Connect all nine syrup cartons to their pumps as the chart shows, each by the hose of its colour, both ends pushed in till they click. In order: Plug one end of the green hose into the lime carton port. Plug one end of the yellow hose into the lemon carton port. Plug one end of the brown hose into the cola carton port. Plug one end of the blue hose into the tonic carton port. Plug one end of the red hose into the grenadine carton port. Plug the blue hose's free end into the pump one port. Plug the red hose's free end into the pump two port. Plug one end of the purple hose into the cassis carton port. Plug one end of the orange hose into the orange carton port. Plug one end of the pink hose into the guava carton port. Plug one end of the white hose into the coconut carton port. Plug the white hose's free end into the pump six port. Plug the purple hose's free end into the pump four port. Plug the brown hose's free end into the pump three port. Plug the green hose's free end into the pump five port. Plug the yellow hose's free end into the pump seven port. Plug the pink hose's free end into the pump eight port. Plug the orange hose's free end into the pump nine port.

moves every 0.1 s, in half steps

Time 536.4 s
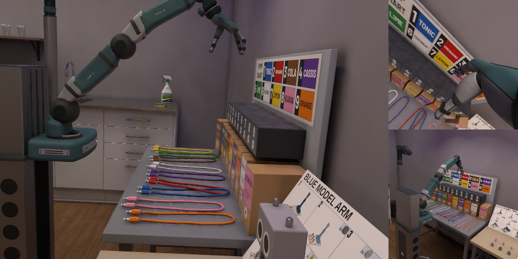C511 R530483583500600500600500502096t515488623i521606624m504606625e430485577

Rt504500500i500499500m500499500
Rt520511500i500498500m500484500
Rt519520502i501485504m500479501
Rt514537502i502479504m499484502
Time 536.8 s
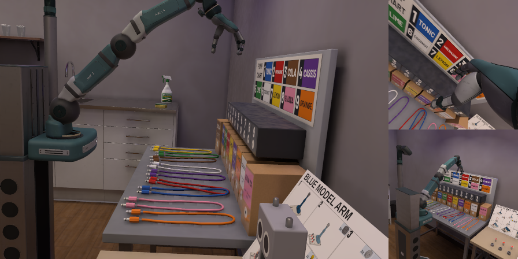C511 R530483583500600500600500502084t531498624i521601626m504593626e430485577

Rt507537499i502479503m500480497
Rt505537495i501479501m500480496
Rt505527493i499479498m500481495
Rt506516494i498479497m501482493
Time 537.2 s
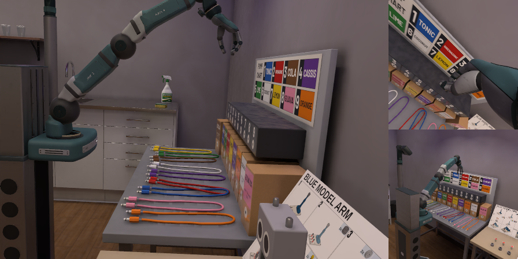C511 R530483583500600500600500502014t539541622i523572628m504569623e430485577

Rt506507496i498480495m501483491
Rt506503498i498482494m501484491
Rt506501498i499487494m500486491
Rt506501498m500487492
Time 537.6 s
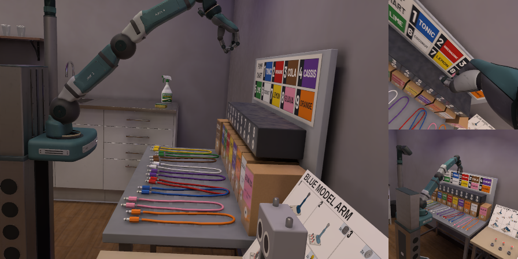C511 R530483583500600500600500502000t548549617i520547621m505546610e430485577

Rt506501498i500497498m500490494
Rt506500498m500494496
R494508499500500502500t505500498
R484522499499500504500t505500498m500499499
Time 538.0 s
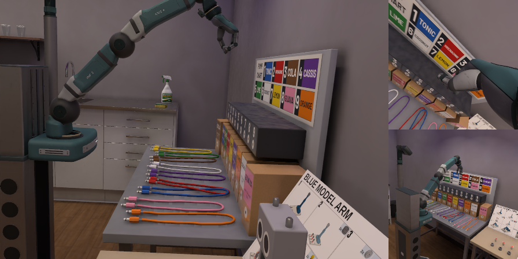C511 R529484583499600500600501501000t554549615i520545620m505538605e429484577

R465544499500500508500
R446570497501500514500
R432590496500500518500
R426600497500500520500
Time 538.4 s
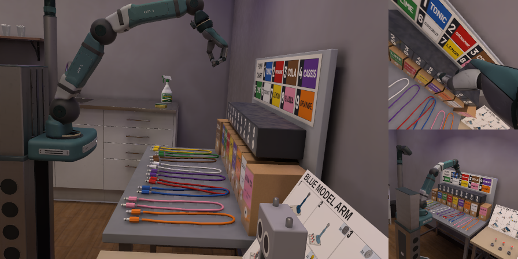C511 R519497582490600500600510501000t558550613i520545620m505538605e411472577

R424604498500500520500
R423606496501500522500
R423606496501502522500
R425604496501502522500
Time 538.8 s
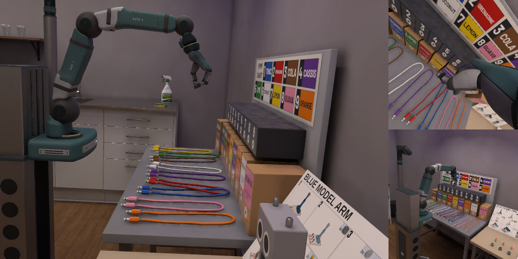C511 R500522582474597500597526500000t558550613i520545620m505538605e398467577

R423604496501500522500
R424604498499500523500
R426604497501500522500
R425604496501500522500
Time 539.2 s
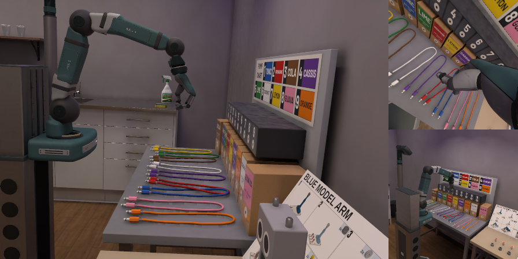C511 R483544581459591500591541500000t558550613i520545620m505538605e392466577

R423604496501500522500
R423604496500502520500
R428602497500502520500
R430596497500500520500
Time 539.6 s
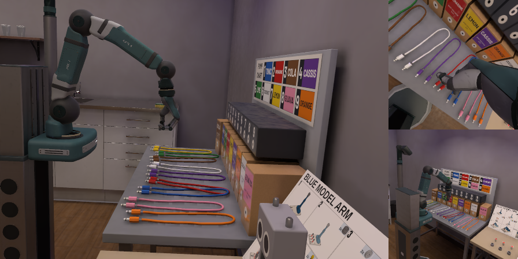C511 R467566580445584500584555500000t558549613i520545620m505538605e392465577

R444578498499500516500
R461554498500500510500
R479528498
R492510500500500502500
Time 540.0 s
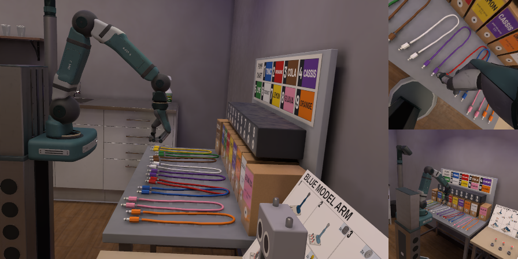C511 R459576580440580500580560500000t558549613i520545620m505538605e395466577

hold
hold
hold
R500496500
R500488500e500488500
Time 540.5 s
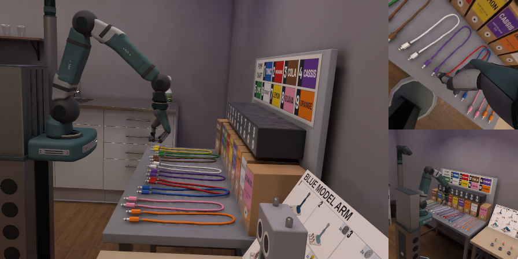C511 R459576580440580500580560500000t558549613i520545620m505538605e395466577

R500474500e500472500
R500462500e502460500
R500454500e498456500
R500448500e494456499
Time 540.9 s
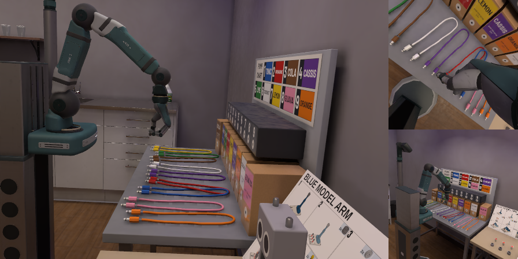C511 R459569580440580500580560500000t558549613i520545620m505538605e394459577

R500450500e496458499
R500456498e498458500
R500458498e500458500
R500458500e500458500
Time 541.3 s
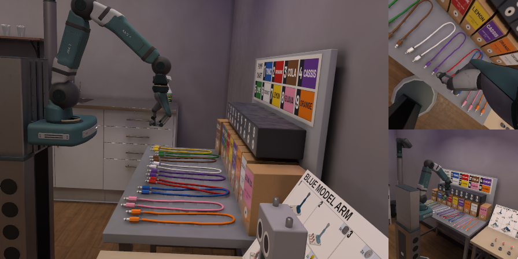C511 R459558580440580500580560500000t558549613i520545620m505538605e394450577

R500458500e500458500
R500458500e500458500
R500458500e500458500
R500460500e500458500
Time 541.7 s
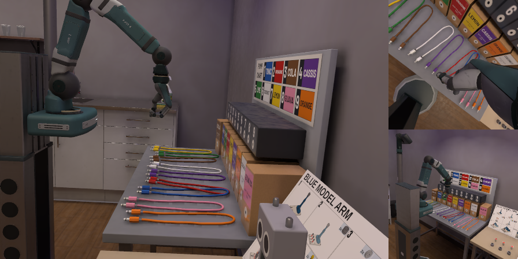C511 R459549580440580500580560500000t558549613i520545620m505538605e394441577

R500460500e500458500
R500460500e500458500
R500460500e500458500
R500460500e500458500
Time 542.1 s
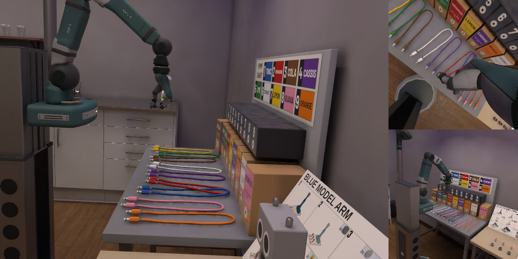C511 R459541580440580500580560500000t558549613i520545620m505538605e394432577

R500464500e504460499
R500476500e508466500
R500490500e506480501
hold
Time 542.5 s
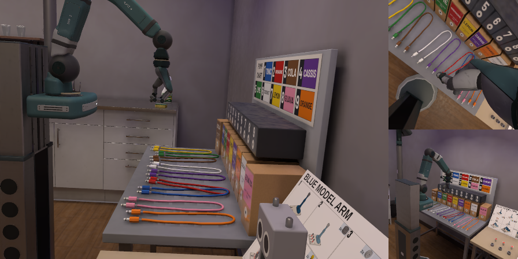C511 R459535580440580500580560500000t558549613i520545620m505538605e395425577

hold
hold
hold
hold
B500500504
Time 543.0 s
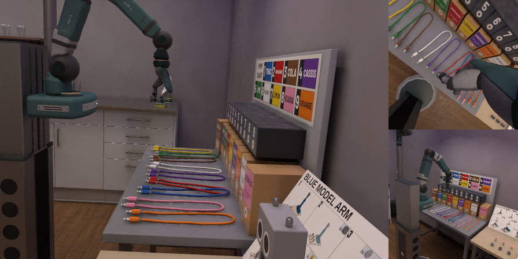C511 R459535580440580500580560500000t558549613i520545620m505538605e395425577

B500500512
B500500522
B500500531
B500500540
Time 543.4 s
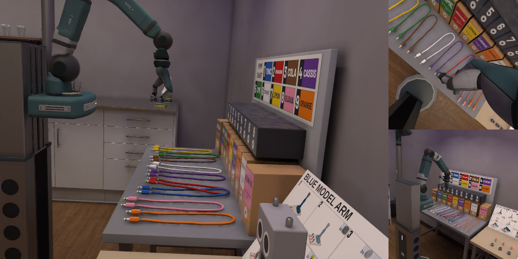C511 R459535584440580498580560503000t558549613i520545620m505538605e395425579

B500500548
R500500502 B500500556
B500500563
B500500569
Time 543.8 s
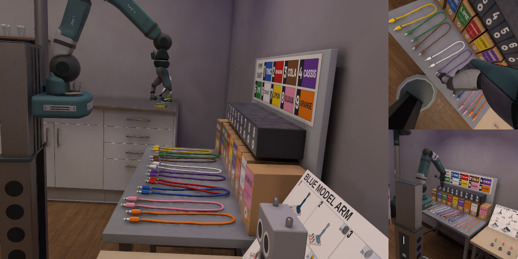C511 R456535602441580487578560517000t558549613i520545620m505538605e394425584

B500500573
R498498500 B500500577
B500500581
B500500583
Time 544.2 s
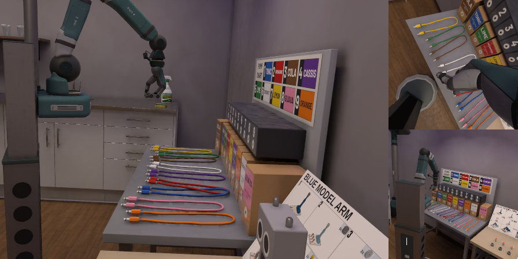C511 R448535623445580474572560534000t558549613i520545620m505538605e391425592

R500500500 B500500584
B500500584
B500500583
B500500581
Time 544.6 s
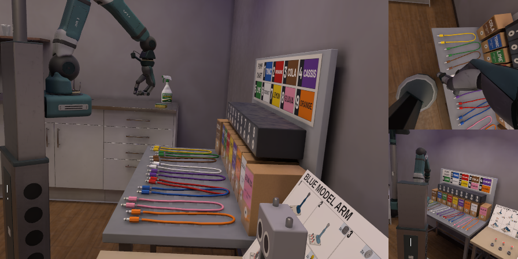C511 R436535641452580463563560549000t558549613i520545620m505538605e387425600

B500500577
B500500573
B500500568
B500500562
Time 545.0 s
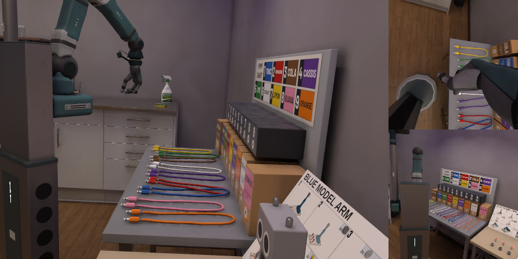C511 R417535658463580453549560563000t558549613i520545620m505538605e381425605

B500500554
B500500547
B500500538
R501500499 B500500529
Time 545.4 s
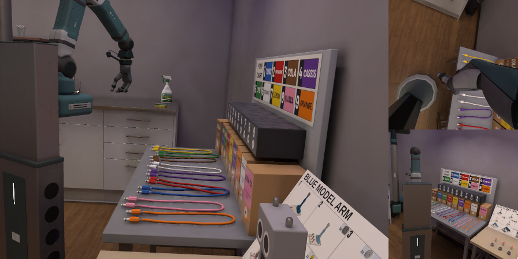C511 R405535666470580448540560569000t558549613i520545620m505538605e377425608

B500500520
R503500500 B500500511
R503500500 B501500501
B504500490
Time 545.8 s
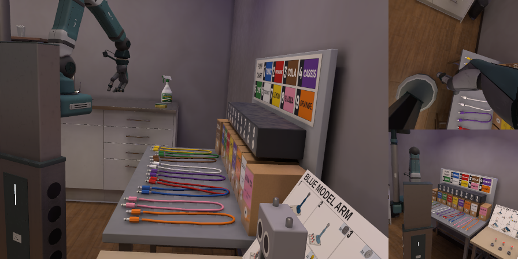C511 R402535667472580447537560571000t558549613i520545620m505538605e376425609

B508500478
B512500466
R503500500500502500500 B516499455
B519499446
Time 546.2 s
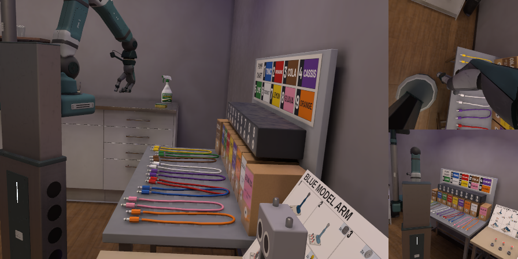C511 R413535667467580450544560567000t558549613i520545620m505538605e381425611

B522499439
B525498432
B527498426
R503500500 B528498423
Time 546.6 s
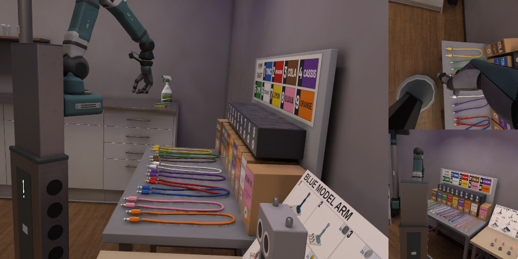C511 R432535664459580456555560558000t558549613i520545620m505538605e392425615

B529498421
R501500498 B530498419
B529498420
B528498423
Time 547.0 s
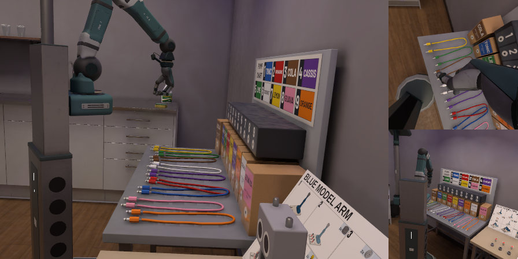C511 R460535653449580468568560542000t558549613i520545620m505538605e407425616

B526498428
B525498434
B522499442
B518499451
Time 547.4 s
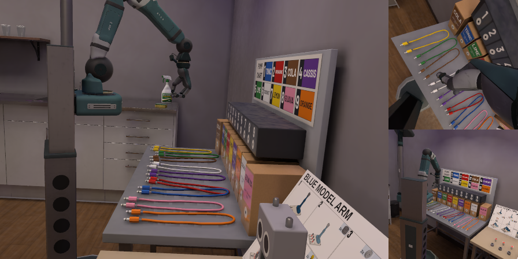C511 R479535641443580479575560528000t558549613i520545620m505538605e420425615

B514499460
R496498500 B511499470
R498500502 B507499482
hold
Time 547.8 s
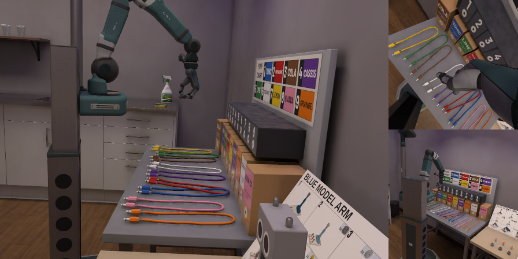C511 R486535634442580484577560521000t558549613i520545620m505538605e425425613

hold
B500500500
E490505
E467516
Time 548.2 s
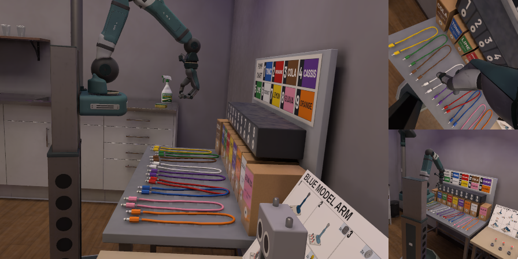C511 R487535633442580485577560520000t558549613i520545620m505538605e426425613

E440528
E426535
E436531
hold
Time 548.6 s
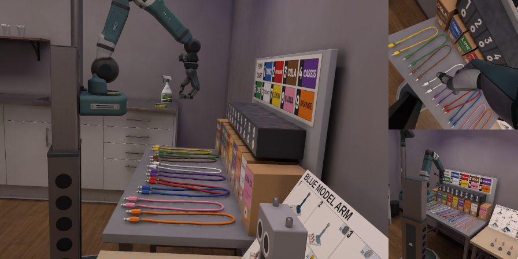C511 R487535633442580485577560520000t558549613i520545620m505538605e426425613

hold
hold
hold
hold
hold
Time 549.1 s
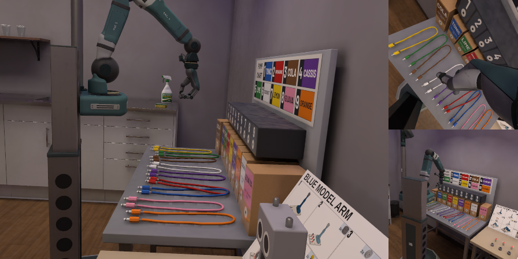C511 R487535633442580485577560520000t558549613i520545620m505538605e426425613

hold
R498512509500502500500
R497528519500504500500
R493554535500506500500
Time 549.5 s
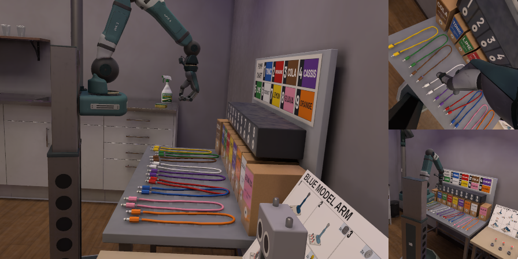C511 R486538635441580485577560519000t558549613i520545620m505538605e427426614

R489578551500508500500
R487594560500512500500
R487600564499514498500
R485602566501514498500
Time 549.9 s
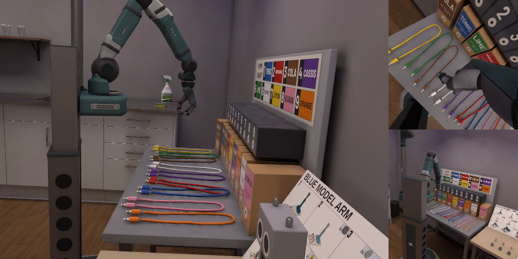C511 R484559649440579490578561512000t558549613i520545620m505538605e439431622

R485602566501514498500
R486602568499514498500
R488600568499512498500
R486600568501510498500
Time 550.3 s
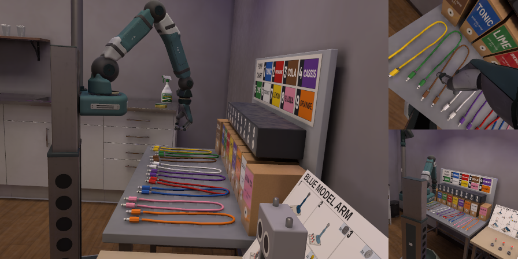C511 R481580664439579495579561505000t558549613i520545620m505538605e452442636

R485600566501508498500
R485596566501502498500
R489584563501496498500
R491562548501494498500
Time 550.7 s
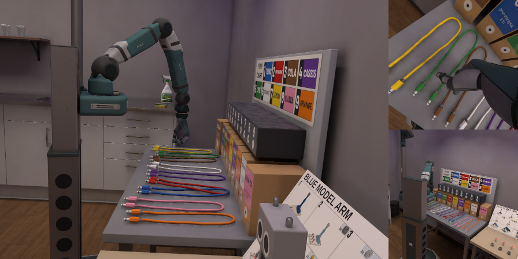C511 R478600677440580495579561505000t558549613i520545620m505538605e459458651

R494538531502494499500
R498518515
hold
R500500500
R499498498500500500500
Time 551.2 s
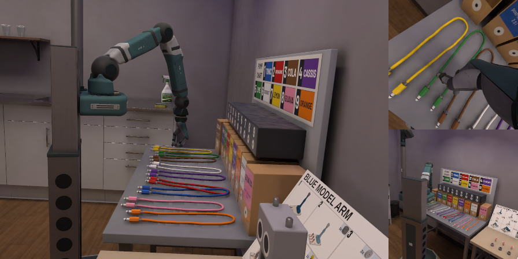C511 R477603680440580495580560507000t558549613i520545620m505538605e460462655

R498500501
R490504503
R478510504
R457518508
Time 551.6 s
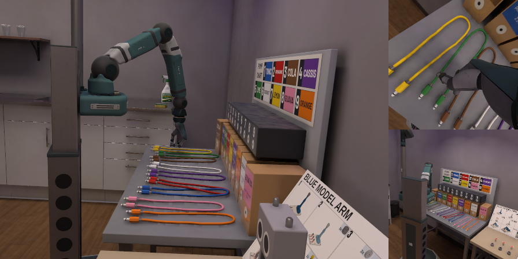C511 R474604680440580494579560507000t558549613i520545620m505538605e459463656

R441526512
R445530513500498500500
R457532510
R474530503
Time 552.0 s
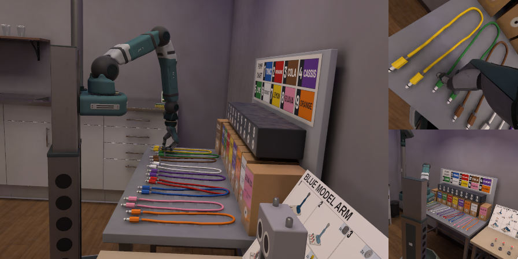C511 R463611683440580494579560508000t558549613i520545620m505538605e456466662

R490526501
R498516501
hold
hold
hold
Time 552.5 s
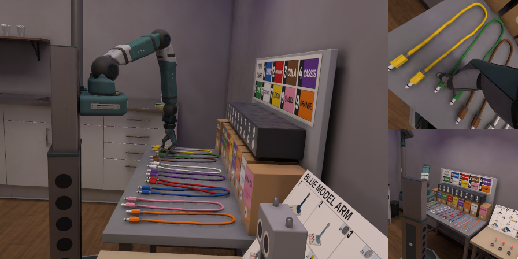C511 R462614683440580494579560508000t558549613i520545620m505538605e457469664

hold
R502504499
R500506500
R500506500
R500506500
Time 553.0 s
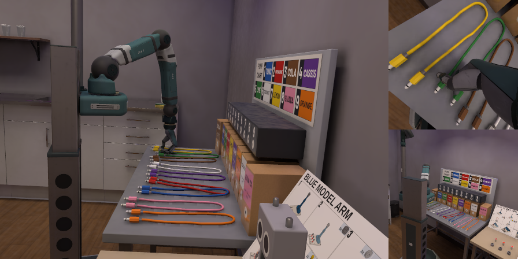C511 R462615683440580494579560508000t558549613i520545620m505538605e457470664

R500506500
R500506500
R500506500
R502506499
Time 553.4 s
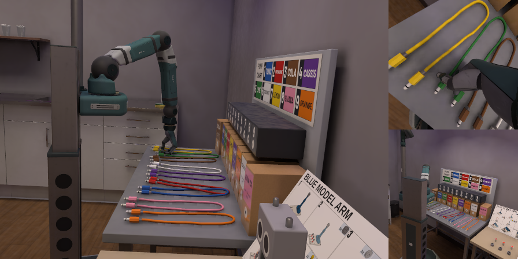C511 R462616683440580494579560508000t558549613i520545620m505538605e457471665

R502506499
R500506500
hold
R498506499
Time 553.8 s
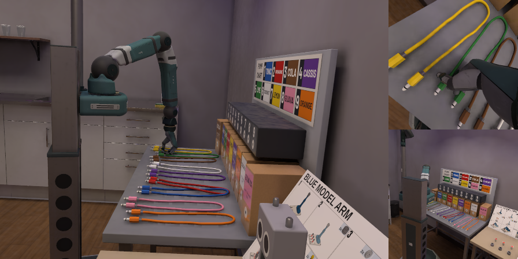C511 R463617683440580494579560508000t558549613i520545619m505538605e458472665

R498508499i500501501m501500501
R500500500500500500500i500503501
Ri500504502m500502503
Ri500505502m500502502
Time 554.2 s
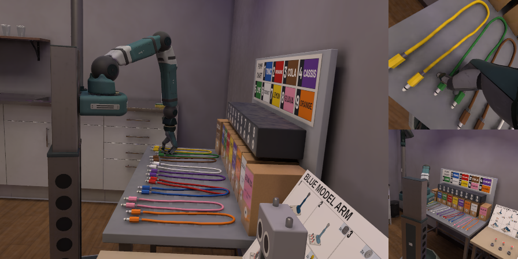C511 R463617683440580494580560508000t558549613i520545619m506537605e458472665

Ri501505502m500501500
Rm500500499
Ri501505503
Ri501505503
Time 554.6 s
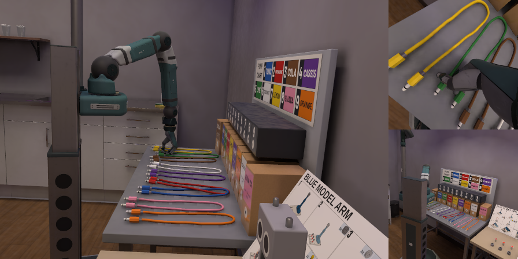C511 R463617683440580494580560508000t558549614i521545619m506538606e458472665

hold
R498502499m500499499
Ri500505503
hold
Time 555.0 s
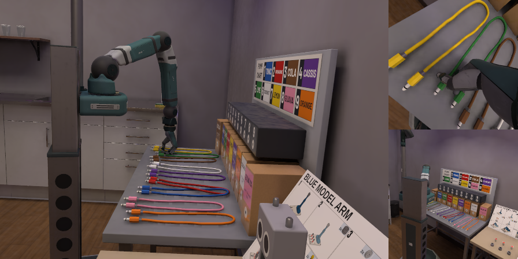C511 R463617683440580494580560508000t558549614i521545620m506537605e458472665

R500502500498498501500i499504502
hold
Ri500504500
R498502499500500500500
Ri501504500
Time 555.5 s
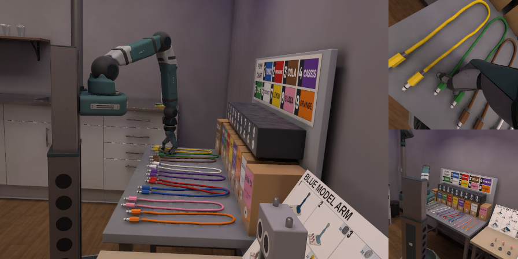C511 R463617683440580493579560508000t558549614i520546619m506537605e458472665

Rt495501501i501502501
Rt485503503i501501502
R500502500t485503503i501498501
Rt484504502
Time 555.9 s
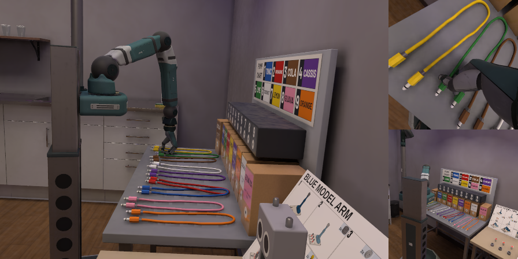C511 R463617683440580494579560509000t551550616i521545619m506537605e458472665

Rt481507500i500498501
Rt481510499i499499501
Rt481514497i499501500
hold
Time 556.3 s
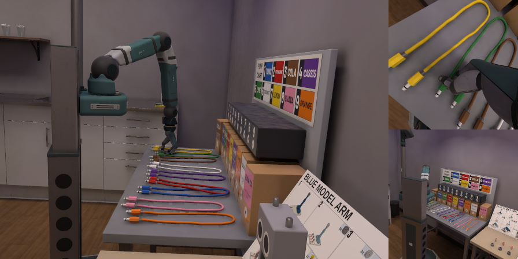C511 R463617683440580493579560509000t548548617i520544621m506537605e458472665

hold
Rt483511498i500498499
hold
hold
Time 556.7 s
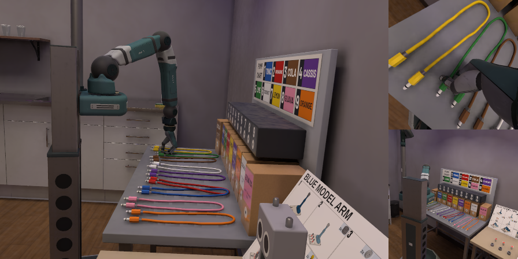C511 R463617683440580493579560509000t547550616i520546620m506537605e457472665

R501488498
R501468498500498500500
R510438497500482500500t484509499i500495497
R519420493500462500500t485508499i500493497
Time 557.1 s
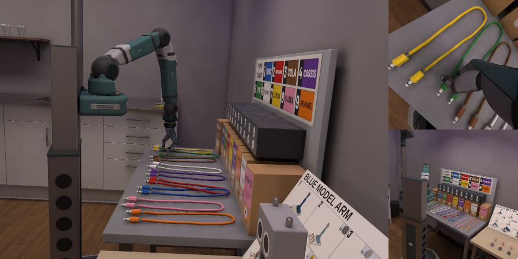C511 R463610682441580491579560513000t546552616i519549622m506537605e456466662

R532430489500436500500
R541452484500414500500
R545464481498404501500
R542464480498402501500
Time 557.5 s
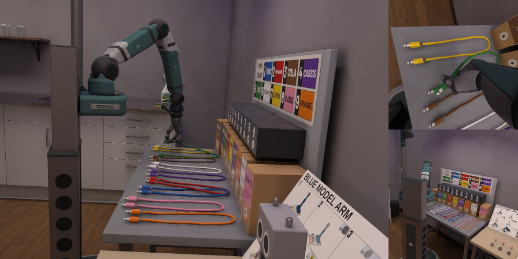C511 R472598678455580460560560553000t545553616i518549622m506537605e455458656

R540466479500402500500
R539468477500402500500
R541472476500402500500
R543478474500402500500
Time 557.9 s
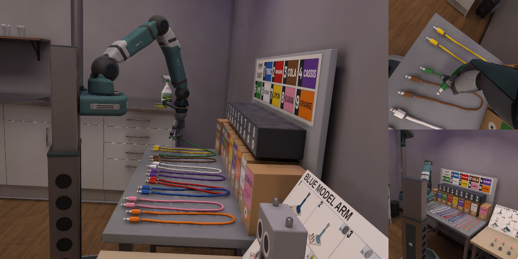C511 R480592673487580442517560578000t545553615i518549622m506537605e455454652

R542486472499402498500
R544496471499402498500
R548506470499402498500
R549514468498402501500
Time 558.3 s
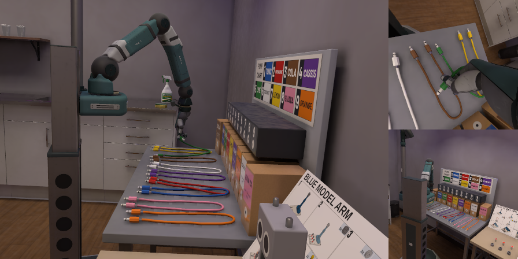C511 R491590668530580448462560571000t545553615i518549622m506537605e457454649

R553518467498402499500
R557522466499404498500
R567528465499406498500
R578536466499414498500
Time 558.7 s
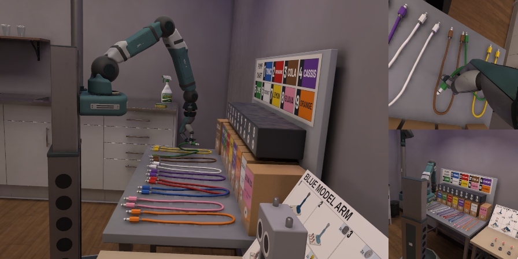C511 R506595661559579484424561522000t545554615i518549622m506537605e464458644

R590544479499446498500
R591550491
R572542499
R546526500500502500500
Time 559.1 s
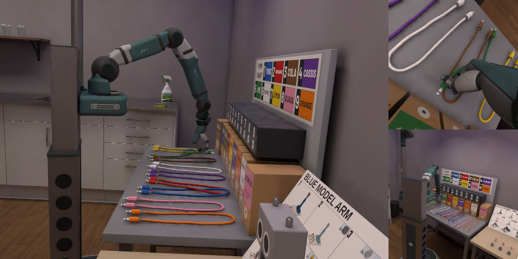C511 R524604659561579498421561503000t545554615i518549622m506537605e474470642

R521512500
hold
hold
hold
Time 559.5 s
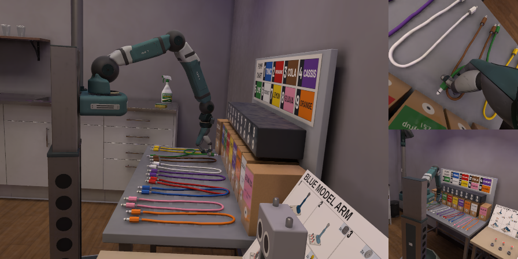C511 R527606659561579498421561504000t545554615i518549622m506537605e475472642

R514498498501494498500
R526494497501490498500
R534494497499488498500
R535496499499490498500
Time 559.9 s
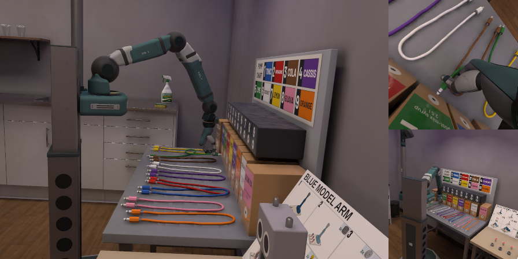C511 R532605658562578502422562499000t545554615i518549622m506537605e476473640

R529498500
R523498500
R516498500
R513500501
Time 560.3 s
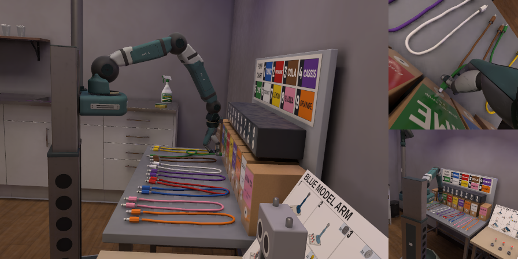C511 R536605658563578503422563498000t545554615i518550622m506537605e477475640

R508500500
hold
hold
hold
R508498500
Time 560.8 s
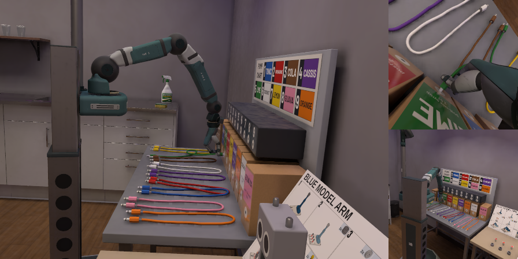C511 R537605658563578503422563498000t545554615i518550622m506537605e478475639

R516498500500502500500
R523498500
R527498501
R530498502501502498500
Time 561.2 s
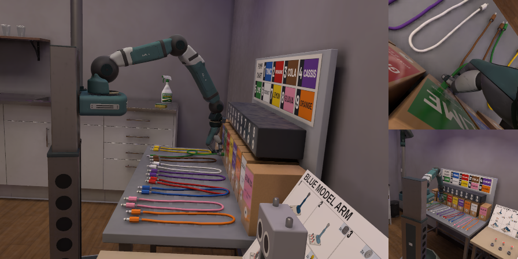C511 R540604658562578502422562499000t545556614i518553623m506537605e478477639

R529498500
hold
hold
R513500501
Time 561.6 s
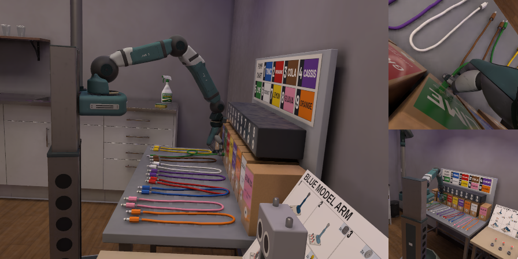C511 R541604658562578501422562500000t544558613i517555624m506537605e479478639

R502500501
R494500502499496498500
R490502501500496500500
R489500499
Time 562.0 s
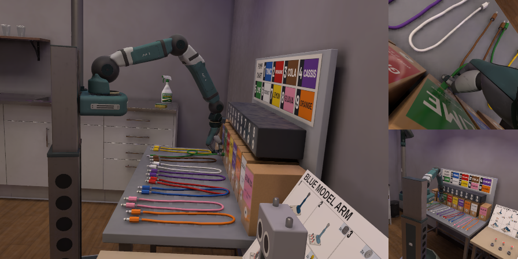C511 R540604658563578503422563499000t544555615i518552623m506537605e478476639

hold
hold
R496500499t502493503i502493496
Rt514485502i502490494
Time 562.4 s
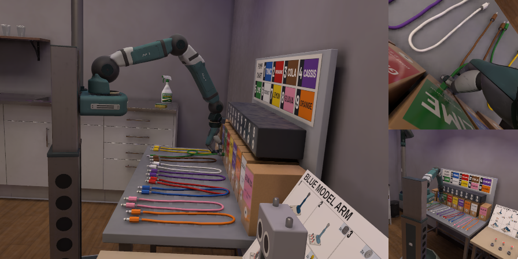C511 R539605659563578503422563499000t547552616i519550622m506537605e478476639

Rt515479502i502489493
Rt516481500i500487492
R499498496t512502494i499490494
Rt509512491i500498499
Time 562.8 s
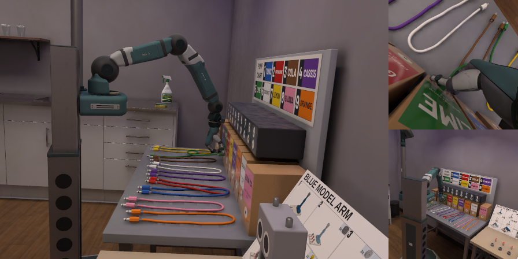C511 R539604658563578503422563499000t567538614i519535613m506537605e478476639

Rt504516492i502508506
Rt501509496i501517510
Rt499504499i503518509
Ri504518508
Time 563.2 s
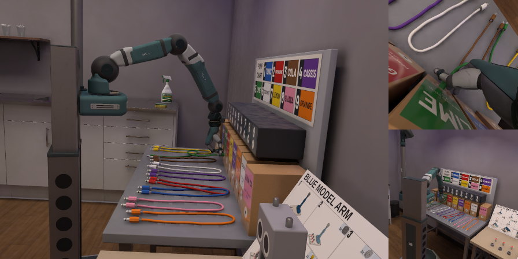C511 R539604659563578503422563499000t568550608i521544619m506537605e478476639

Ri504518507
Ri503517506
R498504494i501515505
R494490493i499512503
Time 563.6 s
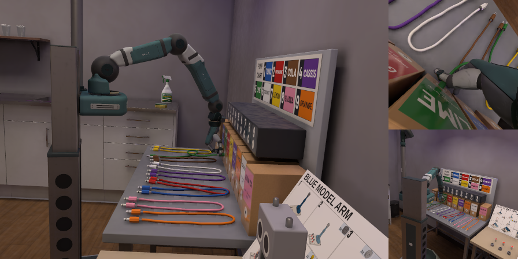C511 R539603659563578503422563499000t568550608i521548621m506537605e478476639

R484474494i498508502
R455458494500496500500i498501500
R422448497500494500500i499489496
R395454502500498500500t496500502i501489496
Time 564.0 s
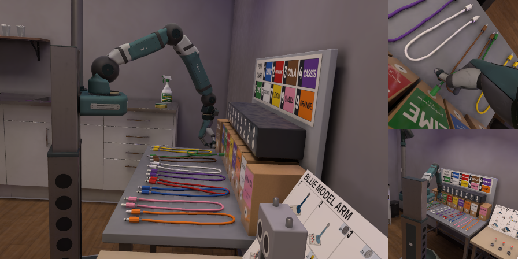C511 R527594658563577505423563497000t568550609i519549621m506537605e472465639

R382468508501510502500t493500504
R392482522501542502500t492500504
R411490539501574504500t494500503
R437496549501592504500t496500501
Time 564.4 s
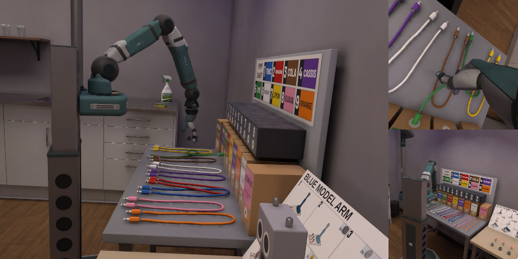C511 R506591663560579483426562526000t559550613i521545619m506537605e462455643

R458500549501598504500
R467502546503600503500
R471502545502600501500
R472502543501598502500
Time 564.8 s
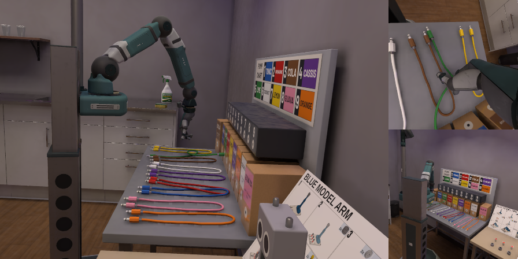C511 R499591670537580452455560566000t558550613i521545619m506537605e459456650

R474500540501598502500
R473500539501598502500
R475500536502598501500
R474502534502600501500
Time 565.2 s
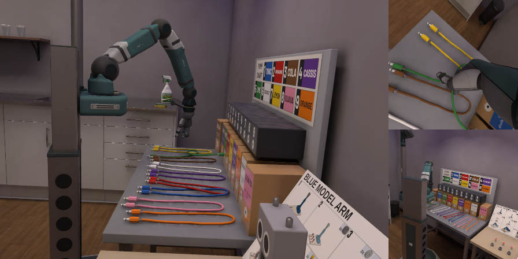C511 R491591678495581441509559580000t558550613i521545619m506537605e458458653

R474502532501600502500
R473500530501598502500
R473500528501598502500
R471500529500600500500
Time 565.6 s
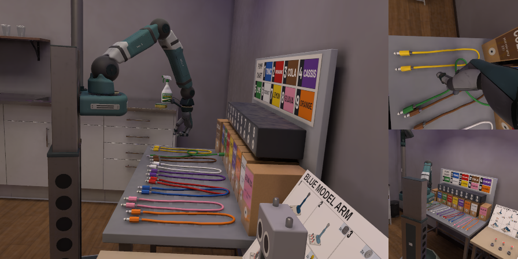C511 R483591686453580464564559549000t558550613i521545619m506537605e456458655

R469502529500600500500
R462508533500600500500
R455518539500592500500
R445540548500562500500
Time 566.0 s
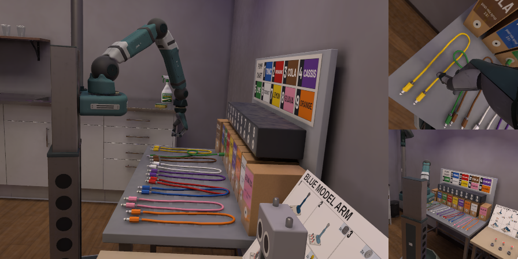C511 R474594696440580502580560499000t558550613i521545619m506537605e453458658

R441558556498528501500
R453554546498504501500
R473536530500496500500
R489516513
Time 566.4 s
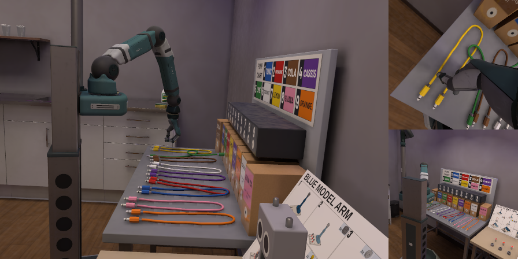C511 R466604704440580503579560495000t558550613i521545619m506537605e450466667

R497504503
hold
hold
R487506504500496500500
R470512510500494500500
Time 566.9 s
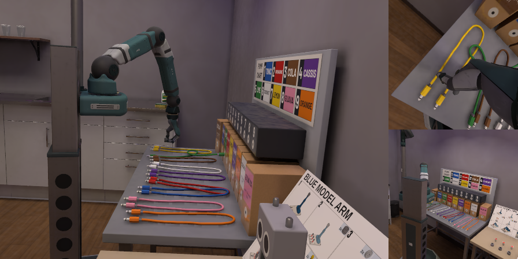C511 R465604705440580504580560495000t558550613i521545619m506537605e449467668

R451522520500490500500
R444530524502488499500
R455536519502490499500
R474538509
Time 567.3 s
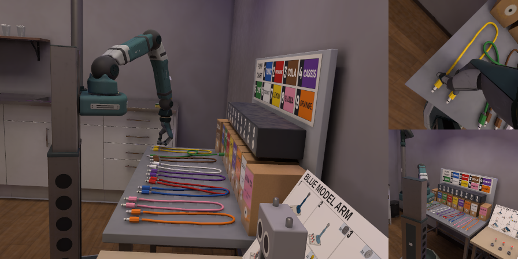C511 R454610709440580499580560502000t558550613i521545619m506537605e444471674

R491536505500498500500
R498532501
R500518500
hold
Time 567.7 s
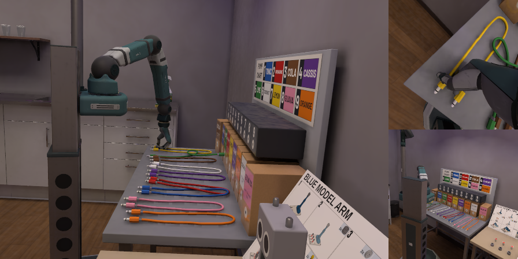C511 R453617709440580498580560502000t558550613i521545619m506537605e445476676

R502500499
hold
hold
hold
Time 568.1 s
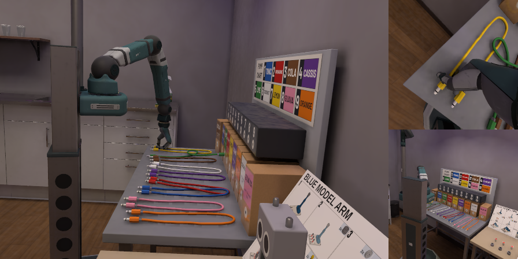C511 R453617709440580498580560502000t558550613i521545619m506537605e445476676

hold
hold
Rt485503503
hold
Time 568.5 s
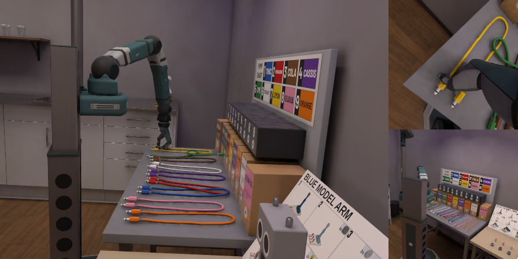C511 R453617709440580498580560502000t551550615i521545619m506537605e445476676

Rt485503503i500501500
Rt482506501i500501501
Rt481509500
Rt481511499
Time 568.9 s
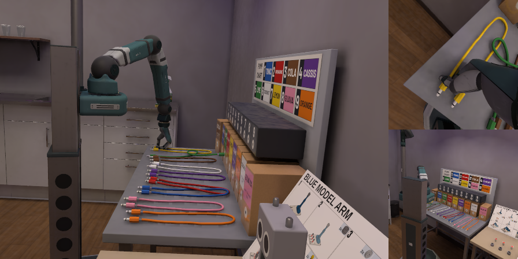C511 R453617709440580499580560503000t548550616i520546620m506537605e445476676

Rt482512499i500499500
Rt482511499
Rt485509499i500497499
hold
hold
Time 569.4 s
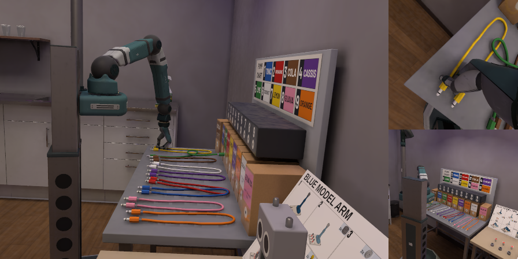C511 R453616709440580499580560503000t548551616i520547621m506537605e445476676

R499486498
R501466498
R514436492498490501500
R532416481498474501500
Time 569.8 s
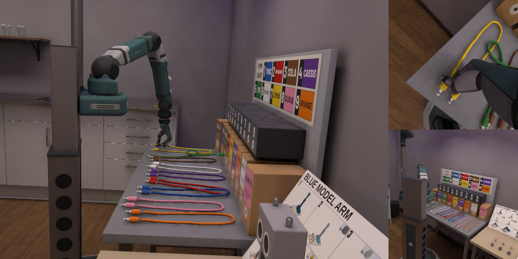C511 R454612709440580498580560503000t547551616i520548622m506537605e444470673

R559418465500452500500i500495498
R582432450500434500500
R592440443498424501500
R594440443498422501500
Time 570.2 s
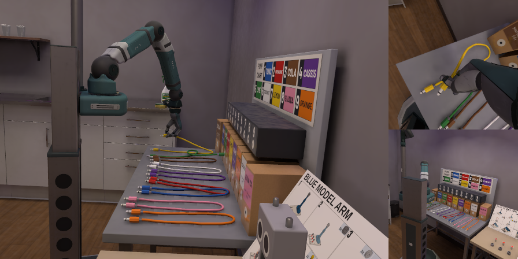C511 R467595700445580476573560532000t546552616i519548622m506537605e450460662

R592440441500420500500
R589442440500418500500
R589442440500416500500
R586446437498416501500
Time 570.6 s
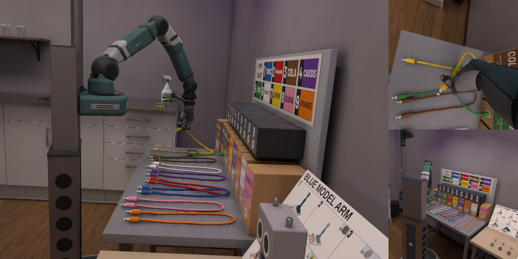C511 R488583686468580450543560568000t546552616i519549622m506537605e455454652

R579456424500412500500
R568472407500406500500
R549494391500406500500
R530516382498408501500
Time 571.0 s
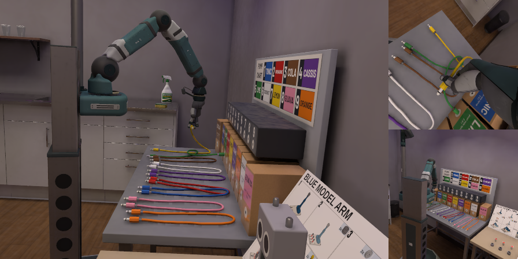C511 R506575665511580441487560579000t546552616i519549622m506537605e458450642

R516532377498414501500
R507542376500422500500
R505546374500426500500
R504546372500428500500
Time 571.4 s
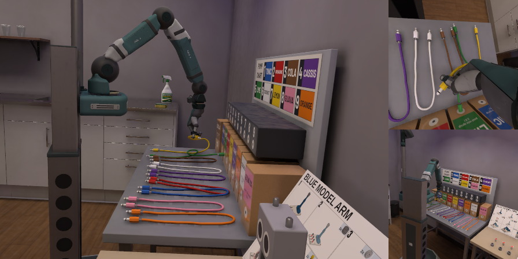C511 R510583640542580457445560558000t546552616i519549622m506537605e463449631

R504546372500430500500
R505546374500434500500
R514548380500438500500
R528552391500444500500
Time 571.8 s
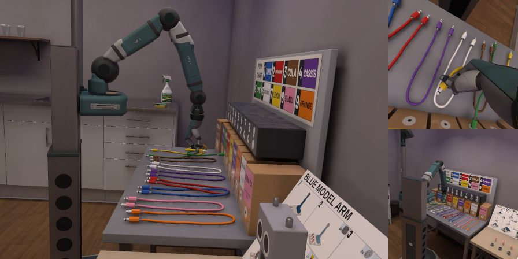C511 R513593614558580481425561525000t546552616i519549622m506537605e470453616

R554558427500464500500
R577558464500482500500
R568546490
R545530498
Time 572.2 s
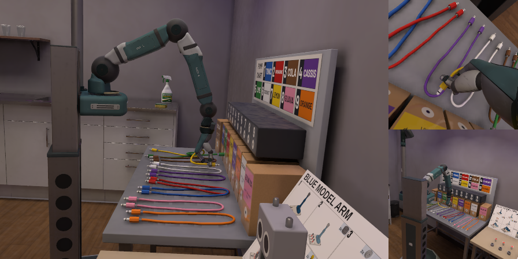C511 R526604604559580492421560511000t546552616i519549622m506537605e479465609

R521514500
hold
hold
hold
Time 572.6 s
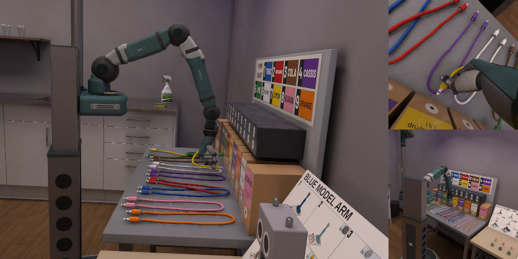C511 R529606604560580491421560511000t546552616i519549622m506537605e481468609

R511498503499500498500
R522498506
R529498507499498498500
R530496504
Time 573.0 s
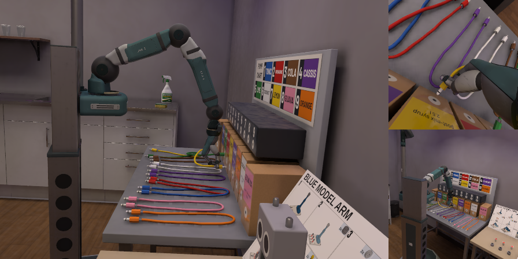C511 R534605606561579492422561511000t546552616i519549622m506537605e481469609

R527498501
R524500497499500498500
R518500497
R511498495
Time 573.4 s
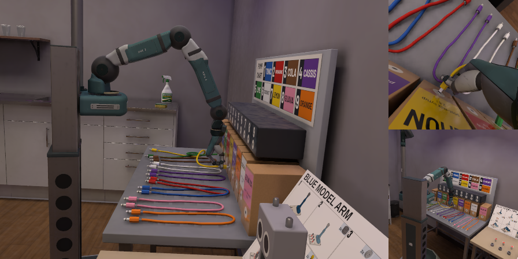C511 R538605605561579492422562511000t546553616i519550622m506537605e482471609

R509498495
hold
hold
hold
R509500493500502500500
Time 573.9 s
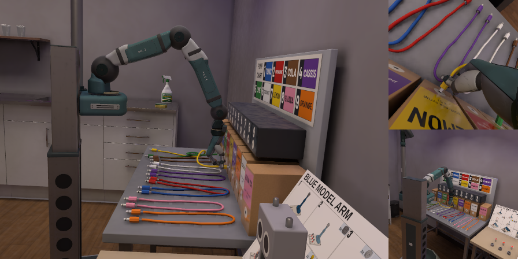C511 R538605605561579492422562511000t546553616i519551623m506537605e482471609

R512500490
R516500491500502500500
R519498493
R525496493
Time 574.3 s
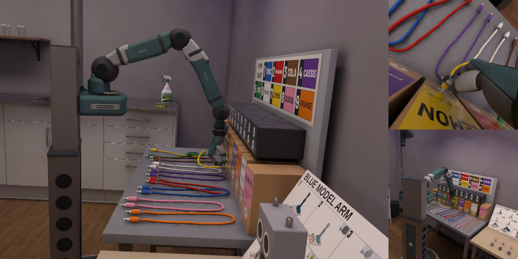C511 R540605604561579491422561512000t545554616i519555624m506537605e483472609

R529498494
R534500495
R534500495
R528500496t488505500
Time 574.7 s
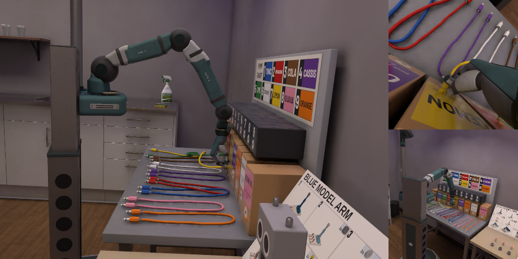C511 R542604604560579491421561512000t545556615i518557625m506538604e483473608

R526500497t487505500m499499503
R518500497t487506500
R508500498t486507500m499497503
R498502499t486508499m500496503
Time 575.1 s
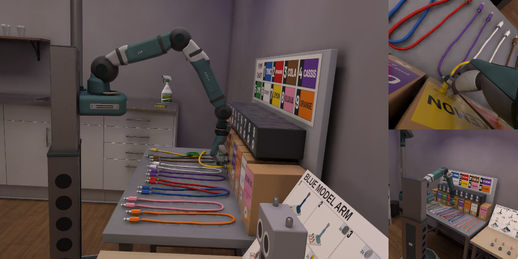C511 R542604604561579491422561512000t544556615i518558625m505538605e483473608

R487504499
R490504501500500500500
R492504500
Rm501506499
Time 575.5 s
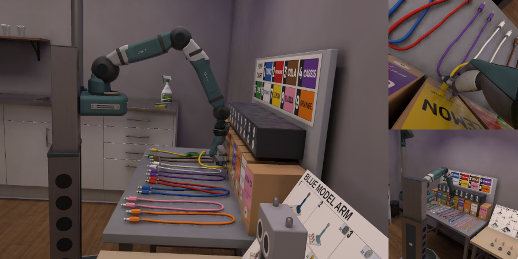C511 R541604604562578491423562511000t544553617i518555624m505534606e483472608

Rm500510501
Rt490495503i502490495m500508500
Rt500489502i502488494m500500499
Rt500485502m500496499
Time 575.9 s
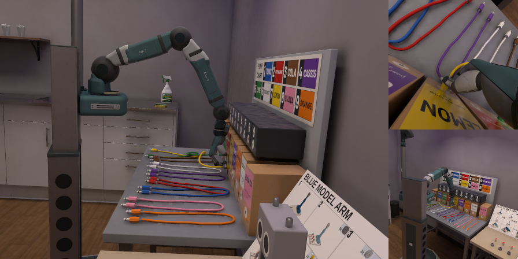C511 R541605604561578491422562511000t547549617i520552623m505542606e483472609

Rt501485501
Rt502490501i500491496m500497500
Rt502502500i500491495
Rt501506500i499491495
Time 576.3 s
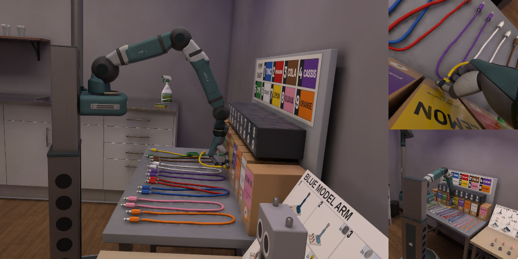C511 R540605604561579491422562512000t549536618i522548622m505538606e483472609

Ri498491495
Rt499502500i498492495
Rt500499500
Rt500498501i500496497
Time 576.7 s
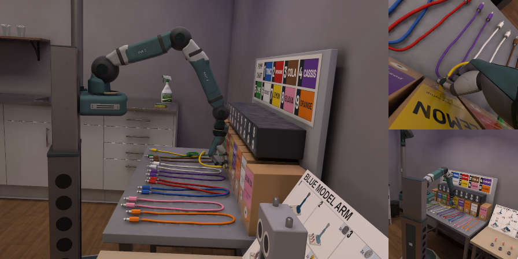C511 R540605605561579491422562512000t550540618i521544619m505537606e483472609

Ri500497498
Ri500499499
Ri500501501
hold
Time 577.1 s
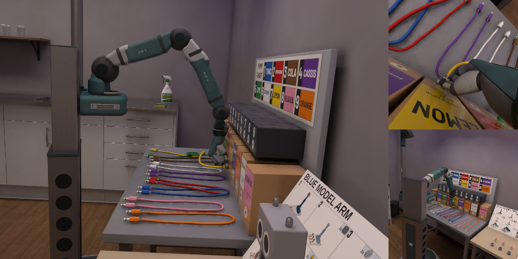C511 R540605604561579491422562512000t550539619i521542618m505537606e483472609

Rt499503501i501503503
R501500496t500511497i502504503
Rt499512497i503505504
Rt497516493i503506504
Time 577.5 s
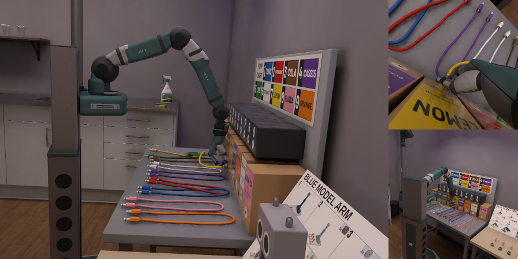C511 R540605605561578491422562512000t551545618i522544619m505537606e483472609

Rt496517492i503506503
Rt496516491i503506502
Rt496513493i502505501
Rt497509496i501504500
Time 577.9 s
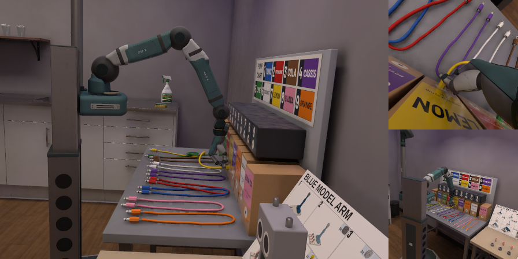C511 R541604605561578491422562511000t553553613i523546620m505537606e483472609

Rt499503499i500503499
hold
Rt504484507i500498501
Rt505481507i498494499
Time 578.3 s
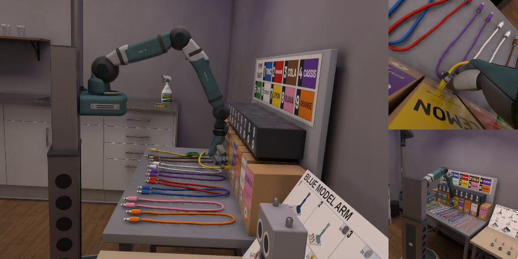C511 R540605604561579491422562512000t553555612i522544618m505537606e483472609

Rt505479506i498491498
Rt502492502i499495499
Rt502505498i501501503
Rt501511497i503509506
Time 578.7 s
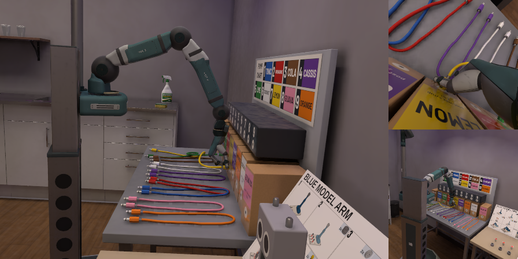C511 R540605604561579491422562512000t557539617i520537617m505537606e483472608

R499498498t500510497i506511505
R495486497i503508502
R485472498i503508502
R458456497i502509501
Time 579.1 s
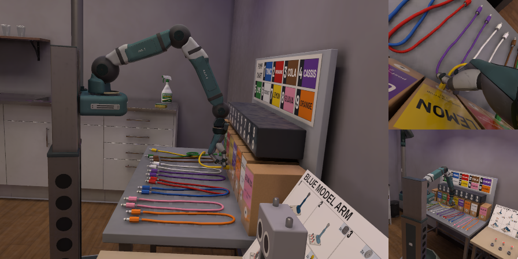C511 R539602604561578491422562512000t557549614i523545620m505537606e481469608

R427448499500502500500i499503500
R399456503501506502500i498499500
R386470507501516502500i498497500
R393482519501544502500
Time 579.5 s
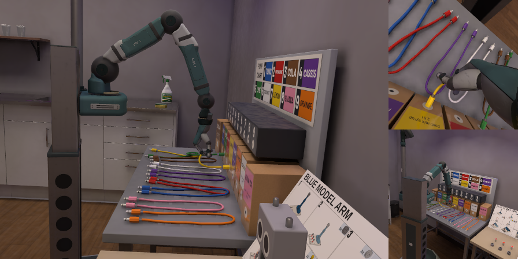C511 R520593604561578488423562516000t557549614i522547620m505537605e472454609

R410488533502574501500
R438494544502590501500i499499500
R458498545502596501500
R470500542502596501500
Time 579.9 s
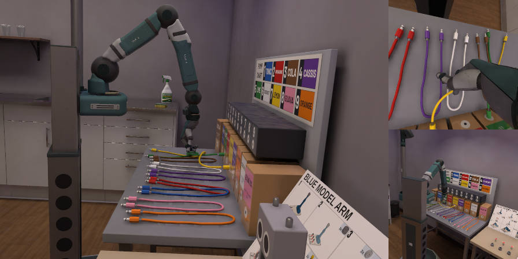C511 R505591610547579461441561553000t557549614i521546620m505537606e467450615

R474500540501598502500
R475502538501598502500
R477502536501596502500
R476500534501596502500
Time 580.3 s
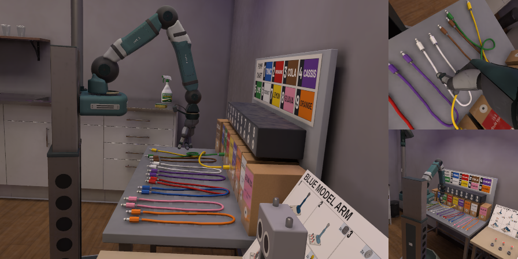C511 R497591618504580440496560580000t557549614i520545620m505537606e467450620

R476500532500596500500
R477500529500596500500
R476500527500596500500
R474500526500598500500
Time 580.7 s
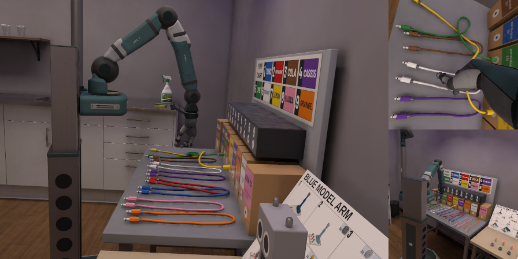C511 R491591625464580452549560564000t557549614i520545620m505537606e466450622

R474500526500598500500
R468506527500596500500
R463514533500590500500
R454538542500564500500
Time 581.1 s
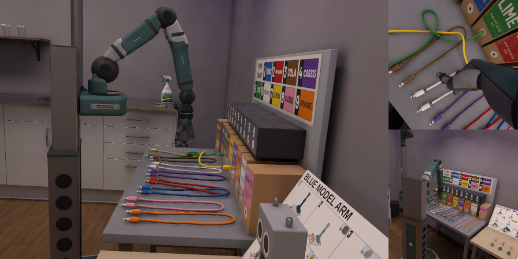C511 R483592633442580487578560518000t557549614i520545620m505537606e465449624

R449558549500532500500
R459556540500508500500
R474538526500496500500
R487518512
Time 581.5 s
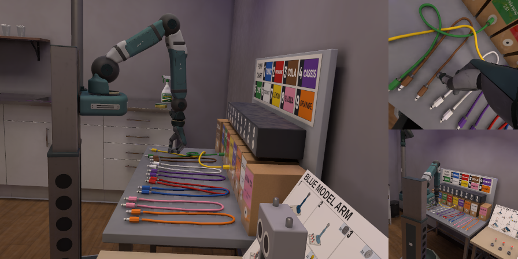C511 R475603641440580494579560508000t557549614i520545620m505537605e469457632

R497504503500498500500
hold
hold
R487506504500498500500
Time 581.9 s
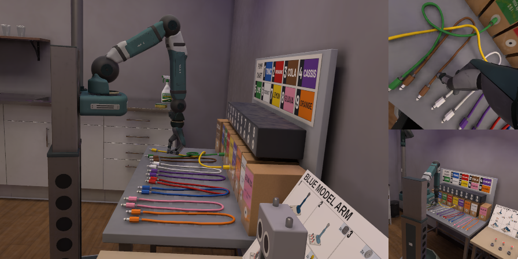C511 R474603641440580493579560509000t557549614i520545620m505537605e469457633

R467514507500496500500
R445524513500494500500
R436532516500492500500
R449538512500494500500
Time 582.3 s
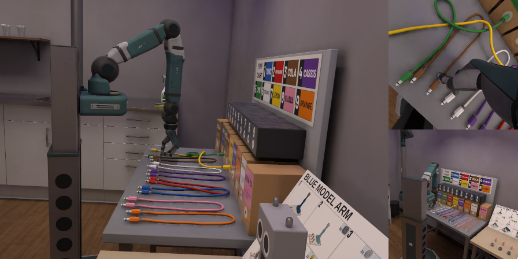C511 R464608644440580491579560512000t557549614i520545620m505537605e469461639

R472540506500496500500
R490538501
R498532499
R500520500
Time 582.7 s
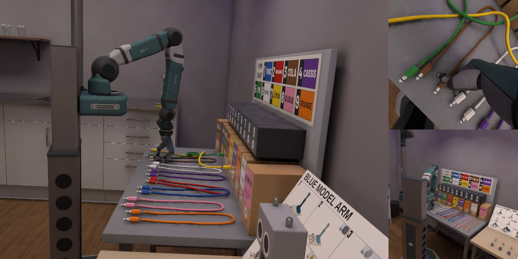C511 R461616645440580490578561513000t557549614i520545620m505537605e472469644

hold
hold
Ri500502500
Rt488503502
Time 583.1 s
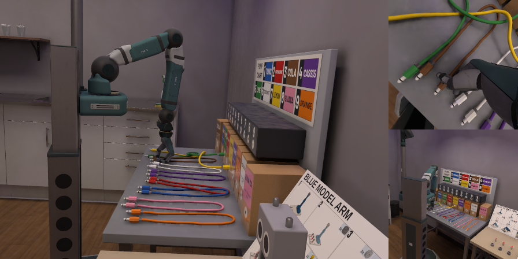C511 R461617645441580490579560513000t557549614i520545619m505537605e472470644

Rt485503503i501502500
Rt485503502i501502501
Rt482506500i501502501
Rt481508500
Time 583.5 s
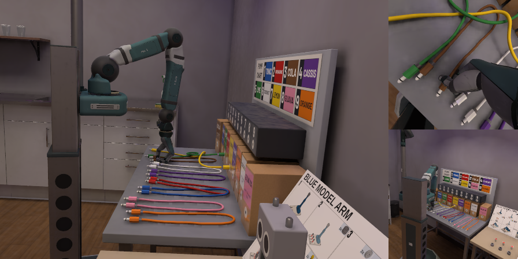C511 R461617645441580490579560513000t549549616i521546619m505537605e472469644

Rt481510499i500501502
Rt482512499
Ri500500501
Rt485510499
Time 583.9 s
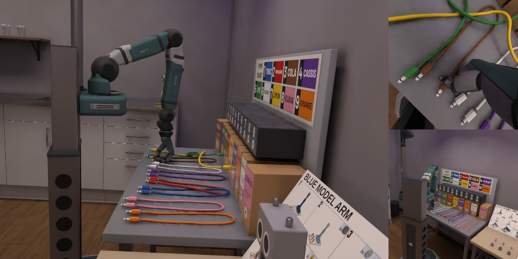C511 R461617645441580490579560513000t548550617i520546621m505537605e472469644

hold
hold
R500486500
R500466500
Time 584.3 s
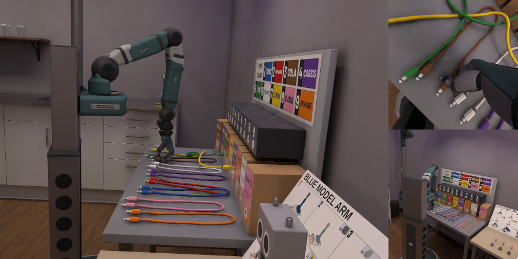C511 R461615645441580490579560513000t548551616i520549622m505537605e472468643

R512434505500498500500i500496498
R528408513500496500500i500494497
R554402522500492500500i500493497
R576410533500488500500i500492497
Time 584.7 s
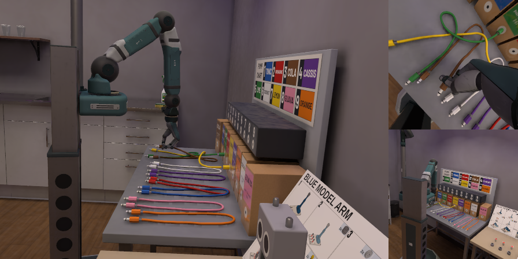C511 R467599647441580488579560516000t547551617i520550622m505537605e463453638

R589414538500486500500
R590414539499486502500
R590416539499482502500
R591420543500476500500
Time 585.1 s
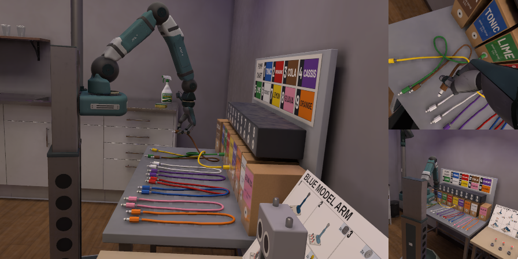C511 R488578656443580480575560526000t547550617i520550623m505537605e456445634

R593432551500458500500
R589448558500438500500
R572480559500420500500
R550510555500410500500
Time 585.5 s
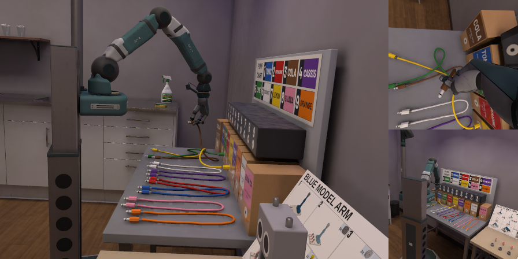C511 R505570667459580456554560558000t547550617i520549623m505537605e458448638

R529532552500404500500
R516542550501404498500
R506544552501402498500
R501542556501402498500
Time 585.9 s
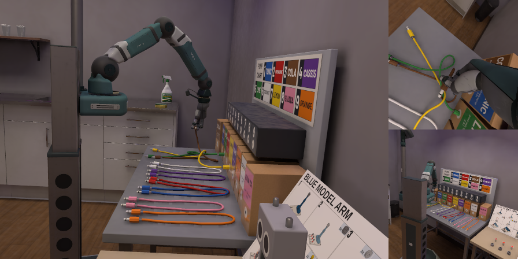C511 R510579678498580440503560580000t547550617i520550623m505537605e462457647

R496540561501402498500
R493538564501404498500
R488534568501404496500
R485534573503402495500
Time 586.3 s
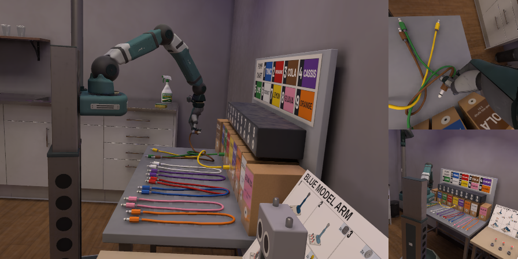C511 R510587692539580454451560563000t546550617i520550623m505537605e460464656

R483532575503402495500
R486534577501404496500
R496540576501406496500
R512546573500412494500
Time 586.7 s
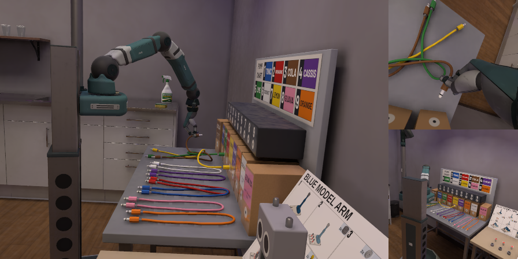C511 R509595710561578491423562517000t546550617i520550623m505537605e457472665

R544552552501442496500
R570554528
R567544510
R548528501502504499500
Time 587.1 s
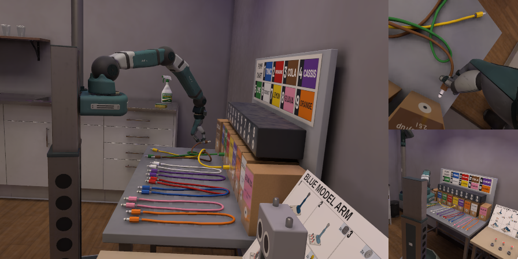C511 R520604716563578502422563504000t547550617i520550623m505537605e462488668

R522512498
hold
hold
hold
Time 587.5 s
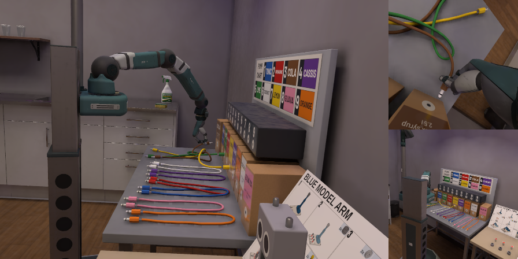C511 R523606716563577501423563505000t547550617i520550623m505537605e464491668

R513502494500498500500
R526504489
R535504490
R534502495
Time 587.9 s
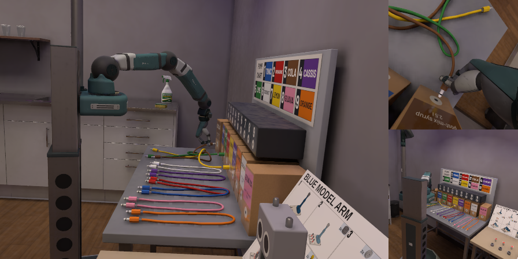C511 R528606714563577502423563504000t547550617i520550623m505537605e466494666

R527498499500502500500
R519494501
R513492503
R508492500
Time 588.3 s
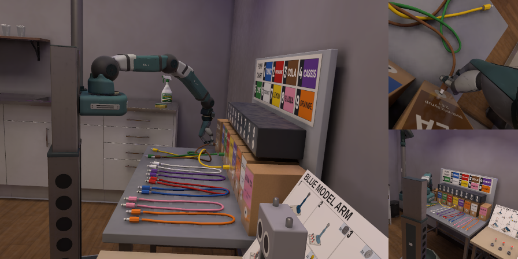C511 R532605714563578501423563505000t547551616i520553624m505537605e467498666

hold
hold
hold
R498504501
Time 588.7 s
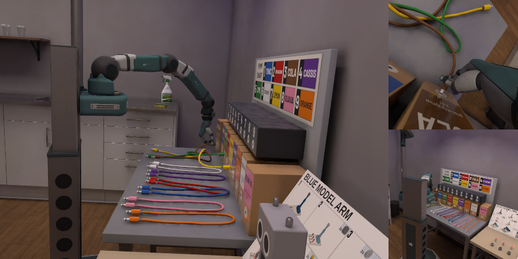C511 R532605714563577501423563505000t547551616i520554624m505537605e467497666

R500506500
R526494503500502500500
R550478509500504500500
R545480506502504499500
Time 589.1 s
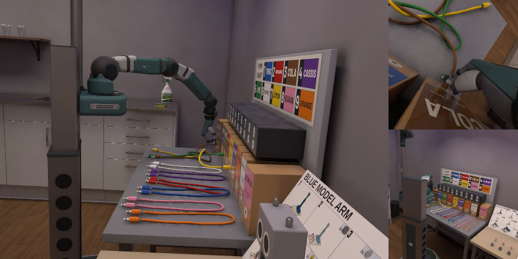C511 R535604715563578499422563506000t546554615i521557625m505537605e468502665

hold
R513492501
hold
hold
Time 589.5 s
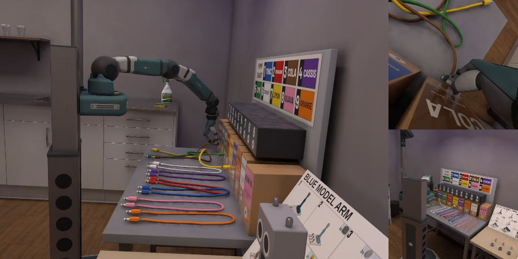C511 R538604715563577499423563507000t546554615i521558625m505537605e469504665

R502494501
R500496500
R500496500
R500496500
hold
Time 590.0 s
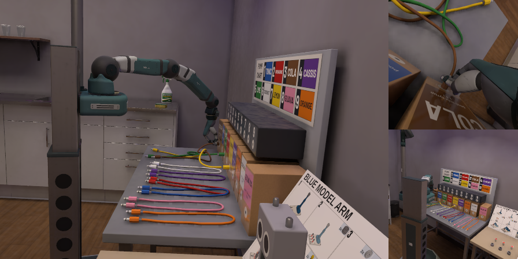C511 R538604715564577500423563507000t546553616i520557625m505537605e469503665

hold
hold
R500494500
hold
hold
R498494499
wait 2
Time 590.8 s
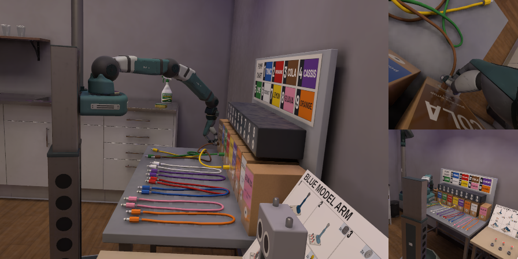C511 R538604715564577500423564507000t546553616i520557625m505537605e469503665

hold
hold
R496494499
hold
hold
R496494499
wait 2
Rt511497498i500487494
Rt512496498i500486494
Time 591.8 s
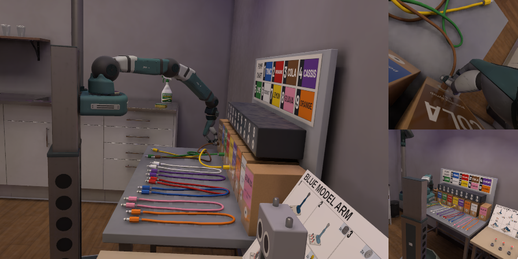C511 R537604715564577500423564507000t547552616i521556625m505537605e469502665

R495494497t512495498
Rt511499496i499491496
Rt510503494i499496497
Rt508505494i500496497
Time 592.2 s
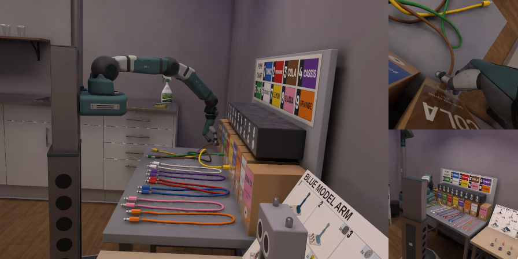C511 R537603715564577500423564507000t562549612i520542619m505537605e468501665

Rt503503497
Rt496500502i500498499
Rt493498504
Rt493498504
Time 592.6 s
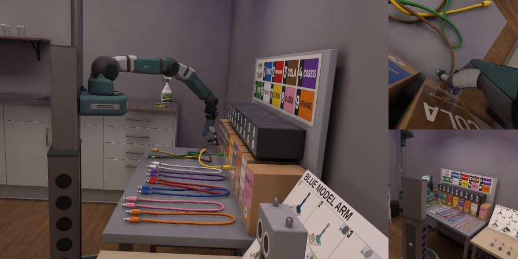C511 R537603715564577500423563507000t564552610i520539616m505537605e468501665

Rt495499503
Rt497499502
R500496500
R496482499500498500500
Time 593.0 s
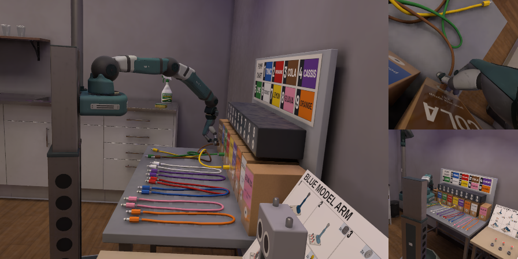C511 R537603715564577500423563507000t558550614i520538616m505537605e468501665

R487466499
R456454498500496500500
R422448495500492500500
R396454483
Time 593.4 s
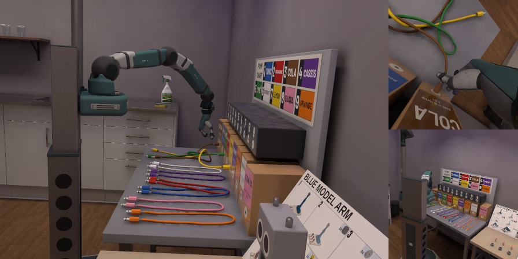C511 R531596715564577502423564505000t558550614i520538616m505537605e464485665

R388470464499500502500
R405484433499514502500
R430490403499532504500
R453494384499546504500
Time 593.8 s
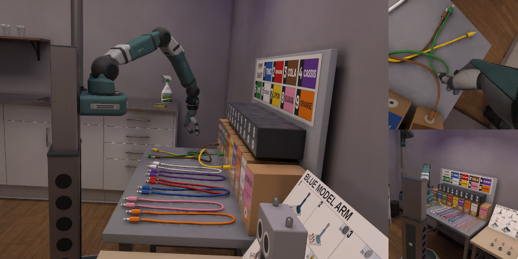C511 R508590702563577497423563512000t558550614i520538616m505537605e457465661

R468498378499552504500
R476502376499556504500
R478502375499558504500
R480500375501560502500
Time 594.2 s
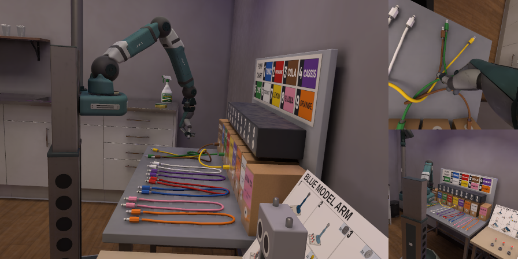C511 R503590678557579476431562538000t558550614i520538616m505537605e458456650

R480500377501562502500
R482500376501564504500
R482500374499566504500
R482500374501570502500
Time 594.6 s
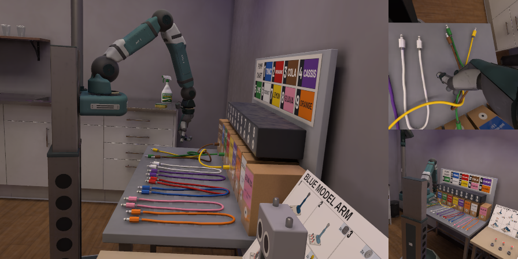C511 R498590651539579454454561565000t558550614i520538616m505537605e461451638

R482500374501572502500
R484500374501574502500
R486500373501578502500
R485500371501580502500
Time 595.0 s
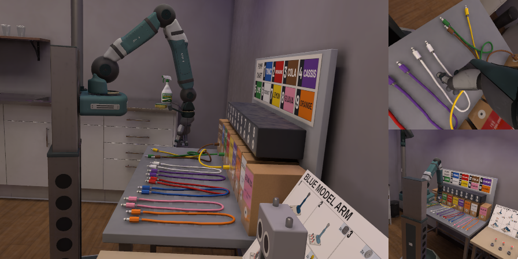C511 R493590620504580440499560580000t558550614i520538616m505537605e464448621

R485500369501582502500
R484500367501584502500
R486502367501586502500
R483504366500584500500
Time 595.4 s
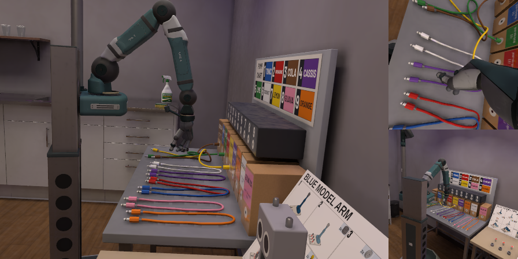C511 R488590593468580450545560566000t558550614i520538616m505537605e465448601

R483508366500578500500
R482514366500572500500
R482520366500564500500
R482526368500554500500
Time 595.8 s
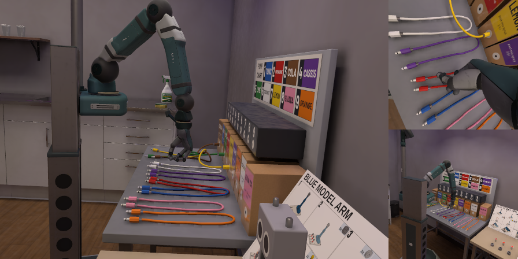C511 R483593566446580474573560534000t558550614i520538616m505537605e463451580

R481532370500544500500
R480538377500536500500
R481538387500528500500
R489528416500520500500
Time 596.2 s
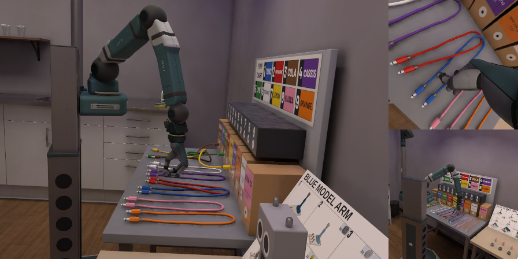C511 R478600540441580491579560512000t558550614i520538616m505537605e459461562

R493518446500512500500
R497508474
R500502492
hold
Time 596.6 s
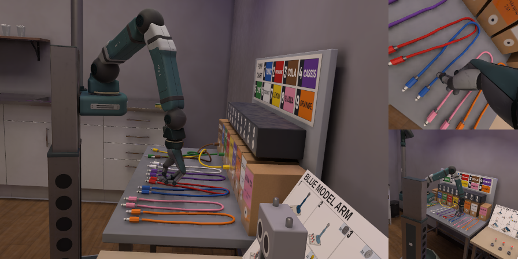C511 R477603533440580495579560507000t558550614i520538616m505537605e458464557

hold
Ri501504502
Ri501506503
hold
Ri499503502
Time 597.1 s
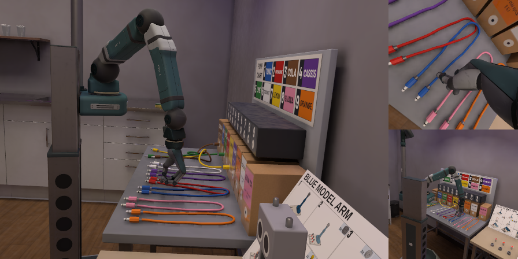C511 R477603533440580494580560507000t558550614i521543619m505537605e458464557

hold
hold
hold
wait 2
R484506502500502500500
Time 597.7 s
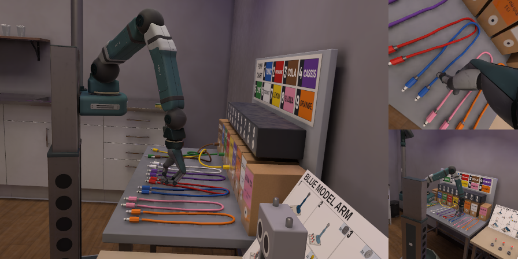C511 R477603533440580494580560507000t558550614i520545620m505537605e458464557

R466516505
R443526510500504500500
R431534513500506500500
R443540512500506500500
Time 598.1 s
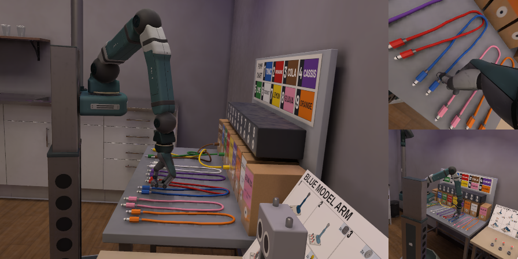C511 R466608535440580496580560505000t558550614i520545620m505537605e455465553

R467542507500504500500
R488538501
R498532499
R500520500
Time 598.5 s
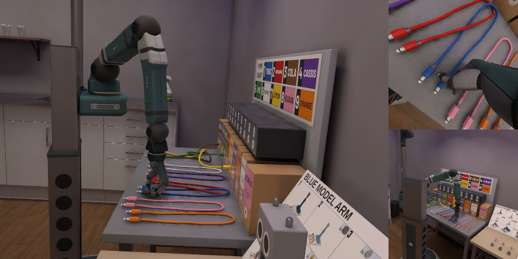C511 R462616536440580497580560504000t558550614i520545620m505537605e456471550

hold
hold
Ri501501500
Rt488502503
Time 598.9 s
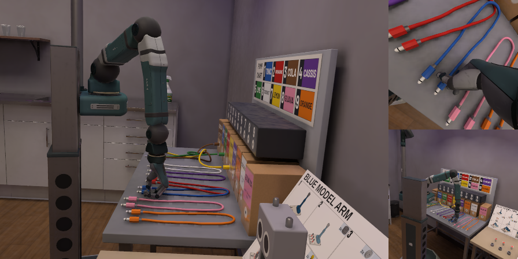C511 R462617536440580497580560504000t557550614i520545620m505537605e456472549

Rt485503503
Rt485503502i500501500
Rt483505500i499500500
Rt481507499
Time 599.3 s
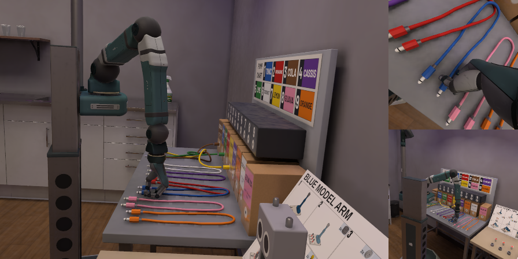C511 R462617536440580497580560504000t547549616i520546620m505537605e456472549

Rt481508499i499499499
Rt482510499
Rt481510499i501497498
Ri501496497
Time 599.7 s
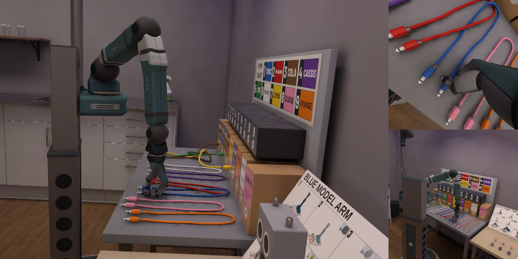C511 R462616536440580497580560504000t546551616i519547620m505537605e456472549

hold
hold
R500488500
R504468499
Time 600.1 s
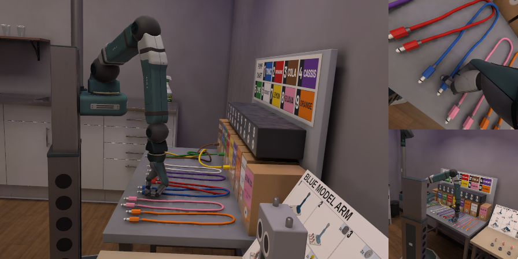C511 R462615536440580497580560504000t546553615i519549620m505537605e456471550

R522442498500494500500
R547426497500488500500t480506501
R583440494500480500500i501493496
R611466490501474502500t480505501
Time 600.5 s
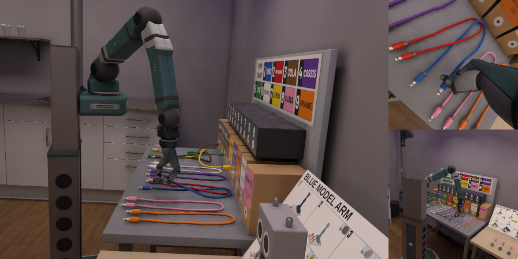C511 R475602535441580490579560512000t547553616i520549620m505537605e456462557

R624480491501472502500
R625478492500472500500
R622474506500468500500
R615470526500462500500
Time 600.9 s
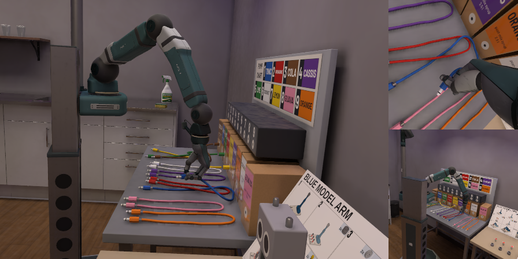C511 R501597534444580478574560530000t547552616i520549620m505537605e466467563

R597464558500450500500
R572458586499438498500
R538458608499432498500
R511460622500430500500
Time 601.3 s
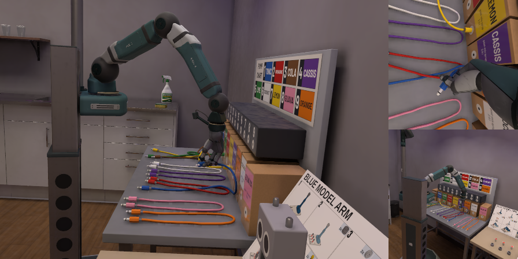C511 R515589553460580455553560560000t547552616i520549620m505537605e471463577

R495462626500430500500
R489462624500428500500
R485462625500428500500
R484462623501428502500
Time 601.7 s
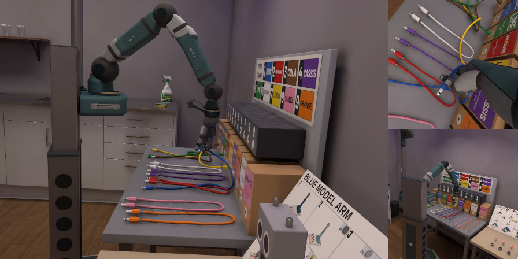C511 R514580579489580441516560578000t547552616i520549620m505537605e468451594

R484462623501428502500
R486462620501426502500
R486464620501426502500
R486466620500426500500
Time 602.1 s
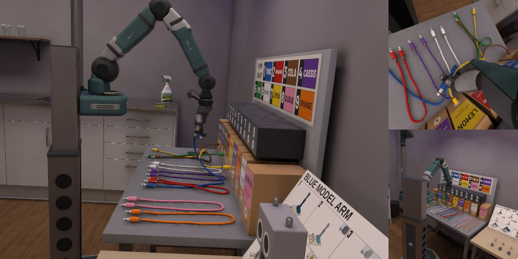C511 R512572605521580444472560575000t547552616i520549620m505537605e461443609

R488474622500426500500
R488486622500428500500
R490502621501432502500
R494516620501436502500
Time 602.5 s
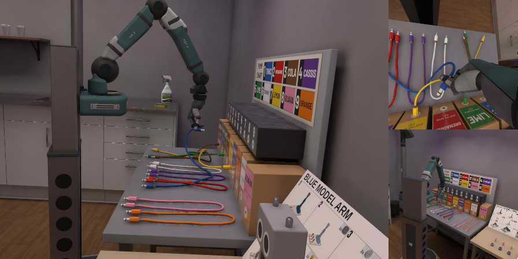C511 R511570631546580461439560551000t547552616i520549620m505537605e456441622

R497530617500442500500
R499542615500448500500
R497554611500454500500
R499560610500458500500
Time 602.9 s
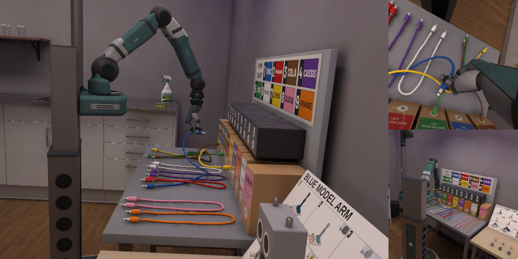C511 R511580656557580480424560525000t547552616i520549620m505537605e459448636

R501562608500460500500
R505564607502460499500
R514568602501464498500
R528570592502472499500
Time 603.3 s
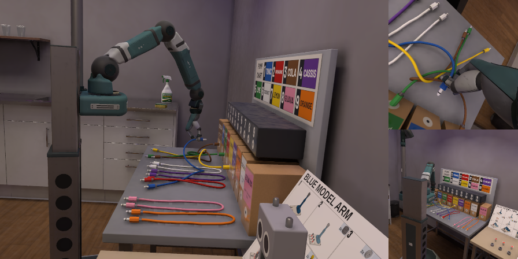C511 R513594679560580497420560504000t547552616i520549620m505537605e463461650

R553568564
R576562533
R569546510501504498500
R546528500501506498500
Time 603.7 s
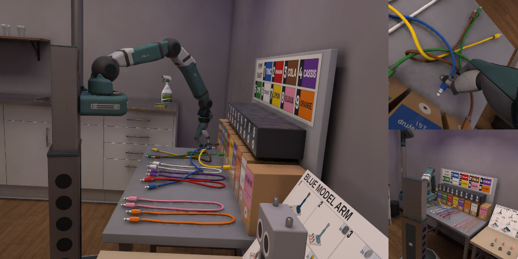C511 R526605687560580498420560502000t547552616i520549620m505537605e470479656

R524512497
hold
hold
hold
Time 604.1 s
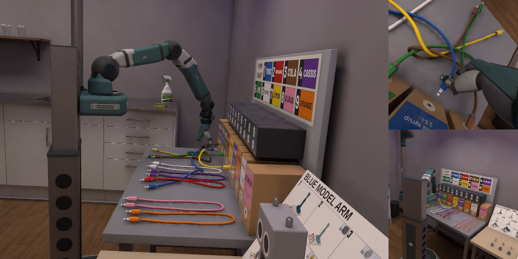C511 R528606686560580498420560503000t547552616i520549620m505537605e471481655

R512498499499500502500
R524496497495500505500
R530498496496502507500
R532498497497502505500
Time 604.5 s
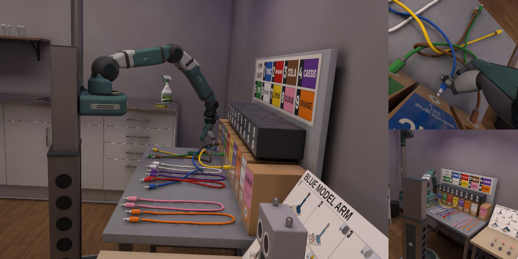C511 R532606686557582496418558502000t547552616i520549620m505537605e473485655

R527498499499502502500
R521498500
R515500502500502500500
R513500501
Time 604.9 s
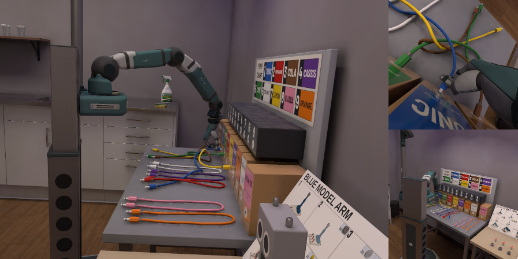C511 R536605686556582494418557503000t547552615i520549620m505537605e474489654

hold
hold
hold
R502500499
hold
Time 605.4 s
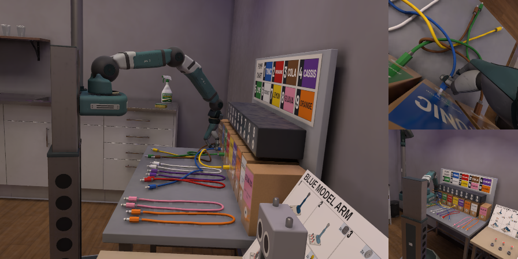C511 R537605686556582494418557503000t547552616i520549620m505537605e475489654

R506500500
R510498499500502500500
R515498500
R521498500
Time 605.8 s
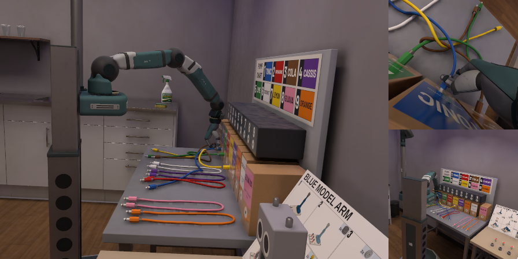C511 R538605686556583493417556503000t547554615i520551621m505537605e475491654

R525498499
R529498498501502498500
R527498499
R525498501
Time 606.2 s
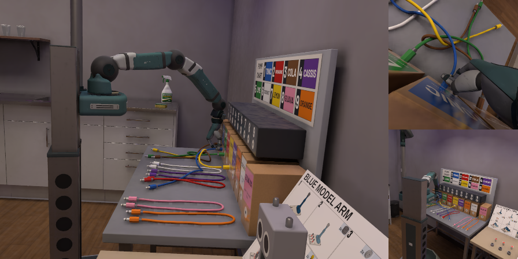C511 R540605686556582493418557504000t547556614i520554622m505537605e476493653

hold
hold
R513500501
R504500501
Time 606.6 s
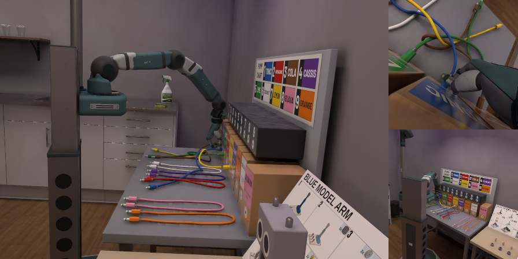C511 R540605686557582493418557505000t547556614i520554622m505538606e476493653

R496502499500498500500m500499499
R489502499500496500500m500500499
R491500498t480505501i500490495
hold
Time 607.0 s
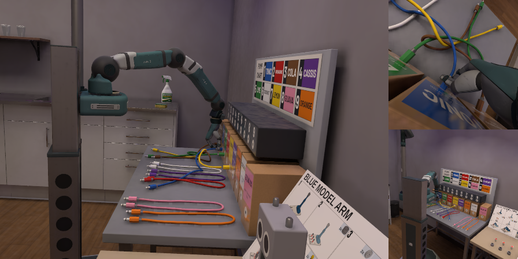C511 R539605686557582494418557504000t547553615i520551621m505537605e475491653

hold
R496500501t511491500i500490497
Rt514486501i500491499m500500501
Rt515482501i500491498
R501498496t513493497i499491497
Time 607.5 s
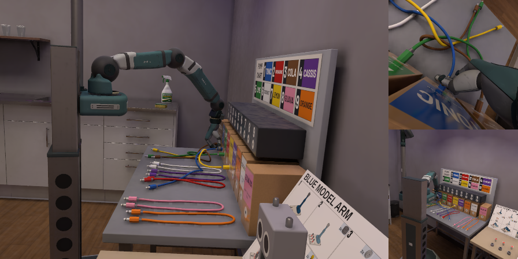C511 R539605687557582494418557503000t559540616i520543620m505537605e475491654

Rt511506493i499494497
Rt506511493i500498497
Rt501510496i501509502
Rt499505498i500509502
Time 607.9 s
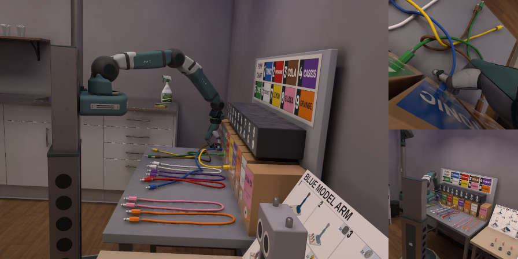C511 R539605686557582494418557503000t569547609i520540617m505537606e475491654

Ri502510502
Ri503512504
Ri504512506
Ri503508505
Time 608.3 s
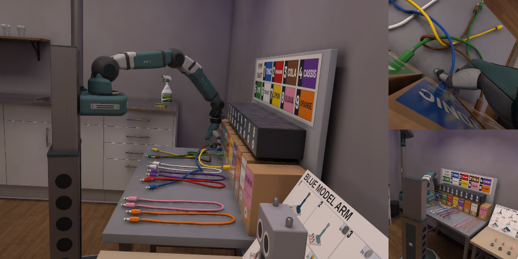C511 R539605687557582494418557503000t568549608i522549619m505537606e475491654

R496498495i501500502
R495486495i499495500
R486470495i497491498
R457454495500496500500i497490497
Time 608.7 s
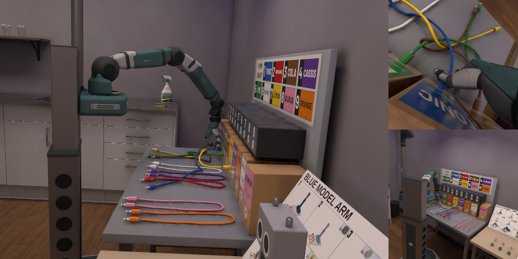C511 R538602686557582494418557503000t568549608i521545621m505537606e474487654

R426448496500492500500t498500501i499494497
R398456491t494501504i501502500
R386470480498500501500t492501504i501505501
R395480450498522501500t493501503
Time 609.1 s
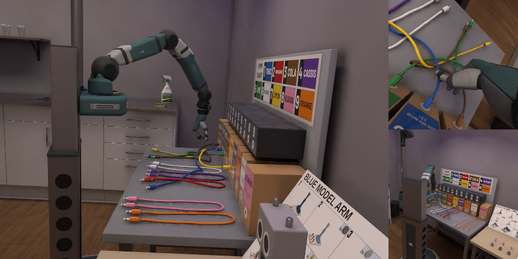C511 R521594685557582496418557501000t565549611i520541619m505537606e465468653

R414486422498550499500t495500502i500503501
R439492401498572499500t497500501
R457498390498586499500
R468500384498592499500
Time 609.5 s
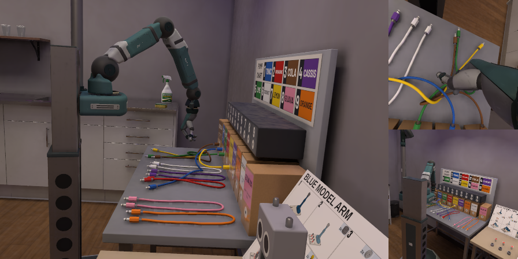C511 R504591663550581469428559537000t558550614i520545620m505537606e462457646

R472500383498596499500
R473500387498596499500
R475498389498596499500
R476498392498596499500
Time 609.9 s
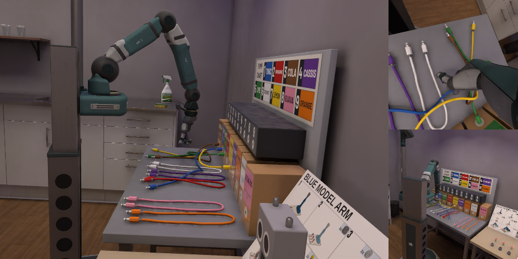C511 R497591638519580443470560574000t558550614i520545620m505537606e464452633

R479500394498598499500
R479500396498596501500
R479498396498596499500
R478498398499596498500
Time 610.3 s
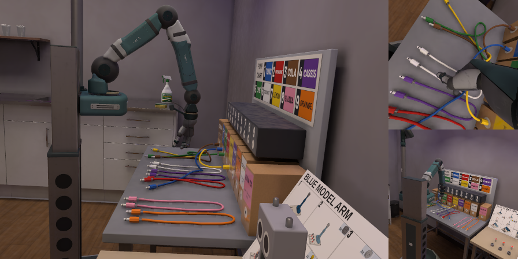C511 R491591615477579443526561575000t558550614i520545620m505537606e467450617

R480500398499596498500
R478504392500596500500
R475510387500594500500
R471522381499586498500
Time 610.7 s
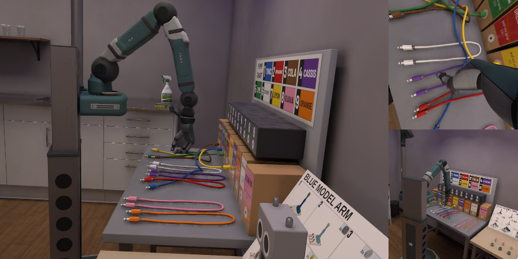C511 R485592593446579471569561539000t558550614i520545620m505537606e466449598

R471532379499576498500
R470542386499558498500
R474546399499540498500
R482536426499526498500
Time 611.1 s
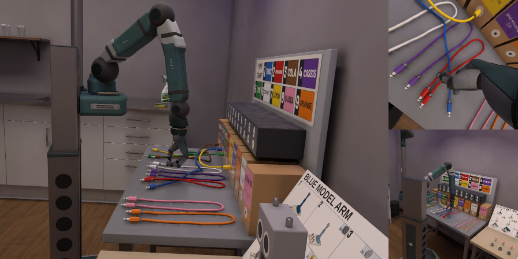C511 R478600570439579497579561504000t558550614i520545620m505537606e466456578

R487524454499514498500
R496512478499506498500
hold
hold
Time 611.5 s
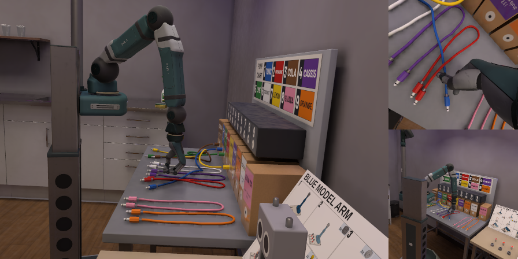C511 R476603564439580502580561498000t558550614i520545620m505537606e465459572

hold
R484506502500494500500
R464514506500490500500
R443522510500486500500
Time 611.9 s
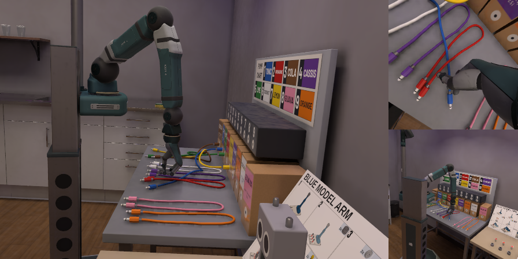C511 R473605565440580500580560501000t558550614i520545620m505537606e465459571

R428528512499484498500
R439534511499486498500
R461536509500492500500
R482532511500496500500
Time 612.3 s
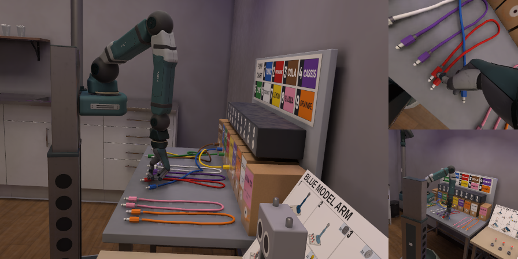C511 R461612567440580494580560508000t558550614i520545620m505537606e466464567

R495528514
R498522515
R495524514t499504499
Rt498506498
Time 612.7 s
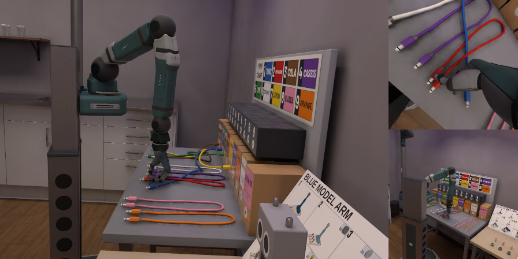C511 R461614569439579494579561509000t562542614i520545620m505537606e468467567

R490520507t501507497
Rt499508497
Rt498508498
Rt495508500
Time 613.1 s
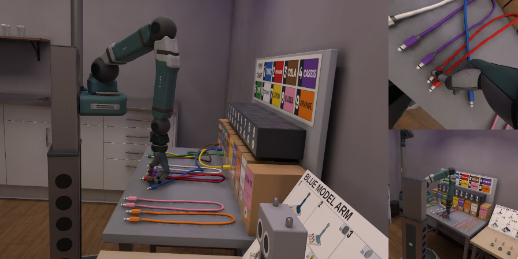C511 R460616570439579494579561509000t571543609i520545620m505537606e469468567

Rt492507502
Rt490506503
Rt487505505
Rt484505506
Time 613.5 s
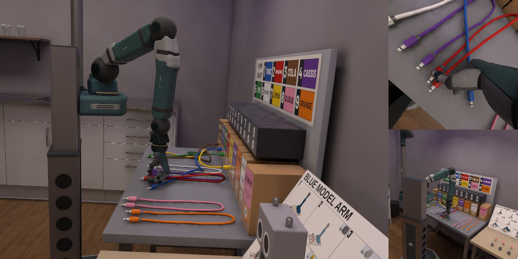C511 R461615570439579494579561509000t570542610i520545620m505537606e469468567

Rt479510505
Rt478516502
Rt477516502
hold
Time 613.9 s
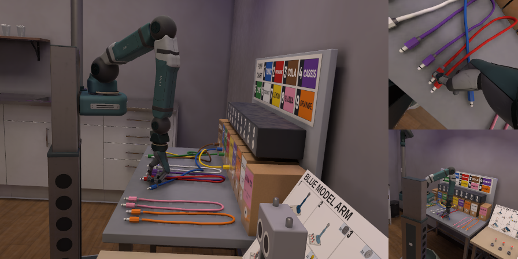C511 R460615571439579495578561509000t566543612i520545620m505537606e469468568

Rt484512502
hold
hold
hold
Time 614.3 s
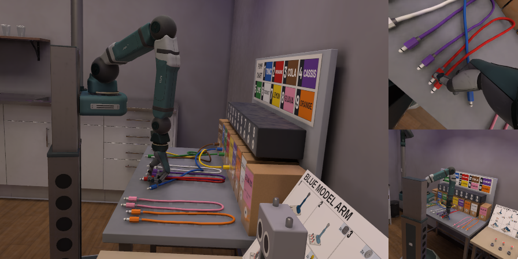C511 R461615570438579495578562509000t564542613i520545620m505537606e469468568

hold
Rt488510501
hold
Rt488510501
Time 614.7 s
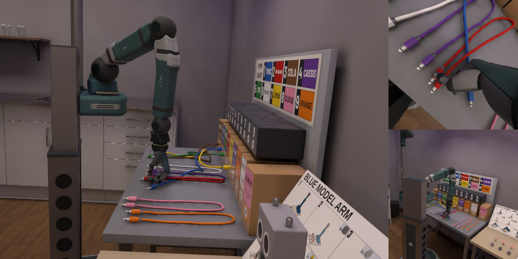C511 R461615570439579495578562509000t565542612i520545620m505537606e469468568

hold
Rt492504503
Rt496505501
Rt500506499
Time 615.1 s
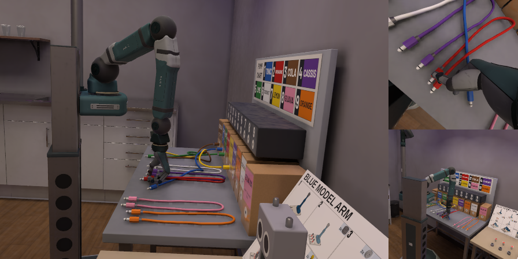C511 R461615570439579495579561509000t568541611i520545620m505537606e469468567

Rt500507499
Rt500507499
Rt496505501
Rt491504504
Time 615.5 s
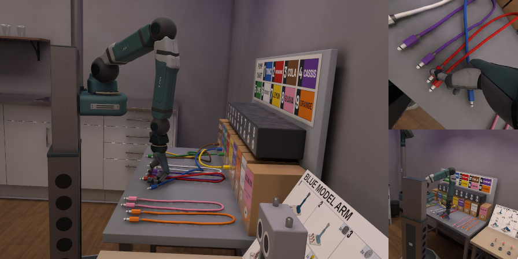C511 R460616570440579494579561509000t574542609i520545620m505537606e469469567

Rt484503507
Rt484503507
hold
Rt488504505
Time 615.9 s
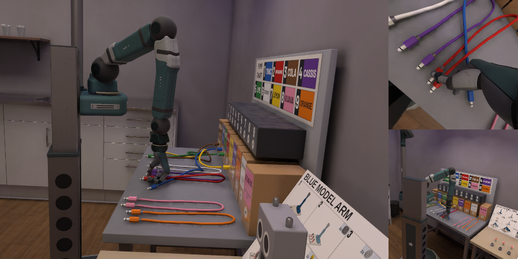C511 R461615570439579494579561508000t569540612i520545620m505537606e469468567

Rt489504505
hold
hold
hold
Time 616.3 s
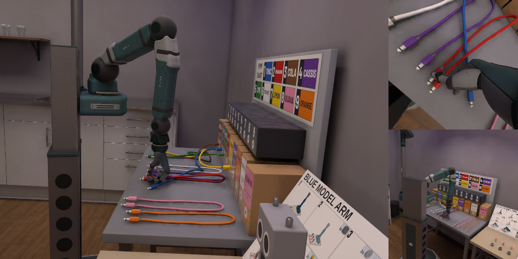C511 R461615570439579495579561508000t569540612i520545620m505537606e469468567

Rt507492496
Rt510492493
Rt511492492
Rt511489492
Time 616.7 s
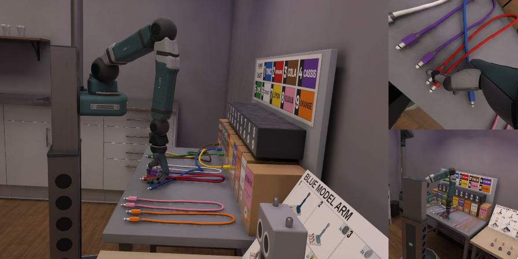C511 R460617570440580494579560508000t580532605i520545620m505537606e469469567

Rt501491500
Rt494495505
Rt490500507
Rt492501505
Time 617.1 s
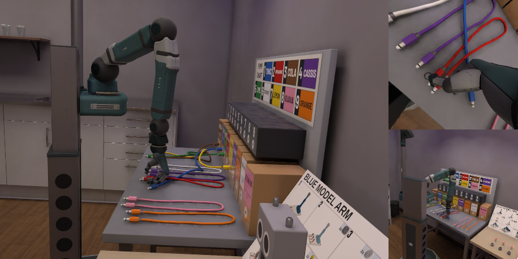C511 R460617570440580493580560508001t576526608i520545620m505537606e469469567

hold
hold
Rt499501501
hold
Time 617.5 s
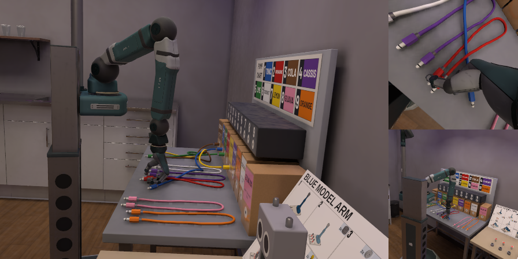C511 R460617570441580493580560508000t572527611i520545620m505537606e469469567

hold
R500486500
R499472502
R497468519
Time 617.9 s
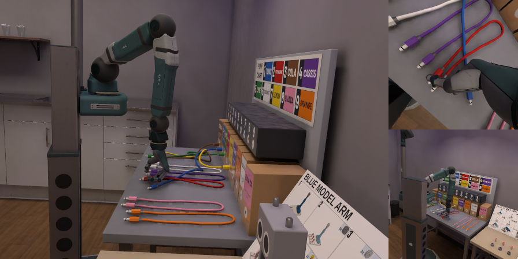C511 R460613570441580493580560508000t571527612i520545620m505537606e468466568

R495476535
R497496534501500502500
R498514521
R501520502
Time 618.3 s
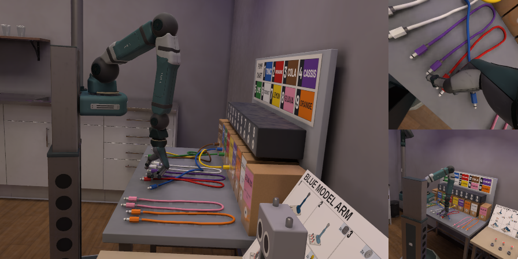C511 R459613576440580493579560509000t571527612i520544619m505537606e470465572

R500516485
R501510473i501504502
R501506466i502509505
R502504464i503513506
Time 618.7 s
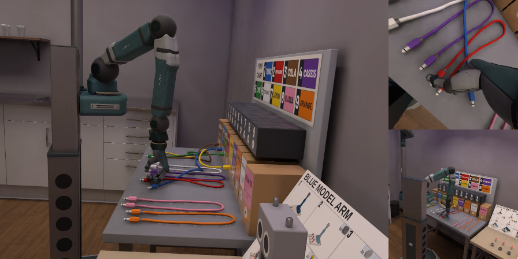C511 R460614570440580494579560509000t571527612i521544619m505537606e469467568

R503500466i503514507
R506480476i500502501
R508462485i498495498
R514460490i498493497
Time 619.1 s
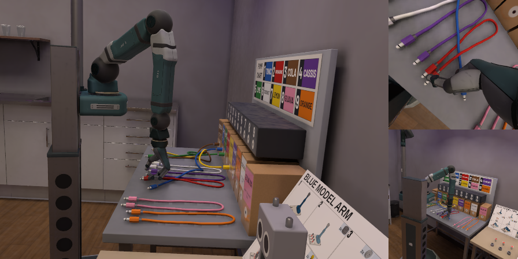C511 R461609566440580493579560509001t571527612i521549622m505537606e465463566

R518472489
R514486492i500498499
Ri500499499
R500498500i500499499
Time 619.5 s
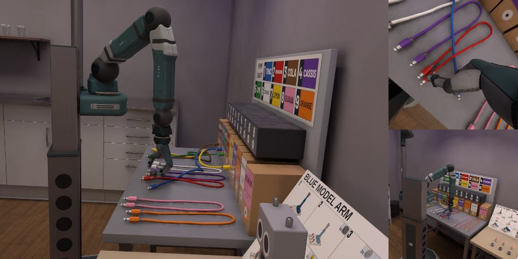C511 R464606564440580493579560509000t571527612i521546620m505537606e463460568

hold
hold
Rt490507505
Rt487518503
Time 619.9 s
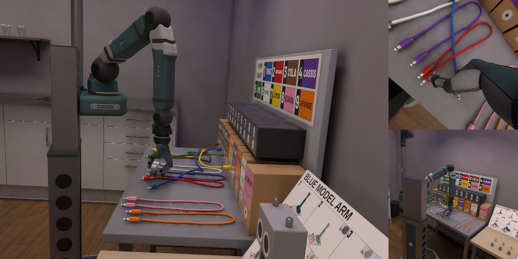C511 R464606564440580493579560509000t569528613i521545619m505537606e463459568

Rt489519501
Rt494516498
hold
hold
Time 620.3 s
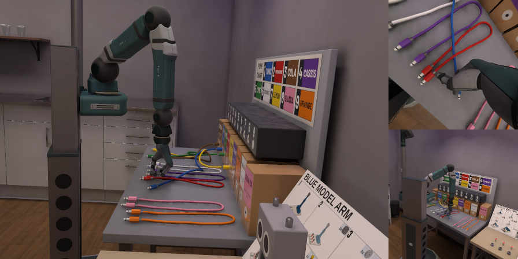C511 R464606564440580494579560509000t558549614i521545619m505537606e463460568

hold
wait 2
R477506508500506500500
R455512517500512500500
R445514519500516500500
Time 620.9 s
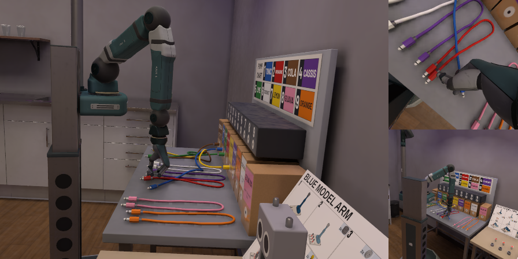C511 R459608566440580496580560505000t557550613i521545619m505537606e463460566

R449516518500516500500
R463520516500510500500
R480522512500504500500
R493524506
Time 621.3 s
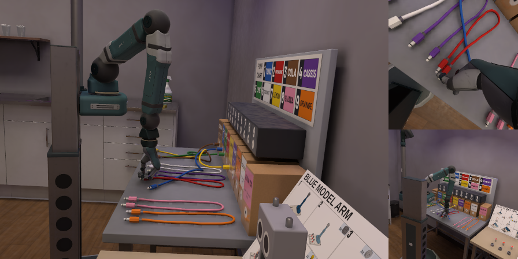C511 R451612570440580501580560499000t557550613i521545619m505537606e463464563

R499526502
R501522502
R500518500
hold
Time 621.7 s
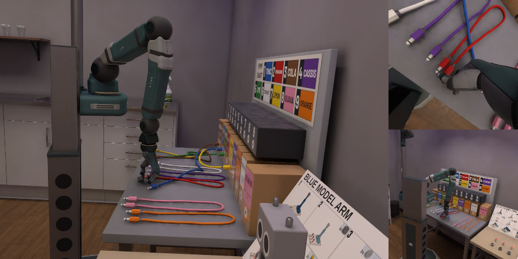C511 R451616570440580501580560499000t558550613i521545619m505537606e465469561

R499504498
R499500488
R500500477
R500500471
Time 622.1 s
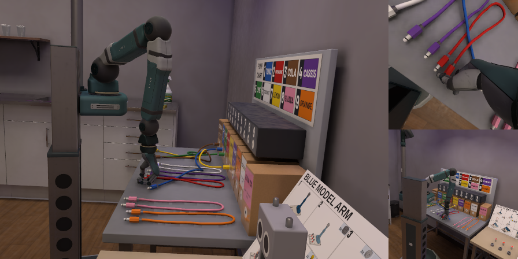C511 R451617568440580501580560499000t558550613i521545619m505537606e464469559

R499500473
R500500484
hold
R500500506
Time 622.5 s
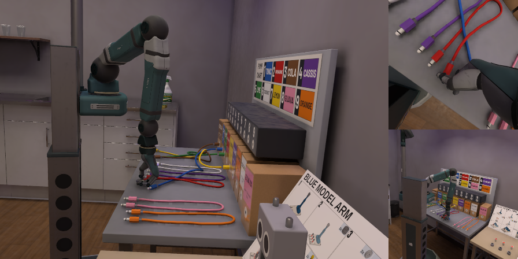C511 R451617564440580501580560499000t558550613i521545619m505537606e462469557

R500500515
R499500513
hold
hold
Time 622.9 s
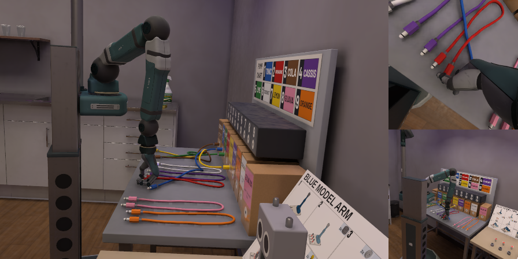C511 R451617566440580501580560499000t558550613i521545619m505537606e463469558

hold
hold
hold
R502500508
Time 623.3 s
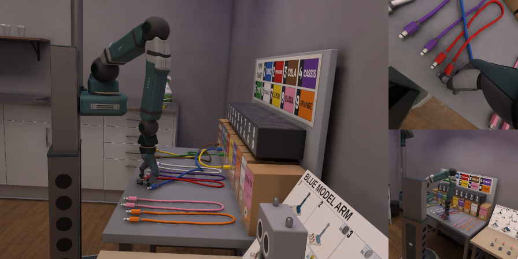C511 R451617566440580501580560499000t558550613i521545619m505537606e463469558

R502500516
R502500514
hold
hold
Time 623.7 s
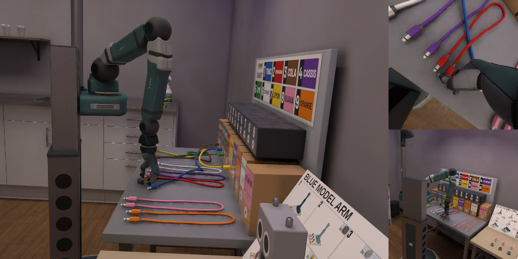C511 R451617568440580501580560499000t558550613i521545619m505537606e465470560

hold
hold
R510500499500498500500
R520500499500496500500
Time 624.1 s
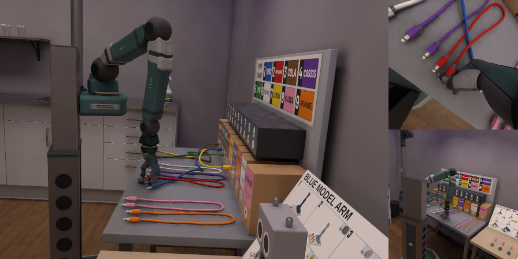C511 R452617568440580500580560500000t558550613i521545619m505537606e465470560

R527500499500494500500
R527500501500494500500
R525500501500494500500
R523500500500494500500
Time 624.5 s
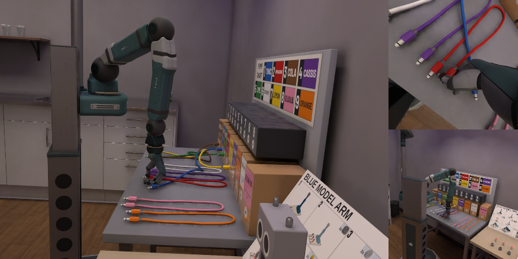C511 R457617568440580498580560503000t558550613i521545619m505537606e467469563

R515500500
R504500501500498500500
hold
hold
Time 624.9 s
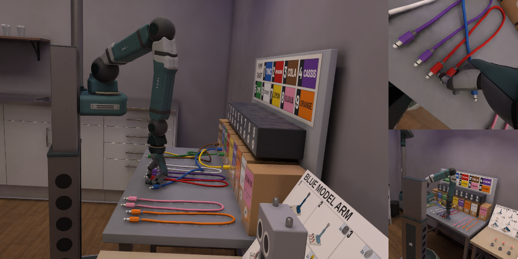C511 R459617568440580497580560505000t558550613i521545619m505537606e468469564

hold
hold
R499500504500502500500
R498500507500504500500i499500500
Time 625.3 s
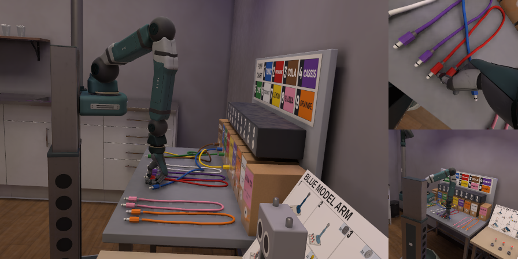C511 R459617569440580497580560504000t558550613i521545619m505537606e468469565

R505500505500504500500i499501501
R515500502500504500500
R523500500
R525500499i501500500
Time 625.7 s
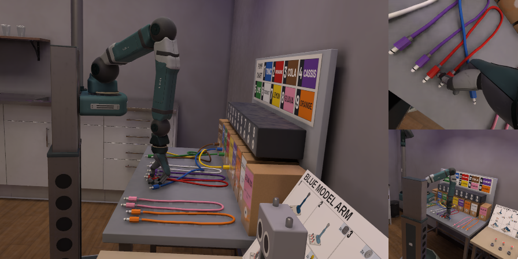C511 R462617569440580498580560502000t558550613i520545620m505537606e469469566

R523502500
R521502500i501500499
R515500500
Ri500502500
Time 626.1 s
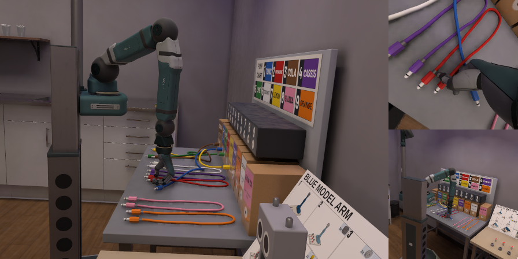C511 R466617569440580498580560502000t558550613i521545619m505537605e470470568

Ri500501500m500501499
Ri500501502m500501500
Ri499501502
hold
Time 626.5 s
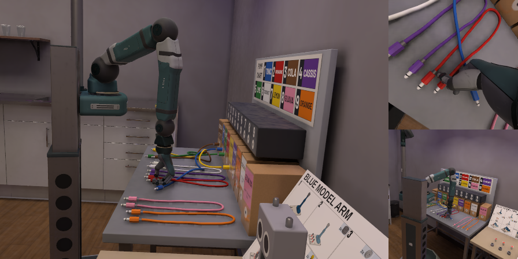C511 R466617569440580498580560502000t558550613i520545620m505538605e470469568

Ri499501501
Ri500502501
Ri501502500
Rt488503503
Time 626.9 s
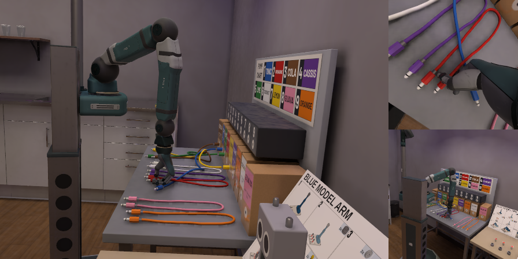C511 R466617569440580498580560502000t557550613i520545620m505538605e470469568

Rt485503503i502502500
Rt485503503
Rt482506500
Rt481508500
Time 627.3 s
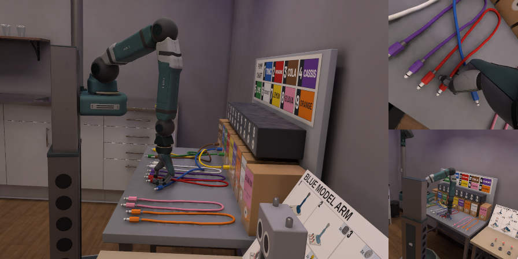C511 R466617569440580499580560502000t550549616i521546619m505538605e470469568

Rt481510499i499501501
R500502500t481511499
hold
Rt483510499i501499500
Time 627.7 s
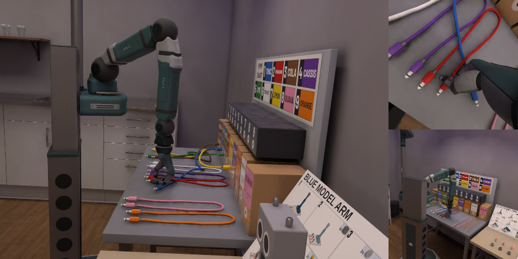C511 R466617569440580498580560502000t548550616i520547620m505538605e470469568

hold
hold
hold
hold
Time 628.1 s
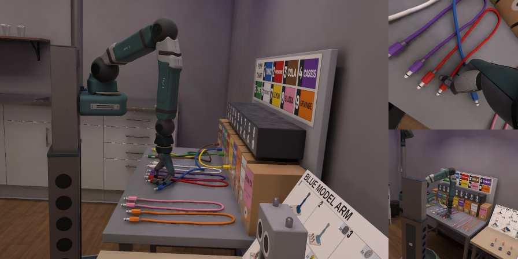C511 R466617569440580499580560502000t549550616i521546620m505538605e470469568

hold
R500488500
R502466499
R508434500500492500500i500495497
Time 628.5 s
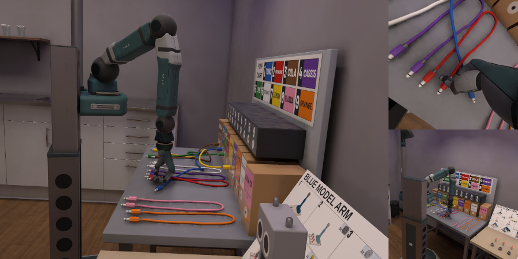C511 R466612569440580498580560503000t548551616i521551623m505538605e469466569

R520406499500482500500i500492496
R540394495500464500500t484509499i499490495
R560396492501448502500
R570396491501440502500
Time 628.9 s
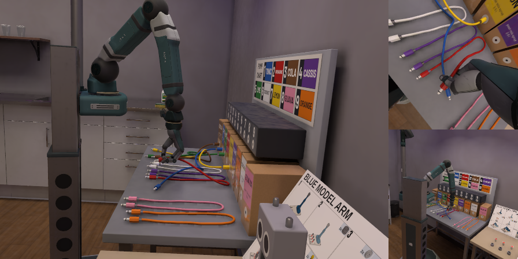C511 R476590567443580481576560526000t547551616i520551622m505538605e460449578

R573396492501438502500
R572398497500432500500
R569404504500424500500
R559424519501414502500
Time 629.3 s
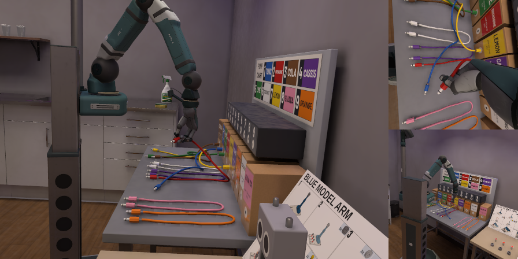C511 R491569566461580455553560560000t547551616i520551622m505538605e452439588

R545448535501408502500
R530476550500404500500
R517500560500404500500
R506518567500404500500
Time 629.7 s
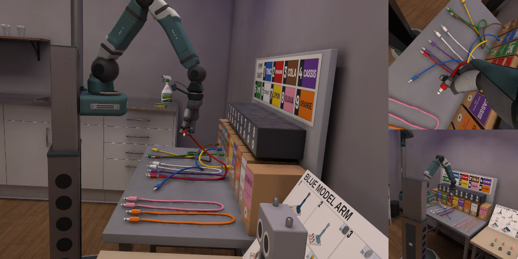C511 R498565575494580440508560579000t547551616i520551622m505538605e450436596

R501528570500404500500
R497532571500404500500
R497534571501404502500
R501536572501406502500
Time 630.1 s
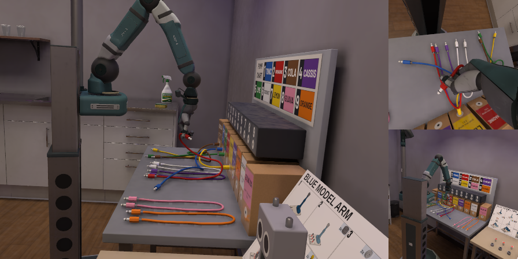C511 R499572592538580454449560562000t547551616i520551622m505538605e452437603

R507540577500406500500
R516548587500410500500
R522556596500418500500
R533562597500436500500
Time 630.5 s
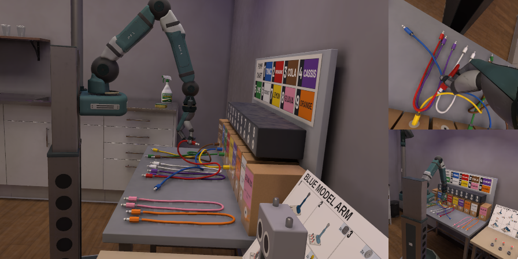C511 R504583612558580485422560520000t547551616i520551622m505538605e459442613

R541566595500456500500
R553568587500472500500
R564570574499482498500
R578566549
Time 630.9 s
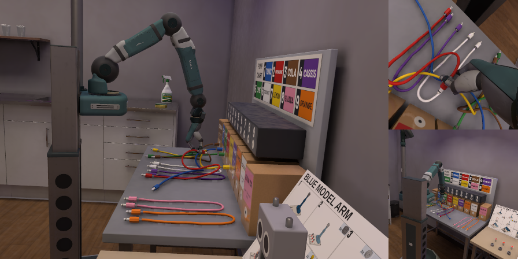C511 R516598630560580496420560505000t547551616i520551622m505538605e471456624

R586558524
R571542507
R546526500
R522512498499502498500
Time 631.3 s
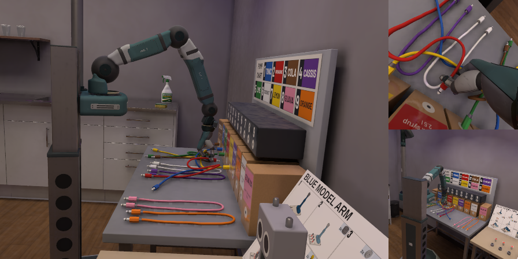C511 R528606632560580496420560505000t547551616i520551622m505538605e479469626

hold
R501500498500502500500
hold
hold
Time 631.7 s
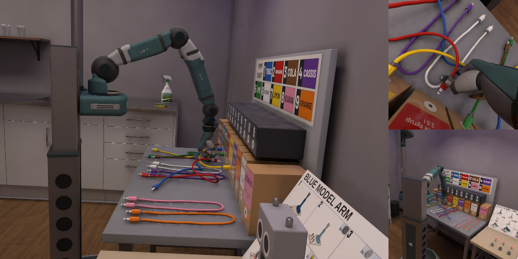C511 R529606632560580496420560506000t547551616i520551622m505538605e479470626

hold
hold
hold
hold
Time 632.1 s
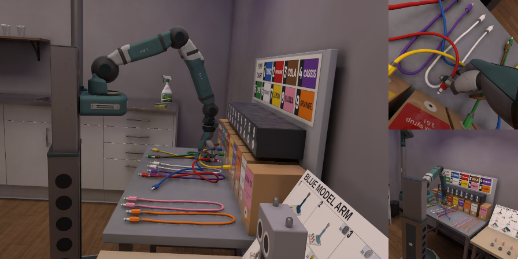C511 R529606632560580496420560506000t547551616i520551622m505538605e479469626

R506498498502498491500
R512496497505498482500
R517494495506498476500
R522494496505498474500
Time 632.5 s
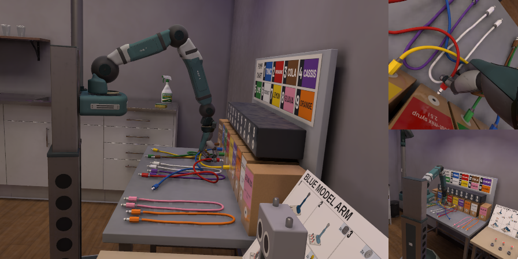C511 R532605631570571499429570507000t547551616i520551622m505538605e479468625

R526496497503498482500
R525498499502500491500
R521500500
R515500500
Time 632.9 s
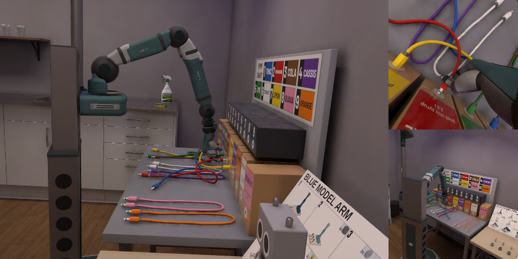C511 R536605631574567500433574507000t547553615i520552622m505538605e479468624

hold
R513500501
hold
hold
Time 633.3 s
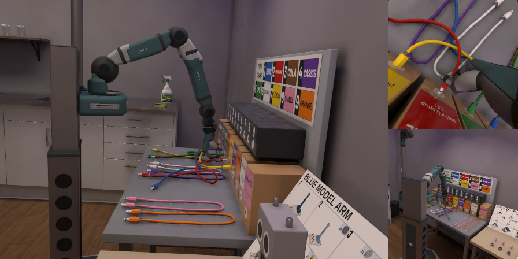C511 R536605631574567500433574507000t547553615i520553623m505538605e479469624

R502500501
R494500500
R484500500500498500500
R473500501
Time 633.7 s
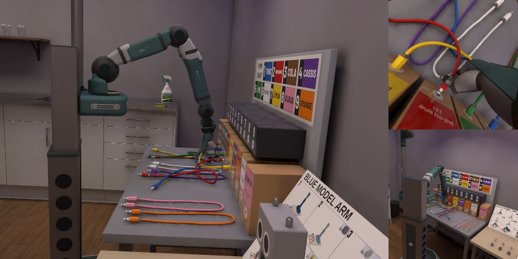C511 R534605631574567500433574507000t547552616i520552622m505538605e479468624

R473498501500498500500
R479500500
R489500499
hold
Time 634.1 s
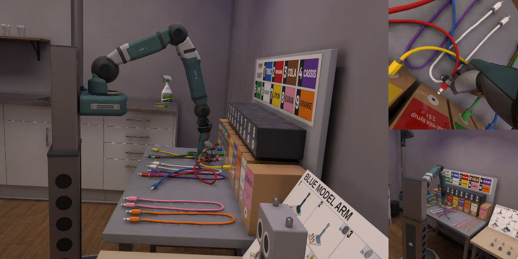C511 R530604631574567501433574507000t547552616i520552622m505538605e478466625

R498500501
hold
hold
hold
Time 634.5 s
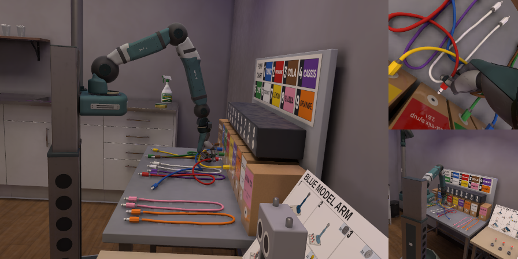C511 R530604631574567501433574507000t547552616i520552622m505538605e478466625

hold
hold
hold
R506498500498500507500
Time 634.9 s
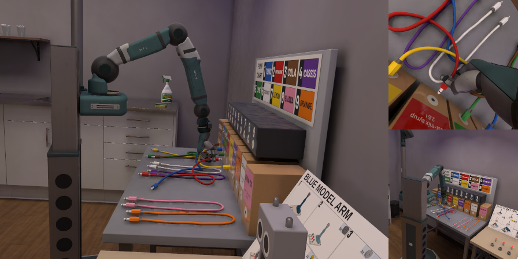C511 R530604631574567501433574506000t547552616i520552622m505538605e478466625

R515496500497500513500
R521496500496500516500
R525496501497500513500
R523498502498500509500
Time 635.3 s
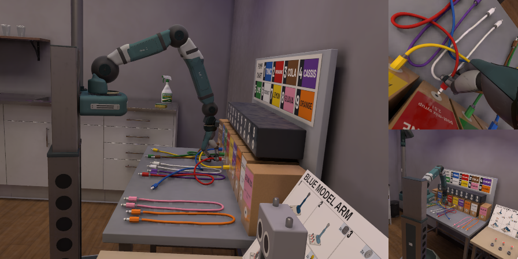C511 R535604631567574499426567505000t547552616i520552622m505538605e479468625

R521498500
R516500500
R511500501
R509498502
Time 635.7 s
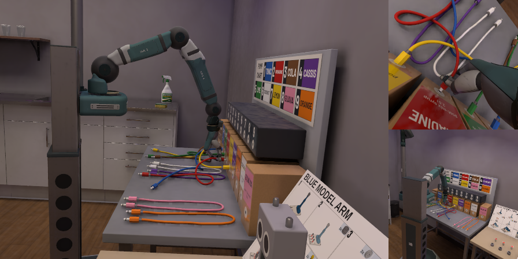C511 R537604632566575499425566504000t547552615i520553623m505538605e480470625

R506498500
hold
hold
R508498500
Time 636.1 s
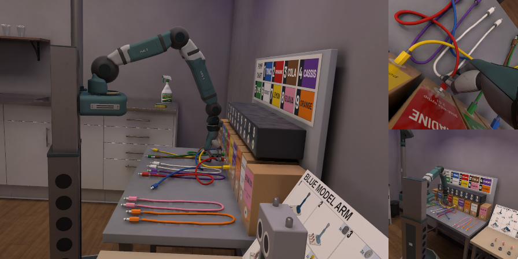C511 R537604632566575499425566505000t547553615i520553623m505538605e480470625

R511498501500500500500
R517498502
R525498499
R531498500501500498500
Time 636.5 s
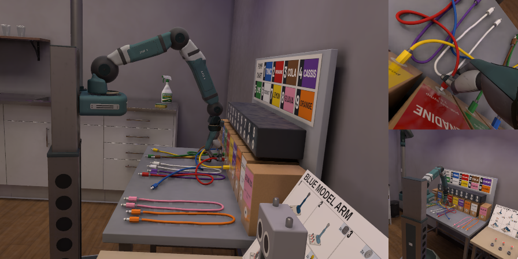C511 R538604632565576498424565505000t546555615i520556624m505538605e480471625

R534498501501502496500
R534498501
R534496501
hold
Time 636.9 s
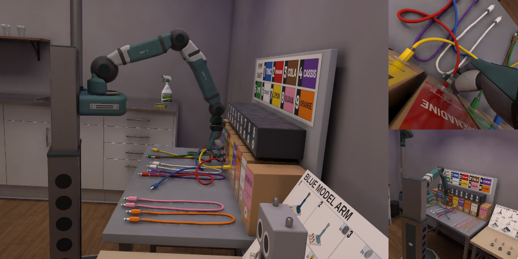C511 R540604631565576497425565506000t546557613i520560624m505538605e481472624

R526498503
R518498503
R509498502
R501500502
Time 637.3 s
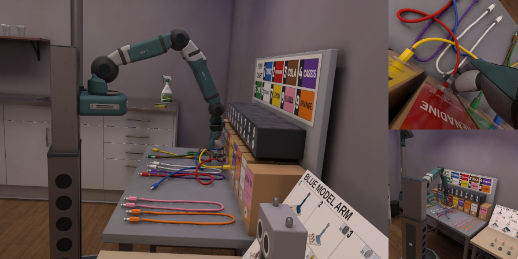C511 R540604631566575497425566507000t545557614i520559624m505538605e481471624

R494500502499496498500
R496500501
R499498502
hold
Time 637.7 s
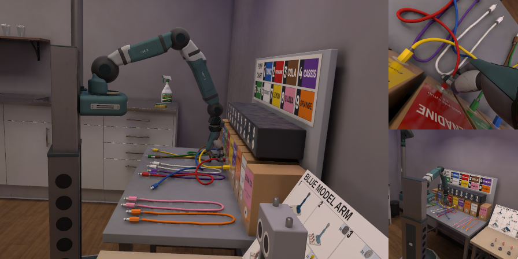C511 R539604631566575498425566506000t546554615i520556624m505538605e480471624

hold
R502498501
R515494502
R528492505
R530494504
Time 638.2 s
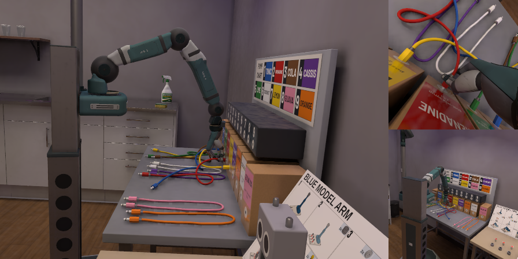C511 R540604631566575498425566506000t546556614i520559624m505538605e481472624

R524494504
R518492503
R518492503
R519494501
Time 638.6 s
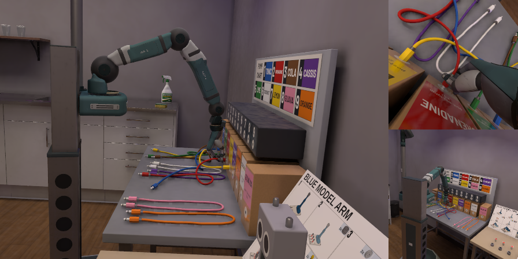C511 R540604631566575498425566506000t545558613i520560625m505538605e481471624

R520496499
R519500503
R518502505
R519498507501496498500
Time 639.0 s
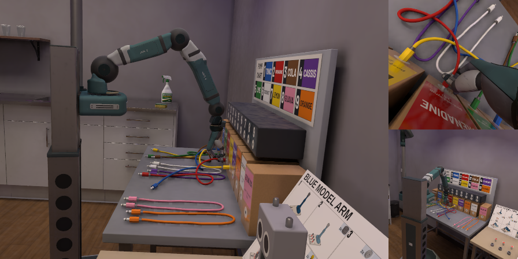C511 R540604631566575497425566506000t545557613i520560624m505538605e481472624

R519494509
R519492507
R519490503
R519492503
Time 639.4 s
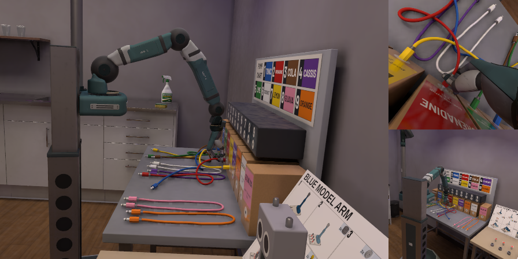C511 R540604632566575498425566506000t546558613i520560624m505538605e481472624

R519496503
hold
R519496503499498498500
hold
hold
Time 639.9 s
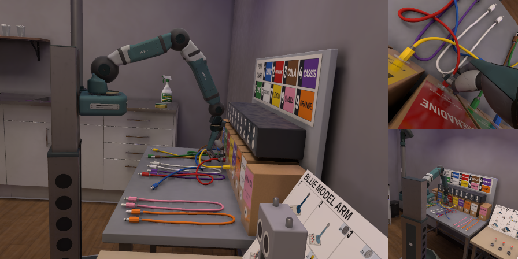C511 R540604632566575498425566506000t546558613i520560624m505538605e481472624

R505500503
R505500505501496496500
hold
hold
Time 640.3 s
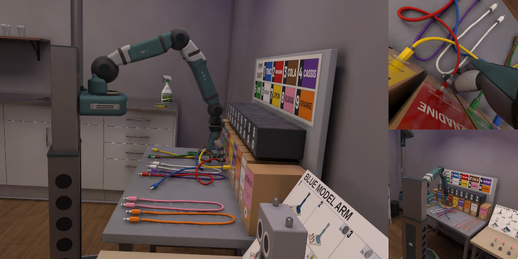C511 R540604632567574499426567505000t546556614i520558624m505538605e481471624

hold
Rt512488502
R511496503t515481503
Rt516476503
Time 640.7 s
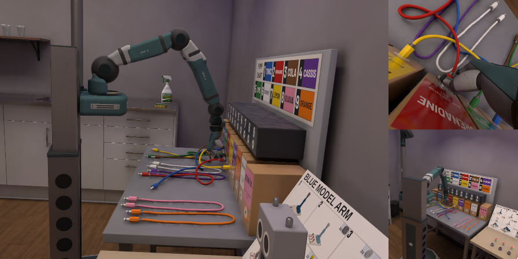C511 R541604633568574499426568505000t557543616i520546619m505538605e481471625

Rt514491497i500491496
R499500498t511508492i500495497
Rt509516488
Rt504514492
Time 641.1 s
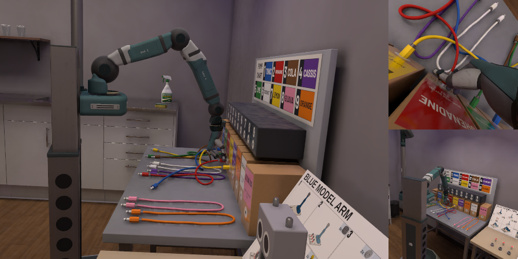C511 R541604632567574499426567505000t571550607i521540617m505538605e481471625

Rt499507497
Rt497501501
Rt497500502
hold
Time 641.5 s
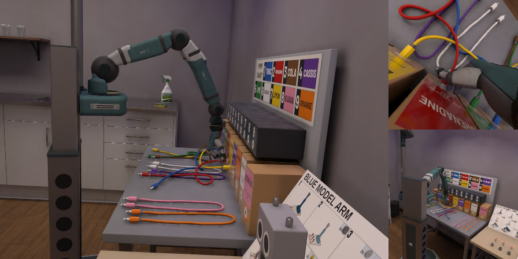C511 R541604632567574499426567505000t569553607i521540616m505538605e481471625

hold
R499502498499500502500t502500498
R495504497500500506500t499500500
R491508498498498509500t499500500
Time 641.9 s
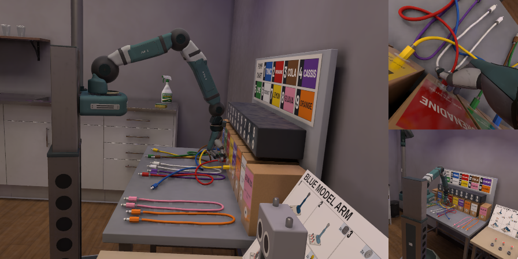C511 R541604632565576499424565504000t568553607i520538615m505538605e481472624

R487508497499498511500
R487508497498500509500
R489508497498500509500
hold
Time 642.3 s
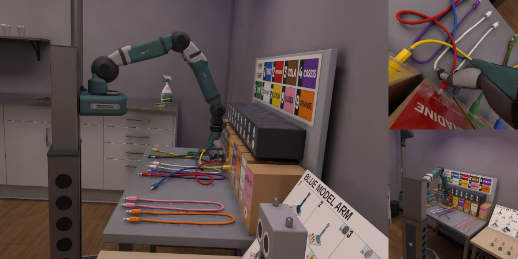C511 R538606632560580498420560503000t568553607i518535613m505538605e481473625

hold
hold
Rt490498506i502502503
Rt490497506i503506505
Ri503510507
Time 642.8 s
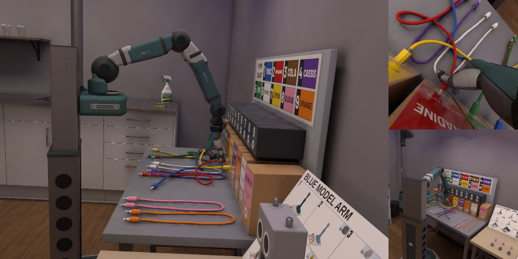C511 R538606632560580498420560503000t563552610i519535614m505538605e481473625

Ri504513508
R499502498t499499501i505513507
Ri506513507
Ri507513506
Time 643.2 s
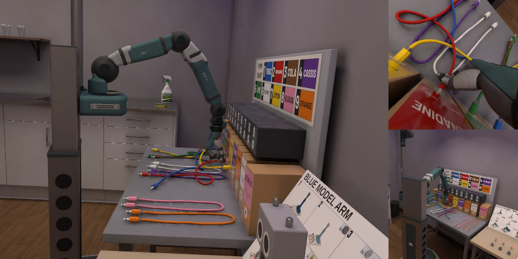C511 R538605632560580498420560503000t557550613i521540618m505538605e481473625

Ri508513506
Ri507513506
Ri506513505
hold
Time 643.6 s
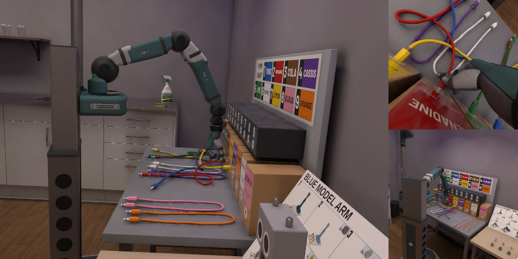C511 R538605632560580498420560503000t557550613i523544621m505538605e481473625

hold
Rt485503503i502509503
hold
Rt484503502i502509503
Rt481506501
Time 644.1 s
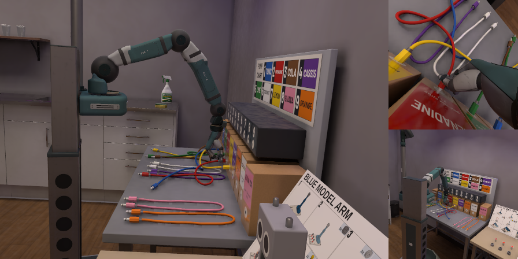C511 R538605632560580498420560503000t551550615i522544620m505538605e481473625

Rt481507500
Rt481509500
Rt482510500
Rt482511500
hold
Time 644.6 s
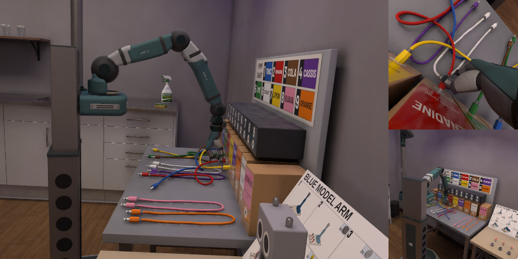C511 R538605632560580498420560503000t549550616i521544620m505538605e481473625

hold
R501508498
R512510499
R522512498
R527512499
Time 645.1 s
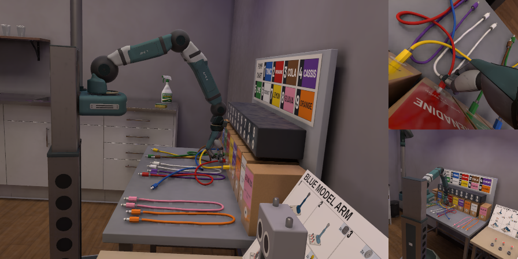C511 R538605632559580497420559503000t549552616i522545620m505538605e482474625

hold
R518510497
hold
R515512496
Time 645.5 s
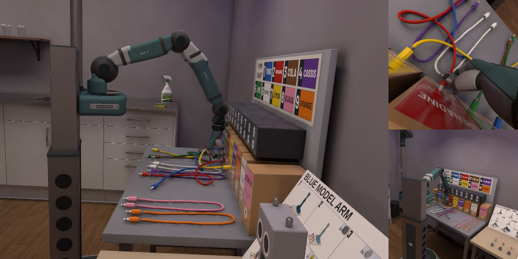C511 R540604632559580497420559503000t549557613i522545620m505538605e482474625

R517514493
R517516493
R518518497
R518516499
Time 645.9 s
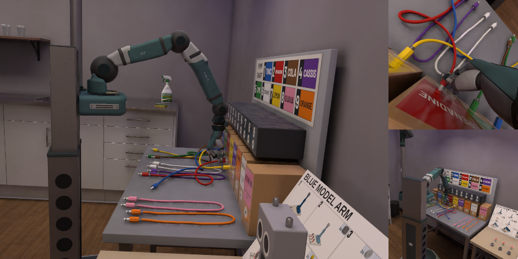C511 R540604632559581497419559503000t549558613i521545620m505538605e482474625

R519514501
R518512499
R520510497
R517512495
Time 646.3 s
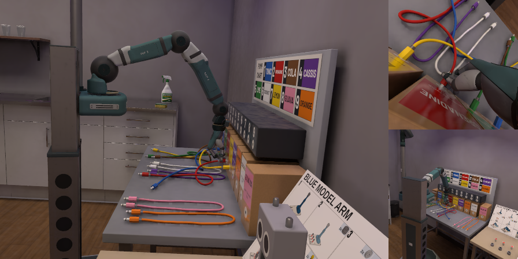C511 R540604632559581497419559503000t549559612i522545620m505538605e482474625

R517516495
hold
hold
R517518495501500496500
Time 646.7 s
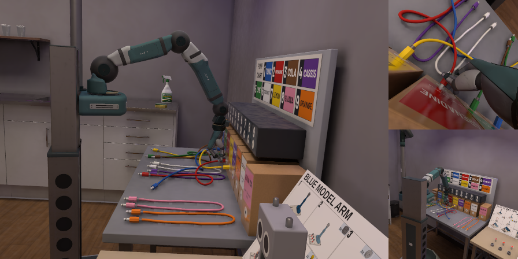C511 R540604632559581497419559503000t549559612i522545620m505538605e482474625

R515522494502500493500
R514522492
R517522493
R519520495
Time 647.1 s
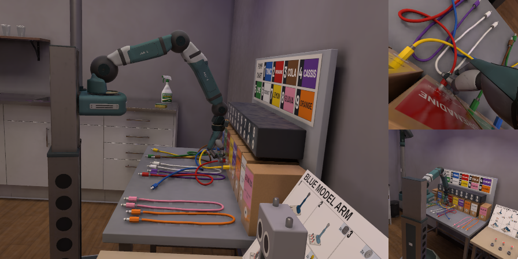C511 R540604632560580498420560503000t549559613i521544619m505538605e482474625

R521516494
R521516492
R520520488501502496500
R520524488
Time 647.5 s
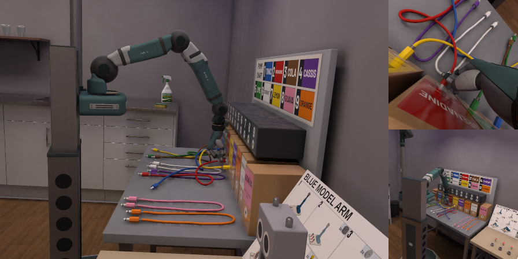C511 R540604632560580498420560503000t549559612i521545620m505538605e482474625

R519528493501500498500
R520528497501498498500
R521522500
R520518499
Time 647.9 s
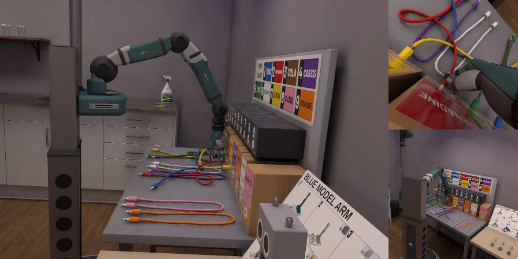C511 R540605632560580497420560503000t549559613i521543619m505538605e482474625

R521516494
R521516492
R521520492
R521522492
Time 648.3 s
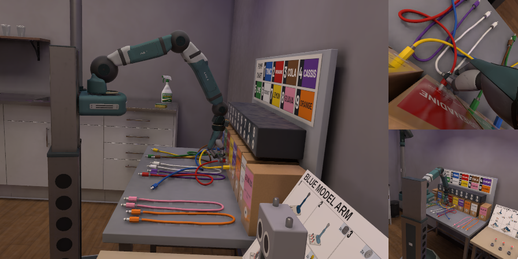C511 R540604632560580498420560503000t549559612i521544620m505538605e482474625

hold
hold
R509516495500500500500
R510526491501500498500
R512530490
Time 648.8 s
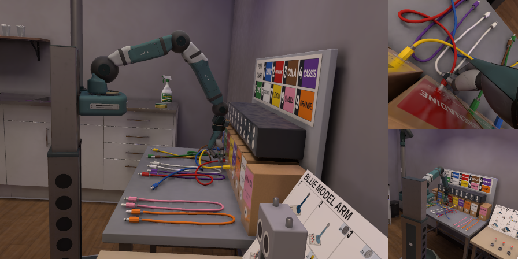C511 R540605632560580497420560503000t549558613i521543619m505538605e482474625

R514528490501500496500
hold
R514526492
hold
R512522492
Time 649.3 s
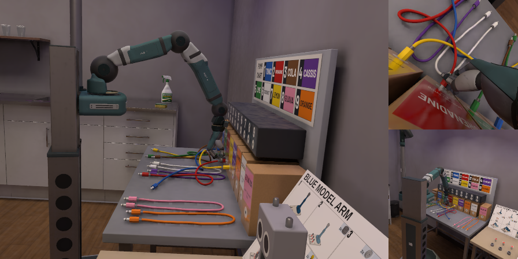C511 R540605632560580497420560503000t549558613i521542618m505538605e482474625

R513518494
R511514495
R509510495
hold
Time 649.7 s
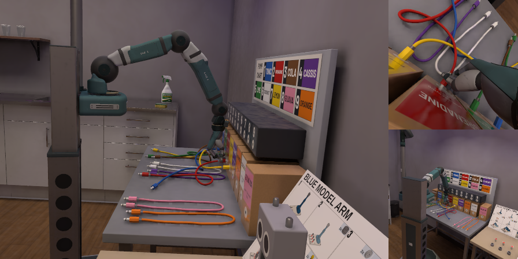C511 R540604632560580498420560503000t549559613i521543619m505538605e482474625

R509512495
hold
hold
R507508496
R506504498
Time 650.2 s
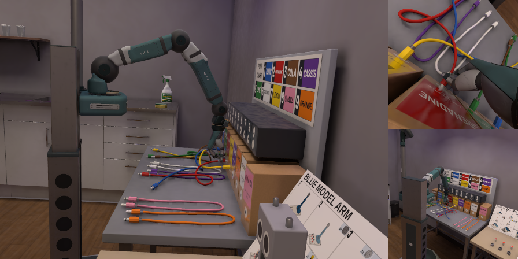C511 R540604632561580498421561503000t548559612i521544620m505538605e481473625

R504502501500498500500
R504498501
hold
hold
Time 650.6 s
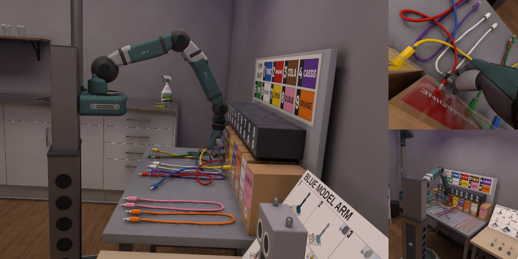C511 R540603632560580499420560502000t546560612i522545620m505538605e481473625

R502504501t485503502
Rt485505501
Rt499498502i500504501
Rt512492500i499501499
Rt512488501
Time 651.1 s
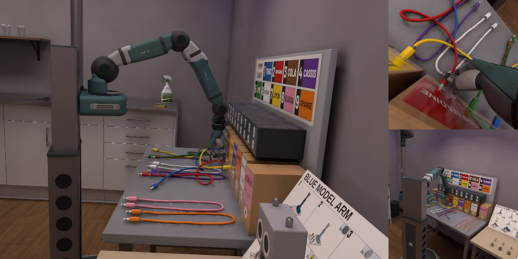C511 R540604632560580499420560502000t549559613i521545619m505538605e481473625

Rt513486501i498500500
R502500499t508496498i499500500
Rt504501498
Rt499503499
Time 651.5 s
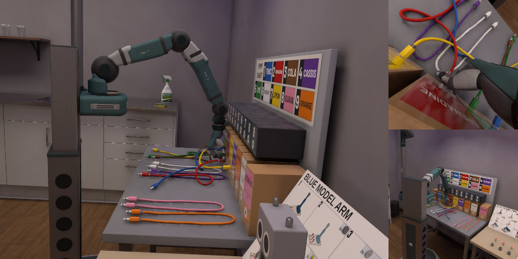C511 R541604632561580498420561502000t562549612i520546619m505538605e481473625

Rt496501501
hold
Rt497499501
hold
Rt499499501
hold
R498500499
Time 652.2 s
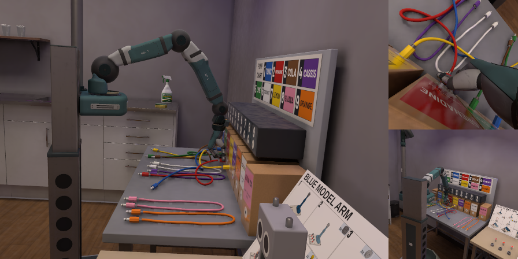C511 R541604632561580498420561502000t558550613i520546619m505538605e481473625

R493504498500502500500
R489506499
R487506499
R489504499
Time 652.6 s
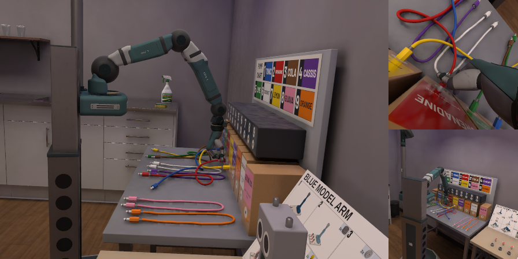C511 R539605632561580498421561503000t558550614i520546619m505538605e481473625

R495502495500502500500
R500500492
hold
R501500496i501499501
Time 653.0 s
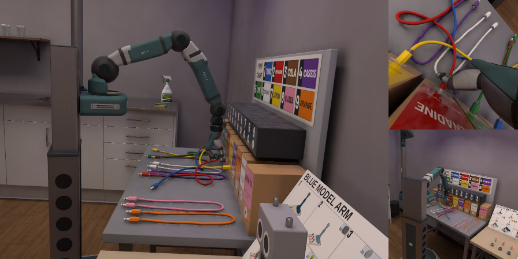C511 R538605631561579497421561504000t558550614i520546619m505538605e481472624

hold
Ri501498501
hold
Rt488503502i500499499
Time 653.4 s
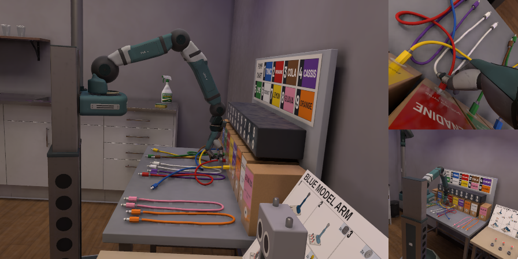C511 R538605631561580497421561504000t558550614i521545620m505538605e481472625

Rt485503503
Rt486502503i499502499
Rt484503502i499502499
Rt481504501i499502499
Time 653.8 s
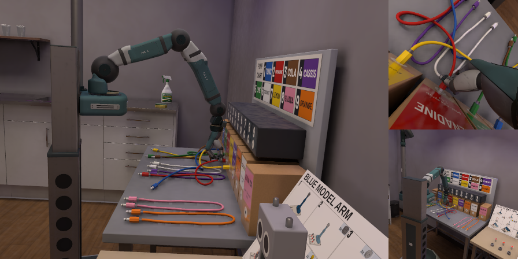C511 R538605631561580497421561504000t549552616i520545619m505538605e481472624

Rt481503502
Rt482501503i501500501
Rt482498505
Rt481495506i501500500
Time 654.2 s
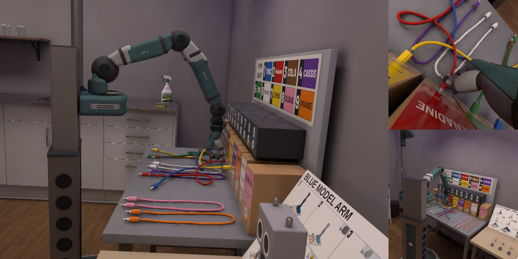C511 R538605631561579498421561503000t546553615i520547620m505538605e481472624

hold
hold
R505500496
R514500498500502500500
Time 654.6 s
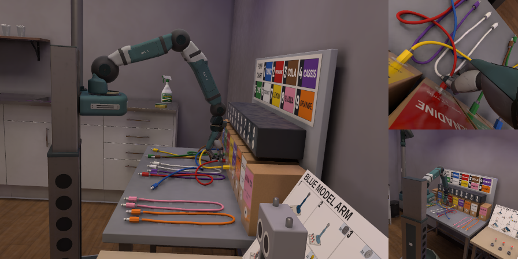C511 R538605631560580498420560503000t545553616i520548620m505538605e481473624

R520498499
R529498498
R532502497
R535502499501502498500
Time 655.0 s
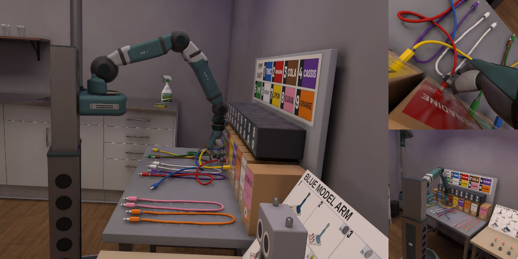C511 R540604631560580497420560504000t545556614i520552621m505538605e482474624

R531504498
hold
R522506498
hold
hold
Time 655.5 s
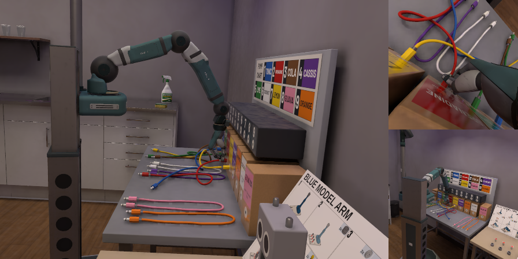C511 R541604631559580496420560505000t545556615i520553621m505538605e482474624

R512506499
R503508497
R495508497
R491508498500498500500
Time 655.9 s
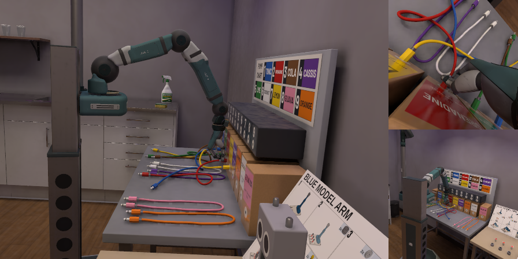C511 R540604631560580496420560505000t545553616i520550621m505538605e482473624

R491508498500498500500
hold
hold
hold
Rt510497498i501497499
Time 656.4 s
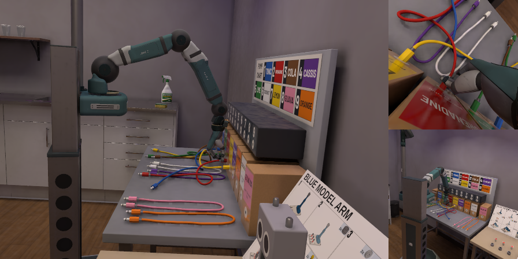C511 R540604631560580497420560504000t545551617i520548620m505538605e481473624

Rt510495499
Rt510495499
Rt508499498i500499500
R501500496t507503496i500499500
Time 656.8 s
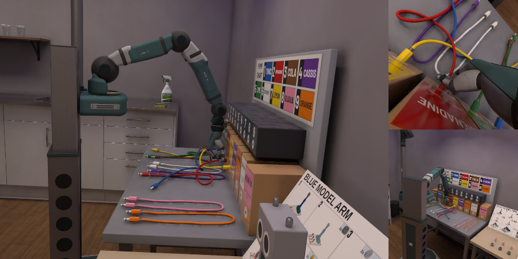C511 R539605631560580497420560504000t557547615i520545619m505538605e481473625

Rt507504495i500498500
Rt507504495i500498499
Rt505503496
Ri500498499
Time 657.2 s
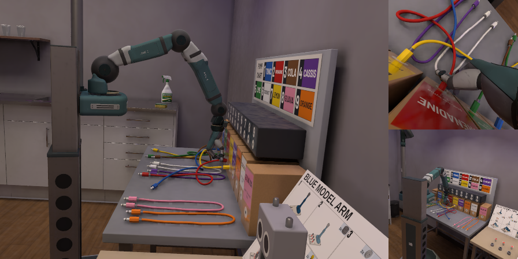C511 R539605631560580497420560504000t565551609i520544619m505538605e481473625

hold
Ri500498499
hold
R501498496i500497499
R496484495
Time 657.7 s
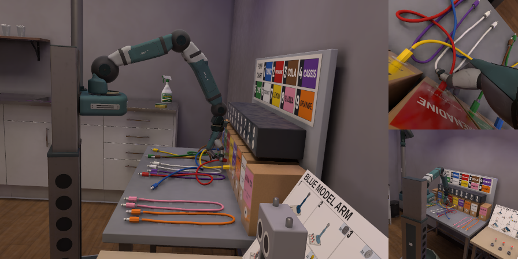C511 R539605632560580497420560504000t566552608i521544619m505538605e481473625

R488468495
R461454494500498500500
R431450496t497499503
R403456494500500500500t494498504
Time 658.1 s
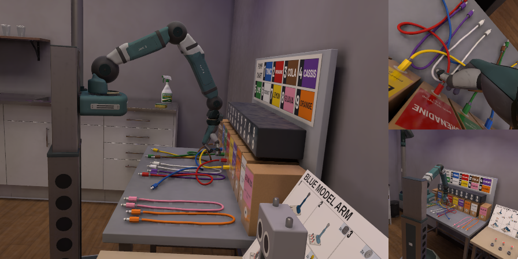C511 R531596630561579498421561504000t566552609i521541618m505538605e476463624

R388470485500508500500t493498504
R394482461501536502500t495499503
R410488436501564502500t497500502
R434494421501582502500t498500501
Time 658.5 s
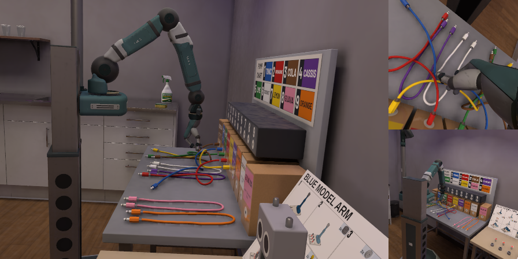C511 R512592625560579487423561517000t559550613i521541618m505538605e468451621

R456498415501590502500
R466500416501594502500
R471502417501596502500
R473500418501596502500
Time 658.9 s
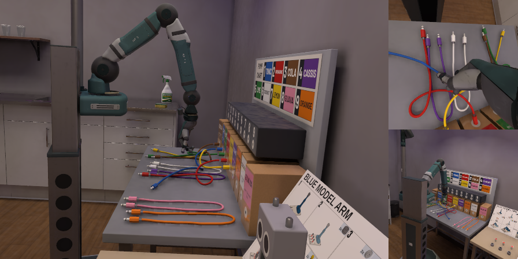C511 R501591606539580454449560561000t557550614i521541618m505538605e467449611

R473500418501594502500
R473502418500594500500
R475504416500594500500
R472512408500594500500
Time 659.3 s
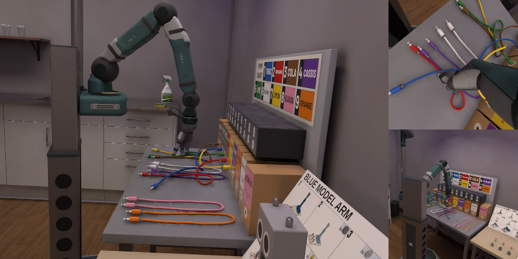C511 R494591587500580440501560580000t557550614i521541618m505538605e467450598

R469524403500588500500
R468542405500570500500
R471554417500548500500
R479548439500528500500
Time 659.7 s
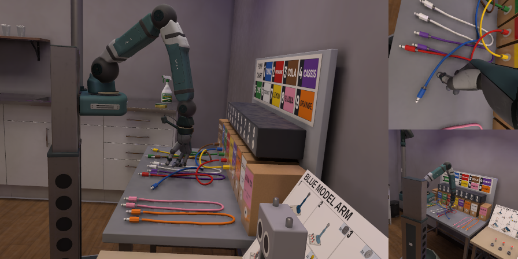C511 R486598568466580450544560567000t557550614i521541618m505538605e468457581

R488532464500512500500
R494514485500504500500
hold
R500500500
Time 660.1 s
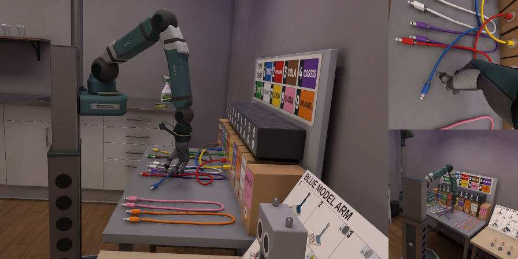C511 R483604561461580454550560562000t557550614i521541618m505538605e469460576

hold
R498502499500498500500
R487506497499488498500
R473514493499476498500
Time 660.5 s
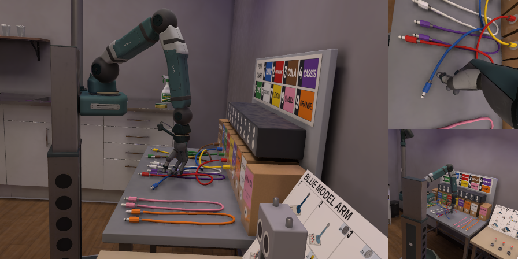C511 R482605560465580451547560565000t557550614i521541618m505538605e469460576

R455524486500462500500
R445532480500454500500
R458536485499464498500
R479538493500482500500
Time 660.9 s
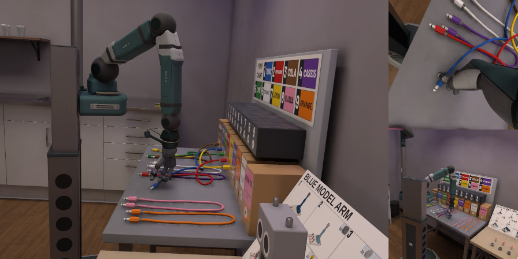C511 R473612557479580443528560575000t557550614i521541618m505538605e468464570

R494536500500494500500
R498530501
R500518500
hold
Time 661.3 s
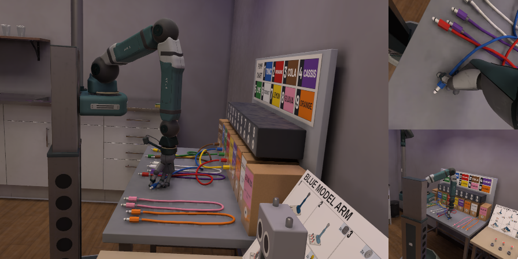C511 R473617557480580443527560575000t557550614i521541618m505538605e471470568

hold
Rm500499500
Rt488502502i500504501
Rt485503503
Rt481505502i500505502
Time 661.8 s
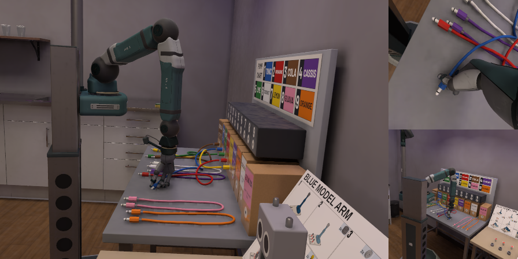C511 R473617557480580443527560575000t552550615i521543618m505537605e471470568

Rt481508499i499507502m500501500
Rt481510499i499508503
Rt481511498i499509503
Rt482511499i501507503
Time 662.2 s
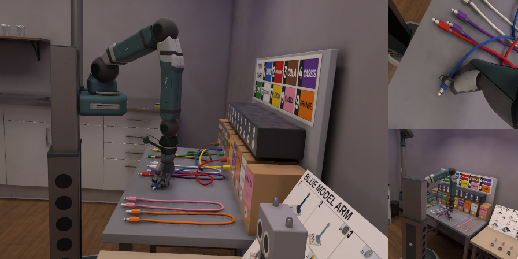C511 R473616557480580443527560575000t547551615i519547620m505538605e471469568

Ri502504503
hold
hold
hold
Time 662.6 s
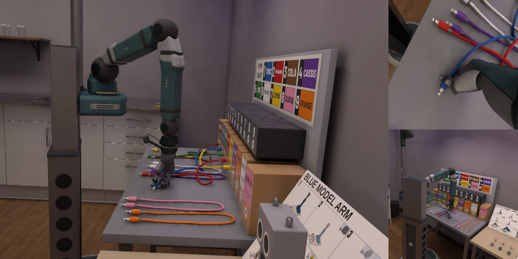C511 R473616557480580443527560575000t548551616i520548621m505538605e471469569

R500490500
R501466502
R501430510500494500500i501499500
R501398520500488500500t483507500i501493497
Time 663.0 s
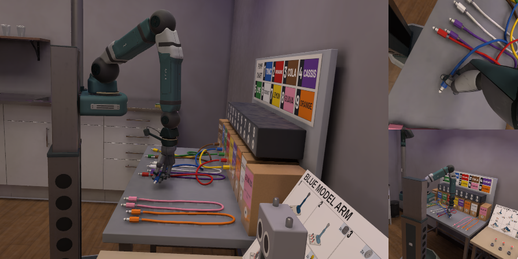C511 R473606558481580443525560576000t547554615i520555624m505538605e467462571

R505384540500478500500i500491496
R505382557500468500500
R506384565500462500500
R506384567500460500500
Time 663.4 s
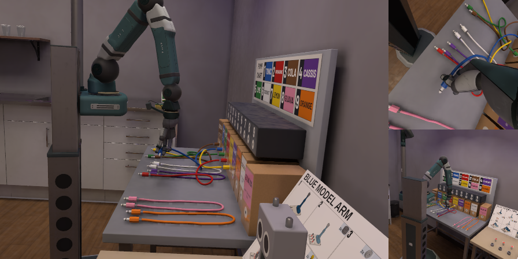C511 R475581570496580440507560579000t546554615i519554623m505538605e454441587

R506390573501456502500
R508400583501452502500
R510414597501446502500
R509426607500440500500
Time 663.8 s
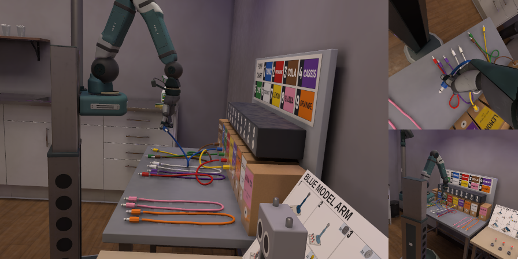C511 R477561589518580442478560576000t546554615i519554623m505538605e434428603

R509444616500436500500
R509460622501436502500
R512474625501436502500
R514484627500436500500
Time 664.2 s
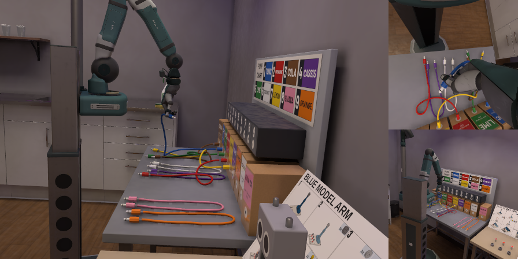C511 R480553615542580456446560558000t546554615i519554623m505538605e423425611

R513488629500438500500
R513488629500440500500
R515488629500444500500
R515488629500446500500
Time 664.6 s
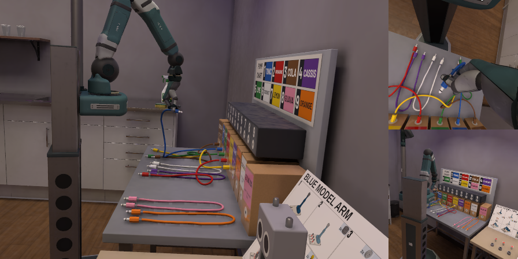C511 R484550643555580477427560531000t546554615i519554623m505538605e425426618

R519488630500450500500
R523490628502454499500
R535496627501460498500
R550504621502464499500
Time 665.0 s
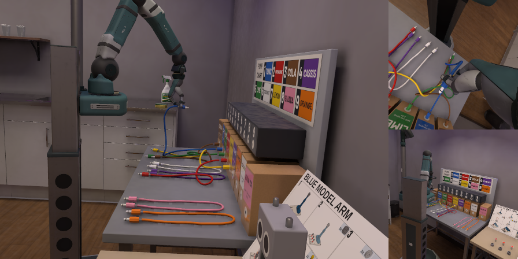C511 R490549670560580495421560507000t546554615i519554623m505538605e431429629

R571514607500472500500
R591524589500482500500
R608532568
R619534548
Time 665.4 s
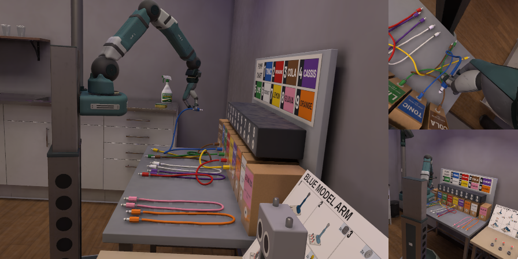C511 R509554687560580501420560498000t546554615i519554623m505538605e445441643

R622534528501504498500
R616530514501510498500
R588522505501510498500
R558514500501506498500
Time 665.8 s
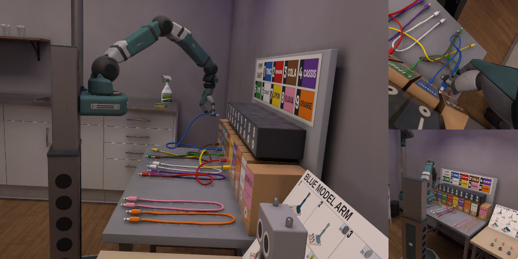C511 R530559690560580498420560503000t546554615i519554623m505538605e459455648

R529506498
hold
hold
hold
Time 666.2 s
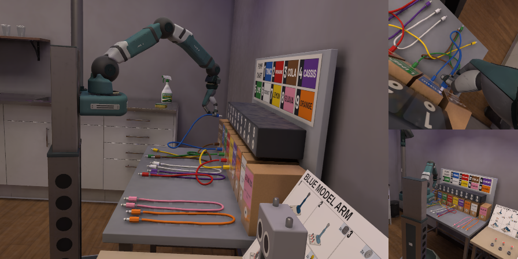C511 R533560690560580498420560504000t546554615i519554623m505538605e461458648

hold
hold
hold
hold
R513498501501502498500
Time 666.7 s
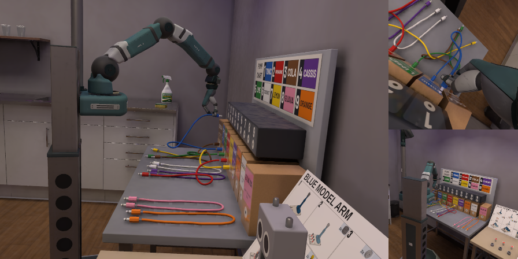C511 R533560690561580498420561504000t546554615i519554623m505538605e461458648

R527496501503506497500
R537496500503508497500
R539496499503508497500
R535496499
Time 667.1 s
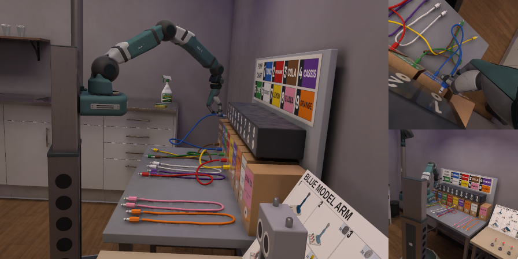C511 R539559690562578496422562509000t546554615i519554623m505538605e464461648

R527498499501502498500
R519498501
R515500502500502500500
hold
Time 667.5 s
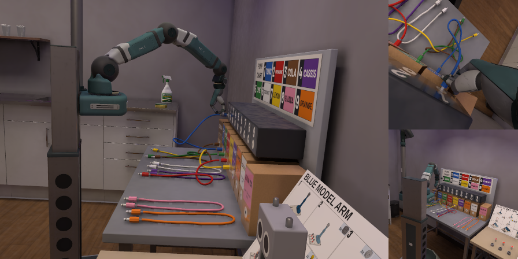C511 R543558690563578495423563510000t546555615i519554623m505538605e466464648

hold
hold
hold
hold
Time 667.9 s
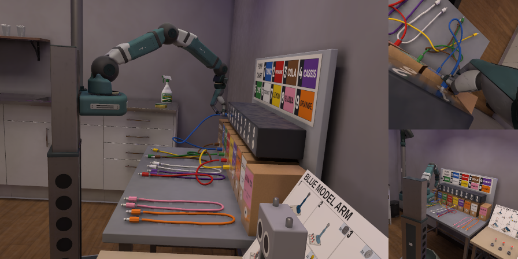C511 R544558690563578495423563510000t546555615i519554623m505538605e466464648

hold
R506500500
R511498501
R515498502500502500500
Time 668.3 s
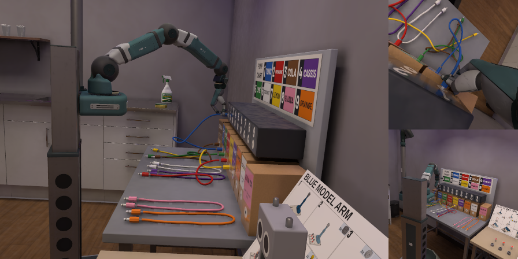C511 R544558690562578495423563510000t546555615i519555623m505538605e467464648

R521500500
R527500501
R529500500
R530500502501500498500
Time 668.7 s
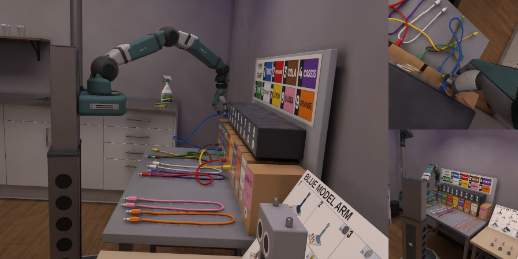C511 R546558690562578494423562511000t546557614i519557624m505540604e468467649

R532500502m500497501
Rm500494501
R528500503m500490498
R521500502
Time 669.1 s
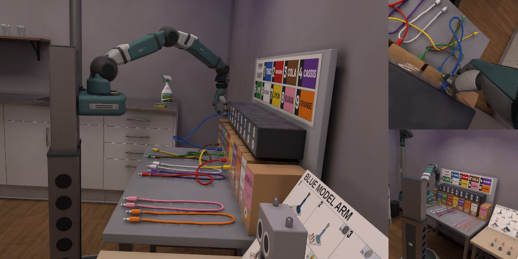C511 R546558690563578494423563511000t546558614i519557624m505540605e468467648

R513502503m500490498
R505502503500500500500
R499502502
R500500500500500500500
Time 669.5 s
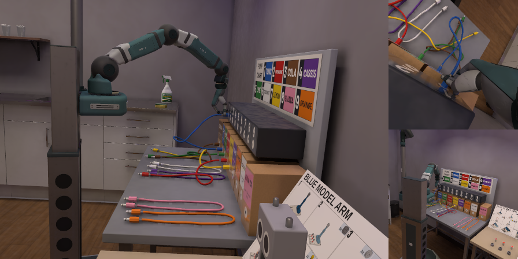C511 R545558690563577495423563511000t546555615i519554623m505536605e467465648

Rm500503500
R504500501i501493497m500505500
R502500501m500507500
Rt500499501i501489495m500503501
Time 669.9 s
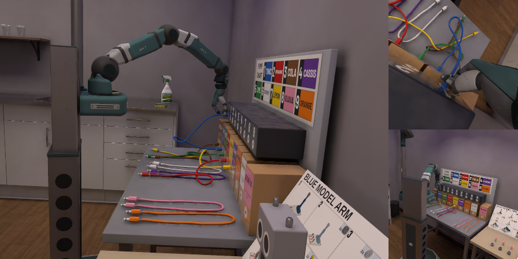C511 R546558690563577495423563511000t546555615i519555623m505540605e467465648

Rt512496498i500483492m500499501
Rt512495498i500482490m500497500
Rt511497497i498483489
R503500495t510501495i498492495m500498500
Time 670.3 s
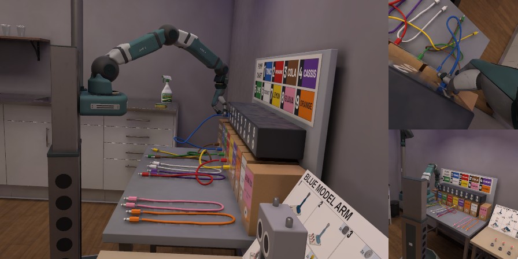C511 R545558690563578495423563511000t557551613i520539616m505539605e467465648

Rt509505494i500499501m500499500
Rt505505495i500506505
Ri501513508
R504502499i501518509
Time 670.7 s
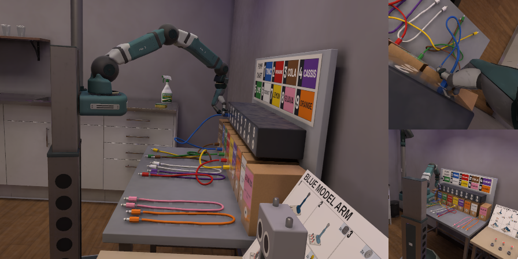C511 R545558690563577495423563511000t567555607i520542618m505538605e467465648

Rt499500500i498518507
hold
Ri499506500
Ri501495497
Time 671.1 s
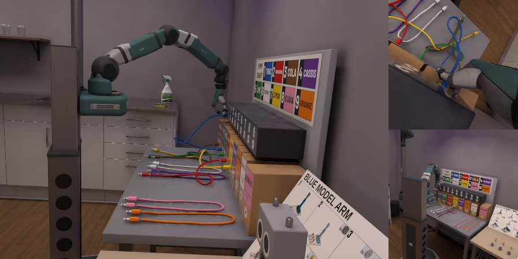C511 R546558690563578495423563511000t566556607i519559625m505538605e467465648

R500496500t499502499i502488495
R496482499i501483492
R487466497500498500500t501500500i500483491
R453458496500494500500t501498501i498485492
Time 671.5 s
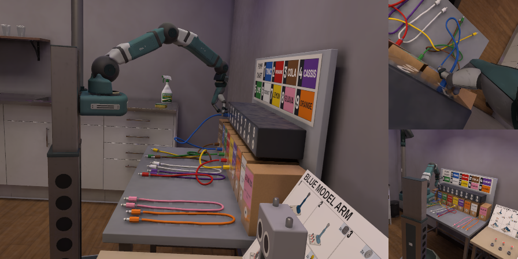C511 R545556690563577495423563511000t565557606i521544618m505538605e466462648

R416460498500492500500t496496504i500499500
R387474498498488501500t494495506i501506505
R374490495499486502500t493495505i501508505
R371500490499488502500t496497504i500505503
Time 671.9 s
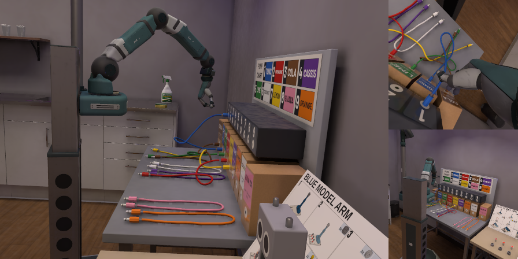C511 R523550690563577501423563504000t560552612i521543618m505538605e452447644

R371502484t497498502
R373506469501502502500
R380510450499514502500
R396516431499532504500
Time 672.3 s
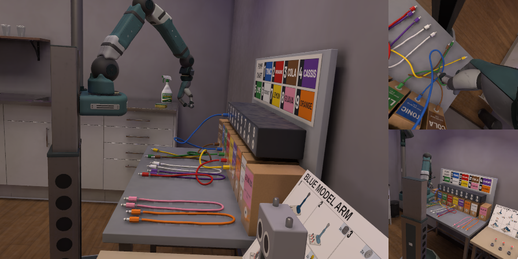C511 R497551683563578500423563506000t557550614i520545619m505538605e437435638

R412520414499548504500
R429524401499560504500
R443524393499568504500
R456526388501576504500
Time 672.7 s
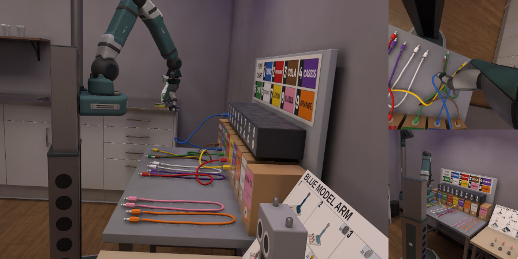C511 R481555662556579475430561537000t557550614i520545619m505538605e430429629

R468526384501582502500
R478524382501588504500
R485524380499592504500
R490524380501596504500
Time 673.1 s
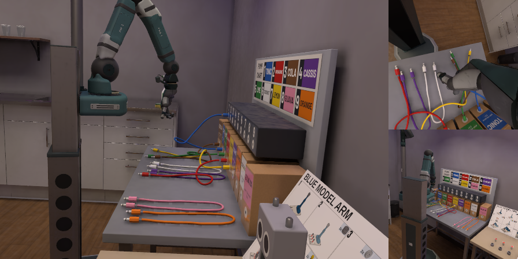C511 R474561636529580447465560572000t557550614i520545619m505538605e430428621

R495524383501598502500
R495522385501600502500
R494522388501598502500
R495526391500598500500
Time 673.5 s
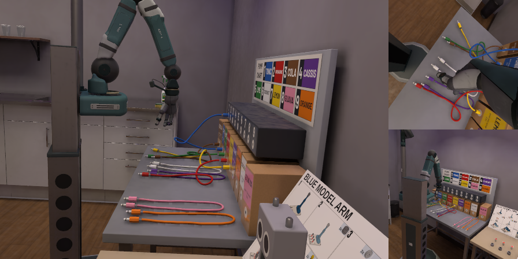C511 R471566611486580442521560577000t557550614i520545619m505538605e435428612

R496530397500598500500
R497540405501598502500
R497554414500598500500
R497574428500598500500
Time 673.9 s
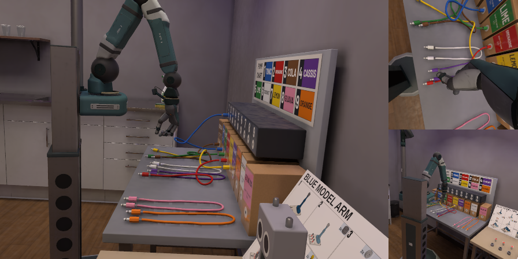C511 R469575592450580466567560544000t557550614i520545619m505538605e445433600

R498590440500594500500
R501604452500576500500
R500606463500556500500
R502586477499530498500
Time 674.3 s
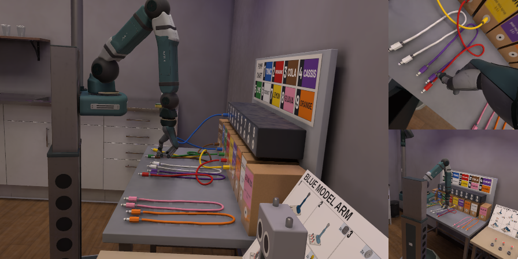C511 R467592584439579497579561505000t557550614i520545619m505538605e462449585

R503556489499510498500
R501528498
R500510500499500498500
hold
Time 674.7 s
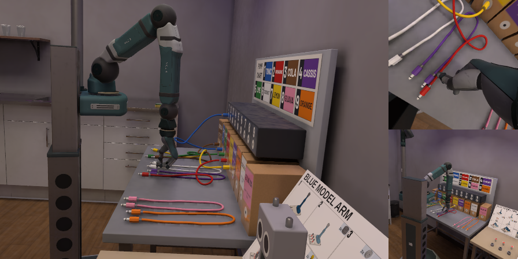C511 R468602582439579502579561497000t557550614i520545619m505538605e467456581

hold
R490504503
R474510505
R451518511
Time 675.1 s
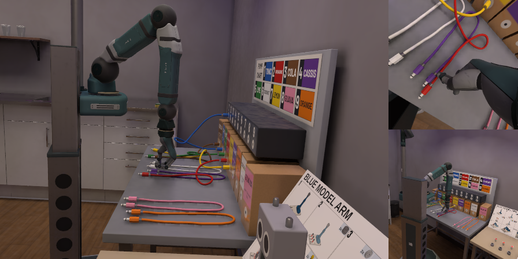C511 R465604582440580502580560497000t557550614i520545619m505538605e468456581

R436524516
R434528516
R441530512
R461532509
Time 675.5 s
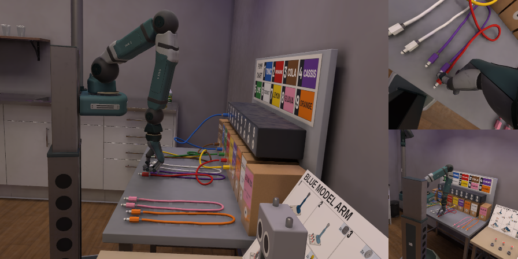C511 R452609585440580502580560497000t557550614i520545619m505538605e470462576

R482534503
R494532502
R498528501
R500516500
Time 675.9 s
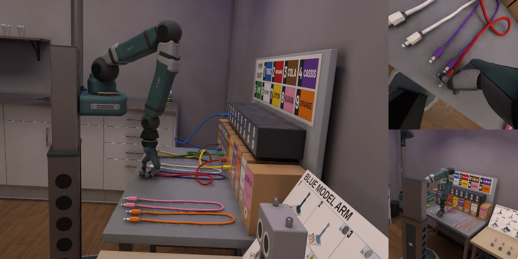C511 R450616586440580502580560497000t557550614i520545619m505538605e474470574

hold
R504500493
R507500488
R514500490
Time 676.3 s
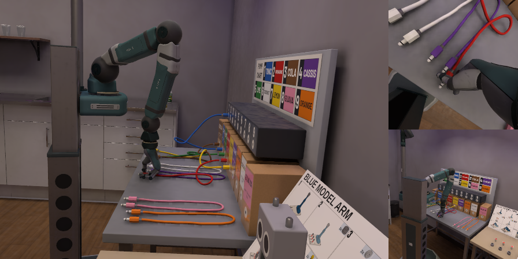C511 R450617584440580502580560497000t557550614i520545619m505538605e474471573

R520500497
R521500500
R519500501
R513500501
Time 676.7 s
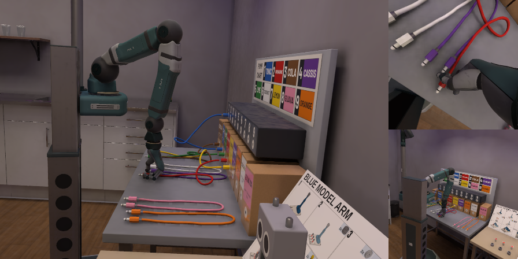C511 R454617584440580502580560497000t557549614i520545619m505538605e474470574

Rt500500499
hold
hold
Rt500501500
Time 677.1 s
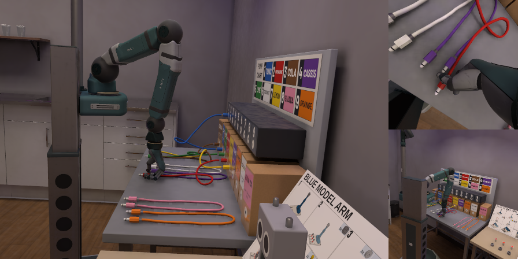C511 R455617584440580502580560497000t557549613i520545619m505538605e474470575

Rt488502503
Rt485503504
Rt483504503
Rt481506501i501501500
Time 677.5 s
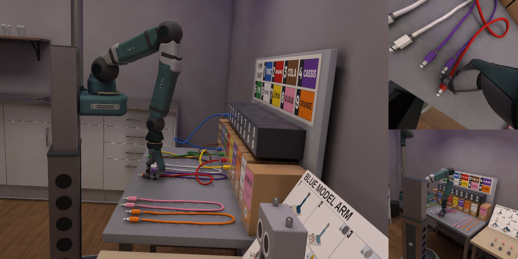C511 R455617584440580502580560497000t549550616i520545620m505538605e474470575

Rt481508500
Rt481509500
Rt482510500i501500500
Rt483508500
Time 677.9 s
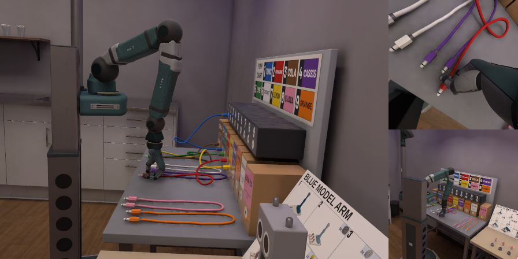C511 R455616584440580502580560497000t549550616i521546620m505538605e474470575

Rt484507501
hold
hold
R500486500
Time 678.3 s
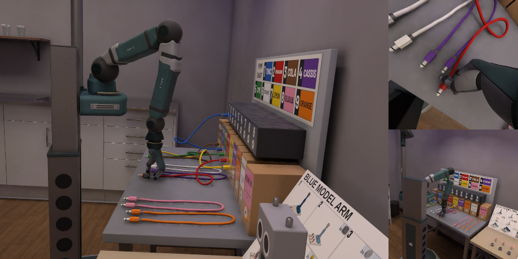C511 R455616584440580502580560497000t549550616i521546620m505538605e474470575

R501462502500498500500
R505428509500486500500i500498499
R511400518501470502500
R521384531501444504500
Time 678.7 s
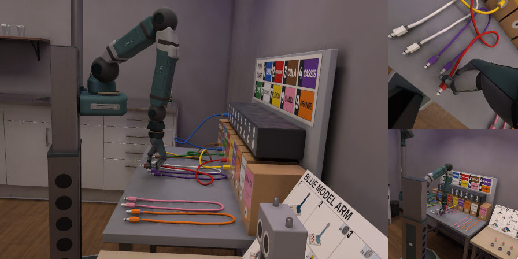C511 R456603586440580496580560506000t549551616i521547620m505538605e467455582

R531380543501422504500
R535380551501412504500
R533382551502410506500
R532388555502406506500
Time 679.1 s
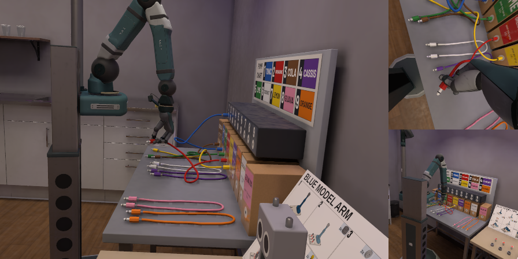C511 R463580593449579466565561545000t549551616i521547620m505538605e447434601

R534396563502402506500
R533412574503402503500
R531428583502400501500
R529444591502400501500
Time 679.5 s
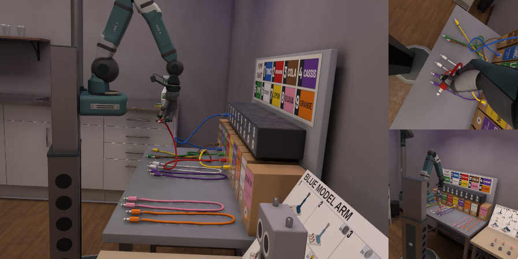C511 R472558609487579440512561578000t549551616i521547620m505538605e429426611

R528458600502400501500
R530472608502400499500
R531480612502400499500
R534484615502402499500
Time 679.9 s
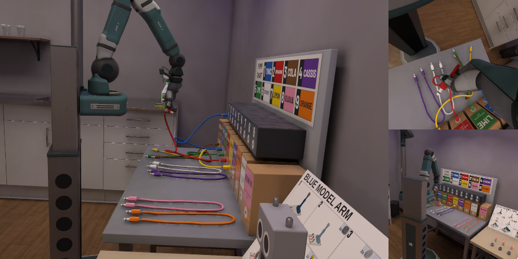C511 R479551632530580448456560567000t549551616i521547620m505538605e426426617

R540486615503406497500
R550492613503410497500
R564498605501416498500
R584512587502426499500
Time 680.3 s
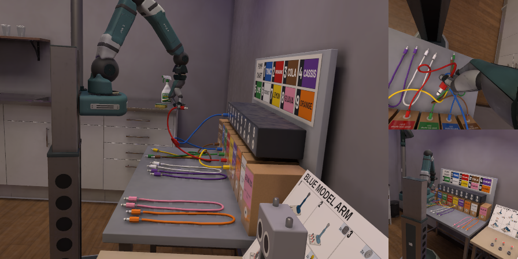C511 R490549656556580478425560528000t549551616i521547620m505538605e432429626

R602524567502438499500
R615532547501456498500
R623536530501474498500
R623534516
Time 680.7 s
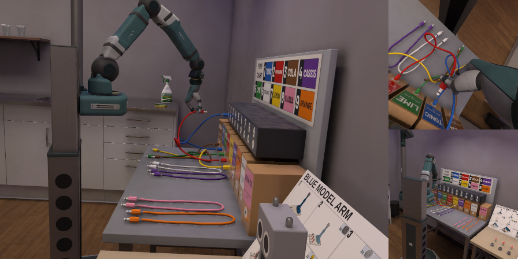C511 R514555668560580498420560501000t549551616i521547620m505538605e448440635

R614530506501502498500
R585522501501508498500
R556514499
R527506499
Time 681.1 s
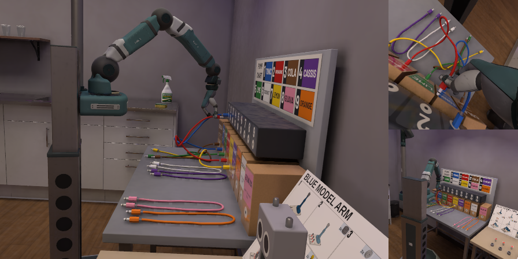C511 R532560669560580497420560503000t549551616i521547620m505538605e460450638

R508502500500502500500
R502500499
hold
hold
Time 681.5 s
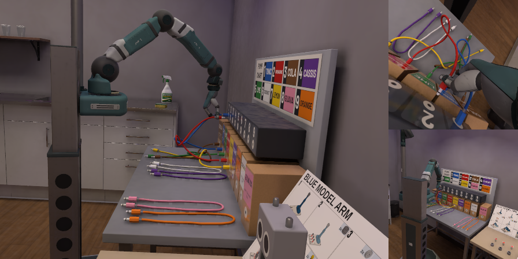C511 R533560669560580497420560504000t549551616i521547620m505538605e461451638

R510498499
R522496498
R531498498
R532498497
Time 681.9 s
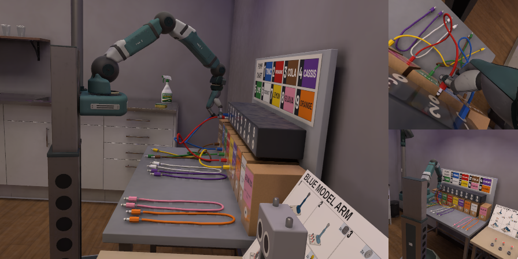C511 R537560669560580497420560504000t549551616i521547620m505538605e463453638

R527498499
R521500500500502500500
R515498502
R511500501
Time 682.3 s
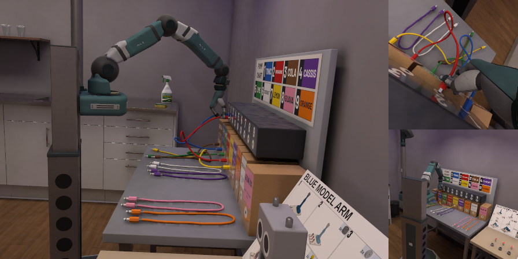C511 R542560669559580496420560504000t549552616i521548621m505538605e466456639

R508500500500500500500
hold
hold
hold
R506500498
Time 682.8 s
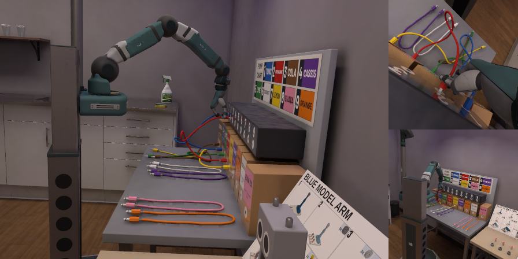C511 R542560669559580496420560505000t549552616i521548621m505538605e466457639

R510500499
R515498500500502500500
R521498500
R525498499
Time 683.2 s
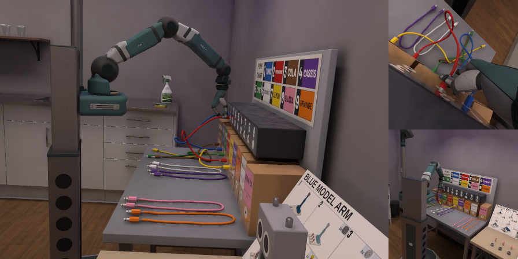C511 R544559669559581495420559505000t549553615i521550621m505538605e467458639

R527500499
R527500499
R525500499
R523500500
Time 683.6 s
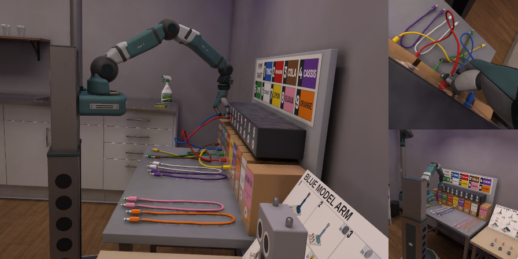C511 R546559669559581495419559506000t549556614i521554623m505538605e469460639

hold
R513502501
R504502499m501498500
R496504499
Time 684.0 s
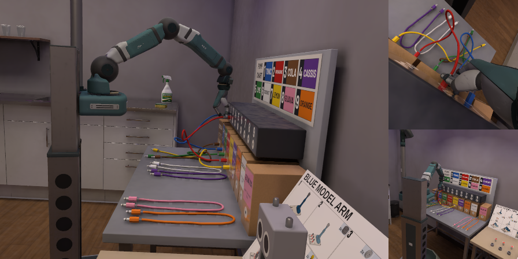C511 R546559669559580495420559506000t549556614i521554623m505538605e468459639

R489504499500496500500t484503502i500492497m500499500
Ri500494498m500501500
hold
R496500501
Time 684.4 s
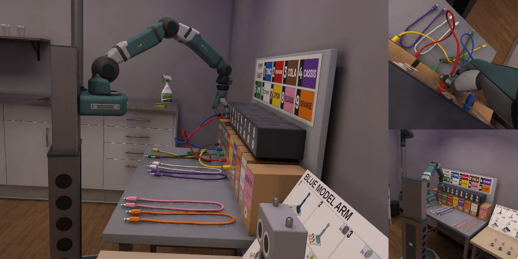C511 R545559669559580496420560505000t549552616i521550622m506537605e467458639

hold
Rt490496503i499494497
Rt500491501i499490494
Rt501488501i499487492
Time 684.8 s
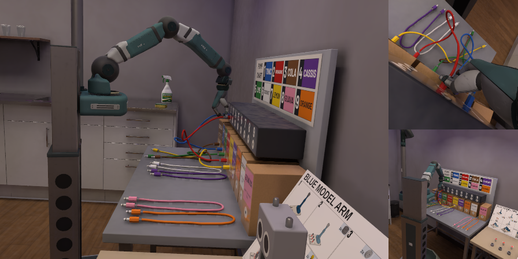C511 R544560669559581496420559505000t549550616i520547620m506538605e467458639

R500498500t501488502i499486492
R501500498t502493502i499491495
Rt502502500i500501502
Rt501508499i501508505
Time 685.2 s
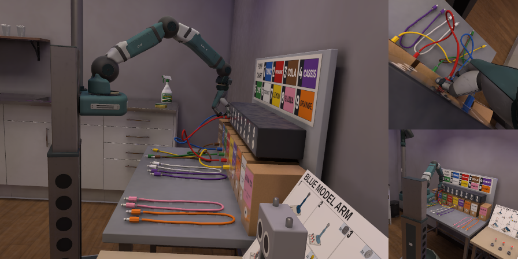C511 R544560669559580496420559505000t552539617i519535614m506538605e467458639

Rt500509498i501513507
Ri501515507
Ri502517507
Rt500502500i502516506
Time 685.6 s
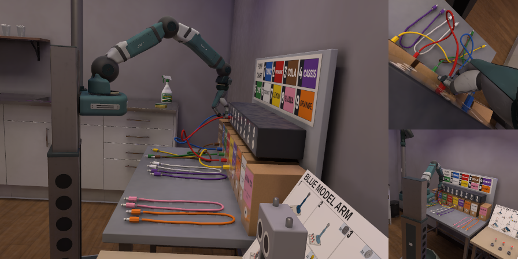C511 R544559669559580496420559505000t552548616i520547621m506538605e467458639

Ri502508503
Ri500496499
Rt493500502i499489497
Rt502500499i498482491
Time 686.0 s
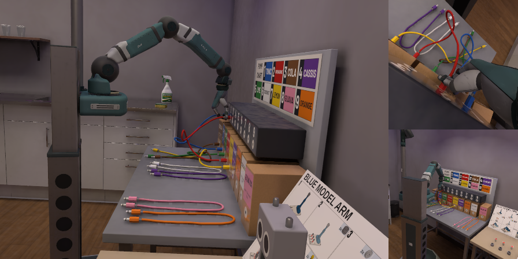C511 R544560669559580496420559505000t551549616i522554624m506538605e467458639

Rt500500499i498482491
Ri498483490
Rt500502499i500485490
Rt500501499i500494496
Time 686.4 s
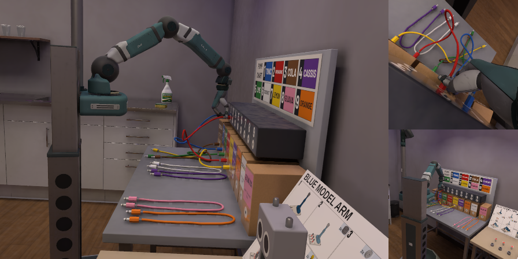C511 R544559669559580496420559505000t551549615i520535613m506538605e467458639

Rt500501500i500505504
Rt503500500i500511508
Rt505500499i501511507
Rt505500499i501512506
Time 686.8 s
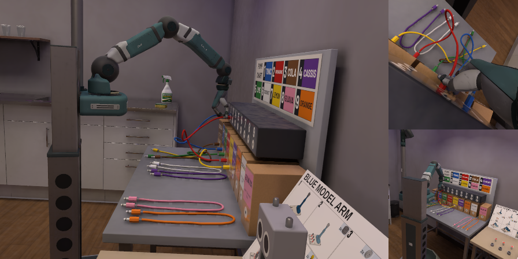C511 R544559669559580496420559505000t553550615i520539617m506538605e467458639

Rt503500499i502515506
Ri502515506
Ri501512504
R499498498i500503501
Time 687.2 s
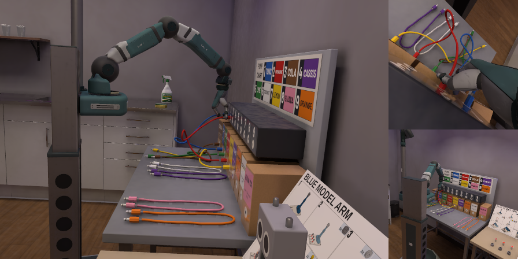C511 R544560669559580496420559505000t557550614i522556624m506538605e467458639

R496482499i499491497
R485466500i498484493
R449458497500496500500
R414460497500492500500
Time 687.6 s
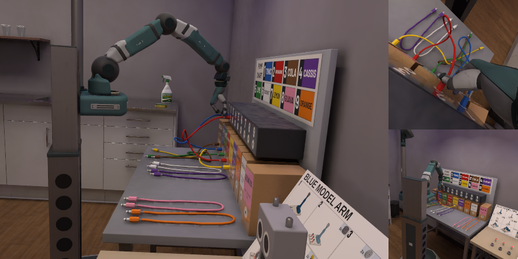C511 R540554669559580497420559504000t557550614i520543618m506538605e463452637

R385474499500488500500
R372490496500488500500
R366500489499492502500
R369504482499498502500
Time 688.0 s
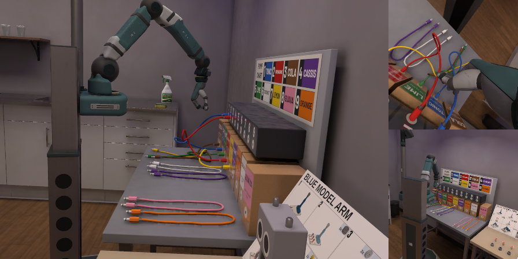C511 R514551668560580501420560498000t557550614i520541617m506538605e446438634

R373508469498512501500
R380514450498528501500
R395522429498550501500
R412528414498570501500
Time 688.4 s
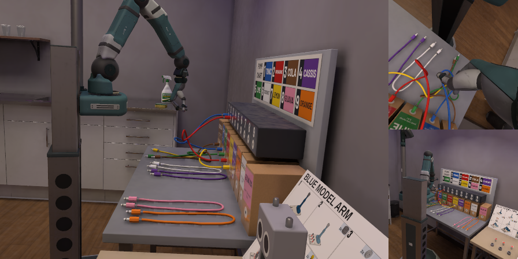C511 R489554658559580489421560514000t557550614i520541617m506538605e433430628

R432530403498584501500
R448530394498592501500
R464528392498598501500
R474528393500600500500
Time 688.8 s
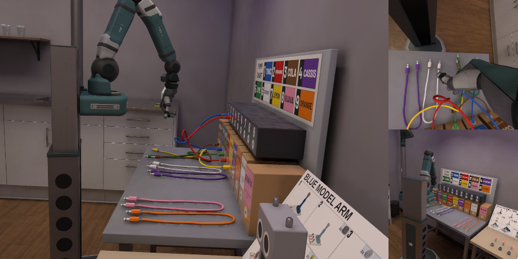C511 R476560635540580455446560559000t557550614i520541617m506538605e430427621

R483526395500602500500
R488524397500602500500
R489524401500600500500
R492526403500600500500
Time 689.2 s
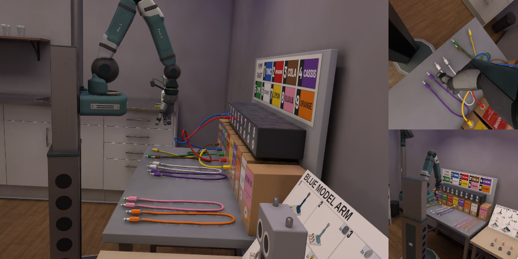C511 R472566612499580440501560580000t557550614i520541617m506538605e435428613

R498530409500600500500
R504534416500600500500
R513544426500600500500
R522554436499600498500
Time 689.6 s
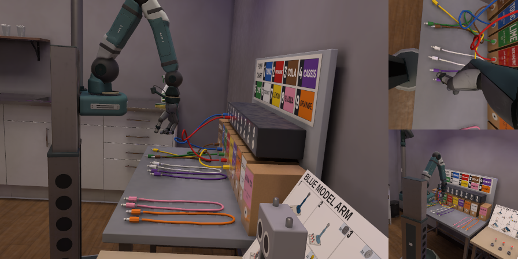C511 R470573595458580456554560558000t557550614i520541617m506538605e445433603

R533570447499600498500
R542584457499596498500
R545598467500578500500
R540604472499558498500
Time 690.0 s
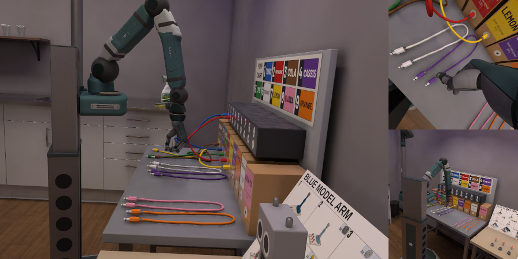C511 R476587587440579488578561516000t557550614i520541617m506538605e462446591

R530584481499532498500
R518556491
R508528498
hold
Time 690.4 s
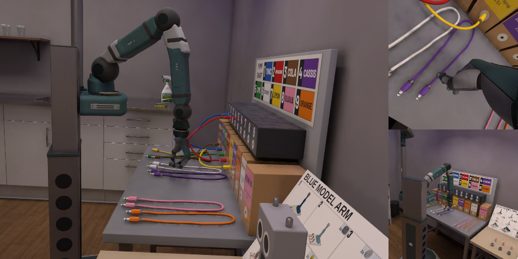C511 R481603584439579501579561500000t557550614i520541617m506538605e471458587

hold
R502500499499500498500
hold
hold
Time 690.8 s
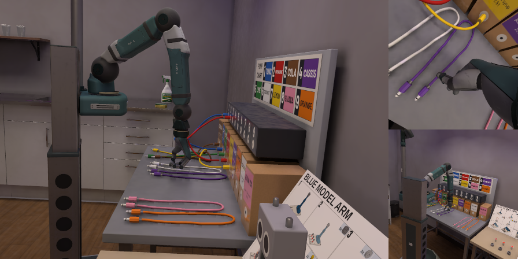C511 R481603584440580500580560500000t557550614i520541617m506538605e471458587

R485506504
R468514511500502500500
R447526517500504500500
R435534520500506500500
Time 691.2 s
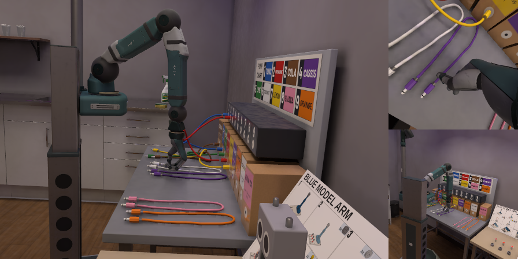C511 R475606586440580501580560499000t557550614i520541617m506538605e472459586

R448538514
R471540508500504500500
R488538503
R496532501
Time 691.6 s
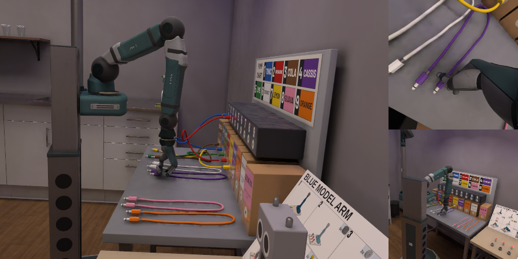C511 R468613589440580503580560496000t557550614i520541617m506538605e476467584

R500520500
hold
hold
hold
Rt485503503i501502502
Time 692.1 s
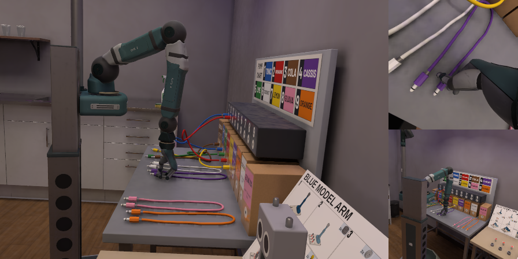C511 R468617589440580503580560496000t557550614i520541617m506538605e478469584

Ri501503502
Rt486503502i501503502
Rt483505501i501505502
Rt481507500i501506503
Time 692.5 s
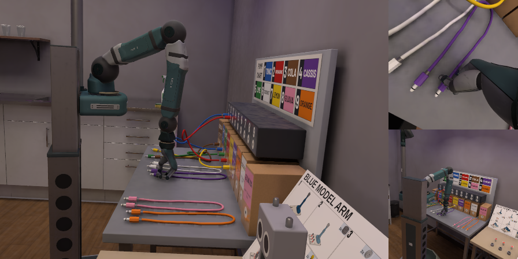C511 R468617589440580503580560496000t549550616i520544619m506538605e478469584

Rt481509499i500507503
Rt482510499i500507503
Rt482509499
hold
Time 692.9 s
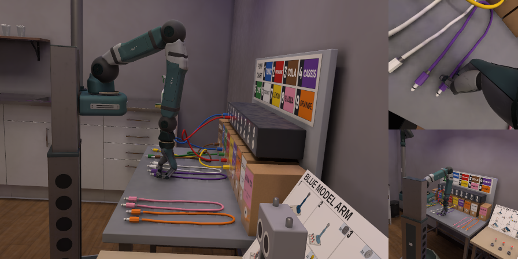C511 R467616589440580503580560496000t547552616i520547620m506538605e477469584

hold
R502486499
R504466499500504500500
R509440495500522500500t483505500i501498499
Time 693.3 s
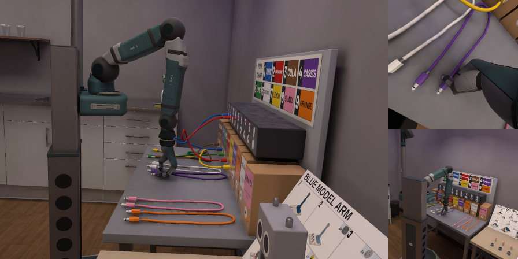C511 R468613589440580503580560496000t546554615i520555623m506538605e476465584

R516424491500544500500t484504501i501492497
R527434486500570500500t485505501i501490496
R534454482500590500500t485506500i500490496
R538466481500598500500
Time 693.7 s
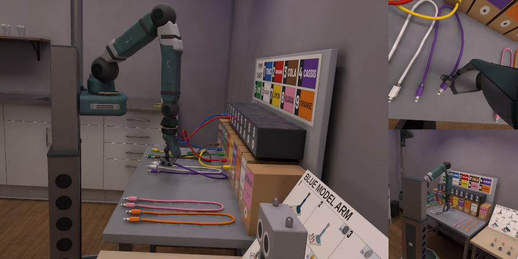C511 R472601587446580525573560466000t546553615i520554623m506538605e466453584

R538470481500600500500
R537468484500600500500
R537468484500600500500
R537472485500600500500
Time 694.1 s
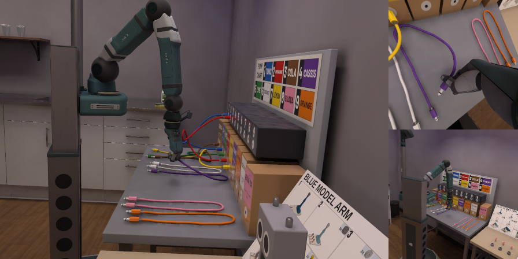C511 R481594585477580555531560426000t545553615i519554623m506538605e461448584

R540476487499600498500
R543484490499600498500
R545494492500600500500
R545504492502600499500
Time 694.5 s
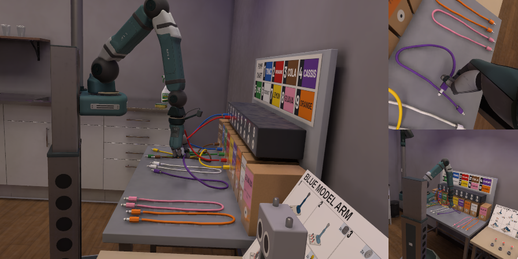C511 R492590582521580556475560424000t545553615i519554623m506538605e460446586

R550512492499600498500
R552518494501600498500
R555524495502600499500
R565528496502600499500
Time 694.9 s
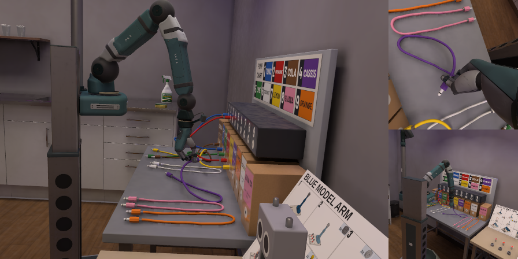C511 R505593579556579524428561468000t545553615i519554623m506538605e466451589

R576534498501592498500
R587546499501562498500
R593552499500530500500
R575542500500508500500
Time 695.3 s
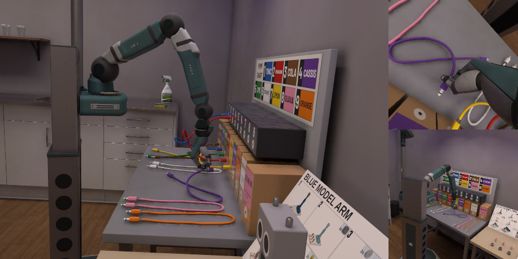C511 R523602578561579496421561504000t545553615i519554623m506538605e476464591

R548528499
R521512500
hold
hold
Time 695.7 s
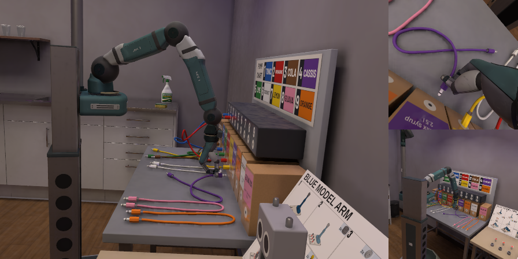C511 R530606578562579496421562504000t545553615i519554623m506538605e480469591

hold
hold
hold
R512496497501500502500
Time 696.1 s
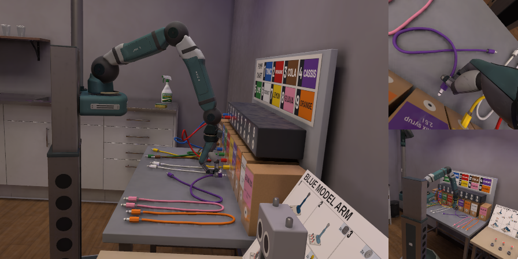C511 R530606578562579496422562504000t545553615i519554623m506538605e480469591

R523492494502500506500
R529492494502500506500
R530494496501500504500
R527496499
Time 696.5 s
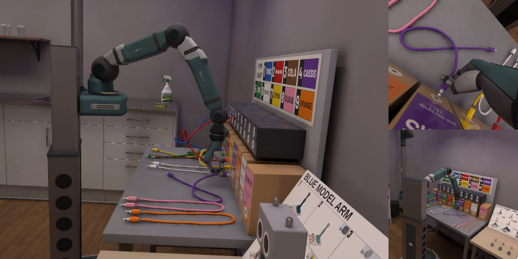C511 R534605577559581497420559505000t545553615i519554623m506538605e481471591

R521498500501498502500
R515500502
R513500503
hold
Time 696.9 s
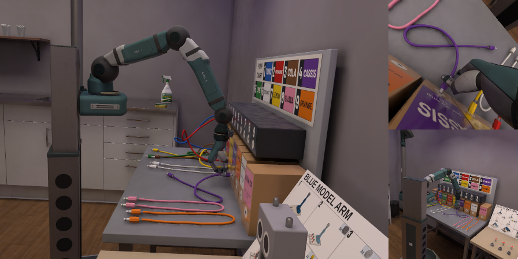C511 R538605577558581498419558504000t545554615i519554623m506538605e482473592

hold
hold
hold
R505498503
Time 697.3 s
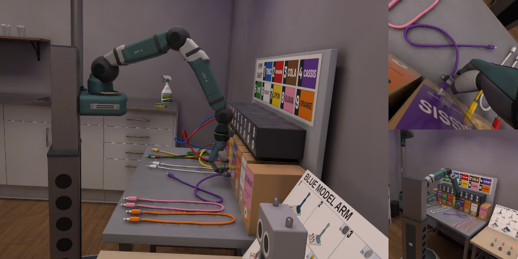C511 R539605577558581497419558504000t545554615i519553623m506538605e482473592

R509498504
R515498502499498498500
R517500502
R525498501
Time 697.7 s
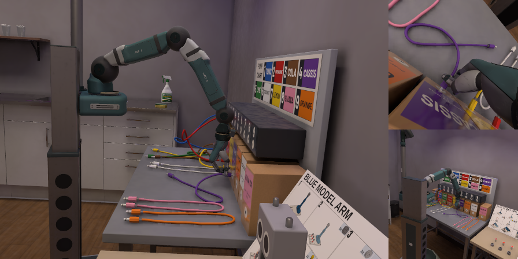C511 R540604578558581498419558504000t545556614i519554623m506538605e482474592

R532498502500498500500
R532498502
R532500502
R528500503
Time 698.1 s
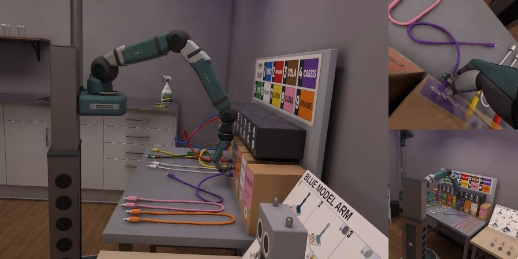C511 R542604578557582498418557504000t545560612i518558624m506538605e483475592

R521498502m499500501
R515500502
R505500503m499499501
R494502502
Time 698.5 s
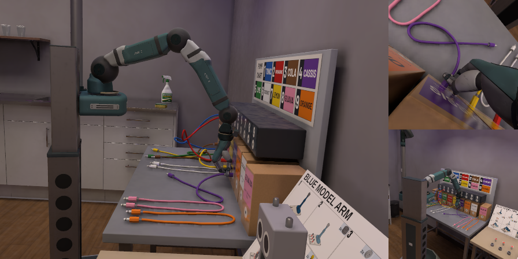C511 R542604578558581498419558504000t545559612i518557624m505538606e482475592

R488502501499500498500m500499500
R490502501t486503501i501491497
hold
hold
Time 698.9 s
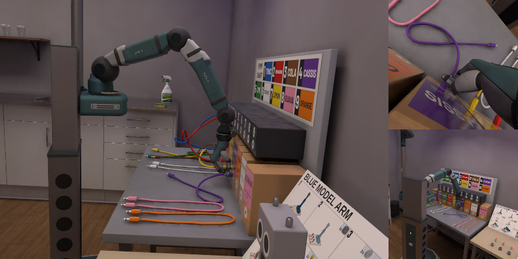C511 R541604578559581498419559504000t545556614i519553623m505537606e482474592

Rt502493503i502490495m500501499
Rt515482503i501484491
R496498501t516474504i500482490
Rt516475501i497484490
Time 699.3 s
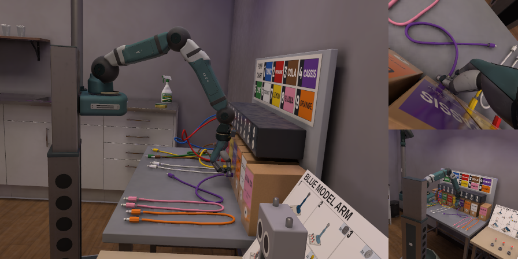C511 R541604578559581498419559503000t554545617i521542618m505537605e482474592

Rt510500495i499497498
Rt504517493i501507505
Rt497525491i502511507
Rt494513498
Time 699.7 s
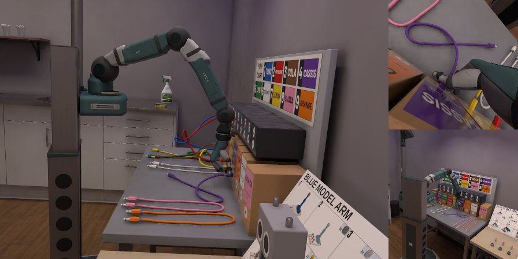C511 R541604578559581498419559504000t566548611i520540617m505538605e482474592

Rt494503501i500509504
Rt496497503i500511505
Ri499512505
Ri500511505
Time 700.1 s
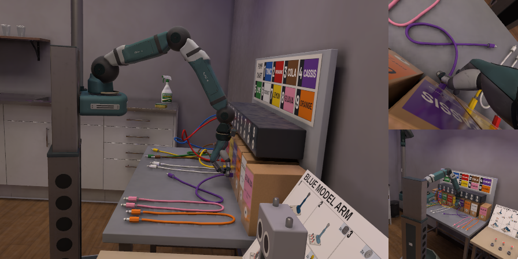C511 R541604578559581498419559504000t559550612i520550621m505538605e482473592

R499500498i501504503
R496486499i501494499
R487468499i500485494
R460452497500502500500i499482490
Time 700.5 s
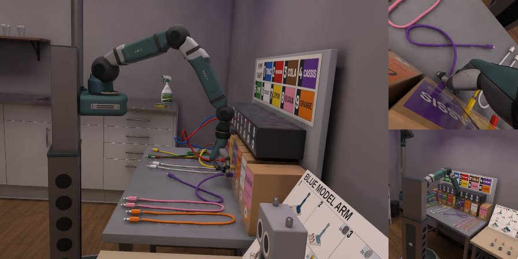C511 R539601578559581498419559504000t559550612i521547622m505538605e480471592

R427448497t500500501i499491494
R399456495500500500500t499500501i500502500
R386470486500492500500i501507504
R396482462501466502500i501506503
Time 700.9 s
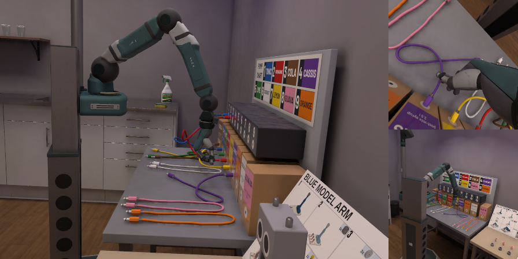C511 R520592577559581498420559502000t558550613i520542618m505538605e471456591

R415488441502438501500t499500500
R442494427502420499500
R464498423502412499500
R474502422502408499500
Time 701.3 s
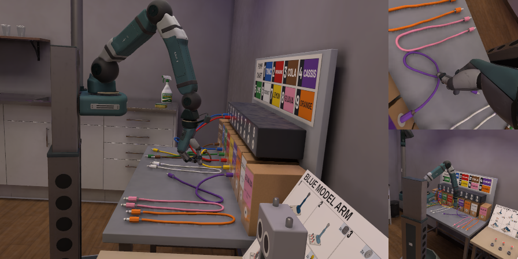C511 R507590565554580525427560468000t558550613i521545619m505538605e463452579

R477502423502406499500
R477500423501406498500
R477500425501404498500
R479502431501404498500
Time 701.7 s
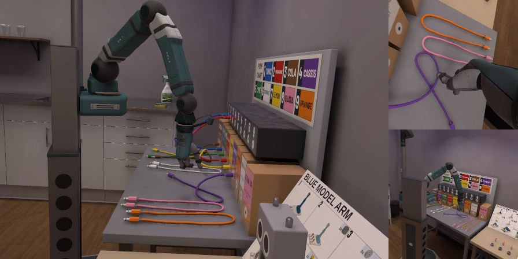C511 R501590550526580555464560429000t557550613i521545619m505538605e459455568

R481500433499404498500
R482500434499402498500
R483500438499402498500
R482500443500404500500
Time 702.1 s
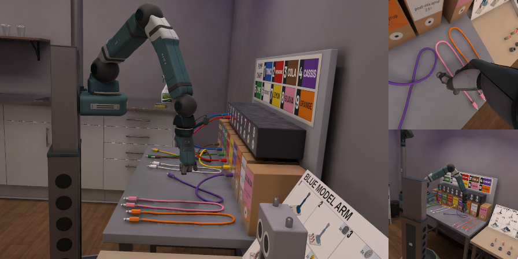C511 R494591534480579557526561425000t557550613i521545619m505538605e457459560

R482500443500404500500
R481500445500404500500
R479500446499404498500
R477500446499404498500
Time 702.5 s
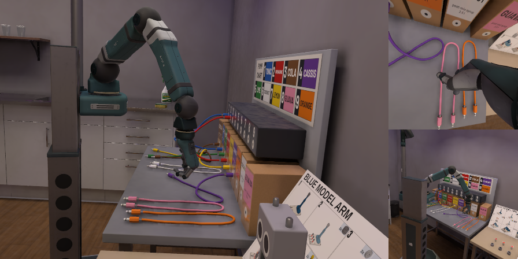C511 R489591521448580531569561460000t557550613i521545619m505538605e455464555

R474502445500404500500
R469516432500412500500
R462530415500428500500
R460544407500460500500
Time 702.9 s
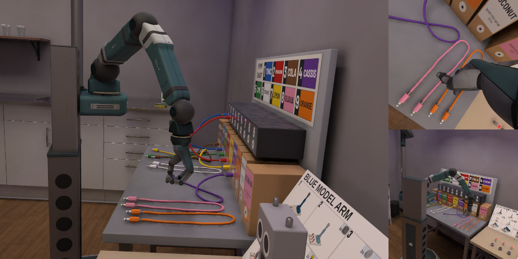C511 R482594505440580495579560508000t557550613i521545619m505538605e453469549

R463552413499492498500
R472544437498506499500
R483528461498508499500
R493512481
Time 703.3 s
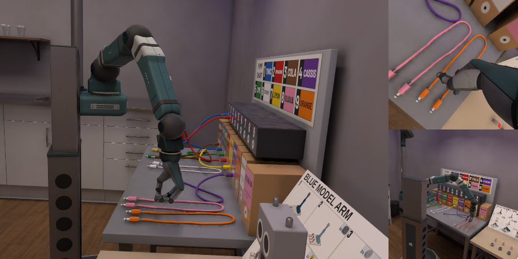C511 R476603491440580493579560509000t557550613i521545619m505538605e450481540

hold
R500500500500500500500
hold
hold
R484508502
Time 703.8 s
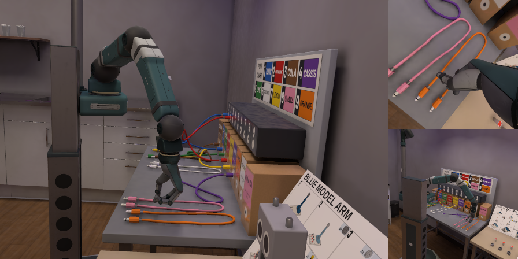C511 R476603490440580493580560508000t557550613i521545619m505538605e450481540

R466516505500502500500
R443524510
R431532513500504500500
R445538511
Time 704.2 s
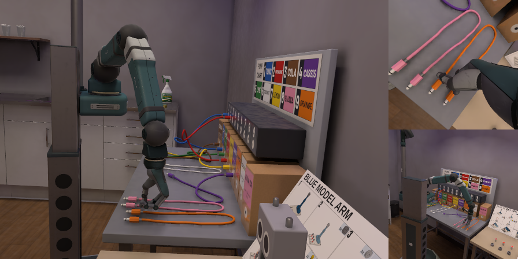C511 R463609493440580495580560506000t557550613i521545619m505538605e446480538

R469540507
R488538503
R496534501
R500520500
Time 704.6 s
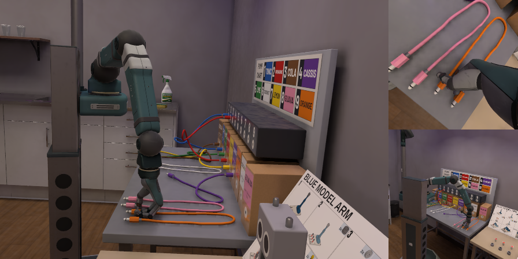C511 R461617493440580495580560507000t557550613i521545619m505538605e445485536

hold
Ri500501501m501500501
hold
Rm501501502
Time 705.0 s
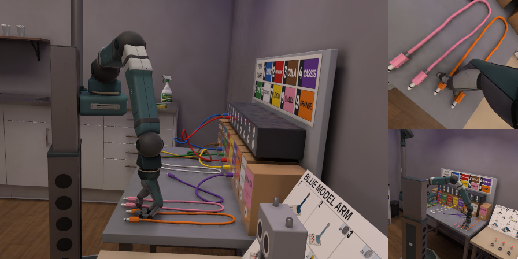C511 R461617493440580495580560506000t557550613i521544619m506537605e445486535

Rt488502503i499501501
Rt485503503i499502501m499500500
Rt485503503i499503501
Rt482506501i500503500
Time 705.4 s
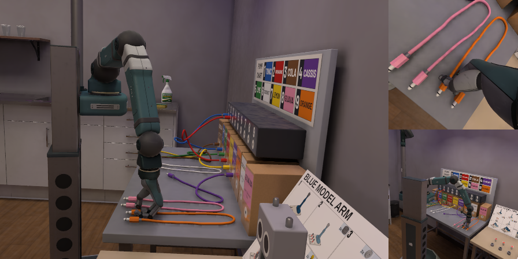C511 R461617493440580495580560507000t549550616i520546620m505538606e445486535

Rt481508500i501502500m500500499
Rt481509499
Ri501499499
hold
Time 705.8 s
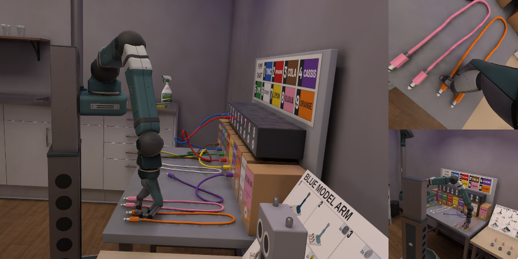C511 R461616493440580495580560506000t547551616i520547620m505538605e445486535

Rt484507500
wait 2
R500488500
R502466501
R513432503i500496498
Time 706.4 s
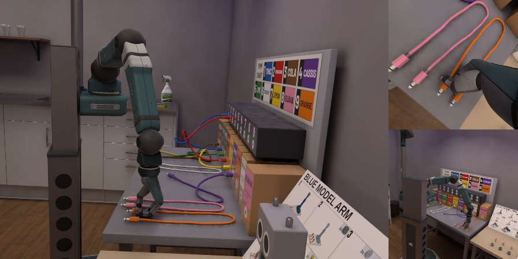C511 R461613493440580495580560506000t548552616i520549621m505538605e444483536

R525406508
R549398513i500495497
R571402516501498502500
R582404519
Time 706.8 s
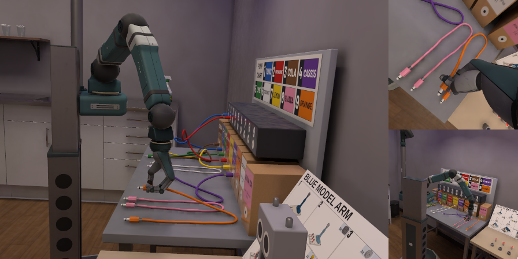C511 R471593495440580494580560507000t547552616i520550620m505538605e447470544

R584404520501498502500
R584406520500500500500
R585408522500508500500
R584412533501526502500
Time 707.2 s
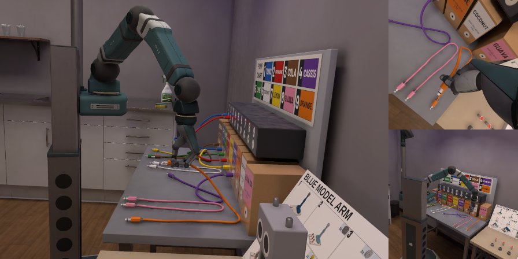C511 R487576499440580494580560507000t547552615i520550620m505538605e451462552

R580420542502544501500
R561446549500568500500
R538474554500588500500
R517496553500596500500
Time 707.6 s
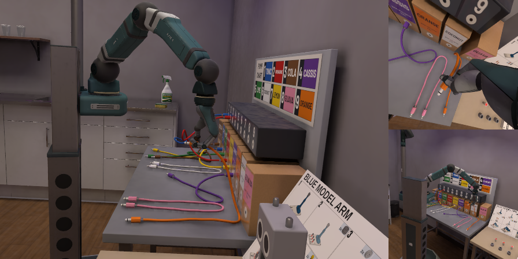C511 R502561511444580523574560470000t547552615i520550620m505538605e454458559

R506508552500598500500
R502514553500596500500
R501514556500596500500
R500514558500598500500
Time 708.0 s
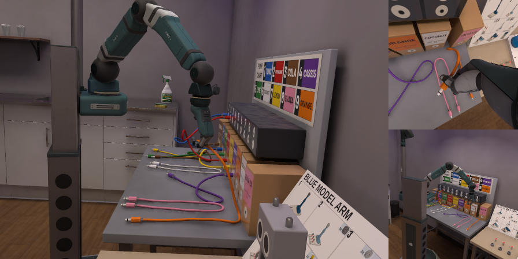C511 R504563522468580551543560433000t547552615i520550620m505538605e452452564

R500514558500598500500
R500520558500598500500
R501526558500598500500
R504534553500596500500
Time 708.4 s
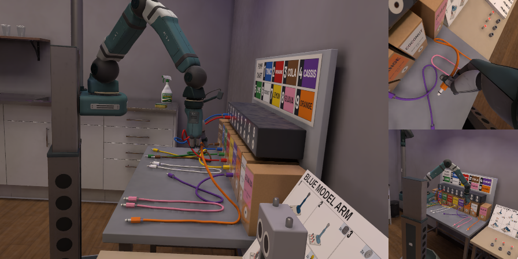C511 R506567535509580559488560421000t547552615i520550620m505538605e451447570

R507544546500596500500
R509554541501598502500
R512564536501598502500
R515570533500596500500
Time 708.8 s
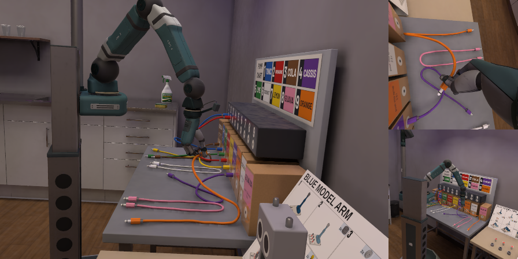C511 R509579545549580535435560454000t547552616i520550620m505538605e456449573

R519572532500596500500
R529578531500594500500
R543582529500586500500
R564576520500554500500
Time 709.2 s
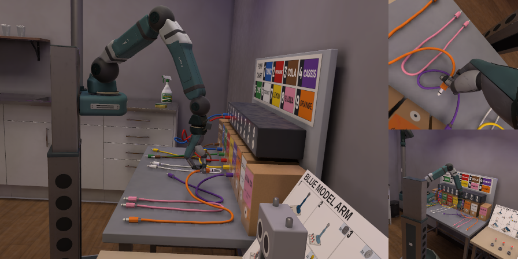C511 R516595550560580497420560504000t547552616i520550621m505538605e468460575

R577564510500522500500
R567544502500504500500
R546526500500498500500
R522510498
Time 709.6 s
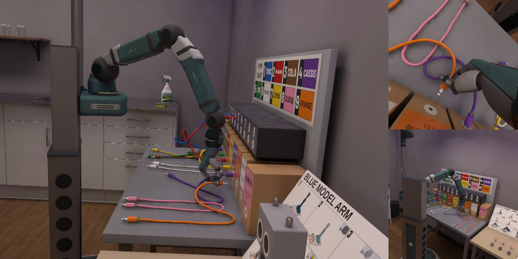C511 R529605551559580492420559512000t547552616i520550621m505538605e477474576

hold
R500500500
R500500500499500498500
hold
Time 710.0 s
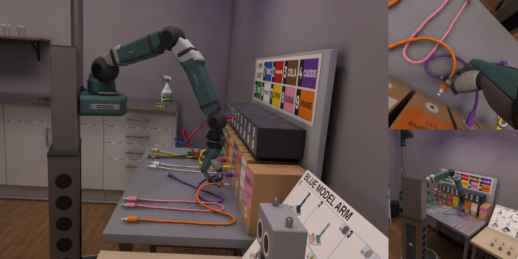C511 R531606551559580492421560511000t547552616i520550621m505538605e477474576

hold
R508496500501498502500
R521494500501496502500
R529494500501494502500
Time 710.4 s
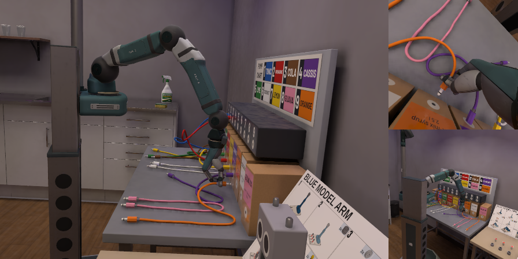C511 R533606551559580493420559510000t547552616i520550621m505538605e477475576

R529494500
R525496499500496500500
R519500501
R515500500
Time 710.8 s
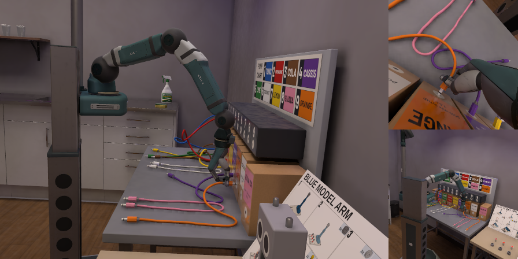C511 R537605551559581495420559508000t547552616i520550621m505538605e479477577

R510500499
hold
R504500499
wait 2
R506498498
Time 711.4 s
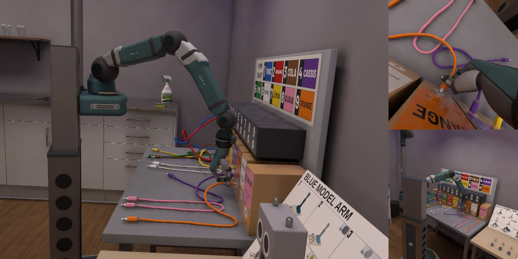C511 R539605551559581495420559508000t547553615i520551621m505538605e479478577

R510498499
R515498500500498500500
R518498499
R523498500
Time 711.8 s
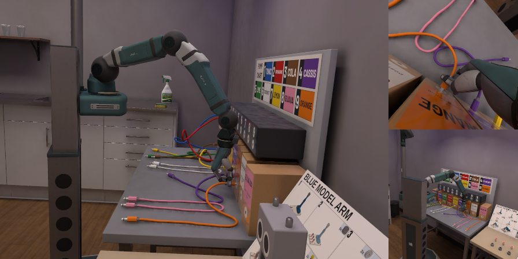C511 R541605551558581495419558508000t547554615i520553621m505538605e480479577

R527498499499498498500
R527498499
R525498499
hold
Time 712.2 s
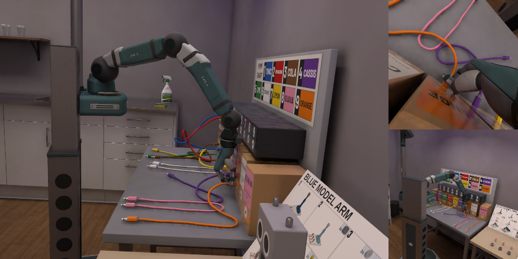C511 R543605551558581496419558507000t546557614i520556622m505538605e480481577

R517498501
R509498502m500499500
R501498502m501498500
R492500502
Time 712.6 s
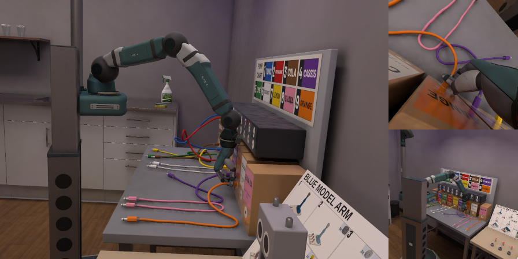C511 R543605551559581495420559507000t546556614i520556622m505537605e480480577

R485500500500500500500
Rt485504501i501491496m499501500
R490498501
hold
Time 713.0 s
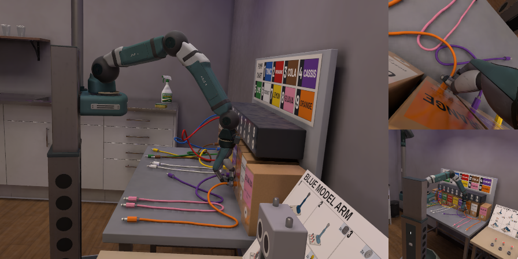C511 R542605551559581495420559507000t546553615i520553622m505537605e480479577

hold
Rt501495502i500490497
Rt514488500i500489497
R494498500t514485501i500489497
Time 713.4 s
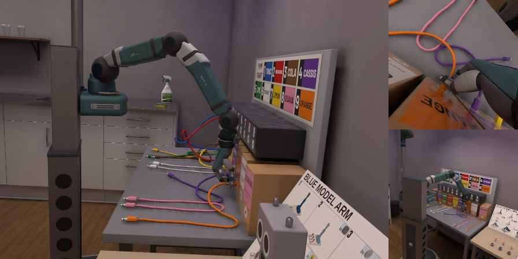C511 R541605551559581496419559507000t551548616i520549622m505538605e480479577

Rt514488499i499487494
Rt511503494i498486492
Rt509510492i498490492
Rt504510494i500499497
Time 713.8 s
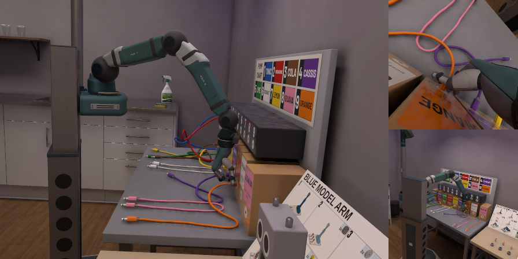C511 R541605551559581495420559507000t568543611i519534614m505538605e479479577

Rt496506499i501508503
Rt492503503i501510506
Rt493502503i501512507
Rt496501502i503513507
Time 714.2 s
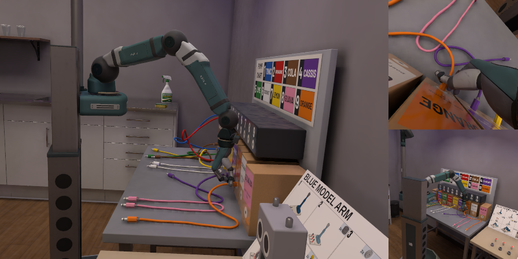C511 R541605551559581495420559507000t562549612i520542617m505538605e479479577

Ri505514507
Ri505515507
R499502496i503514506
R495488495i500514506
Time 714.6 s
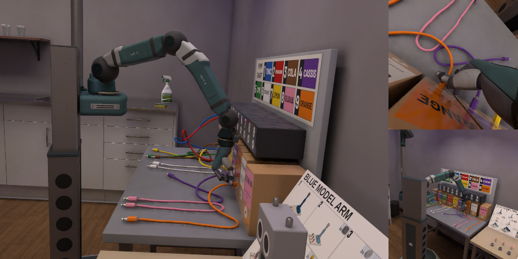C511 R541604552559581495420559507000t561550613i522546620m505538605e479478577

R486472495500502500500i499513506
R457456495500504500500i498507503
R422448497500506500500i497494498
R395454496500502500500t499500500i499489495
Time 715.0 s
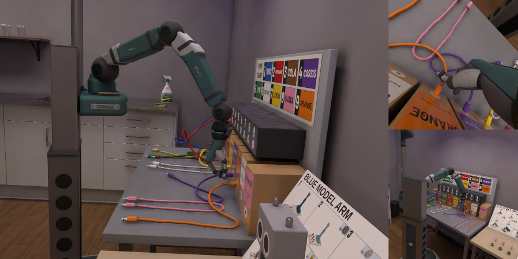C511 R532596550559581494420559509000t561550613i520555624m505538605e474467577

R384468493500492500500t498500500i501490495
R391482481502460501500t497500501
R410490469502428501500
R435496462502410499500
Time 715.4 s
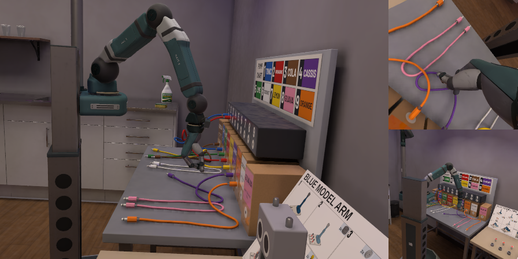C511 R512591548559581506420559494000t558550613i521546620m505538605e463456573

R454498461502404499500
R465500462502402499500
R469500463502402499500
R470500465501402498500
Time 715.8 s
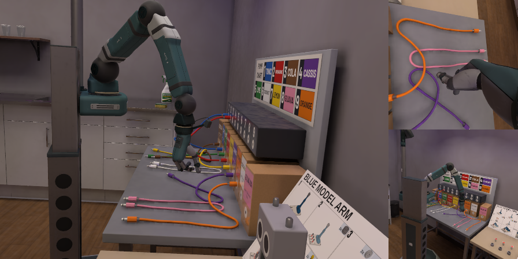C511 R500591541538580547448560439000t557550613i521545619m505538605e458456565

R470500467499400498500
R471500471499400498500
R474500472500402500500
R474500474500402500500
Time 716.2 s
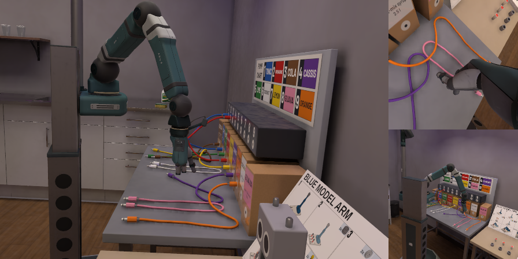C511 R493591535498579561502561421000t557550613i521545619m505538605e455458559

R474500474500402500500
R473500478500402500500
R474500480500402500500
R472500481500402500500
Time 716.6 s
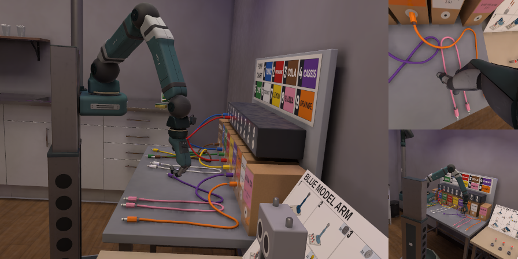C511 R486591529459579545554561442000t557550613i521545619m505538605e454460557

R470500481500402500500
R465504479500400500500
R460514474500406500500
R446538463500434500500
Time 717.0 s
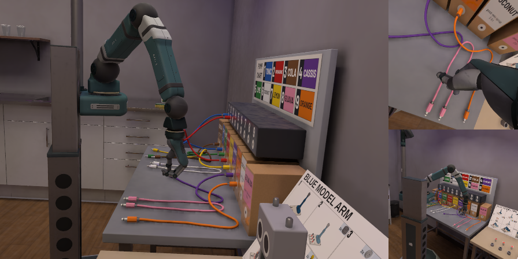C511 R478592523440580507579560491000t557550613i521545619m505538605e452460555

R440558456500466500500
R451554464
R471538477499500498500
R487518489
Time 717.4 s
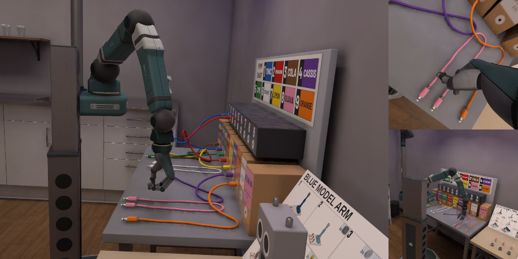C511 R468603515440580498580560503000t557550613i521545619m505538605e450467547

R495506497500502500500
hold
hold
R487506506
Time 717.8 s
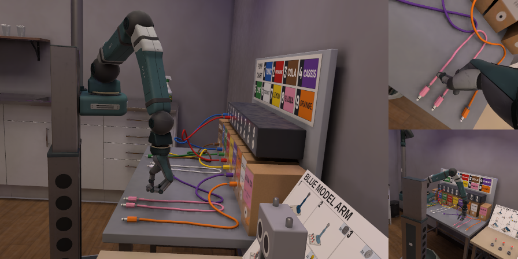C511 R467604515440580499580560502000t557550613i521545619m505538605e449468547

R469512509
R448524514499498498500
R436532518
R448538514500498500500
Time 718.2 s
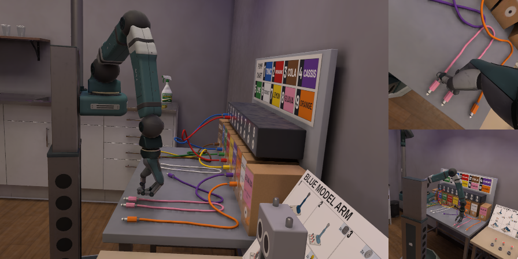C511 R459607517440580498580560502000t557550613i521545619m505538605e446468544

R471538508500498500500
R490538503
R498532501
R500518500
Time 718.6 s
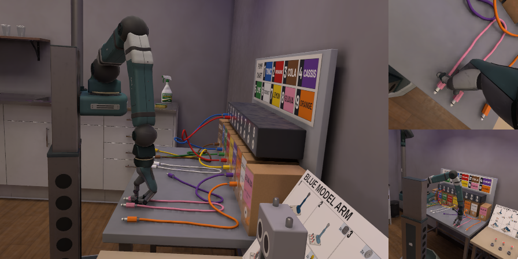C511 R454615518440580498580560503000t557550613i521545619m505538605e446474541

R500506500
hold
hold
Rt488502502
Rt485503503i499500501
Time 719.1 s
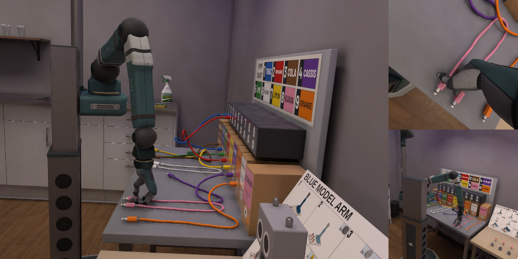C511 R453617518440580498580560503000t555550614i521545619m505538605e446475541

Rt485502503
Rt483505502
Rt481507501
Rt481508500i501499499
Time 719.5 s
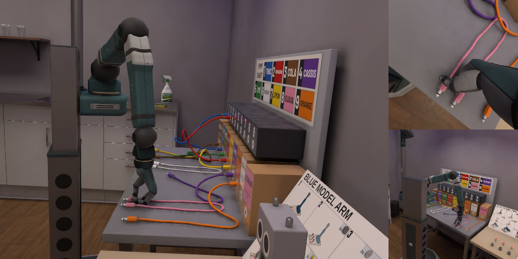C511 R454617518440580498580560503000t547550617i519546621m505538605e446474541

Ri501499498
Rt482508500
Rt484507501
hold
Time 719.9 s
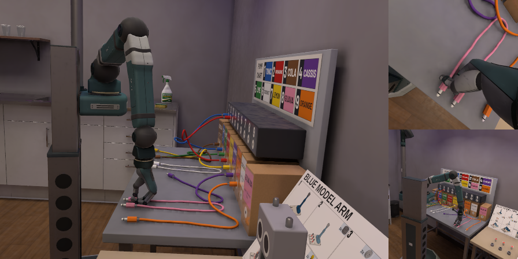C511 R453616518440580498580560503000t548551616i520547620m505538605e446474541

hold
R500486500
R502464499500502500500
R514432498500510500500i500496498
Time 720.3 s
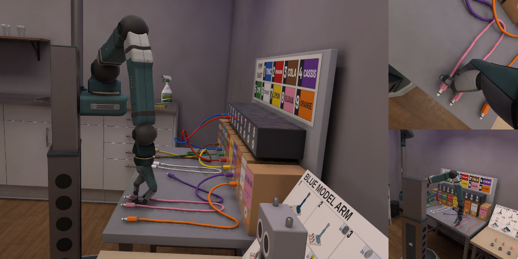C511 R454613518440580498580560503000t548552616i520549621m505538605e445471542

R532408495500522500500t484505501
R561402487500544500500
R584408481500562500500
R594412478500570500500
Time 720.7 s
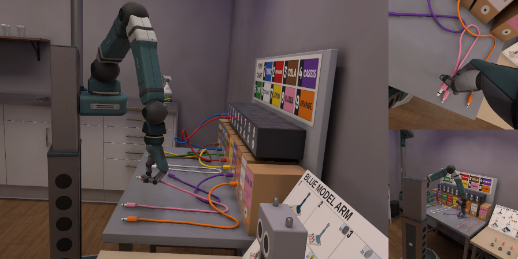C511 R463596517441580511579560484000t547552616i520549621m505538605e445460550

R594414478502572499500
R592414481502574499500
R592414479500576500500
R590418473500580500500
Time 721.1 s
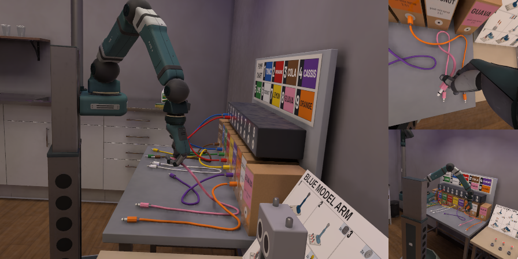C511 R486575513458580543556560443000t547552616i520549621m505538605e448456555

R582428467500586500500
R564454453500592500500
R541482437500596500500
R513516420500598500500
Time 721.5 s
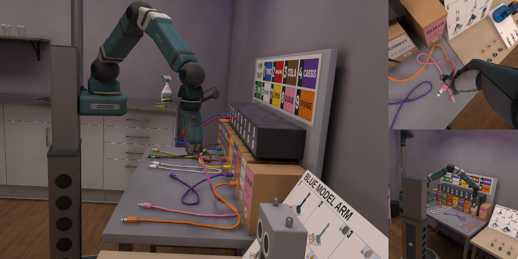C511 R500565506488580559516560422000t547552616i520549621m505538605e450459554

R492540411500598500500
R482558414498600499500
R484566426497600497500
R494568450495600495500
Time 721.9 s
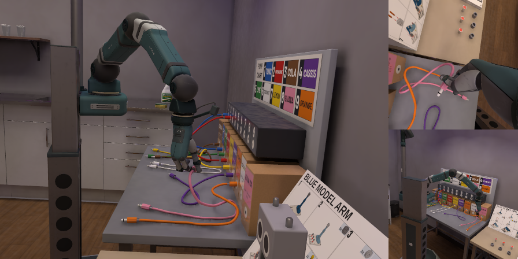C511 R500575486535580549454560435000t547552616i520549621m505538605e449471544

R510566475494598493500
R524564506493598491500
R539562527494598487500
R554564539494594485500
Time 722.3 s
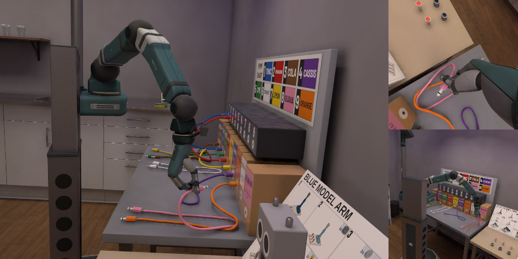C511 R506589484562578510425562478000t547553616i520549621m505538605e453476545

R569566541498584484500
R583566529499552488500
R589560513500520494500
R572546505499502498500
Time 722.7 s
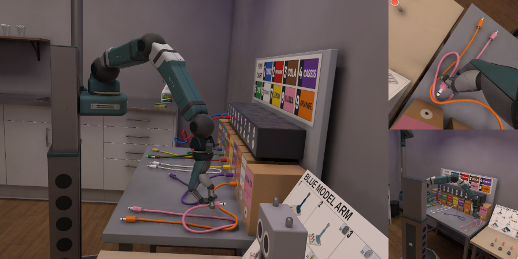C511 R521601489566573483427568506000t547553616i520549621m505538605e463488548

R548528501499496498500
R523512500
hold
R500500500500500500500
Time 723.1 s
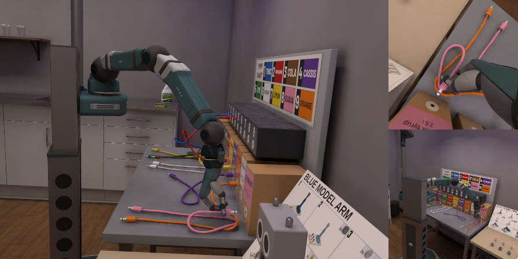C511 R529606489567572483427569506000t547553616i520549621m505538605e466495549

hold
hold
R508500498500492500500
R516500498501484502500
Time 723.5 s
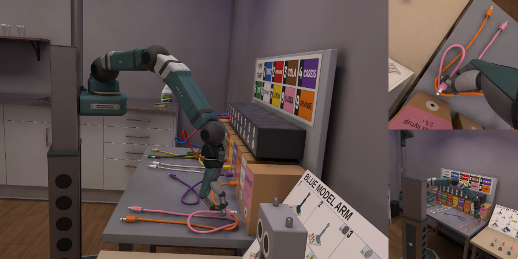C511 R530606489567572485427568504000t547553616i520549621m505538605e466495549

R524500497501482504500
R526498497501484502500
R525498499500488500500
R523498500500494500500
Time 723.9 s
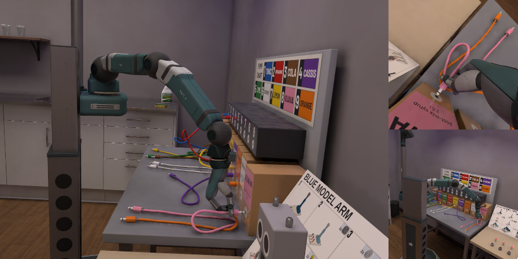C511 R535606489567574493426567496000t547553616i520549621m505538605e467501549

R517498502
R513498501500498500500
hold
hold
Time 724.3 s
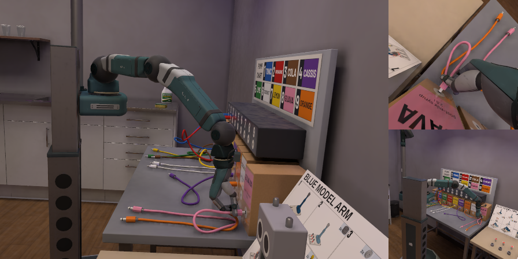C511 R537606489567574494425567495000t547553616i520550621m505538605e468504549

hold
R508496500
R510494499
R515496500
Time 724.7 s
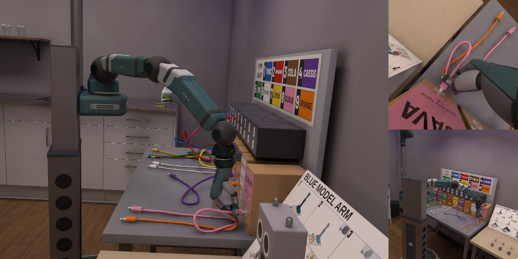C511 R538605489567574494426567495000t547553616i520551622m505538605e468504550

R516498500499498498500
R519498501
R525498501499496498500
R529498500
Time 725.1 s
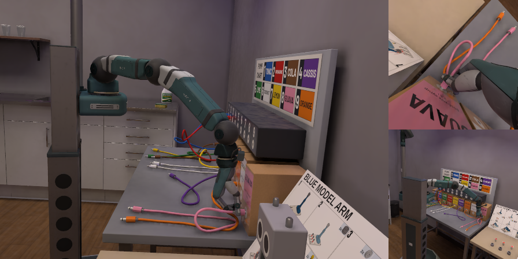C511 R540605489567574494426567494000t546555615i519554622m505538605e468507550

R532498502
R532498504499496498500
R532500504
hold
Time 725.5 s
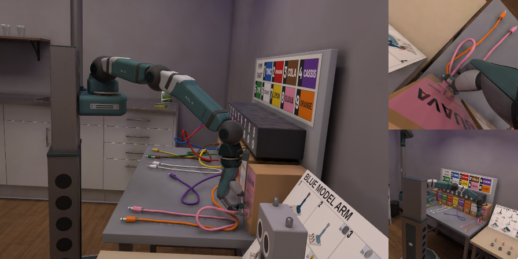C511 R543604489567574495425566494000t546558614i519556623m505538605e469512551

hold
R522500504498496499500
hold
hold
R503502503498500499500
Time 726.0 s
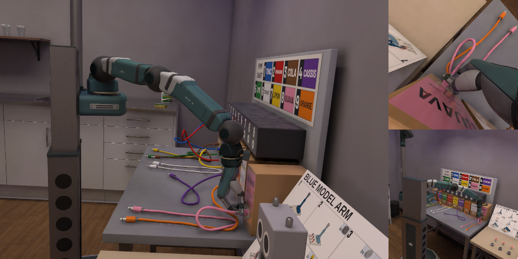C511 R543604489567574496425566494000t546559613i519557623m505538605e469512551

R488504501
R488504501
R492500500500500500500
R494500502
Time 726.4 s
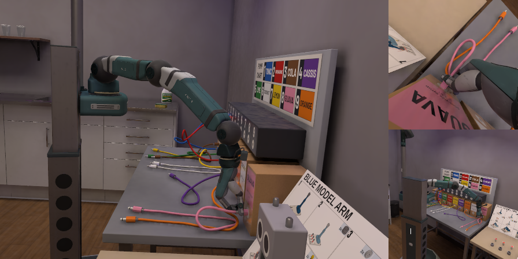C511 R542605489567574495426567493000t546555615i519553622m505538605e469508551

R496500501
R496500499t491493504i501491496
Rt501486503i500485493
Rt501483504i500485493
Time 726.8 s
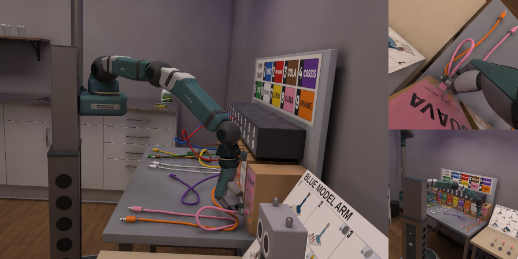C511 R541605489567574495426567494000t548551616i520550622m505538605e469508550

Rt502484503i497485492
R503492497t502491502i496487492
Rt501504499i500496497
R501500502t500511498i501507504
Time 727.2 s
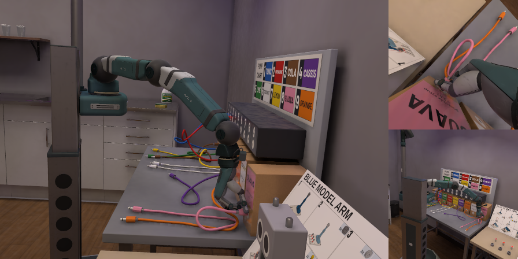C511 R541605489567574495426567494000t552536618i519533613m505538605e469507550

Rt500512498i501511506
Ri501509505
Rt500504499i501511505
Rt500502499i502513506
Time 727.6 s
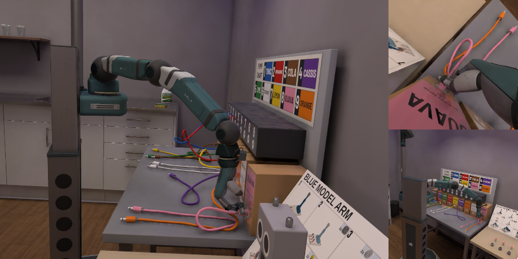C511 R541605489567574495426567494000t552548616i520543618m505538605e469507550

Rt501501499i503514506
Rt502501499
R499498496t503500499i501504502
R497486497t503500499i499498500
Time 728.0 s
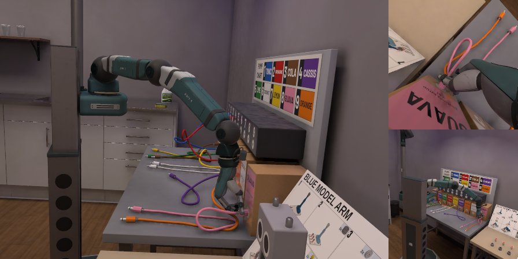C511 R541605489567574495426567494000t554549615i522552623m505538605e469507551

R488470495499502498500t503500499i498491497
R460452497499506498500i498485493
R427446499500508500500i499486492
R400454507i500498498
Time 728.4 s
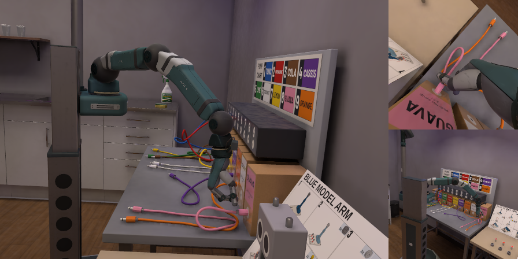C511 R533596489567573492426567496000t557549614i520538617m505538605e465491550

R389468518501498502500i500506503
R396480545499478504500i501507504
R412488572498454507500i500504502
R433494595498432509500
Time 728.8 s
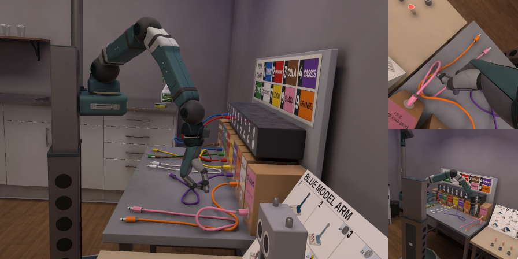C511 R512591498566575501426565483000t557549614i520544619m505538605e457470551

R451498607499418511500i500501500
R462500610499412511500
R464500612498410509500
R467500613498408509500
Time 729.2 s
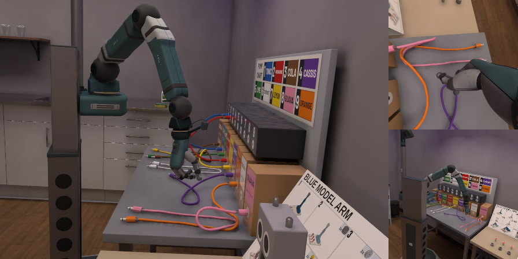C511 R502591522549579536446560441000t557549614i520545619m505538605e454459558

R467500615498408509500
R469500614498406507500
R471500614498404507500
R473500611500404506500
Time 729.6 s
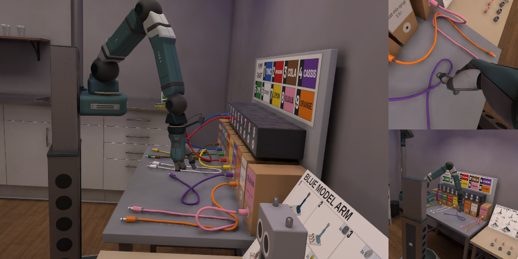C511 R494591544517582555487557419000t557549614i520545619m505538605e455453566

R472502609500406506500
R474502607500406506500
R474502609499406504500
R473506613499406504500
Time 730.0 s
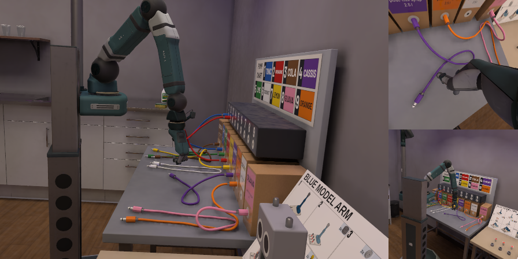C511 R486592570470582549546557432000t557549614i520545619m505538605e459449577

R470512616499408504500
R469524619502418506500
R466536617502430506500
R466544611501446504500
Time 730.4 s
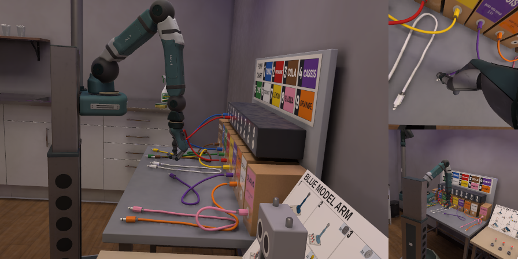C511 R478596593445581522575559470000t557549614i520545619m505538605e466450591

R471546597501460502500
R479538572501472502500
R486524545501484502500
R494512522500494500500
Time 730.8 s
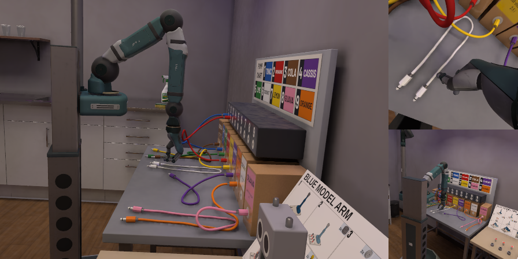C511 R472604609440580509579560488000t557549614i520545619m505538605e473457604

R500504506500498500500
hold
hold
R486506508
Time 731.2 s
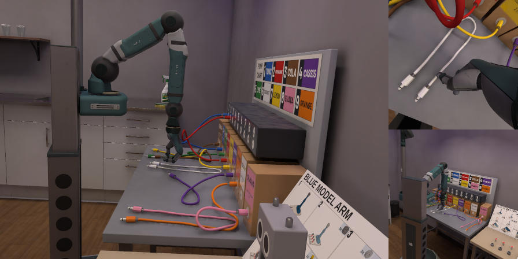C511 R472604609440580509579561489000t557549614i520545619m505538605e474457605

R469512515
R449522525
R440530529
R452534522
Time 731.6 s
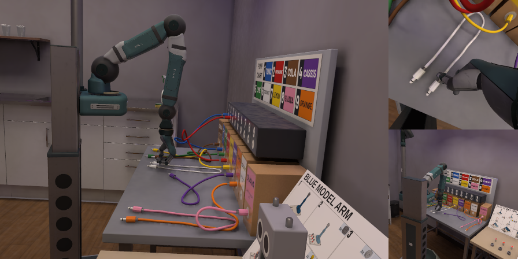C511 R463609614440580509579560488000t557549614i520545619m505538605e477461609

R472538512
R489538505
R496532501
R500518500
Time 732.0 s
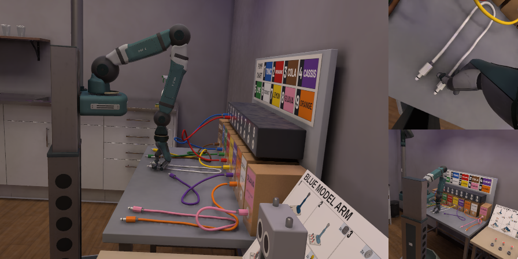C511 R459615616440580509579561488000t557549614i520545619m505538605e482470611

hold
Rm501500500
hold
Rt488503503m501501501
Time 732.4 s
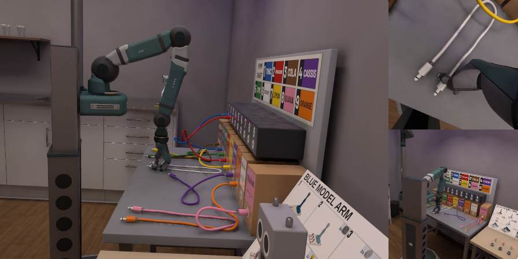C511 R459617616440580509579560488000t557549614i520545619m506537605e482471611

Rt485503503i500501501
Rt485503502
Rt482506500i501501501m499500500
Rt481508499
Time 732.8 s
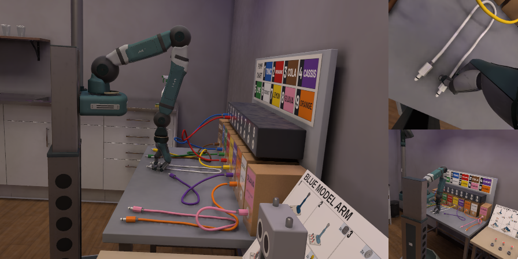C511 R459617616440580509579560488000t549549616i520545620m506538606e482470611

Rt481510499i501500500
Rt482511499
hold
Rt485509499
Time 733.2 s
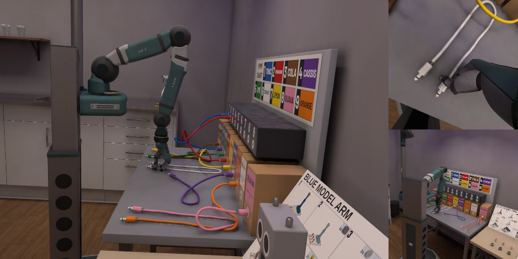C511 R459617616440580509579560488000t548550616i521546620m505538606e482470611

hold
hold
R500486500
R502464499
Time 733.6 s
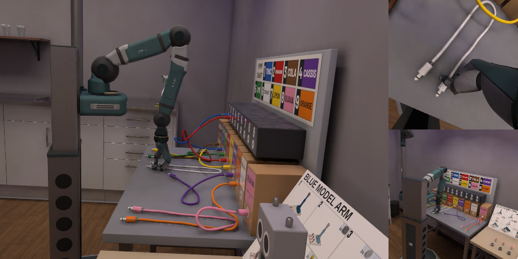C511 R459616616440580509579560488000t549550616i521547621m505538606e481469611

R507432496500508500500i500497499
R518406489500520500500
R539396477500538500500i500496498
R557398466500554500500
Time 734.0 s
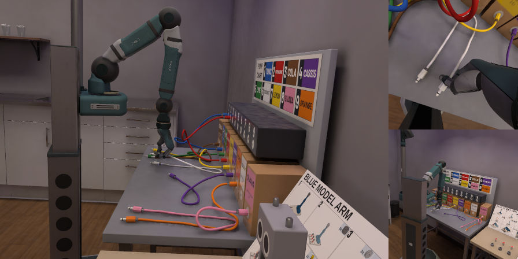C511 R464598613443580517577560477000t549550616i521548621m505538606e468451607

R565404449500570500500
R563414437500582500500
R555432422501590502500
R548448412500594500500
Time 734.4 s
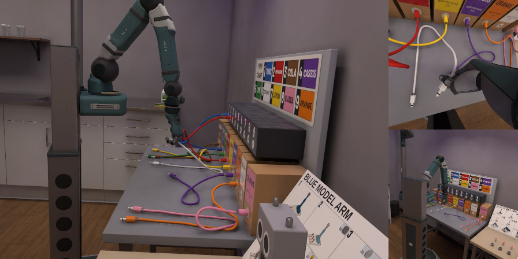C511 R477580602462580546552560439000t549550616i521547621m505538606e452437598

R540466406500596500500
R535476403500598500500
R534482397500598500500
R533486395500598500500
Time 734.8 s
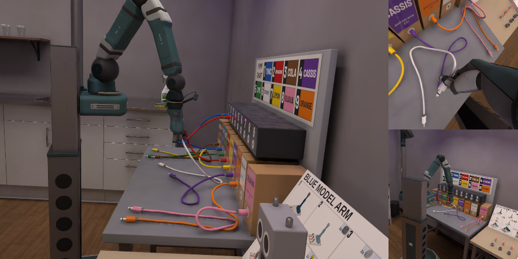C511 R487574582501580560500560420000t549550616i521547621m505538606e446435590

R533492395500598500500
R533500395500598500500
R535516395499598498500
R537532394499596498500
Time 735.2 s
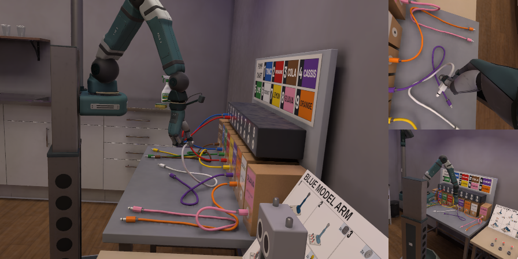C511 R495574559540580545448560440000t549550616i521547621m505538606e448439581

R536548399499594498500
R535560403499594498500
R536570405499592496500
R539574410499586496500
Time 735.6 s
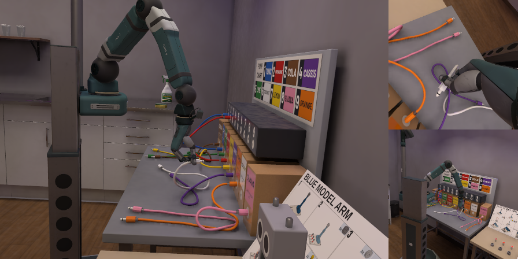C511 R503583540559579514423561480000t549550616i521547621m505538606e456452569

R558574426499566496500
R579570447499544496500
R596562471499520498500
R597550490499502498500
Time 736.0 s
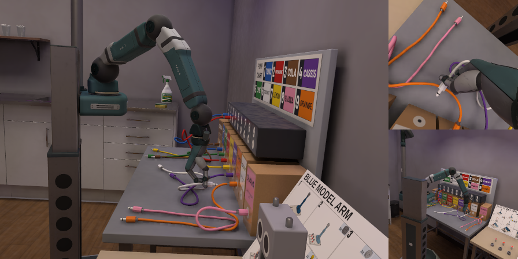C511 R516598525561578488423562513000t549550616i521547621m505538606e467470562

R577536500499494498500
R551522503499494498500
R523512502
hold
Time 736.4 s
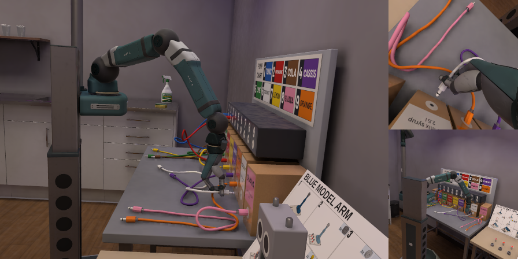C511 R531604524561578490423562511000t549550616i521547621m505538606e472480563

hold
hold
hold
R502500499
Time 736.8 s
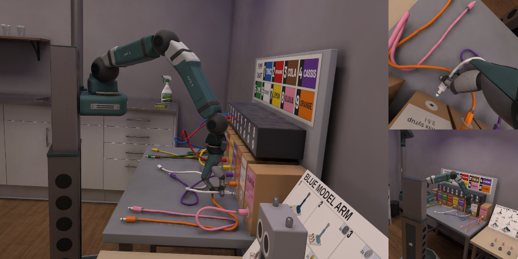C511 R531605524562578490423563510000t549550616i521547621m505538606e472480563

R508500500501496502500
R521504500501490504500
R531504500501490504500
R531504500501492502500
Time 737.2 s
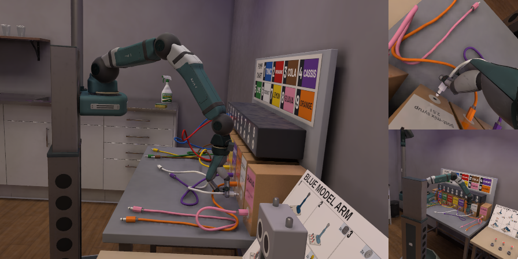C511 R536605524561579494421561507000t549550616i521547621m505538606e474483563

R527500501
R519500501500498500500
R510500499
R506500498
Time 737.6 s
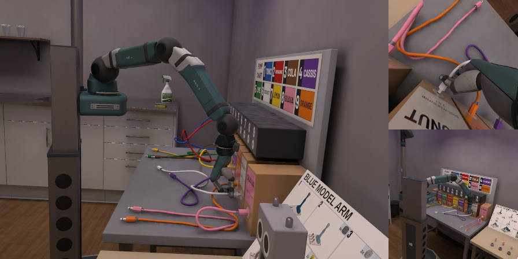C511 R538605524560580495421561506000t549551615i521548621m505538606e475486564

hold
hold
hold
hold
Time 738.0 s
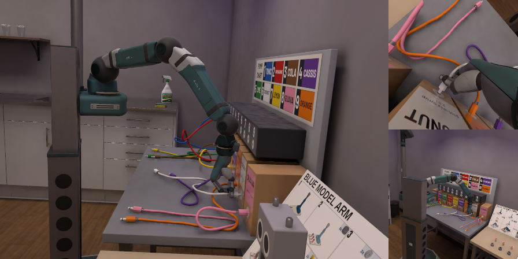C511 R538605524560580495421561506000t549551615i521548621m505538606e475486564

hold
R508498500
R510498499500498500500
R515498500
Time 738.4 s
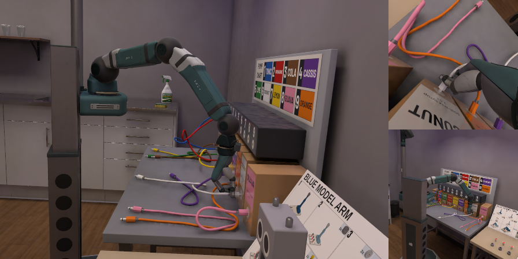C511 R540605524560580496421560505000t549551615i521548621m505538606e475487564

R518498499
R523498500499498498500
R527498499
R527498499499496498500
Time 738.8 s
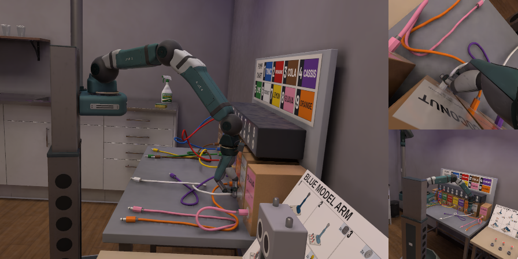C511 R542605524560580496421561505000t549553614i522552622m505538606e476489564

R524498497
hold
R516498500
R510500499
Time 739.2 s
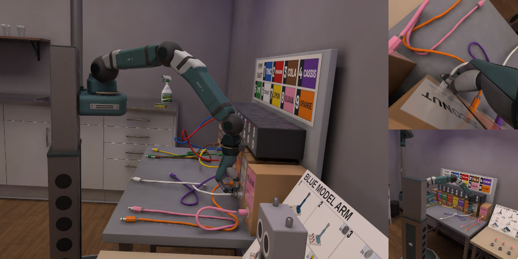C511 R543605524560580496420560505000t549556613i522554623m505538606e476490564

R500500500
R492500500499500498500
R487502499
R489500499500502500500
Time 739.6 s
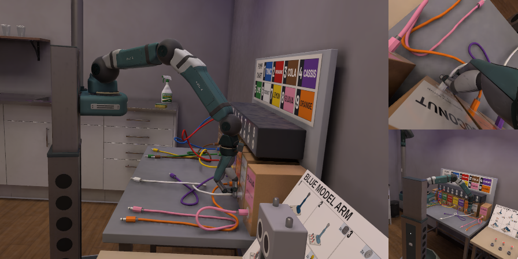C511 R542605524561579496421561505000t549552615i521550622m505538606e476488564

hold
R494498500500500500500
hold
hold
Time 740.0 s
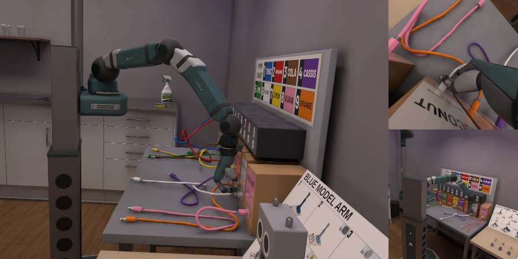C511 R541605524561579496421561505000t549551615i521549622m505538606e476488564

Rt501499500i499495497
Rt512497497i499492495
Rt512496497i499490493
Rt511497497i499491494
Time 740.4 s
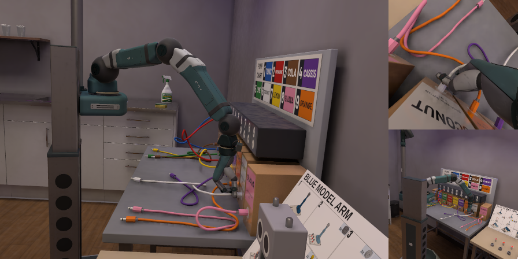C511 R541605524561579496421561505000t560547613i520540616m505538606e476487564

Rt509502495i499496497
Rt508504494i500504503
Rt505504496i502510507
Rt501503498i504514508
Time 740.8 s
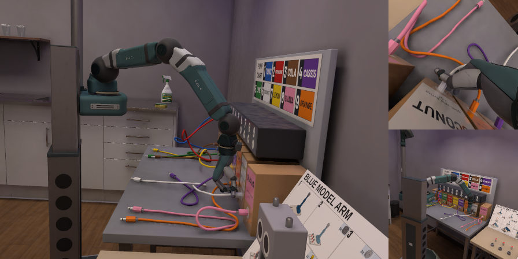C511 R540605524561579495421561505000t568550607i520540616m505538606e475487564

Ri500518508
Ri499519508
Ri498518506
Ri497505501
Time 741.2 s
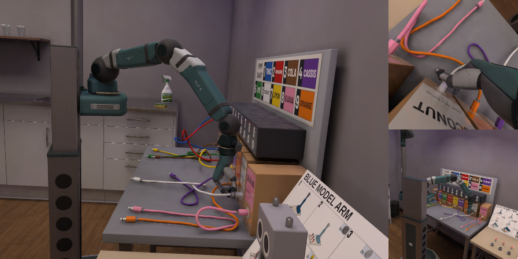C511 R541605524561579495421561505000t567552607i520560625m505538606e475487564

R499498502t497499503i500490497
R496484501t494499504i501486495
R487468499t493498505i502488496
R460452499500504500500t494499503i501490495
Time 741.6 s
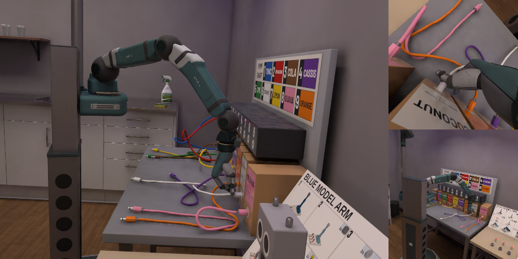C511 R539602524561579495421561505000t562551611i520548621m505538606e475484564

R427448499500508500500i500493496
R399456501t498500501i500498499
R385468505501494502500i500502501
R387480513501464502500t499500501
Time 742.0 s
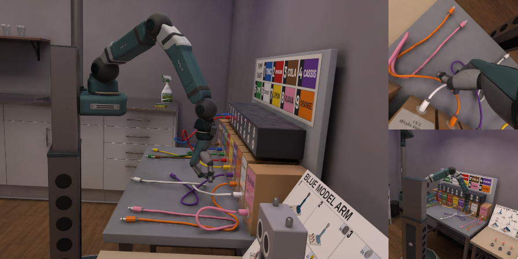C511 R517592525561579496421561504000t558550613i521544619m505538606e465466563

R400488520501432502500
R420494524501414502500
R439496525501406502500
R451498526501404502500
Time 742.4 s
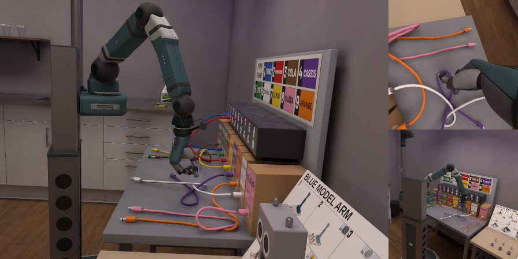C511 R501591531551580532434560456000t558550614i521545619m505538606e457457562

R454500527501402502500
R456500529501404502500
R456500529500404500500
R459498530500402500500
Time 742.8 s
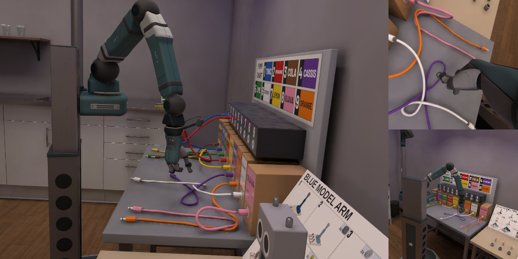C511 R491591537522580556471560425000t558550614i521545619m505538606e453455561

R459498530501404502500
R461498532501404502500
R460500534500404500500
R460500536500402500500
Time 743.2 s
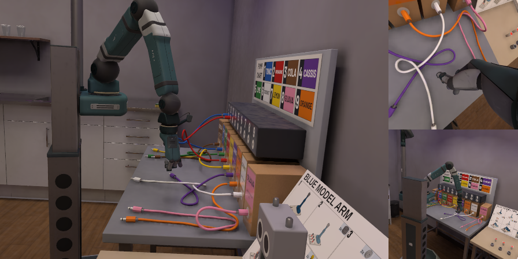C511 R480591545476580554533560427000t558550614i521545619m505538606e452452563

R460500536500404500500
R453508540501404502500
R444518547501408502500
R437540549501436502500
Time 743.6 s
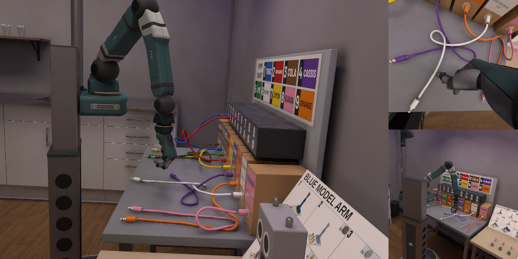C511 R470593552449580531569560459000t558550614i521545619m505538606e452451565

R434556545501466502500
R447550533501486502500
R466534520500496500500
R484516511
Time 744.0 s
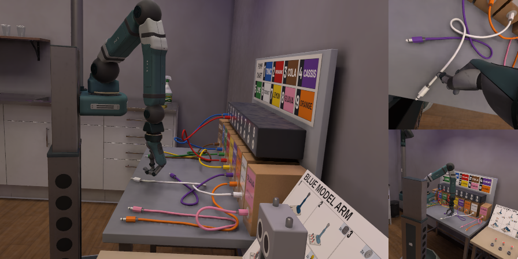C511 R458603559444580522574560471000t558550614i521545619m505538606e455456562

R495506505500502500500
R500500500
hold
hold
hold
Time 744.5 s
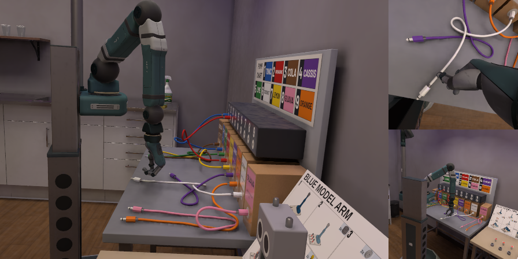C511 R458603559444580523574560470000t558550614i521545619m505538606e455457561

R488506510
R475514522
R458526535
R451534539
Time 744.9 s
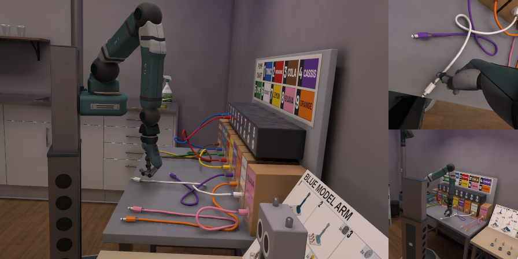C511 R453606563444580523574560470000t558550614i521545619m505538606e456459560

R459540532
R476540517
R491538507
R499532502
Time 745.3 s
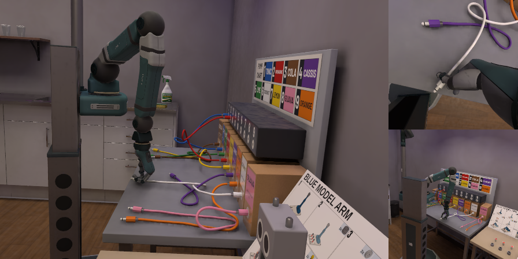C511 R447614568444580523574561470000t558550614i521545619m505538606e459467556

R500520500
hold
hold
Rm500499499
hold
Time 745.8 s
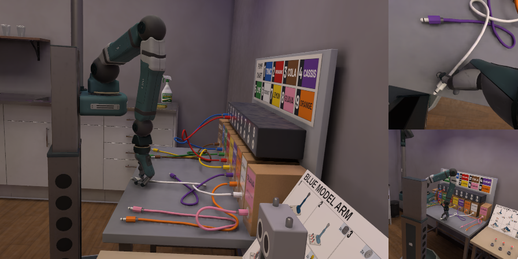C511 R447617568444580523574560470000t558550614i521545619m505537605e460470555

Rt488502502
Rt485503503
Rt485502502
Rt483505501
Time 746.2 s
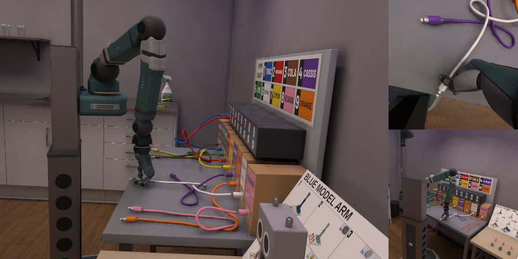C511 R447617568444580523574560470000t549550616i520545619m505537605e460470555

Rt481507500
Rt481509500i500500501m500501501
Rt482510500
Ri500499500
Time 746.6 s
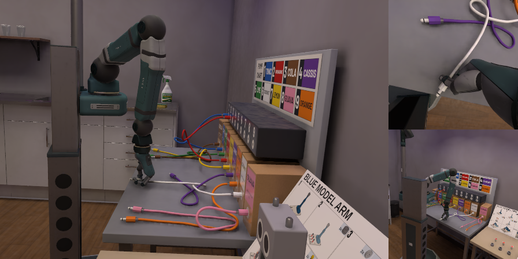C511 R447616568444580523574560470000t548550616i520546621m505538605e460469555

Ri500498499
hold
hold
R500488500
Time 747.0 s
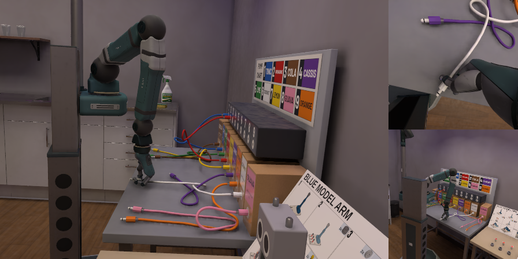C511 R447616568444580523574560470000t548551616i520547621m505538605e460469555

R500468500500504500500
R502434499500512500500t483507500i500496498
R507406496500526500500
R514396490501554502500
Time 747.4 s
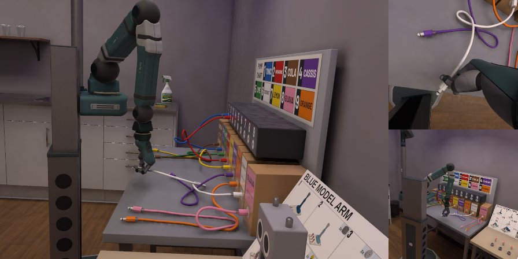C511 R448604568447580528571560463000t547553616i520548621m505538606e454456560

R521398486503580503500
R525400485503592503500
R525398485501594504500
R523396487501594504500
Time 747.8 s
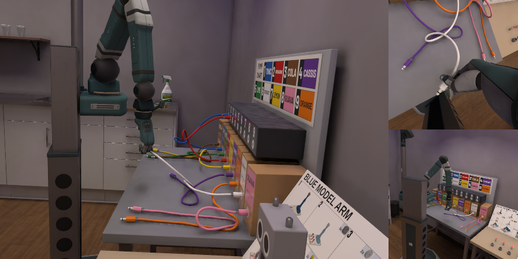C511 R454579565477579557529561427000t547553616i519548621m505538606e439438572

R526396491502594506500
R535400499502594506500
R544406509499594504500
R559420525497590503500
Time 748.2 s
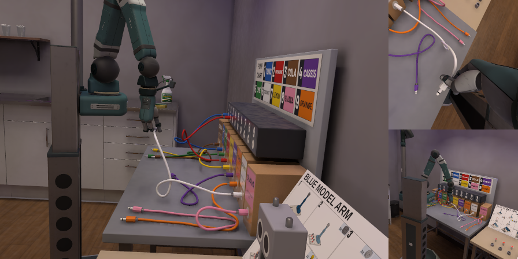C511 R462561565512579561481562424000t547553616i519548621m505538606e424427589

R571436540496584501500
R583454552496578501500
R593466557496574499500
R598482556498574499500
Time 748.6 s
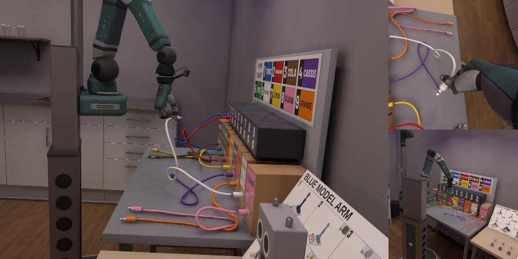C511 R483550577545580539438560449000t547553616i519548621m505538606e421425599

R605496550497578497500
R612514537498582499500
R616526528499580498500
R619534517499564498500
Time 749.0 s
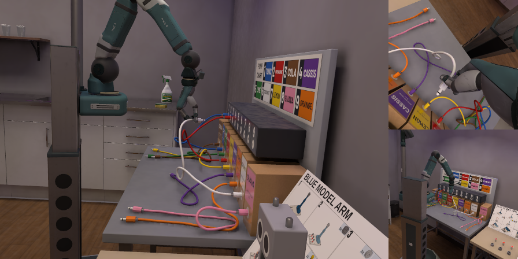C511 R507553583560580507421560491000t547553616i519548621m505538606e436429600

R619536511499544498500
R616534505499522498500
R606530502
R579522499499498498500
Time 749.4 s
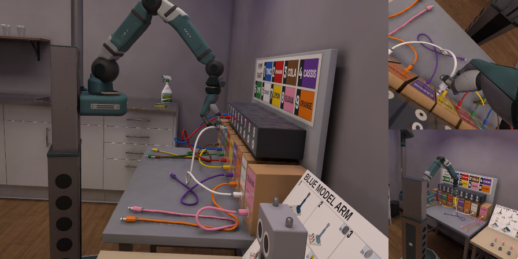C511 R528558584560580498420560502000t547553616i519548621m505538606e455439599

R549514499
R523508500
hold
hold
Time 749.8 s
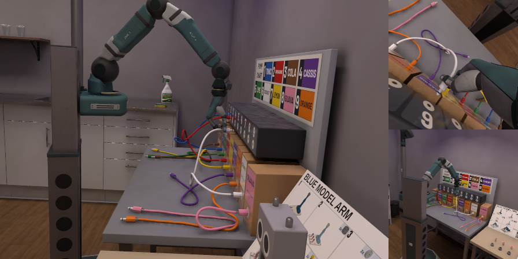C511 R534560584560580499420560501000t547553616i519548621m505538606e460443599

hold
hold
hold
R512498499501498502500
R524496497501498504500
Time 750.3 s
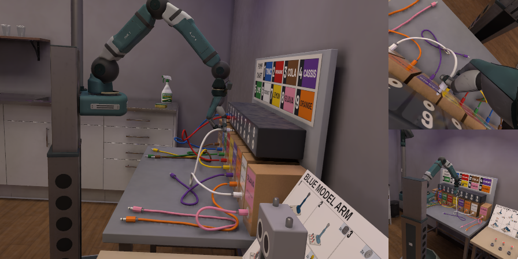C511 R535560584560580499420560501000t547553616i519548621m505538606e460443599

R531496498502498506500
R531498500
R527498501501498502500
R521498500
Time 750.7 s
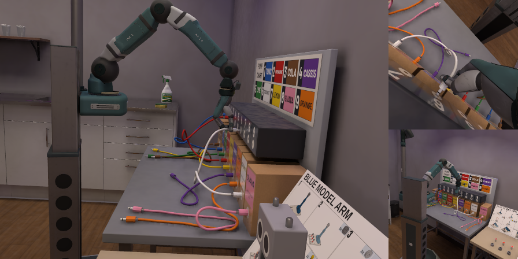C511 R541560583558581500419558500000t547553616i519548621m505538606e464447598

R515498500
R510500499
R508500500
hold
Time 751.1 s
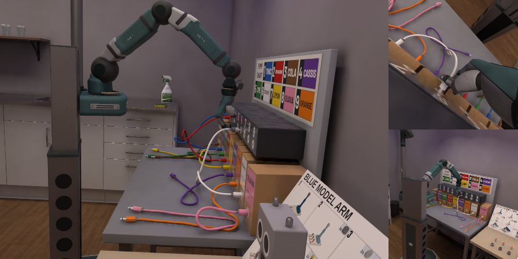C511 R543559583558582501418558500000t547553616i519549622m505538606e465448598

hold
hold
R506500500
R510500499
R516498500
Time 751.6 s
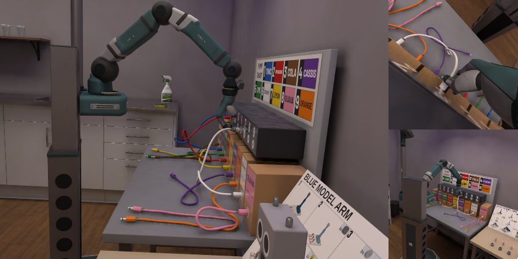C511 R544559584558582501418558500000t547554616i519549622m505538606e466449598

R521498500
R525498499
R527500499499498498500
R527500501
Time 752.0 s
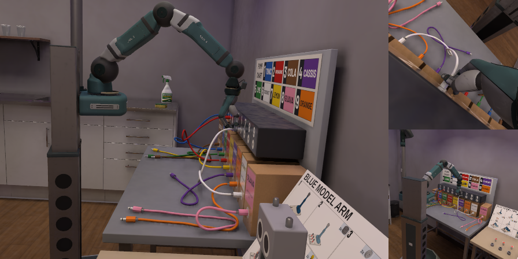C511 R547559584558582501418558500000t546557614i519554623m505538606e468450598

R525498499
R523500500
hold
R513500501
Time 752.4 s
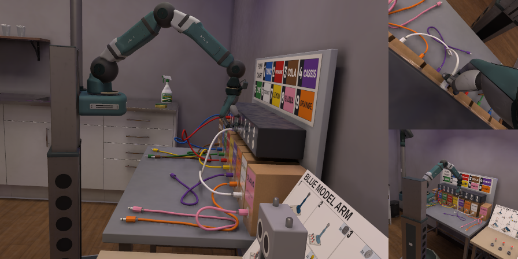C511 R547559584557582500418557500000t545559613i519556624m505538606e468451598

R504502499
R496502499
R490502501
R492502500
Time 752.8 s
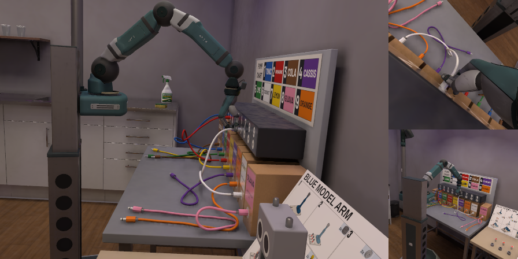C511 R546559584558581501419558500000t546556615i519552623m505538606e467449598

hold
hold
hold
Rt511497498i501491495
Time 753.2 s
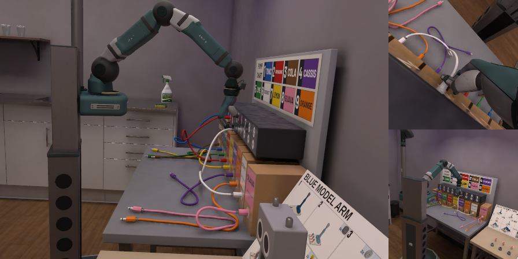C511 R546559584558581501419558499000t546554615i519551622m505538606e466449598

Rt512496498i501487492
Rt512495498i500485491
Rt510499496i500489492
Rt507502496i500500501
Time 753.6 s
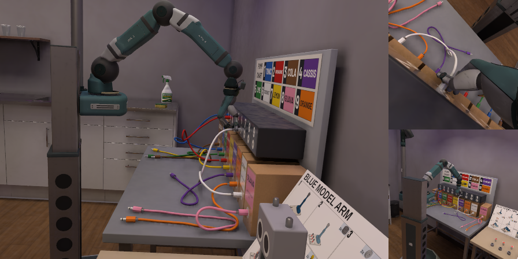C511 R545559584558581501419558499000t560550613i520535613m505538606e466449598

Rt505503496i502510507
Rt500502500i502513509
Ri504518509
Rt498500501i504518508
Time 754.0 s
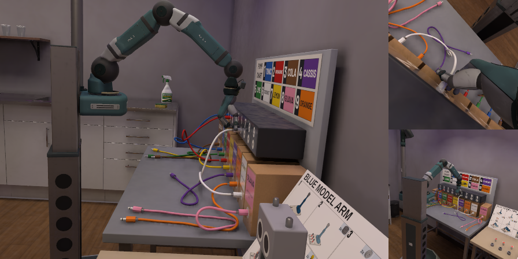C511 R545559584558581501419558499000t564553610i520540618m505538606e466449598

Ri502518507
Ri499517506
Ri498512504
R498500494i497501499
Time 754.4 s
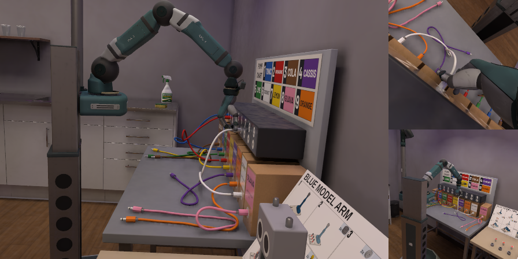C511 R545559584558581501419558499000t562553610i521557625m505538606e466449598

R495484497i499488495
R487470499
R458458499500502500500
R425460498501504502500t499499501
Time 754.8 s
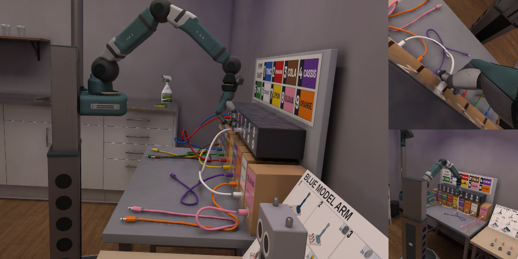C511 R542554583558581501419558500000t562553610i519547620m505538606e462445599

R396472500500504500500t497498502i500499499
R380488500500504500500t496498502
R375498499t497498502
R375502499501498502500
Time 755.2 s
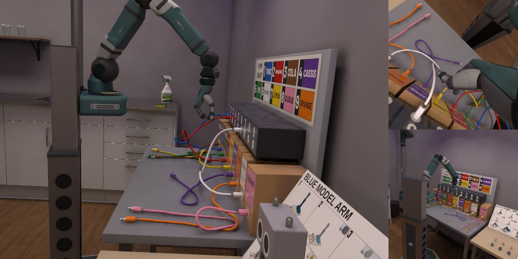C511 R518550583559581499419559502000t559551613i519546619m505538606e445433600

R373508500501486502500t499499501
R375514499501470502500
R383526497502446501500
R398540497502424501500
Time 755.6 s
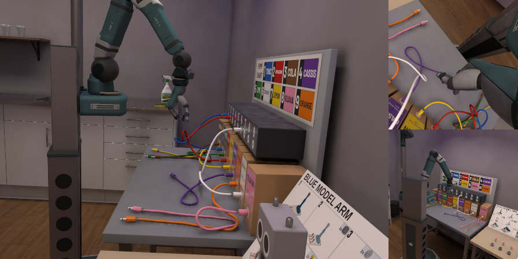C511 R492553583558581513421559484000t558550613i519546619m505538606e429426601

R426554496502412499500
R453566496502406499500
R470576498502404499500
R480580501502404499500
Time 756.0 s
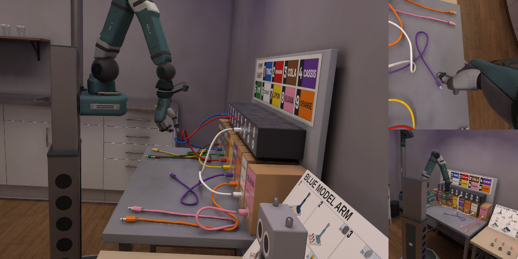C511 R479567584537580547448560439000t558550613i519546619m505538606e434429595

R479578508501406498500
R478578512501406498500
R475578515501404498500
R476580519499406498500
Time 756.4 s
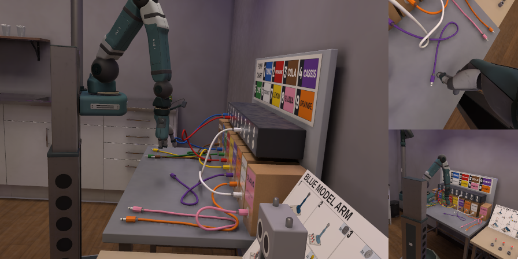C511 R473584587499579561500561421000t558550613i519546619m505538606e450439587

R474584520499416498500
R474586520499430498500
R481568514499458498500
R490546507
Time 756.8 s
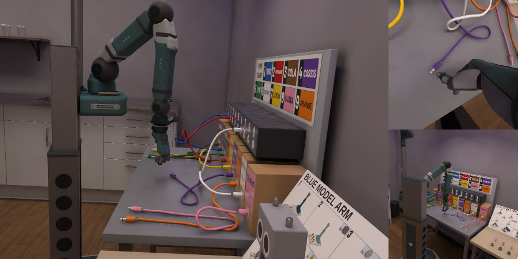C511 R467599590471579553537561430000t558550613i519546619m505538606e465453582

R495522504
R498508501500500500500
hold
hold
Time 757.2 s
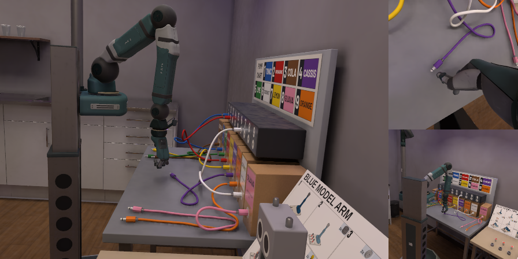C511 R466604590470579553539561431000t558550613i519546619m505538606e468456581

R514504498
R531512498500502500500
R550524494499504498500
R560534492499504498500
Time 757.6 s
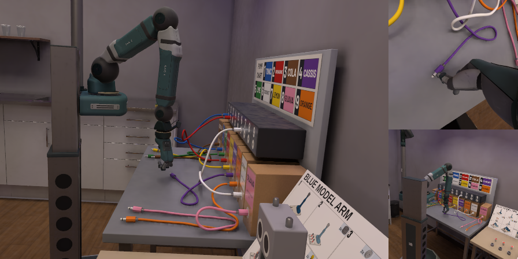C511 R472606590471580553538560430000t558550613i519546619m505538606e470459582

R546538493500504500500
R526540497
R510536499499502498500
R502530499
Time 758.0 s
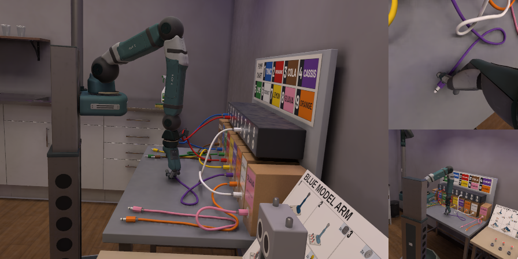C511 R479614589472580553537560429000t558550613i519546619m505538606e475467581

R500518500
hold
hold
Ri500499499
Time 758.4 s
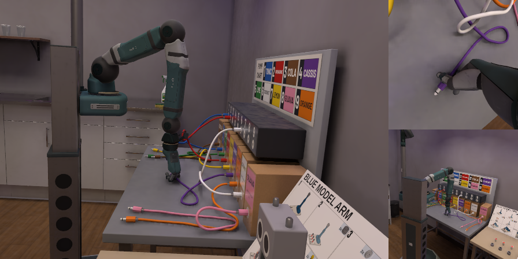C511 R479617589472580553537560429000t558550613i519546619m505538606e476469581

Rt488502503
Rt485503503i501499500
Rt486502503i501500501
Rt484504501
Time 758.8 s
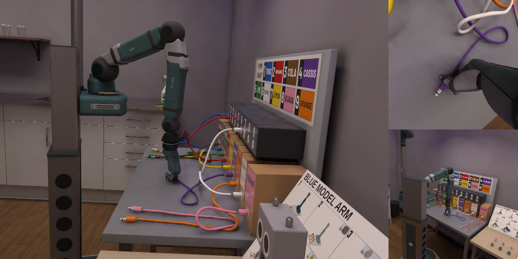C511 R479617589472580553537560429000t549550616i520546620m505538606e476469581

Rt481506500i501498501
Rt481507500i501497500
Rt481509499i501496499
hold
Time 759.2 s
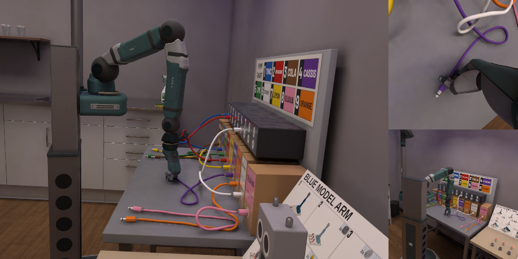C511 R479617589472580553537560429000t548548617i521545621m505538606e476469581

R500502500t483510499i500497499
hold
hold
R500484500
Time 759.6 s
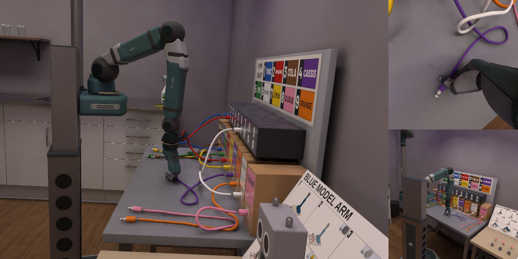C511 R479616589472580553537560429000t549547617i521545621m505538606e476469581

R500464500500498500500
R501432504500486500500
R502408506500468500500
R501402512500440500500
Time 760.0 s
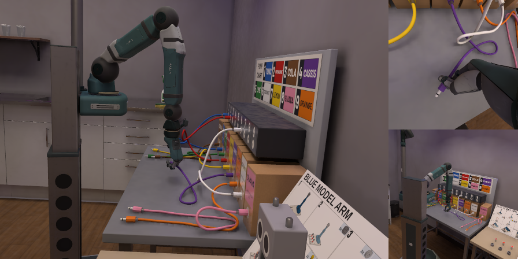C511 R479604589467580550545560434000t549548617i521545621m505538606e469457584

R503410518501418502500
R503418520501406502500
R501420520501404502500
R500420521501404502500
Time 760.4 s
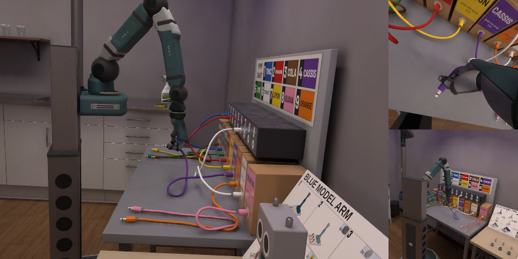C511 R478583592442580515578560480000t549548617i521545621m505538606e458442593

R500420521501404502500
R498420521501404502500
R498422523500404500500
R497430526501404502500
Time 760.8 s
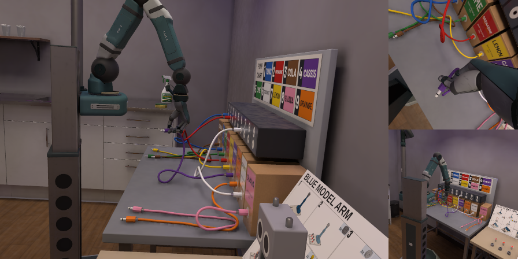C511 R478569595444580478575560529000t549548617i521545621m505538606e444432601

R500438531501406502500
R504446536501406502500
R507452540501406502500
R508460545501404502500
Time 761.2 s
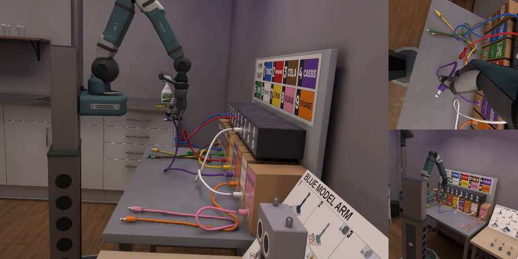C511 R480556602476580445532560573000t549548617i521545621m505538606e433427607

R514466550500404500500
R517472553500406500500
R519478555500406500500
R527484553501406502500
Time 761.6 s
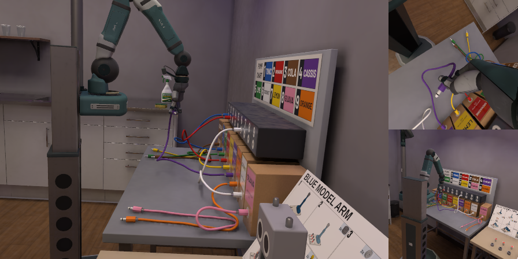C511 R485550614517580442477560576000t549548617i521545621m505538606e427426611

R534490549501406502500
R545498542500404500500
R553504535500404500500
R569514524500406500500
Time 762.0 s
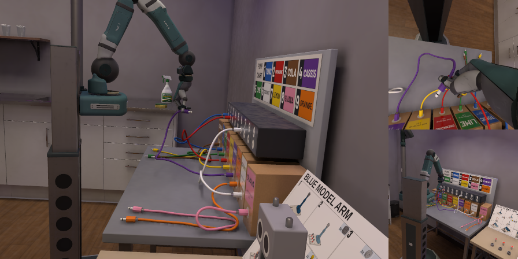C511 R495549622547580463437560549000t549548617i521545621m505538606e431427615

R585524516500408500500
R602532509502424499500
R612532506502444499500
R613530504502470499500
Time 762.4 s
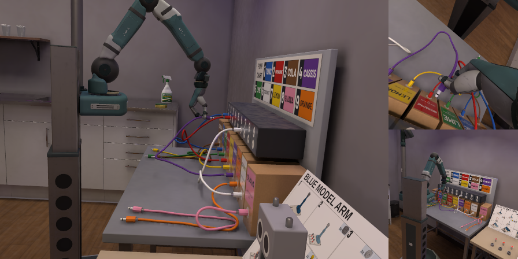C511 R519556626559581495420559506000t549548617i521545621m505538606e447434617

R606528502
R581520500
R552512500501504498500
R523504500
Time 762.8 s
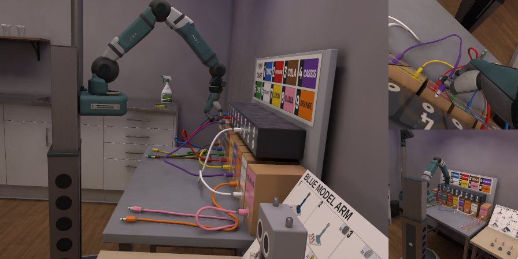C511 R534560627559580495420559506000t549548617i521545621m505538606e459443618

hold
hold
hold
hold
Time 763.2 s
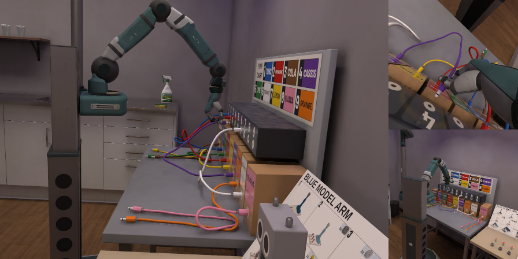C511 R534560627560580495420560506000t549548617i521545621m505538606e460443618

R500500500500500500500
hold
R508500500501498502500
R522498498500494506500
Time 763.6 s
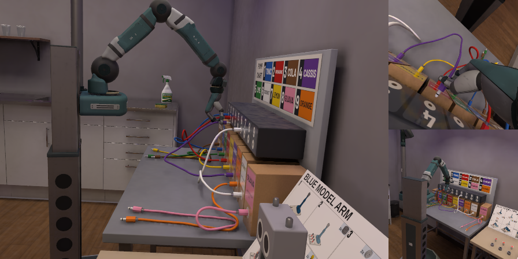C511 R535560627559581496420559505000t549548617i521545621m505538606e460444618

R533498499500494506500
R533500499
R527500501
R519498501500500500500
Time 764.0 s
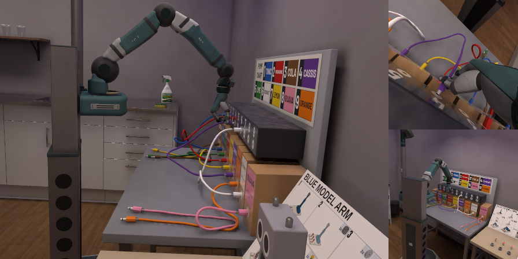C511 R541560627557582497418557503000t549548616i521546621m505538606e465448618

R513498501
hold
hold
R502500499
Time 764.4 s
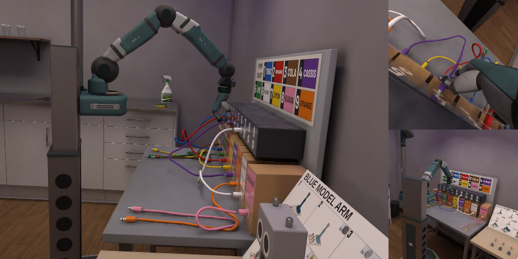C511 R542560627557582497418557503000t549549616i521546621m505538606e465448619

hold
hold
hold
hold
R508500500
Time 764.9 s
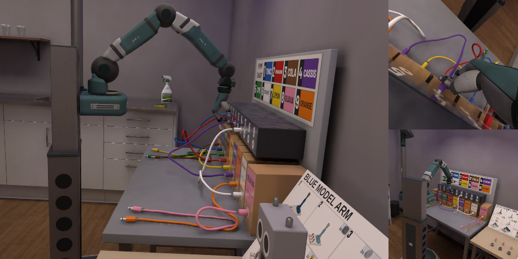C511 R542560627557582497418557503000t549549616i521546621m505538606e465448618

R515498500
R521498500
R527498501500502500500
R531498500
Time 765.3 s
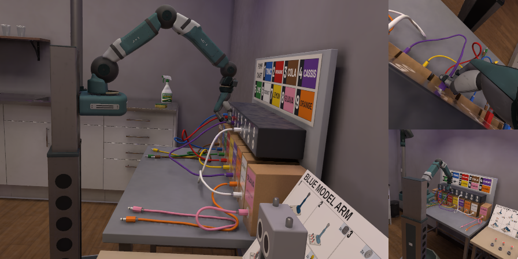C511 R544559627557582496418557504000t549551615i522548622m505538606e467450619

R529500498
R525500499
R521500500
R512502499
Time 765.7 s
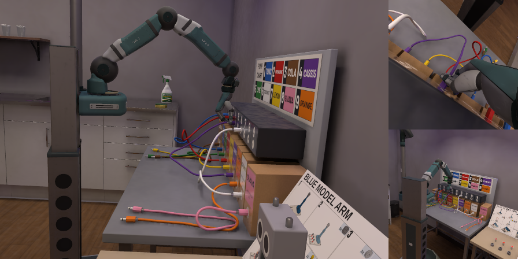C511 R546559627556583495418556505000t549554614i522552624m505538606e468451619

R502502499
R494504500
R489504499
R489502499500498500500
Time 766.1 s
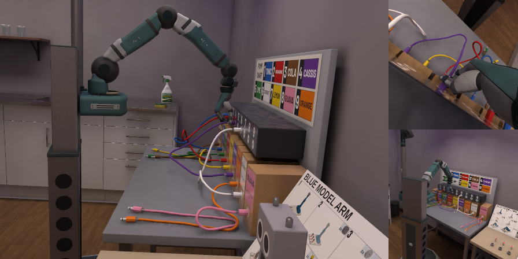C511 R545560627557582496418557504000t549550616i521548622m505538606e467450619

hold
hold
hold
Rt499499501i499501498
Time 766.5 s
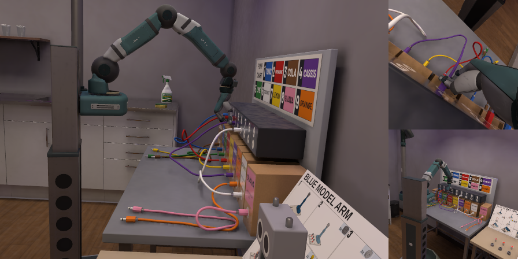C511 R544560627557582496418557504000t549549616i521546622m505538606e466449619

Rt500499500i498503499
Rt501498501i498504500
Rt501498501i499501498
Ri500498498
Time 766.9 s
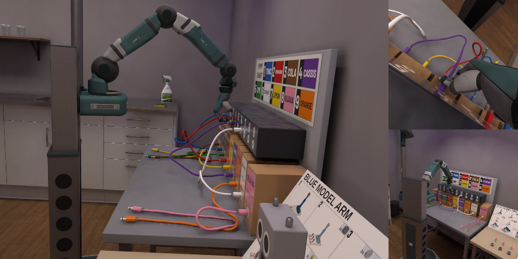C511 R544560627557582496418557504000t551546617i519549620m505538606e466449619

Ri501494497
Rt500502499i501493498
Rt501503499i500492499
Rt499504499i499493499
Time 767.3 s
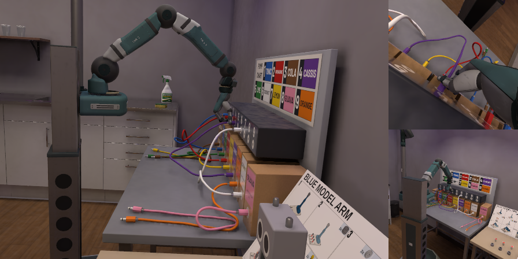C511 R544560627557582496418557504000t552547616i520542618m505538606e466449619

Rt499505498i500498501
Rt500502499i501503502
Rt501500499i501506502
R500498500t500498501i503509502
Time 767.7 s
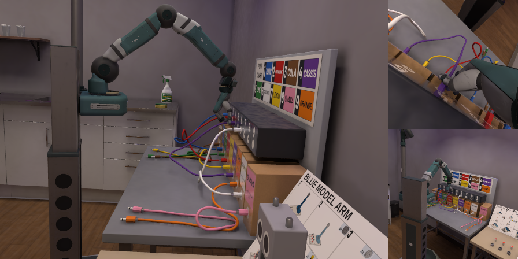C511 R544560627557582496418557504000t552551615i520540619m505538606e466449619

R496484499t501498501i502509502
R487470499t503499499i502509501
R456460498500498500500t502500499i500508501
R420460497500496500500t504501498i499501500
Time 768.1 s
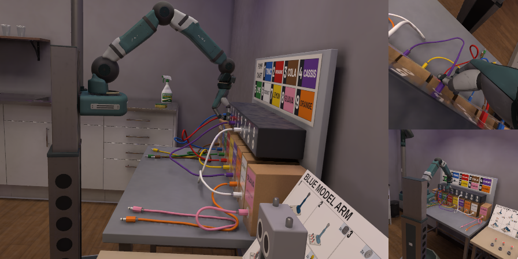C511 R540554627557582497418557503000t554549615i522551620m505538606e462445618

R416474498t504501499i498496500
R452490499501498502500t503501499i499494500
R488500501
Ri500497500
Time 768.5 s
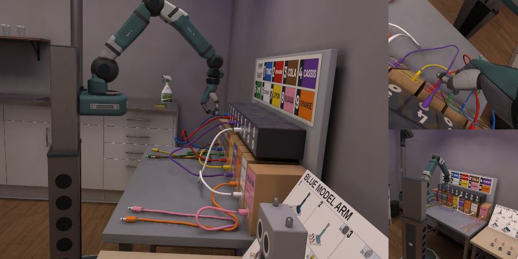C511 R529551626557582498418557502000t558550614i521547620m505538606e453438617

hold
R498498499500500500500
Ri500500499
hold
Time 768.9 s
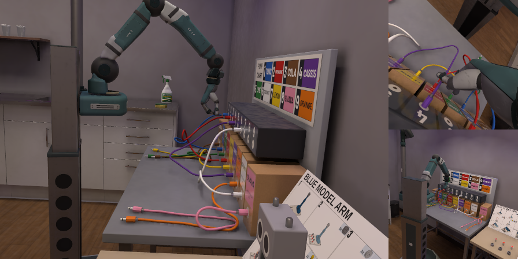C511 R529551626557582498418557502000t558550614i520545620m505538606e453438617

hold
R473500499
R435500499500498500500
R402498498500500500500
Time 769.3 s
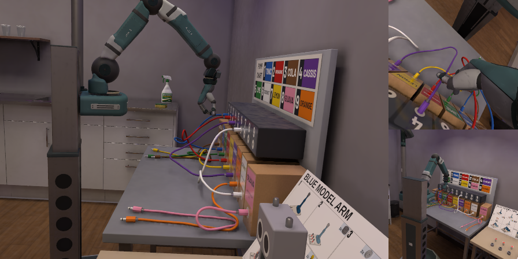C511 R525551626557582498418557502000t558550614i521545619m505538606e449435617

R382500500500506500500
R373506506498522501500
R373514514498540501500
R386522523498564499500
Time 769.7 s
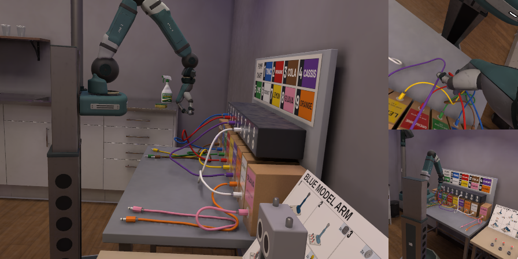C511 R497552627557581489420558514000t558550614i521545619m505538606e433428616

R404528529498584499500
R425536529496594499500
R443544528496598501500
R459548526498598499500
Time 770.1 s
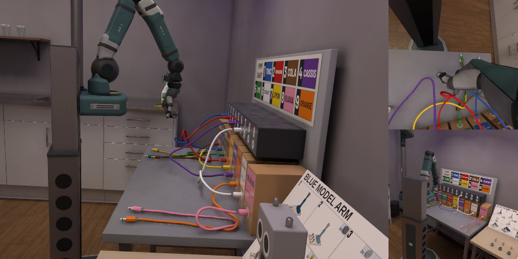C511 R480558632543580459440559553000t558550614i521545619m505538606e432428620

R472552525498598499500
R477552523498598499500
R481552522498598499500
R483552519499598498500
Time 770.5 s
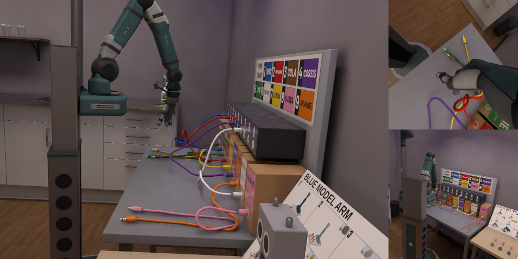C511 R472570637500579439497561579000t558550614i521545619m505538606e441433627

R484552517499598496500
R483550515499598496500
R481548514499598498500
R478552512499596498500
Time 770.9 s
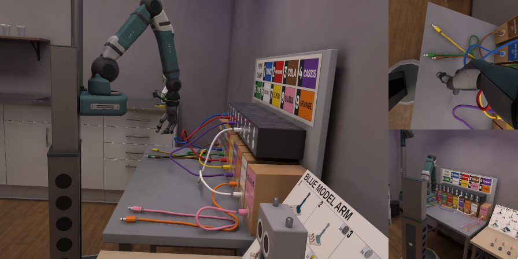C511 R466581641460579453550562561000t558550614i521545619m505538606e449439631

R477556513499596498500
R471568516499580498500
R465582522501556498500
R467576522501530498500
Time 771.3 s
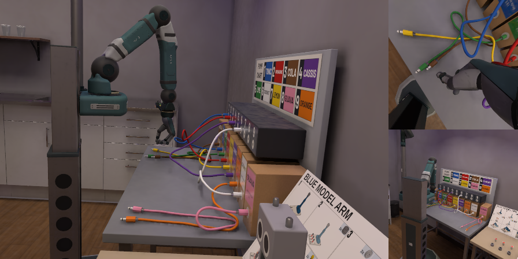C511 R461593645442579479574562526000t558550614i521545619m505538606e459449639

R478554517501508498500
R488528508
hold
R500502500
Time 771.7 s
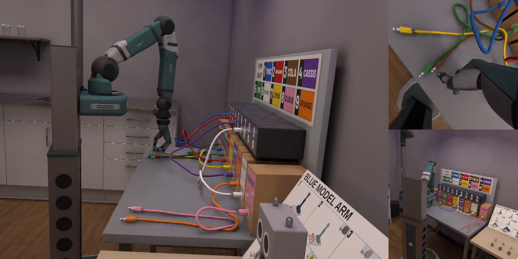C511 R456603648442580484577561521000t558550614i521545619m505538606e462456644

hold
R500500500
R502504506
R505510517
R509518533
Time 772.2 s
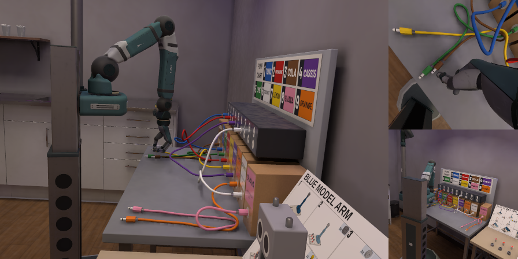C511 R457604649442580484577560521000t558550614i521545619m505538606e462457646

R515528546
R514532544
R515532531
R513528517
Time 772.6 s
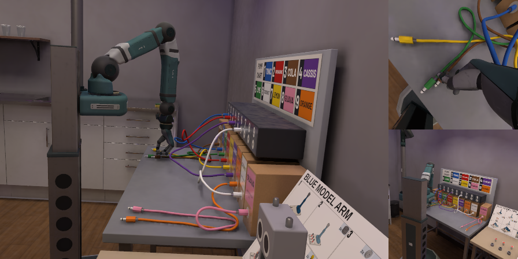C511 R460611658442580484577561521000t558550614i521545619m505538606e463463652

R511524509
R505516505
R504508501
R502502493
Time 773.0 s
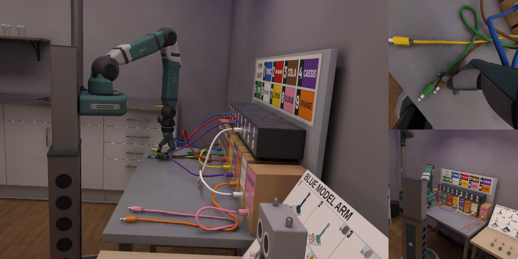C511 R461614659442580484577561521000t558550614i521545619m505538606e465467653

R504500484
R504500478
R506500476
R504504484
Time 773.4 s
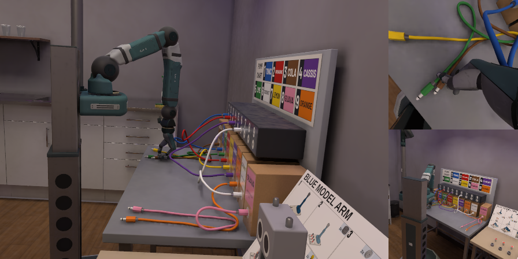C511 R462614655442580484577560521000t558550614i521545619m505538606e467467650

R502510493
R500512500
R501512502
hold
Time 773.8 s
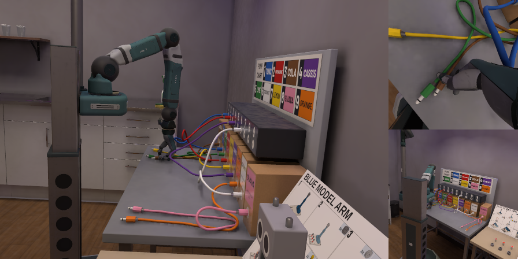C511 R463616654442580484577560521000t558549614i521545619m505538606e468469650

hold
R496506501500500500500
R496506501
hold
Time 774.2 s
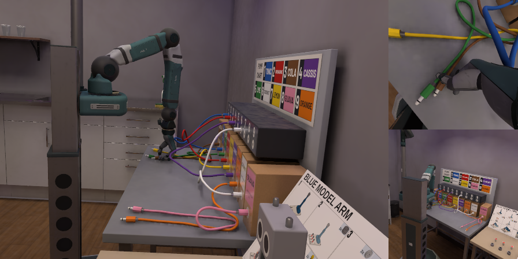C511 R463616654442580485577560521000t558548614i521545619m505538606e468469650

hold
R496494501
R495476497
R478472481
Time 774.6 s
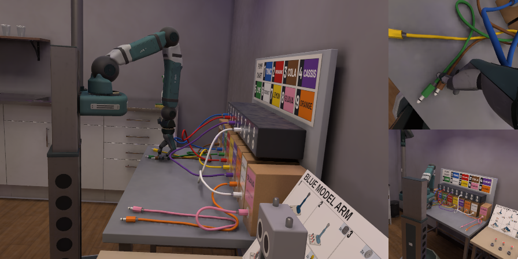C511 R462614654442580484577560521000t558550614i521545619m505538606e467467650

R455478458
R447494452
R453510459
R470522473
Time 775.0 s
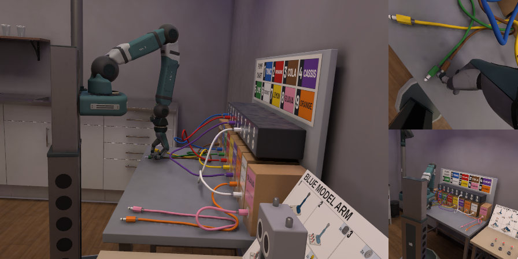C511 R454612647442580484577560521000t558550614i521545619m505538606e467465648

R489528489
R498522499
hold
R497502511
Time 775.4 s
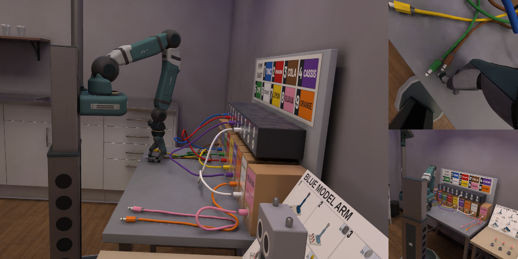C511 R451617644442580484577560521000t558550614i521545619m505538606e470470649

R496500522
R495500528
R497500528
R513500523
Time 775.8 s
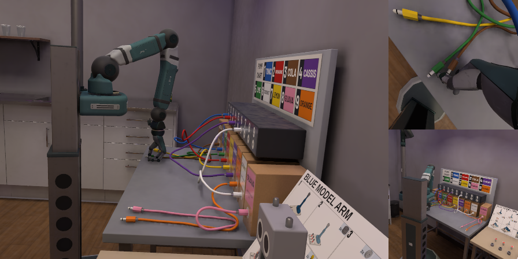C511 R450617649442580484577560521000t558550614i521545619m505538606e466470653

R532500518
R544500515
R545500512
R538500510t500500499
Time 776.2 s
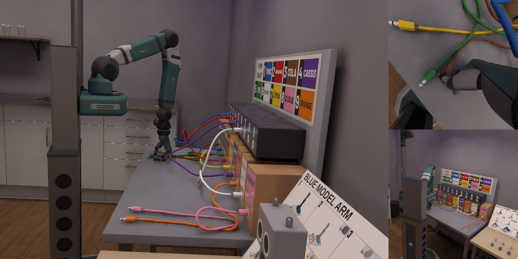C511 R457617653442580484577560521000t558550614i521545619m505538606e467469652

R527500509t500499499
R516500506t500498499
Rt501498500
hold
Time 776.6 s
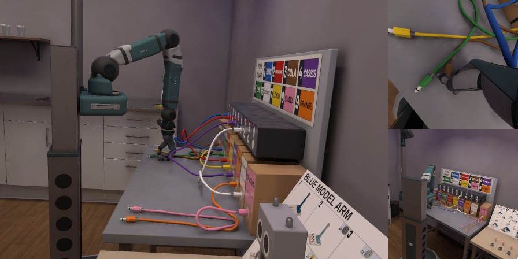C511 R462617654442580484577560521000t558548613i521545619m505538606e468469651

Rt500502500
Rt500503500
Rt500503500
Rt500504500
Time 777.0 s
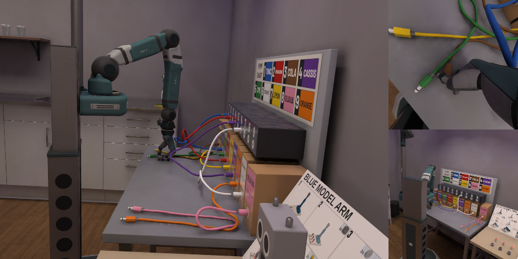C511 R462617654442580484577560521000t558549613i521545619m505538606e468469651

hold
Rt500502500
Rt500499500
Rt501496500
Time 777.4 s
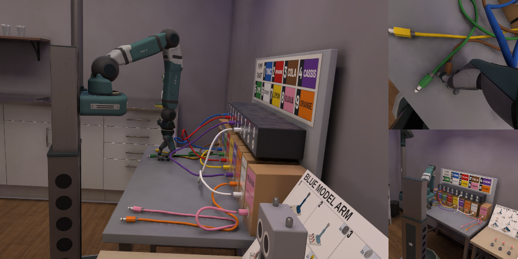C511 R462617654442580484577560521000t559551614i521545619m505538606e468469651

Rt501493500
Rt500497500
Rt498501500
Rt498504500
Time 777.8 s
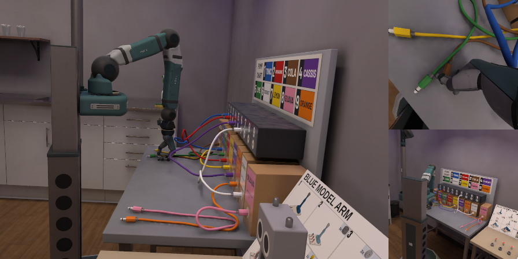C511 R462617654442580484577560521000t559546614i521545619m505538606e468469651

hold
Rt499505499
Rt499505498
hold
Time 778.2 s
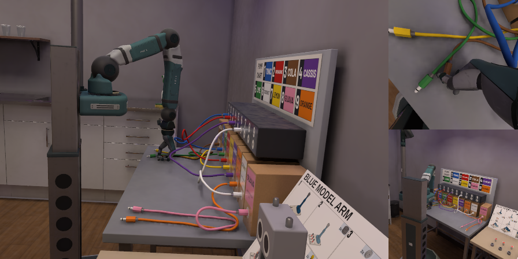C511 R462617654442580484577560521000t557550614i521545619m505538606e468469651

Rt499502499
Rt500499500
Rt501496502
R502500501500498500500t502493502
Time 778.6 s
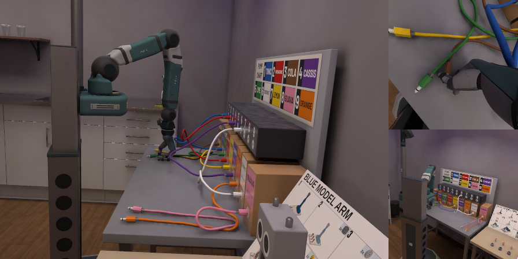C511 R462617654442580484577560521000t557550613i521545619m505538606e468469651

R508500508500492500500t502495502
R514500515500484500500t500500499
R522500521500476500500t499504499
R529500523500474500500t498508497
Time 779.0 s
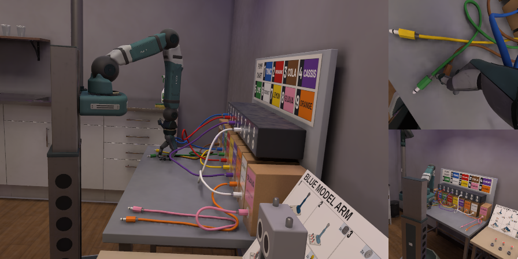C511 R465617657444580478574560529000t558547614i521545619m505538606e468470652

R530500525500474500500t498509497
R527500522500476500500t498507497
R519500516500482500500t499503499i500500501
R510500507500490500500t501497501
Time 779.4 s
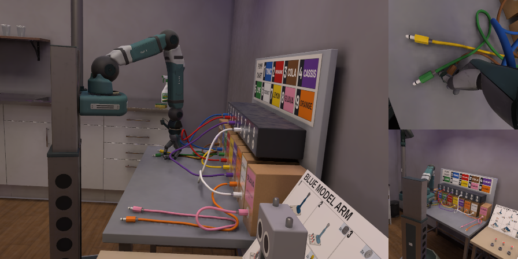C511 R471617661449580469568560541000t556554612i521545619m505538606e467471653

R505500503t502492503
Rt503488504
Rt501495502
Rt499501500i500501500
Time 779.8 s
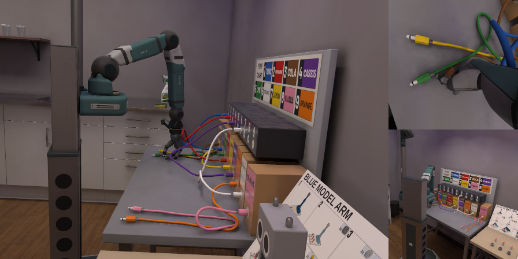C511 R471617661449580468568560543000t559545615i520545620m505538606e467471653

Rt499505499
R498500499500502500500i500502499
R485500500500516500500t499503499
R471500500500532500500t499503498
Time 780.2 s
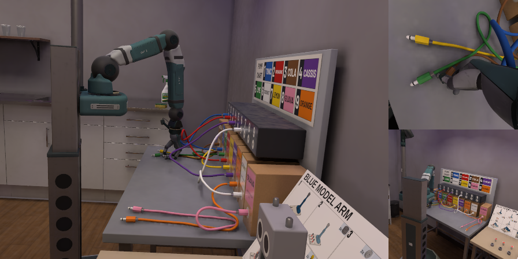C511 R470617661448580470570560539000t558549614i520545619m505538606e467471653

R463500502500540500500i500501501
R462500506500542500500t500500499i500500502
R467500509500538500500t500499501i500497501
R472500512500532500500
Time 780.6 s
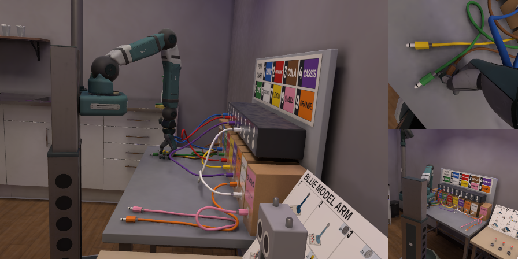C511 R462617663442580487578560518000t557551613i520545620m505538606e465470656

R482500511500522500500i500498500
R490500509500512500500i500501500
R497500503500506500500
hold
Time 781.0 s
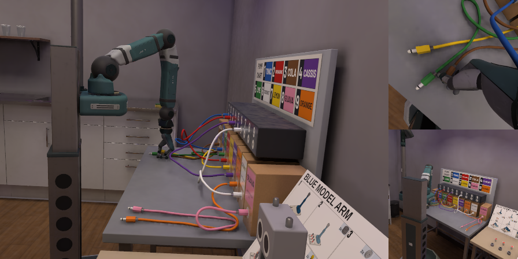C511 R460617665441580494580560509000t557550614i520544620m505538606e463469658

R500500500
hold
hold
hold
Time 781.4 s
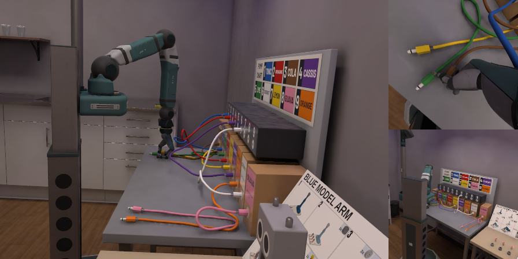C511 R460617665441580494580560509000t557550614i520545620m505538606e463469658

hold
R484500502500506500500
R470500504500512500500
R462500506500514500500
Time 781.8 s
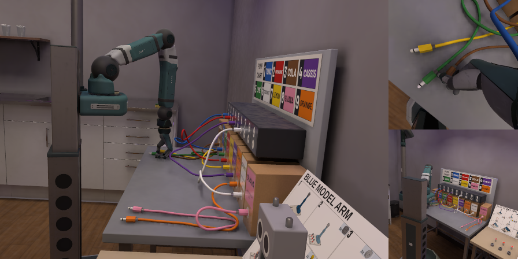C511 R457617666440580496580560506000t557550614i520545620m505538606e461469659

R463500508500514500500
R470500510500512500500
R480500512500510500500
R490500509
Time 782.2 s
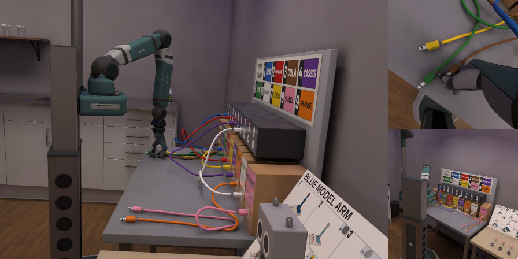C511 R450617668440580502580560498000t557550614i520545620m505538606e458469663

R497500503
hold
hold
hold
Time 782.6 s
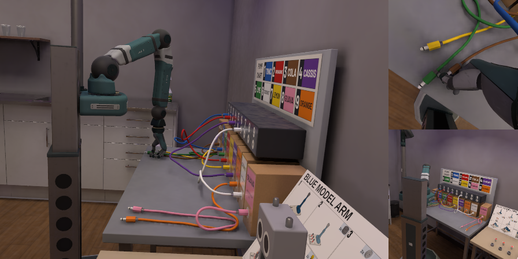C511 R450617669440580502580560498000t557550614i520545620m505538606e457469663

hold
R497500505500514500500
R492500510500526500500
R492500510500526500500
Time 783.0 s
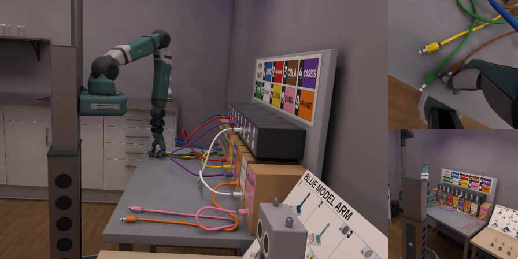C511 R449617670441580509579560488000t557550614i520545620m505538606e456469664

R496500509500520500500
R505500503500512500500
R512500499
R524500496
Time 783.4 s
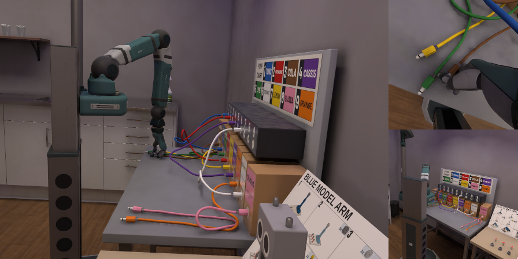C511 R450617671442580514578560483000t557550614i520545620m505538606e456469664

R533500493
R537500490
R537500490i500501500
R531500491t500499500
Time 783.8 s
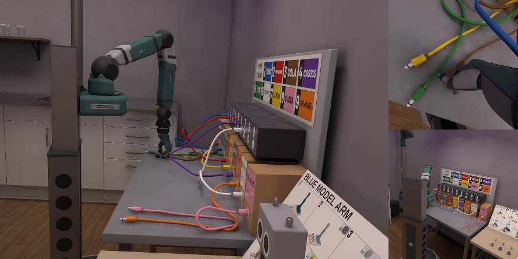C511 R458617669442580513578560483000t557550614i520545620m505538606e461469660

R523500494t500499499
Rt500498499
R504500499
Rt501499500
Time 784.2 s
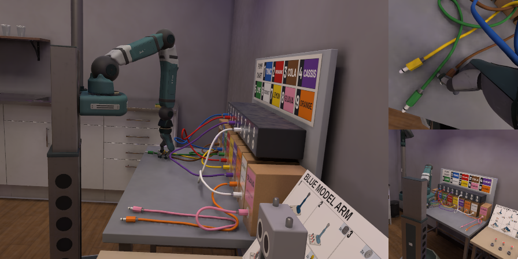C511 R460617669442580513578560483000t557548613i520545620m505538606e462470658

Rt500501500
Rt499502501
Rt503503499
Rt500503500i501501500
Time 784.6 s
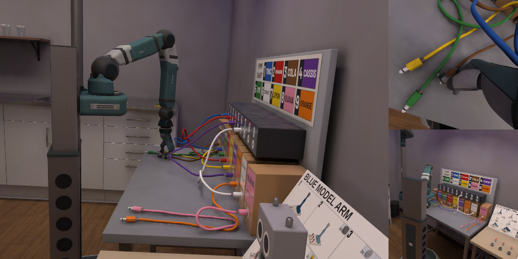C511 R460617668442580513578560483000t559549613i520545620m505538606e462470658

Rt499503499
Rt499503499
Rt499502499i500501501
Rt500499500i499501501
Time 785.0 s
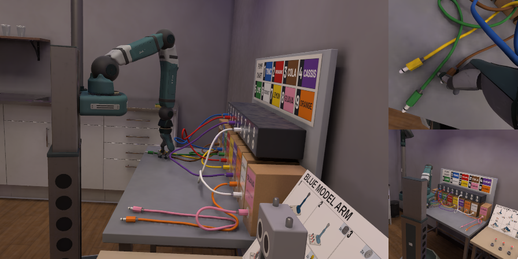C511 R460617669442580514578560483000t558551613i521545619m505538606e462470658

Rt501498500
Rt501496501i499501501
Rt501499500i499501501
Rt502501499
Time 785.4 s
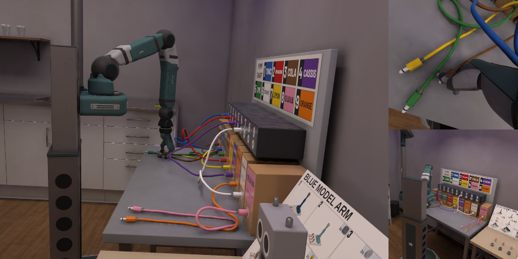C511 R460617669442580514578560483000t559548613i520545620m505538606e462470658

Rt503502498i500501500
Rt503502498i501501500
Rt503501498
Rt503501498i501501500
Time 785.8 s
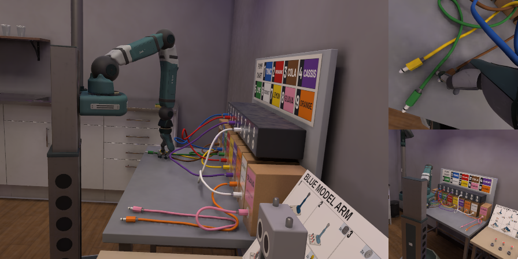C511 R460617668442580513578560483000t563550611i520545620m505538606e462470658

Rt503501498i501501500
Rt503501498i501501500
hold
Ri500501501
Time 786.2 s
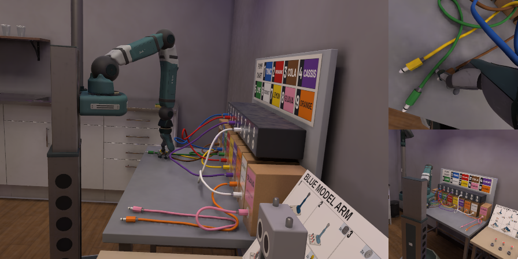C511 R460617668442580513578560483000t566551609i521545619m505538606e462470658

hold
Ri499501502
hold
hold
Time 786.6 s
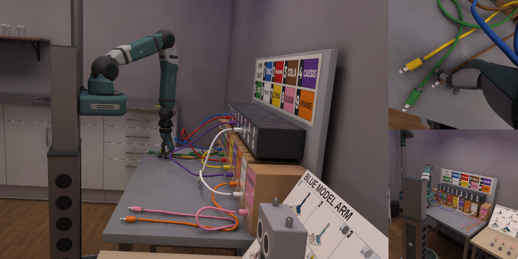C511 R460617669442580514578560483000t567551609i520545620m505538606e462469658

Ri499501501
Ri499501500
Ri500502499
Ri501505500
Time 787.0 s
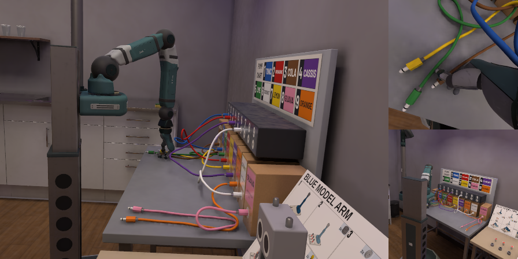C511 R460617668442580513578560483000t566551609i519545620m505538606e462470658

Ri502505500
Ri502503501
hold
R501502502i501500502
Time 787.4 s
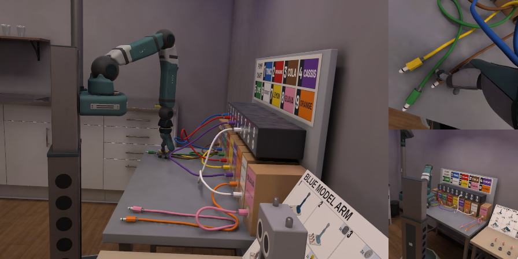C511 R460617668442580514578560483000t567551609i521546619m505538606e462469658

R501502504500508500500i499497501
R503502503500518500500i499495500
R505500503500522500500i499497500
R506500500500518500500i499500500
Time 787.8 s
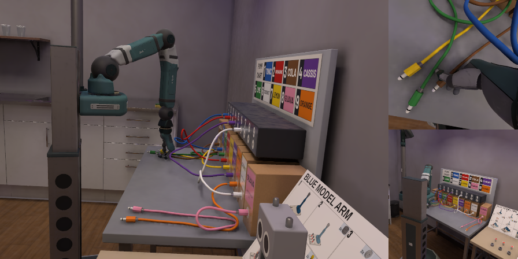C511 R461617669444580520576560474000t566551609i520542620m505538605e462470658

R506500500500512500500i500502500
Ri500503500
Rm500500499
hold
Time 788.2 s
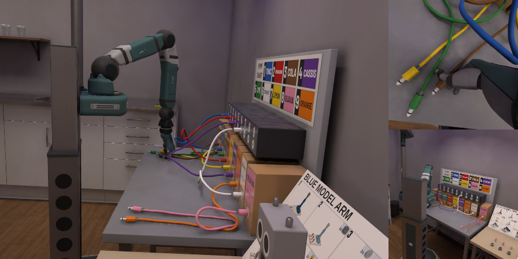C511 R462617669444580522575560471000t567551609i520545620m505538605e463470658

hold
Rt491502503
Rt483502506m500500501
Rt483502506
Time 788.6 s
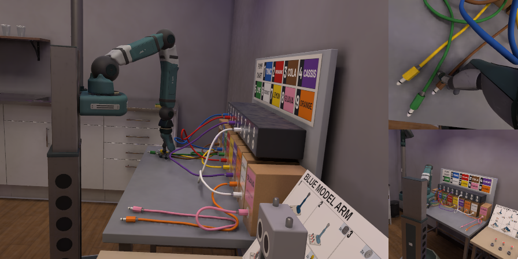C511 R462617670444580523575560471000t555552613i520545620m505538605e463470658

Rt483501505
Rt481502503
Rt481500503i501500500
Rt481500502
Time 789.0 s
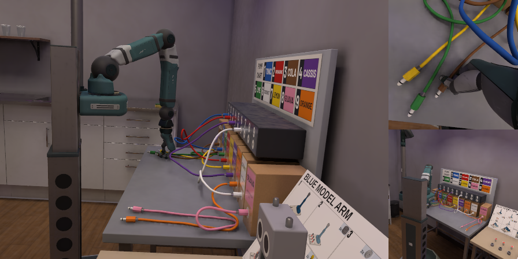C511 R462617670445580523575560471000t548550616i520546620m505538605e463469658

Rt481505500i501499499
R498502499t482508499
hold
Rt484506501
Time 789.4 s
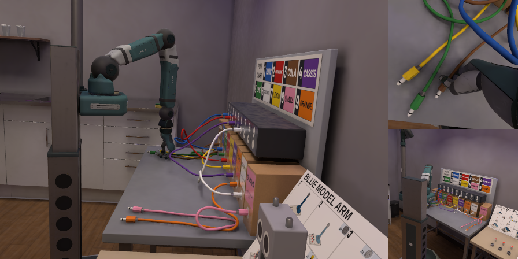C511 R462617669445580523575560471000t548549615i521546619m505538605e463469658

hold
R500498500
R500484500
R498464501498498501500
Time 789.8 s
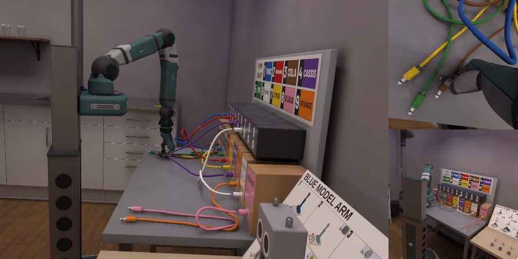C511 R462616669444580522575560471000t548549616i521546620m505538605e462468657

R499430502500492500500
R497400503500484500500
R496380507500466500500i500498499
R492374510499450502500
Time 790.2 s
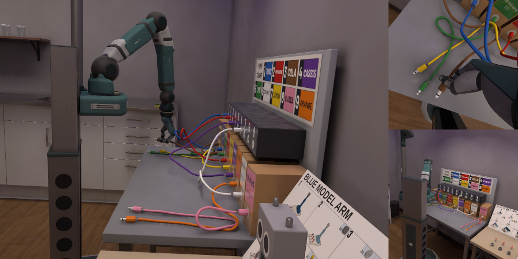C511 R461596670442580515578560481000t548549615i521546620m505538605e453451650

R489372511499442502500
R487370512499442502500
R487370512498440501500
R489370511498438501500
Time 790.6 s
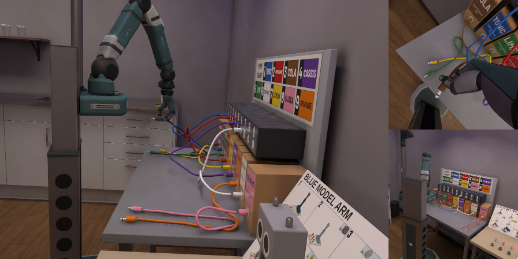C511 R458569671441580490579560514000t548549615i521546620m505538605e435434637

R489370511499438502500
R487370512499436502500
R491370511499430502500
R496374507499422502500
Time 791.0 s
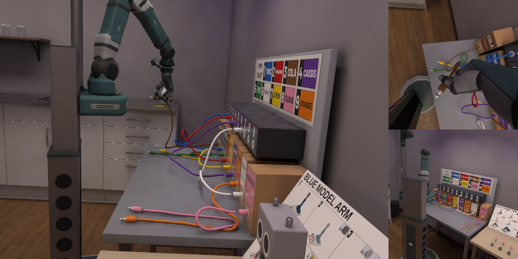C511 R456542673452580464564560548000t548549615i521546620m505538605e420426624

R507390502499412502500
R519410495499406502500
R532438489499402502500
R543462482501402502500
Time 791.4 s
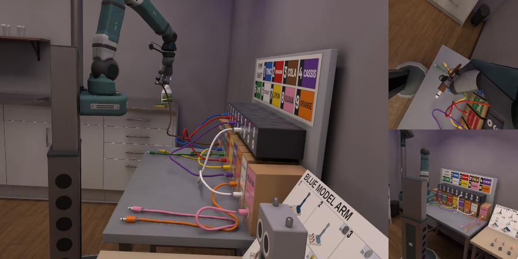C511 R462522670490580440513561579000t548549615i521546620m505538605e414424618

R547480476501402502500
R549486474501402502500
R552488471501402502500
R554488470500402500500
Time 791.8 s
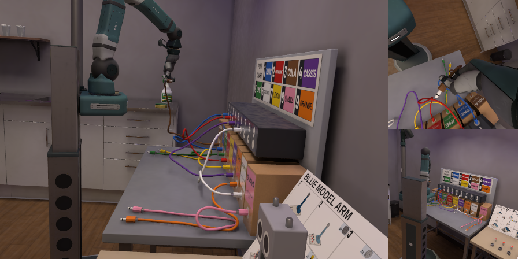C511 R474519665531580448458560568000t548549615i521546620m505538605e415424618

R555490468500402500500
R561496464500404500500
R570522460501408502500
R579552457501418502500
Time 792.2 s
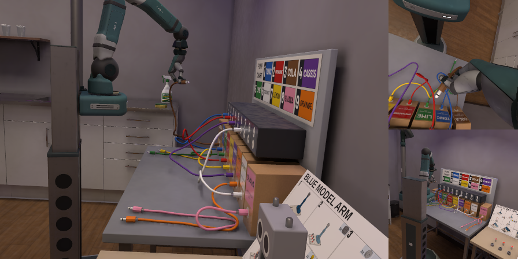C511 R487519659555580476426560531000t548549615i521546620m505538605e417424617

R580580459500440500500
R573598463502462499500
R566608467500476500500
R564608470500482500500
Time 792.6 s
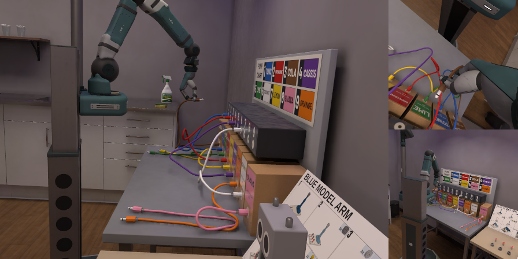C511 R503539652559581495420559505000t548549615i521546620m505538605e432428622

R576598475502490499500
R590584481501496498500
R601564491501502498500
R603542498500506500500
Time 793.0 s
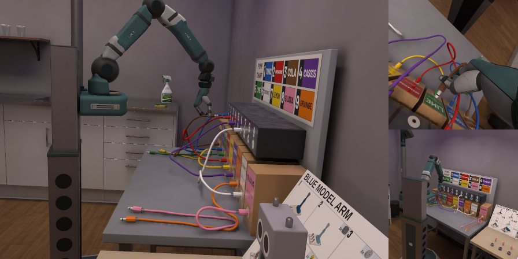C511 R524557648559581498419559502000t548549615i521546620m505538605e452439627

R581524500500506500500
R552514502
R523506502501502498500
R506502500
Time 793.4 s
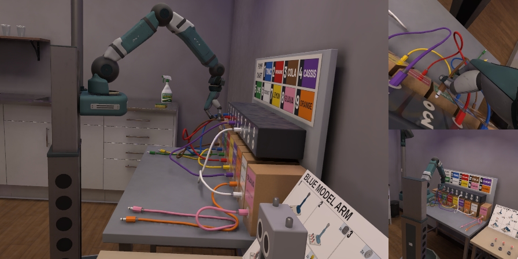C511 R534560648559581496419559504000t548549615i521546620m505538605e461446628

hold
hold
R500500500
R502500499
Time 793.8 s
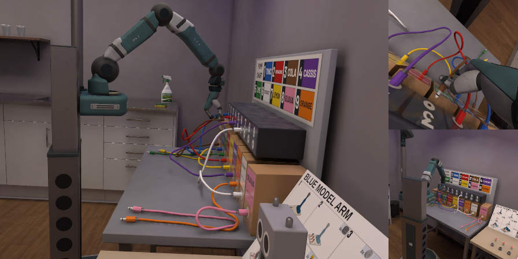C511 R534560648559580496420559504000t548549615i521546620m505538605e461446628

R512502499498498507500
R524502497495496514500
R532502497497496511500
R531500500
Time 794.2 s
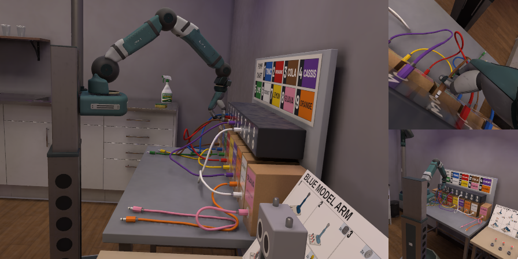C511 R539561648554584496416554501000t548549615i521546620m505538605e465451629

R521498500
R515498500500502500500
hold
hold
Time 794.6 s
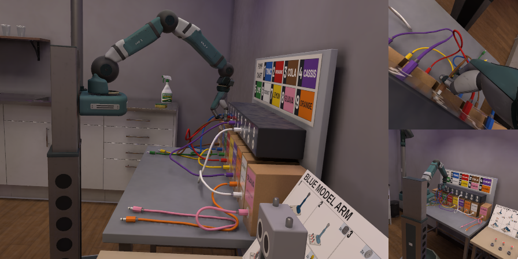C511 R541560648554584495416554502000t548550615i521547620m505538605e467453629

hold
hold
R506500500
R511500501
R516498500
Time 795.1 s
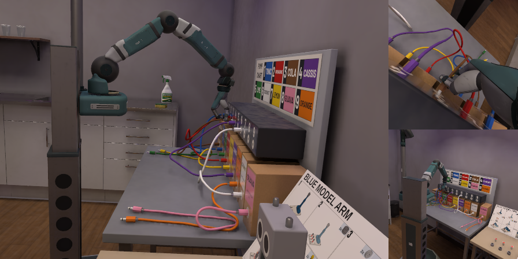C511 R542560648554584495416554502000t548550615i521547620m505538605e467453629

R518498499500502500500
R523498500
R527500499
R527500501
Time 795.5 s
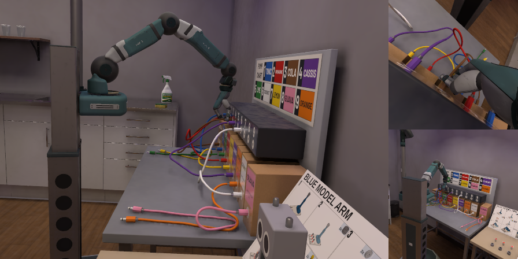C511 R544560648553584494416553503000t548553614i521550621m505538605e469456629

R523500500
R521500500
hold
R508502500
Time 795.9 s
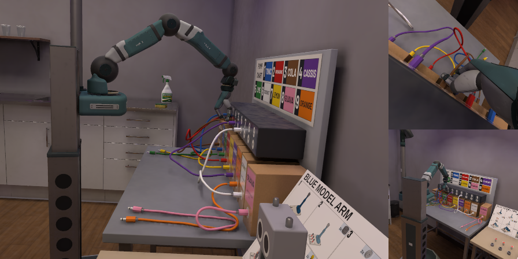C511 R545560648553585494415553503000t548556612i521553622m505538605e470456629

R498502501
R492502500
R485504500500496500500
R487502499
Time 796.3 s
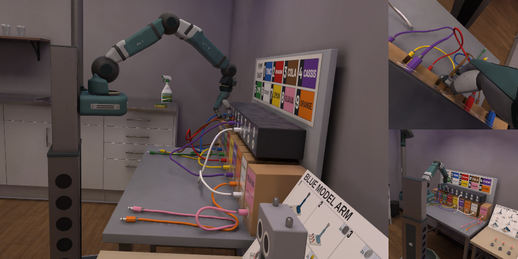C511 R544560648554584495416554503000t548551614i521548621m505538605e468454629

hold
hold
hold
Rt500498503i499498499
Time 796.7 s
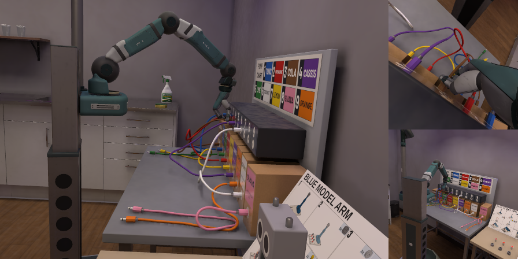C511 R543560648554584495416554502000t548550615i521546620m505538605e468454629

Rt502496504i499497499
Rt501497503i499496498
Rt501495502i500497498
Ri501499499
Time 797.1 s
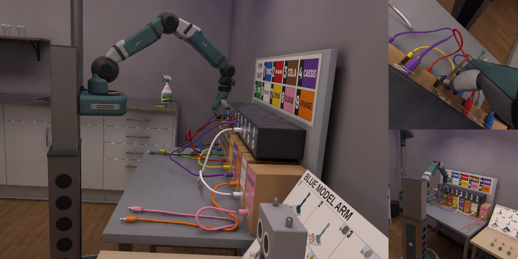C511 R543560648554584495416554502000t551546618i520543619m505538605e468454629

Rt500497500i501501500
Rt500500498i502503501
Rt499504496i502505502
Rt498507495i502506503
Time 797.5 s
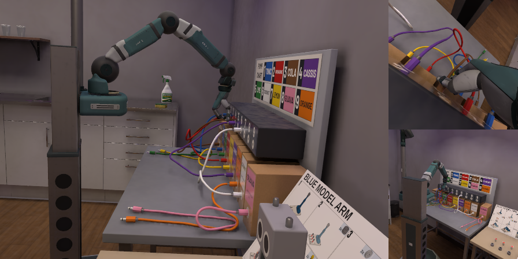C511 R543560648554584495416554502000t552545617i521545619m505538605e468454629

Rt498510496i500506504
Rt498511497i499505504
Rt498511498i498504503
R499498498
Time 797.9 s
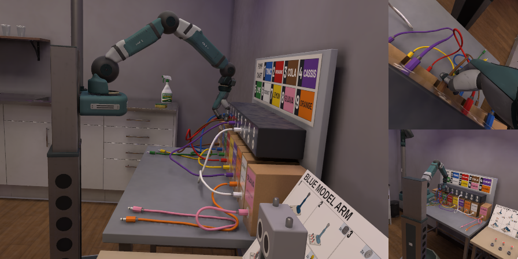C511 R543560648554584495416554502000t551555613i521549622m505538605e468454629

R496484499t507494501i500494496
R489470499
R487474499i501492495
Ri500496497
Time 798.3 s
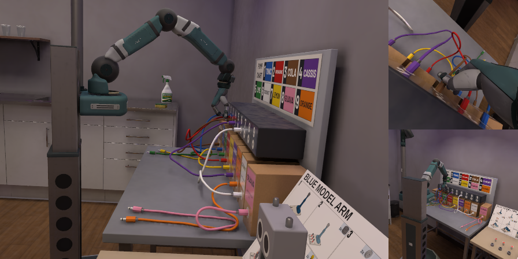C511 R541556648554584495416554502000t557551613i521543619m505538605e465451628

Ri500501500
R500500500t500499500i500503502
R473488499500498500500i500503502
R438472501500494500500
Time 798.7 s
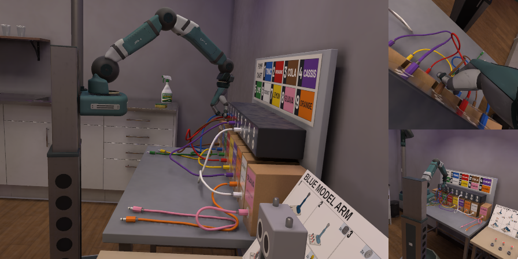C511 R539555648554584495416554501000t557550613i521544619m505538605e464449628

R403472502500492500500
R382486500500492500500
R371498498
R368502501498502501500
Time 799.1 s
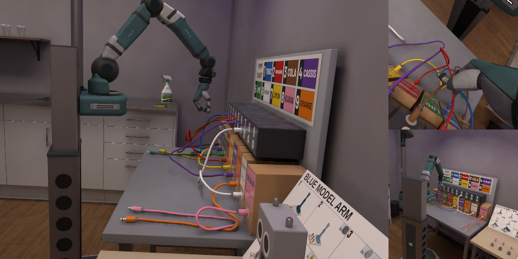C511 R519551648554584498416554497000t557550613i521545619m505538605e448436626

R369508507496524499500
R375514514495548497500
R394520521495572497500
R416526525495590495500
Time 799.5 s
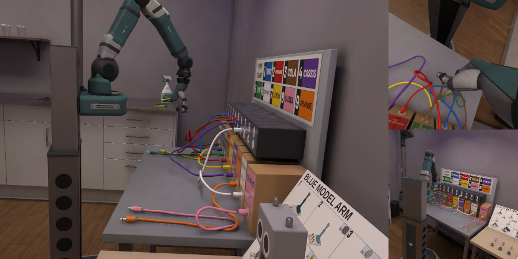C511 R490554650553582479421557522000t557550613i521545619m505538605e435430626

R437532526495598495500
R453536524495600495500
R467540524495600495500
R477544521496600495500
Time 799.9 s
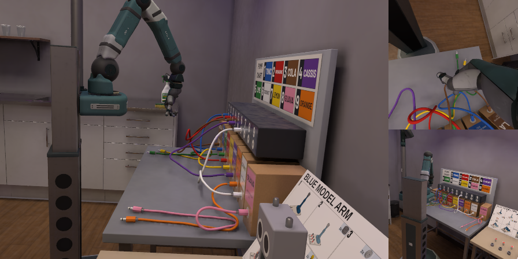C511 R478560654532580449450560562000t557550613i521545619m505538605e436432632

R484544519496600495500
R488544518496600495500
R488544516499598496500
R487546514498598494500
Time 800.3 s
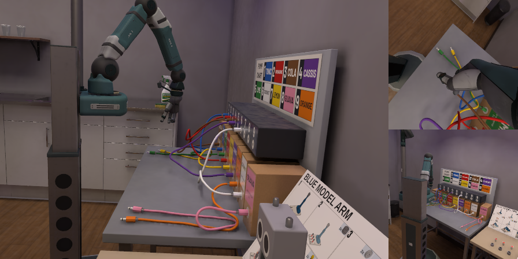C511 R473570658486578438513563577000t557550613i521545619m505538605e443437638

R487544512499598496500
R486544510499600496500
R486544510499600496500
R484544509499598496500
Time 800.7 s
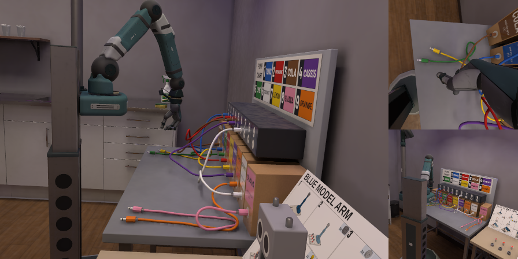C511 R469579661453578457557563553000t557550613i521545619m505538605e448442641

R482546509499598496500
R478548510501600496500
R471562514501586496500
R467580522501564496500
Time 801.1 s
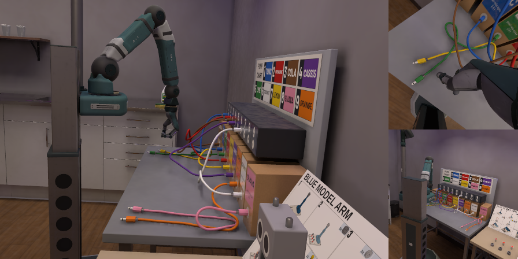C511 R464589665439579497579561502000t557550613i521545619m505538605e452448646

R470576521501536498500
R480554516501512498500
R488528508
hold
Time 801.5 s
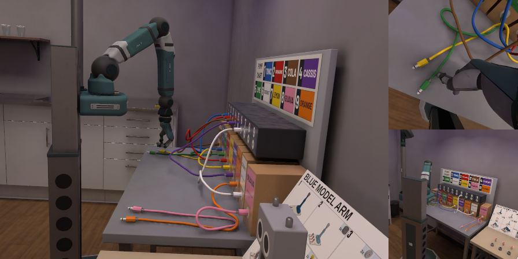C511 R458603669440580511578561485000t557550613i521545619m505538605e455457654

R500502500
hold
R500500500
R494504508500498500500
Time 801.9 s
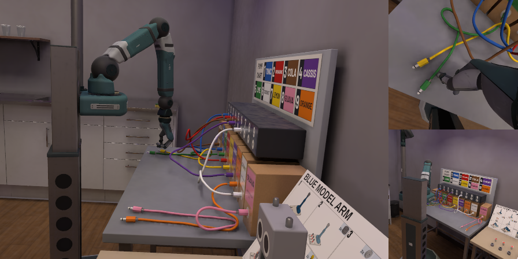C511 R458604670441580511578560485000t557550613i521545619m505538605e455457654

R484510517
R473522528500496500500
R463532539502494499500
R466538534
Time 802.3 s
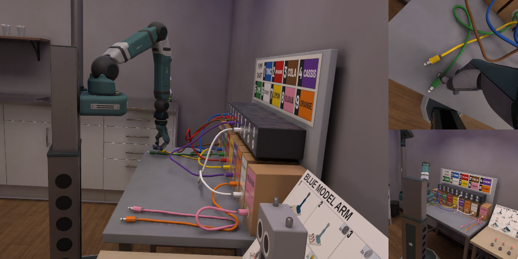C511 R453608675441580509579560488000t557550613i521545619m505538605e453461661

R479540520500498500500
R494538508
R501532502
R500522500
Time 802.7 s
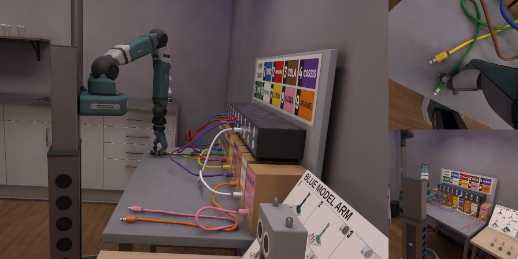C511 R450616678440580509579560488000t557550613i521545619m505538605e453469667

hold
hold
hold
hold
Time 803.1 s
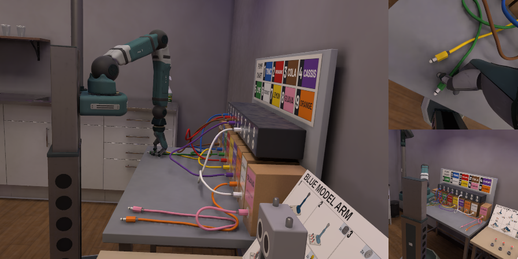C511 R450617678440580509579560488000t557550613i521545619m505538605e453470667

Rt496500502
Rt485503504
Rt485503503
Rt484505501
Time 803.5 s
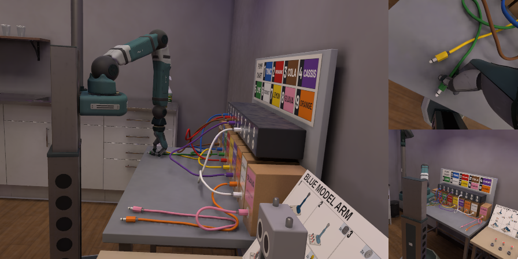C511 R450617678441580509579560488000t550549616i521545619m505538605e453470667

Rt481507500i499501501
Rt481509499
Rt481510498
R499502498500500500500t482511498i501499500
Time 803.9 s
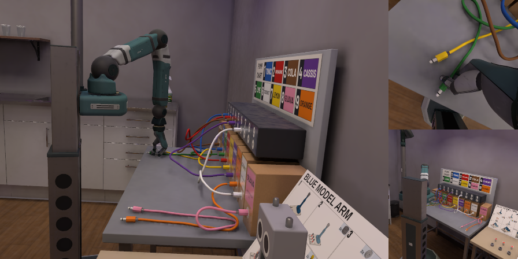C511 R450617678441580509579560488000t547551616i519546620m505538605e453469667

hold
hold
hold
R500486500
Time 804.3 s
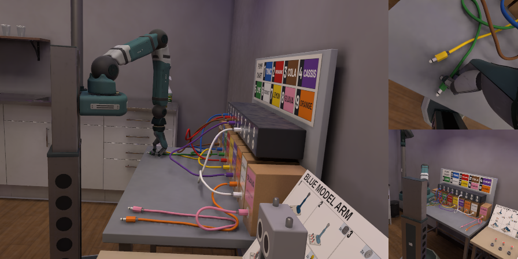C511 R450616678441580509579560488000t547551616i520547621m505538605e453469667

R499466498500498500500
R501436487500490500500i500495498
R502414468498478501500i500493497
R504412439497458503500
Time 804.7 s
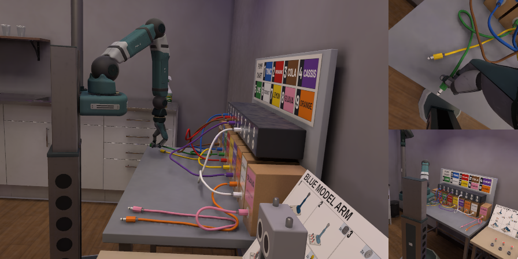C511 R450604675440580504580560495000t547552616i520550622m505538605e450458660

R507424413495440505500
R512432401496430507500
R518438400498424507500
R524444400500418506500
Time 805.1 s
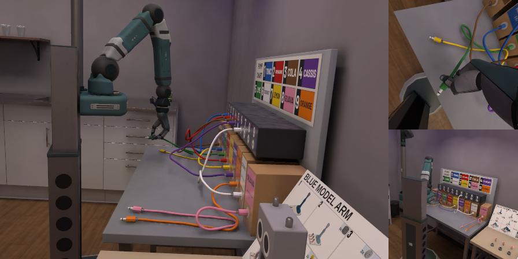C511 R454588651444578470569563536000t547552616i520550623m505538605e449444643

R533450402502414506500
R540456404504412505500
R543460407504412505500
R545462409505412503500
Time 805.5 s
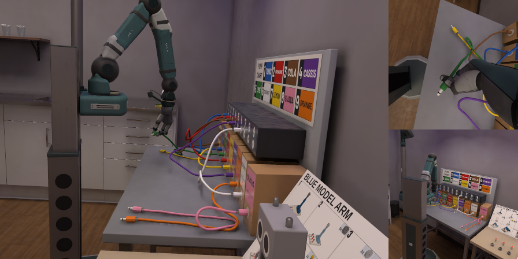C511 R463579630470577444532563571000t547552616i520550623m505538605e448437627

R545462409505412503500
R545462409505412503500
R549462414505412503500
R561460427506408500500
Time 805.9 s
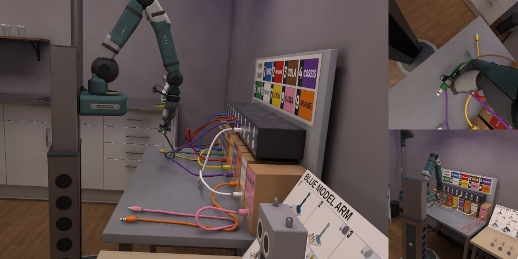C511 R475571610507580440482560578000t547552616i520550623m505538605e443432615

R572458445506406498500
R584458464505404496500
R594458480503404497500
R604456492503402495500
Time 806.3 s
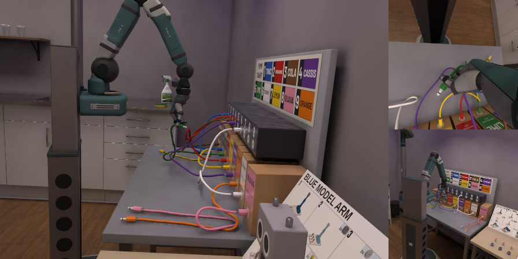C511 R494562604545581462437559550000t547552616i520550623m505538605e440430610

R607460497503406495500
R613472498501422496500
R620488498501442496500
R620506500501466496500
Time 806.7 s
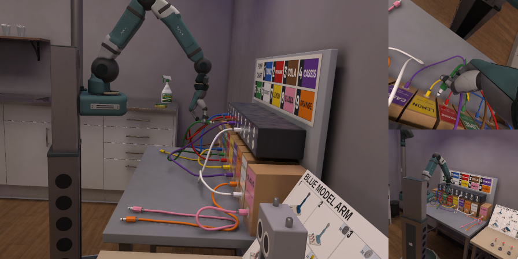C511 R516557605559580488422560516000t547552616i520550623m505538605e447434609

R610518501
R582518502499498498500
R550514501
R523506500
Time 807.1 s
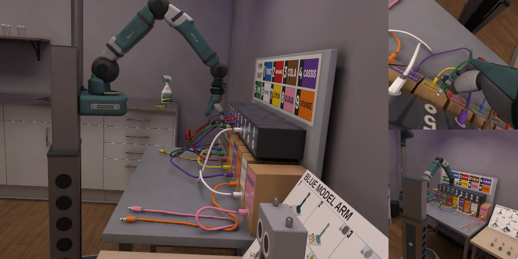C511 R534560605560580492421561511000t547552616i520550623m505538605e459442609

hold
hold
hold
hold
R511498501
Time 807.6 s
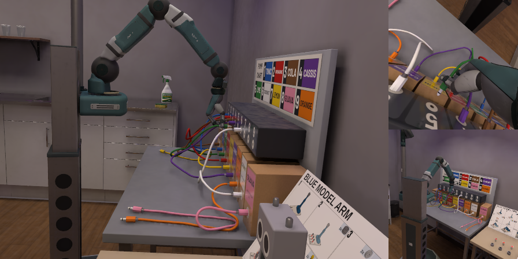C511 R535560605561579492422561511000t547552616i520550623m505538605e460442609

R524498504501500502500
R532498504
R532498502501500502500
R525498499
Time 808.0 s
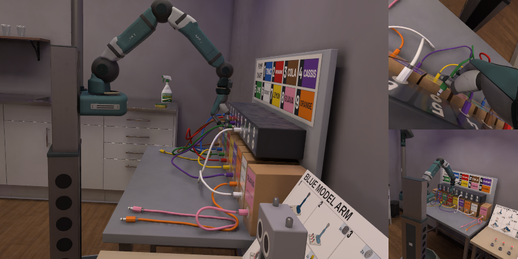C511 R540560606559580492421560511000t547552616i520550623m505538605e463445609

R518498497
R513498496
R512498497
R510500497500500500500
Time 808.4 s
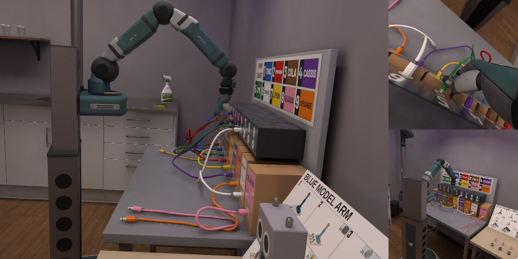C511 R543559605559580492421560511000t546552616i520552623m505538605e465447609

hold
R504500499
hold
hold
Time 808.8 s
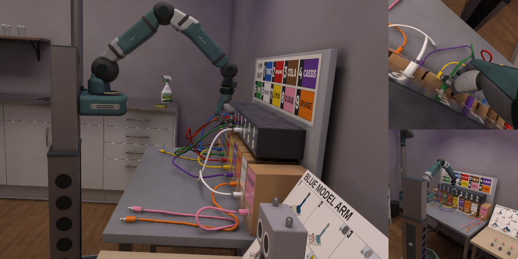C511 R544559605559580491421560511000t546552616i520552623m505538605e465447609

R506500498
R509498495
R513498496
R518500497
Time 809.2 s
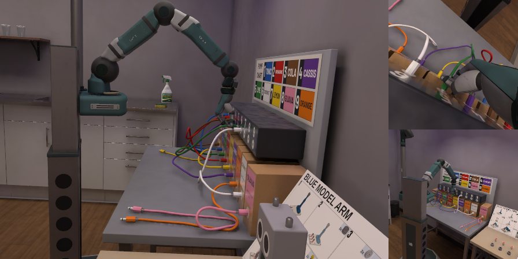C511 R544559605559580491421560511000t546552616i520553624m505538605e466448608

R524500497
R529498498
R531498498499500498500
R531498498
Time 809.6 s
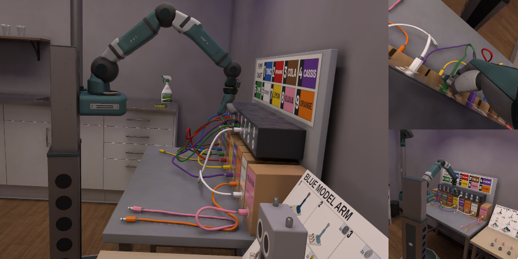C511 R547559604558581491420559512000t545555615i520556624m505538605e468450608

hold
R527500499m501497499
R518500499m501495499
R510500499m502493498
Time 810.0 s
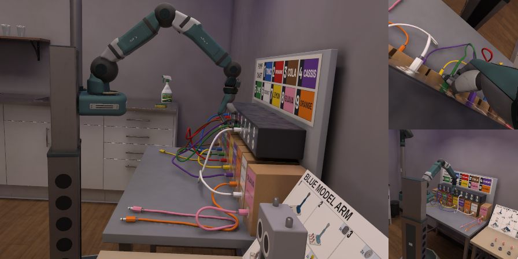C511 R547559604559580491421560512000t545556614i520558625m505539606e467450608

R500502500m501492497
R492502500m500492497
R492502500
R496500499m499505501
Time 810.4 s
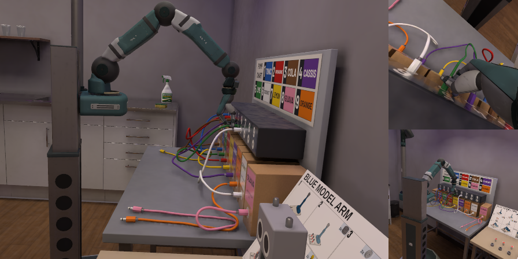C511 R546559604560580491421561512000t545552616i520554624m506533604e466448608

Rt484509498i501490496m499510501
hold
Rt500498502i501490495m500503501
Rt513492499i500486493m500498500
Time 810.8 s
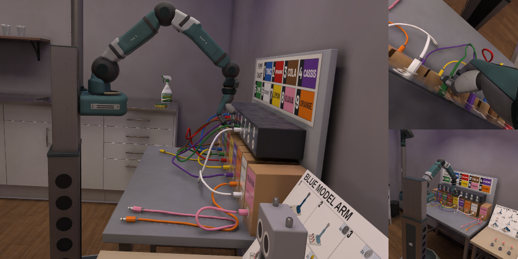C511 R546559604560580491421560511000t546552616i520554624m505541605e466448608

Rt513490500i499483491m500497500
Rt514491498i498483490m500497500
Rt511501494i497483489
Rt509507492i497483489
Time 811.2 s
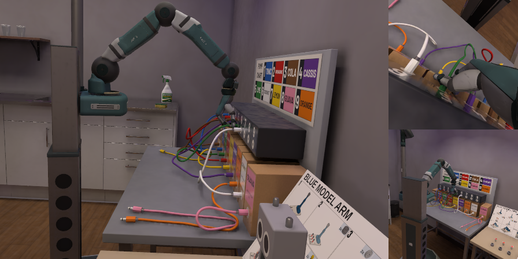C511 R545560605559580491421560511000t562542615i522547621m505538605e466448609

R502492491t505508494i498484489
Rt501505498
Ri501501501
R501500502t495501503i500511508
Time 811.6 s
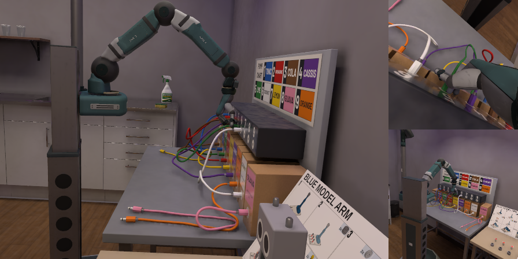C511 R545559604560580491421560512000t568550608i520531610m505537605e466448608

Rt495500503i501517511
Ri500517510
Ri503518510
R499504498i505518509
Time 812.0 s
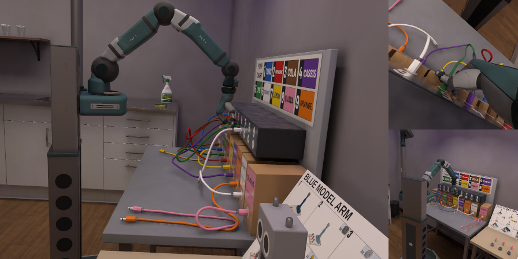C511 R546558605560580491421561511000t563550611i520539617m505537605e466448608

R495492497
R486476495i504517508
R453464494i501517506
R418462496501500502500i498511503
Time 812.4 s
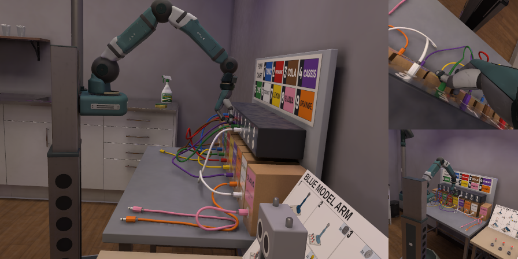C511 R544555604560580491421560511000t563550611i523552623m505537605e461443608

R392474499t499500500i497498498
R378488501501502502500t497500501i498489496
R372498502501506502500t496500502i499488496
R372500509501514502500t497499502i500492497
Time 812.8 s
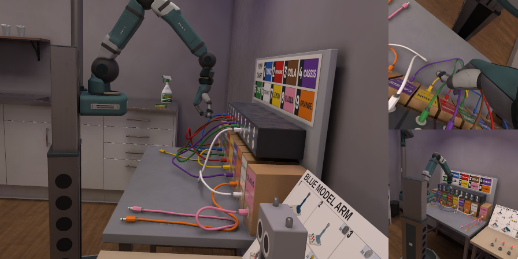C511 R517550604559580490421560513000t560550612i520549622m505537605e443432608

R373504523501530502500t498499501
R380510538501548502500
R401516554501568502500t499500500
R421520566499584502500
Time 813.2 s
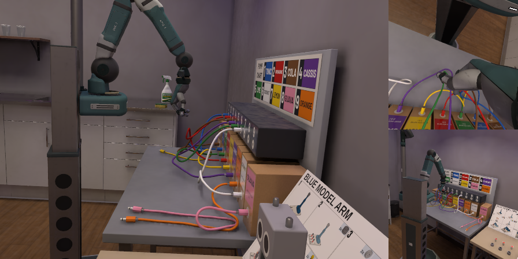C511 R492552611553580472430560538000t558550613i520545620m505537605e429426611

R438526569499592502500
R448528568498594501500
R462532565500596500500
R473534561500598500500
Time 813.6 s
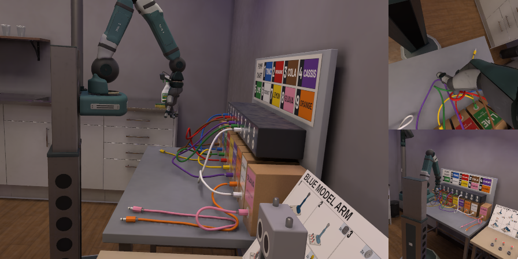C511 R479558624523580444469560574000t557550613i520545620m505537605e431427616

R484538556500598500500
R492540554500598500500
R494540552500600500500
R495538549499600498500
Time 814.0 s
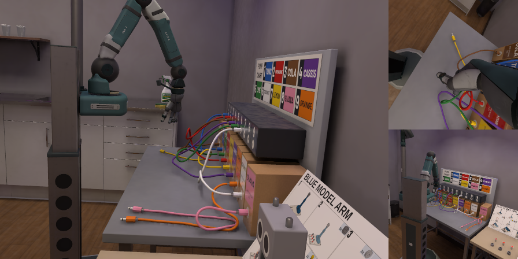C511 R475565634486579441517561578000t557550613i520545620m505537605e439431623

R494538545499598498500
R493538543499598498500
R491538542499598498500
R488538541499598498500
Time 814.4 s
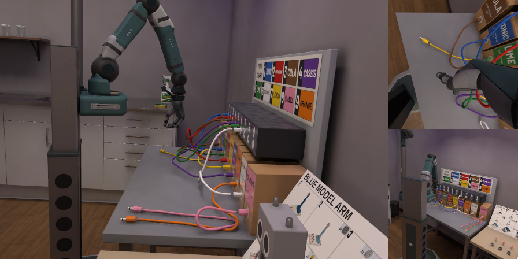C511 R473573644450579465565561546000t557550613i520545620m505537605e446436628

R486538541499598498500
R485540542499598498500
R483540544499598498500
R481542545499598498500
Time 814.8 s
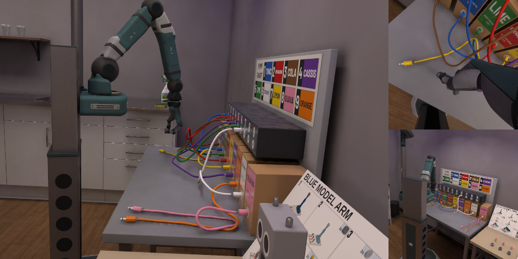C511 R469582656440579511578561485000t557550613i520545620m505537605e450440635

R477548552499596498500
R475556561500588500500
R476566571500556500500
R477572573500522500500
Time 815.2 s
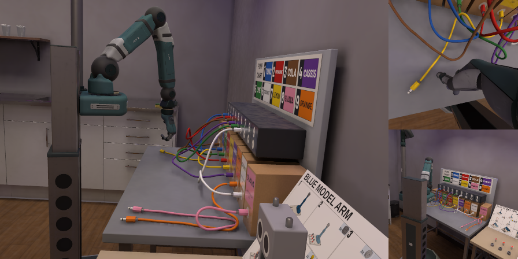C511 R465592668455580540558560445000t557550613i520545620m505537605e452449648

R482558555500502500500
R489538534502494499500
R496516516
R499504504
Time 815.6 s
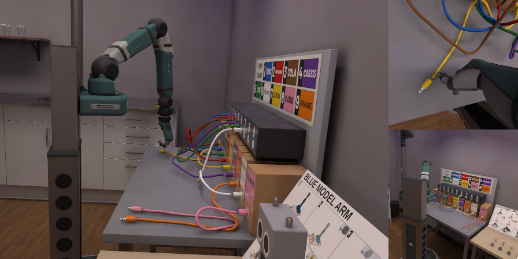C511 R461603679456580541557560444000t557550613i520545620m505537605e453457657

hold
R500500500
R501502502500500500500
R499508511
R496514524
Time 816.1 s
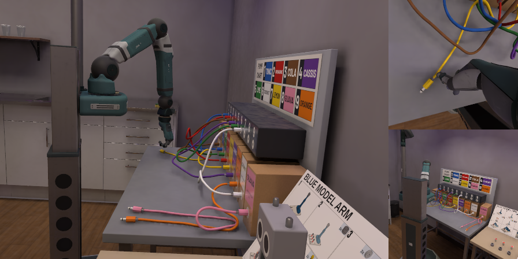C511 R461604680456580541557560444000t557550613i520545620m505537605e453458658

R492526539
R492536548502500499500
R494542537
R497540519
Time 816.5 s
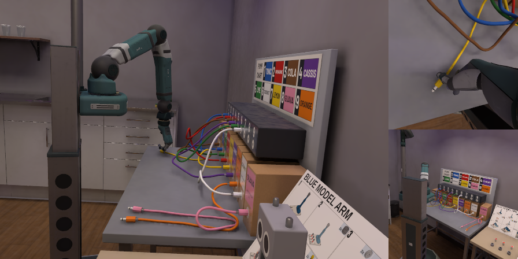C511 R460611688456580541558560445000t557550613i520545620m505537605e452465665

R499534504
R500528500
R500516500
hold
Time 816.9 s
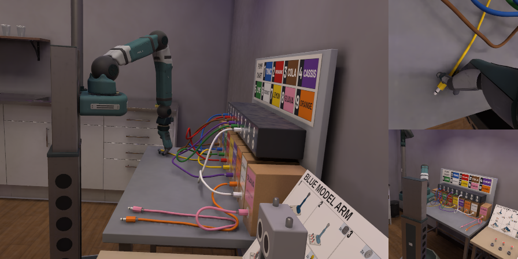C511 R460617689456580541558560445000t557550613i520545620m505537605e453471668

hold
Ri500501500
hold
hold
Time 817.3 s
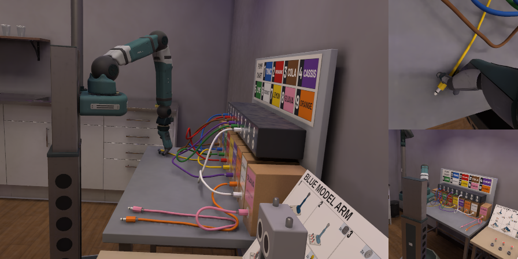C511 R460617689456580541558560445000t557550613i520545619m505537605e453471668

Rt488503503
R500500500500500500500t485503503
Rt486503503
Rt483505501
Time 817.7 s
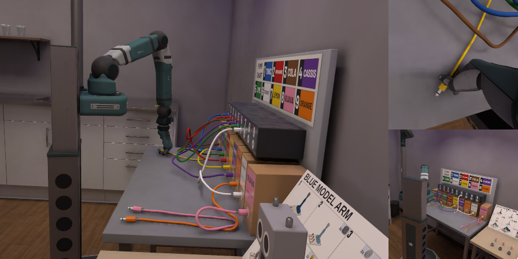C511 R460617689457580542558560445000t550550616i520546620m505537605e453471668

Rt481506500i500499500
Rt481507500i501498500
Rt481508499i501497499
hold
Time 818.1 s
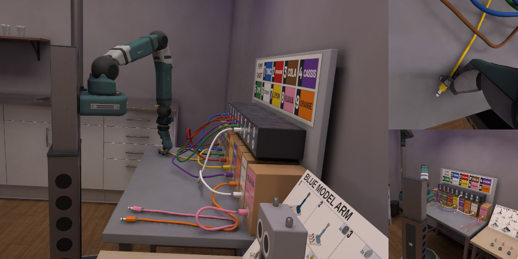C511 R460617689457580542558560445000t548549616i521546620m505537605e453471668

Rt484508500i500498499
hold
hold
R500484500
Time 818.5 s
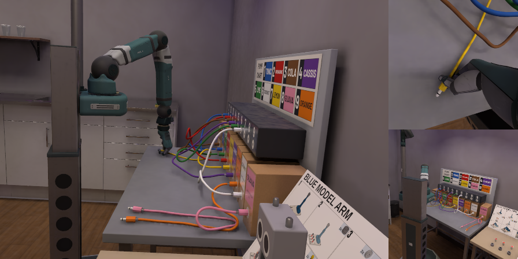C511 R460617689456580542558560445000t549549616i521545620m505537605e453471668

R499464498500502500500
R500432485500506500500
R500406469498514501500
R501396444497526503500
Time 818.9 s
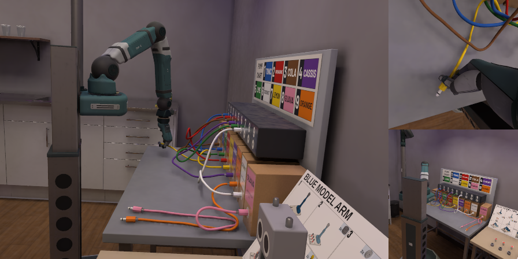C511 R460604686459580544555560442000t549550616i521546621m505537605e450458661

R498402419495538504500
R500412404495546504500
R505420397495552504500
R509432392497558503500
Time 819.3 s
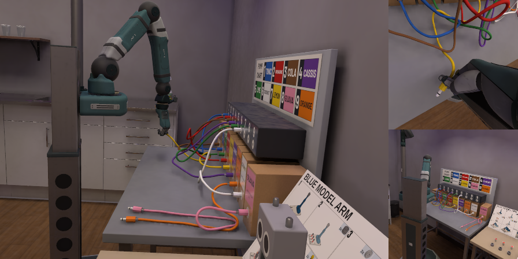C511 R461584668473580553532559426000t549549616i521546621m505537605e444440643

R517444387497564503500
R539456392497568503500
R556464395498574501500
R560470388498578501500
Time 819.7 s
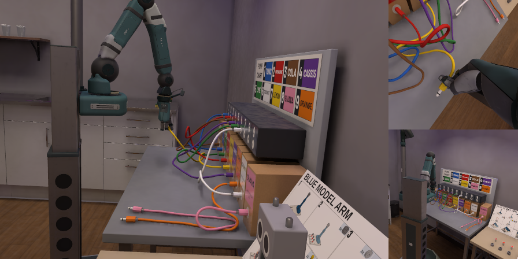C511 R470574644500581558493558419000t549549616i521546621m505537605e440432624

R554474379498580501500
R543476370498582501500
R529478365498582501500
R515476365498582501500
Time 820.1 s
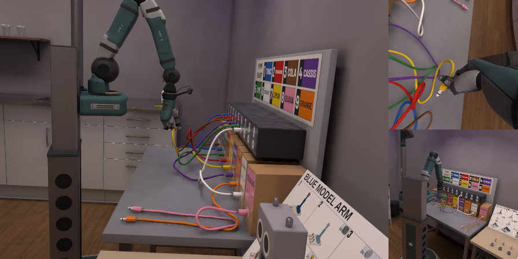C511 R480569616531582548449557436000t549549616i521546621m505537605e438429610

R501476369498580501500
R487476377498578501500
R483476386498574501500
R498476397498568499500
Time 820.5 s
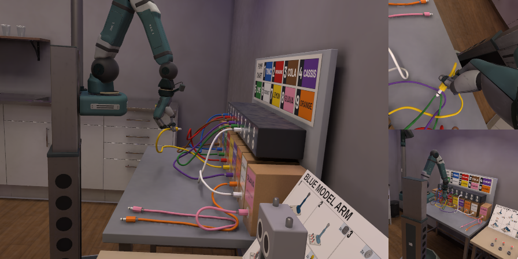C511 R479564588551583523422556472000t549550616i521546621m505537605e431427600

R524476406498562499500
R560478417498554499500
R592478427498544499500
R612482446497534497500
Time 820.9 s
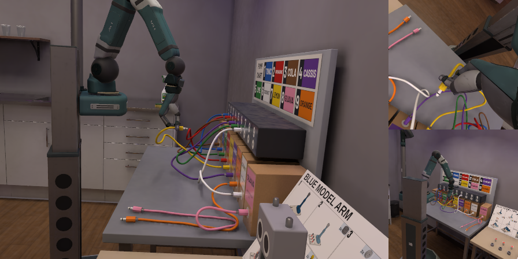C511 R490558569557582500418557503000t549550616i521546621m505537605e435429594

R620486463496524495500
R626494475496516495500
R626502484499510496500
R622514491499502496500
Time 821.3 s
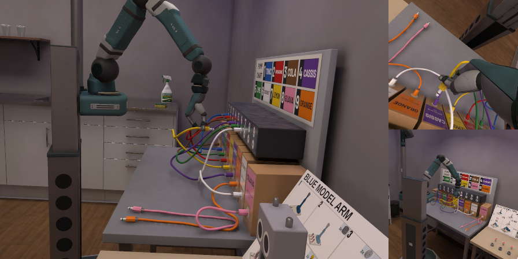C511 R516557562558581491420559513000t549550616i521546621m505537605e449437590

R612522498499494496500
R583520500499494498500
R552512502499496498500
R523504500
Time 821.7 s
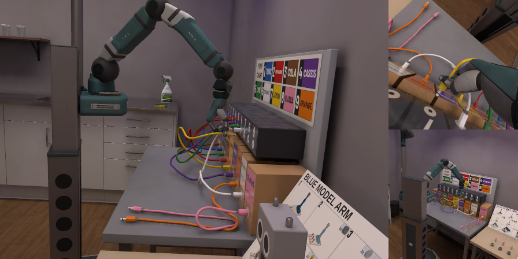C511 R535561562559581492420559511000t549550616i521546621m505537605e461446589

R506502500
hold
hold
R515496502500494500500
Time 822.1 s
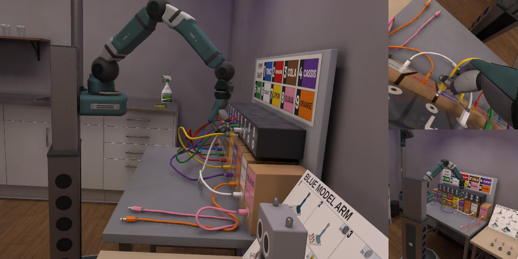C511 R535561562559580492420560510000t549550616i521546621m505537605e462447589

R528492503500488500500
R534494503500490500500
R532498502500494500500
R523498500
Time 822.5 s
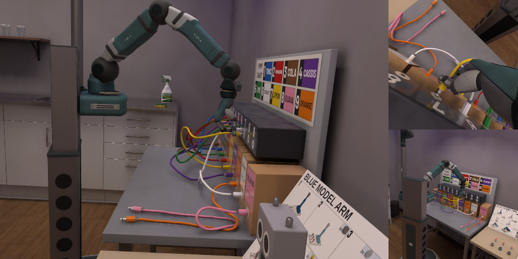C511 R542560563559580496420559505000t549550616i521546621m505537605e465450589

R515498500
R508498500
hold
hold
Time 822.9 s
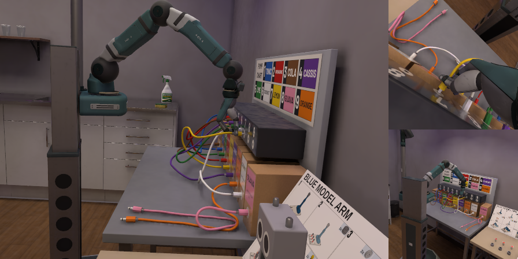C511 R543560563559580496420559505000t549551616i521547621m505537605e466451589

hold
R508498500
R515498500500498500500
R521498500
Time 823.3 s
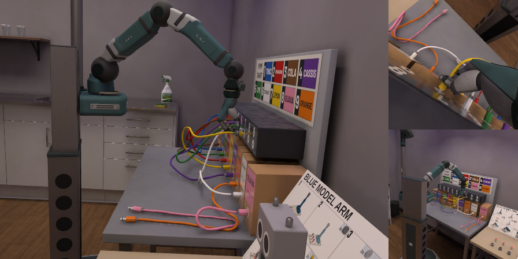C511 R544559563559580496420560505000t549551616i521547621m505537605e466451589

R527498499499498498500
R531498500
R531500500
R523500500
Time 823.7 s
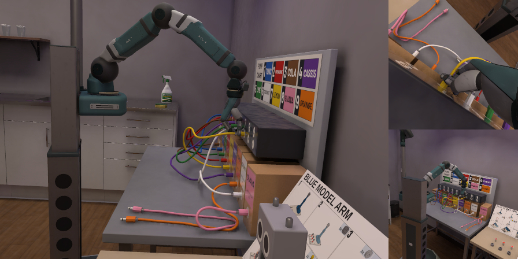C511 R547559563559581497420559505000t548555614i521554623m505537605e468453589

hold
R511500501
R502502499
R494502500
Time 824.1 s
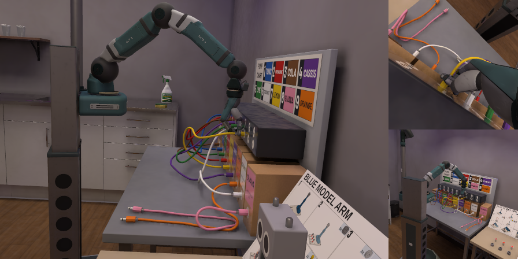C511 R547559563560580497420560505000t548554614i521553623m505537605e467453589

R488502501500500500500
R490502501
hold
hold
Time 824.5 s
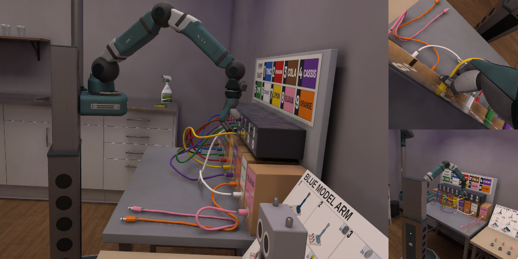C511 R546560563560580496420560505000t548551616i521549622m505537605e467452589

hold
Rt512494499i499494496
Rt514491499i499492494
Rt514489499i499491494
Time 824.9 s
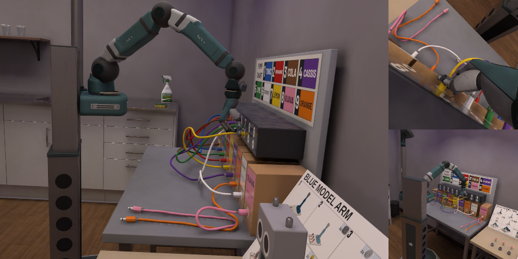C511 R546560563560580497420560505000t553548616i520546620m505537605e467452589

Rt512498496i500494496
Rt507505494i501501501
Rt499508498i500505504
Rt493506501i501506504
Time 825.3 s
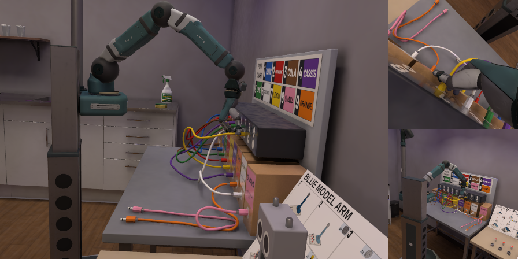C511 R545560563560580497420560505000t568546611i520540616m505537605e466452589

Ri502508505
Ri503509505
Ri503509505
Ri501507503
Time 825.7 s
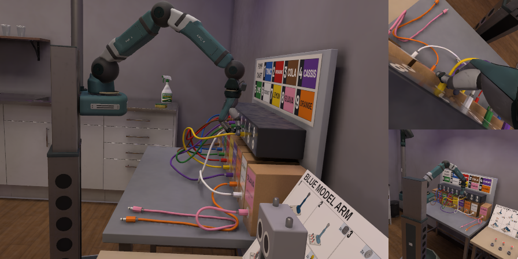C511 R545559563560580497420560505000t560550613i522548621m505537605e466451589

Ri499504501
R499498496i498500498
R496484499i498494496
R485468500i499490494
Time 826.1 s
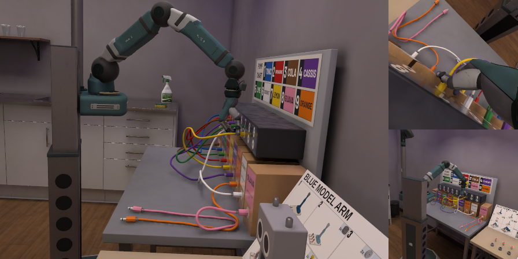C511 R545558563560580497420560505000t560550613i520549620m505537605e466451589

R454458498500502500500i500488493
R416462498500506500500t499500500i500497499
R390474499500508500500t498500501i501503503
R375490499501508502500i501506504
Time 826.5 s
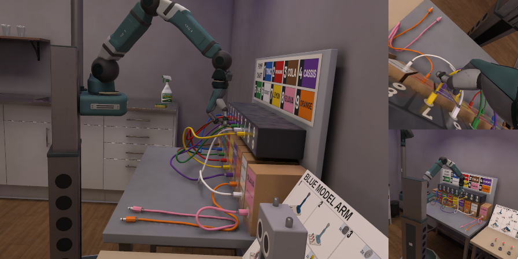C511 R533551562560580495421560507000t560550613i520540616m505537605e454440591

R369500493t498500501
R369504484501498502500t499500500i500502501
R372508471501484502500
R379514455501470502500
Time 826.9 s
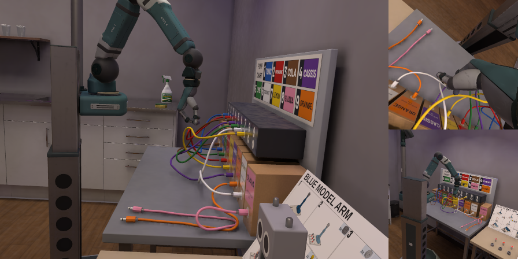C511 R502551559560580496420560505000t558550614i520545619m505537605e437431592

R394524432501450502500
R408530414501432502500
R426532398500422500500
R439534390500416500500
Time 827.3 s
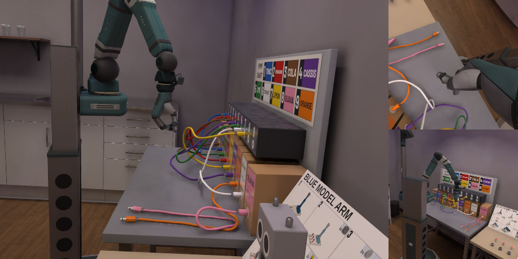C511 R482557543556580523426560470000t557550613i520545620m505537605e431431583

R455534382500412500500
R466536377500408500500
R472536375499404498500
R473536379499400498500
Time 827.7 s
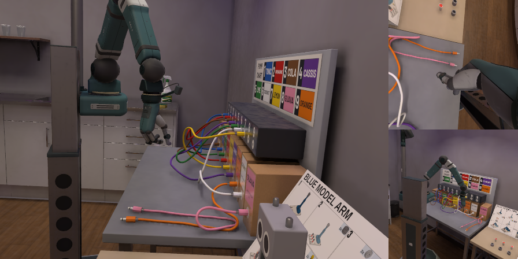C511 R473564519529580553460561431000t557550613i520545620m505537605e433440564

R478538392499400498500
R485540407499400498500
R497544428499400498500
R506548448499400498500
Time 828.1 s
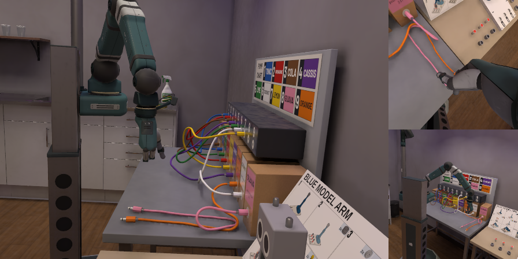C511 R468572500487579560516561423000t557550613i520545620m505537605e436454549

R514552467498400499500
R517554481498400499500
R520558488499400498500
R521564492499404498500
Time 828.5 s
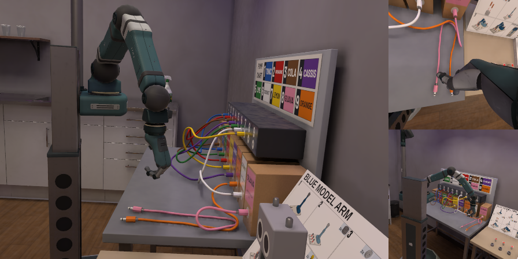C511 R470584494451579536564561454000t557550613i520545620m505537605e442466543

R521580492499418498500
R518590491499436498500
R512576492500462500500
R507552494
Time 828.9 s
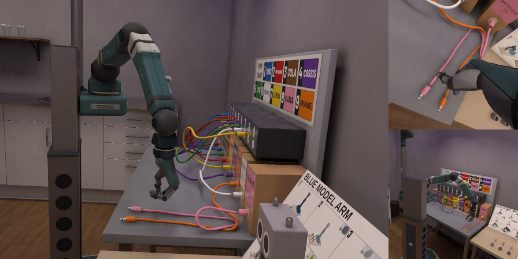C511 R473599491440579511578561487000t557550613i520545620m505537605e448479539

R501524498498498499500
R500508500
hold
hold
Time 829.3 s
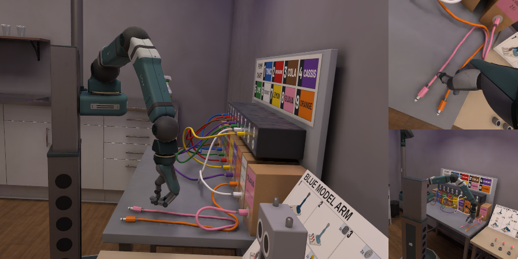C511 R473604491440580509579560489000t557550613i520545620m505537605e448482539

R486504508
R469512515
R449522525500498500500
R440530529
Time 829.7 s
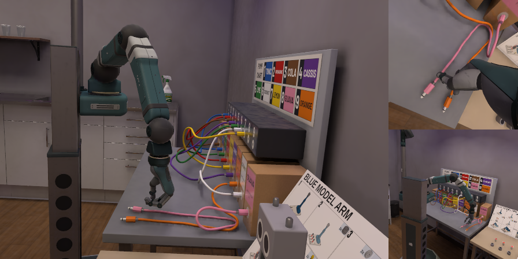C511 R469606493440580508579560489000t557550613i520545620m505537605e446480538

R453536524
R473538514
R490538507
R497532503
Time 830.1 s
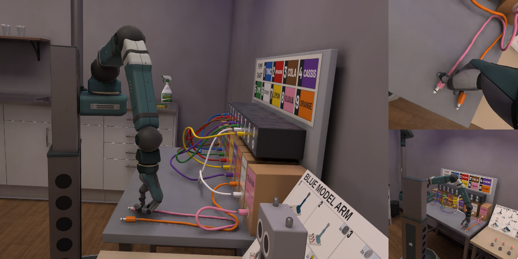C511 R461613497440580508579560489000t558550613i520545620m505537605e444482536

R500520500
hold
hold
hold
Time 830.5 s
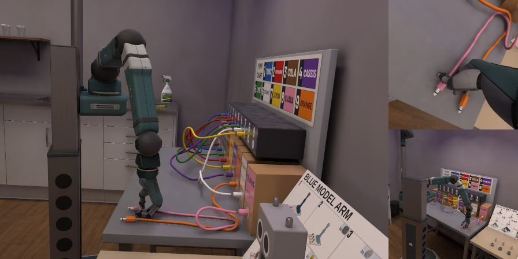C511 R460617497440580508579560489000t558550613i520545620m505537605e445484536

hold
Rt485503503
hold
Rt486502503
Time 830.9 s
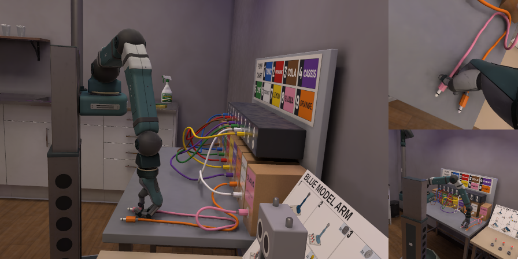C511 R461617497440580508579560489000t550550616i520545620m505537605e445484536

Rt483504501
Rt481506500
Rt481508500i501498500
Rt482509500i501498499
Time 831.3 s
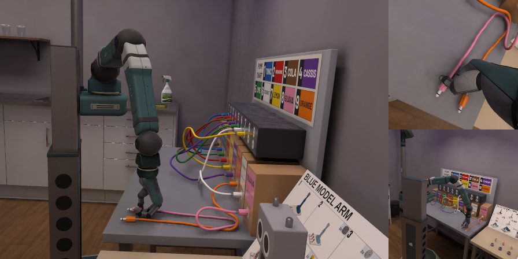C511 R461616497440580508579560489000t548550616i521546621m505537605e445484536

Ri501497498
Rt484508500i500497498
hold
hold
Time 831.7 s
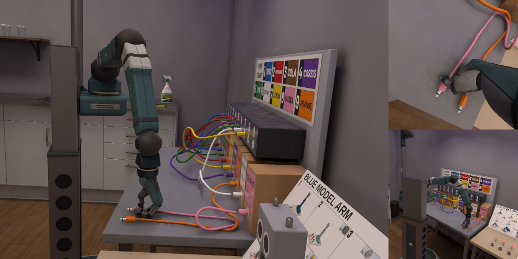C511 R461617497440580508579560489000t549550616i521546620m505537605e445484536

R499484502
R499464504500502500500
R496438516500518500500
R493424535500538500500
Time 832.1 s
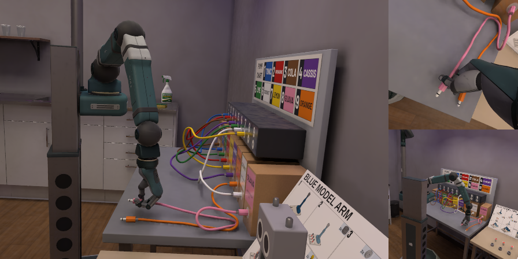C511 R460610499441580511579560485000t549550616i521546620m505537605e444478538

R490434561500564500500
R485456581500586500500
R483468590502598499500
R483468590502598501500
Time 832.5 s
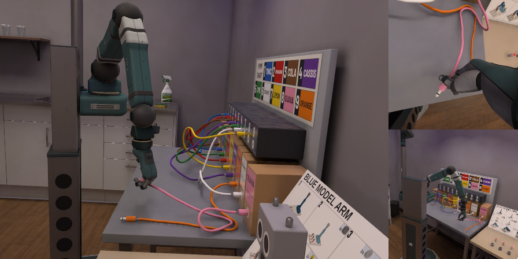C511 R458598518460580545553560440000t549550616i521546620m505537605e440462545

R492462583502598501500
R502456576500598500500
R518444564500600500500
R535434552502600499500
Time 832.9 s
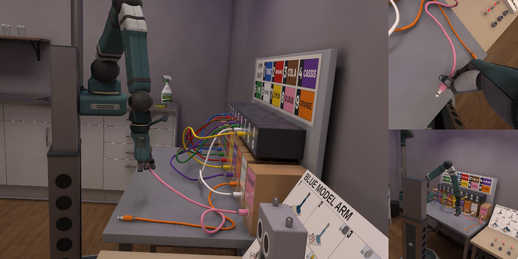C511 R461587533500580560500560420000t549550616i521546620m505537605e438449555

R554422539502598501500
R569414531502598501500
R576410527500598500500
R580412526500598500500
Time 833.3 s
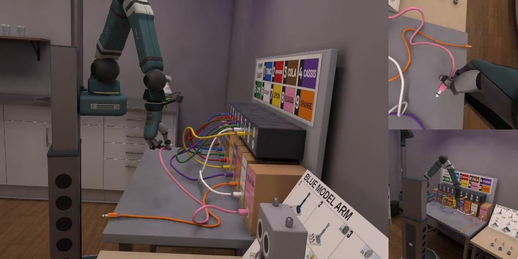C511 R475572539535580548454560435000t549550616i521546620m505537605e436438571

R587422522501596502500
R598436516502594501500
R609454511500596500500
R618468507500594500500
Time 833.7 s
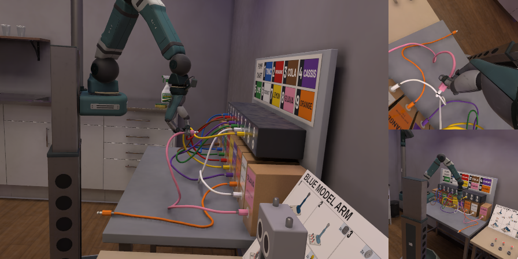C511 R499557542560580509421560488000t549550616i521546620m505537605e439434581

R625486503500576500500
R627502502500552500500
R623516501
R612522500499504498500
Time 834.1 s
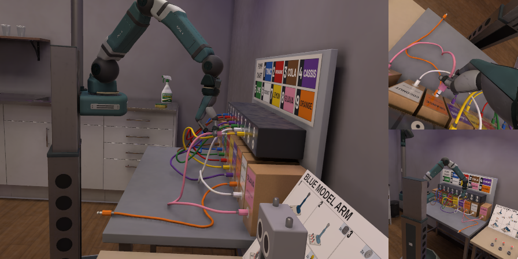C511 R525558542559580491421560513000t549550616i521546620m505537605e454443581

R583520500499496498500
R551514498
R522506498499496498500
hold
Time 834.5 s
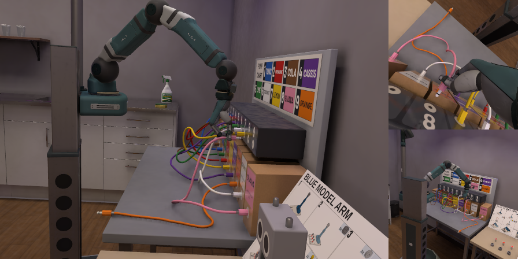C511 R535560542559580492421560511000t549550616i521546620m505537605e462451579

hold
R500500500
R504500499
R516500500500498500500
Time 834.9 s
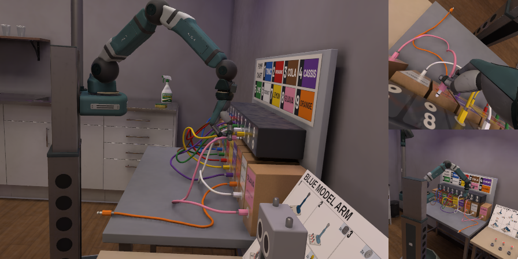C511 R536560542560580492421560510000t549550616i521546620m505537605e462451579

R529500500501496502500
R534500501501494504500
R533500499
R523500500500498500500
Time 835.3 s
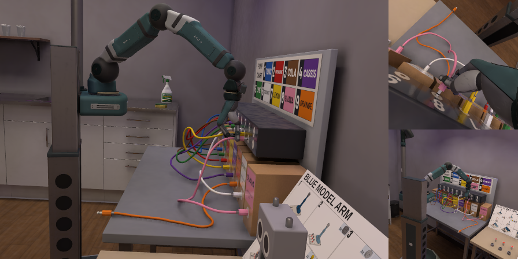C511 R542560542559581495420559508000t549550616i521546620m505537605e466455579

R515498500
hold
hold
R506500498
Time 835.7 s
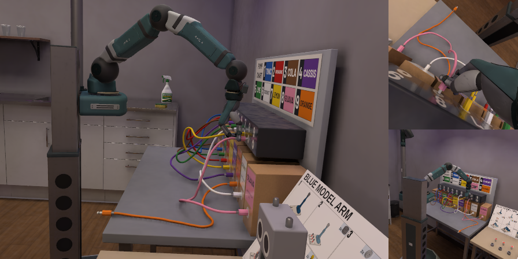C511 R543560542559581495420559508000t549551616i521547620m505537605e467456579

hold
hold
R508498500
R515498500
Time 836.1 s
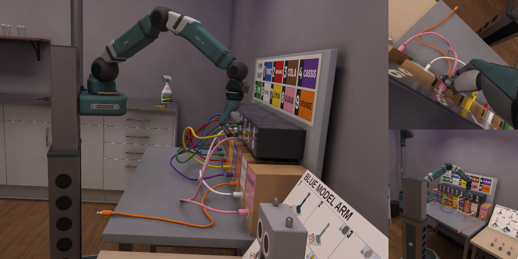C511 R544560542559581495420559508000t549551616i521547620m505537605e467457579

R521498500500498500500
R527496499
R529498500499496498500
R531498500
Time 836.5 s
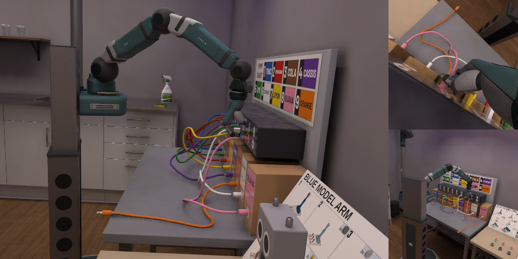C511 R547559542559581496419559507000t549555614i521552622m505537605e469459578

hold
hold
R510502499
R502502499
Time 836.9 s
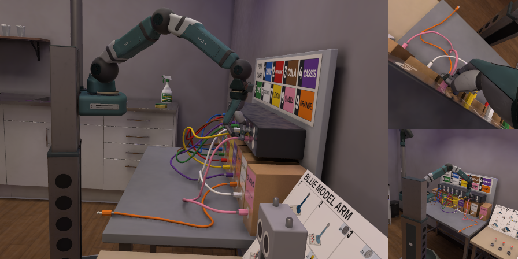C511 R547559542559581496420559507000t549555614i521553622m505537605e469459578

R494504500499500498500
R488504501
R490502501500500500500
hold
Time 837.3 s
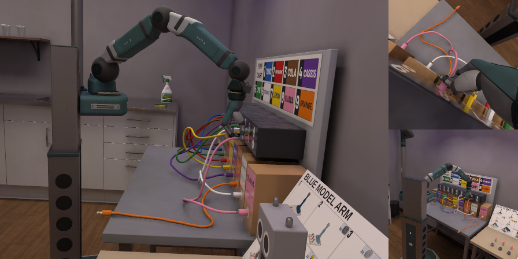C511 R546560542559580495420560507000t549551615i521548621m505537605e468457579

hold
Rt500499501i499497498
Rt512497497i499495497
Rt512496497i499493496
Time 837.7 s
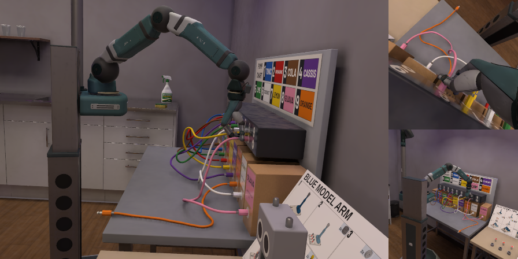C511 R546560542559580495420559507000t552550615i520546620m505537605e468458579

Rt512497496i500493496
Rt510502495i500496498
Rt508504494i501502501
Rt504504496i501508505
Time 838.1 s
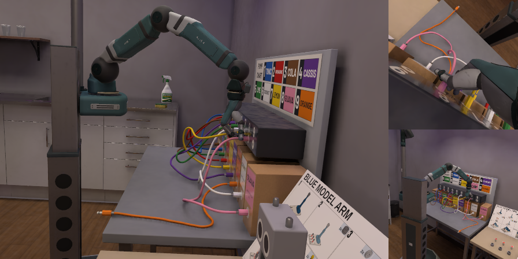C511 R545560542559580495420559507000t567550609i520540617m505537605e468457579

Ri501512506
R500500500i501514507
Ri499512505
Ri499504501
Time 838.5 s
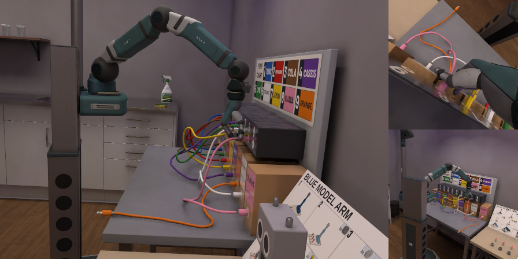C511 R546560542559580495420559507000t568552607i520556624m505537605e468457579

Rt498500501i499494497
R498498501t494499504i500491496
R496484501t492498505i500492497
R487468499500502500500
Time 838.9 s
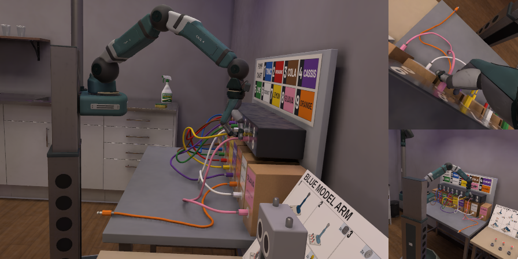C511 R545558542559580495420559507000t563551611i520548621m505537605e467457579

R456458500500504500500i500496498
R419460500500508500500t498500501i500498499
R392474499500510500500t498500501i500500499
R377490499501512502500i500501500
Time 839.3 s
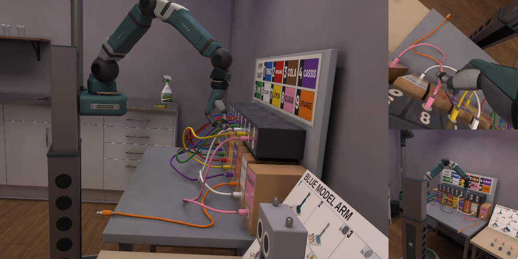C511 R530551541559580492421560511000t559550613i520544619m505537605e456445581

R372500496
R371502490501500502500
R372506479501482502500t499500500
R379512467502462501500
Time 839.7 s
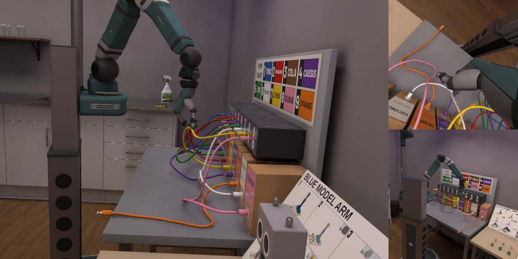C511 R503551539559580493420560509000t558550613i520545619m505537605e441434583

R395520452502438499500
R416526442502420499500
R432532440502408499500
R444534441502404499500
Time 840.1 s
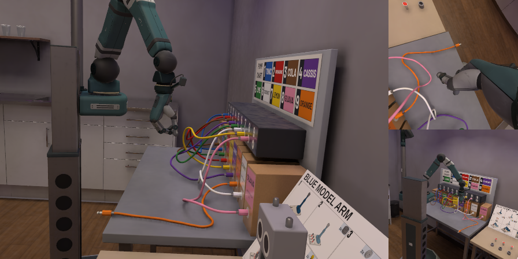C511 R482557528552580530430560461000t557550613i520545619m505537605e434434576

R458538445499404498500
R467542449499402498500
R475542453499402498500
R479542454499402498500
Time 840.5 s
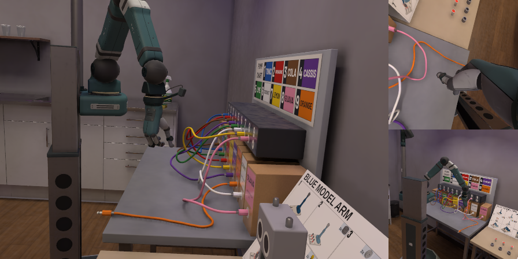C511 R475566519520579557473561425000t557550613i520545619m505537605e435441564

R482542457499402498500
R483542461499402498500
R482540464499404498500
R480540466499404498500
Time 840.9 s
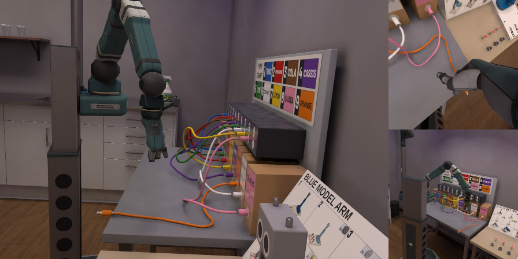C511 R470573511483579558522561424000t557550613i520545619m505537605e437450554

R481540468499402498500
R481538468500402500500
R479538470500402500500
R477540471499402498500
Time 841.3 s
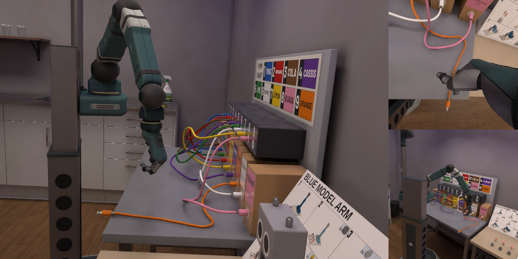C511 R464582503449579533567561457000t557550613i520545619m505537605e440458548

R474546468499402498500
R470552460499408498500
R464566452500432500500
R461574449500460500500
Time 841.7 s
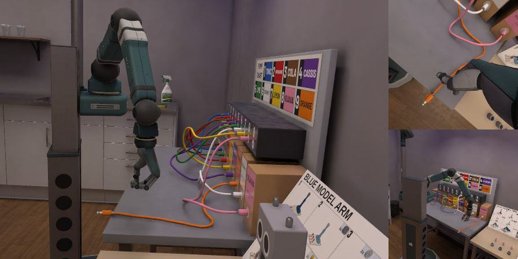C511 R458593494440580497579560505000t557550613i520545619m505537605e440467541

R467564457
R480542472498498499500
R492518488
hold
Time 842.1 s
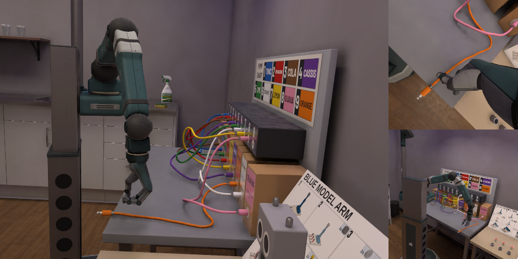C511 R453603487440580493579560510000t557550613i520545619m505537605e438476536

R500500500
hold
R496502501500502500500
R484506502500504500500
R468514505500508500500
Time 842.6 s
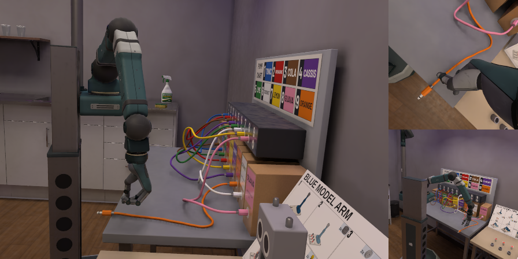C511 R452603487440580493579560509000t557550613i520545619m505537605e437476535

R447526504500514500500
R435536506500518500500
R447540504500514500500
R472540504500508500500
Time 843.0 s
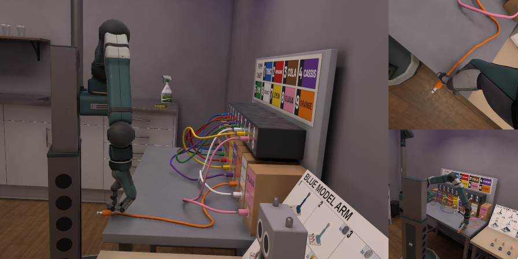C511 R440610488440580500580560500000t557550613i520545619m505537605e432479532

R490538503
R498534501
R499520498
R500506500
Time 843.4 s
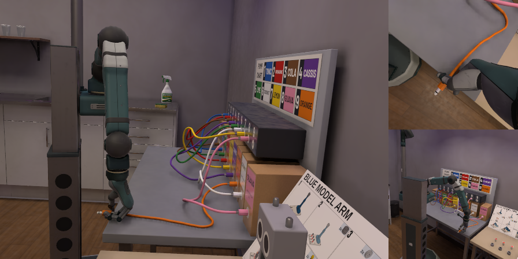C511 R439617488440580501580560499000t557550613i520545619m505537605e432484530

Ri501501501
Ri501502502m501501500
Ri501502502m501502500
Ri501503502
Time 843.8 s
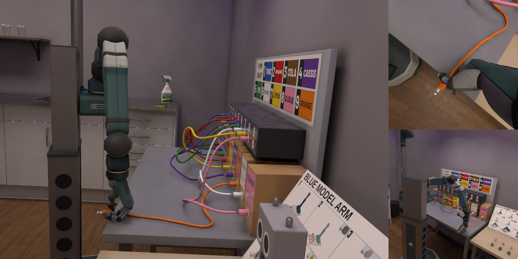C511 R439617488440580501580560499000t557550613i521545620m506538605e432484530

Rm500502501
Ri500502500m499501501
Rt496500502i499504501m499500502
Rt485503504i499501499m499499502
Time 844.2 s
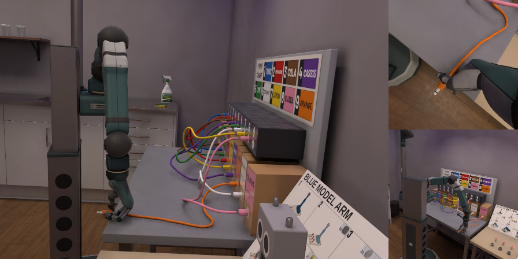C511 R439617488440580501580560499000t556550614i521546620m505538606e432484530

Rt485503503i499500499
Rt484504501m500498499
Rt481506500m500499499
Rt481507500i501500501m500500499
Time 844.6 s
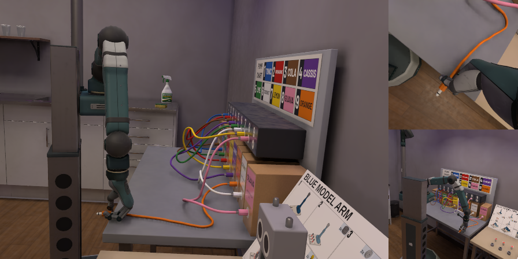C511 R439617489440580501580560499000t548550616i520545619m505537606e432484530

Rt482508499m500501499
Rt482509499
Ri500498499
Rt484508500
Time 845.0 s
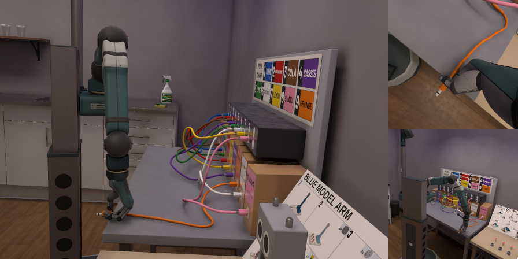C511 R439617488440580501580560499000t548550616i520547620m505538605e432484530

hold
hold
R500488500
R500466500500502500500
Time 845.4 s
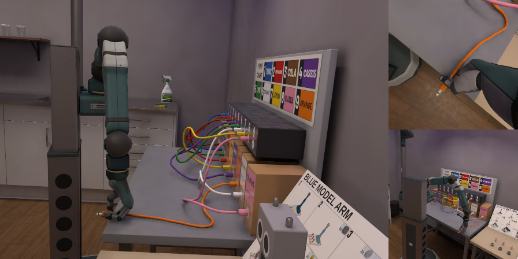C511 R439617489440580501580560499000t547550616i520547621m505538605e432483531

R504432501500512500500i500496498
R510408506500528500500i500494497
R518402512500556500500
R525408514500582500500t485505500
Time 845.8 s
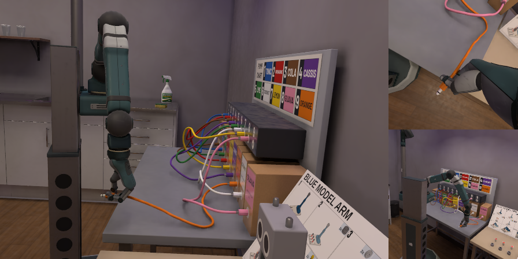C511 R441599490442580513578560482000t547552616i519549621m505538605e430470536

R527412515500594500500
R526414518500594500500
R526416520500594500500
R531418523500596500500
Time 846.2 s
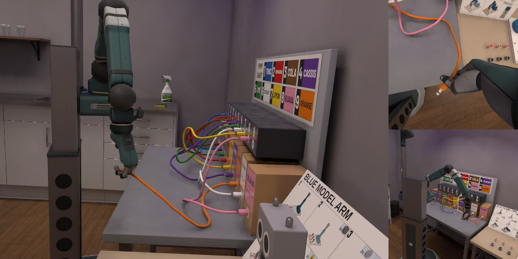C511 R447581495464581547549559436000t546551615i519549621m505538605e429457544

R538424525502596499500
R547430528502596499500
R559438533500594500500
R570442537499594498500
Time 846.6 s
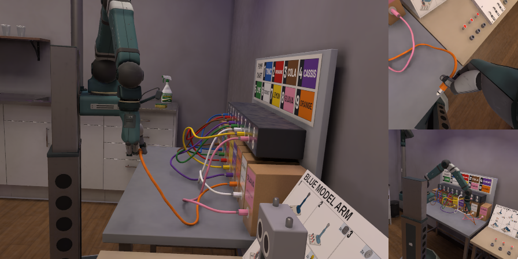C511 R459566502503580559497559420000t546551616i519549621m505538605e429446554

R580448540499596498500
R587452544501596498500
R591454545502594499500
R593458543501592498500
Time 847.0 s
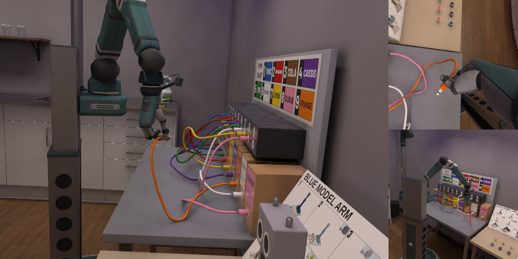C511 R476556509537580547452560435000t546551615i519549621m505538605e433439565

R597470542501592498500
R600486539501592498500
R604504531501590498500
R607518526501586498500
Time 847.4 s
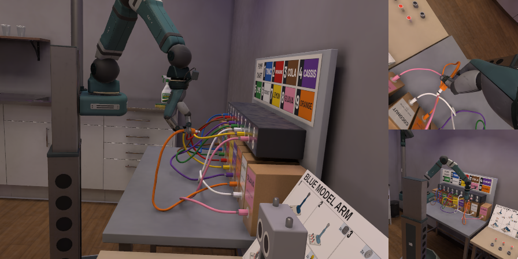C511 R497551517560579514424561479000t546551615i519549621m505538605e441439571

R614528520501568498500
R618532515502544499500
R614530508
R604526502499500498500
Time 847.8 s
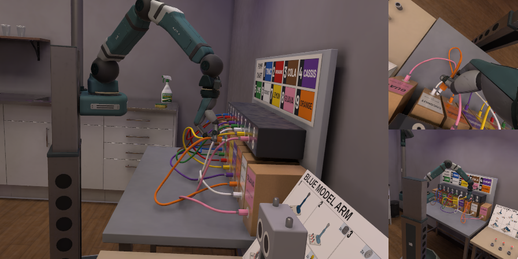C511 R524558520560579489422561514000t546551615i519549621m505538605e456451570

R577520500499494498500
R548512501499494498500
R521504500
R506500498
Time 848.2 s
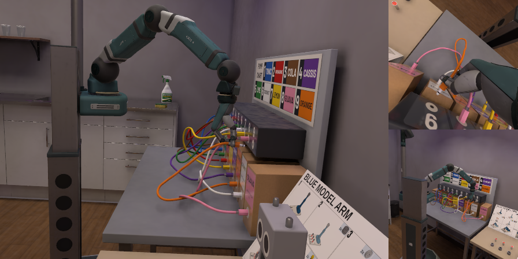C511 R536561520561579490422562511000t546551615i519549621m505538605e463458569

R499500498
hold
hold
R508498500498494499500
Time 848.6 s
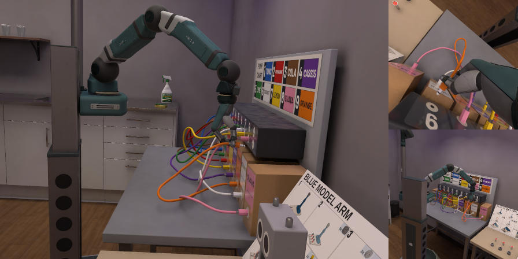C511 R536561520561578490422562510000t546551615i519549621m505538605e463459569

R516496500496488495500
R522496498496486495500
R527496499497486497500
R525498499498490499500
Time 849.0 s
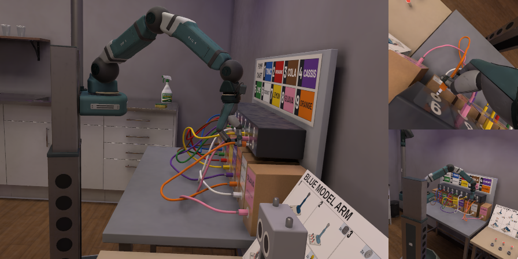C511 R541560520564577494423564502000t546551615i519549621m505538605e464460569

R520500499
R515500500
R510498499499500498500
R508500500
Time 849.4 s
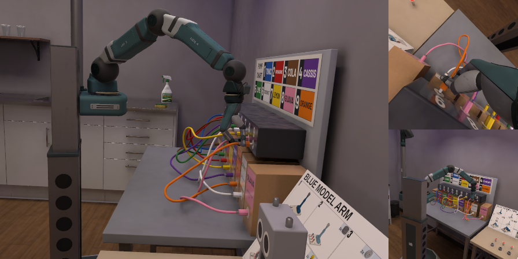C511 R544560520565576495424565500000t546552615i519549621m505538605e466462569

hold
hold
hold
R508500500
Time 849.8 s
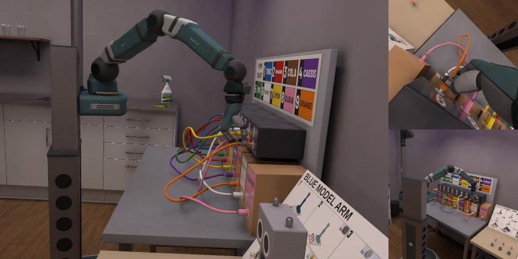C511 R544560520565576495424565500000t546552615i519550621m505538605e466462569

R515500500500498500500
R520498499
R527498499500498500500
R529498500500496500500
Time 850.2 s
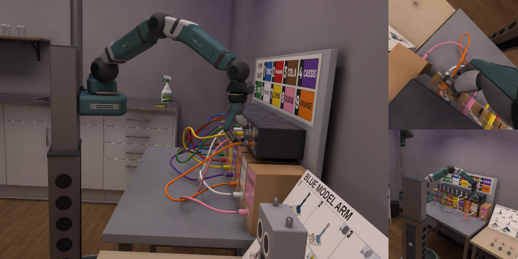C511 R547559520565576496424565500000t545554614i519553623m505538605e467464569

R529500500
hold
hold
R512500499
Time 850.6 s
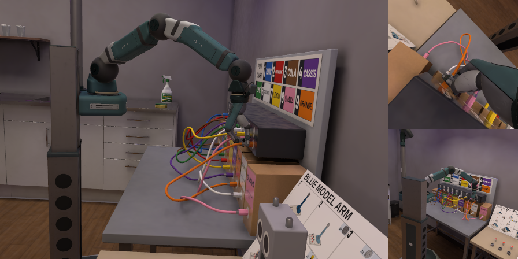C511 R548559520564577496423564500000t545557613i518555623m505538605e468466568

R502502499498500499500
R494502500
R489502499500500500500
R490502501
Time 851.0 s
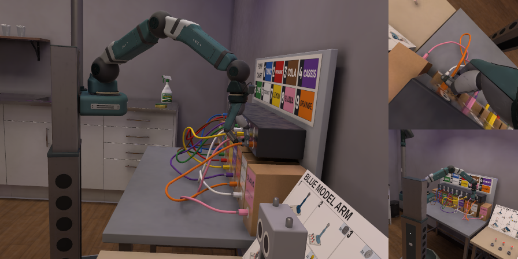C511 R547559520565576496424565500000t545553615i519552622m505538605e467464569

hold
R494500500500500500500
hold
hold
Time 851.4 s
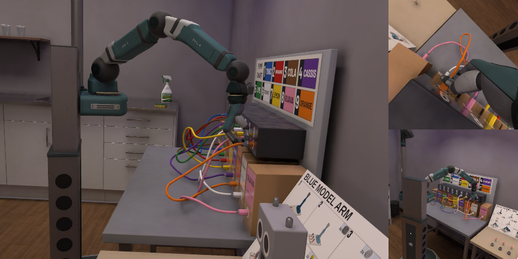C511 R547560520565576496424565499000t546552615i519550622m505538605e467463569

hold
hold
hold
R496498501t492497505i502493497
Rt502492504i501489494
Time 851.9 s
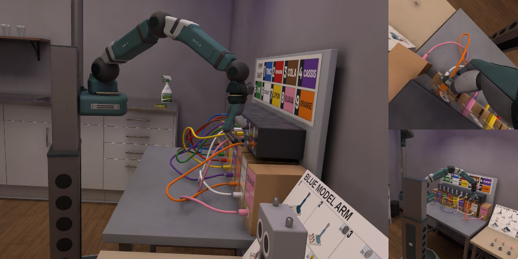C511 R547560520565576496424565499000t546551616i519550622m505538605e467463569

R496498501t502490505i500485492
Rt502490504i499485491
Rt501492502i498486490
Rt501497500i498492494
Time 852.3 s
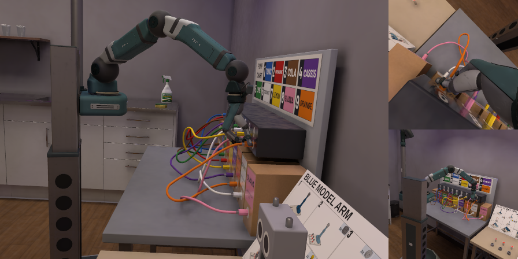C511 R546560520565576495424565500000t551541620i519536614m505538605e467463569

Rt500506497i501504502
Rt503509495i502512508
Rt505508495i503517510
Ri502518510
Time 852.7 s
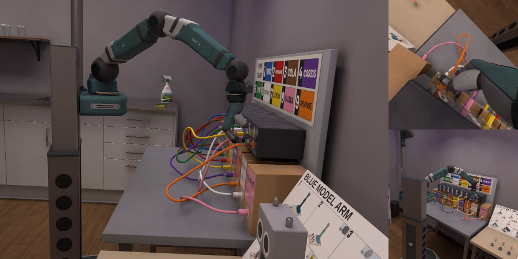C511 R546559520565576496424565499000t554547616i520539616m505538605e466463569

Rt504502498i499519508
Ri498519507
R499504496i497517506
R497490497t500501500i500505502
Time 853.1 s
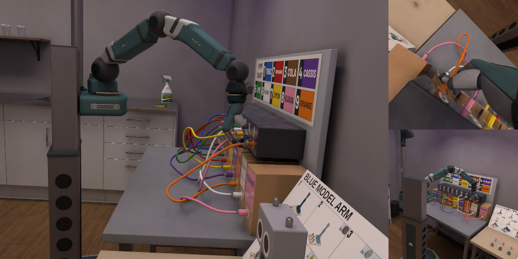C511 R546559519565576496424565500000t558549614i518561625m505538605e466463569

R490472501i502490497
R469452500500504500500i502483494
R443440497500506500500i501481492
R414444497500508500500i499483490
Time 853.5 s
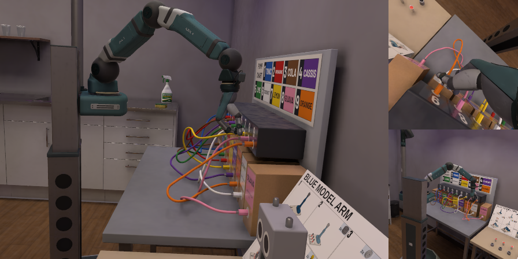C511 R537549519565576494424565502000t557550614i520543619m505538605e461455571

R396456500501512502500i500496498
R388462502501514502500i500503502
R388464500501514502500i501507504
R388464500501514502500
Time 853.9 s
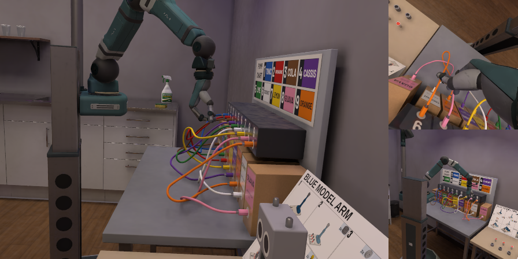C511 R517542519564576488425565508000t557550614i520543619m505538605e446440575

R388466500501514502500i500502501
R394466500501516502500
R404470500501516502500
R432478500501512502500
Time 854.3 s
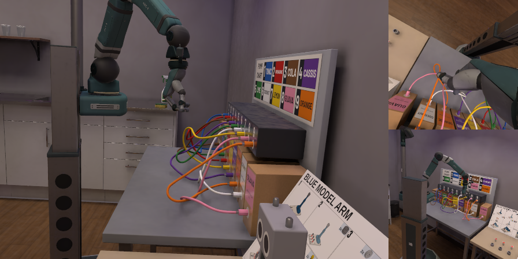C511 R493534519562576480426565517000t557550614i520545620m505538605e431431582

R456486500501506502500
R479494500
hold
hold
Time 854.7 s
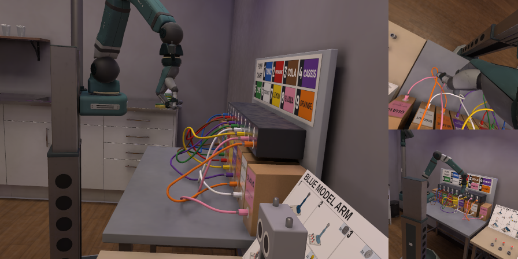C511 R489533519562576480426565519000t557550614i520545620m505538605e427429584

R501500498500502500500
hold
R500500500500500500500
hold
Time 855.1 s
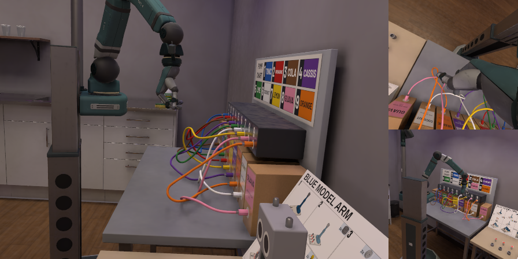C511 R489533519562576479426565519000t557550614i520545620m505538605e428429584

hold
hold
hold
hold
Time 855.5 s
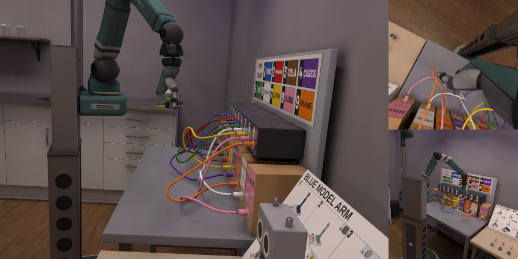C511 R489533519562576479426565519000t557550614i520545620m505538605e428429584

hold
hold
hold
hold
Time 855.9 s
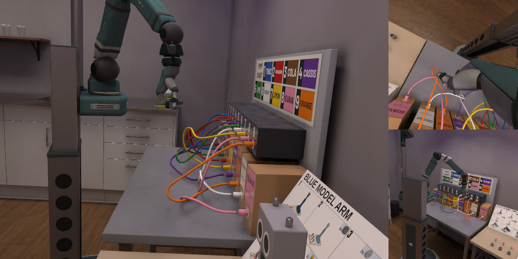C511 R489533519562576479426565519000t557550614i520545620m505538605e428429584

done
